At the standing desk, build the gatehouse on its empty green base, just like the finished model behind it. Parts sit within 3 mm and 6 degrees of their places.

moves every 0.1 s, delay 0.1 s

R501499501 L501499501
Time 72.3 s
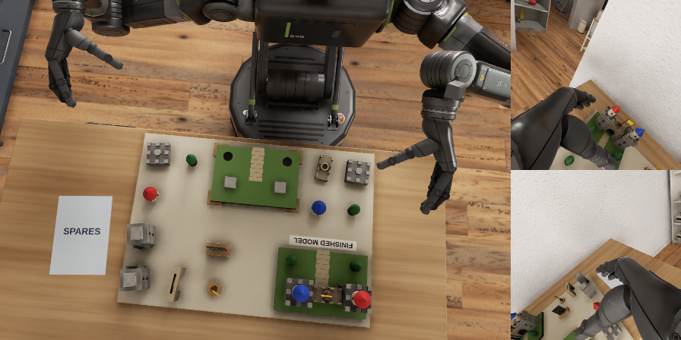C576 R422687338560544433422511438096t515488623i521606624m504606625r487607622l472604602e408738411 L572692287433547442429485569096t515512623i521394624m504394625r487393622l472396602e654704339

L501500501
hold
Re502500502 Le501498503
R501499500e504500504 Le502496506
Re505499506 L501499501e503494508
R501500501e506500506 L501501501e503494508
R501501501e507499507 L501501500e503493509
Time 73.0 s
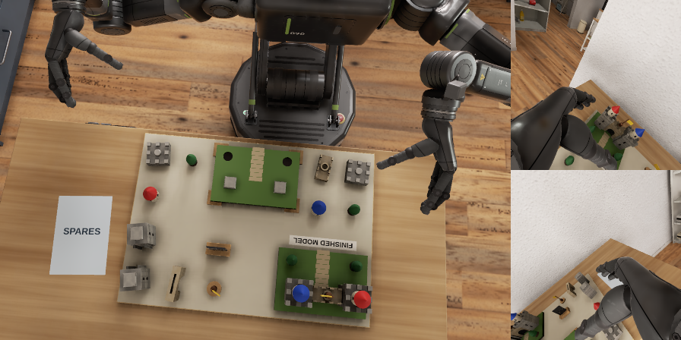C576 R422687338560544433422511438096t515488623i521606624m504606625r487607622l472604602e409737413 L572692287433547442430485569096t515512623i521394624m504394625r487393622l472396602e655702341

Re508498507 Le503491510
Re509498508 Le504490511
Re510497509 Le504489512
Re512496510 Le503487513
Re514496510 Le503486514
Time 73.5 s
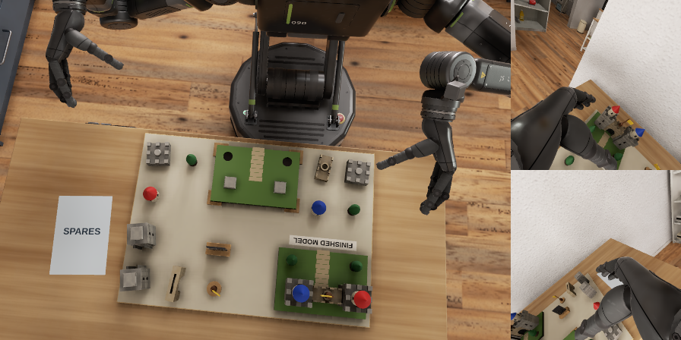C576 R422687338560544433422511438096t515488623i521606624m504606625r487607622l472604602e414736417 L572693287433546442430485569096t515512623i521394624m504394625r487393622l472396602e657697347

Re515496510 Le503486514
R501500500e515495510 Le503485513
Re515494510 Le502485512
Re516494510 Le502485512
Re516493510 Le501485511
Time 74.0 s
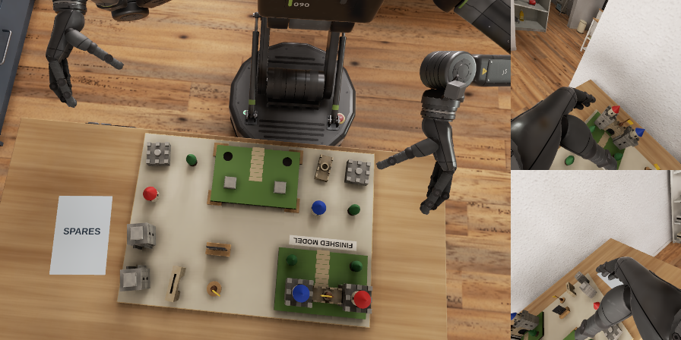C576 R422687338560544433422511438096t515488623i521606624m504606625r487607622l472604602e421733421 L572693287433547442430485569096t515512623i521394624m504394625r487393622l472396602e658690353

Re516493510 Le501486511
Re516492509 Le501486510
Re516491509 Le500485510
Re517491509 Le500485509
R501499500e517490509 Le500485509
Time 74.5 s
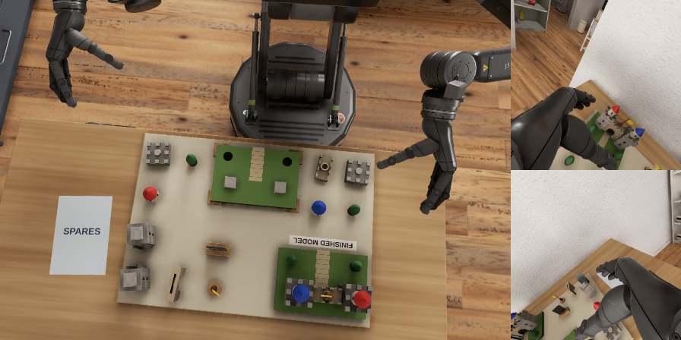C576 R422687338560544433422511438096t515488623i521606624m504606625r487607622l472604602e429730426 L572693287433546442429485569096t515512623i521394624m504394625r487393622l472396602e659683358

Re517489509 Le500485508
Re517489508 Le500485507
Re517488508 L501499500e499485507
Re517487508 Le499485507
R500499499e517487508 Le499485506
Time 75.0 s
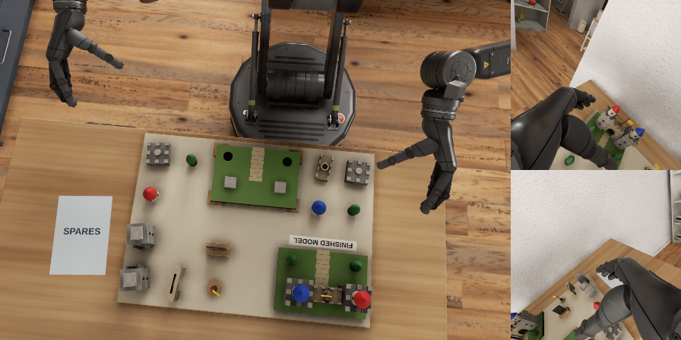C576 R422687338559544433422511438096t515488623i521606624m504606625r487607622l472604602e438724430 L572692287433546442430485569096t515512623i521394624m504394625r487393622l472396602e658675361

Re516486507 Le499485506
Re516486507 Le499486505
R501499500e513488506 Le499488504
R501499500e511490505 Le499490503
Re508492503 L500499500e499492502
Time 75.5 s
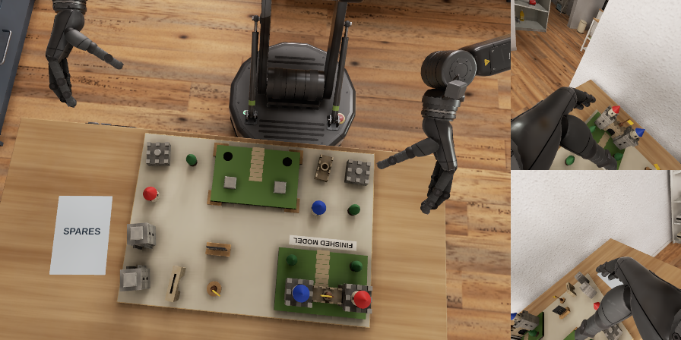C576 R422687338559544433422511438096t515488623i521606624m504606625r487607622l472604602e445718433 L573692287433546442430485569096t515512623i521394624m504394625r487393622l472396602e658669364

Re507492502 Le499493502
hold
Re503495502 Le499496501
hold
hold
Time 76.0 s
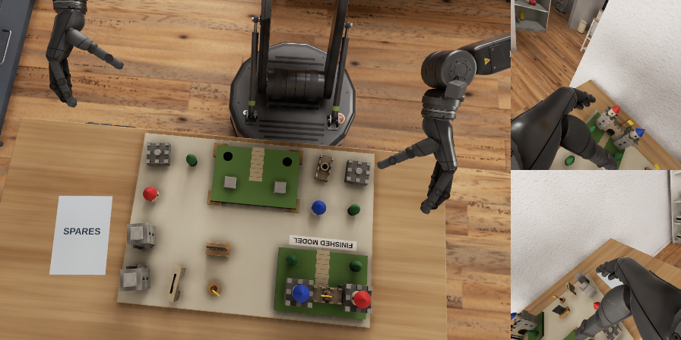C576 R422687338559544433422511438096t515488623i521606624m504606625r487607622l472604602e447715434 L573692287433547442429485569096t515512623i521394624m504394625r487393622l472396602e658667364

hold
hold
hold
B503500500
B514500498
B530499495
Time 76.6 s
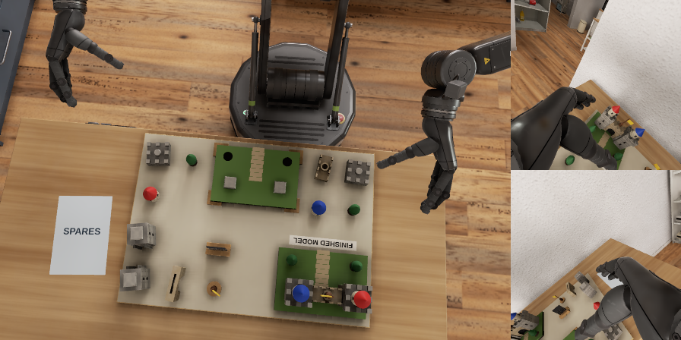C576 R422687338559544433422510438096t515488623i521606624m504606625r487607622l472604602e447715432 L572692287433546442429485569096t515512623i521394624m504394625r487393622l472396602e657667362

B545499493
B554499492
B556499492
B550499492
B538499494
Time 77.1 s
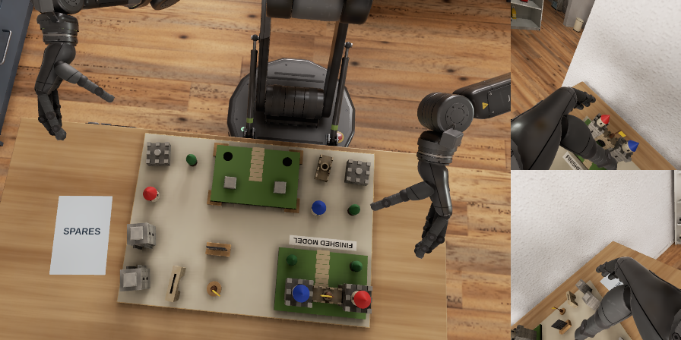C576 R418687315558545432421511440096t515488623i521606624m504606625r487607622l472604602e445715410 L567693260432547444431485571096t515512623i521394624m504394625r487393622l472396602e653667334

B521500497
hold
hold
hold
hold
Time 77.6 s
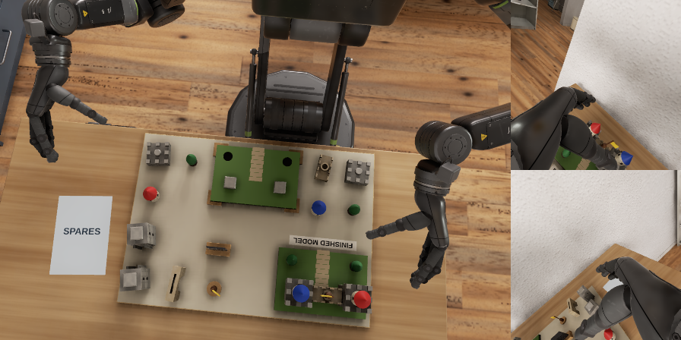C576 R417686311557544431420510441096t515488623i521606624m504606625r487607622l472604602e445715405 L565692255431546444432485572096t515512623i521394624m504394625r487393622l472396602e653667329

hold
hold
hold
hold
hold
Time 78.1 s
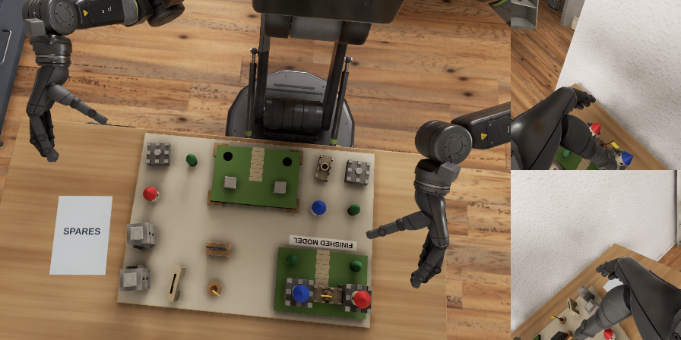C576 R416687310557544431420511441096t515488623i521606624m504606625r487607622l472604602e445715405 L565692254431547444432485572096t515512623i521394624m504394625r487393622l472396602e652667328

hold
hold
hold
Ri501500500r500492501l500499501
Ri502500500m501500500r500462496l502480507
Rm502500500r502437471l505448498
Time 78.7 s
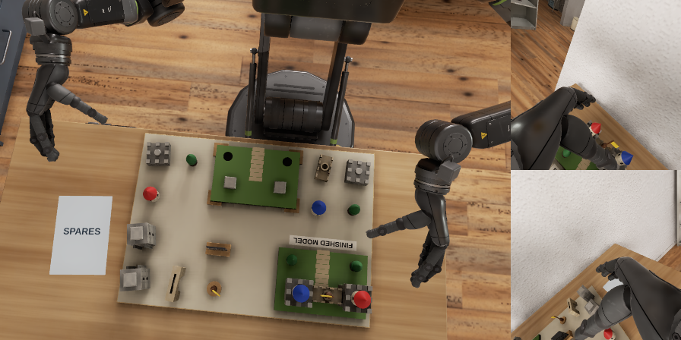C576 R416687310557544431420511441096t515488623i522605624m504606625r487593623l472599605e445715405 L565692254431547444432485572096t515512623i521394624m504394625r487393622l472396602e652667328

Ri502500500m502500500r502446450l507437471
Rr502473451l505458452
Rr501495472l502486464
Rl500500482
Rl500501495
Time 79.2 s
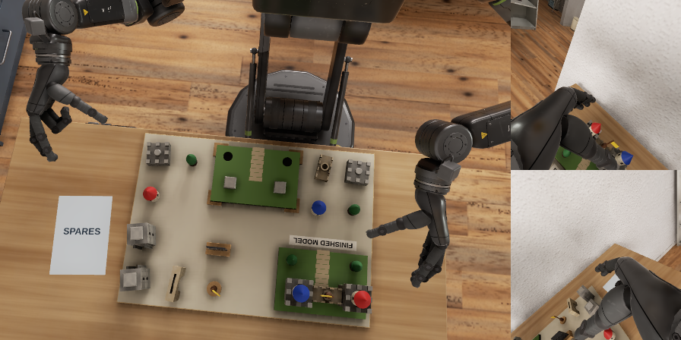C576 R416687310557544431420511441096t515488623i524605624m506606625r490540567l478538563e445715405 L565692254431547444432485572096t515512623i521394624m504394625r487393622l472396602e652667328

Rr500500499
R501498498499500499500l501500498
R503496495498500496500l501500499e500500499
R506493492496500493500e499500499
R508490490495500490500e498499499
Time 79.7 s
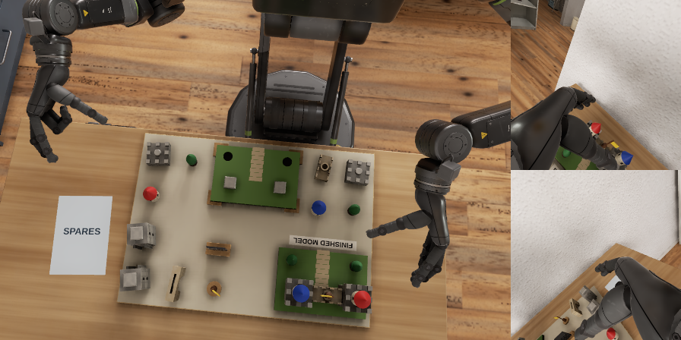C576 R418685308560538429421513440096t515488623i524605624m506606625r490540566l479539560e444715405 L565692254431547444432485572096t515512623i521394624m504394625r487393622l472396602e652667328

R510487487493501487500e499500498
R512484485492501484500e498500497
R514482483491500480500e498500496
R515479482490499476500e498499496
R515476481489499473500e498499495
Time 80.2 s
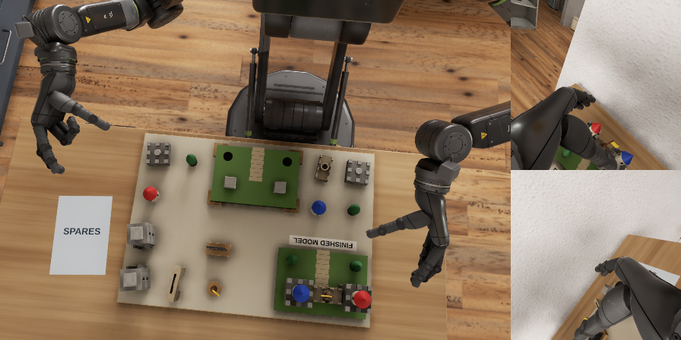C576 R424677301566511426426527438096t515488623i524605624m506606625r490540566l479539560e443715403 L565692254431547444432485572096t515512623i521394624m504394625r487393622l472396602e652667328

R515475481489499469500e498499495
R515473482490498465500e497500495
R515472482490496461500e497499494
R514472483491495458500e497499494
R511474484492494454500e497499494
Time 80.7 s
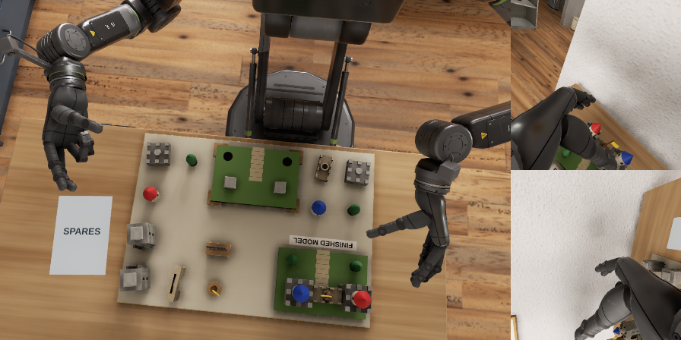C576 R430662292560459431454552428096t515488623i524605624m506606625r490540566l479539560e442715400 L565692254431547444432485572096t515512623i521394624m504394625r487393622l472396602e652667328

R508476485493492451500e497499494
R505479485494491448500e497499493
R501481486495490446500e497499493
R497484487495488444500e497500492
R494486488495487441500e498500492
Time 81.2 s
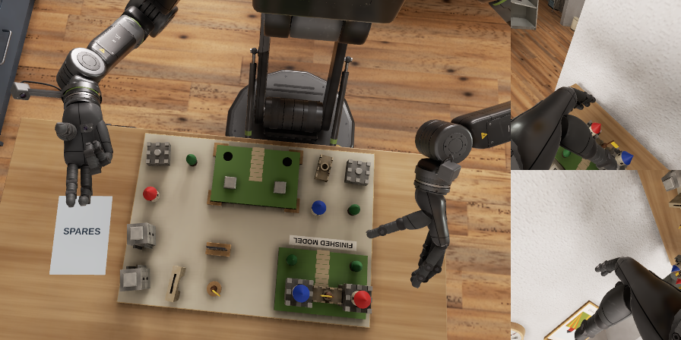C576 R429650285505416446525554420096t515488623i524605624m506606625r490540566l479539560e440714397 L565692254431547444432485572096t515512623i521394624m504394625r487393622l472396602e652667328

R491489490494486440500e499500491
R489491491493486439500e500500491
R487495492493485439500
R487499492492484439500
R487505491491484438500e503502488
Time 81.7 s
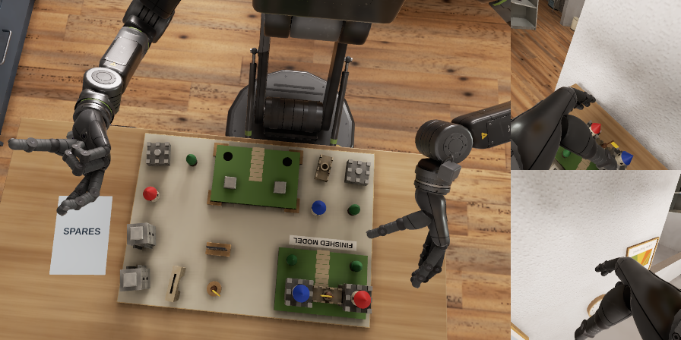C576 R422648281444435448569498428096t515488623i524605624m506606625r490540566l479539560e439714393 L565692254431547444432485572096t515512623i521394624m504394625r487393622l472396602e652667328

R488512490490484438500e505503487
R489518489490485438500e502501489
R490525489489487438500e501500490
R490532488490489437500e501500490
R492540487490492437500e501500490
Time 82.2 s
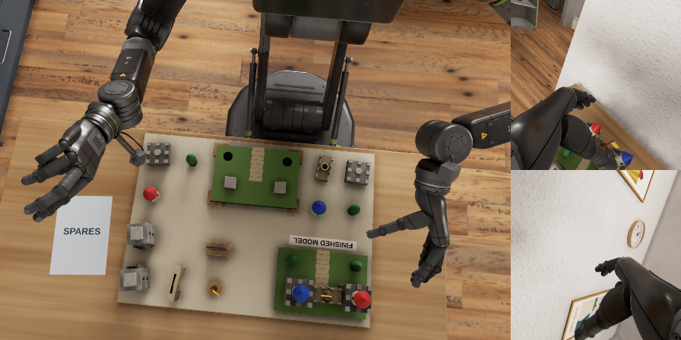C576 R415661276422502438538422450096t515488623i524605624m506606625r490540566l479539560e440714387 L565692254431547444432485572096t515512623i521394624m504394625r487393622l472396602e652667328

R494545488492495438500e501500490
R498548490493499440500e501500490
R502550492494501442500e501500490
R506548495495504447500e501500491
R510547497497507451500e501499491
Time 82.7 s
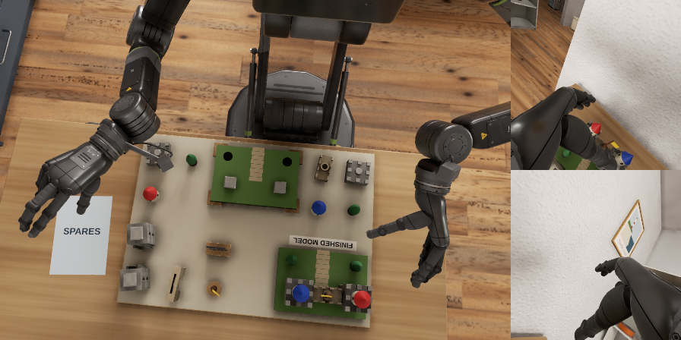C576 R416687271455558432453420463096t515488623i524605624m506606625r490540566l479539560e441715383 L565692254431547444432485572096t515512623i521394624m504394625r487393622l472396602e652667328

R512544500498509456500e500499491
R514541502499510460500e500499492
R515537504501511465500e500499493
R515532506502511469500e501498493
R514528507503511473500e501499494
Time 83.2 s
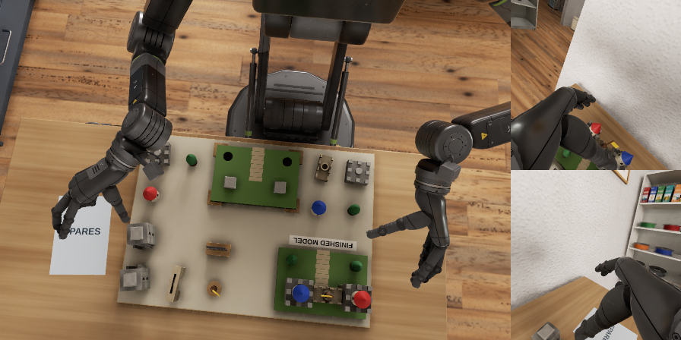C576 R424707272488575435409466477096t515488623i524605624m506606625r490540566l479539560e441714379 L565692254431547444432485572096t515512623i521394624m504394625r487393622l472396602e652667328

R513525507503510478500e500500495
R512520507503509482500e500500495
R510516507503507485500e499499496
R508511506502506489500e500499497
R505508504502504493500e500499497
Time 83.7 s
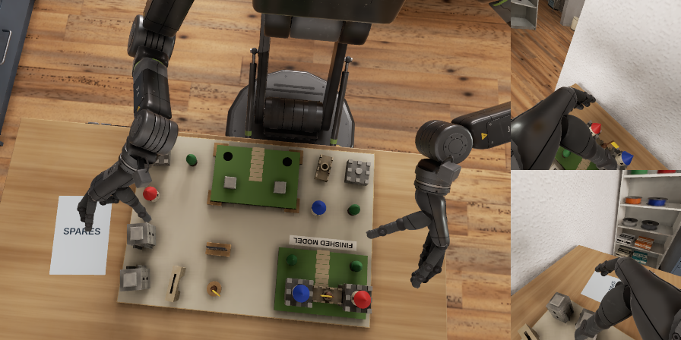C576 R430717275503579439401496490096t515488623i524605624m506606625r490540566l479539560e442714377 L565692254431547444432485572096t515512623i521394624m504394625r487393622l472396602e652667328

R503504502501503496500e500500498
R501501501501501498500
hold
hold
hold
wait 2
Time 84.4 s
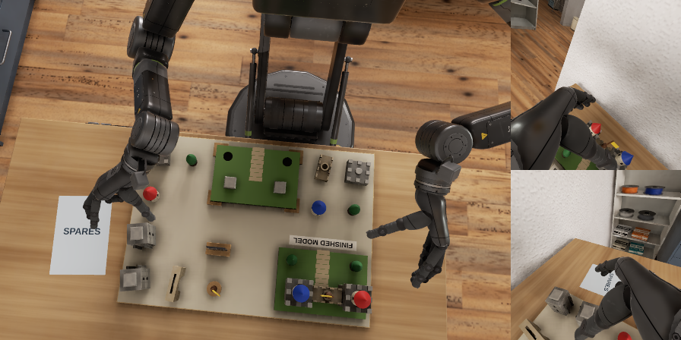C576 R431719276504580440400500493096t515488623i524605624m506606625r490540566l479539560e442714377 L565692254431547444432485572096t515512623i521394624m504394625r487393622l472396602e652667328

R500498501
hold
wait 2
R500510500t500503501i500494501m500497500
R501522500t500508501i500489501m500492500
R501534501t500512501i500486501m500488500
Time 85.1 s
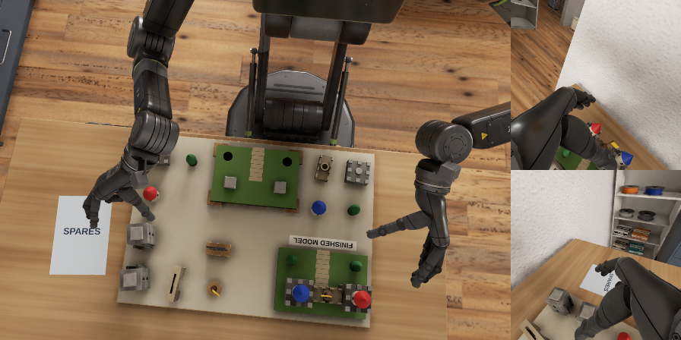C576 R431721276504580440400500493096t515489623i524602625m506605625r490540566l479539560e442715378 L565692254431547444432485572096t515512623i521394624m504394625r487393622l472396602e652667328

R501536501t500512500i500489500m500488500
R501532501t500510500i500496500m500489500e505504511
R501524501t500505500i500497500m500495500e502502508
R500512500t500503500i500499500m501500500
Rt500507500i500496500m500499500r500501499l500501499
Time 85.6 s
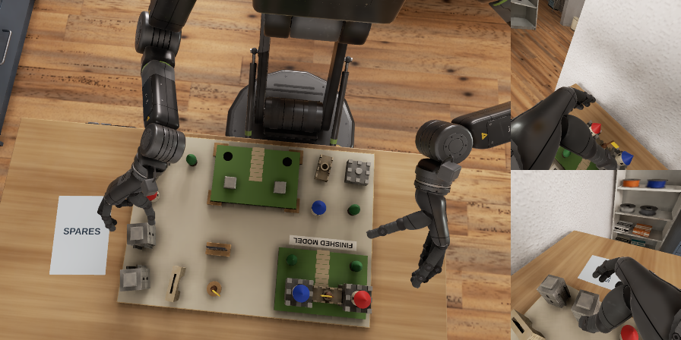C576 R432736276504580440400500493070t515504624i524589626m506589625r490540566l479539560e445717383 L565692254431547444432485572096t515512623i521394624m504394625r487393622l472396602e652667328

Rt500501500i500499500m500498500r500501500
Rt500504500i500499500m500497500r500500499
Rt500498500i500501500m500499500r500500501
R500505499l500500501
R501514496
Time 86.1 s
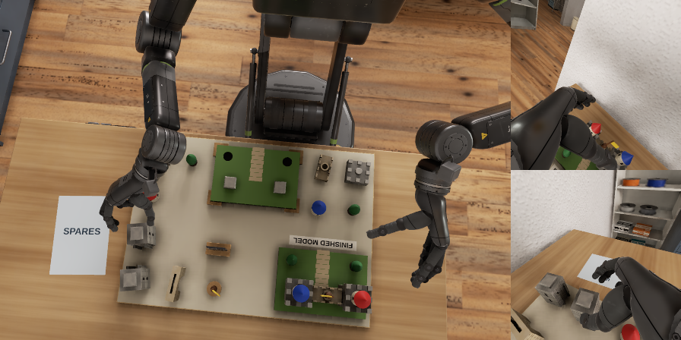C576 R432736276504580440400500493065t515507624i524587626m506588625r490540566l479540559e445717383 L565692254431547444432485572096t515512623i521394624m504394625r487393622l472396602e652667328

R502522493
R502523492
R502521493t500506500i500495500m500494500r500500499
R501517495t500512500i500489500m500489500
R500511496t500512500i500489500m500488500
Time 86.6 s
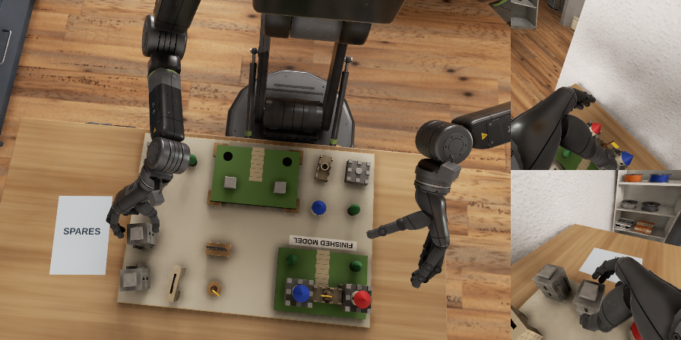C576 R433747272504580440400500493056t515512624i524583626m506583625r490540566l478539560e449718381 L565692254431547444432485572096t515512623i521394624m504394625r487393622l472396602e652667328

R500506498t500502500i500500499m500499500
R500502499t500504499i500499499m500499499r500500499l501500498
Rt500510499i499497500m500497499r500500497
Rt501514498i499492500m500492499l501500497
Rm500493499r500500497
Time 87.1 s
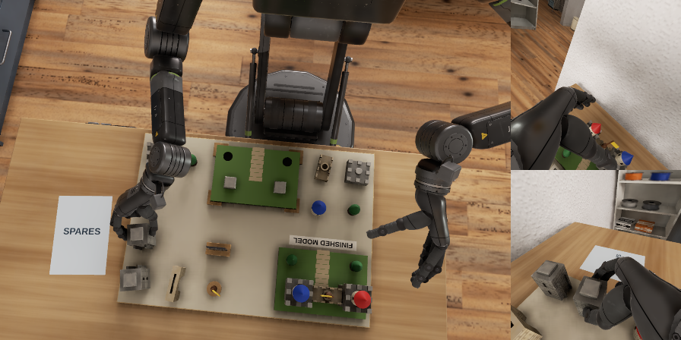C576 R433749272504580440400500493044t515519624i523578625m506578625r490540564l479540558e449718381 L565692254431547444432485572096t515512623i521394624m504394625r487393622l472396602e652667328

Rt501513498i500492499m500491498r500500497l500500498
Rr500500497l500500498
R500500500t501514498r500500497l500500498
R501498501500499500500r500500497l501501498
R504489503500497500500e493497504
R509479507500494500500r500501498l500501498e489496508
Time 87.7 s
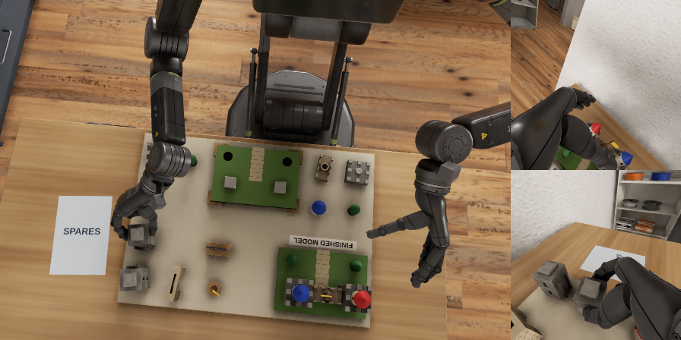C576 R433748272505580440400500491043t515518624i524577625m507577625r490540559l479540554e448718381 L565692254431547444432485572096t515512623i521394624m504394625r487393622l472396602e652667328

R514477511499489500500e485494515
R519483514499484500500e482493521
R521488516500481500500r500501498l500501498
R522491516500480500500
R522492515500480500500
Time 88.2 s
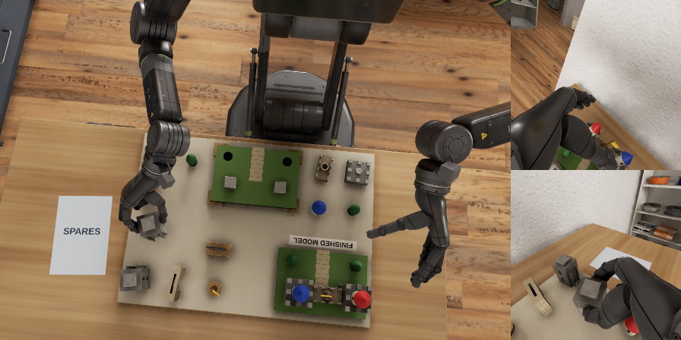C576 R442740278520580443406500467043t515518624i524577625m507577625r490541556l478542551e440714390 L565692254431547444432485572096t515512623i521394624m504394625r487393622l472396602e652667328

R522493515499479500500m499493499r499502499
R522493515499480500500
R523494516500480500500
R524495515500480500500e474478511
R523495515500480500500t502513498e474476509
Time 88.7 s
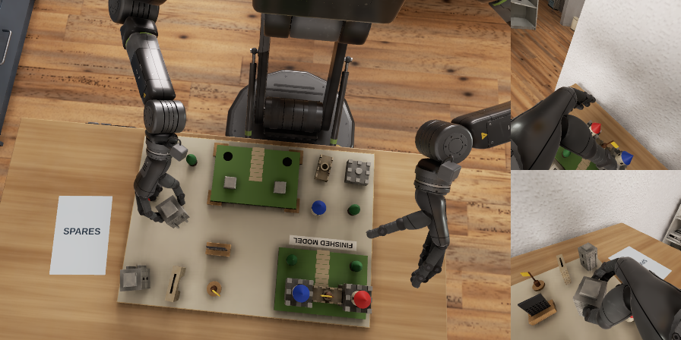C576 R454738286538580453422499437043t515519624i524577625m506577625r490543556l478542551e429706399 L565692254431547444432485572096t515512623i521394624m504394625r487393622l472396602e652667328

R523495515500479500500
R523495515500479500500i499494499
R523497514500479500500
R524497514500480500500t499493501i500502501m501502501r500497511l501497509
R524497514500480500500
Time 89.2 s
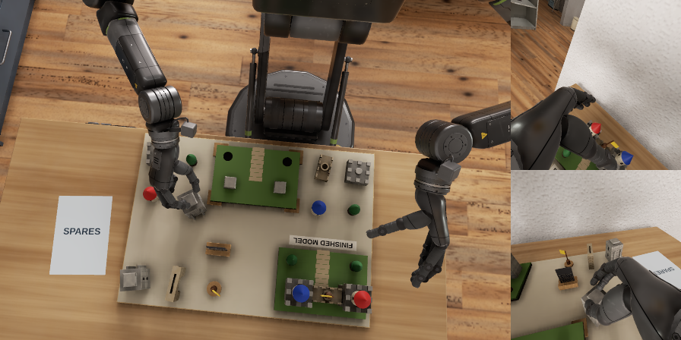C576 R468736294552580470451499413032t516526624i523573625m506572625r490541561l479540555e418695400 L565692254431547444432485572096t515512623i521394624m504394625r487393622l472396602e652667328

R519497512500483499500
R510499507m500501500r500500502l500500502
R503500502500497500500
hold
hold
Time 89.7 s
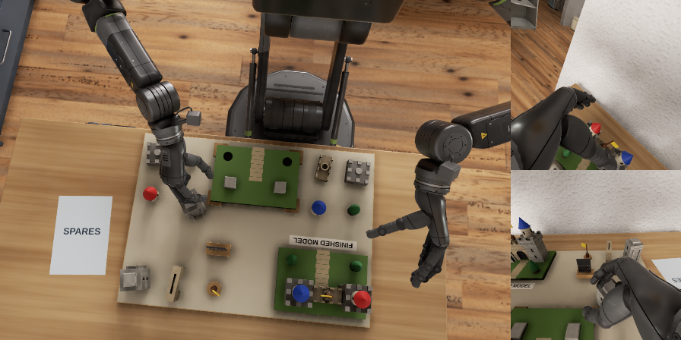C576 R472736297556579476462499408040t515519624i523574626m506574625r490540566l478539560e414690399 L565692254431547444432485572096t515512623i521394624m504394625r487393622l472396602e652667328

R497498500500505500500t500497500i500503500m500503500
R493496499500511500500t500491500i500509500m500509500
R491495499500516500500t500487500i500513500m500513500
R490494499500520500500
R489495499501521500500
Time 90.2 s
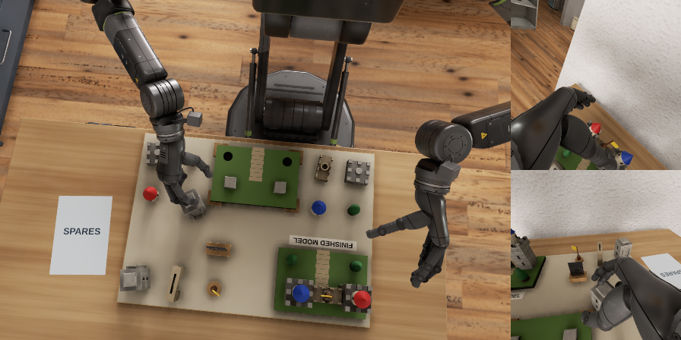C576 R468734296550580466445499416063t515508625i524586626m506586625r490540566l478539560e420697403 L565692254431547444432485572096t515512623i521394624m504394625r487393622l472396602e652667328

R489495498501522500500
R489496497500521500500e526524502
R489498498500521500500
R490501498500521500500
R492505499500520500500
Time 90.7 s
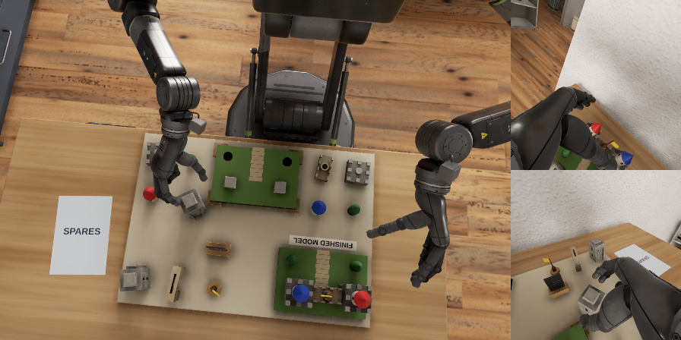C576 R462733295536580451419500441066t515506624i524587626m506588625r490540566l478539560e434709404 L565692254431547444432485572096t515512623i521394624m504394625r487393622l472396602e652667328

R495509499500516500500
R497510499501511500500
R499507499501506500500
hold
hold
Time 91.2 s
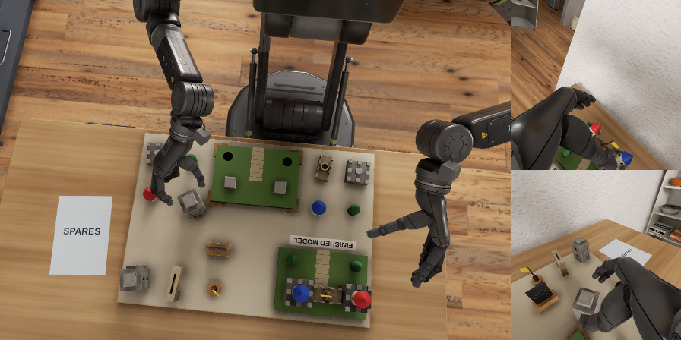C576 R460736294527580446410500456066t515506624i524587626m506588625r490540566l478539560e443715404 L565692254431547444432485572096t515512623i521394624m504394625r487393622l472396602e652667328

hold
R501509498
R502518495e504502500
R504524494499500500500e506503500
R504523493t500503500i500499500m500497500
R503520495t500509500i500493500m500492500
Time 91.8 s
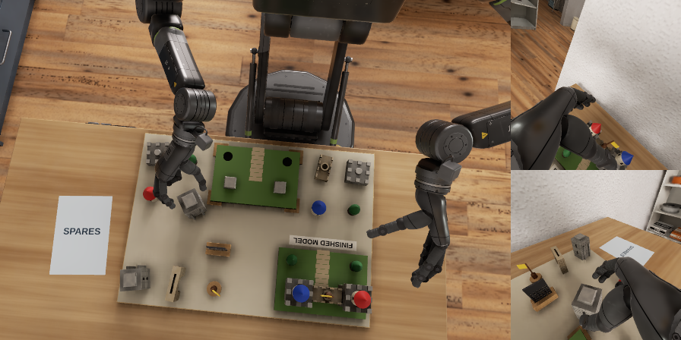C576 R461743292527580446410500455066t515506624i524587626m506588625r490540566l478539560e445716403 L565692254431547444432485572096t515512623i521394624m504394625r487393622l472396602e652667328

R502514496t500512500i500489500m500488500
R501508497t500510500i500489500m500490500
Rt500503500i500495500m500495500
R500501499t500499500i500499500m500499500
R500501500t500505499i500498499m500498499l500500499
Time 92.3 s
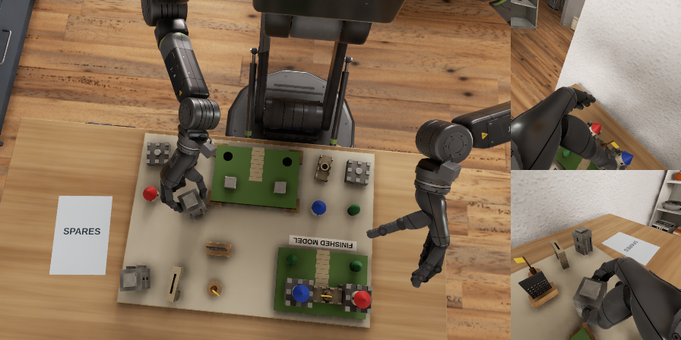C576 R462749291527580446410500456046t516516625i524577626m507577626r490540566l478539560e447717403 L565692254431547444432485572096t515512623i521394624m504394625r487393622l472396602e652667328

Rt500511498i500495499m500495499r500500497l501500497
Rt500515498i499494499m500494499
Rt500513498r500500497l501501497
Rt500514498i499492499m499492498r500500497l501501497
hold
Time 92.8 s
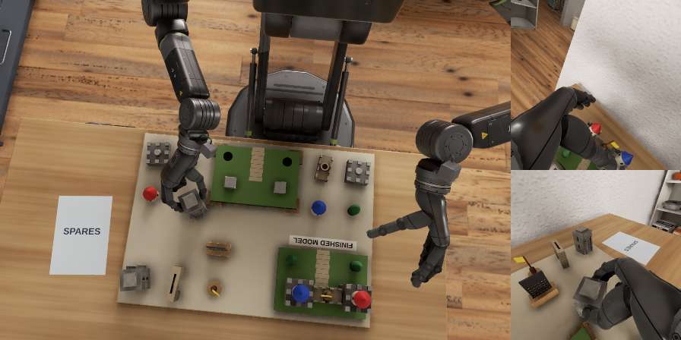C576 R462749291527580446410500456043t515518624i523576625m506576625r490540561l479540555e447717403 L565692254431546444432485572096t515512623i521394624m504394625r487393622l472396602e652667328

Rr500500497l500500498
Rr500501497l500500498
hold
R499501499r500501498l500501498
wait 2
Rr500501499l500501499
hold
R500495501501498500500
R502486502501495500500r499501499
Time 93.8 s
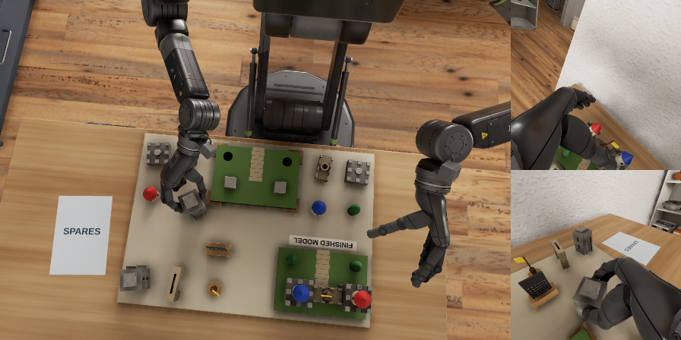C576 R462749291527580446411500455043t515517624i523576625m506575625r490542557l478542551e447717403 L565692254431546444432485572096t515512623i521394624m504394625r487393622l472396602e652667328

R504479502500490500500
R507479504499485500500
R509484506500481500500
R511487508500480500500e465476502
R513489508500480500500e465474500
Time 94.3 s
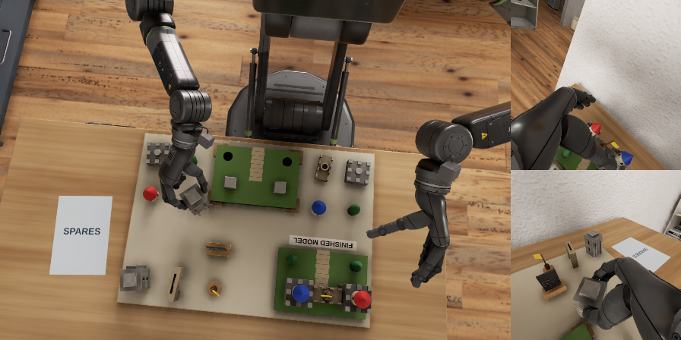C576 R465741293538580453422500437043t515517624i523576625m506575625r489542556l478542551e434709404 L565692254431546444432485572096t515512623i521394624m504394625r487393622l472396602e652667328

R514491509500480500500
R514492508500479500500
R515492508500479500500
R515493508499480499500
R515494509500480499500
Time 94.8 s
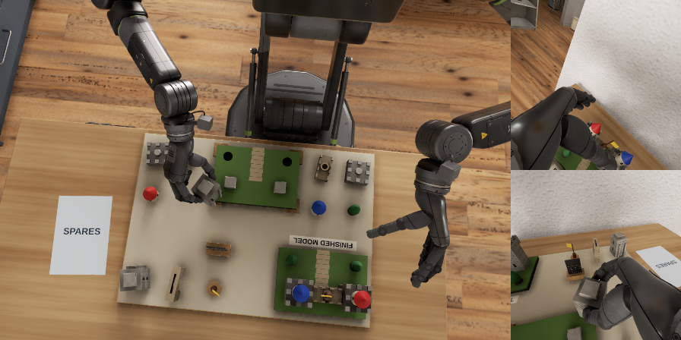C576 R473737297551580469448500415043t514517624i523576625m506575625r489542556l478542551e420697401 L565692254431547444432485572096t515512623i521394624m504394625r487393622l472396602e652667328

R515495509500479500500
R516495509500479500500
R516498508500480500500
R515501508500481500500
R513507507500484500500t502513498i500493499m500493499
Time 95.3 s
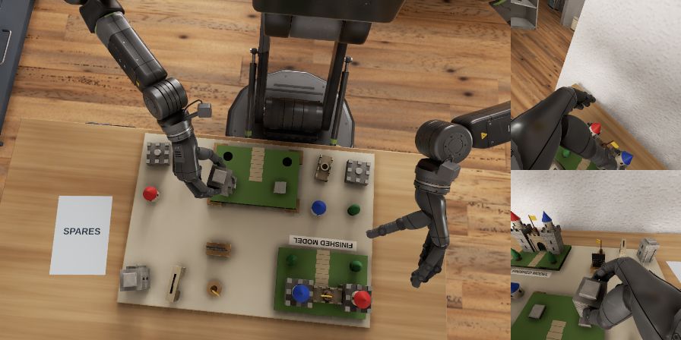C576 R482736303559580489483500401043t514517624i523576625m506575625r489542556l478542551e411685394 L565692254431547444432485572096t515512623i521394624m504394625r487393622l472396602e652667328

R508514505500490499500
R504516503
R502510502500499500500
Ri499494499
Rt501512498m500494498
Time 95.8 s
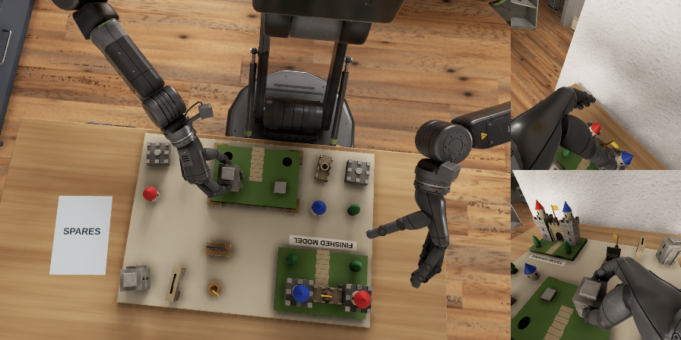C576 R484742304561579495492500400043t515517624i524576625m506575626r489542556l478542551e411685392 L565692254431547444432485572096t515512623i521394624m504394625r487393622l472396602e652667328

hold
hold
hold
R500498500t501514498m500493499
R501498500
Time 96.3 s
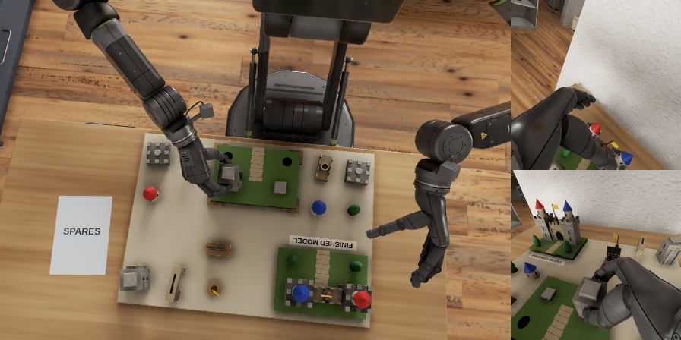C576 R484742304560579495492500400043t515517624i523576625m506575625r489542556l478542551e411685392 L565692254431547444432485572096t515512623i521394624m504394625r487393622l472396602e652667328

hold
hold
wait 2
R500498499t501512498m500494498
R499497499499501501500
R499499499
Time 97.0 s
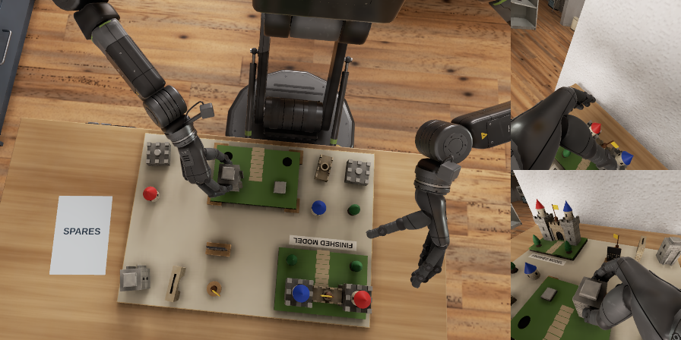C576 R484741304560580495492500400043t515517624i523575625m506575625r489542556l478542551e411685392 L565692254431547444432485572096t515512623i521394624m504394625r487393622l472396602e652667328

R500501500
R500503500t501514498m500493498
R500504500
R500505500
R500504500
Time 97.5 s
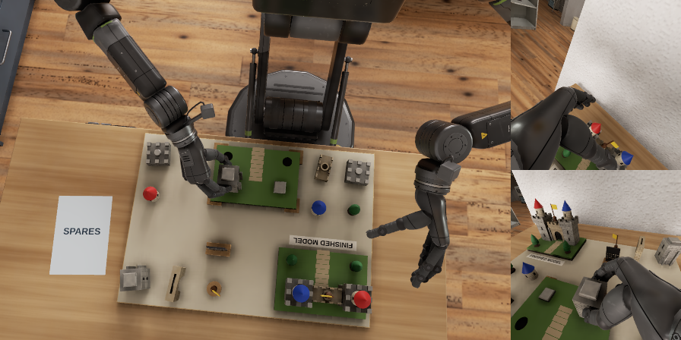C576 R484743304560580494491499400043t515517624i523575625m507575625r489542556l478542551e411686392 L565692254431547444432485572096t515512623i521394624m504394625r487393622l472396602e652667328

R500504500
R500504500
hold
hold
hold
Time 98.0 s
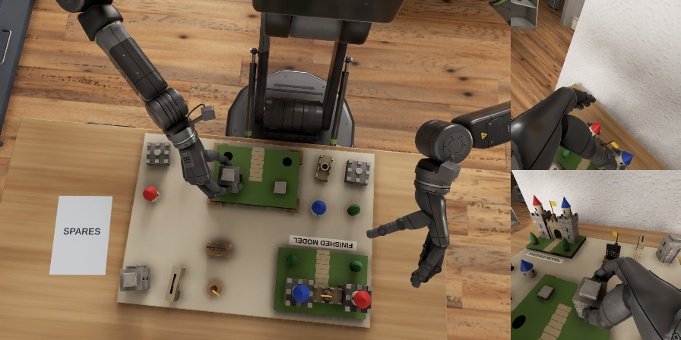C576 R484745304560580494491499400044t515517624i523576625m507576625r489542556l478542551e412687392 L565692254431547444432485572096t515512623i521394624m504394625r487393622l472396602e652667328

Rt501507499i500497500m500497499
R500499500t500501500i500499500m500499500
Rt500499500i500501500m500501500
Rt500498500i500502500m500502500
Rt500498500i500503500m500502500
R500499500t500497500i500503500m500503500
Rt500494500i500506500m500507500r500500503l501498502
Ri500506500r500499504l501497503
R500498500r501497504l500498505
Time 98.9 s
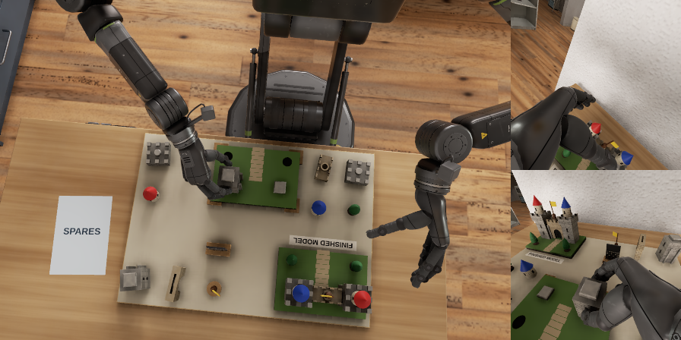C576 R484745304560580494491499400056t515511624i523582625m507582625r490542558l478540552e412687392 L565692254431547444432485572096t515512623i521394624m504394625r487393622l472396602e652667328

R497490500r500499505l500499504
R494480500t500498500i500502500m500502500r500499505
R489471500500503500500t500497500i500503500m500504500l501500502
R486466499500506500500l501500502
R483466495500512499500r500500502
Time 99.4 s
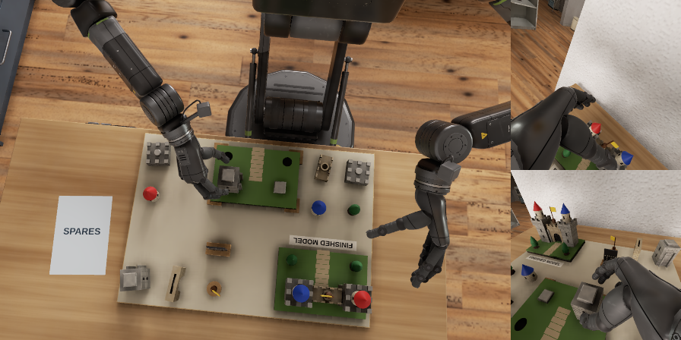C576 R481737304560580492488499401065t515507624i523587625m507587625r490540565l479539557e408680394 L565692254431547444432485572096t515512623i521394624m504394625r487393622l472396602e652667328

R480469491500517500500l500500502e496491508
R477475486501520500500e500499506
R475479481501520500500
R474486477500520499500
R474490476500520500500
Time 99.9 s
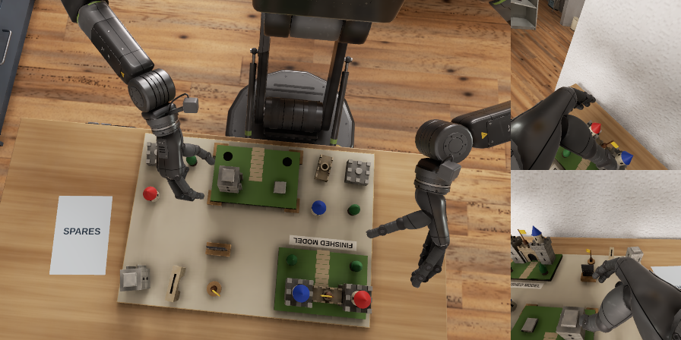C576 R470724297555580476461500408067t515506624i523587625m507588625r490540566l478539560e408680396 L565692254431547444432485572096t515512623i521394624m504394625r487393622l472396602e652666328

R474495474500521500500
R475497473500521500500
R476501472500520500500
R476502472500520500500
R477504472500520500500e519525478
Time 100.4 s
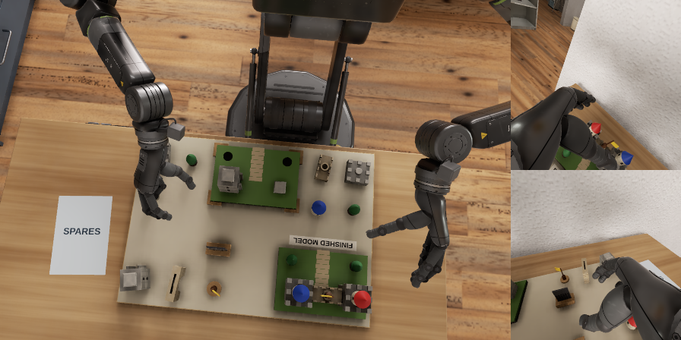C576 R457722284544580459432500427067t515506624i523587625m507588625r490540566l478539560e416693390 L565692254431547444432485572096t515512623i521394624m504394625r487393622l472396602e652667328

R477505472500520500500e520523476
R478506472500520500500e521521474
R477506471500521500500
R478507472500521500500
R478508472500520501500
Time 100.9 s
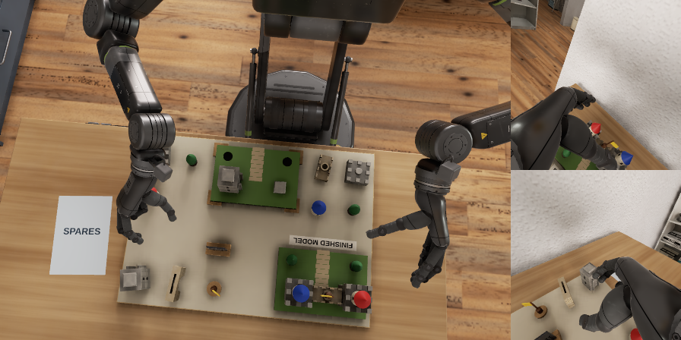C576 R444725269528580447411501454067t515506624i523587625m507588625r490540566l478539560e427703378 L565692254431547444432485572096t515512623i521394624m504394625r487393622l472396602e652667328

R479508472500520501500
R479509471500520500500
R479512470500519500500e523503465
R479515470500516500500
R484518476500511500500
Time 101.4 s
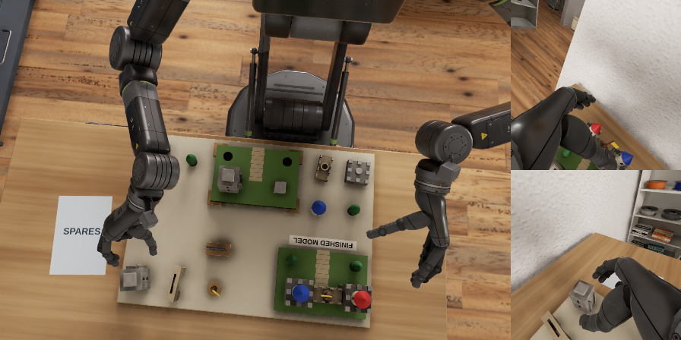C576 R432732253508580441401500487067t515506624i523587625m507588625r490540566l478539560e438706361 L565692254431547444432485572096t515512623i521394624m504394625r487393622l472396602e652667328

R492519485
R497513494
hold
hold
R500499501
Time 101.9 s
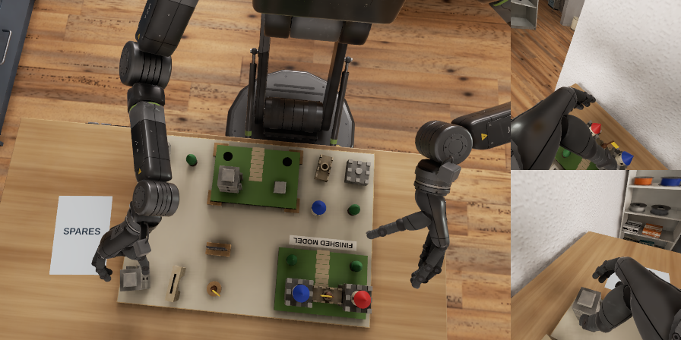C576 R430737249505580440400501492067t515506624i523587625m507588625r490540566l478539560e441707358 L565692254431547444432485572096t515512623i521394624m504394625r487393622l472396602e652667328

hold
R501504499
R501512498
R501520496500500501500
R501522495
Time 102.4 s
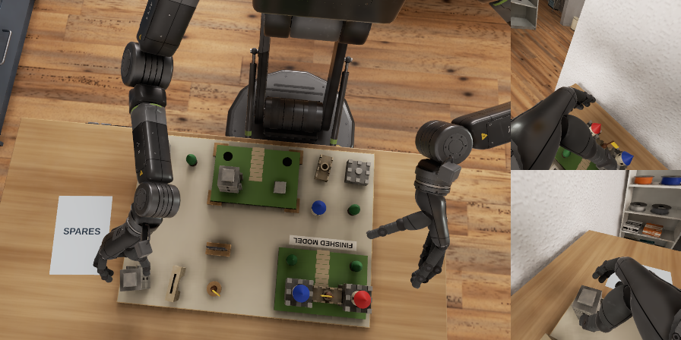C576 R430742248505580440400500492067t515506624i523587625m507588625r490540566l478539560e443707357 L565692254431547444432485572096t515512623i521394624m504394625r487393622l472396602e652667328

R501521494t500506500i500495500m500494500
R501516495t500511500i500489500m500489500
R501510497t500512500i500488500m500488500
R500505499t500503500i500499500m500499500
Rt500506499i500498499m500498499r500500498l501501498
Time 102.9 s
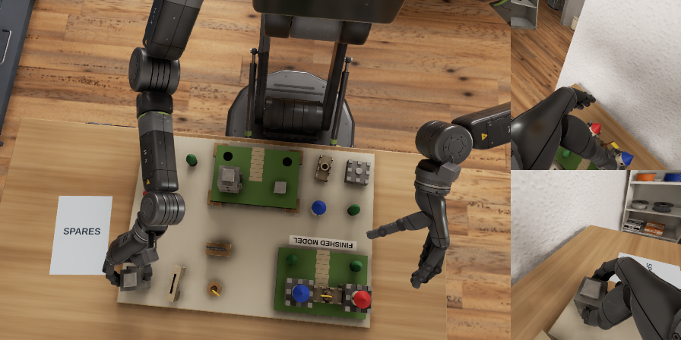C576 R430749245505580440400500492047t515516624i524578626m507578625r490540566l478539560e446708355 L565692254431547444432485572096t515512623i521394624m504394625r487393622l472396602e652667328

Rt500511498i500497499m499497498r500500497
R500499500t501514498i500492499m499492498r500500497l501501497
Rt501513498i499492499r500500497
Rm500492499r500500497l500500498
Rt501513498r500500497l500500498
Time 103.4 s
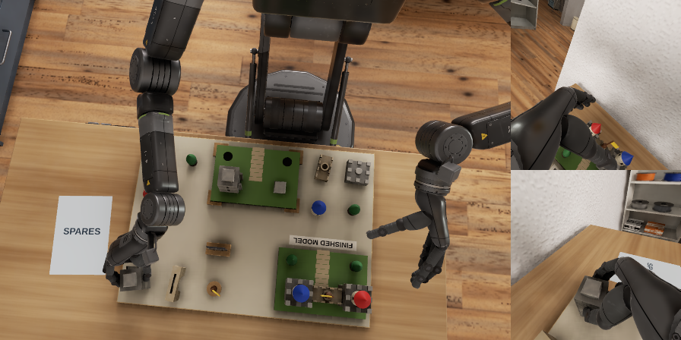C576 R430749245505580440400500492043t515518624i523577625m506577625r490540562l479540556e446708355 L565692254431547444432485572096t515512623i521394624m504394625r487393622l472396602e652667328

Rr500500497l500500498
Rm500494499r500500497l500501498
hold
R499499502r500501497l500501498
hold
hold
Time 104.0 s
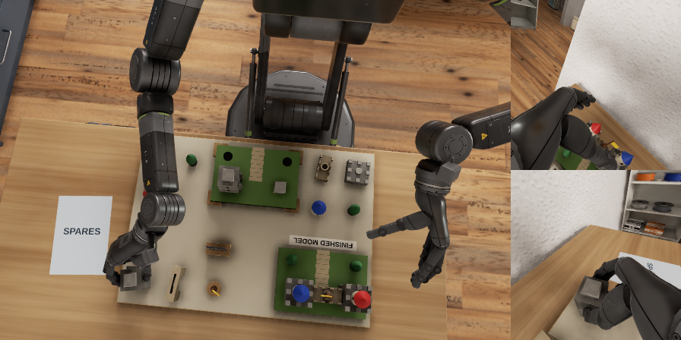C576 R430749245505580440400500492043t515518624i523577625m506577625r490541557l478541552e446708355 L565692254431547444432485572096t515512623i521394624m504394625r487393622l472396602e652667328

Rr500501499l500501499
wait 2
R501484502r500502499e492497501
R503468504500497500500
R511453508499491500500
R520451515499485500500
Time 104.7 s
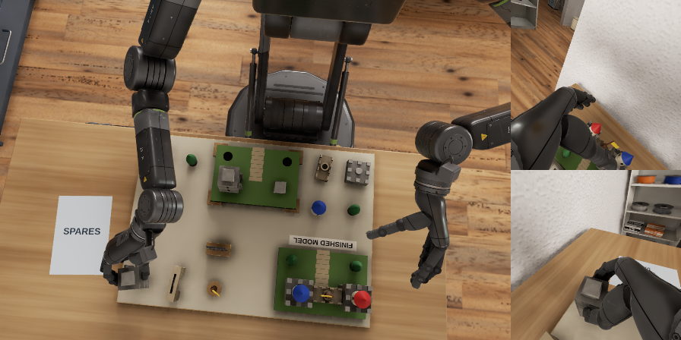C576 R433737247509580441401500485043t515518624i523577625m506577625r490543556l478542551e442707357 L565692254431547444432485572096t515512623i521394624m504394625r487393622l472396602e652667328

R531456522499482500500
R538464527500480500500e478495524
R544474530500478500500e479495524
R546480532500478500500e481495524
R548486532500478500500e486497522
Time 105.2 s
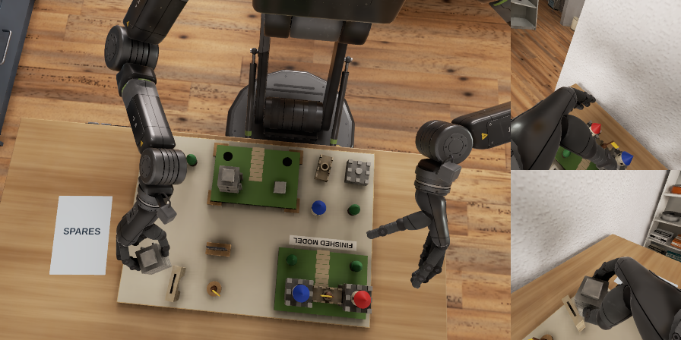C576 R451724259526580446410499456043t515518624i523577625m506577625r490543556l478542551e432705368 L565692254431547444432485572096t515512623i521394624m504394625r487393622l472396602e652667328

R549489532500478500500e488496520
R550493532500478500500e489496518
R549494532500478500500
R549495532500478500500
R549495532500478500500
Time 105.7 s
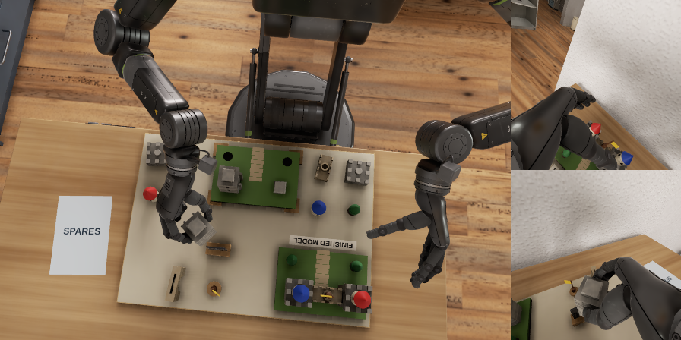C576 R475720275543580458432499426043t515518624i523577625m506577625r490543556l478542551e428703376 L565692254431547444432485572096t515512623i521394624m504394625r487393622l472396602e652667328

R549496532500478499500
R549498532500478499500
R549502532500478500500e499500503
R549506531499479500500e501501501
R547514529499479500500
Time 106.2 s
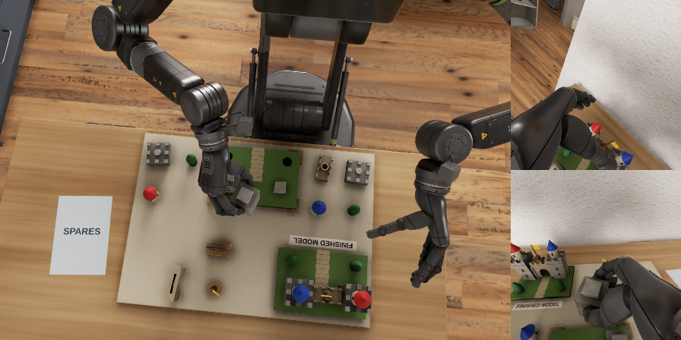C576 R500721291556580477463498407043t515518624i523577625m506577625r490543556l478542551e427704378 L565692254431547444432485572096t515512623i521394624m504394625r487393622l472396602e652667328

R544522527500479499500
R536534523500481500500
R526541517500485500500
R514541510500491500500
R505532504
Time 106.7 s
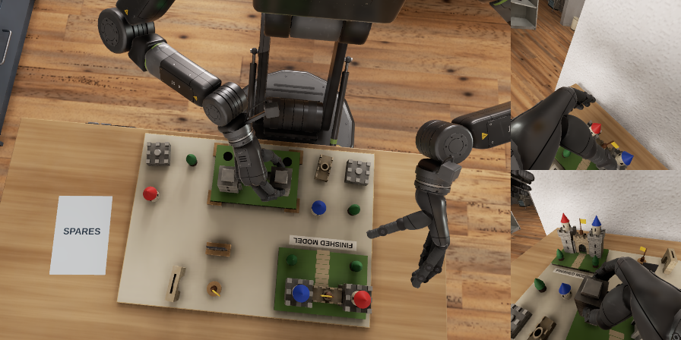C576 R516737301560580493490498401043t515518624i523577625m506577625r490543556l478542551e430707381 L565692254431547444432485572096t515512623i521394624m504394625r487393622l472396602e652667328

R501517501
R500506500
hold
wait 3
R499499499
hold
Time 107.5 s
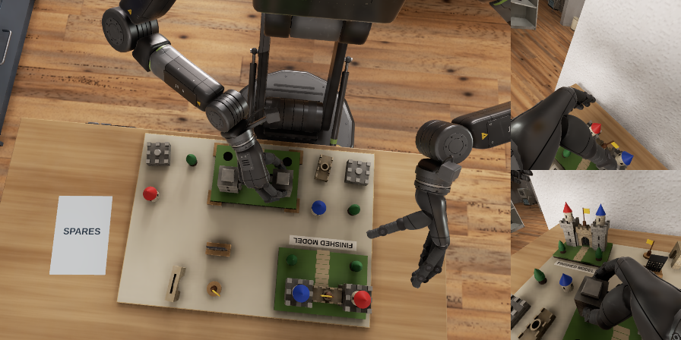C576 R517741301560579493491498400043t515518624i523577625m506577625r490543556l478542551e431708382 L565692254431547444432485572096t515512623i521394624m504394625r487393622l472396602e652667328

hold
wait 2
R499499501501500501500
R499499501502500502500
R499500501
R500501500
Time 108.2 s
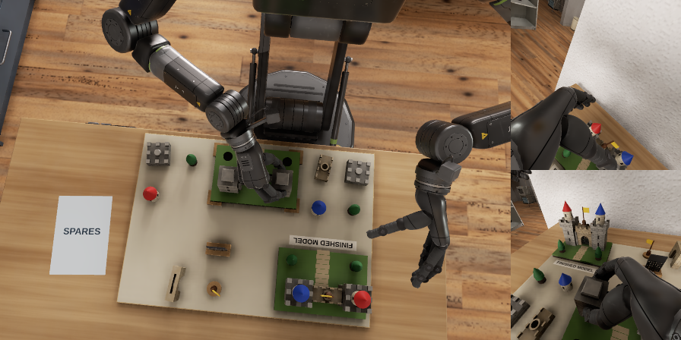C576 R516742301559581494490500400043t515518624i523577625m506577625r490543556l478542551e431707381 L565692254431547444432485572096t515512623i521394624m504394625r487393622l472396602e652667328

R500503500
R500504500
R499504500
R499504500
R499504501
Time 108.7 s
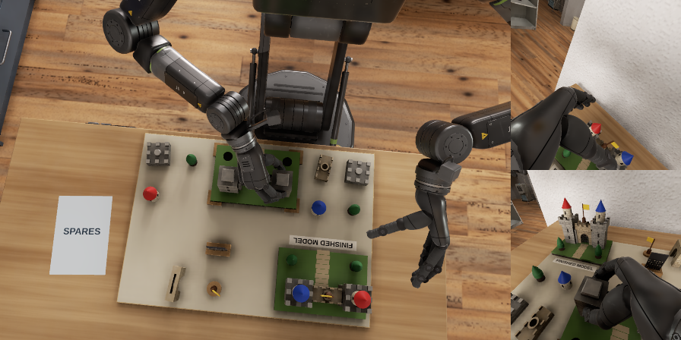C576 R516744301559581494491500400043t515518624i523577625m506577625r490543556l478542551e432708382 L565692254431547444432485572096t515512623i521394624m504394625r487393622l472396602e652667328

R500504501
hold
R500501500
hold
hold
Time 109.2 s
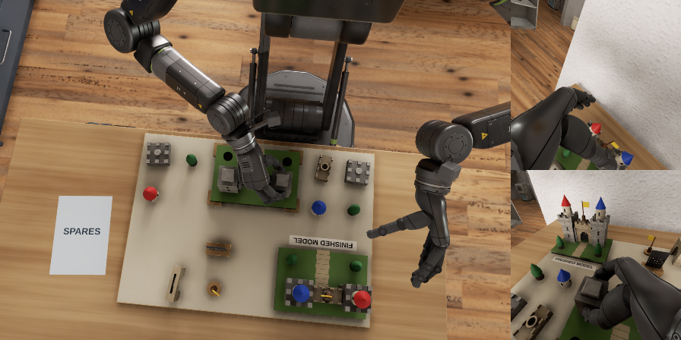C576 R516745301559581494491500400043t515518624i523577625m506577625r490543556l478542551e432708382 L565692254431547444432485572096t515512623i521394624m504394625r487393622l472396602e652667328

hold
Rt500507499i500497500m500497499
R499498500t500499500i500499500m500499500
Ri500501500m500501500
Rt500498500i500502500m500502500
Rt500499500i500503500m500503500
Rt500498500i500503500m500503500
Rt500493500i500506500m500506500r500498504l501498502
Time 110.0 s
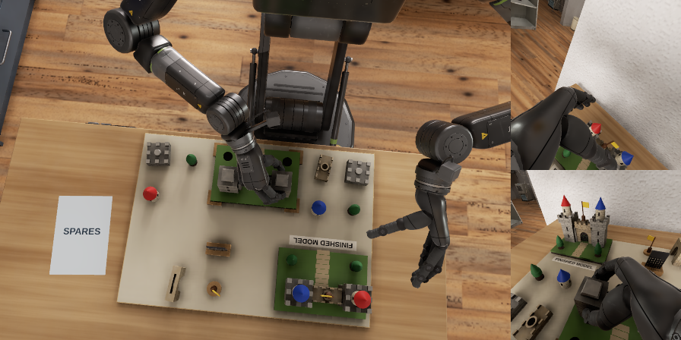C576 R516745301559581494491500400049t515515624i523579625m506579625r490543556l478542551e432708382 L565692254431547444432485572096t515512623i521394624m504394625r487393622l472396602e652667328

Ri500504500l500499503
R499497501i500503500r500498507l501498505
R496489501l500499503
R493479500499501500500e490492496
R488469499500504501500r500500502l500500502
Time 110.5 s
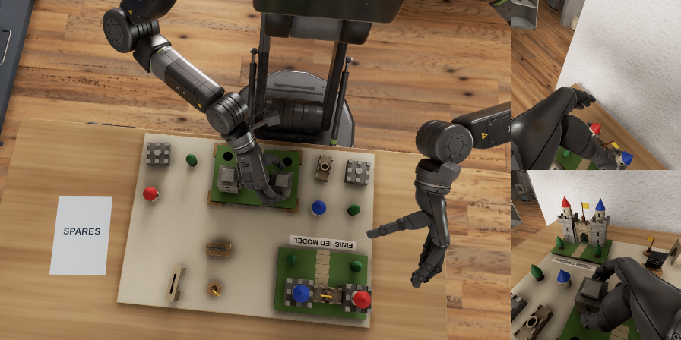C576 R515742301559581494490500400061t515509624i523584625m506585625r490541563l478540556e430707382 L565692254431547444432485572096t515512623i521394624m504394625r487393622l472396602e652667328

R485465497500508502500r500500502
R481466493501514503500
R479472489501518504500r500500502l500500502
R478478485501520505500
R477483481502520505500
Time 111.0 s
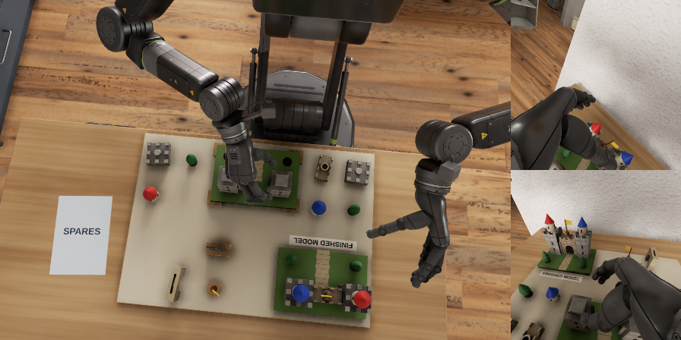C576 R507728298553583483471500404061t515509624i523584625m506585625r490541566l478540559e431707379 L565692254431547444432485572096t515512623i521394624m504394625r487393622l472396602e652667328

R476488478502520505500l501499501
R475491476502520504500t500505500i500496500m500496500e513505481
R475495476503520504500t500510500i500490500m500491500
R475497475503520504500t500503500i500498500m500499500
R477499475503520504500i500499500m500499500
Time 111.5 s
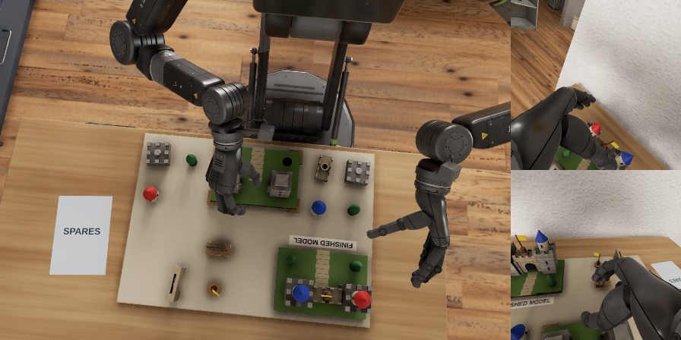C576 R494723286539588471441500419049t515515624i523578625m506579625r490541566l479539560e438710371 L565692254431547444432485572096t515512623i521394624m504394625r487393622l472396602e652667328

R477501474503520504500t500503500i500497500m500496500
R477503474504521504500m500495500
R477504474504521504500i500495500m500495500
R477504473504520503500i500499500m500499500e517497474
R477505473504520503500t501507499i500497499m500497499r500500498l500501499e516495473
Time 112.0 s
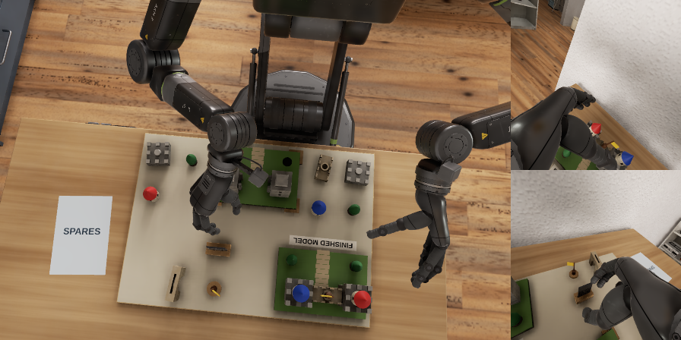C576 R482725274522592467417500444042t515518624i523575625m506575625r490541566l479539560e447711359 L565692254431547444432485572096t515512623i521394624m504394625r487393622l472396602e652667328

R477506473504520502500t500502500i500499500m500499500r499500500e517493473
R478506474505521502500t500503500i500498500m500498500
R477506474505520502500t500498501i500501501m500500501r500500501l500500501
R478506474505520502500
R477507473504520501500
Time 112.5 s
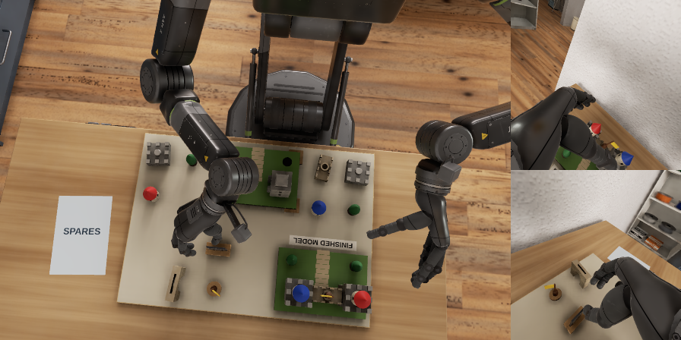C576 R470729259507595470402500478039t515520625i523574625m506574625r490541566l479539560e456707346 L565692254431547444432485572096t515512623i521394624m504394625r487393622l472396602e652667328

R477507473504521500500
R477508473505520500500
R477509473505520500500
R476512472504518500500
R477515474503515500500
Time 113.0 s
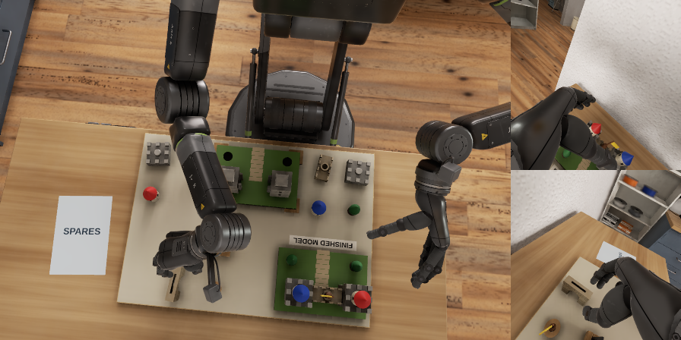C576 R459733247498597477400500509039t515520625i523574626m506574626r490541566l479539560e466696330 L565692254431547444432485572096t515512623i521394624m504394625r487393622l472396602e652667328

R482519480502510500500
R490519489
R495513497
hold
hold
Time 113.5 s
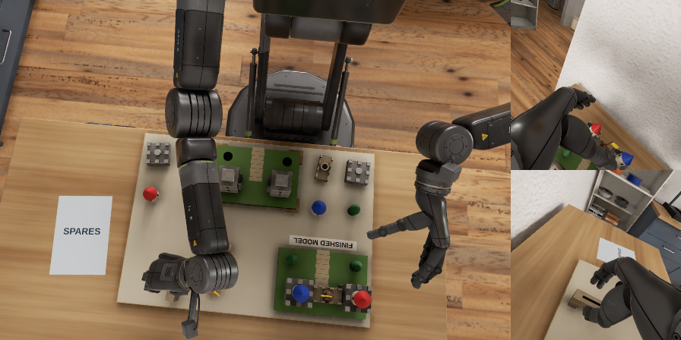C576 R453741240495598479402500520039t515520625i523574626m506574626r490541566l479539560e471689323 L565692254431547444432485572096t515512623i521394624m504394625r487393622l472396602e652667328

hold
hold
hold
R499506500
R499512500
R500516500501500499500
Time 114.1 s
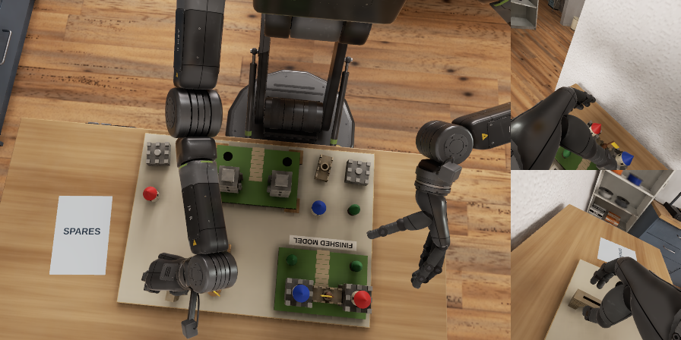C576 R453743240495598479402500520039t515520625i523574626m506574626r490541566l479539560e472688323 L565692254431547444432485572096t515512623i521394624m504394625r487393622l472396602e652667328

R500515500t500504500i500497500m500497500
R499512500t500510500i500491500m500491500
R499509500t500513500i500487500m500487500
R499504500t500503499i500498499m500498499
R500502501t500508498i500496499m500496498r500500498l500500498
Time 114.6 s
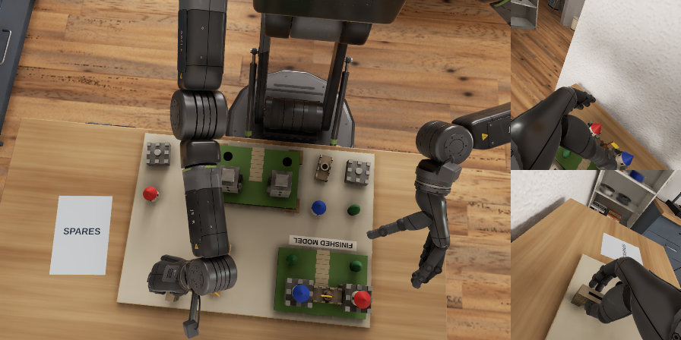C576 R453749239496598480402500520019t515530625i523564626m506564626r490541566l479539560e474686321 L565692254431547444432485572096t515512623i521394624m504394625r487393622l472396602e652667328

Rt500501500m500499500r500499500l500499500
Rt500506499i500494500m500495500r500500499l500500499
R499500501t501510498i499493499m500494499r500500497l500500498
Rt501514495i499493498m500493497l501501497
Rr500500497
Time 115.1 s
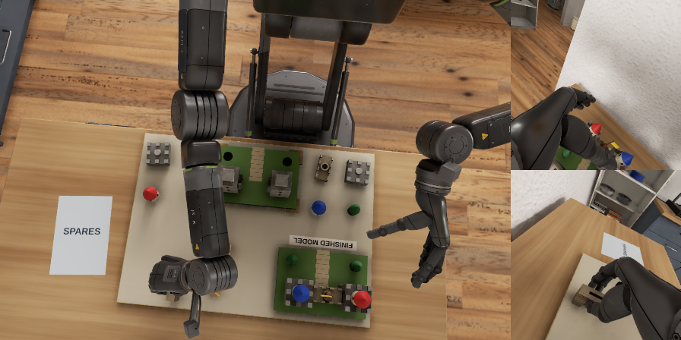C576 R453749239496598480402500520016t515531624i523562625m506562625r490540563l479539557e475686321 L565692254431547444432485572096t515512623i521394624m504394625r487393622l472396602e652667328

Rt501515495i499494498m499493497r500500497l501501498
Rt501514496l500500498
R500492502500499500500r500500497l500500498
R500478503500497500500r500500497l500500498
R502466505500493500500
R505460509501487500500r500501498l500501498e474518517
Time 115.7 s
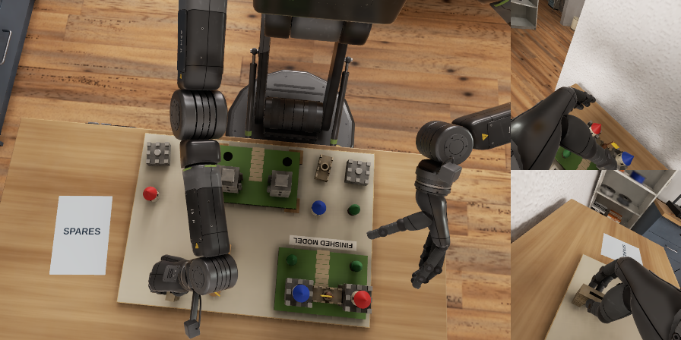C576 R454743239497598480401500516015t515532624i523562625m506562625r490540558l479540553e471690324 L565693254431547444432485572096t515512623i521394624m504394625r487393622l472396602e652667328

R509463515501482500500e472519520
R512468519502480500500
R516473522502479500500r499501499l500501499
R518477523502479501500
R520480525501479501500
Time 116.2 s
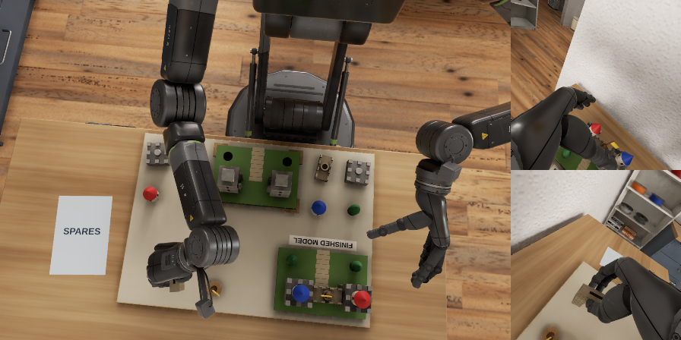C576 R460729247502598482401500488015t515532624i523562625m506562625r490541557l478542552e459698334 L565692254431547444432485572096t515512623i521394624m504394625r487393622l472396602e652667328

R520483526501479501500r500501499l500500499
R521486527502480500500
R521488527502480500500
R522489528502480500500e484506515
R522491529502480501500
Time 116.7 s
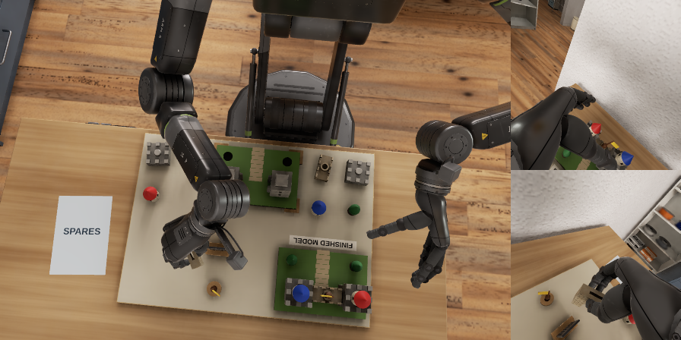C576 R470722260507599486411500454015t515532624i523562625m506562625r490542556l478542551e452703343 L565692254431547444432485572096t515512623i521394624m504394625r487393622l472396602e652667328

R522493528502480501500
R522493528501479501500
R522494529501479501500
R522494529501480501500
R524495529501480501500
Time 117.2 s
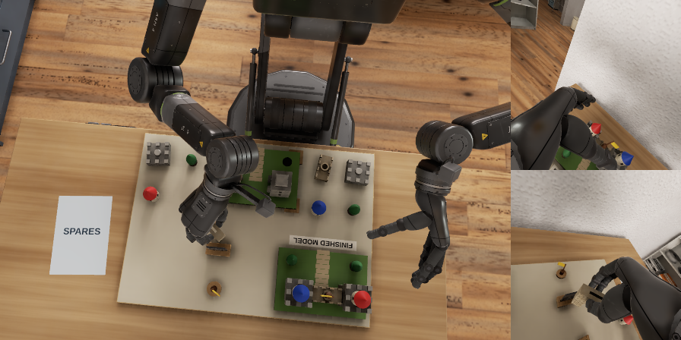C576 R483719275509599491435499424015t515532624i523562625m506562625r490542556l478542551e446705350 L565692254431547444432485572096t515512623i521394624m504394625r487393622l472396602e652667328

R523496528501480501500
R523496529501479502500e490499509
R523496529501480502500e490498508
R523497529501480502500
R523498529501479501500
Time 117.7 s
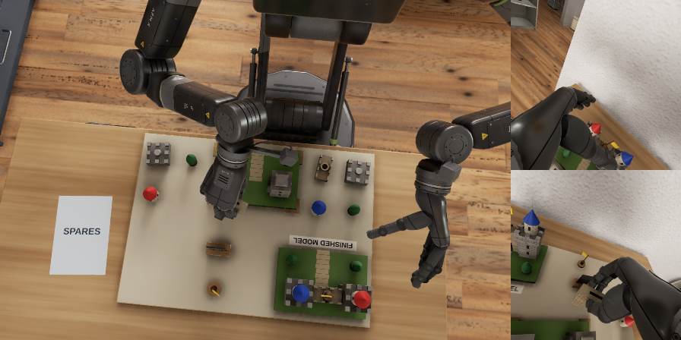C576 R493717287508600495460499408015t515532624i523562625m506562625r490542556l478542551e442706355 L565692254431547444432485572096t515512623i521394624m504394625r487393622l472396602e652667328

R523500530501480501500
R526502532501482501500
R523507528500486501500
R516513519
R507515510500497500500
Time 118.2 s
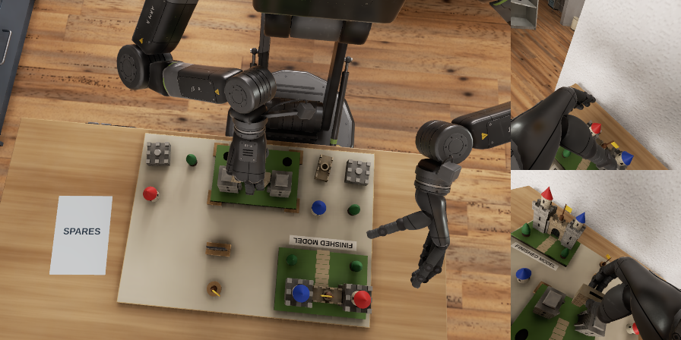C576 R505719301507600498489499401015t515532624i523562625m506562625r490542556l478542551e441708359 L565692254431547444432485572096t515512623i521394624m504394625r487393622l472396602e652667328

hold
R499503501
hold
hold
hold
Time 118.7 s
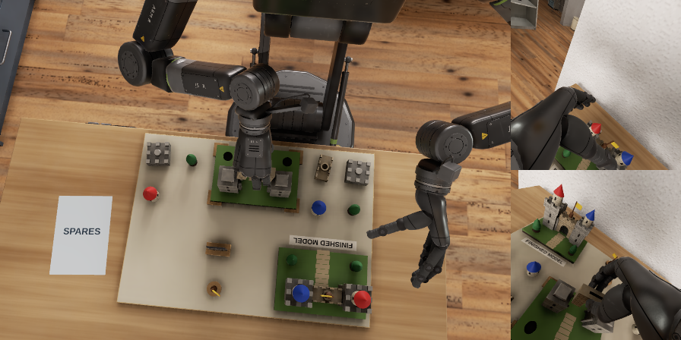C576 R506723303507600498490499400015t515532624i523562625m506562625r490542556l478542551e441708361 L565692254431547444432485572096t515512623i521394624m504394625r487393622l472396602e652667328

R500498499501500500500
R500498498501499499500
R500500498
R500503500
R500504501
R499504501500500499500
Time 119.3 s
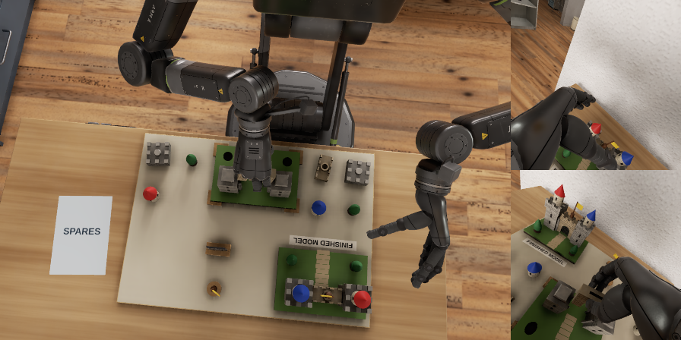C576 R506723302508600499491500400015t515532624i523562625m506562625r490542556l478542551e441708361 L565692254431547444432485572096t515512623i521394624m504394625r487393622l472396602e652667328

R498504501500500497500
R497503501499500495500
R496503501499500494500
R496504501499500493500
R495504500499500493500
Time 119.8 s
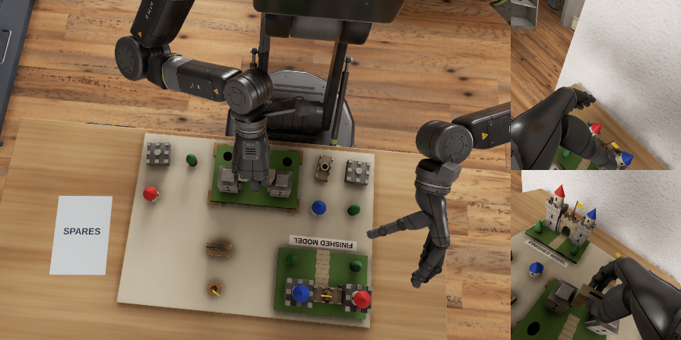C576 R505726302515599498491500400015t515532624i523562625m506562625r490542556l478542551e438708366 L565692254431547444432485572096t515512623i521394624m504394625r487393622l472396602e652667328

R495505501500500494500
R496505501500500496500
R498505501
R499505500
R500505500
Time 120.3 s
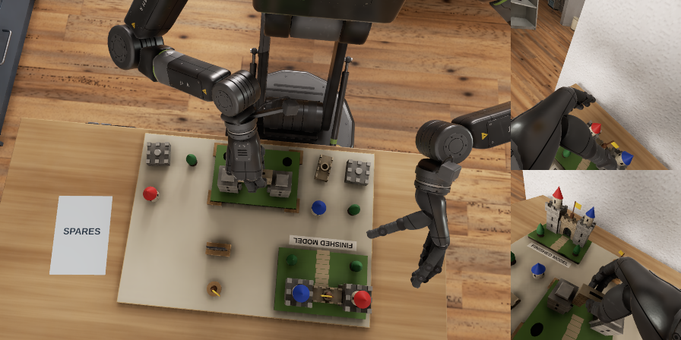C576 R504728302521598498491500400015t515532624i523562625m506562625r490542556l478542551e435708371 L565692254431547444432485572096t515512623i521394624m504394625r487393622l472396602e652667328

R500506500
R500505501
R499503501
hold
R500500500
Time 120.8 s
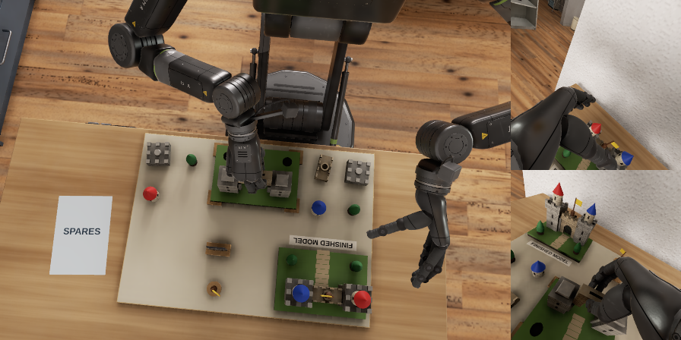C576 R504731302521598498491500400015t515532624i523562625m506562625r490542556l478542551e435708372 L565692254431547444432485572096t515512623i521394624m504394625r487393622l472396602e652667328

hold
hold
R499506500e498499501
R499513500e497500504
R499520501e498501508
R500522501
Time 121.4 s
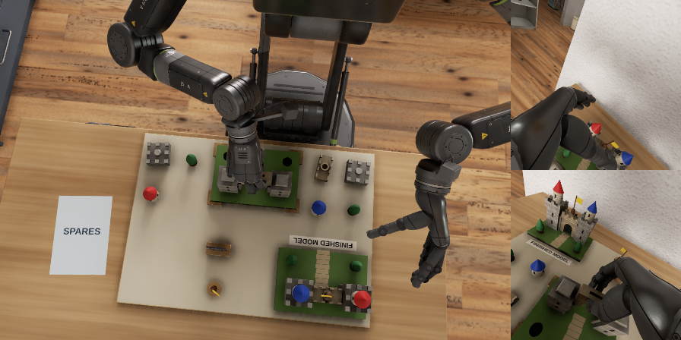C576 R504734302521598498491500400015t515532624i523562625m506562625r490542556l478542551e434708374 L565692254431547444432485572096t515512623i521394624m504394625r487393622l472396602e652667328

R500523501
R500522500499500501500
R500517500
R500511500
hold
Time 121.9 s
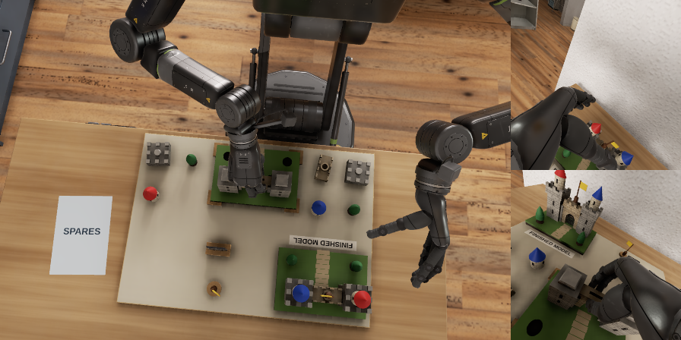C576 R504744302520598498491499400015t515532624i523562625m506562625r490542556l478542551e435710377 L565692254431547444432485572096t515512623i521394624m504394625r487393622l472396602e652667328

R499502501
hold
hold
R500499500t500510497i500495499m500495498
Rt500503499i500498499m500498499
Rt500499500i500501500m500501500
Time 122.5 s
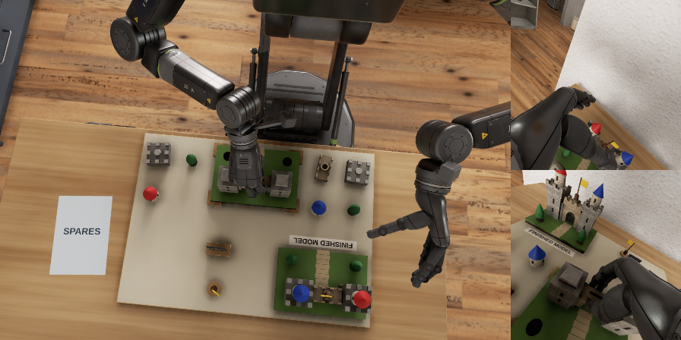C576 R504745302520598498491499400016t515532624i524562625m506562625r490542556l478542551e435710378 L565692254431547444432485572096t515512623i521394624m504394625r487393622l472396602e652667328

R499499500t500499500m500501500
Rt500498500i500502500m500502500
Rt500498500i500503500m500502500
Rt500494500i500506500m500506500r500499502l500499501
Rr500497503
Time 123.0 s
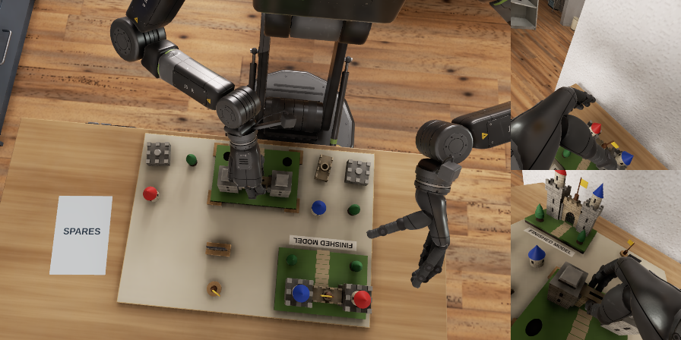C576 R504745302520598498491499400024t515528624i523567625m506566625r490542556l478542551e435710378 L565692254431547444432485572096t515512623i521394624m504394625r487393622l472396602e652667328

R500498500t500495500i500504500r500498506l501498505
R499489500m500502500l501499504
R497480499r500500503
R492472492r500500502l501499504
R486470482500500501500r500500502l501499504
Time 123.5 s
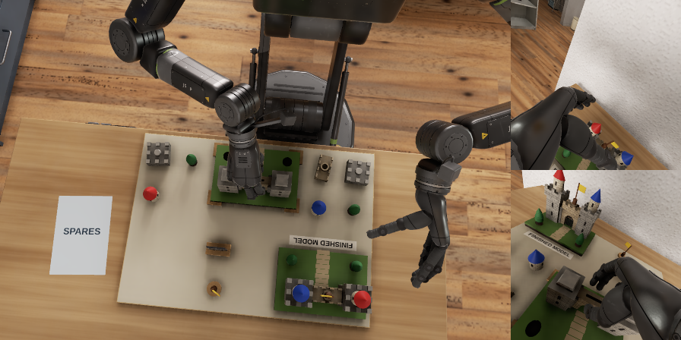C576 R503739301520598497491499400032t515523624i523570625m506570625r490540562l479539556e434709375 L565692254431546444432485572096t515512623i521394624m504394625r487393622l472396602e652667328

R478472469500500502500r500500502
R472477459501500503500r500500502e490482470
R469481453501501503500r500500502
R469483451501501504500t500502500i500498500m500498500
R470488452500500504500t500504500i500496500m500496500
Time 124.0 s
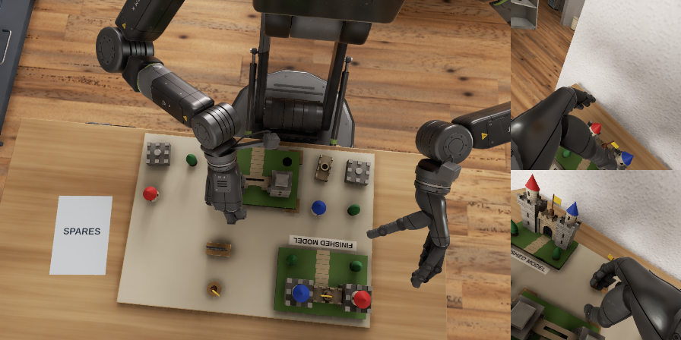C576 R490728282516599499490500400032t515523624i523570625m506570625r490540566l479539559e431701362 L565692254431547444432485572096t515512623i521394624m504394625r487393622l472396602e652667328

R470493452500500503500i500496500m500496500
R472506455500501503500t500501500i500499500m500499500
R477518462500501503500t500503500i500499500m500499500
R487527477t500500501i500499500m500499500
R495526491t500502500
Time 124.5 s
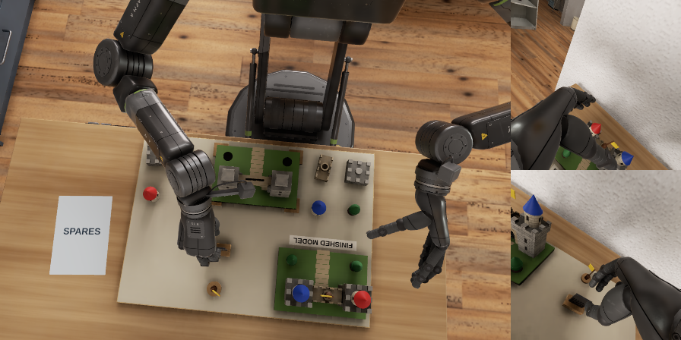C576 R478733262511599500490501400024t515527624i523566625m506567625r490540566l479539559e433698353 L565692254431547444432485572096t515512623i521394624m504394625r487393622l472396602e652667328

R500517500t501507498i500495499m500495499r500501498l500501498
R501507502t500501500i500499500m500499500r500500501l500500501
Rr500500501l500500501
Ri500502501m500502501
hold
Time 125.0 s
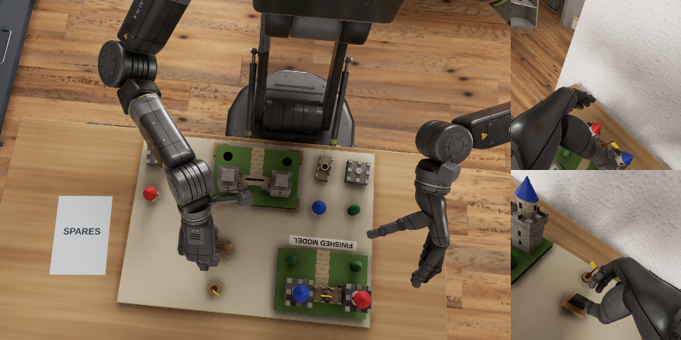C576 R478737262511599499490500400022t515528625i523565626m506565626r490540566l479539560e434699354 L565692254431547444432485572096t515512623i521394624m504394625r487393622l472396602e652667328

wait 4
R500504502
R501509503
R501512503500500501500
R501511502t500504500i500496500m500497500
R500510501t500506500i500494500m500495500
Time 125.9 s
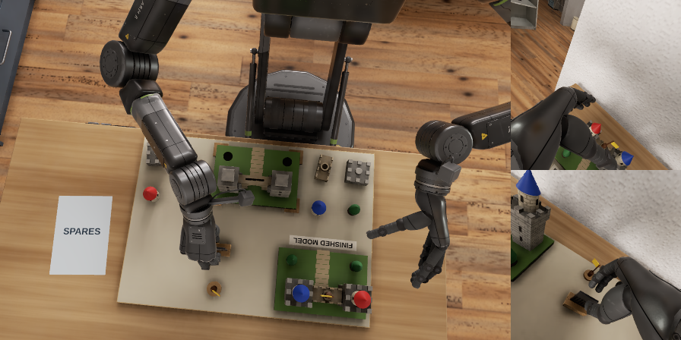C576 R478741262510599499490500400021t515529625i523565626m506565626r490540566l479539560e435701355 L565692254431547444432485572096t515512623i521394624m504394625r487393622l472396602e652667328

R500508501i500494500m500495500
Rt500505500i500493500m500494500
R500501501t500505500i500494500m500494500
Rt500505500i500493500m500494500
Rt500505500i500494500m500494500
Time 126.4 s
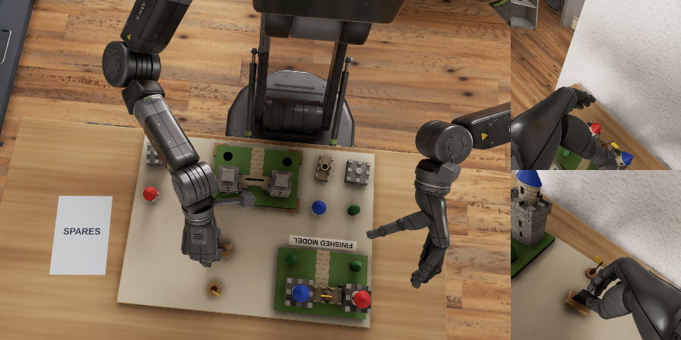C576 R478744263510599499490500400003t515537625i524555626m506556626r490540566l479539560e436701355 L565692254431547444432485572096t515512623i521394624m504394625r487393622l472396602e652667328

Rt500505500m500495500
Rt500506498i499496498m500498498r500500499l500500499
Rt501511495i498494497m500497497r500500497l500500497
Rt502516493i498492496m500495496l501500497
Rr500500497
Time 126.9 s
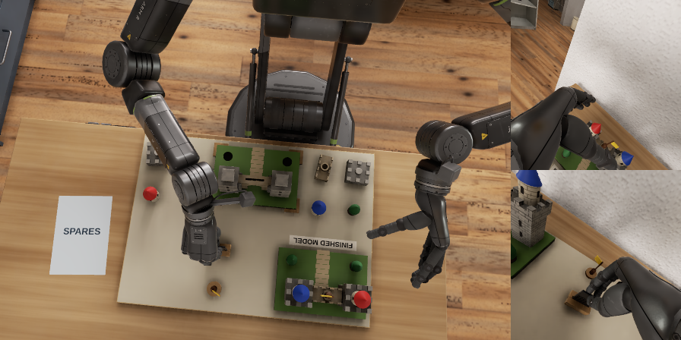C576 R478744263510599499490500401000t515539624i524553626m506554625r490540564l479539557e436701355 L565692254431547444432485572096t515512623i521394624m504394625r487393622l472396602e652667328

R500493501m499494497r500500497l501501497
R500483501t501514495m499494497
R502471504r500500497e492491495
R505465511r500500497l500500498
R511462522
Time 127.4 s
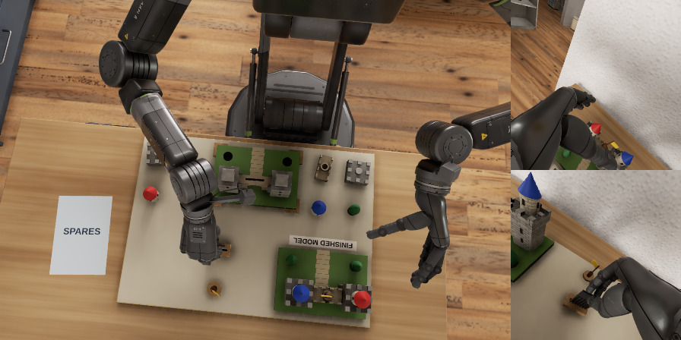C576 R479735264510600499490500401000t515539624i524553626m506554625r490540560l479540554e433699354 L565693254431547444432485572096t515512623i521394624m504394625r487393622l472396602e652667328

R518463534501500499500t502514495r500501497l500500498
R524465543
R526469547502500500500
R527471549502500500500r499501499l500501499
R528475551
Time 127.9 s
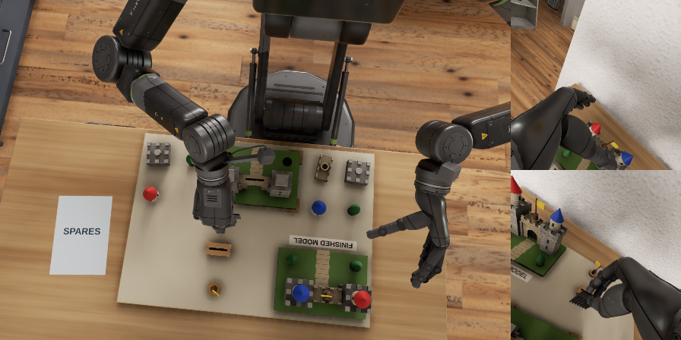C576 R490719283510599500490501401000t515539624i524553626m506554625r490541557l479540552e432699356 L565692254431547444432485572096t515512623i521394624m504394625r487393622l472396602e652667328

R528485550502500499500e507507502
R527499548r500501499l500501499e509510506
R520513537
R512522522501500500500
R504521508
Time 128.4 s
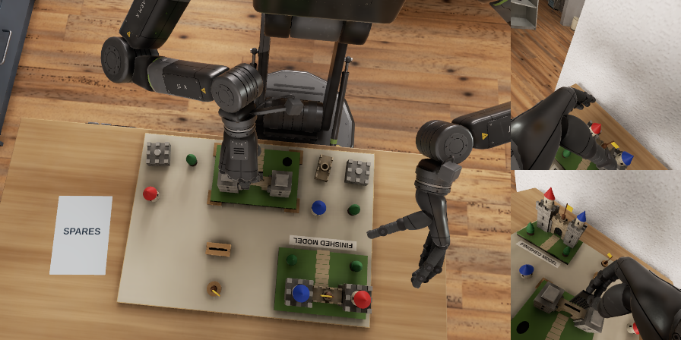C576 R501720302511599501489503401000t515539624i524553626m506554625r490542556l478542551e435704361 L565692254431546444432485572096t515512623i521394624m504394625r487393622l472396602e652667328

R501512502501500500500
R499503500
hold
hold
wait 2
R499499499
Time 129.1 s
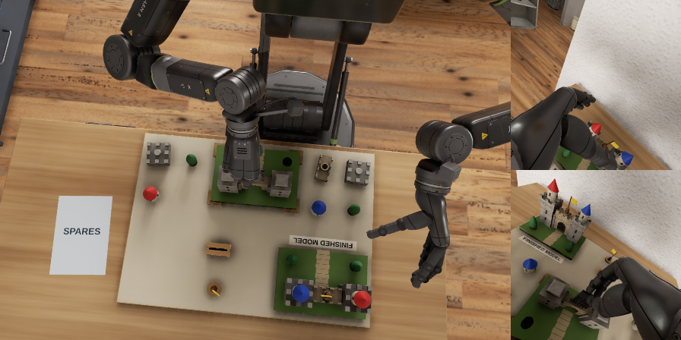C576 R501723303511599502489504401000t515539624i524553626m506554625r490542556l478542551e435704362 L565692254431547444432485572096t515512623i521394624m504394625r487393622l472396602e652667328

hold
hold
hold
R500500501499500500500
R500500502497502501500
R500500502495504501500
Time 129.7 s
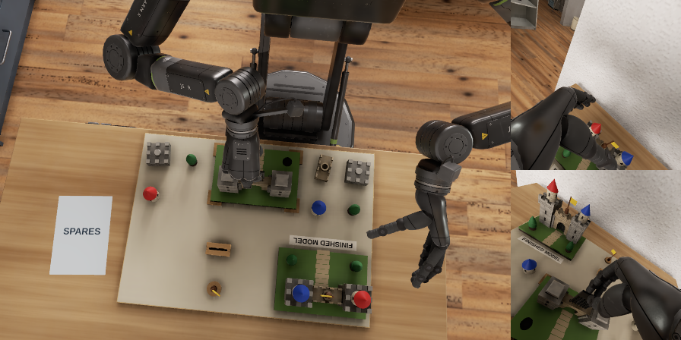C576 R501723302510599501489502401000t515539624i524553626m506554625r490542556l478542551e435704362 L565692254431547444432485572096t515512623i521394624m504394625r487393622l472396602e652667328

R501500502495503500500
R500502501
R500503501
R499504500
R500504500
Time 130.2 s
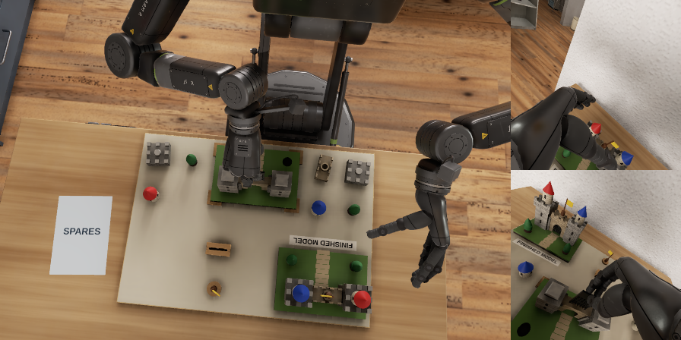C576 R501724302510599496486498401000t515539624i524553626m506554625r490542556l478542551e435706364 L565692254431547444432485572096t515512623i521394624m504394625r487393622l472396602e652667328

R499504500
R500504501
R499504501
Rt503514495i497491497r500501500
hold
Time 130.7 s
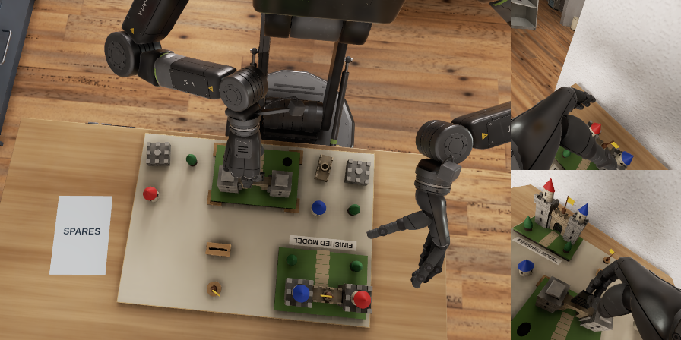C576 R501726302510599496486498401000t515539624i524553626m506554625r490543556l478542551e435706365 L565692254431547444432485572096t515512623i521394624m504394625r487393622l472396602e652667328

hold
R500506500
R500513500
R500520501
R499522501
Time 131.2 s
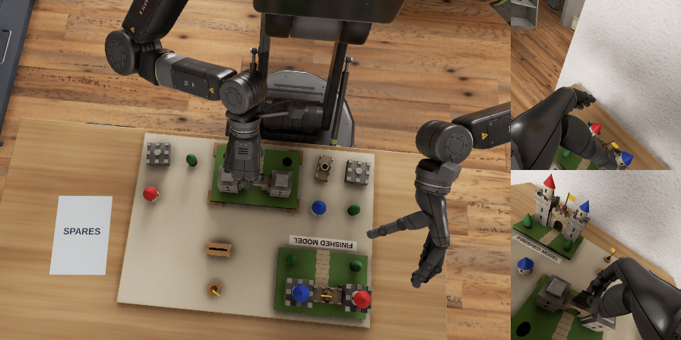C576 R501730302510599496486498401000t515539624i523553626m506554625r490543556l478542551e435707368 L565692254431547444432485572096t515512623i521394624m504394625r487393622l472396602e652667328

R499523501
R499521500e497500507
R500516500
R500511500
R500505500
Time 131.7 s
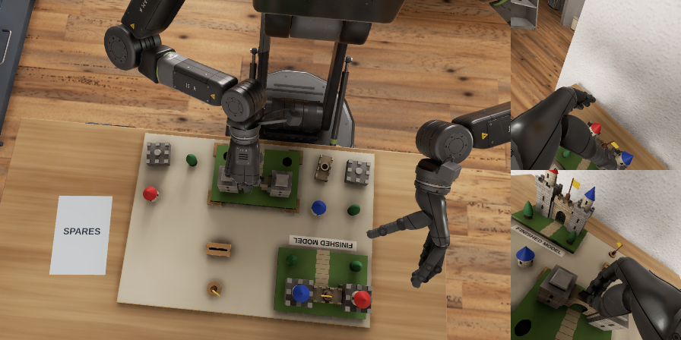C576 R501740302510599496486498401000t515539624i523553626m506554625r490543556l478542551e434707371 L565692254431547444432485572096t515512623i521394624m504394625r487393622l472396602e652667328

R500502501500499500500
hold
R499499501
hold
Rt501507498i499495498m500497499
R500498500t499500500i500499500m500499500
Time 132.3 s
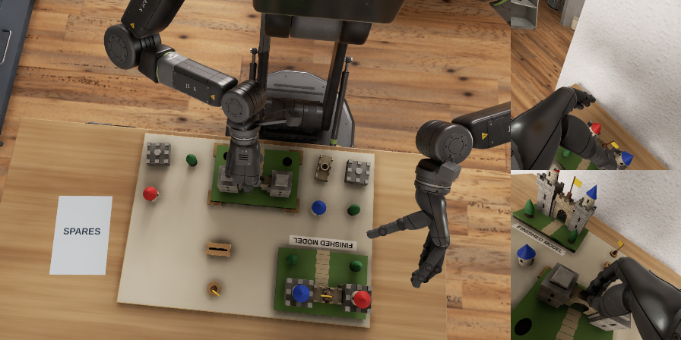C576 R501740303510599496487498401000t515539624i523553626m506554625r490543556l478542551e434707371 L565692254431547444432485572096t515512623i521394624m504394625r487393622l472396602e652667328

Rt500499500i500501500m500501500
Rt500499500i500502500m500502500
Rt500499500i500503500m500503500
Rt500498500i500503500m500503500
Rt500493500i500509500m500506500r500499504l500499503
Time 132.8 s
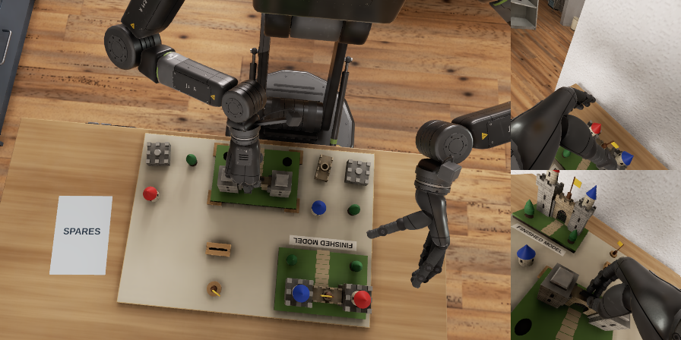C576 R501740303510599496487498401004t515537624i523555626m506557625r490543556l478542551e434707371 L565692254431547444432485572096t515512623i521394624m504394625r487393622l472396602e652667328

Rt500495500i500507499
R499499500t500501500i500501499m500501500r500498507l501498506
R499491500t500497500i500503500m500504500
R499481500t500492500i500508500m500509500r500501503l500500503
R502472501500496500500t500485500i500515500m500515500r500500502l500500502
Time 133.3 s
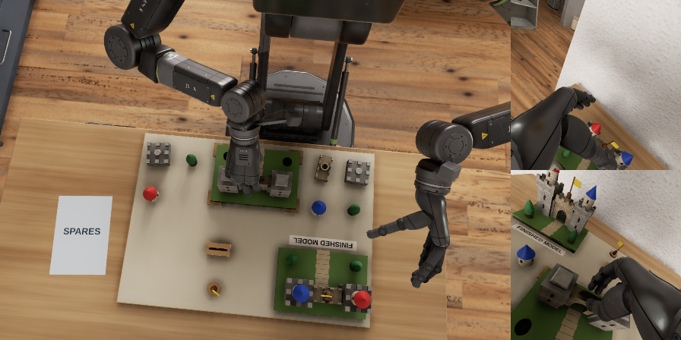C576 R501738302510599496487498401015t515532624i523562626m506562625r490541563l479539557e434707370 L565692254431547444432485572096t515512623i521394624m504394625r487393622l472396602e652667328

R506470502500491500500t500483500i500517500m500516500r500500502l500500502
R513475504500485501500r500499502l501499502
R520483506500480501500
R526493507501478501500r500499501
R528498507500478501500
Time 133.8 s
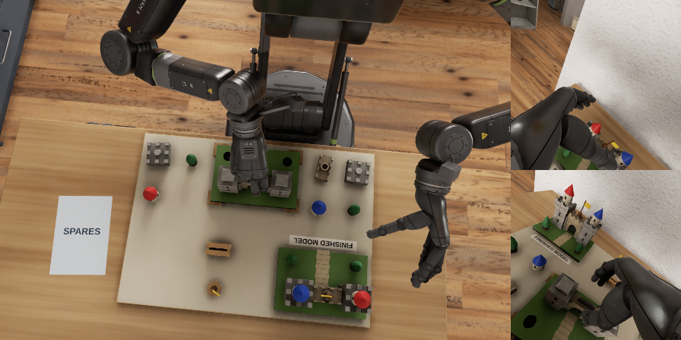C576 R507727304510600499508498400052t514513624i523581626m506580625r490541566l479539559e433704364 L565692254431547444432485572096t515512623i521394624m504394625r487393622l472396602e652667328

R528502507500479501500
R527505507500479500500
R527507508500478500500
R527508507500478500500
R527509507500478501500
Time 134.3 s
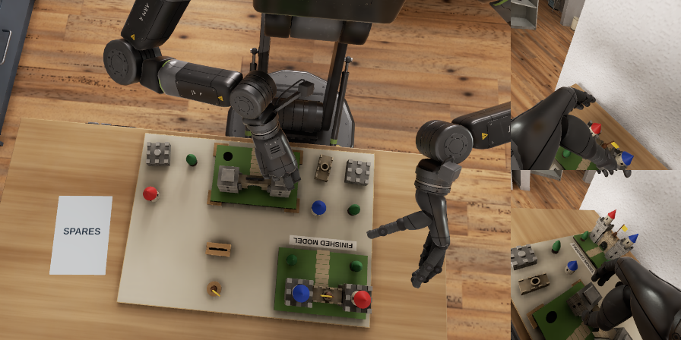C576 R522730308508600503547499412053t515513624i523581626m506580625r490540566l479539560e436704358 L565692254431547444432485572096t515512623i521394624m504394625r487393622l472396602e652667328

R526509507500479501500e508496484
R526510507500479501500
R525511507500478500500
R525513507499478500500
R524514507499478500500
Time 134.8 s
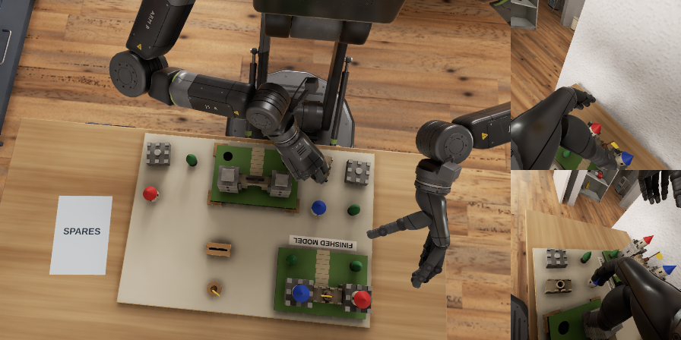C576 R533735311505600505573500432053t515513624i523581626m506580625r490540566l479539560e441702351 L565692254431547444432485572096t515512623i521394624m504394625r487393622l472396602e652667328

R522516506499479501500
R521518506500479501500
R519522505499479501500
R516525505499480500500
R511527504499485500500
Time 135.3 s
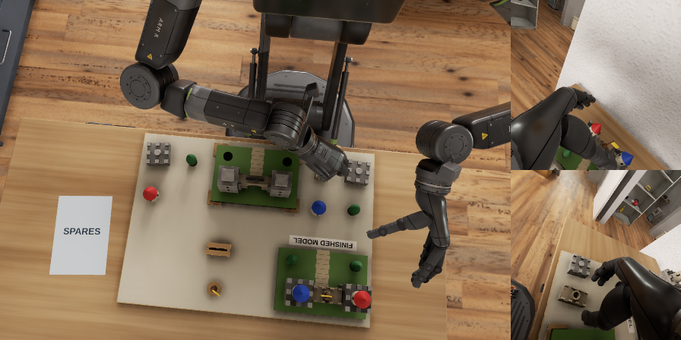C576 R544744313502600505593500462053t515513624i523581626m506580625r490540566l479539560e448702344 L565692254431547444432485572096t515512623i521394624m504394625r487393622l472396602e652667328

R505527503500492500500
R501519502
R499509502
R499501501
hold
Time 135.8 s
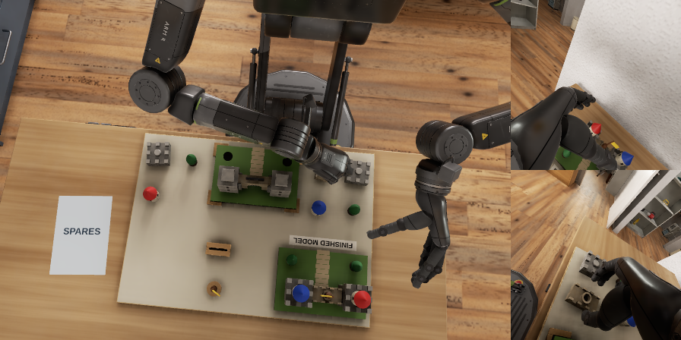C576 R546754314501600505596500472053t515513624i523581626m506580625r490540566l479539560e450703345 L565692254431547444432485572096t515512623i521394624m504394625r487393622l472396602e652667328

hold
R499505501
R499511501500499500500
R499515502
R499514501t500504500i500497500m500497500
R499512501t500509500i500492500m500492500
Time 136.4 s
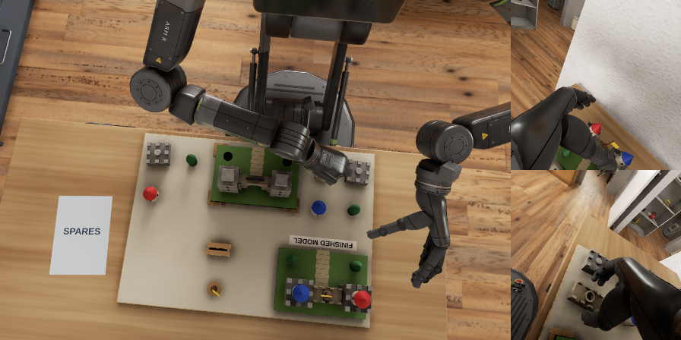C576 R546758314501600505596500473053t515513624i523581626m506580625r490540566l479539560e450704346 L565692254431547444432485572096t515512623i521394624m504394625r487393622l472396602e652667328

R499509501t500512500i500488500m500488500
R499505501t501502500i500499500m500499500
Rt501506499i500497499m500497499r500500499l500500499
R499500500t500503500i500496500m500496500r499500500l500501500
Ri500495500m500495500l500500501
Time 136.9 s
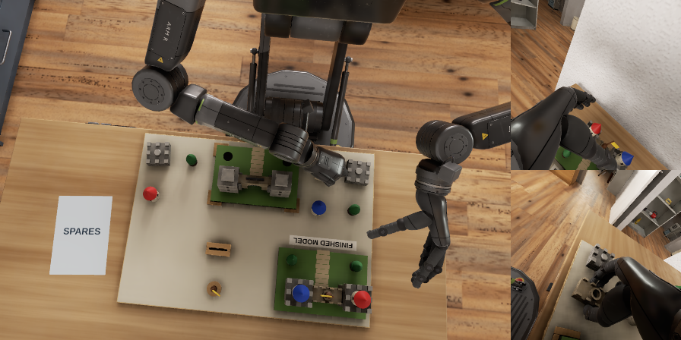C576 R546761314501600505596500473034t515523624i523572625m506572625r490540566l479539559e451705346 L565692254431547444432485572096t515512623i521394624m504394625r487393622l472396602e652667328

Rt500498500i500496500m500501500l500500501
Rt501505499i500500499m500500499l500500499
Rt501512498i500498499m500497499r501500497l500500497
Rt501516496i499496498m500494498l501500497
Rt501513497i499494499r500500497
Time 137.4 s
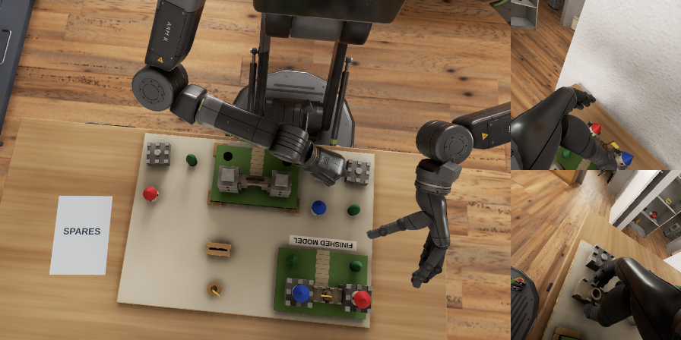C576 R546762314501600505596500473030t515525624i524571625m506571625r490540565l478539558e451705346 L565692254431547444432485572096t515512623i521394624m504394625r487393622l472396602e652667328

R499492501499501499500t501513497i499492499m500492498r500500497l501501497
R499479501499503499500t501512497r500500497
R498469500499508500500r500500497
R495466500499514501500r500500497l500500498
R492468500499518501500
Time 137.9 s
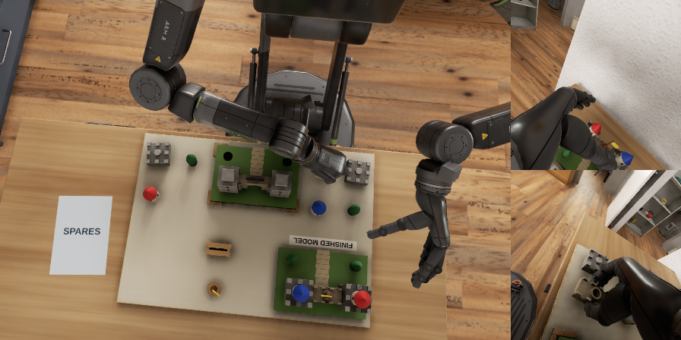C576 R546754314502600504594500467029t515525624i523570625m506570625r490540560l479540554e449705347 L565692254431547444432485572096t515512623i521394624m504394625r487393622l472396602e652667328

R490470499499520500500t501513497r500501497l500500498
R487471498499520500500
R484472497498520501500
R481474496498520501500r500501499l500501499
R480477495499520501500
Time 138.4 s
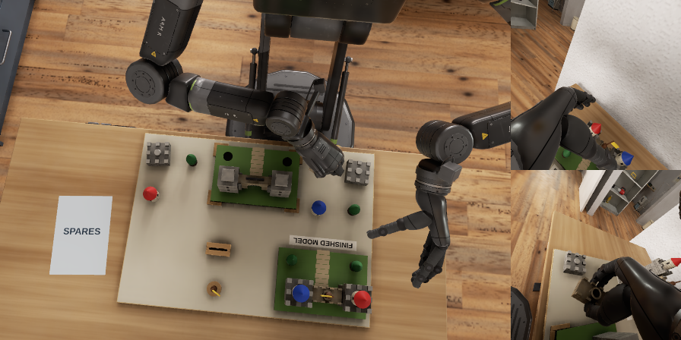C576 R540740313501600501578500437029t515525624i523570625m506570625r490541557l479540552e446707352 L565692254431546444432485572096t515512623i521394624m504394625r487393622l472396602e652667328

R477480495499520501500
R475482495499520502500r499501499l500501499
R474484494499520502500e494499504
R473486494499520502500e494498503
R472487493499520502500
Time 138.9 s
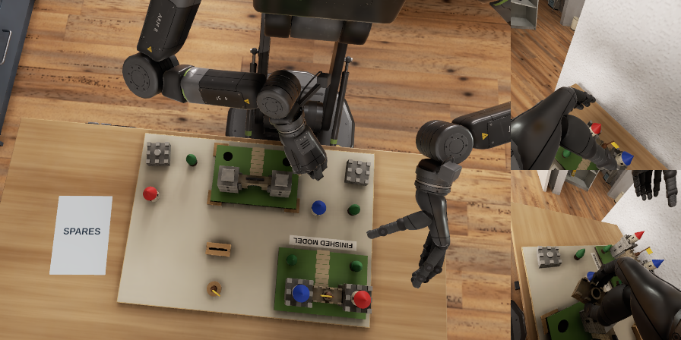C576 R528731310499600499552500415029t515525624i523570625m506570625r490542556l478542551e444707355 L565692254431546444432485572096t515512623i521394624m504394625r487393622l472396602e652667328

R472490493499519502500
R471491493499519502500
R471492493500520502500
R471494493500520501500
R471498492500520502500
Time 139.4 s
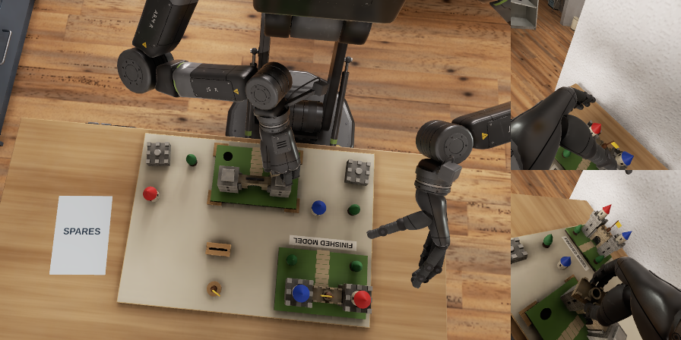C576 R513726306496600499518500402029t515525624i523570625m506570625r490542556l478542551e442707357 L565692254431547444432485572096t515512623i521394624m504394625r487393622l472396602e652667328

R471505493500519502500
R473514493500519502500
R480521495500515501500
R489525497e496503510
R496520499
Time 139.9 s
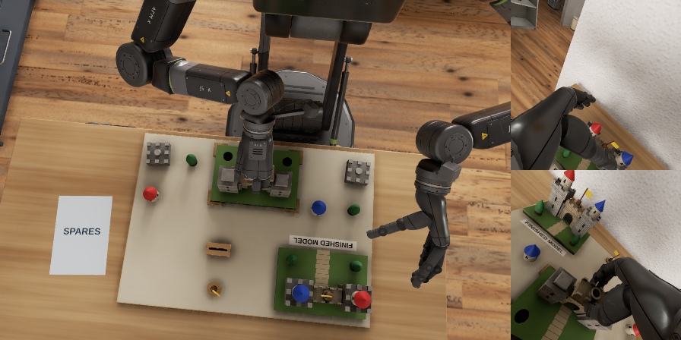C576 R502732303494600501492500400029t515525624i523570625m506570625r490542556l478542551e440708363 L565692254431547444432485572096t515512623i521394624m504394625r487393622l472396602e652667328

R499511500500500501500
hold
hold
hold
hold
R500501500499500499500
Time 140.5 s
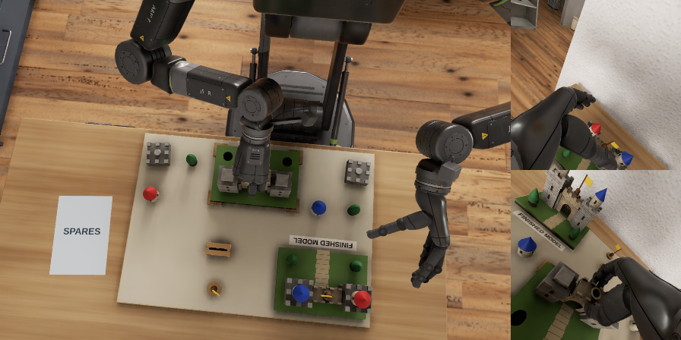C576 R502736303493600501491500400029t515525624i523570625m506570625r490542556l478542551e440709363 L565692254431546444432485572096t515512623i521394624m504394625r487393622l472396602e652667328

R500502500
R499502499
R498501499
R497501500500500499500
R497502501500500497500
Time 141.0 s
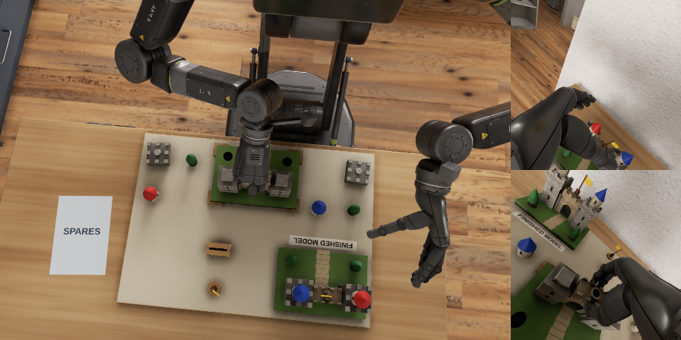C576 R502737302494600500491499400029t515525624i523570625m506570625r490542556l478542551e439708364 L565692254431547444432485572096t515512623i521394624m504394625r487393622l472396602e652667328

R496502501499500496500
R496502501499500495500
R497502501499500494500
R498504501500500494500
R499506501500500495500
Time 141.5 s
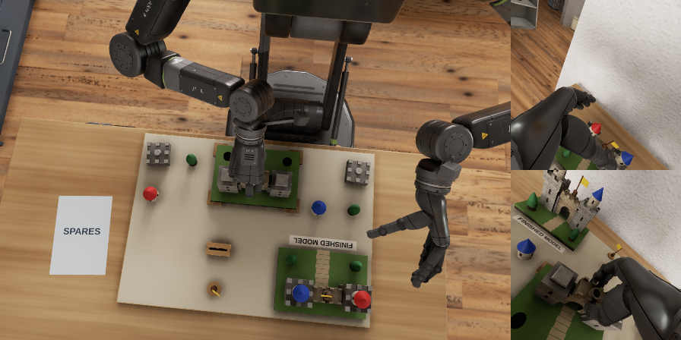C576 R501738303501600498491499400029t515525624i523570625m506570625r490542556l478542551e435708368 L565692254431546444432485572096t515512623i521394624m504394625r487393622l472396602e652667328

R499507501500499497500
R500499500500500500500
R500498501501500500500
hold
hold
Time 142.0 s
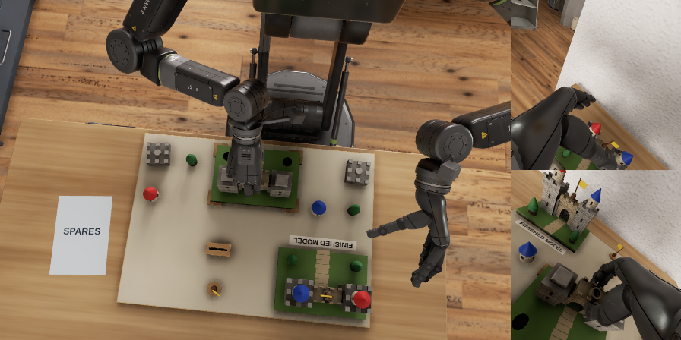C576 R501738303505600499492499400029t516525624i523570625m506569625r490542556l478542551e435707369 L565692254431547444432485572096t515512623i521394624m504394625r487393622l472396602e652667328

hold
hold
R499496501500500499500
R499493501
R500494501500500501500
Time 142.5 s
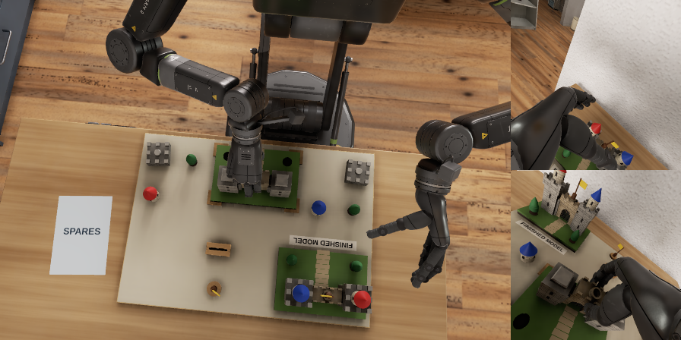C576 R501737303506600499492499400029t516525624i523570625m506569625r490542556l478542551e434707369 L565692254431547444432485572096t515512623i521394624m504394625r487393622l472396602e652667328

R501497500500500503500
R502499500500500505500
R501499500500500505500
R502499501500499504500
R502499501500499504500
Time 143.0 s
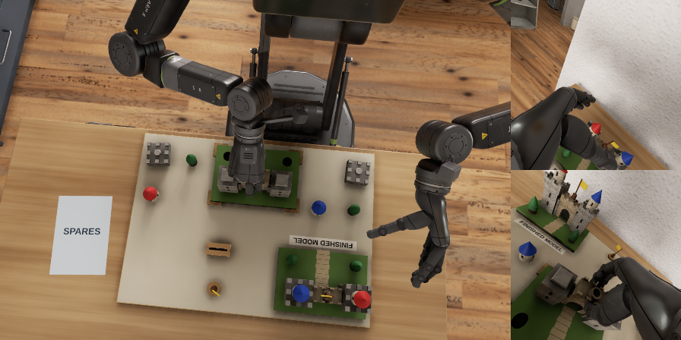C576 R501736303499600499492499400029t516525624i523570625m506569625r490542556l478542551e437708366 L565692254431547444432485572096t515512623i521394624m504394625r487393622l472396602e652667328

R501499501500500504500
R501499501500500504500
hold
hold
hold
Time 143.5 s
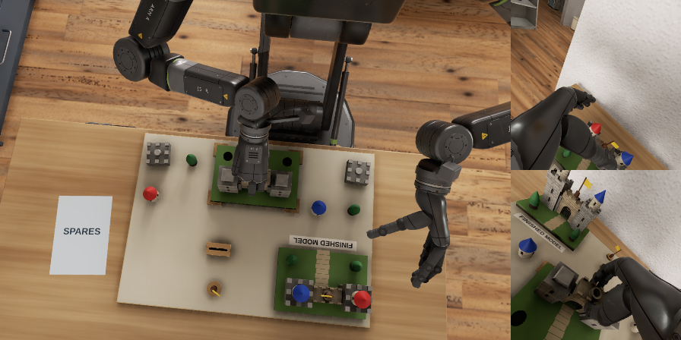C576 R502736303494600499493498400029t516525624i523570625m506569625r490542556l478542551e439708365 L565692254431547444432485572096t515512623i521394624m504394625r487393622l472396602e652667328

R500500501
R500502500500500501500
R500504500500500502500
R500503498
R500502498
R499501499
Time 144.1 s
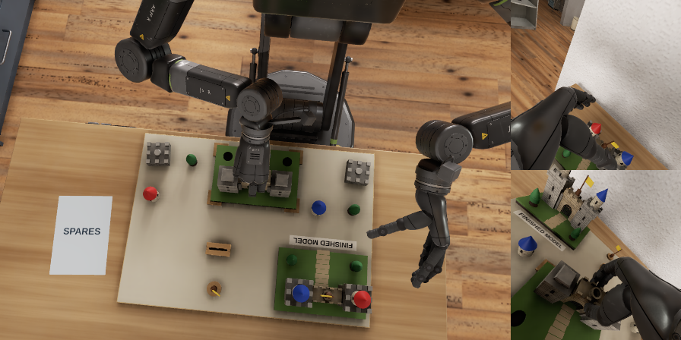C576 R502737303493600499493498400029t516525624i523570625m506569625r490542556l478542551e440709364 L565692254431547444432485572096t515512623i521394624m504394625r487393622l472396602e652667328

R497502501500500499500
R496502502499500497500
R496501501499500495500
R497501501499500493500
R497503501500500493500
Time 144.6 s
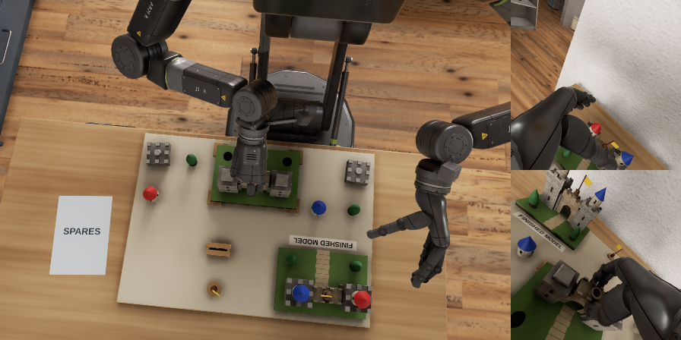C576 R501738303498600498492498400029t516525624i523570625m506569625r490542556l478542551e437708367 L565692254431547444432485572096t515512623i521394624m504394625r487393622l472396602e652667328

R498504501500500494500
R499504500500500496500
R499504500
R499505500
hold
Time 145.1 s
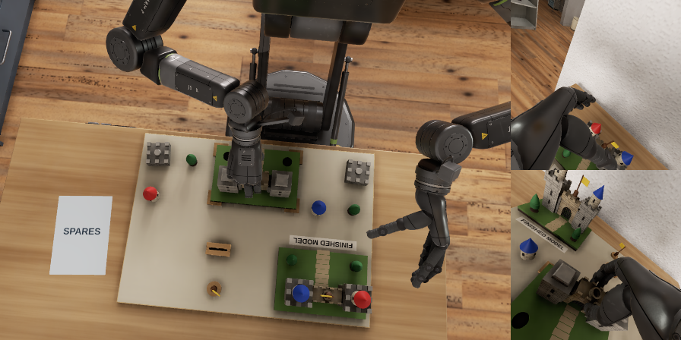C576 R501741303504600498492498400029t516525624i523570625m506569625r490542556l478542551e435708370 L565692254431547444432485572096t515512623i521394624m504394625r487393622l472396602e652667328

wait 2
R500500501t500507499i500497499m500497499
R500499500t500499500i500499500m500499500
Ri500501500m500501500
Rt500499500i500502500m500502500
Rt500499500i500503500m500503500
Rt500498500i500503500m500503500
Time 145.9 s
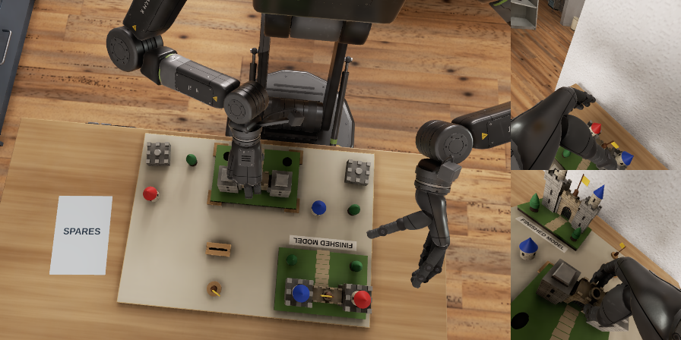C576 R501741303504600498492498400033t515523624i523571625m506571625r490542556l478542551e435708370 L565692254431547444432485572096t515512623i521394624m504394625r487393622l472396602e652667328

Rt500493500i500506500m500506500r500500503l500499503
Rr500499503
R500498501r500498507l501498506
R499490501r500499505l500499503
R498479500499500499500l500500503
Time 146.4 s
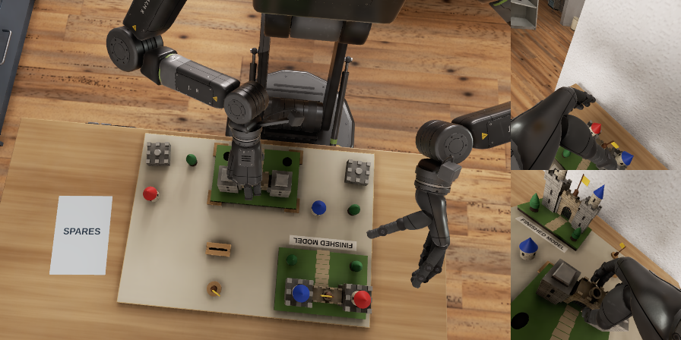C576 R501741303504600498492498400046t515516624i524578626m506578625r490540561l478540555e435708370 L565692254431547444432485572096t515512623i521394624m504394625r487393622l472396602e652667328

R496471495499504498500r500500502l500500502e498495489
R494470491499508496500r500500502
R495479491500508497500r500500502
Rr500500502l501500501
R499498499
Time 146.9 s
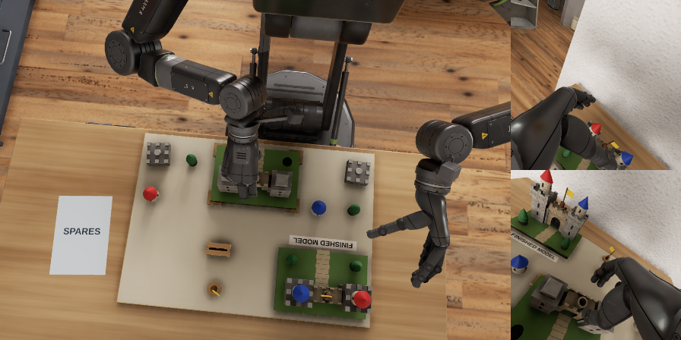C576 R499730300508600497484498401047t515516624i524578625m506578625r490540565l478540558e435706366 L565692254431547444432485572096t515512623i521394624m504394625r487393622l472396602e652667328

hold
Rl500499501
R500499501t500499500i500501500
Rt500494501i499507501m499490495
Rt500484501i496517501m498477482
Rt500477500i494520500m499469464
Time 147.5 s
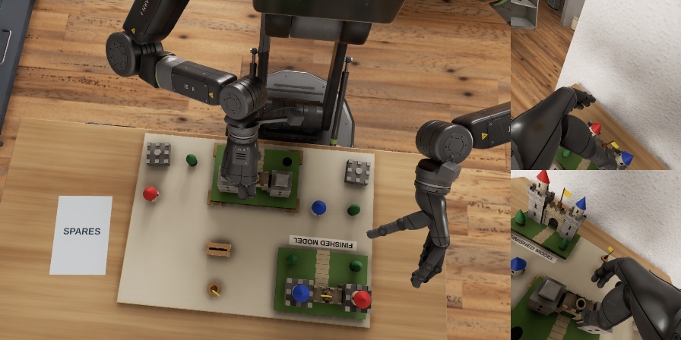C576 R499729300507600497484498401051t515510625i522586627m505566619r490540566l478539560e435706366 L565692254431547444432485572096t515512623i521394624m504394625r487393622l472396602e652667328

Rt500478498i494520497m501477460
Ri495512497m501489469
Rm501499486
Rm500499494
Rm500500498
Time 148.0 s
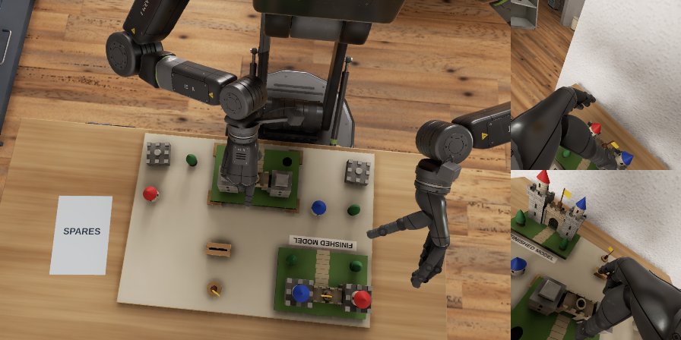C576 R499729300507600497484498401072t515488623i515606624m506544576r490540566l478539560e435706366 L565692254431547444432485572096t515512623i521394624m504394625r487393622l472396602e652667328

R498498496500502499500t500509501i500495501
R494494488499506497500t500515502i500490502m500500499
R491493481499511496500t500515501i500489501
R489496477499515494500t500512500i500487500
R489501477498517493500t500511500i500488500
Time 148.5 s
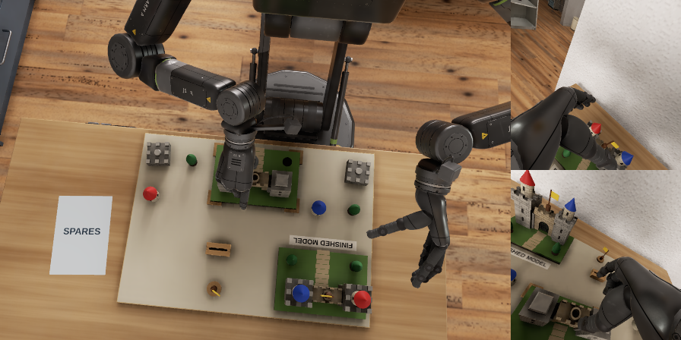C576 R497728294512599494471498404049t515504625i515593625m506543574r490540566l478539560e437707364 L565692254431547444432485572096t515512623i521394624m504394625r487393622l472396602e652667328

R488504477498519493500t500512500i500487500
R489505478497519493500t500513500i500487500
R489506477497519493500t500511500i500488500e512506497
R489507477496519494500t500499500i500498500e512506497
R489506477495519494500t500504499i500494499m500500499r500500499l501500499e514506496
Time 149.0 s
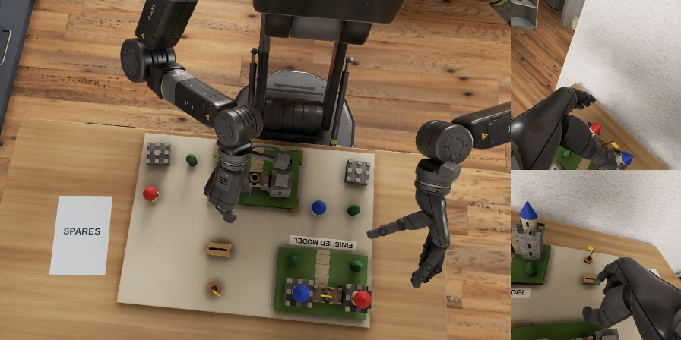C576 R491731282520597485443499418025t515520625i515575625m506543574r490540566l478539560e443710363 L565692254431547444432485572096t515512623i521394624m504394625r487393622l472396602e652667328

R489507478495520494500t500501500i500496500m501500500r501500500l501500500e516507496
R490507478495520494500t500504500m500500501r500500501
R490507478495519495500i500499500m500500501r500500501
R490507478494519495500t500508499i500493499m500500498r500500498l500500499
R490508479494519496500t500501500i500499500m500501500r500500499l500501500
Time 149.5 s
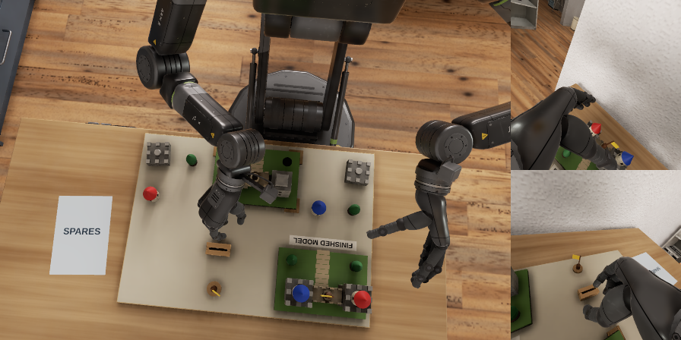C576 R487734270521593470419499441019t515523624i515570625m506543574r490540566l479539559e451713360 L565692254431547444432485572096t515512623i521394624m504394625r487393622l472396602e652667328

R490509479493519496500t500506499i500494499m500500499r500500499l500500499
R491508479493519496500t500497500i500503500m500500501r500500501l500500501
R491508478493519497500
R491509478493519497500e520499486
R491510478493520498500i500501501
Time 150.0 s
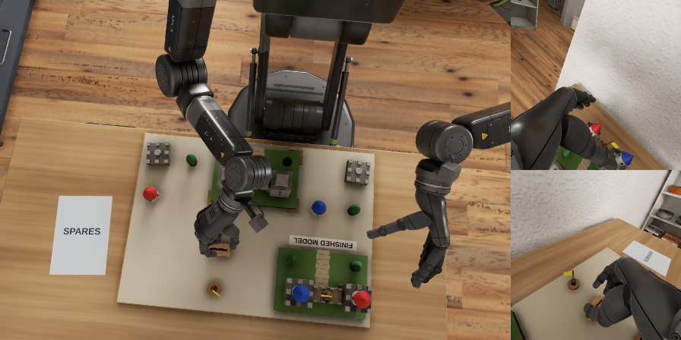C576 R482739259514588454405500470019t515523624i515571625m506543574r490540566l479539560e461715356 L565692254431547444432485572096t515512623i521394624m504394625r487393622l472396602e652667328

R491510479493520498500
R492510479493519498500
R492511479492519499500
R492514478493518499500
R493517479494515500500
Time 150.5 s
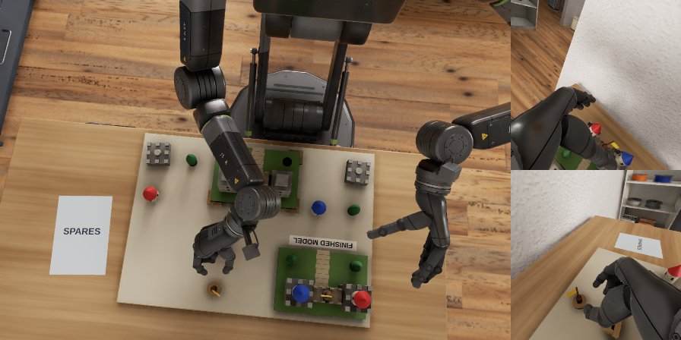C576 R477745247499581441400500502020t515523624i516571626m506543574r490540566l479539560e473712347 L565692254431547444432485572096t515512623i521394624m504394625r487393622l472396602e652667328

R494520482496509500500
R497517489
R498509496
R499502500
hold
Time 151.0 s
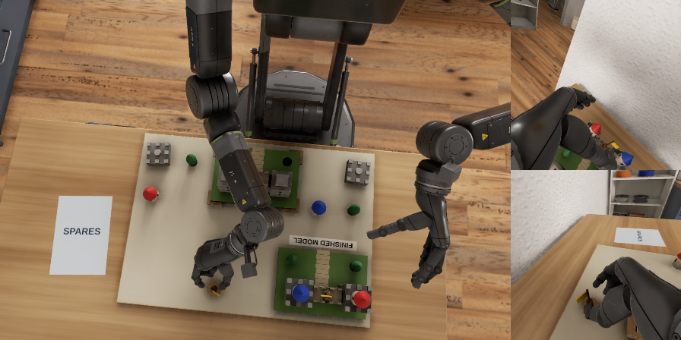C576 R476751242494579439400500510020t515523624i516571626m506543574r490540566l479539560e478710342 L565692254431547444432485572096t515512623i521394624m504394625r487393622l472396602e652667328

hold
R499504500
R499509498501500500500
R499513497
R499512497t500502501i500497500
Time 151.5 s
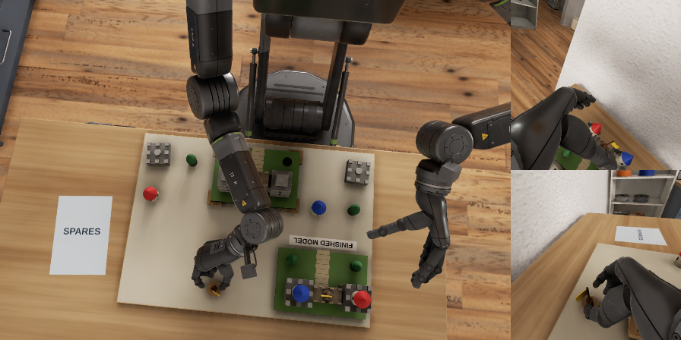C576 R476755241494579440400500510020t515523624i516571626m506543574r490540566l479539560e479709341 L565692254431547444432485572096t515512623i521394624m504394625r487393622l472396602e652667328

R499511498t500508501i500491500
R500507498t499512500i500487500
R499504499t500505499i500495499
Rt500507498i500493498m500500499r500500499l500500499
R499500500t500501500i500497500m500500501r499500500l501500500
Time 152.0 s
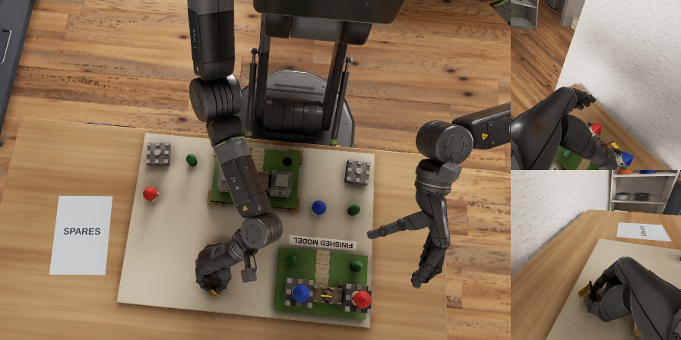C576 R476758240494579440400500510005t515532624i516560625m506543574r490540566l479539560e480708340 L565692254431547444432485572096t515512623i521394624m504394625r487393622l472396602e652667328

Rt500502501
Rt500501499i500499499m499500500
Rt501507497i501494497m500500497r500500498l500500498
Rt501512495i502490495r501500497
R499499501m500500497l501500497
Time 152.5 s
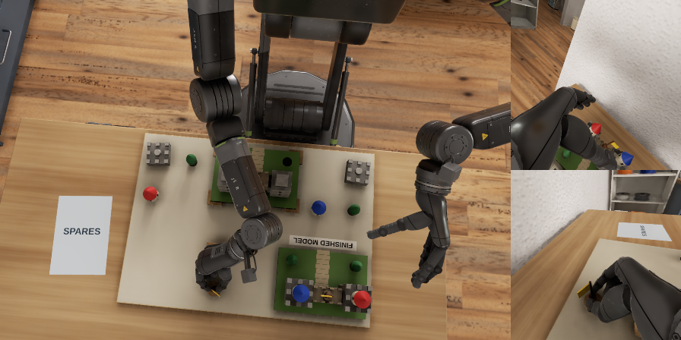C576 R476759240494579440400500510002t515534623i516558624m506544572r490540564l479539558e480708340 L565692254431547444432485572096t515512623i521394624m504394625r487393622l472396602e652667328

Rt501512497i502489497m500500497r500500497l501501497
Rt501511497i502489497m500500497r500500497
Rm500500497r500500497l500500498
R498499502t501512497i501488496m500500497r500500497l500500498
hold
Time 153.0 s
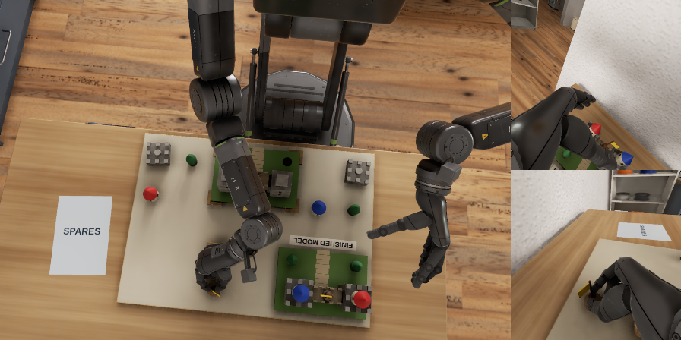C576 R475759240494579440400500510001t515534624i516557625m506544568r490540560l479540554e480708340 L565692254431547444432485572096t515512623i521394624m504394625r487393622l472396602e652667328

Rm500500497r500501497l500501498
hold
Rt501513496m500500497l500501498
Rr499501499
R499493502500499500500
R500482503m500501498r499501499l500501499e491503504
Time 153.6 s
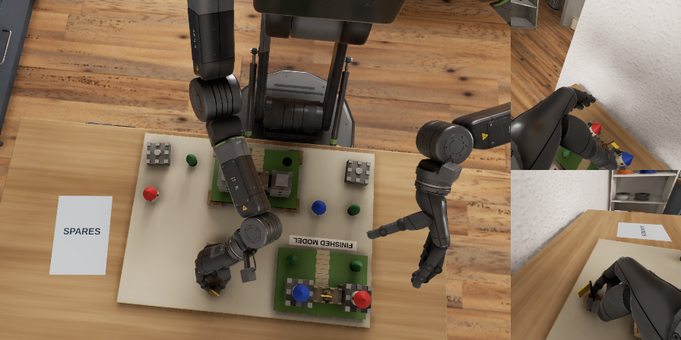C576 R475758240494580440400500509001t515534624i516557625m506544564r490541557l478541551e479708340 L565692254431547444432485572096t515512623i521394624m504394625r487393622l472396602e652667328

R501475506500494500500t501511496i501490496r500501499e484506509
R502477511500488500500t501506498i501495498r500502499
R502483514501482500500t501504499i501496499
R503488514501480500500t500503500i500497500m500500501
R503490512501478500500t500501500i500498500r500500501l500499501
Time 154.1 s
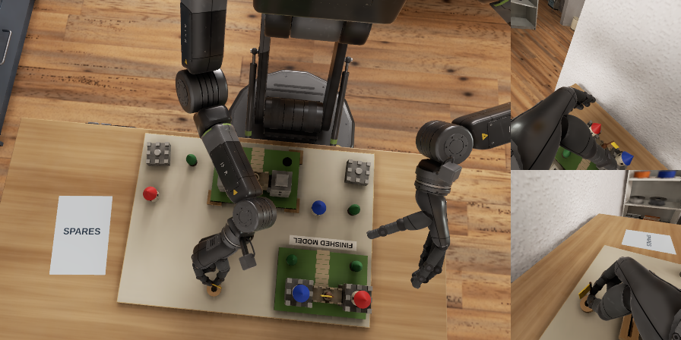C576 R477749245507580441401500489000t516538623i517554624m506545562r490543556l478542551e469713349 L565692254431547444432485572096t515512623i521394624m504394625r487393622l472396602e652667328

R502491512500478500500t500502499m500500502
R501491511500478500500t500502499m500499502r500499502l501499502
R502492512501479500500t500502500i500499500m500499503r500499502l501499502e467498516
R502492511501479500500m500499503r500499503l501499502
R502493511501479500500
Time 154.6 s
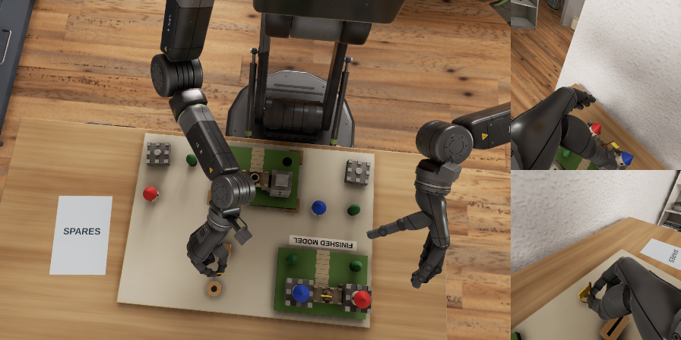C576 R479745251529581449413500451000t515538624i516554625m507544567r490542559l479540554e454713357 L565692254431547444432485572096t515512623i521394624m504394625r487393622l472396602e652667328

R502493511500478500500i500497499l500500501
R502493511500478501500m500500501
R503493511500478501500i500498500r500500501l500500501
R503493511501479501500t500501500i500499500m500500502l501500502
R503493511501478501500m500500502r500499502
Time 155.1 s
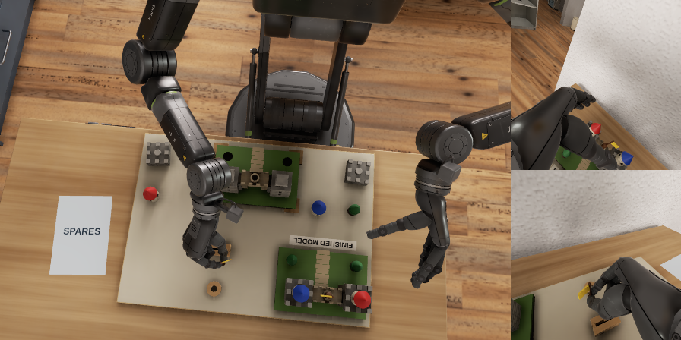C576 R481742256543582462433500425000t515538624i516554625m507544568r490542561l478540555e440708362 L565692254431547444432485572096t515512623i521394624m504394625r487393622l472396602e652667328

R503493511501478500500t501500500i500500499m500500503r500499502e469479501
R503493511500478500500r500499502l500499501e470477499
R503493511500479501500m500500502l500499502
R504492511500479501500t499500500r500500502
R504493511501479501500i500500501m500500501
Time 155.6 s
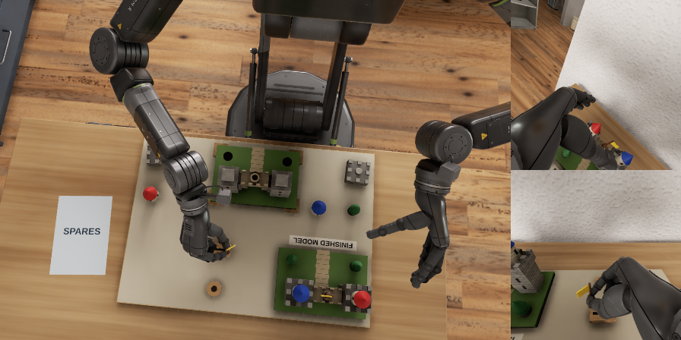C576 R484740261552583480464500407000t516537624i516554625m507544571r490540563l479539558e427698362 L565692254431547444432485572096t515512623i521394624m504394625r487393622l472396602e652667328

R504493511501478501500
R504494510500478501500i500502500m500500501
R504493510500479501500t500499500i500503500m500500503r500500502l500500502
R504494511500479501500
R504494510500482501500
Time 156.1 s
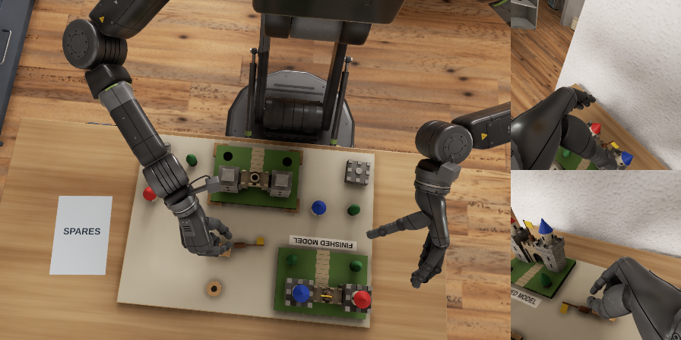C576 R486737268554584502504500400000t515536624i516557625m507543574r490541566l478539560e420687359 L565692254431547444432485572096t515512623i521394624m504394625r487393622l472396602e652667328

hold
hold
hold
R503501500500501505500t500496500i499504500
R506503500499502511500t500490500i499510500
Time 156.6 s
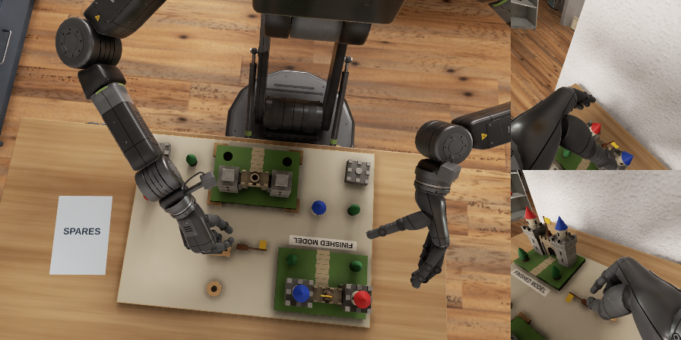C576 R486737268552585505508500400000t515535624i516558626m507544575r490541566l478539560e419686358 L565692254431547444432485572096t515512623i521394624m504394625r487393622l472396602e652667328

R509504499498502516500t500487500i499512500
R508505499498503518500
R509505498499503520500t500495500
R509506498499504520500i500502500
R510506498499503520500
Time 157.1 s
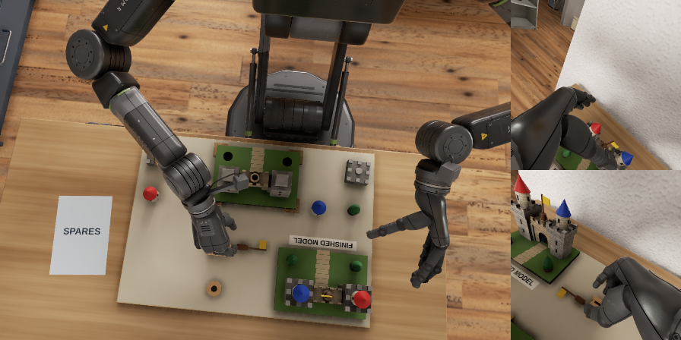C576 R489740267525597501504500400019t515523624i515570626m507544575r490541566l478539560e425689352 L565692254431547444432485572096t515512623i521394624m504394625r487393622l472396602e652667328

R509507498499503521500
R509506498499503521500
R509506498500504521500
R510506498500504521500e527503477
R510508498500504521500
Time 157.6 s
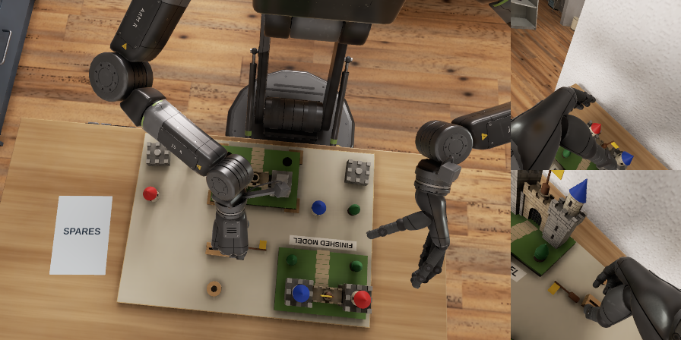C576 R493744266487599500497500400019t515523624i515571626m507544575r490541566l478539560e437692342 L565692254431547444432485572096t515512623i521394624m504394625r487393622l472396602e652667328

R509508498500503521500
R509508499501503521500
R508508498501503521500
R509509498501503521500
R508509498501503520500
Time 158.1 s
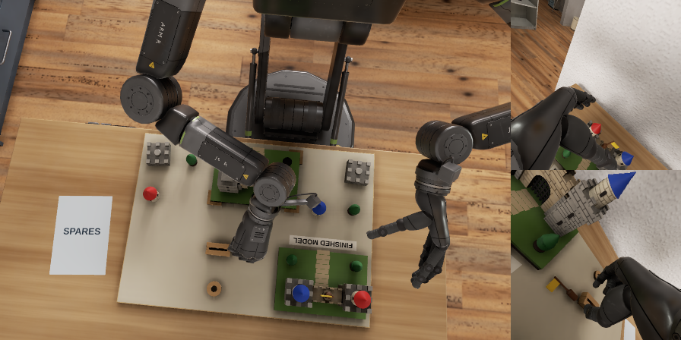C576 R495748264457590503493500400019t515523624i515571626m507544575r490541566l478539560e453694332 L565692254431547444432485572096t515512623i521394624m504394625r487393622l472396602e652667328

R509509498502503520500
R508509498502504519500
R508509498502503518500
R507509497501502514500
R507509497501501510500
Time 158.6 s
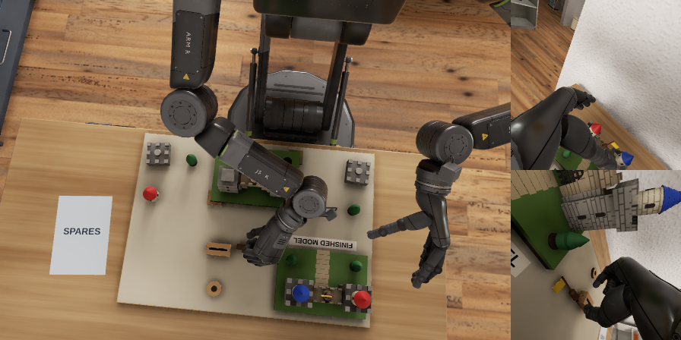C576 R499752263432573509488500401019t515523624i515571626m507544575r490541566l478539560e472694327 L565692254431547444432485572096t515512623i521394624m504394625r487393622l472396602e652667328

R504505499500501505500
hold
hold
hold
R496507501500500499500e498499500
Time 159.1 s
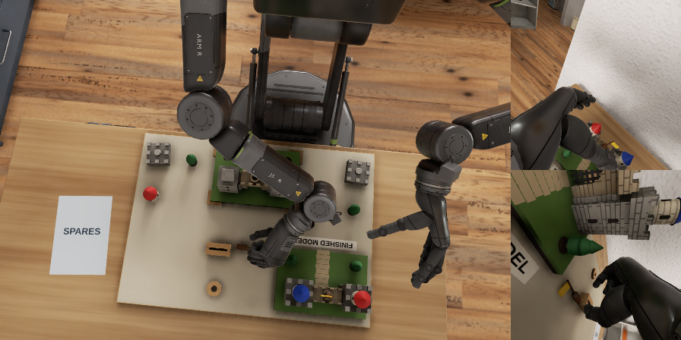C576 R500753263429569509487500401019t515523624i515571626m507544575r490541566l478539560e476695327 L565692254431547444432485572096t515512623i521394624m504394625r487393622l472396602e652667328

R494513501500500498500
R491518501
R492517502t500503500i500497500
R493514502t500509500i500491500
R494511502t500512500i500488500
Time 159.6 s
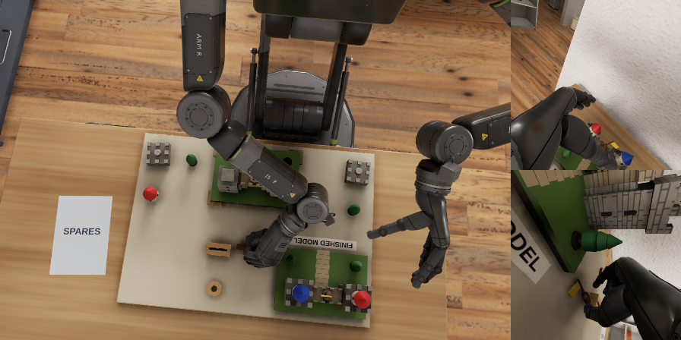C576 R497761263430570510487500401015t515526624i515568626m507544575r490541566l478539560e476696328 L565692254431547444432485572096t515512623i521394624m504394625r487393622l472396602e652667328

R497506501t500506500i500493500
R498503501t501505499i501494498m500500499r500500499l500500499
Rt500501500i500497500r500499500
Rt500499500i500499500
Rt501504499i501495499
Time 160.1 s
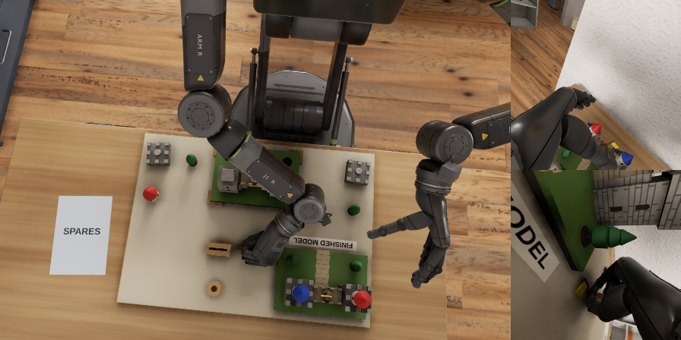C576 R496763263430570510487500401004t515532624i516559626m507544574r490540566l478539559e476697329 L565692254431547444432485572096t515512623i521394624m504394625r487393622l472396602e652667328

Rt501510497i502490496m500500497r500500497l501501498
Rt501514496i502487495
Rm500500497r500500497l501501497
Rt502513496i502488496m500500497r500500497
R499494502500499499500m500500497r500500497l500500498
R499483503500497498500m500500497r500500497l500500498
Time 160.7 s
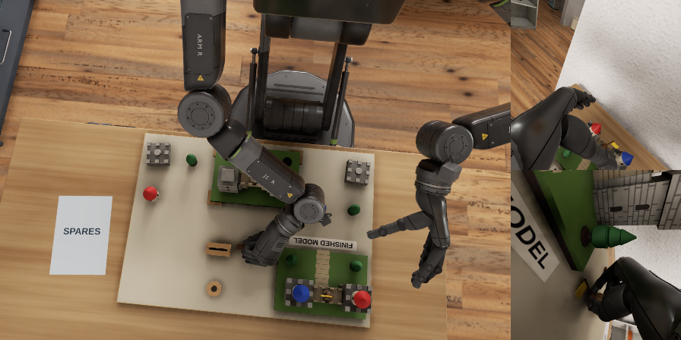C576 R496762263430571509487500401001t515534624i516558625m507544569r490540561l479540555e475697329 L565692254431547444432485572096t515512623i521394624m504394625r487393622l472396602e652667328

R498476505499494496500m500500497r500500497l500500498
R499476508499490492500
R499482511500486489500m500500497r500501498l500501498
R499484512501484487500
R499486513502483488500m500500497r500501498l500501498e457491510
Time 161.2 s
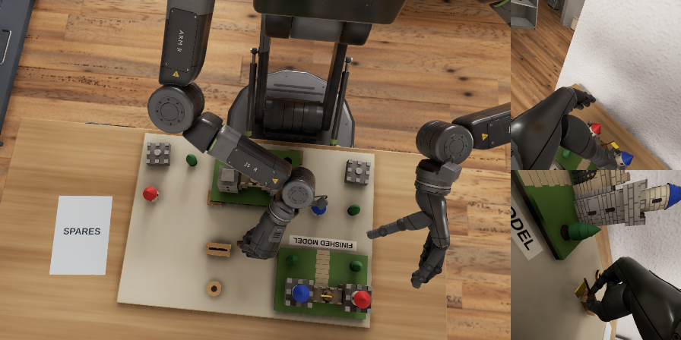C576 R496753266440580497505500400002t515534624i516558625m507544565r490540558l479541552e457695331 L565692254431546444432485572096t515512623i521394624m504394625r487393622l472396602e652667328

R499486513502483487500e458489511
R499487512502484488500e461488512
R498488512503484488500m500501499r499501499
R498488512504484488500
R498487512505483488500
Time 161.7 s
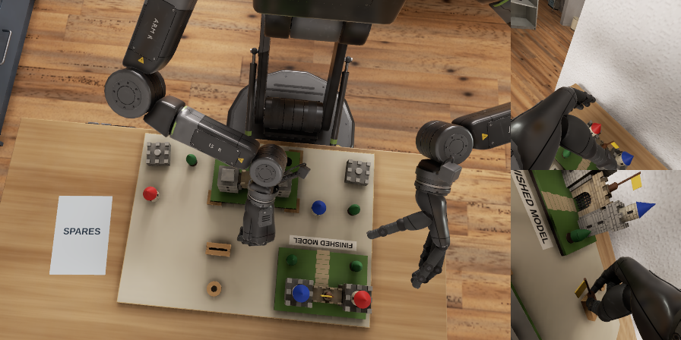C576 R497748271460591487533501406002t515534624i516558625m507545563r490541556l478541551e439689337 L565692254431547444432485572096t515512623i521394624m504394625r487393622l472396602e652667328

R499487512505483488500r500502499
R499488512506484488500
R499489512507484489500
R499489512508483489500
R499489512508483490500
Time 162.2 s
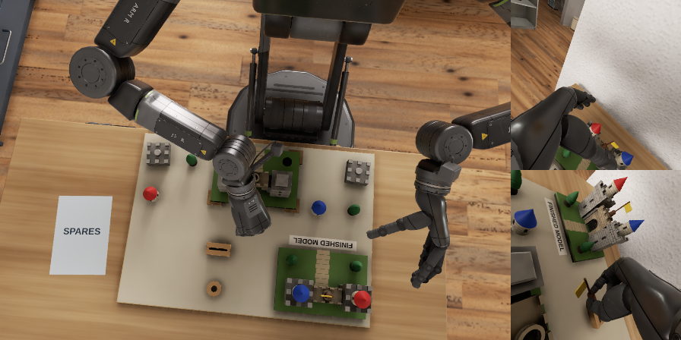C576 R498743277482598488558501419002t515534624i516558625m507545563r490543556l478542551e426681343 L565692254431547444432485572096t515512623i521394624m504394625r487393622l472396602e652667328

R499489511509484490500
R499489511509484491500
R500490511509484491500
R500490511510483492500
R500490510511483493500
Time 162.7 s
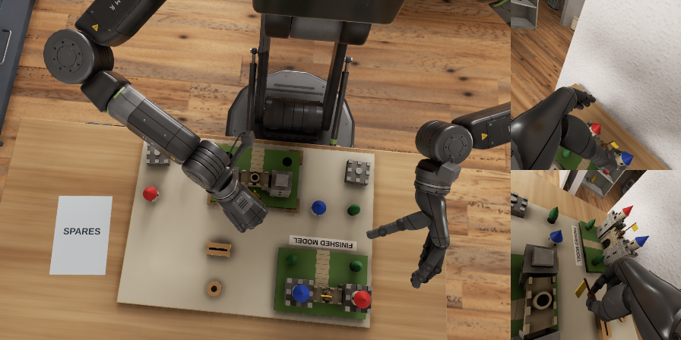C576 R498738283499600500578501438002t515534624i516558625m507545563r490543556l478541551e420672344 L565692254431547444432485572096t515512623i521394624m504394625r487393622l472396602e652667328

R500490511511483493500
R501490511511483494500
R502490511512483494500
R503490511512483495500
R502491512513483495500
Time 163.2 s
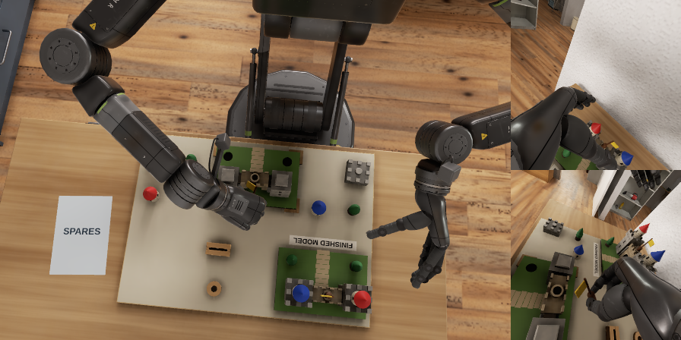C576 R499734288506598520593502463002t515534624i516558625m507545563r490543556l478541551e422670341 L565692254431547444432485572096t515512623i521394624m504394625r487393622l472396602e652667328

R502491512512483496500
R502491511512484497500
R503491512513483499500
R503492512513483499500
R503492512513483500500e521498481
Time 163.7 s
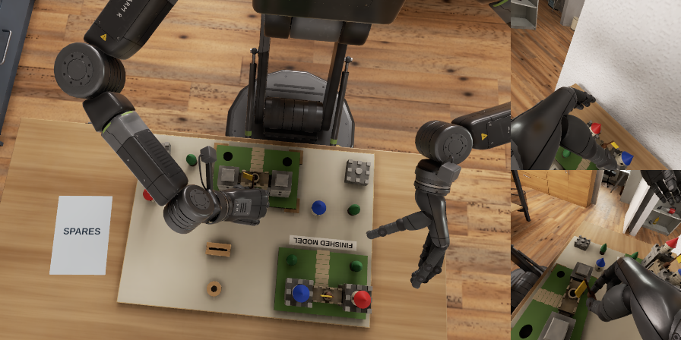C576 R500729294502591542600502491002t515534624i516558625m507545563r490543556l478541551e429672334 L565692254431547444432485572096t515512623i521394624m504394625r487393622l472396602e652667328

R503493513513484500500e521497482
R504493515512484501500
R503499515510487501500
R502508513506492501500
R501512509503496501500
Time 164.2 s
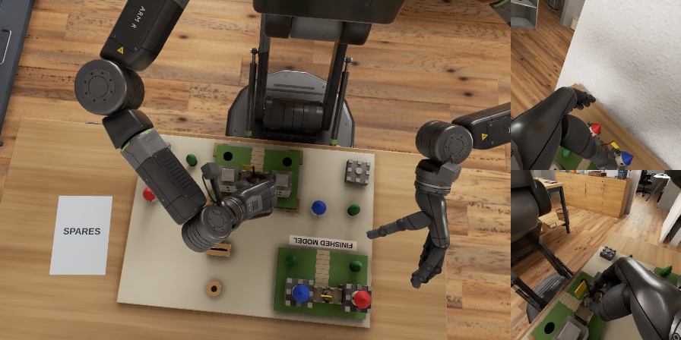C576 R501728301491582556599502514002t515534624i516558625m507545563r490543556l478541551e438672327 L565692254431547444432485572096t515512623i521394624m504394625r487393622l472396602e652667328

R500508506
R500502502
R499500501
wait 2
R500500500
R501501500500499500500
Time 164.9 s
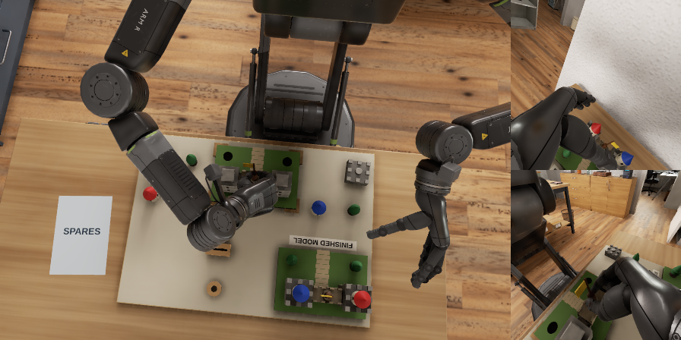C576 R501731302490582557599502515002t515534624i516558625m507545563r490543556l478541551e438673327 L565692254431547444432485572096t515512623i521394624m504394625r487393622l472396602e652667328

R501502501
R500502502
R499501502502500500500
R499501501504500500500
R500502500507500501500
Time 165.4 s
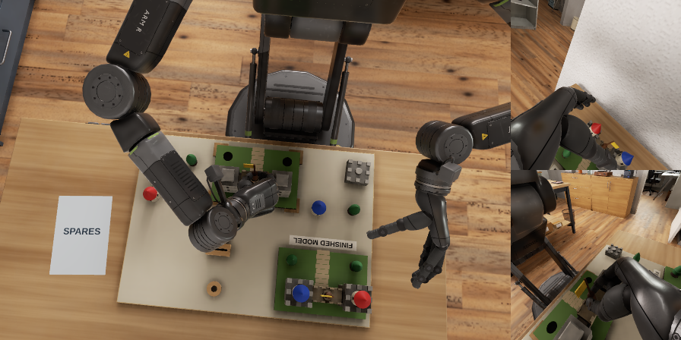C576 R501732302489581558599502516002t515534624i516558625m507545563r490543556l478541551e440674327 L565692254431547444432485572096t515512623i521394624m504394625r487393622l472396602e652667328

R500503498508500502500
R500504497510500502500
R501505497509500501500
R501505499506500501500
R500504500
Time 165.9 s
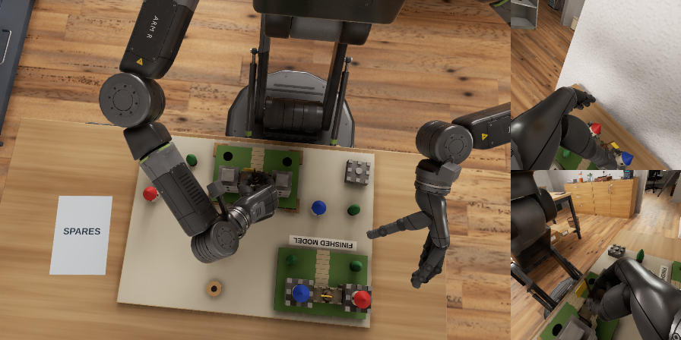C576 R502733301488571569599501516002t515534624i516558625m507545563r490543556l478541551e448677324 L565692254431547444432485572096t515512623i521394624m504394625r487393622l472396602e652667328

R499502501
hold
hold
R499499501t501506498i501494498
Rt499500500i500499500
Rt500499500i500501500
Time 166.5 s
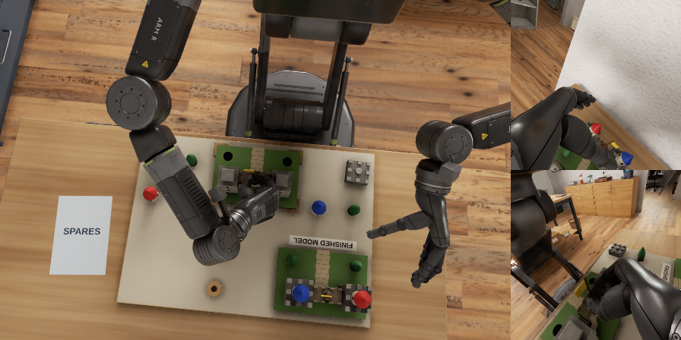C576 R502734301487571570599502516003t516534624i516558625m507545563r490543556l478541551e448677323 L565692254431547444432485572096t515512623i521394624m504394625r487393622l472396602e652667328

R500499501t500499500i500502500
Rt500498500i500502500
Rt500497500i499503500
Rt500494500i499507500m500499504r500498504l500499502
Ri499507500l501498505
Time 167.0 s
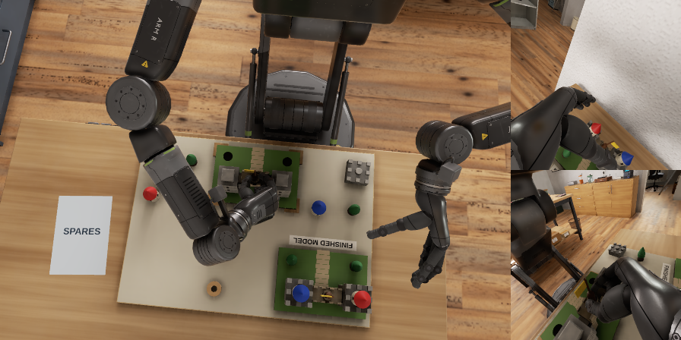C576 R502734301487571570599502516008t515530624i516561625m507545563r490543556l478541551e448677323 L565692254431547444432485572096t515512623i521394624m504394625r487393622l472396602e652667328

Rm499499508r500498507l500499504
R500498500m499500505r500499505
Rm500500504r500499504l500500502
Rm500500502r500500502
Rm500500502r500500502
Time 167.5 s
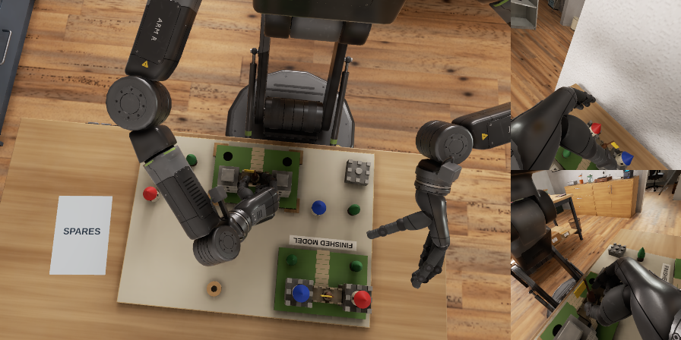C576 R502734301487571570599502516015t515526624i515568625m506543571r490540564l478540557e449677323 L565692254431547444432485572096t515512623i521394624m504394625r487393622l472396602e652667328

Rm500500502r500500502l500500502
Rm500500502
Rm500500502
Rl501500501 Li501500500r500508501l500501501
Li502500500m501500500r500538496l502520507
Lm502500500r502563471l505552498
Rl500499501 Li502500500r502554450l507563471
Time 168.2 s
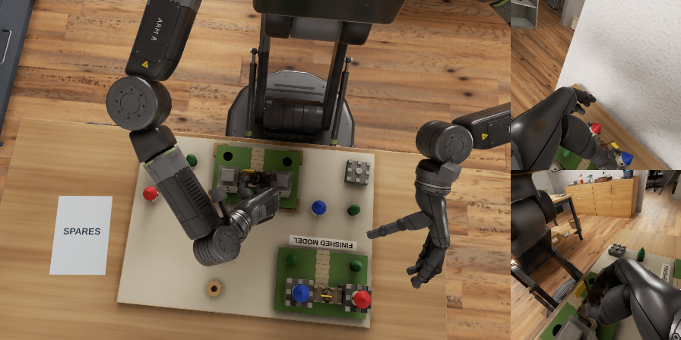C576 R502734301487571570599502516015t515526624i515568625m506543574r490540566l479540559e449677323 L565692254431547444432485572096t515512623i523395624m505394625r488447606l475434607e652667328

Lr502527451l505542452
Lr501505473l502514464
Ll500500482
Lr501500498
R500495499 L500503506500501499500t500495501i500508501m500506500r500500498l501499496
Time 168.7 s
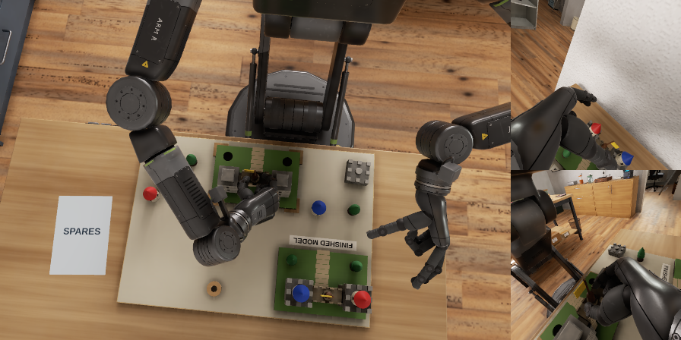C576 R502734301487571570599502516015t515526624i515568625m506543574r490540566l479539560e449677323 L565692254431547444432485572096t515512623i524395624m506394625r490460568l478462561e652667328

R500487496 L502512515501504498500t500489501i500513501m500511500
R500478493501502499500 L504521524502508496500t500492501i500507500m500512500
R498474492500506499500 L505526530502513494500t500494500i500504500m500505500
R495476492500511500500e483488503 L505528533503516492500t500499500
R490480493499516500500e473489510 L504529533503517491500t500491501i500506501m500503500r500500499l500500499
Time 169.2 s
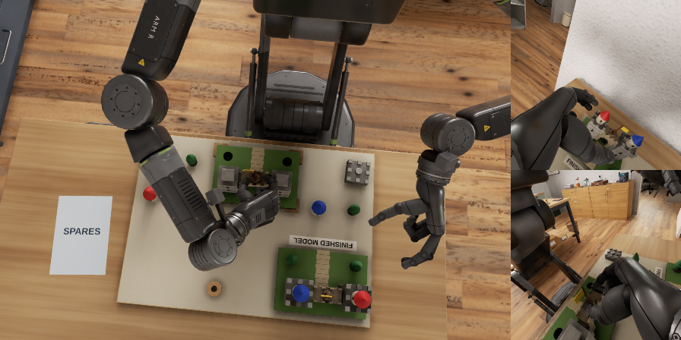C576 R502725297492571570600501509015t515526624i515568625m506543574r490540566l479539560e445673323 L567703265427553456442488581081t515502624i524406625m506405625r490460566l479461560e658666336

R485485496499519500500e467492516 L504529533502518491500t500497500i500502500m500502500r500499500l500501500
R481489498499521499500e463495522 L503529532502518491500t500493501i500502500m500503500l500500499
R479494501499521499500 L504529532501518491500t500487500i499506500m500506500r500500497l500499498
R478497502499521500500 L504529533501518491500t500502500i500499500m501500500r500501500l500500501
R478499503499520500500 L504529533500517491500r500500501l500500501
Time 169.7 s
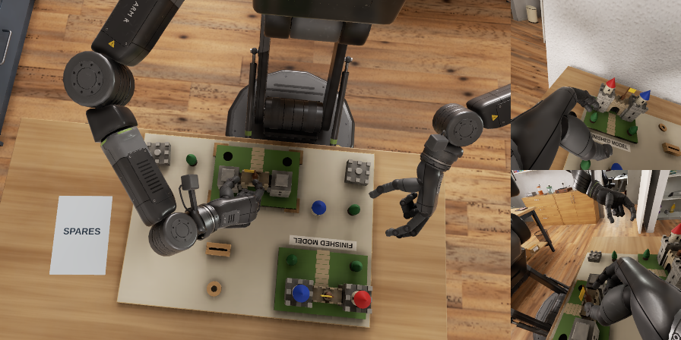C576 R494721296516572568597501476015t515526624i515568625m506543574r490540566l479539560e429671333 L569718281427565480467492594064t515490625i523412626m506411625r490460564l479461558e664663345

R477501504499520500500 L504530533500518490500m500497500r500500502
R478502505499520500500 L503530532499518491500e504496508
R479503505498520500500 L503529531499517491500
R479504505498520500500 L503530531498517491500
R480505506499520500500 L503532531498517491500
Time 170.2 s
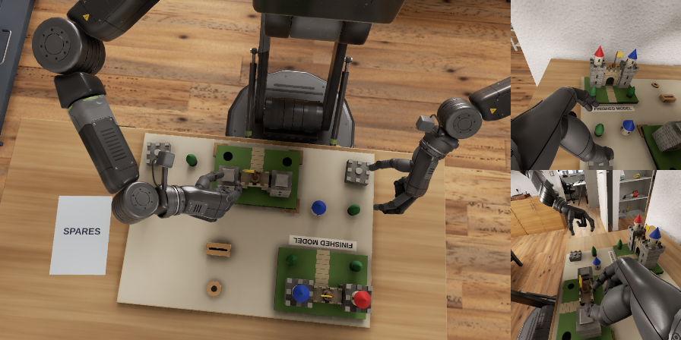C576 R485722297537574557584501445015t515526624i515568625m506543574r490540566l479539560e415669350 L571733297435576499495497600076t515499625i524408626m506408625r490460566l478461559e666663350

R480504506499521501500 L502533531497517492500
R480504506499521501500 L500535530498515493500
R480504506499520501500 L498533524498511495500
R480505506499520500500 L496529515499506497500
R481505505499520500500 L496520507
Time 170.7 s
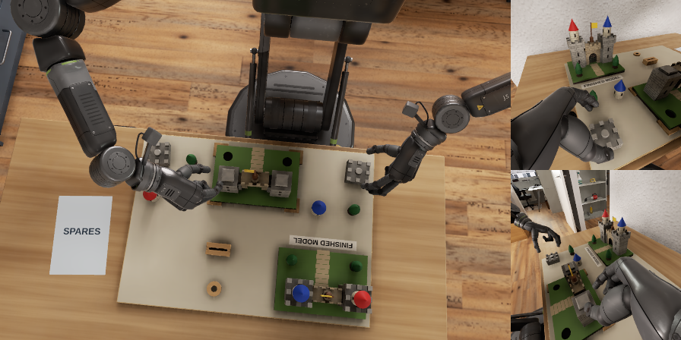C576 R476725300553575540560501420015t515526624i515568625m506543574r490540566l479539560e406666366 L572750310444583509517500599076t515499625i524408626m506408625r490460566l478461559e665669351

R481505505499520501500
R481505506499520501500
R481505506499519501500
R482505506500516501500
R482505505500512500500
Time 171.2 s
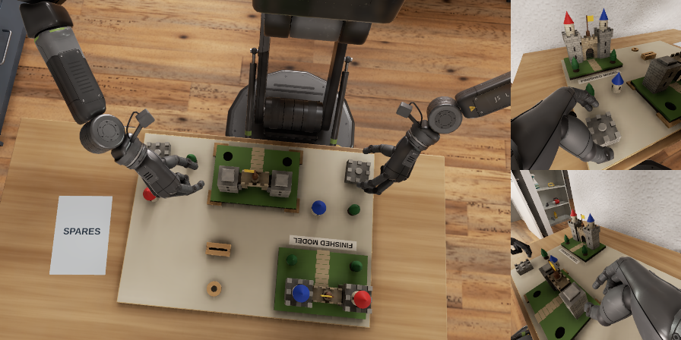C576 R467727302561576520531500405015t515526624i515568625m506543574r490540566l479539560e402660379 L571752311445583509517500599076t515499625i524408626m506408625r490460566l478461559e664671351

R485505503500507500500
hold
hold
hold
hold
hold
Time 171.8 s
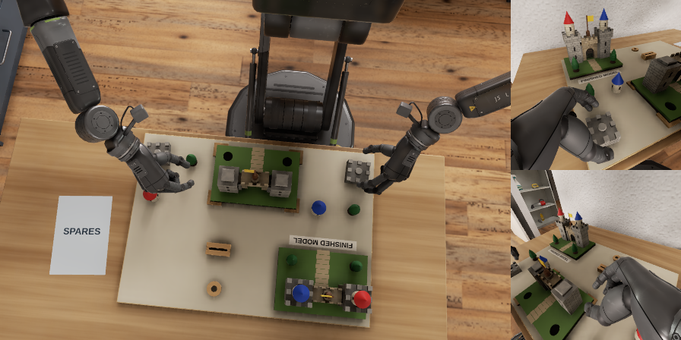C576 R463729302562576516525500403015t515526624i515568625m506543574r490540566l479539560e401659382 L571752311445583509517500599076t515499625i524408626m506408625r490460566l478461559e664671351

hold
R501500499
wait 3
L501502499
L501505497
L500509497
L498510498e495506494
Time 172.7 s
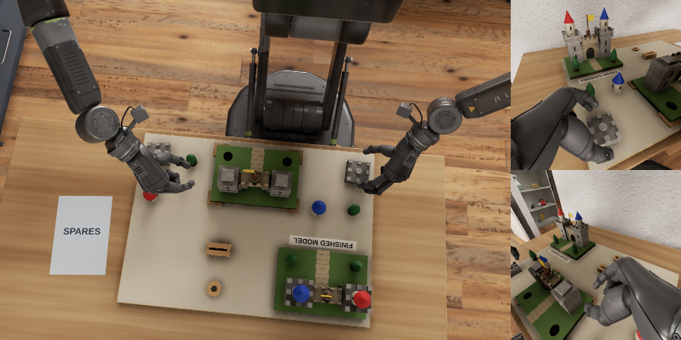C576 R463729302562576516525500403015t515526624i515568625m506543574r490540566l479539560e401659382 L571753310445583509517500599076t515499625i524408626m506408625r490460566l478461559e664672350

L497512500e495507494
R500499499 L496513500t500499500i500502500m500503500e494509495
L497513501t500494500i500507500m500508500e495510498
L497509500t500490500i500511500m500512500e496508499
L499505500500500499500t500490500i500511500m500510500e498505500
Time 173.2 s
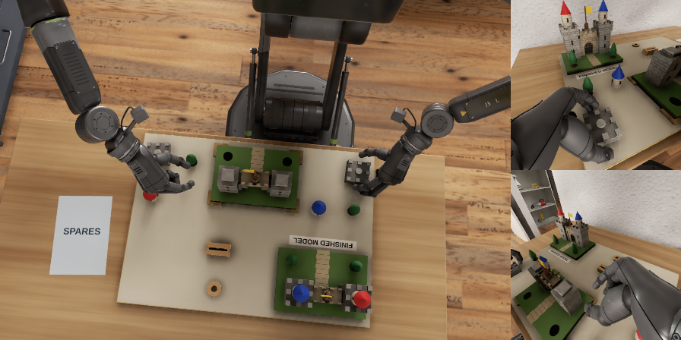C576 R463729302562576517525500403015t515526624i515568625m506543574r490540566l479539560e401659382 L569760310445583509517500599064t515494625i524415626m506415625r490460566l478461559e661676349

R501499500 L499502500t500491500i500504500m500505500
L500501500t500498500i500503500m500503500
hold
Lt500494499i499505499m500505499r500500498l501500498
Lt500487498i499507499m500507498r500500497
Ll501500497
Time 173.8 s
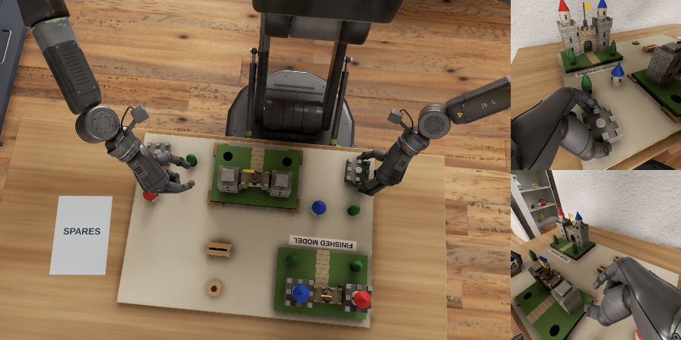C576 R463729302562576516525500403015t515526624i515568625m506543574r490540566l479539560e401659382 L569760310445583509517500599054t516489625i524421625m506421625r490460565l479461559e661676349

Lt500485499i500508500m500508499r500500497
L500500500i500508499r500500497l501500497
L498493500r500500497
L493480499t500487499i499507499m500507499r500500497l500500498
L483467495t501488499i499506500m500506499r500500497l500500498
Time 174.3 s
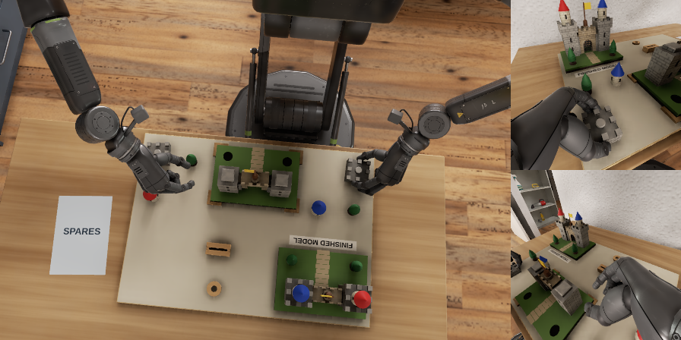C576 R463729302562576517525500403015t515526624i515568625m506543574r490540566l479539560e401659382 L568758310445583509517500599052t515489625i524422625m506422625r490460560l479461554e661675348

L470460492500499501500t501489499i499505500l500500498
L459459491m500505499r500499498l500499498e485499471
L454461491500498500500t501490499i500505499e478503465
L452463490r500499499e472506462
L451464490500498500500t501491499i500504499r499499499l500499499e467508461
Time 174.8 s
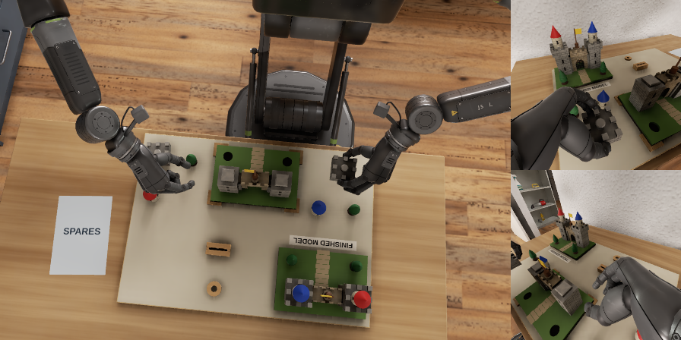C576 R463729302562576516525500403015t515526624i515568625m506543574r490540566l479539560e401659382 L550739306445583508514500599053t515490624i524422625m506422625r490459557l479460552e654674335

L450466489e462508460
L449468489500498500500t501489500r500499499l500499499e456507460
L449476489500498500500e452508464
L449488489e449512469
L460503491500499501500t501488499i499505500r499498499e459514481
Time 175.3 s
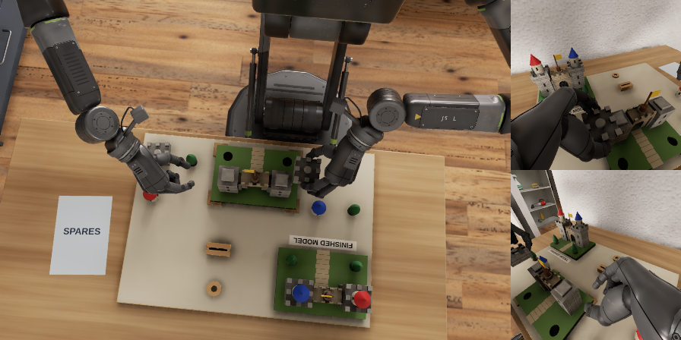C576 R463729302562576517525500403015t515526624i515568625m506543574r490540566l479539560e401659382 L527727302445583507512500599053t515489625i524422625m506422625r490458556l478459551e633679317

L477516496i499506500m499506499e476515494
L494518499t501487499
L501512501t501488499
Lt500489499i500506499
hold
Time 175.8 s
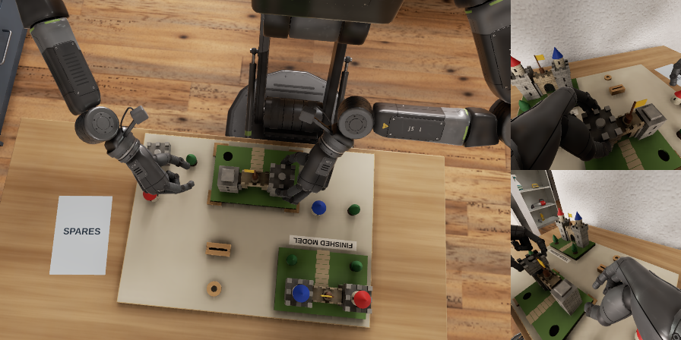C576 R463729302562576517525500403015t515526624i515568625m506543574r490540566l479539560e401659382 L518732300444583507511500599053t516489625i523421626m506422626r489457556l478458551e626683316

Lt500490499i500505499
hold
Lm500505499
L502498500t501489499
hold
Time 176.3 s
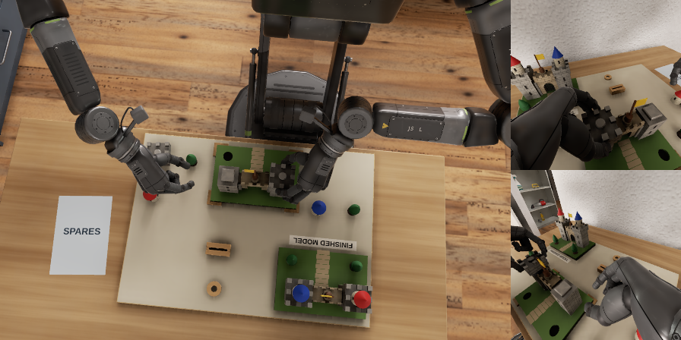C576 R463729302563576517525500403015t515526624i515568625m506543574r490540566l479539560e401659382 L518732300444583507511500599053t515489624i524422625m506422626r489457556l478458551e626683316

hold
hold
L501499500500499499500
L501498499499499498500
L500498499499499497500
L500500499499500498500
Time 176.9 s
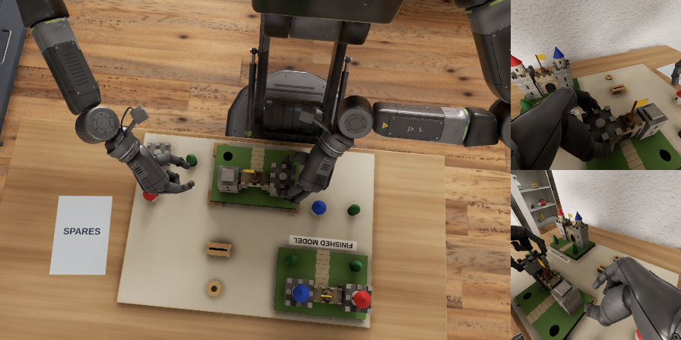C576 R463729302563576517525500403015t515526624i515568625m506543574r490540566l479539560e401659382 L518732300446584505510500599053t515489624i524422625m506422626r489457556l478458551e626683315

L501502500
L502504501
L501504501
L501504500t500490500
L501504500
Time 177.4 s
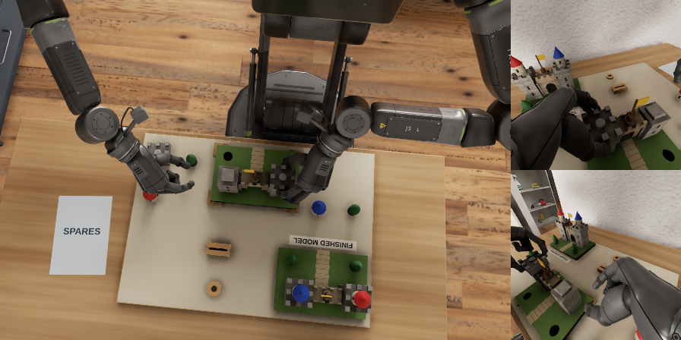C576 R463729302562576517525500403015t515526624i515568625m506543574r490540566l479539560e401659382 L518734300447584505511501599053t515489624i524422625m506422626r489457556l478458551e625684315

L501504500
L501504501t500488499
Lt500485498i500506499m500506498
Lt500484498m500507498
L501500500t500486499
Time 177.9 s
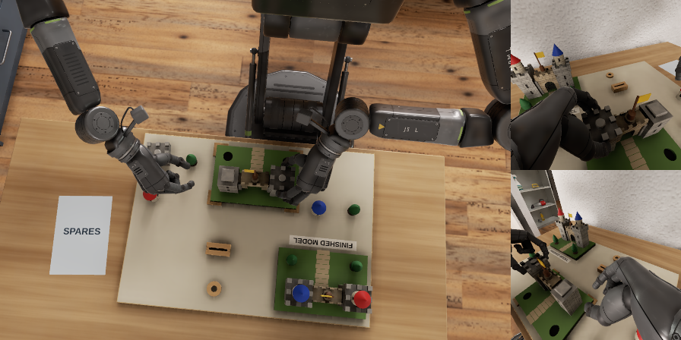C576 R463729302562576517525500403015t515526624i515568625m506543574r490540566l479539560e401659382 L518735300447584505511501599052t515489624i524421625m506422625r489457556l478458551e625685316

Lt500488499
Li499506500m500507499
Lt500494500i500503500m500503500
L501499500t500499500i501500500m500500501
Lt500501500i500499500m500499500
Lt500501500i500498500m500498500
L501499500t500502500i500498500m500498499
Lt500502500i500497500m500497500
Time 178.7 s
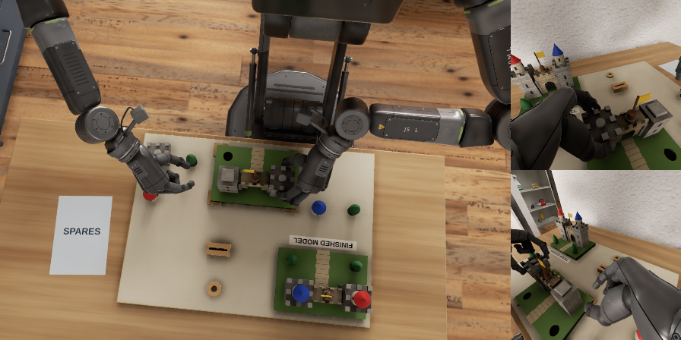C576 R463729302563576517525500403015t515526624i515568625m506543574r490540566l479539560e401659382 L518735299447585505511501599057t515491625i524419625m506419626r489457556l478458551e625685316

Lt500507500i500492500m500491500r500502504l500501503
Lt500505500m500492500r500501503
Lt500503500r500502507l501502506
Rt500498501i500502501m500500502 Lr500500504
Rt500490502i500513502m499502514 Lt500499500r500500504l500500503
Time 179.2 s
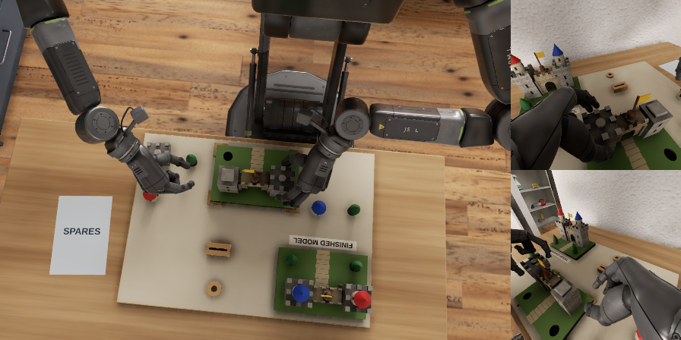C576 R463729302563576517525500403015t515525624i515568626m506543574r490540566l479539560e401659382 L518735299447584505511501599070t515496625i524412625m506411625r490459562l478461556e625685316

Rt500477502i504526501m498512534 Lr500500502l500500502
Rt500468499i504528499m498542546 Lr500500502
Rt500472497i507524497m498560536
Ri506514497m502543516 Lr500500501l501500501
Rm502525502 Lr500501501l501500501
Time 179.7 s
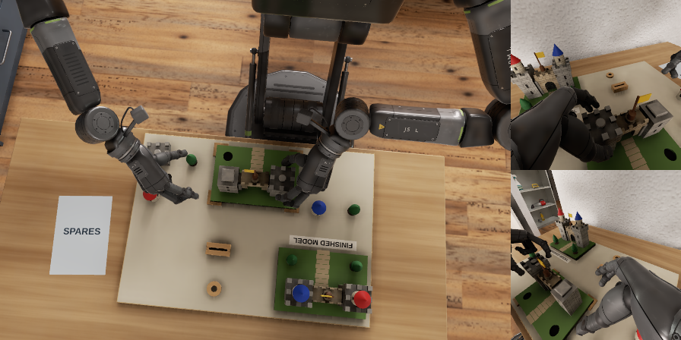C576 R463729302563576517525500403095t515490624i522604625m504597626r490540566l479539560e401659382 L518735299447584505511501599070t515496625i524411625m506411625r490459565l478461558e625685316

Rm502510499
Ri501500500m501502500 Lr500501501
R495502506499502503500t500505501i500495500m500491500 L502493500
R485507514498504507500t500511501i500490500m500488500 L504485500
R475512523498507511500t500508501i500491500m500495500 L508476499500502501500e511483496
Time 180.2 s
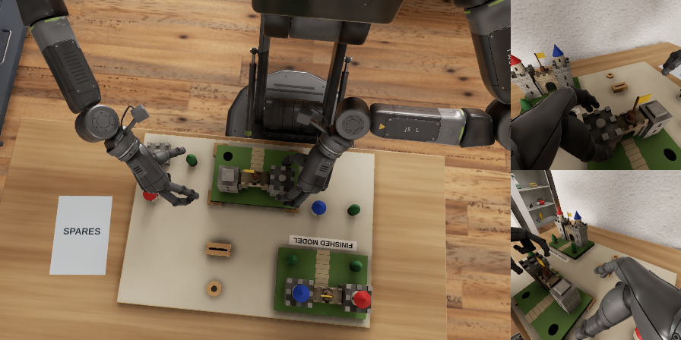C576 R460730304560579514523500403088t515493624i524597627m506596625r490540566l479539560e401657384 L519733299447584505511501599070t515496625i524411625m506411625r490460566l479461559e626684316

R469516528497508515500t500506500m500496500 L513472498500506503500e520475497
R470516527497508516500t500504500i500500499 L516474496500509504500
R477513522498507514500i500502500m500498500 L518481496501510504500
R481510518498506511500t500508501i500498500m500495500r500500498l500501498 L518484495502510503500
R483510516499505510500t500501500i500499500m500499500r499500500l501500500 L518486494502510503500
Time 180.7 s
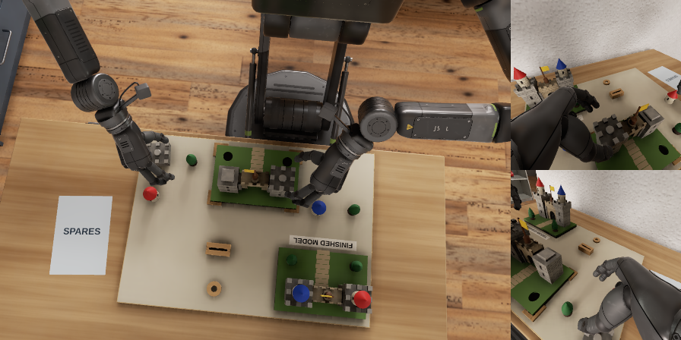C576 R446739316540592504510500400073t515503625i524592626m506591625r490540565l479539559e400648394 L527722298444581514525500597070t515496625i524411625m506411625r490460566l479461559e637672316

R485511514499505509500r500500501 L516488495501509503500
R488511512500504508500m500502500r500500501l500500501 L514490496501508503500
R490510510500503506500i500501500 L513492496501507503500
R490510510500503506500 L513492496501506503500
R491511510500504507500 L513493496501506502500
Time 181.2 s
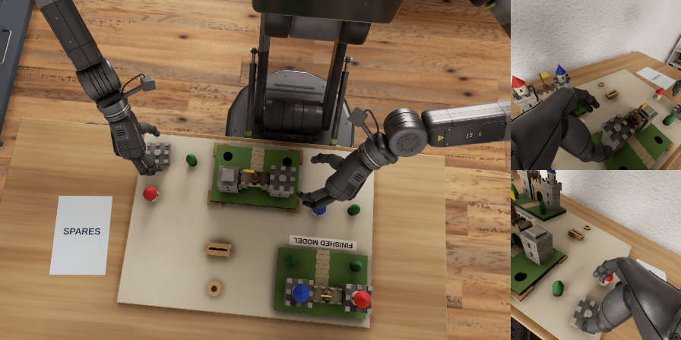C576 R439744322529596501503501400076t515501624i524592626m506592625r490540566l478539560e400646397 L533717296442578523537500593070t515496625i524411625m506411625r490460566l479461559e645663319

R492513508499503506500 L514491496501506502500
R495519506500502504500 L517490495501506502500
R498520504 L516490495501504502500
L510494496
hold
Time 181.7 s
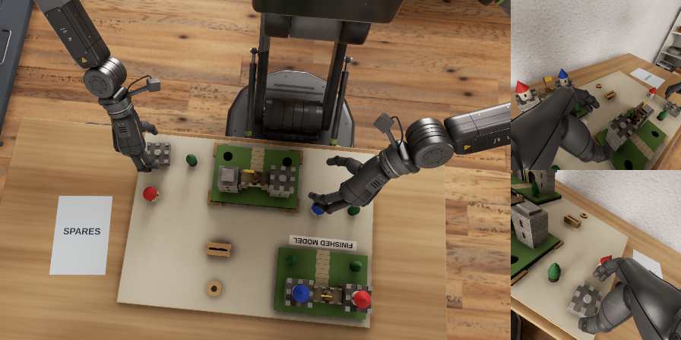C576 R437752324524597500500500400076t515501624i524592626m506592625r490540566l478539560e400649395 L539713294442577527543500590070t515496625i524411625m506411625r490460566l479461559e650654322

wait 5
L500500500
hold
hold
hold
R501506500
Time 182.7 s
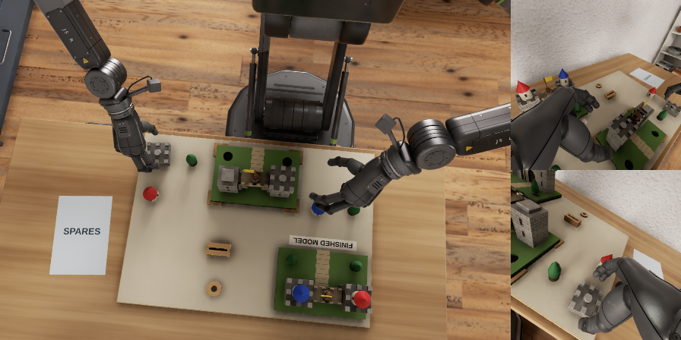C576 R437752324524597500500500400076t515501624i524592626m506592625r490540566l478539560e400648395 L538714294442577528543500590070t515496625i524411625m506411625r490460566l479461559e650654321

R501513499
R501518499
R502516499t500503500i500499500m500497500
R502513500t500508500i500493500m500492500
R502510500t500512500i500490500m500488500e501507492
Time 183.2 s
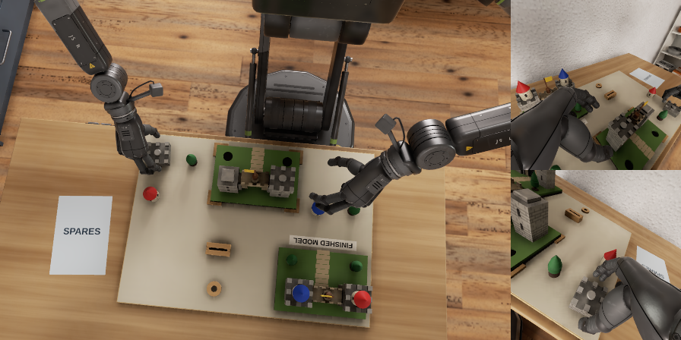C576 R437759324524597500500500400070t515504624i524590626m506589625r490540566l478539560e400653392 L538714294442577528543500590070t515496625i524411625m506411625r490460566l479461559e650654321

R501506500t500511500i500490500m500490500
Rt500504500i500497500m500495500
R501501501t500498500i500496500m500499500 L501500500
Rt500503500i500499500m500497500
Rt500510499i500496499m500495499r500500497l501500497
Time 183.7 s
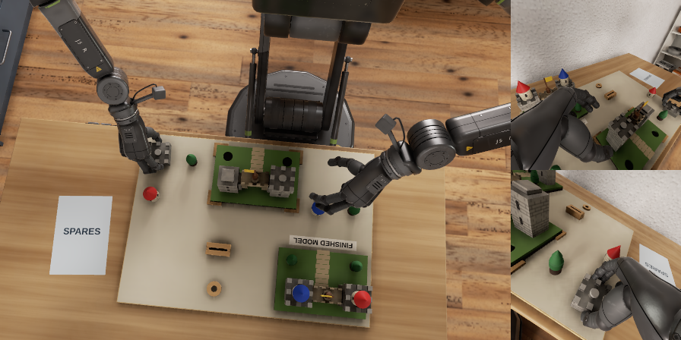C576 R437761324524597500500500400056t515510624i524581626m506581626r490540566l478539560e400654391 L538714294442577528543500590070t515496625i524411625m506411625r490460566l479461559e650654321

Rt501516498i499495499m500493498
Rr500500497
Rt501515498i499492499m500491498r500500497l501500497
Rr500500497
R502492499r500500497
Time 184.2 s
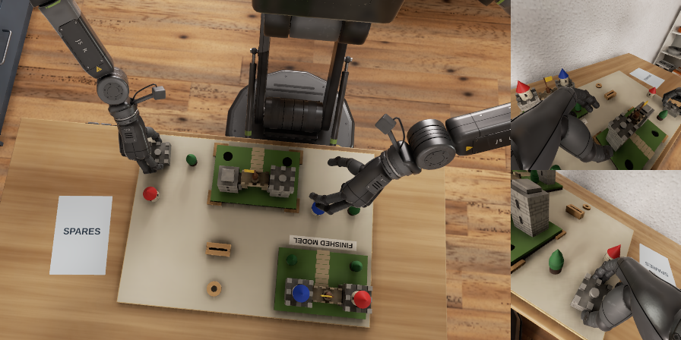C576 R437761324524597500500500400052t516513624i523581625m506580625r490540562l479539556e400654391 L538714294442577528543500590070t515496625i524411625m506411625r490460566l479461559e650654321

R505479497t500515499r500500497l500500498
R511466493499501501500
R521458489499502500500t500514499i500493500m500492499r500501498l500500498
R529455486500502500500
R533455484t500513498i500494500m500493499r500501498l500501499
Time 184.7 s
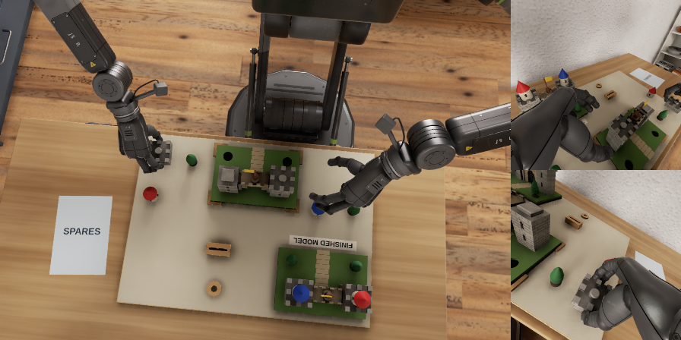C576 R442748321524597499499499400052t515513625i524580625m506580625r491540558l479539553e400648394 L538714294442577528543500590070t515496625i524411625m506411625r490460566l479461559e650654321

R535457483500501500500r499501499l500501499
R536458482500502500500t500512499i500495500r499501499
R537460481t501511499m500494499l500501499
R540463481500502500500r500501499
R544471481r500502499l500501499
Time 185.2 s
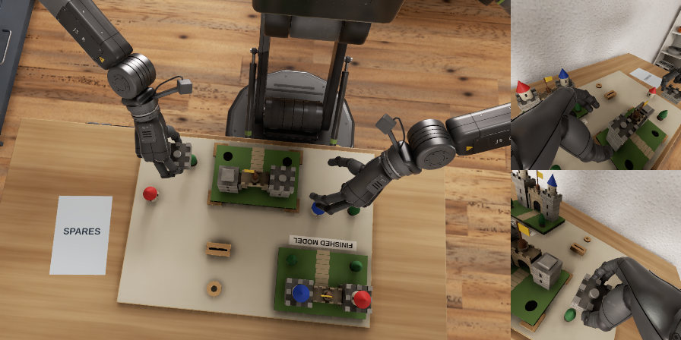C576 R461726311524597499496500400053t515512624i524580626m506580625r490541557l478541551e400650388 L538714294442577528543500590070t515496625i524411625m506411625r490460566l479461559e650654321

R548482481500502499500
R548498483500502499500i499496499
R544516487e515527451
R533527493500501500500e515526462 Le499495499
R520528497e512520477
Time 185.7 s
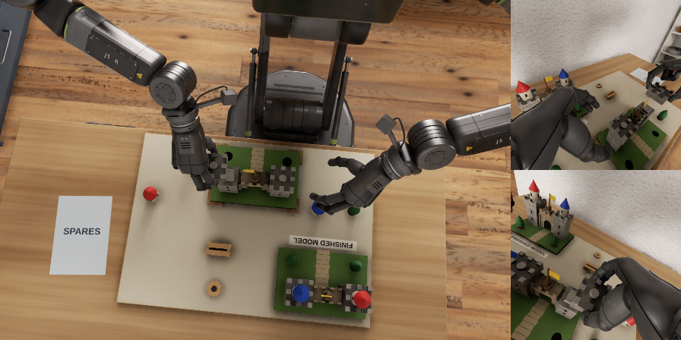C576 R481726304524597498493500400053t515512624i524580625m506580625r490543556l478542551e405661366 L539714294442577528543500590070t515496625i524411625m506411625r490460566l479461559e650654321

R509520500t501513499i500495500
Rm500493499
hold
hold
Rt501512499
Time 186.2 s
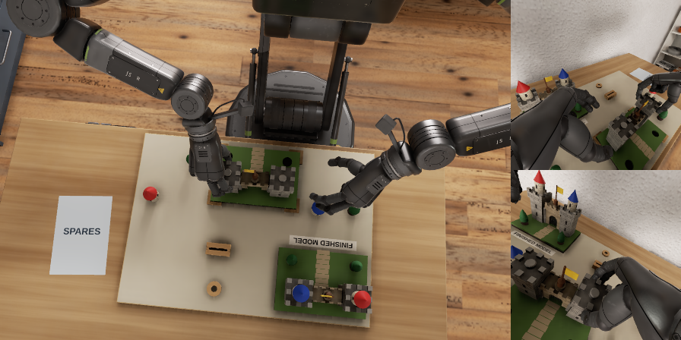C576 R485733303524597498493500400053t515513624i524580626m507580626r490543556l478542551e407664364 L539714294442577528543500590070t515496625i524411625m506411625r490460566l479461559e650653321

hold
hold
hold
R499499501
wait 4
R501500501
R501501502499501501500
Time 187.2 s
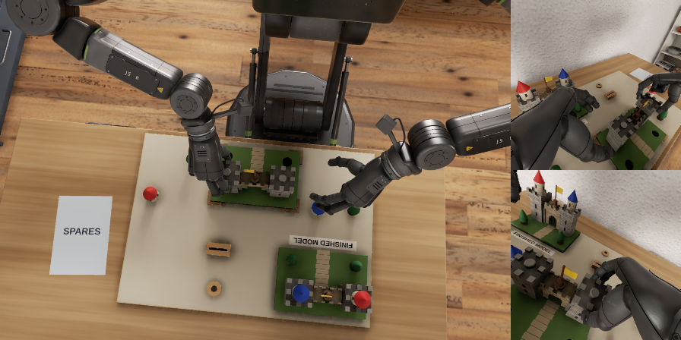C576 R484733303524597498493500400053t516513624i524580626m507580626r490543556l478542551e407664364 L539714294442577528543500590070t515496625i524411625m506411625r490460566l479461559e650653321

R501503502
R501504501
R500504500
R500504500
R500504500
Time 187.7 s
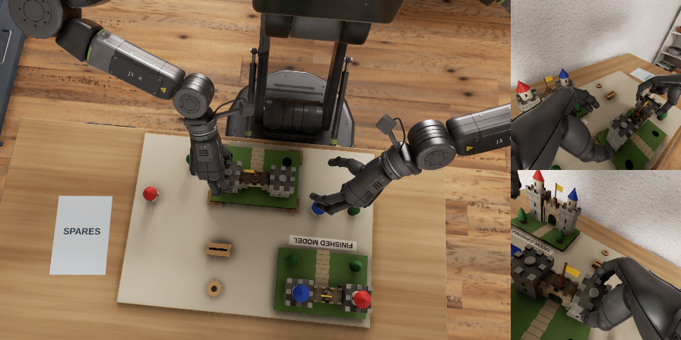C576 R484735304523597497492499400053t516513624i524580626m507580626r490543556l478542551e407666364 L539714294442577528543500590070t515496625i524411625m506411625r490460566l479461559e650653321

R500504500
hold
hold
Rt500511499
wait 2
Rt500506500i500498500m500497499
R500499501t500501500i500500501m500499500
Rt500499500i500501500m500501500
Rt500498500i500501500m500502500
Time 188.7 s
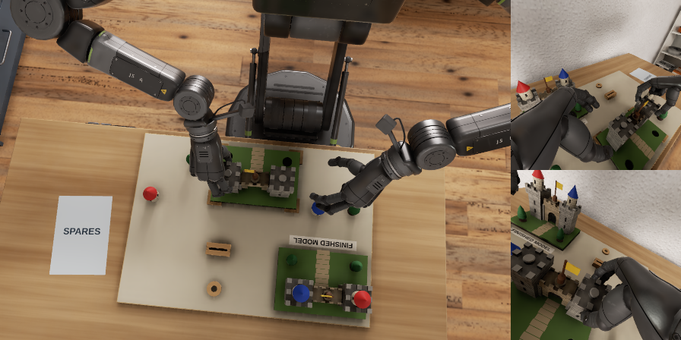C576 R484736304523597497492499400055t516511624i524582626m507581626r490543556l478542551e407666364 L539714294442577528543500590070t515496625i524411625m506411625r490460566l479461559e650653321

Rt500498500i500502499m500502500
R501499500t500497500i500503500m500503500
Rt500494500i500507500m500508500r500498503l500499503
Rr500497504
R500496500r500499505l501498506 L502503499500501500500t500497500i499504500m500504500
R499486500m500501500r500499503 L506513493500503500500t500491500i499505500m500509500
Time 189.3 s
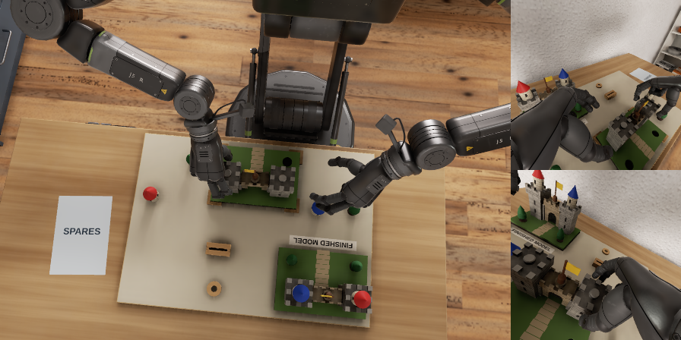C576 R485736304523597497492499400069t516505625i524589626m507590626r490541560l478540554e407666364 L539714294442577528543500590069t515495625i524412625m506411625r490460566l479461559e650653321

R496476499500501499500t499500500l500500503 L510526486500506500500t500491500i500505500m500505500
R490469497500505497500r500500502l500500502 L514538479500508500500t500496500i500505500m500505500
R483469496499510495500r500500502 L516545476500510499500t500497500i500505500m500503500
R474475493499515492500r500500502l501500502 L516549477499510499500t500498500i500502500
R468485491498518491500r500500502 L511546482499509499500t500501500m500501500
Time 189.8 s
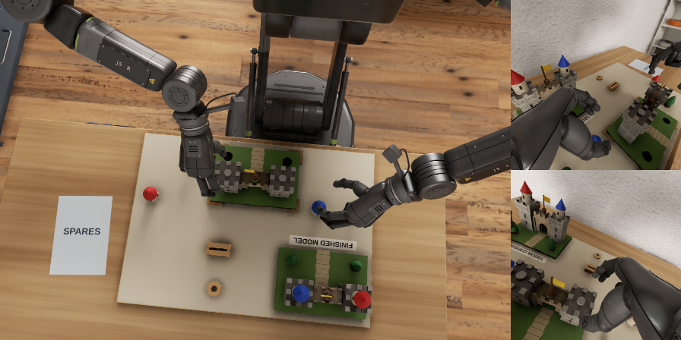C576 R477722301530595492477499403070t515505625i524589626m507589626r490540564l479539559e404659370 L546735284447577536557500582052t515486625i524420625m506420625r490460566l479461559e638645311

R464493489498519490500r500500502 L504540494500505499500t500499500i500501500m500501500
R463498488497519491500r500500502l500499501 L499528500t500494499i500504500m500504499r500500499l500500499
R463502488496519491500 L499515503t500499500i500501500m500501500r500500501l500500501
R464505489495520491500
R465507489495519491500 L500499501r500500501l500500501
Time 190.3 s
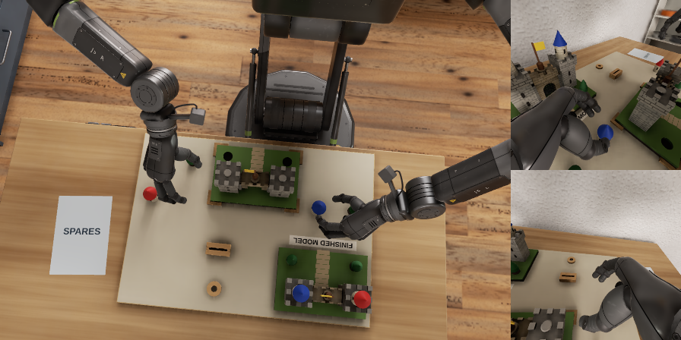C576 R461722296539589477450499413070t515505625i524589626m507589626r490540566l478539560e401656380 L546745283449577538559500581048t515485624i524421625m506421625r490460566l478461560e631651307

R464508488495519491500
R464508488494519492500
R465508488494520493500
R467508489493519493500
R468508489494517494500e500500498
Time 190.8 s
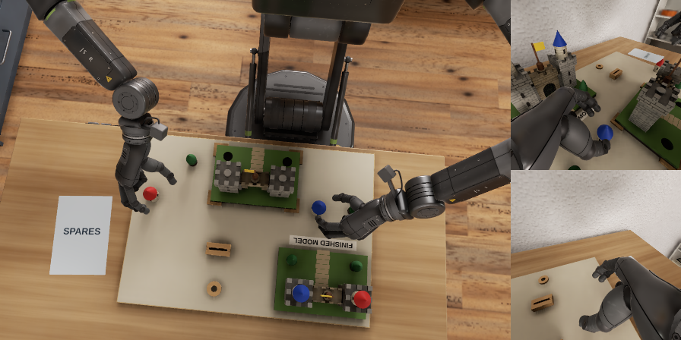C576 R442727288539579453423500436070t515505625i524589626m507589626r490540566l478539560e401656384 L545745283449577538559500581050t515486625i524421625m506421625r490460567l478461560e631651307

R471507490495512496500e500500498
R477504491497508498500
R487502496
hold
hold
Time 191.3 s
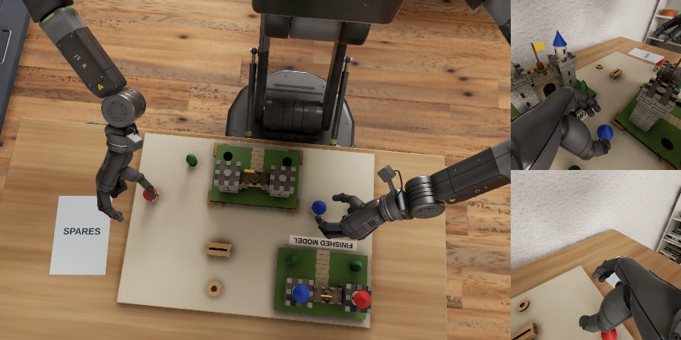C576 R433729285536577447417500444070t515505625i524589626m507589626r490540566l478539560e401656384 L545745283449577538559500581050t515486625i524421625m506421625r490460567l478461560e631651307

hold
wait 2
R502499500
hold
R502499500
hold
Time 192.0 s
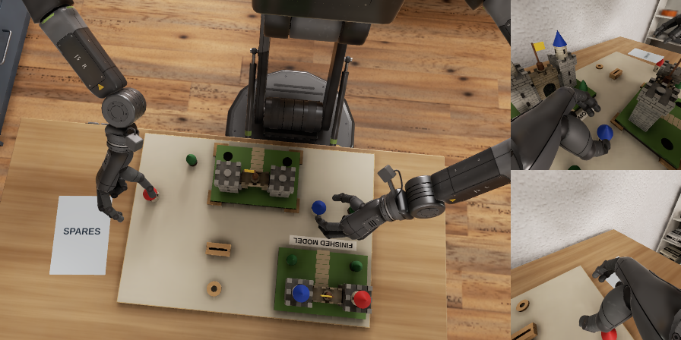C576 R434729285536577447417500444070t515505625i524589626m507589626r490540566l478539560e401656383 L545745283449577538559500581050t515486625i524421625m506421625r490460567l478461560e631651307

hold
L499509502
L496519504
R501499501 L494526506
L494524505t500497500i500503500m500503500
L496520505t500491500i500508500m500509500
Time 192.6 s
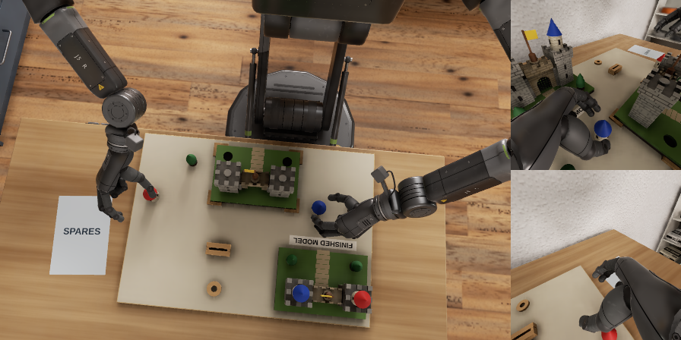C576 R434729285536577447417500444070t515505625i524589626m507589626r490540566l478539560e401656383 L543753285449577538559499581049t515486625i524421625m506421625r490460567l478461560e629659307

L497515504t500488500i500512500m500512500
L498509503t500498500i500502500m500501500
L499505501t500494499i500503500m500502499r500500499l501500499
Lt500489497i499505499m500505498r500500497l501500497
L500500500t501484496i499509498m500509497
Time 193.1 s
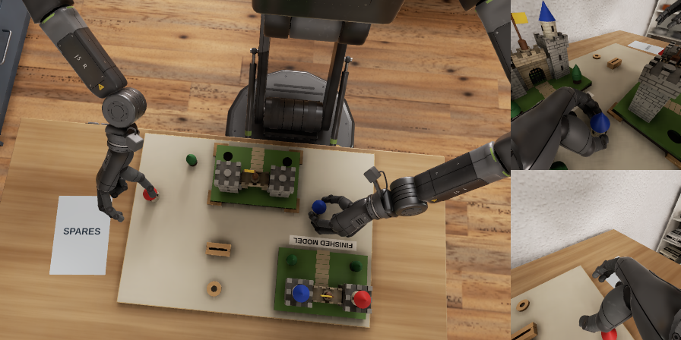C576 R434729285536577447417500444070t515505625i524589626m507589626r490540566l478539560e401656383 L542758286449577538559500581029t515474624i524430625m506431625r490460565l479461559e628664308

Lt501488497m500507498r500500497l501500497
Lr500500497l501500497
hold
Lm500505499r500500497l500500498
Lr500500497l500500498
L501491501
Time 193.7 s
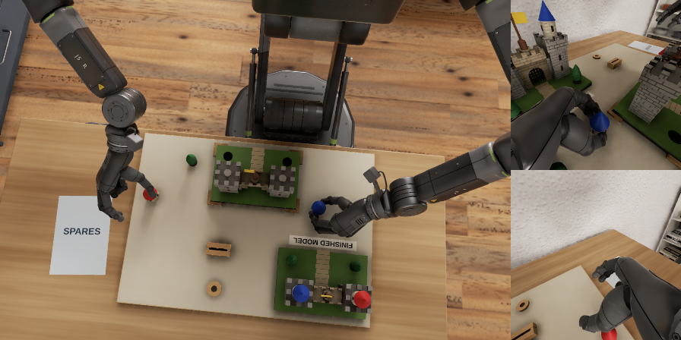C576 R434729285536577447417500444070t515505625i524589626m507589626r490540566l478539560e401656383 L542758286449577538559500581026t515473624i523432625m506432624r490460560l479461555e628664308

L501478501r500499497l500499498
L499462501
L496450502
L491444503r500499499l500499499
L487443504
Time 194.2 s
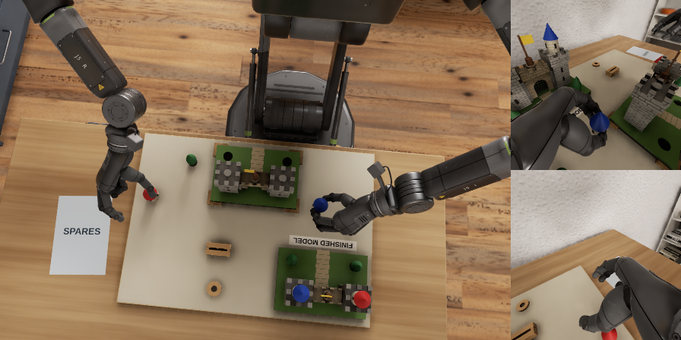C576 R434729285536577447417500444070t515505625i524589626m507589626r490540566l478539560e401656383 L541743286449578537559500581026t515473624i523432625m506432625r490459557l478460552e633652308

L482445506
L477447508r500499499l500499499
L471450510
L465453512
L461457513
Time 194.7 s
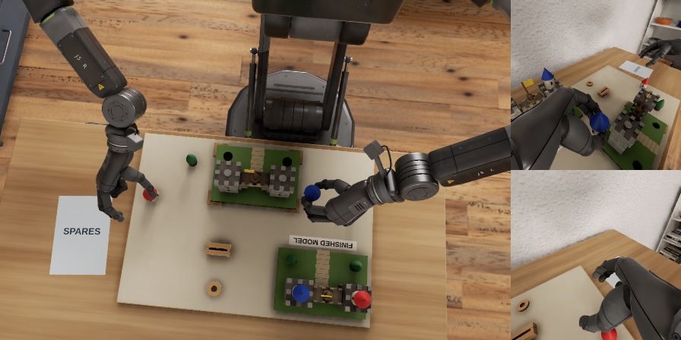C576 R434729285536577447417500444070t515505625i524589626m507589626r490540566l478539560e401656383 L530717290449578537559500581026t515473624i523432625m506432625r490458556l478458551e633639308

L458462513500499500500
L455466514
L452470515e467503485
L450478515e461504484
L447488516e455511484
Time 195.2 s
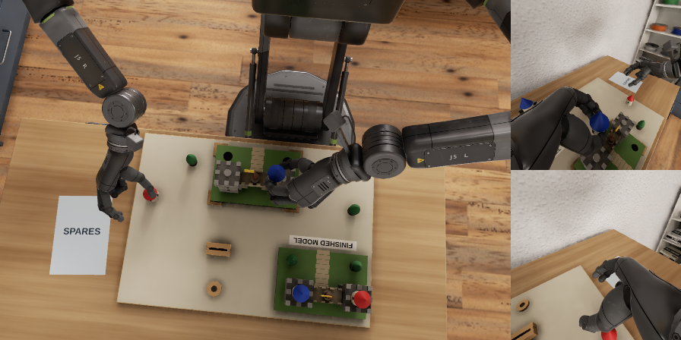C576 R434729285536577447417500444070t515505625i524589626m507589626r490540566l478539560e401656383 L508701297449578537558499581026t515473624i523432625m506432625r490458556l478458551e620640302

L452508515e455523487
L460527514e460537492
L472541510e470543497
L484549506500499501500e481548503
L494547503e489541505
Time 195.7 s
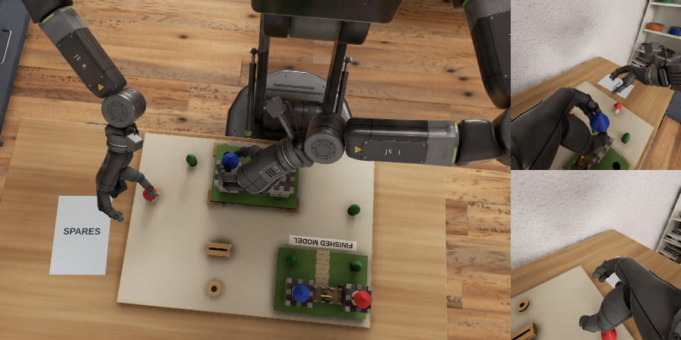C576 R434729285536577447417500444070t515505625i524589626m507589626r490540566l478539560e401656383 L488710303449578537558499581026t515473624i523432625m506432625r490458556l478458551e603657299

L499537502e495531506
L501524501e497519504
L501511500e498510503
Le499504501
hold
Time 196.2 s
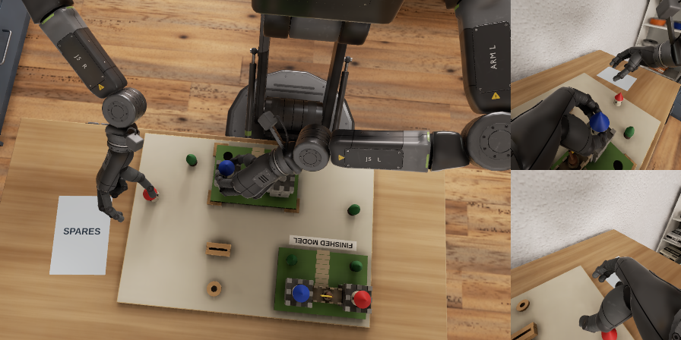C576 R434729285536577447417500444070t515505625i524589626m507589626r490540566l478539560e401656383 L486724303449577537558499582026t515473624i523432625m506432625r490458556l478458551e601666301

hold
hold
hold
L502498500
hold
hold
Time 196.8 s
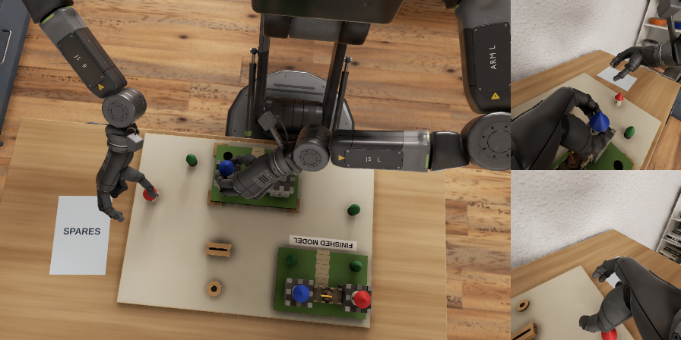C576 R434729285536577447417500444070t515505625i524589626m507589626r490540566l478539560e401656383 L487724303448577537558500582026t515473624i523432625m506432625r490458556l478458551e602665300

hold
L501499501500500499500
L500500501499500498500
L500502501498500497500
L500504501
L500504501
L501504501
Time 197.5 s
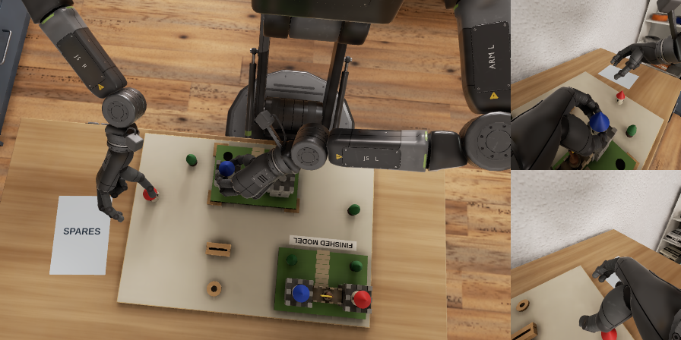C576 R434729285536577447417500444070t515505625i524589626m507589626r490540566l478539560e401656383 L486725303451580535558499582026t515473624i523432625m506432625r490458556l478458551e600665300

L501503501
L501504501
L501503501
L501502501i500505499m500506498r499499500
hold
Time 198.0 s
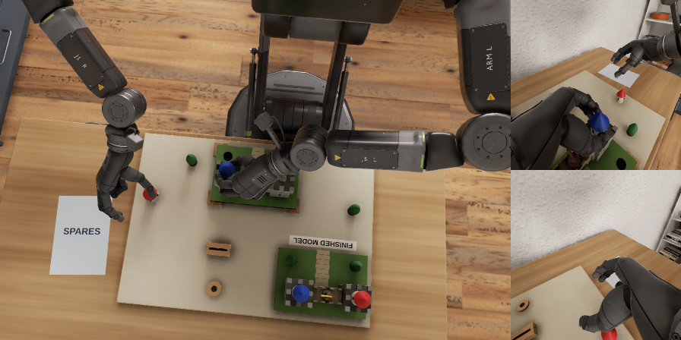C576 R434729285536577447417500444070t515505625i524589626m507589626r490540566l478539560e401656383 L486728303451580535558499582026t515473624i523432625m506432625r490458556l478458551e600667301

hold
L501499500t500492498i499504499m500505498
L501498500t500497500i500501500m500502500
Lt500501500i500499500m500499500
Lt500501500m500498500
Lt500501500i500498500m500498500
Lt500502500i500497500m500497500
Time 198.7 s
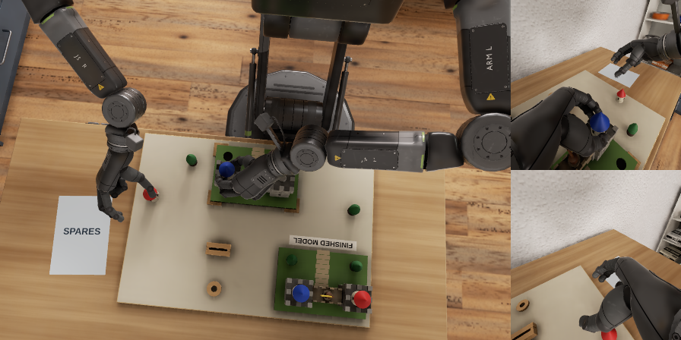C576 R434729285536577447417500444070t515505625i524589626m507589626r490540566l478539560e401656383 L486727303451580535558499582030t515475624i524430625m507430625r490457556l478458551e600667301

Lt500506500i500494500m500494500r500501501l500501501
Lt500506500r500500503
R501501503t500503500i500498500m500497500 L502497500t500505500r500501504l501502505
R501509511501504501500t500508500i500492500m500491500 L504489499t500503500m500498500r501503504l501501503
R501519521503507502500t500502500i499500500m500499499 L507480496r500502506l501501506
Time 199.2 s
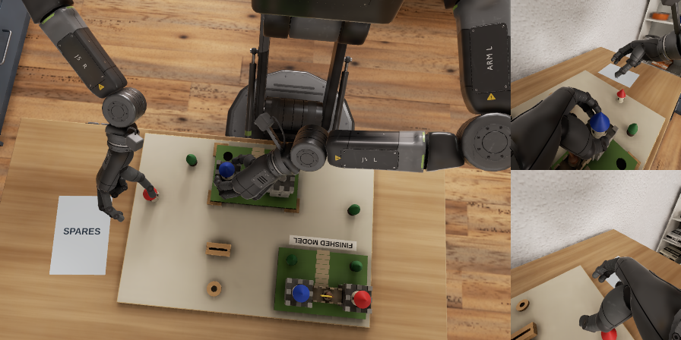C576 R434730287535577447416500445064t515507625i524586626m507586626r490540566l478539560e401656383 L487726303451580535558499582042t515481624i524424625m507424625r490459560l478460554e601666300

R501528529505511503500t500507500i499498500m500497499r500500499l500501498 L515472494500497500500
R500531533505512503500t500503500i500497500m500496500r500500501l501500500 L525471493500492501500l501501504
R500527529504510502500i500497500m500495500 L540477493500486501500r500500502l500500502e540498508
R501519522502505501500t500502500i500496500m500496500r500500501 L551488493501482501500l500500501e548508515
R501509511501502501500t500501500i500500499m500499500 L557500494501480501500e551515521
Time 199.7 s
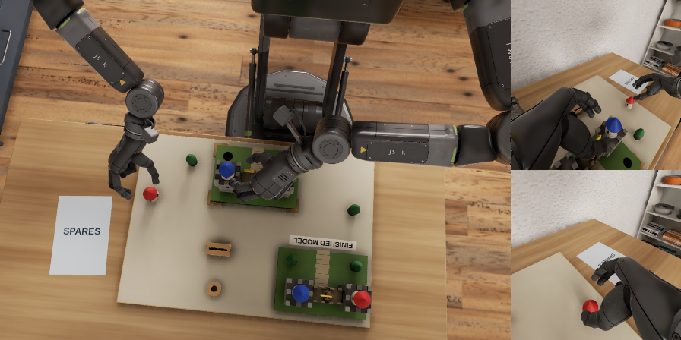C576 R433743300524582447409500459054t515513625i524583626m507580625r490540566l479539560e402661383 L501715299445579527544500590043t515482624i524424625m507424625r490460566l478461559e616662303

Rt500506499i500497499m500497499r500500498l500501499 L558508495501479501500e550521527
R500500501t500501500i500498500m500499500r500500499 L556513496500479501500e546521530
Rt500504500i500497500m500498500 L556515496500479501500e544519533
Rt500498500i500499500m500501500r500500501l500500501 L556517497500480502500e541516535
R501499500m500501500 L556517497500480502500e538513536
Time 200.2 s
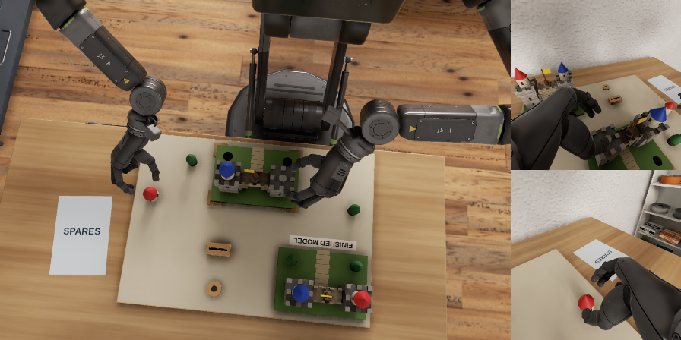C576 R433745301523582448409500459048t515516624i523579625m507579625r490540566l479539559e402661383 L530722295437577505507500600043t515482624i524424625m507424625r490460566l478461559e638671317

L555517497500480501500e534509535
L550515497500482501500e529505532
L541513497500488501500e523499526
L530510498500494500500
L517505498
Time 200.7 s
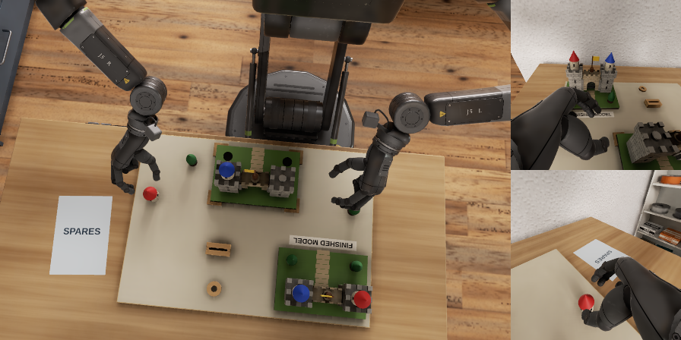C576 R433744301523582448409500459050t515514624i523579625m507579625r490540566l479539560e402661383 L550728293436576491485500599043t515482624i524424625m507424625r490460566l478461559e652673331

L506502499500499500500
hold
hold
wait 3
R500499499 L500500499
hold
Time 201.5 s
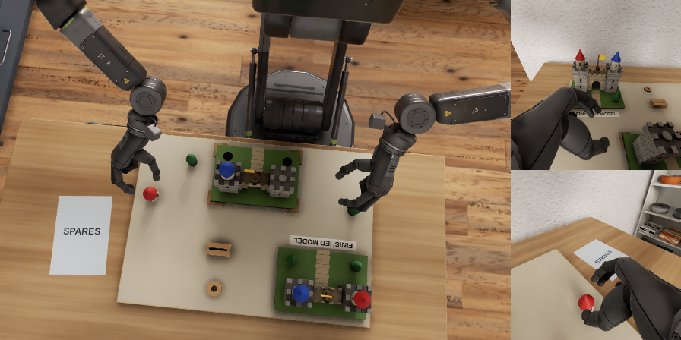C576 R433744301523582448409500459050t515514624i523579625m507579625r490540566l479539560e402661383 L551729293436576490484500599043t515482624i524424625m507424625r490460566l478461559e653673332

hold
hold
R501510498
R502520496501500500500
R504528494
R504526493t500503500i500498500m500498500
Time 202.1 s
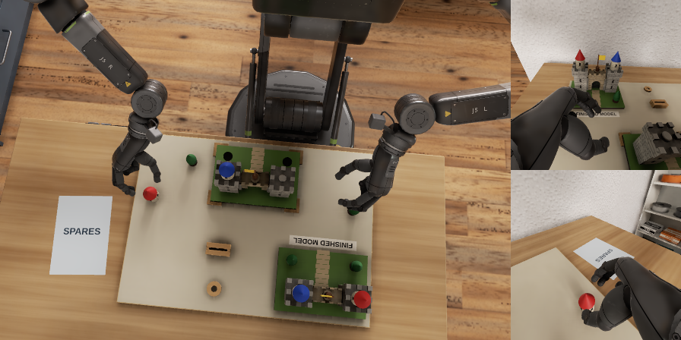C576 R433749300523582448409500459050t515514624i523579625m507579625r490540566l479539560e403666381 L551729293436576490484500599043t515482624i524424625m507424625r490460566l478461559e653673332

R504522494t500509500i500492500m500492500
R502515495t500512500i500488500m500488500
R502508497t500511500i500489500m500489500
R501504498t500503500i500499500m500499500r500500499l500500499
R501502500t501507498i500498499m499499499r500500497l500500497
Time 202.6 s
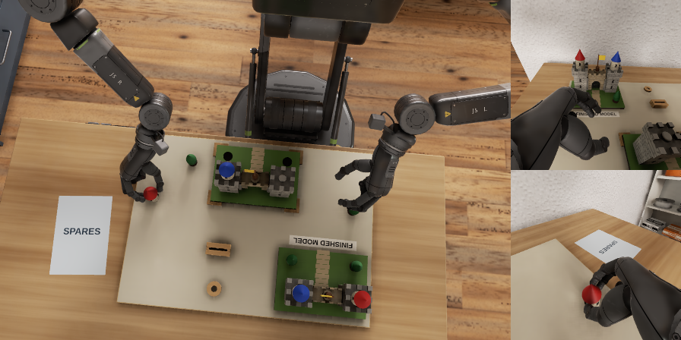C576 R435758298523582448409500459028t515525624i524569625m507568625r490540566l479539560e405671377 L551729293436576490484500599043t515482624i524424625m507424625r490460566l478461559e653673332

R500501500t501512497i499496499m499496498
Rr500500497l501500497
Rt501511498i499493499m500494499r500500497l501501498
Ri499492499r500500497l501501498
Rr500500497l500500498
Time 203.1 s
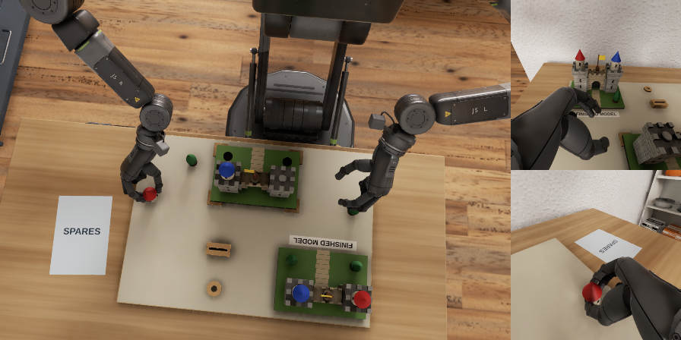C576 R434758297523582448409500459026t515527624i523569625m506568625r490540562l479540556e405671377 L551729293436576490484500599043t515482624i524424625m507424625r490460566l478461559e653673332

Rt500512497m500494498r500500497l500500498
R501492500
R502478500500499499500r500501497l500501498
R506462499500494500500e491476509
R512451499500487500500e489468514
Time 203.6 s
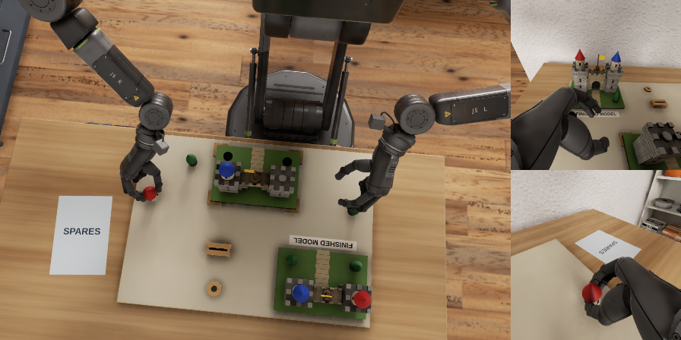C576 R435753298524582449409501458026t515527624i523568626m506567625r490541558l479541553e403667379 L551729293436577490484500599043t515482624i524424625m507424625r490460566l478461559e653673332

R519449500500482500500r499501499l500501498e490468518
R525453501500480500500e492472518
R530457500499479500500
R533460499499479500500r500502499
R536463500499479500500
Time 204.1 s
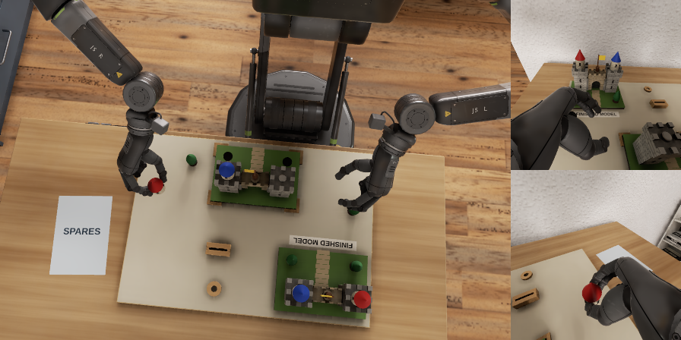C576 R446731298538582458426501433026t515527624i523568626m506567625r490542556l478542551e400654386 L551729293436576490484500599043t515482624i524424625m507424625r490460566l478461559e653673332

R540465500500478500500
R541468500500478500500
R543469500500478499500
R544471500499479499500
R545472500499479500500
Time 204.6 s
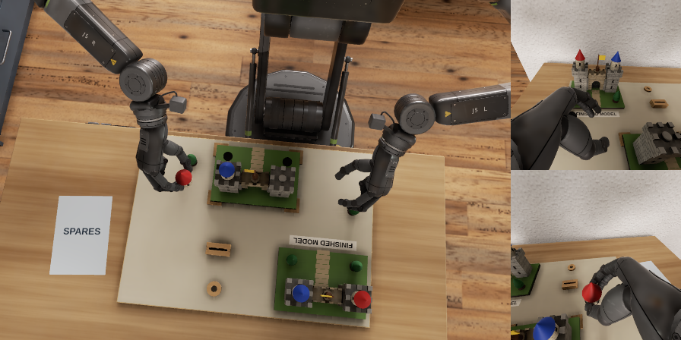C576 R466715298551582475455501411026t515527624i523568626m506567625r490543556l478542551e400652385 L551729293436576490484500599043t515482624i524424625m507424625r490460566l478461559e653673332

R545473500499479500500
R545474500500479500500
R547476500500478500500e505500469
R548479500500478500500
R549486499500479500500
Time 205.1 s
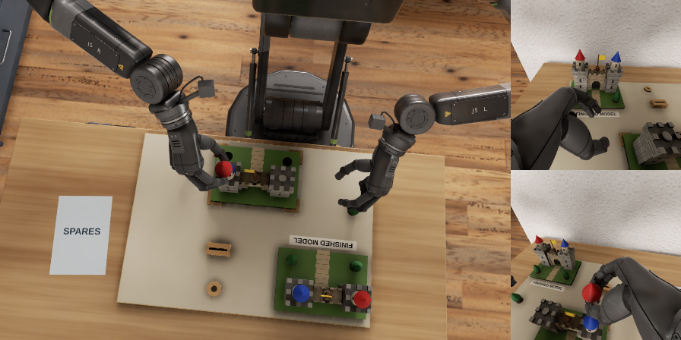C576 R489703299557582494489500401026t515527624i523568625m506567625r490543556l478542551e402653372 L551729293436576490484500599043t515482624i524424625m507424625r490460566l478461559e653673332

R551493500500479500500
R548506500500479500500
R543521500500479500500
R533536500500480499500e519514468
R522546500499483499500e516513476
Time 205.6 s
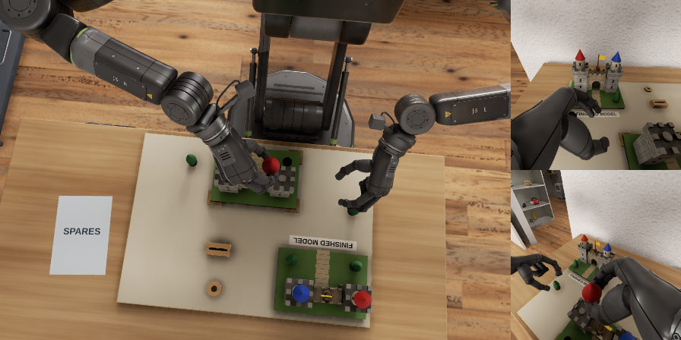C576 R511706299555582515525501403026t515527624i523568626m506567625r490543556l478542551e410658352 L551729293436576490484500599043t515482624i524424625m507424625r490460566l478461559e653673332

R511547500499488500500e513514484
R504540500500494500500
R501526501500498500500
R500512501
hold
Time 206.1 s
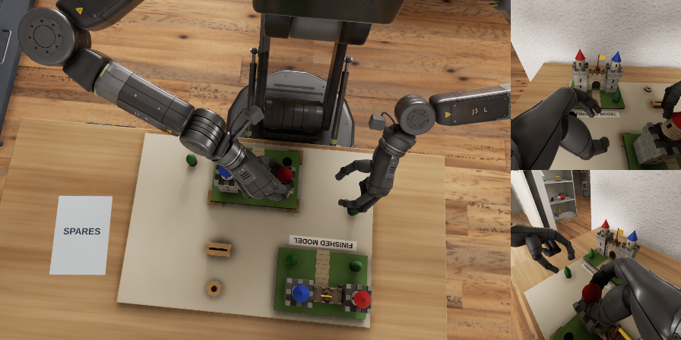C576 R516724300553581523539500408026t515527624i523568625m506567625r490543556l478542551e414664348 L551729293436576490484500599043t515482624i524424625m507424625r490460566l478461559e653673332

hold
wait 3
R499499501
hold
hold
hold
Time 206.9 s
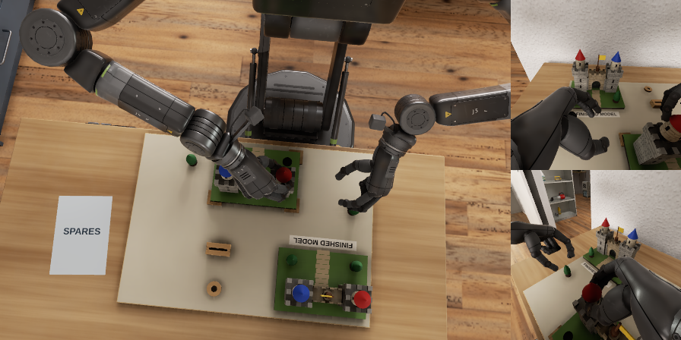C576 R516724300553582522539500408026t515527624i523568626m506567625r490543556l478542550e414664348 L551729293436576490484500599043t515482624i524424625m507424625r490460566l478461559e653673332

hold
R500500502501501500500
R500501503
R500502503
R500503501
R500504500
R500504500
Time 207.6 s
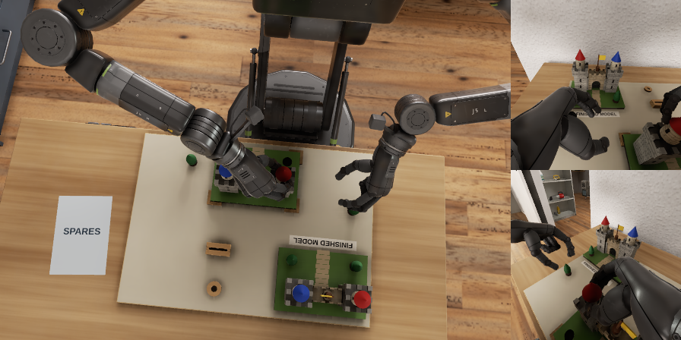C576 R516726300554581523538501407026t515527624i523568626m506567625r490543556l478542550e414665349 L551729293436576490484500599043t515482624i524424625m507424625r490460566l478461559e653673332

R500504501
R500504501
R500504501
R500503500
hold
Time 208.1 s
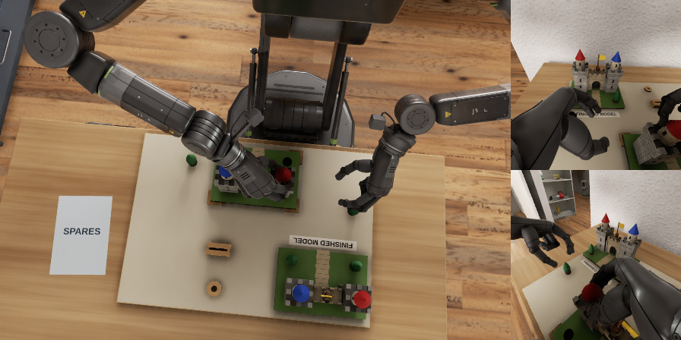C576 R516728300554581523538501407026t515527624i523568626m506567625r490543556l478542551e415666349 L551729293436576490484500599043t515482624i524424625m507424625r490460566l478461559e653673332

R500500500500500501500
hold
hold
R500499501t501509498i500494498m500496499
Rt500503500i500498500m500499500
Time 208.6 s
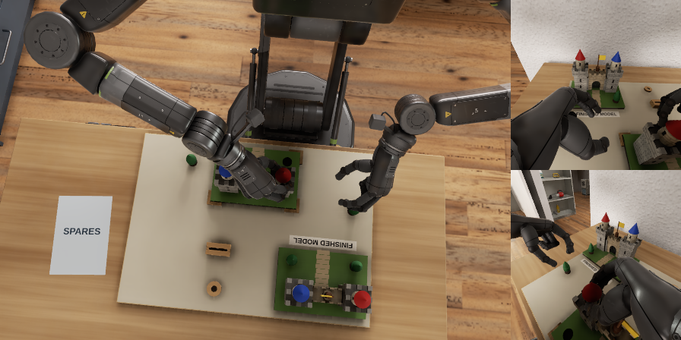C576 R516728300553582523538501407026t515527624i524568625m506567625r490543556l478542550e415666348 L551729293436576490484500599043t515482624i524424625m507424625r490460566l478461559e653673332

Rt500499500i500501500m500501500
R500499500t500499500i499502500m500501500
Rt500498500i500502500m500502500
Rt500498500i500502500m500502500
Rt500494500i500505500m500506500r500499501l500499501
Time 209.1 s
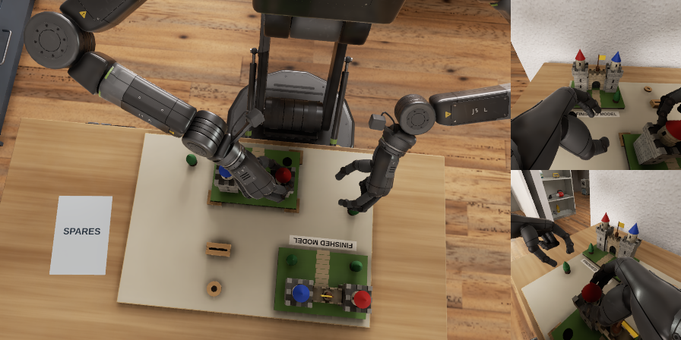C576 R516728300553582523538501407031t515524624i523571626m506570625r490543556l478542550e415666348 L551729293436576490484500599043t515482624i524424625m507424625r490460566l478461559e653673332

Rt500493500i500506500m500506500r500499502l501497503
R499496500m500505500r500498506l500499504 L503501500
R497487499r500499504l500499503 L512505497500500499500
R491478498500500499500r500499507l500500506 L523510494500500497500
R482472498500501499500r500499505l501499504 L533515490501500496500
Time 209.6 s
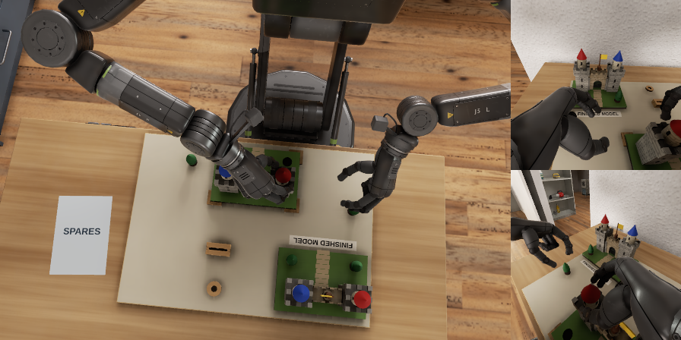C576 R514724300553582523538501407044t515518624i523577626m506576625r490541562l478540555e413663349 L555731291437577490485500599043t515482624i524424625m507424625r490460566l478461559e655672335

R471471499500502499500l501500504 L537520489501500496500
R459472500500503498500 L534526489501500496500e509493511
R449474501500504497500r500500501l500500501 L525528492501500496500
R443478502501504497500 L510526494
R441481503501504497500 L501520498
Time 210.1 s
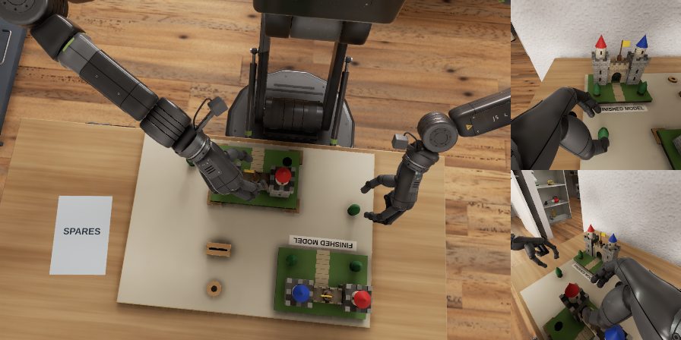C576 R494711300557580520533500405044t515518624i523577626m506576625r490540566l478539559e404652365 L569743287442581492485499599043t515482624i524424625m507424625r490460566l478461559e659670339

R441484503501504498500 L497511499
R442489503501505498500 L499503500
R444499504501504498500
R451509503500503497500
R467518502500502498500
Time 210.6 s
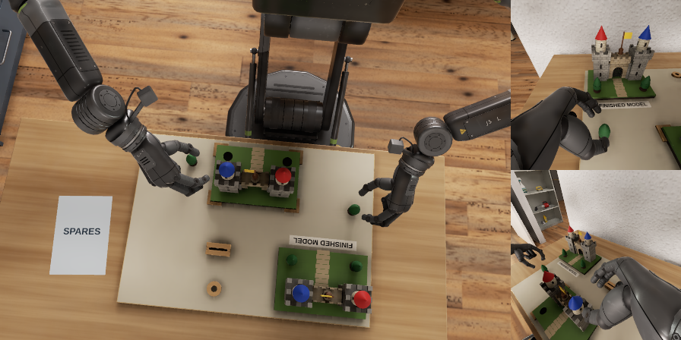C576 R467708302562577516526500403044t515518624i523577626m506576625r490540566l478539559e400649384 L568746287442581492485499599043t515482624i524424625m507424625r490460566l478461559e658672339

R484520500
R496514500
hold
R501500500
hold
hold
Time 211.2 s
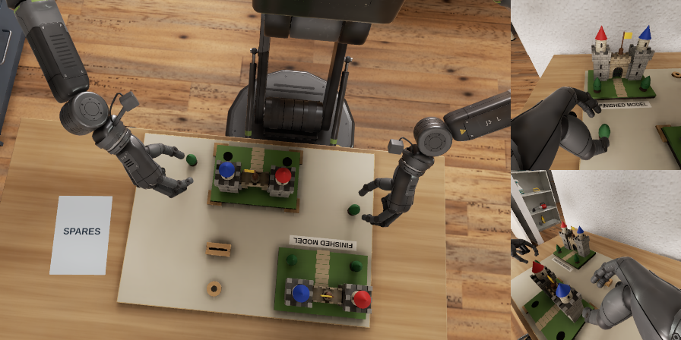C576 R463714302563576516525499403044t515518624i523577626m506576625r490540566l478539559e400650385 L568746287442581492485499599043t515482624i524424625m507424625r490460566l478461559e658672339

hold
hold
R501499499
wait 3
L498508499
L496517498499500501500
L494523499
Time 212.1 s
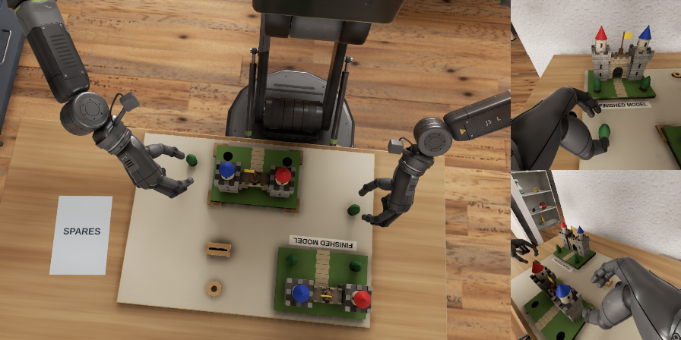C576 R463714302563576516525500403044t515518624i523577626m506576625r490540566l478539559e400650384 L567749286442581492485499599043t515482624i524424625m507424625r490460566l478461559e657674338

L494522499t500498500i500502500m500502500e490514496
L495518499500499500500t500492500i500508500m500508500
L496513499t500489500i500511500m500511500
R501500500 L498508499t500489500i500511500m500511500
Lt500498500i499501500m500501500
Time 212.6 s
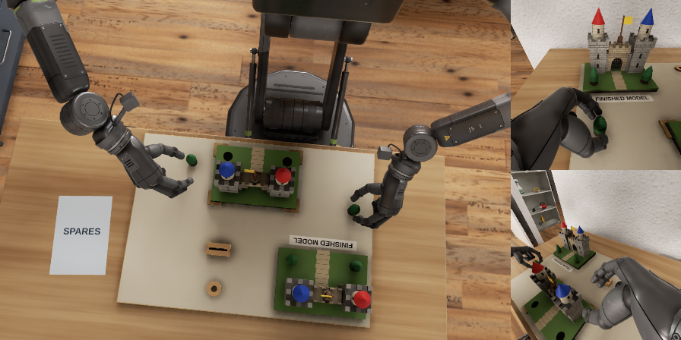C576 R463714302563576516525500403044t515518624i523577626m506576625r490540566l478539559e400650384 L565757286442581491484500599023t515472624i524434625m507434625r490460566l478461559e653679337

L500501500t500494498i499502499m500502499r500499498l501500499
Lt501489497i499504498m499504498r500500497l501500497
Lt501487497i499507499m499506498
L501500500r500500497l501500497
Lm500506499r500500497
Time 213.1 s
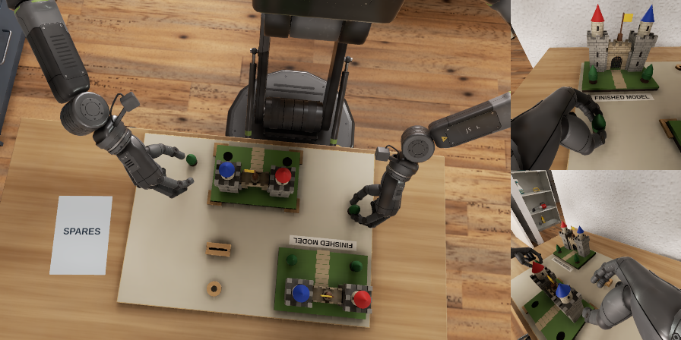C576 R463714302563576516525500403044t515518624i523577626m506576625r490540566l478539559e400650384 L564757286442581491484500599020t515470623i523435625m506435624r490460563l479461557e653680337

Li499507498l500500498
Lm500506498r500500497l500500498
L499494502l500500498
L496483504
L486474511500500499500r500499498l500499498
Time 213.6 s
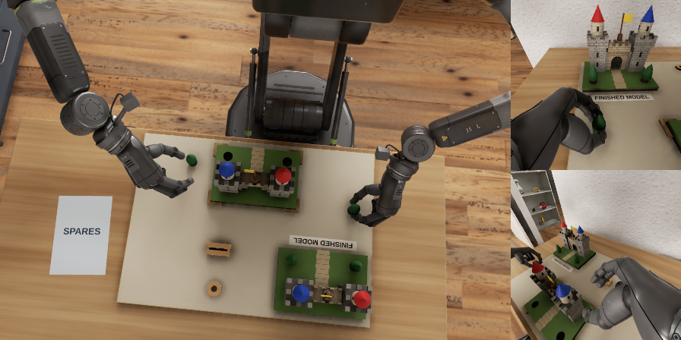C576 R463714302563576516525500403044t515518624i523577626m506576625r490540566l478539559e400650384 L564755287442581491484500599020t515470624i523436625m506436625r490460559l479461553e653679337

L475473521500501498500
L465477531500501497500e486508487
L461481534500500496500r500499499l500499499e479515483
L459484535500500496500e472521482
L458487535501500496500e466526484
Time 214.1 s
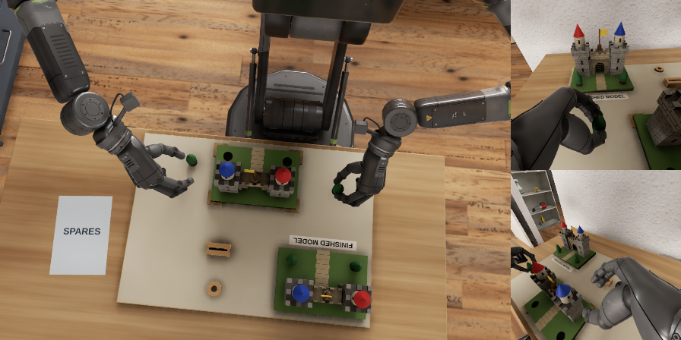C576 R463714302563576516525500403044t515518624i523577626m506576625r490540566l478539559e400650384 L549744300446584491484501599020t515470624i523436625m506436625r490459557l478459551e646683331

L458491535501501497500r499499499e460529486
L456496534501500497500e453532488
L458505530500500497500e451532492
L460514525500500497500e451531497
L469521518e462525502
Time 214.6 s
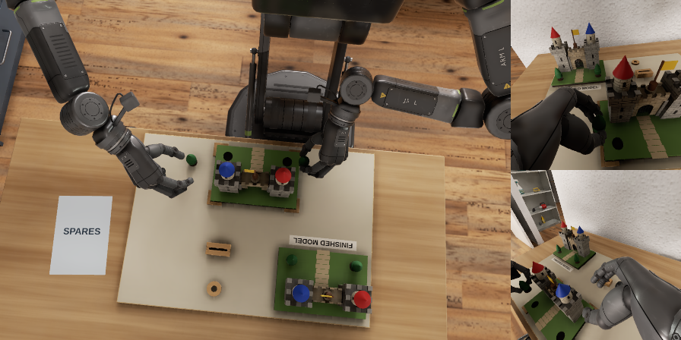C576 R463714302563576516525499403044t515518624i523577626m506576625r490540566l478539559e400650384 L528745316451587491484501599020t515470624i523436625m506436625r490458556l478459551e624698327

L481523509500500499500
L493517502
L499510500
L501502500t500488496r500499500
R501499500
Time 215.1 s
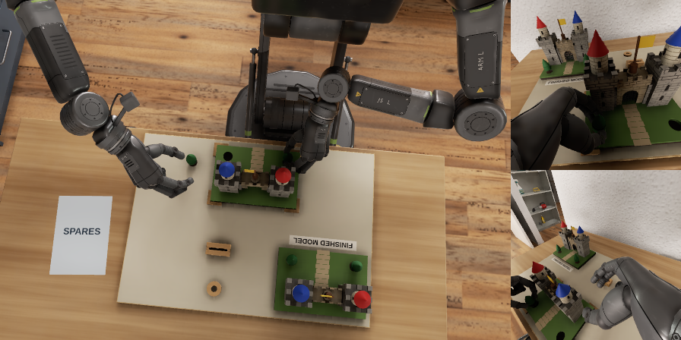C576 R463714302563576516525500403044t515518624i523577626m506576625r490540566l478539559e400650384 L523752318452587491484501599020t515470624i523436625m506436625r490458556l478459551e618703328

hold
hold
L500501499500500499500
L500502499500500497500
L499503498
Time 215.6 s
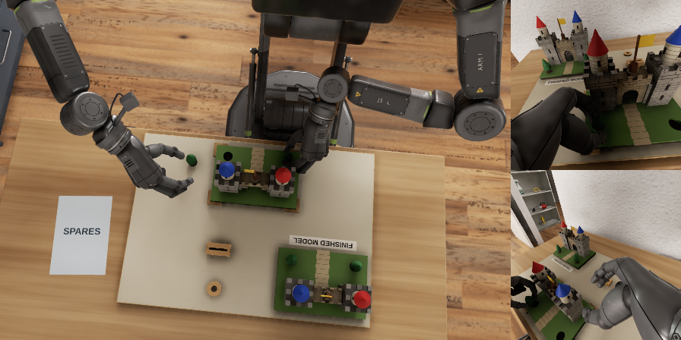C576 R463714302563576516525500403044t515518624i523577626m506576625r490540566l478539559e400650384 L523753318453588491484501599020t515470623i523436625m506436625r490457556l478459551e617703328

L499502499
L500502499500500502500
L501501500500500504500
L503502500499500506500
L504503501499500507500
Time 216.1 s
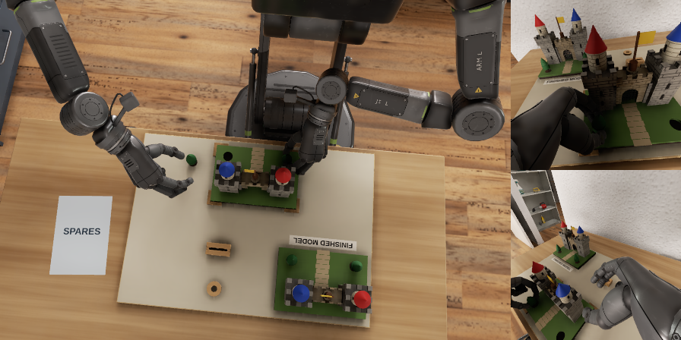C576 R463714302563576516525500403044t515518624i523577626m506576625r490540566l478539559e400650384 L522753318450586491484501599020t515470623i523436625m506436625r490457556l478459551e618703329

L505504501499500507500
L504504500499500506500
L502503500
Le501498498
L501500500
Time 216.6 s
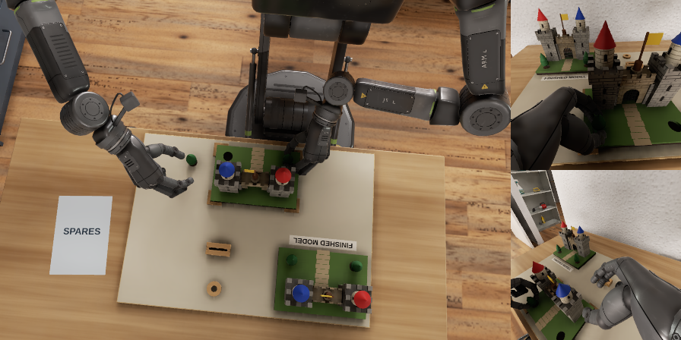C576 R463714302563576516525499403044t515518624i523577626m506576625r490540566l478539559e400650384 L523755318444582490485501599019t515470623i523436625m506435625r490457556l478459551e622703331

hold
hold
L501499500t500494499i500503499m500503499
Lt500501500i500501500m500501500
Li500499500m500499500
L501499500t500501500i500498500m500498500
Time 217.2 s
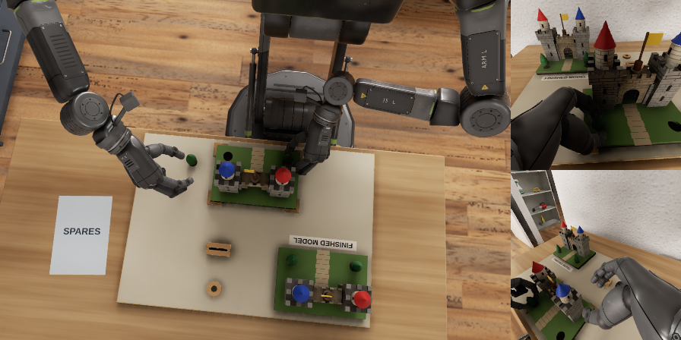C576 R463714302563576516525500403044t515518624i523577626m506576625r490540566l478539559e400650384 L523755318444582490484501599022t515472624i524435625m506435625r490457556l478459551e622703331

Lt500501500i500497500m500497500
Lt500502500i500497500m500497500
Lt500506500i500494500m500495500r500501502l500500502
Lm500495500r500502506l500501503
Lt500505500r500501505l501502506
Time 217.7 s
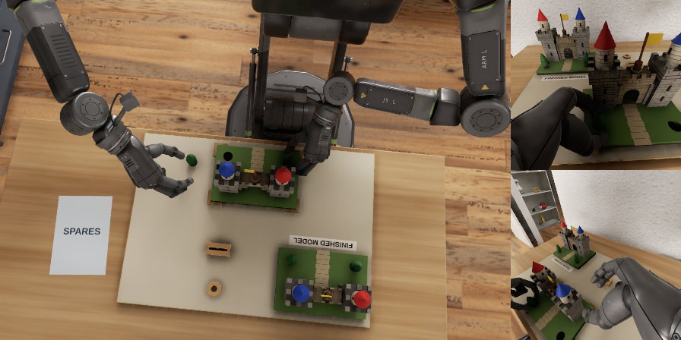C576 R463714302563576516525500403044t515518624i523577626m506576625r490540566l478539559e400650384 L523755318444582490484501599031t515476624i524430625m506430625r490458557l478459552e622703331

hold
Lr500500502l500500503
Re501506502 Lr500500502l500500502
Lr500500502
Re501510504 Lr500500502
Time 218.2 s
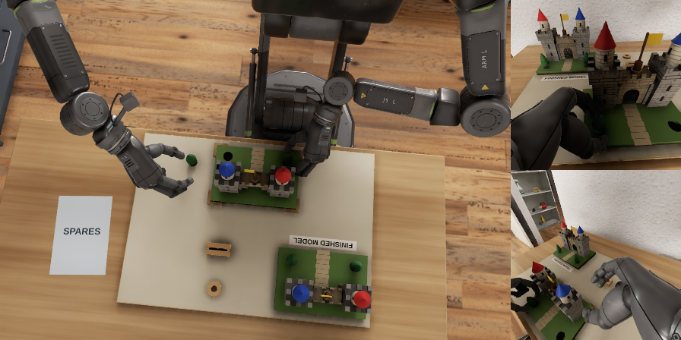C576 R463714302563576516525499403044t515518624i523577626m506576625r490540566l478539559e400651385 L523755318444582490484501599037t514479624i524427625m506427625r490459563l478460558e622703331

Lr500500502l501500501
Re501509504
Re501509504 Lr500501501
Lr500501501
Re501510504
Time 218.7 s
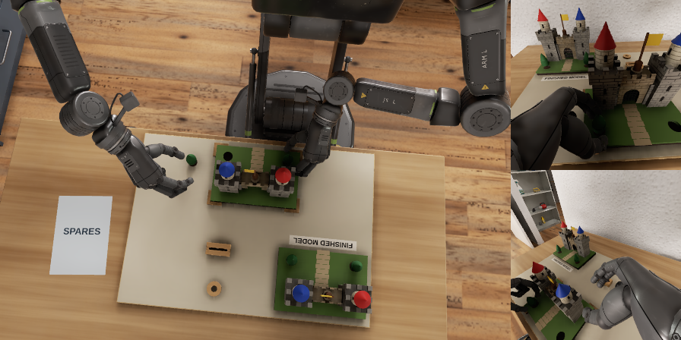C576 R463714302562576516525500403044t515518624i523577626m506576625r490540566l478539559e400655387 L523755318444582490484501599037t514479624i524427625m506427625r490459565l479461559e622703331

Re502513504
Re502514506
Re502512505
Re503515505
Re504517505
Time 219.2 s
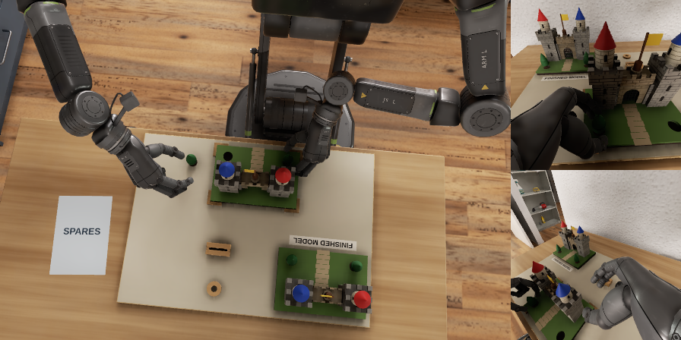C576 R463714302563576516525500403044t515518624i523577626m506576625r490540566l478539559e401662389 L523755318444582490484501599037t514479624i524427625m506427625r490460566l479461559e622703331

Re505519506
Re506522506
Re508526506
Re510529506
Re513532505
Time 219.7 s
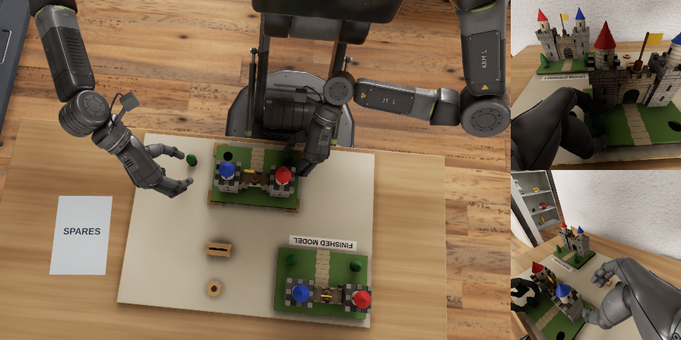C576 R463714302563576516525500403044t515518624i523577626m506576625r490540566l478539559e405673392 L523755318444582490484501599037t514479624i524427625m506427625r490460566l479461559e622703331

R500503503500503500500i500499500e513529511 L502495499
R496511510500507501500e508516521 L504487499
R493519517500512502500e502499531 L508478497500500501500
R491523521500516502500e500490537 L513472495
R491525523500518502500e502489540 L521470487500500502500
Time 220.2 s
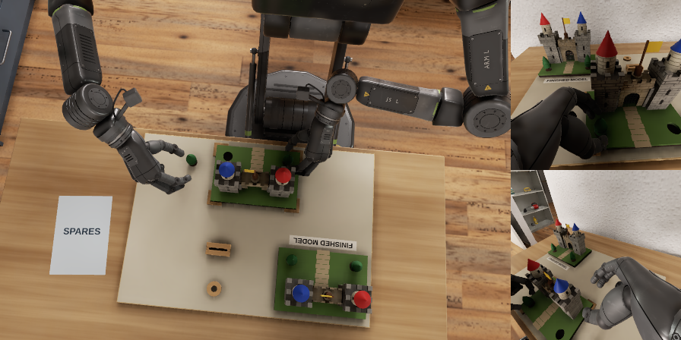C576 R461719306563577509514500401043t515518624i523576626m506576625r490540566l478539559e408678403 L525749317444582490484501599037t514479624i524427625m506427625r490460566l479461559e625700329

R491527524500520502500e506493541 L529471478500500503500
R492528524501520503500e512502541 L535472469500500504500
R493528523501520503500 L537474465500500505500
R494529521501519502500 L536477464500500504500
R495531518501519502500 L535479464500500504500
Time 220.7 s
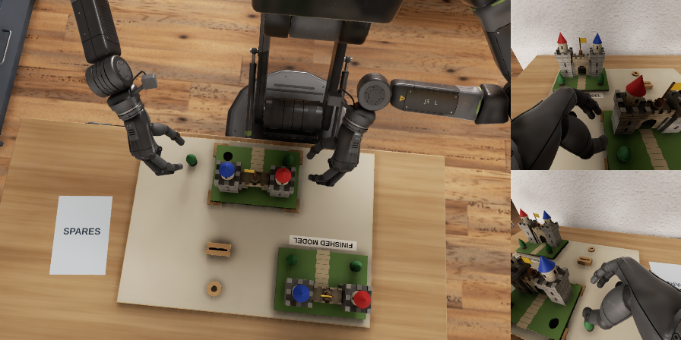C576 R456732316559580489481500402043t515518624i523576626m506576625r490540566l478539559e416681422 L539736305439579490484500599037t514479624i524427625m506427625r490460566l479461559e644684330

R498530513501515502500 L530482469500500503500e528467508
R502528506 L524486475e520474506
R504521501500503501500 L515491484500500501500e512483504
R503512498
L502499497
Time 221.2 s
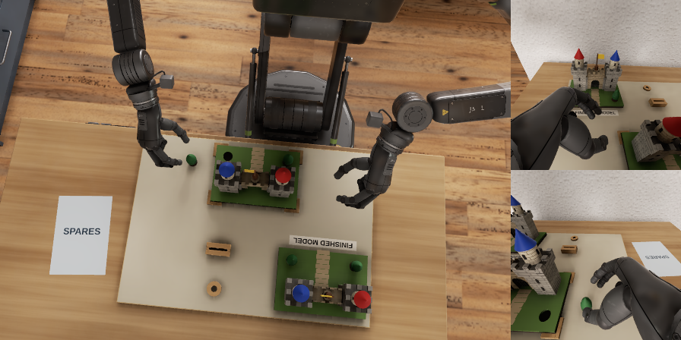C576 R456745321555581479464500407043t515518624i523576626m506576625r490540566l478539559e427692429 L551729293436576490484500599037t514479624i524427625m506427625r490460566l479461559e653673332

hold
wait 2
R500499499
R499499499
L499500499
hold
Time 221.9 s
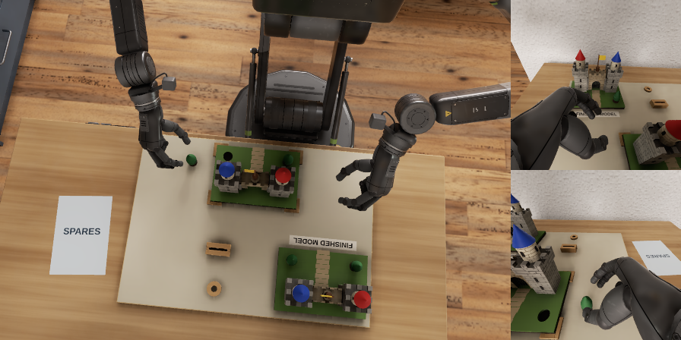C576 R456745321555581479464500407043t515517624i523576626m506576625r490540566l478539559e427691429 L551729293436576490484500599037t514479624i524427625m506427625r490460566l479461559e653673332

R500500499 L500500499
hold
hold
R503508498501500500500
R506517498
R508523497
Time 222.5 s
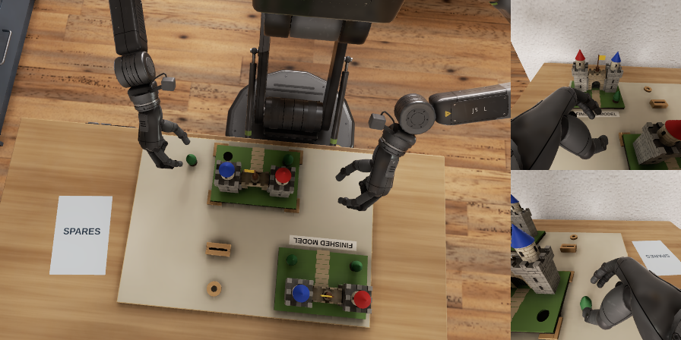C576 R456747320555581480464501407043t515517624i523576626m506576625r490540566l478539559e428693428 L551729293436576490484500599037t514479624i524427625m506427625r490460566l479461559e653673332

R508523498t500503500i500497500m500497500
R506519498t500508500i500491500m500492500
R505514498t500512500i500487500m500488500 L500500499
R503508498t500511500i500494500m500490500
R502504499t500504500i500495500m500495500
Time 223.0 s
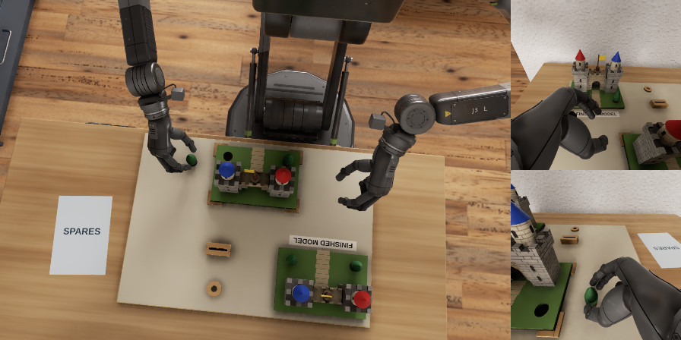C576 R459757320555581480464501407025t515526624i523566626m506567625r490540566l478539559e432698427 L551729293436576490484500599037t514479624i524427625m506427625r490460566l479461559e653673332

Rt500499500m500500499
R500501499t501504499i500494499m500498499r500500499l501500499
Rt501511497i499493498m500496498r500500497l501500497
Rt501512497m500495499
Rt500509497i499496498m500497499r500500497
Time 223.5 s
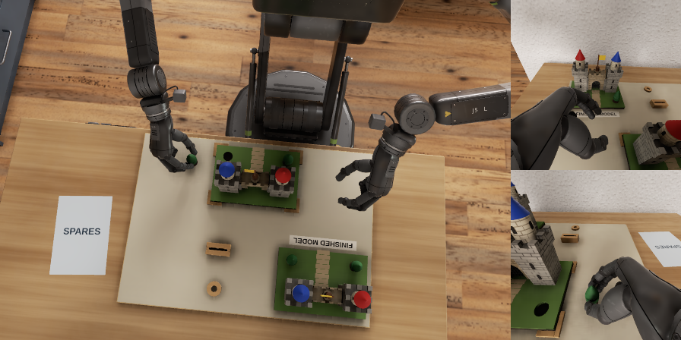C576 R459758320555581480464501407020t515528624i524563626m506563624r490540564l479539557e432698426 L551729293436576490484500599037t514479624i524427625m506427625r490460566l479461559e653673332

Rt500510497i499494498m500496499r500500497l501500498
Rl501501498
Rr500500497l500500498
Rt501510498r500500497l500500498
Rl500500498
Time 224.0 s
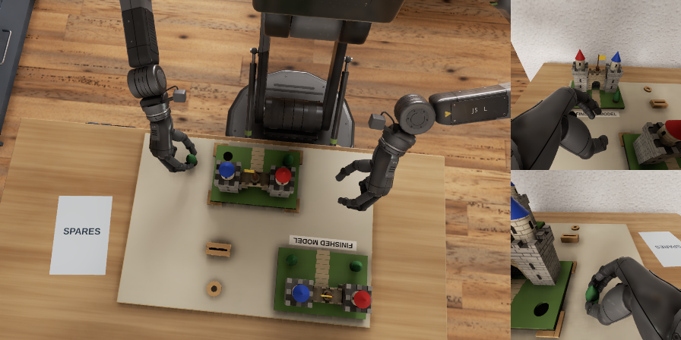C576 R459758320555581480464501407020t515529624i524563625m507563625r490540560l479539554e432698427 L551729293436576490484500599037t514479624i524427625m506427625r490460566l479461559e653673332

R501500500t501511498m499495499r500501497l500501498
Ri499493498l500501498
Rt501512497
R500501499m500495498r499501499l500501499
hold
R501494499r500502499
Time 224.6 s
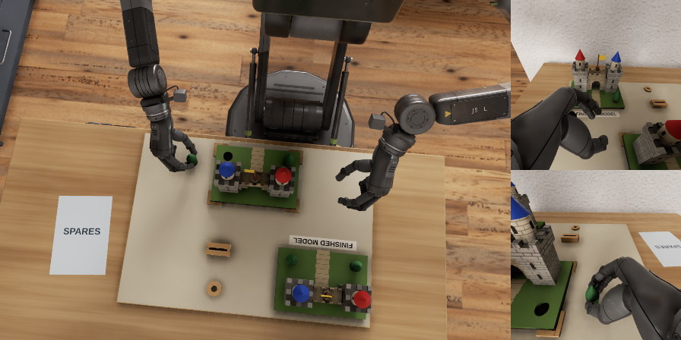C576 R460758320555581480464501407019t515529624i524563625m506563625r490541557l478541551e432698427 L551729293436576490484500599037t514479624i524427625m506427625r490460566l479461559e653673332

R503483500501500501500t501513496i499492498m500495498
R511473501501500502500
R522467503501500504500
R534470505501499505500r499501500
R542477505502499506500
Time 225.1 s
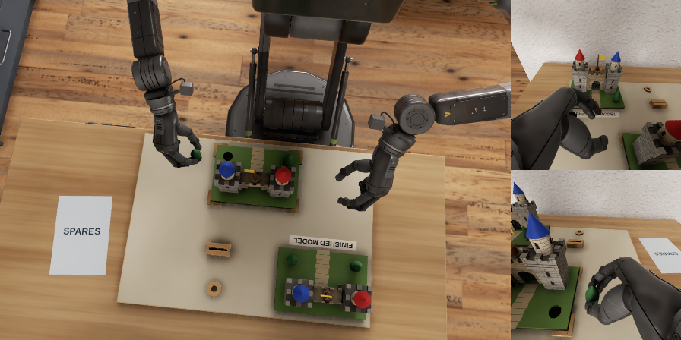C576 R467746321551584481464501407019t515529624i524563625m506563625r490543556l478541551e438701430 L551729293436576490484500599037t514479624i524427625m506427625r490460566l479461559e653673332

R543492504502500505500
R539509502502500504500
R529521501501500503500
R516523499
R507518499
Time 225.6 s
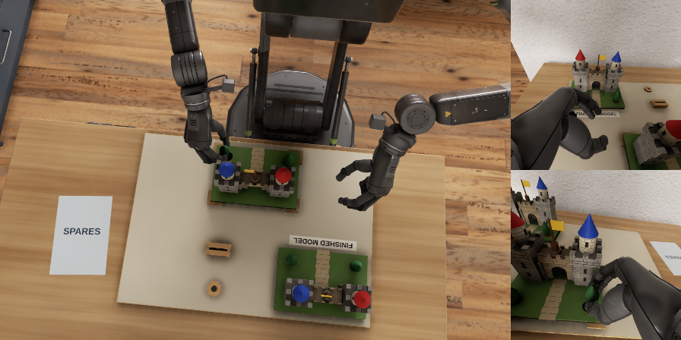C576 R483750322545588483464500407019t515529624i524563625m506563625r490543556l478541551e454710430 L551729293436576490484500599037t514479624i524427625m506427625r490460566l479461559e653673332

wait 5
R499500500
hold
hold
hold
R499500499501500501500
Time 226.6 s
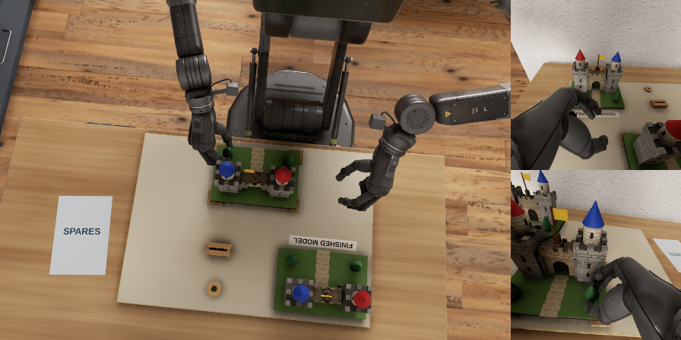C576 R483752322545588483465500407019t515529624i524563625m506563625r490543556l478541551e455710430 L551729293436576490484500599037t514479624i524427625m506427625r490460566l479461559e653673332

R500501498501500502500
R500502498501500503500
R501503499
R501503499500500500500
R500502499499500497500
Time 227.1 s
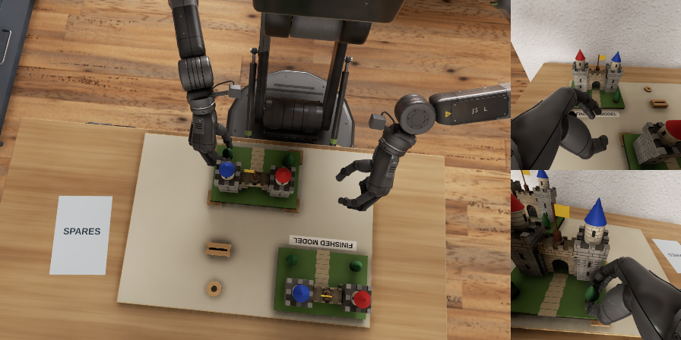C576 R483753322543589484465500406019t515529624i524563625m506563625r490543556l478541551e456711430 L551729293436576490484500599037t514479624i524427625m506427625r490460566l479461559e653673332

R499502499498500495500
R497502500497500494500
R497504501498500493500
R497505501498500494500
R498504499498500496500
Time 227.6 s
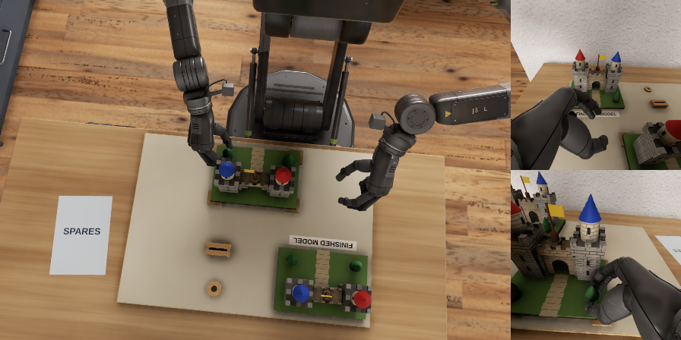C576 R483755322552583480465500407019t515529624i524563625m506563625r490543556l478541551e452708431 L551729293436576490484500599037t514479624i524427625m506427625r490460566l479461559e653673332

R498502499499500498500
Rt500513497m500494498
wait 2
Rt500507498i499496499m500497499
R500499500t500500499i500501500m499500500
Rt500499500m500501500
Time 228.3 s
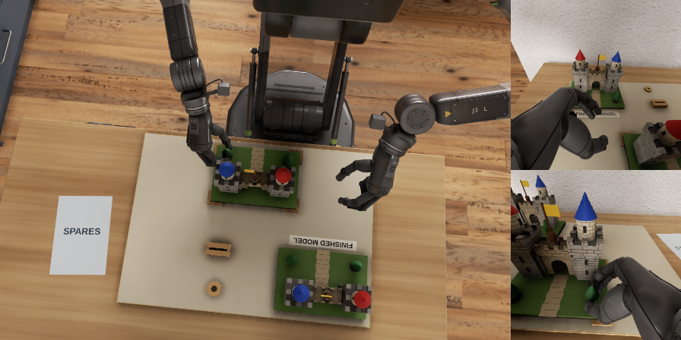C576 R483755322553583480465500406020t515528624i524563626m506563625r490543556l478541551e451708431 L551729293436576490484500599037t514479624i524427625m506427625r490460566l479461559e653673332

Rt500499500i500502500m500502500
Rt500498500i500502500m500502500
Rt500498500i500503500m500503500
Rt500494500i500508500m500507500r500498503l500500502
Rm500507500r500499503l500499503
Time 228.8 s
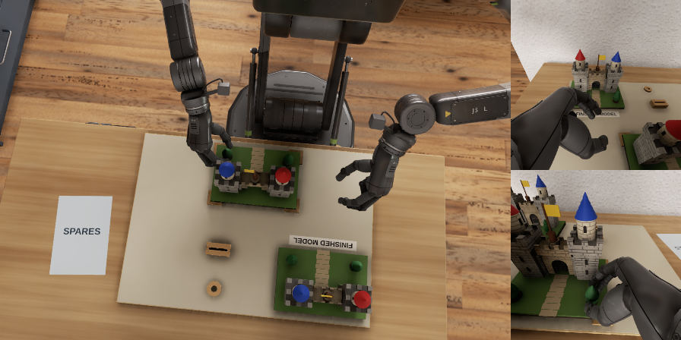C576 R483755323553583480465500406029t515524624i524568626m506568625r490543557l478541552e451708431 L551729293436576490484500599037t514479624i524427625m506427625r490460566l479461559e653673332

R499497499r500498506l501498506
R496488499
R491479500500500499500l500500503
R484471501500500498500r500500502l500500502
R475467501499500497500r500500502
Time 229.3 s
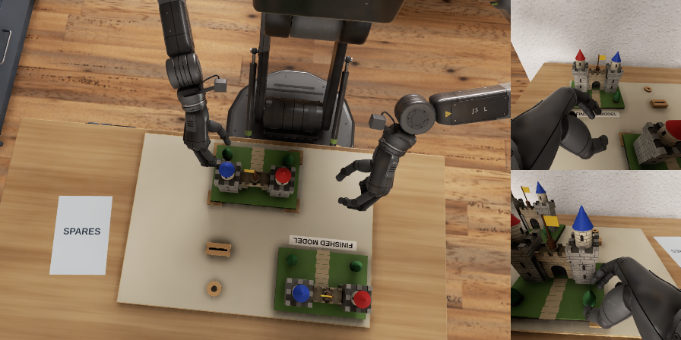C576 R480748323554582480464500407037t515520624i524573626m506573625r490541563l478540558e446705432 L551729293436576490484500599037t514479624i524427625m506427625r490460566l479461559e653673332

R464466500499500496500r500500502
R454467500498500495500r500500502l501500501
R450469500498500495500
R454473499499500496500r500499501
R463478498499500497500
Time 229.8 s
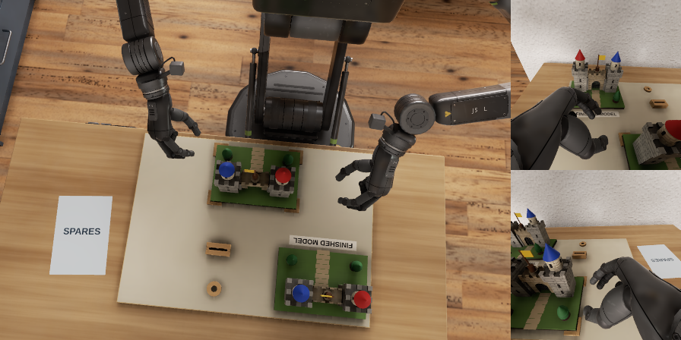C576 R459733324559578478464500407038t515520624i524573626m506573625r490541566l479539559e425685433 L551729293436576490484500599037t514479624i524427625m506427625r490460566l479461559e653673332

R475484498
R487492499
R496497499
hold
hold
hold
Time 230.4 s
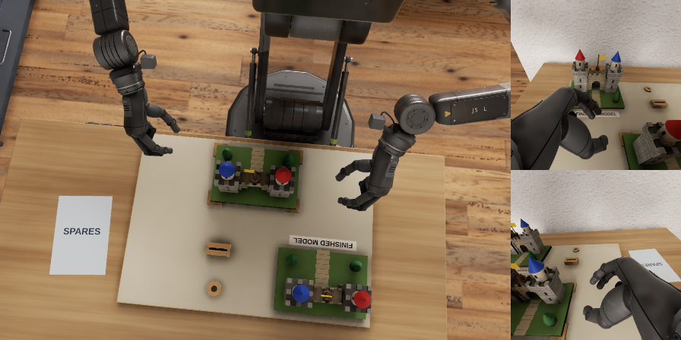C576 R452729323560577477464500407038t515520624i524573626m506573625r490540566l479539559e419677432 L551729293436576490484500599037t514479624i524427625m506427625r490460566l479461559e653673332

hold
hold
R502499499
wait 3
R500500499
hold
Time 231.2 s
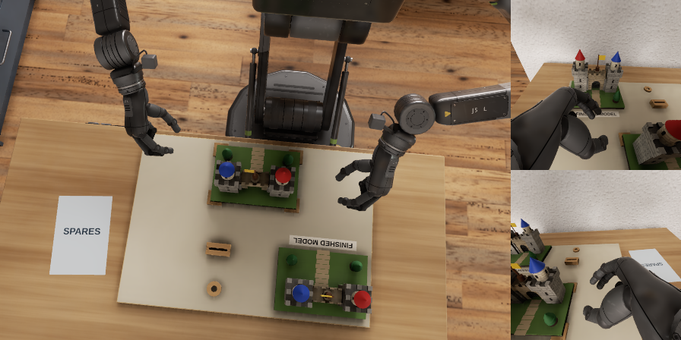C576 R453729323560577477464500407038t515520624i524573626m506573625r490540566l479539559e419677432 L551729293436576490484500599037t514479624i524427625m506427625r490460566l479461559e653673332

hold
hold
hold
hold
hold
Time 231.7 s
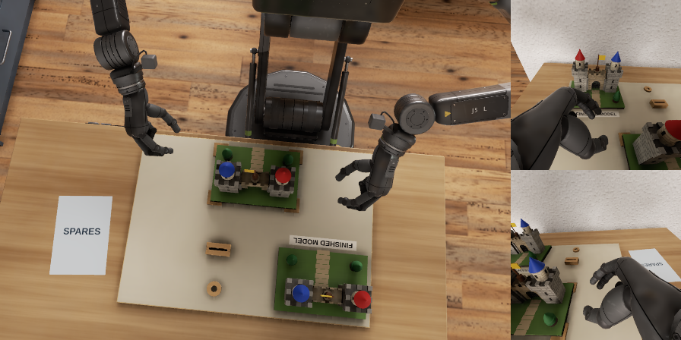C576 R453729323560577477464500407038t515520624i524573626m506573625r490540566l479539559e419677432 L551729293436576490484500599037t514479624i524427625m506427625r490460566l479461559e653673332

done
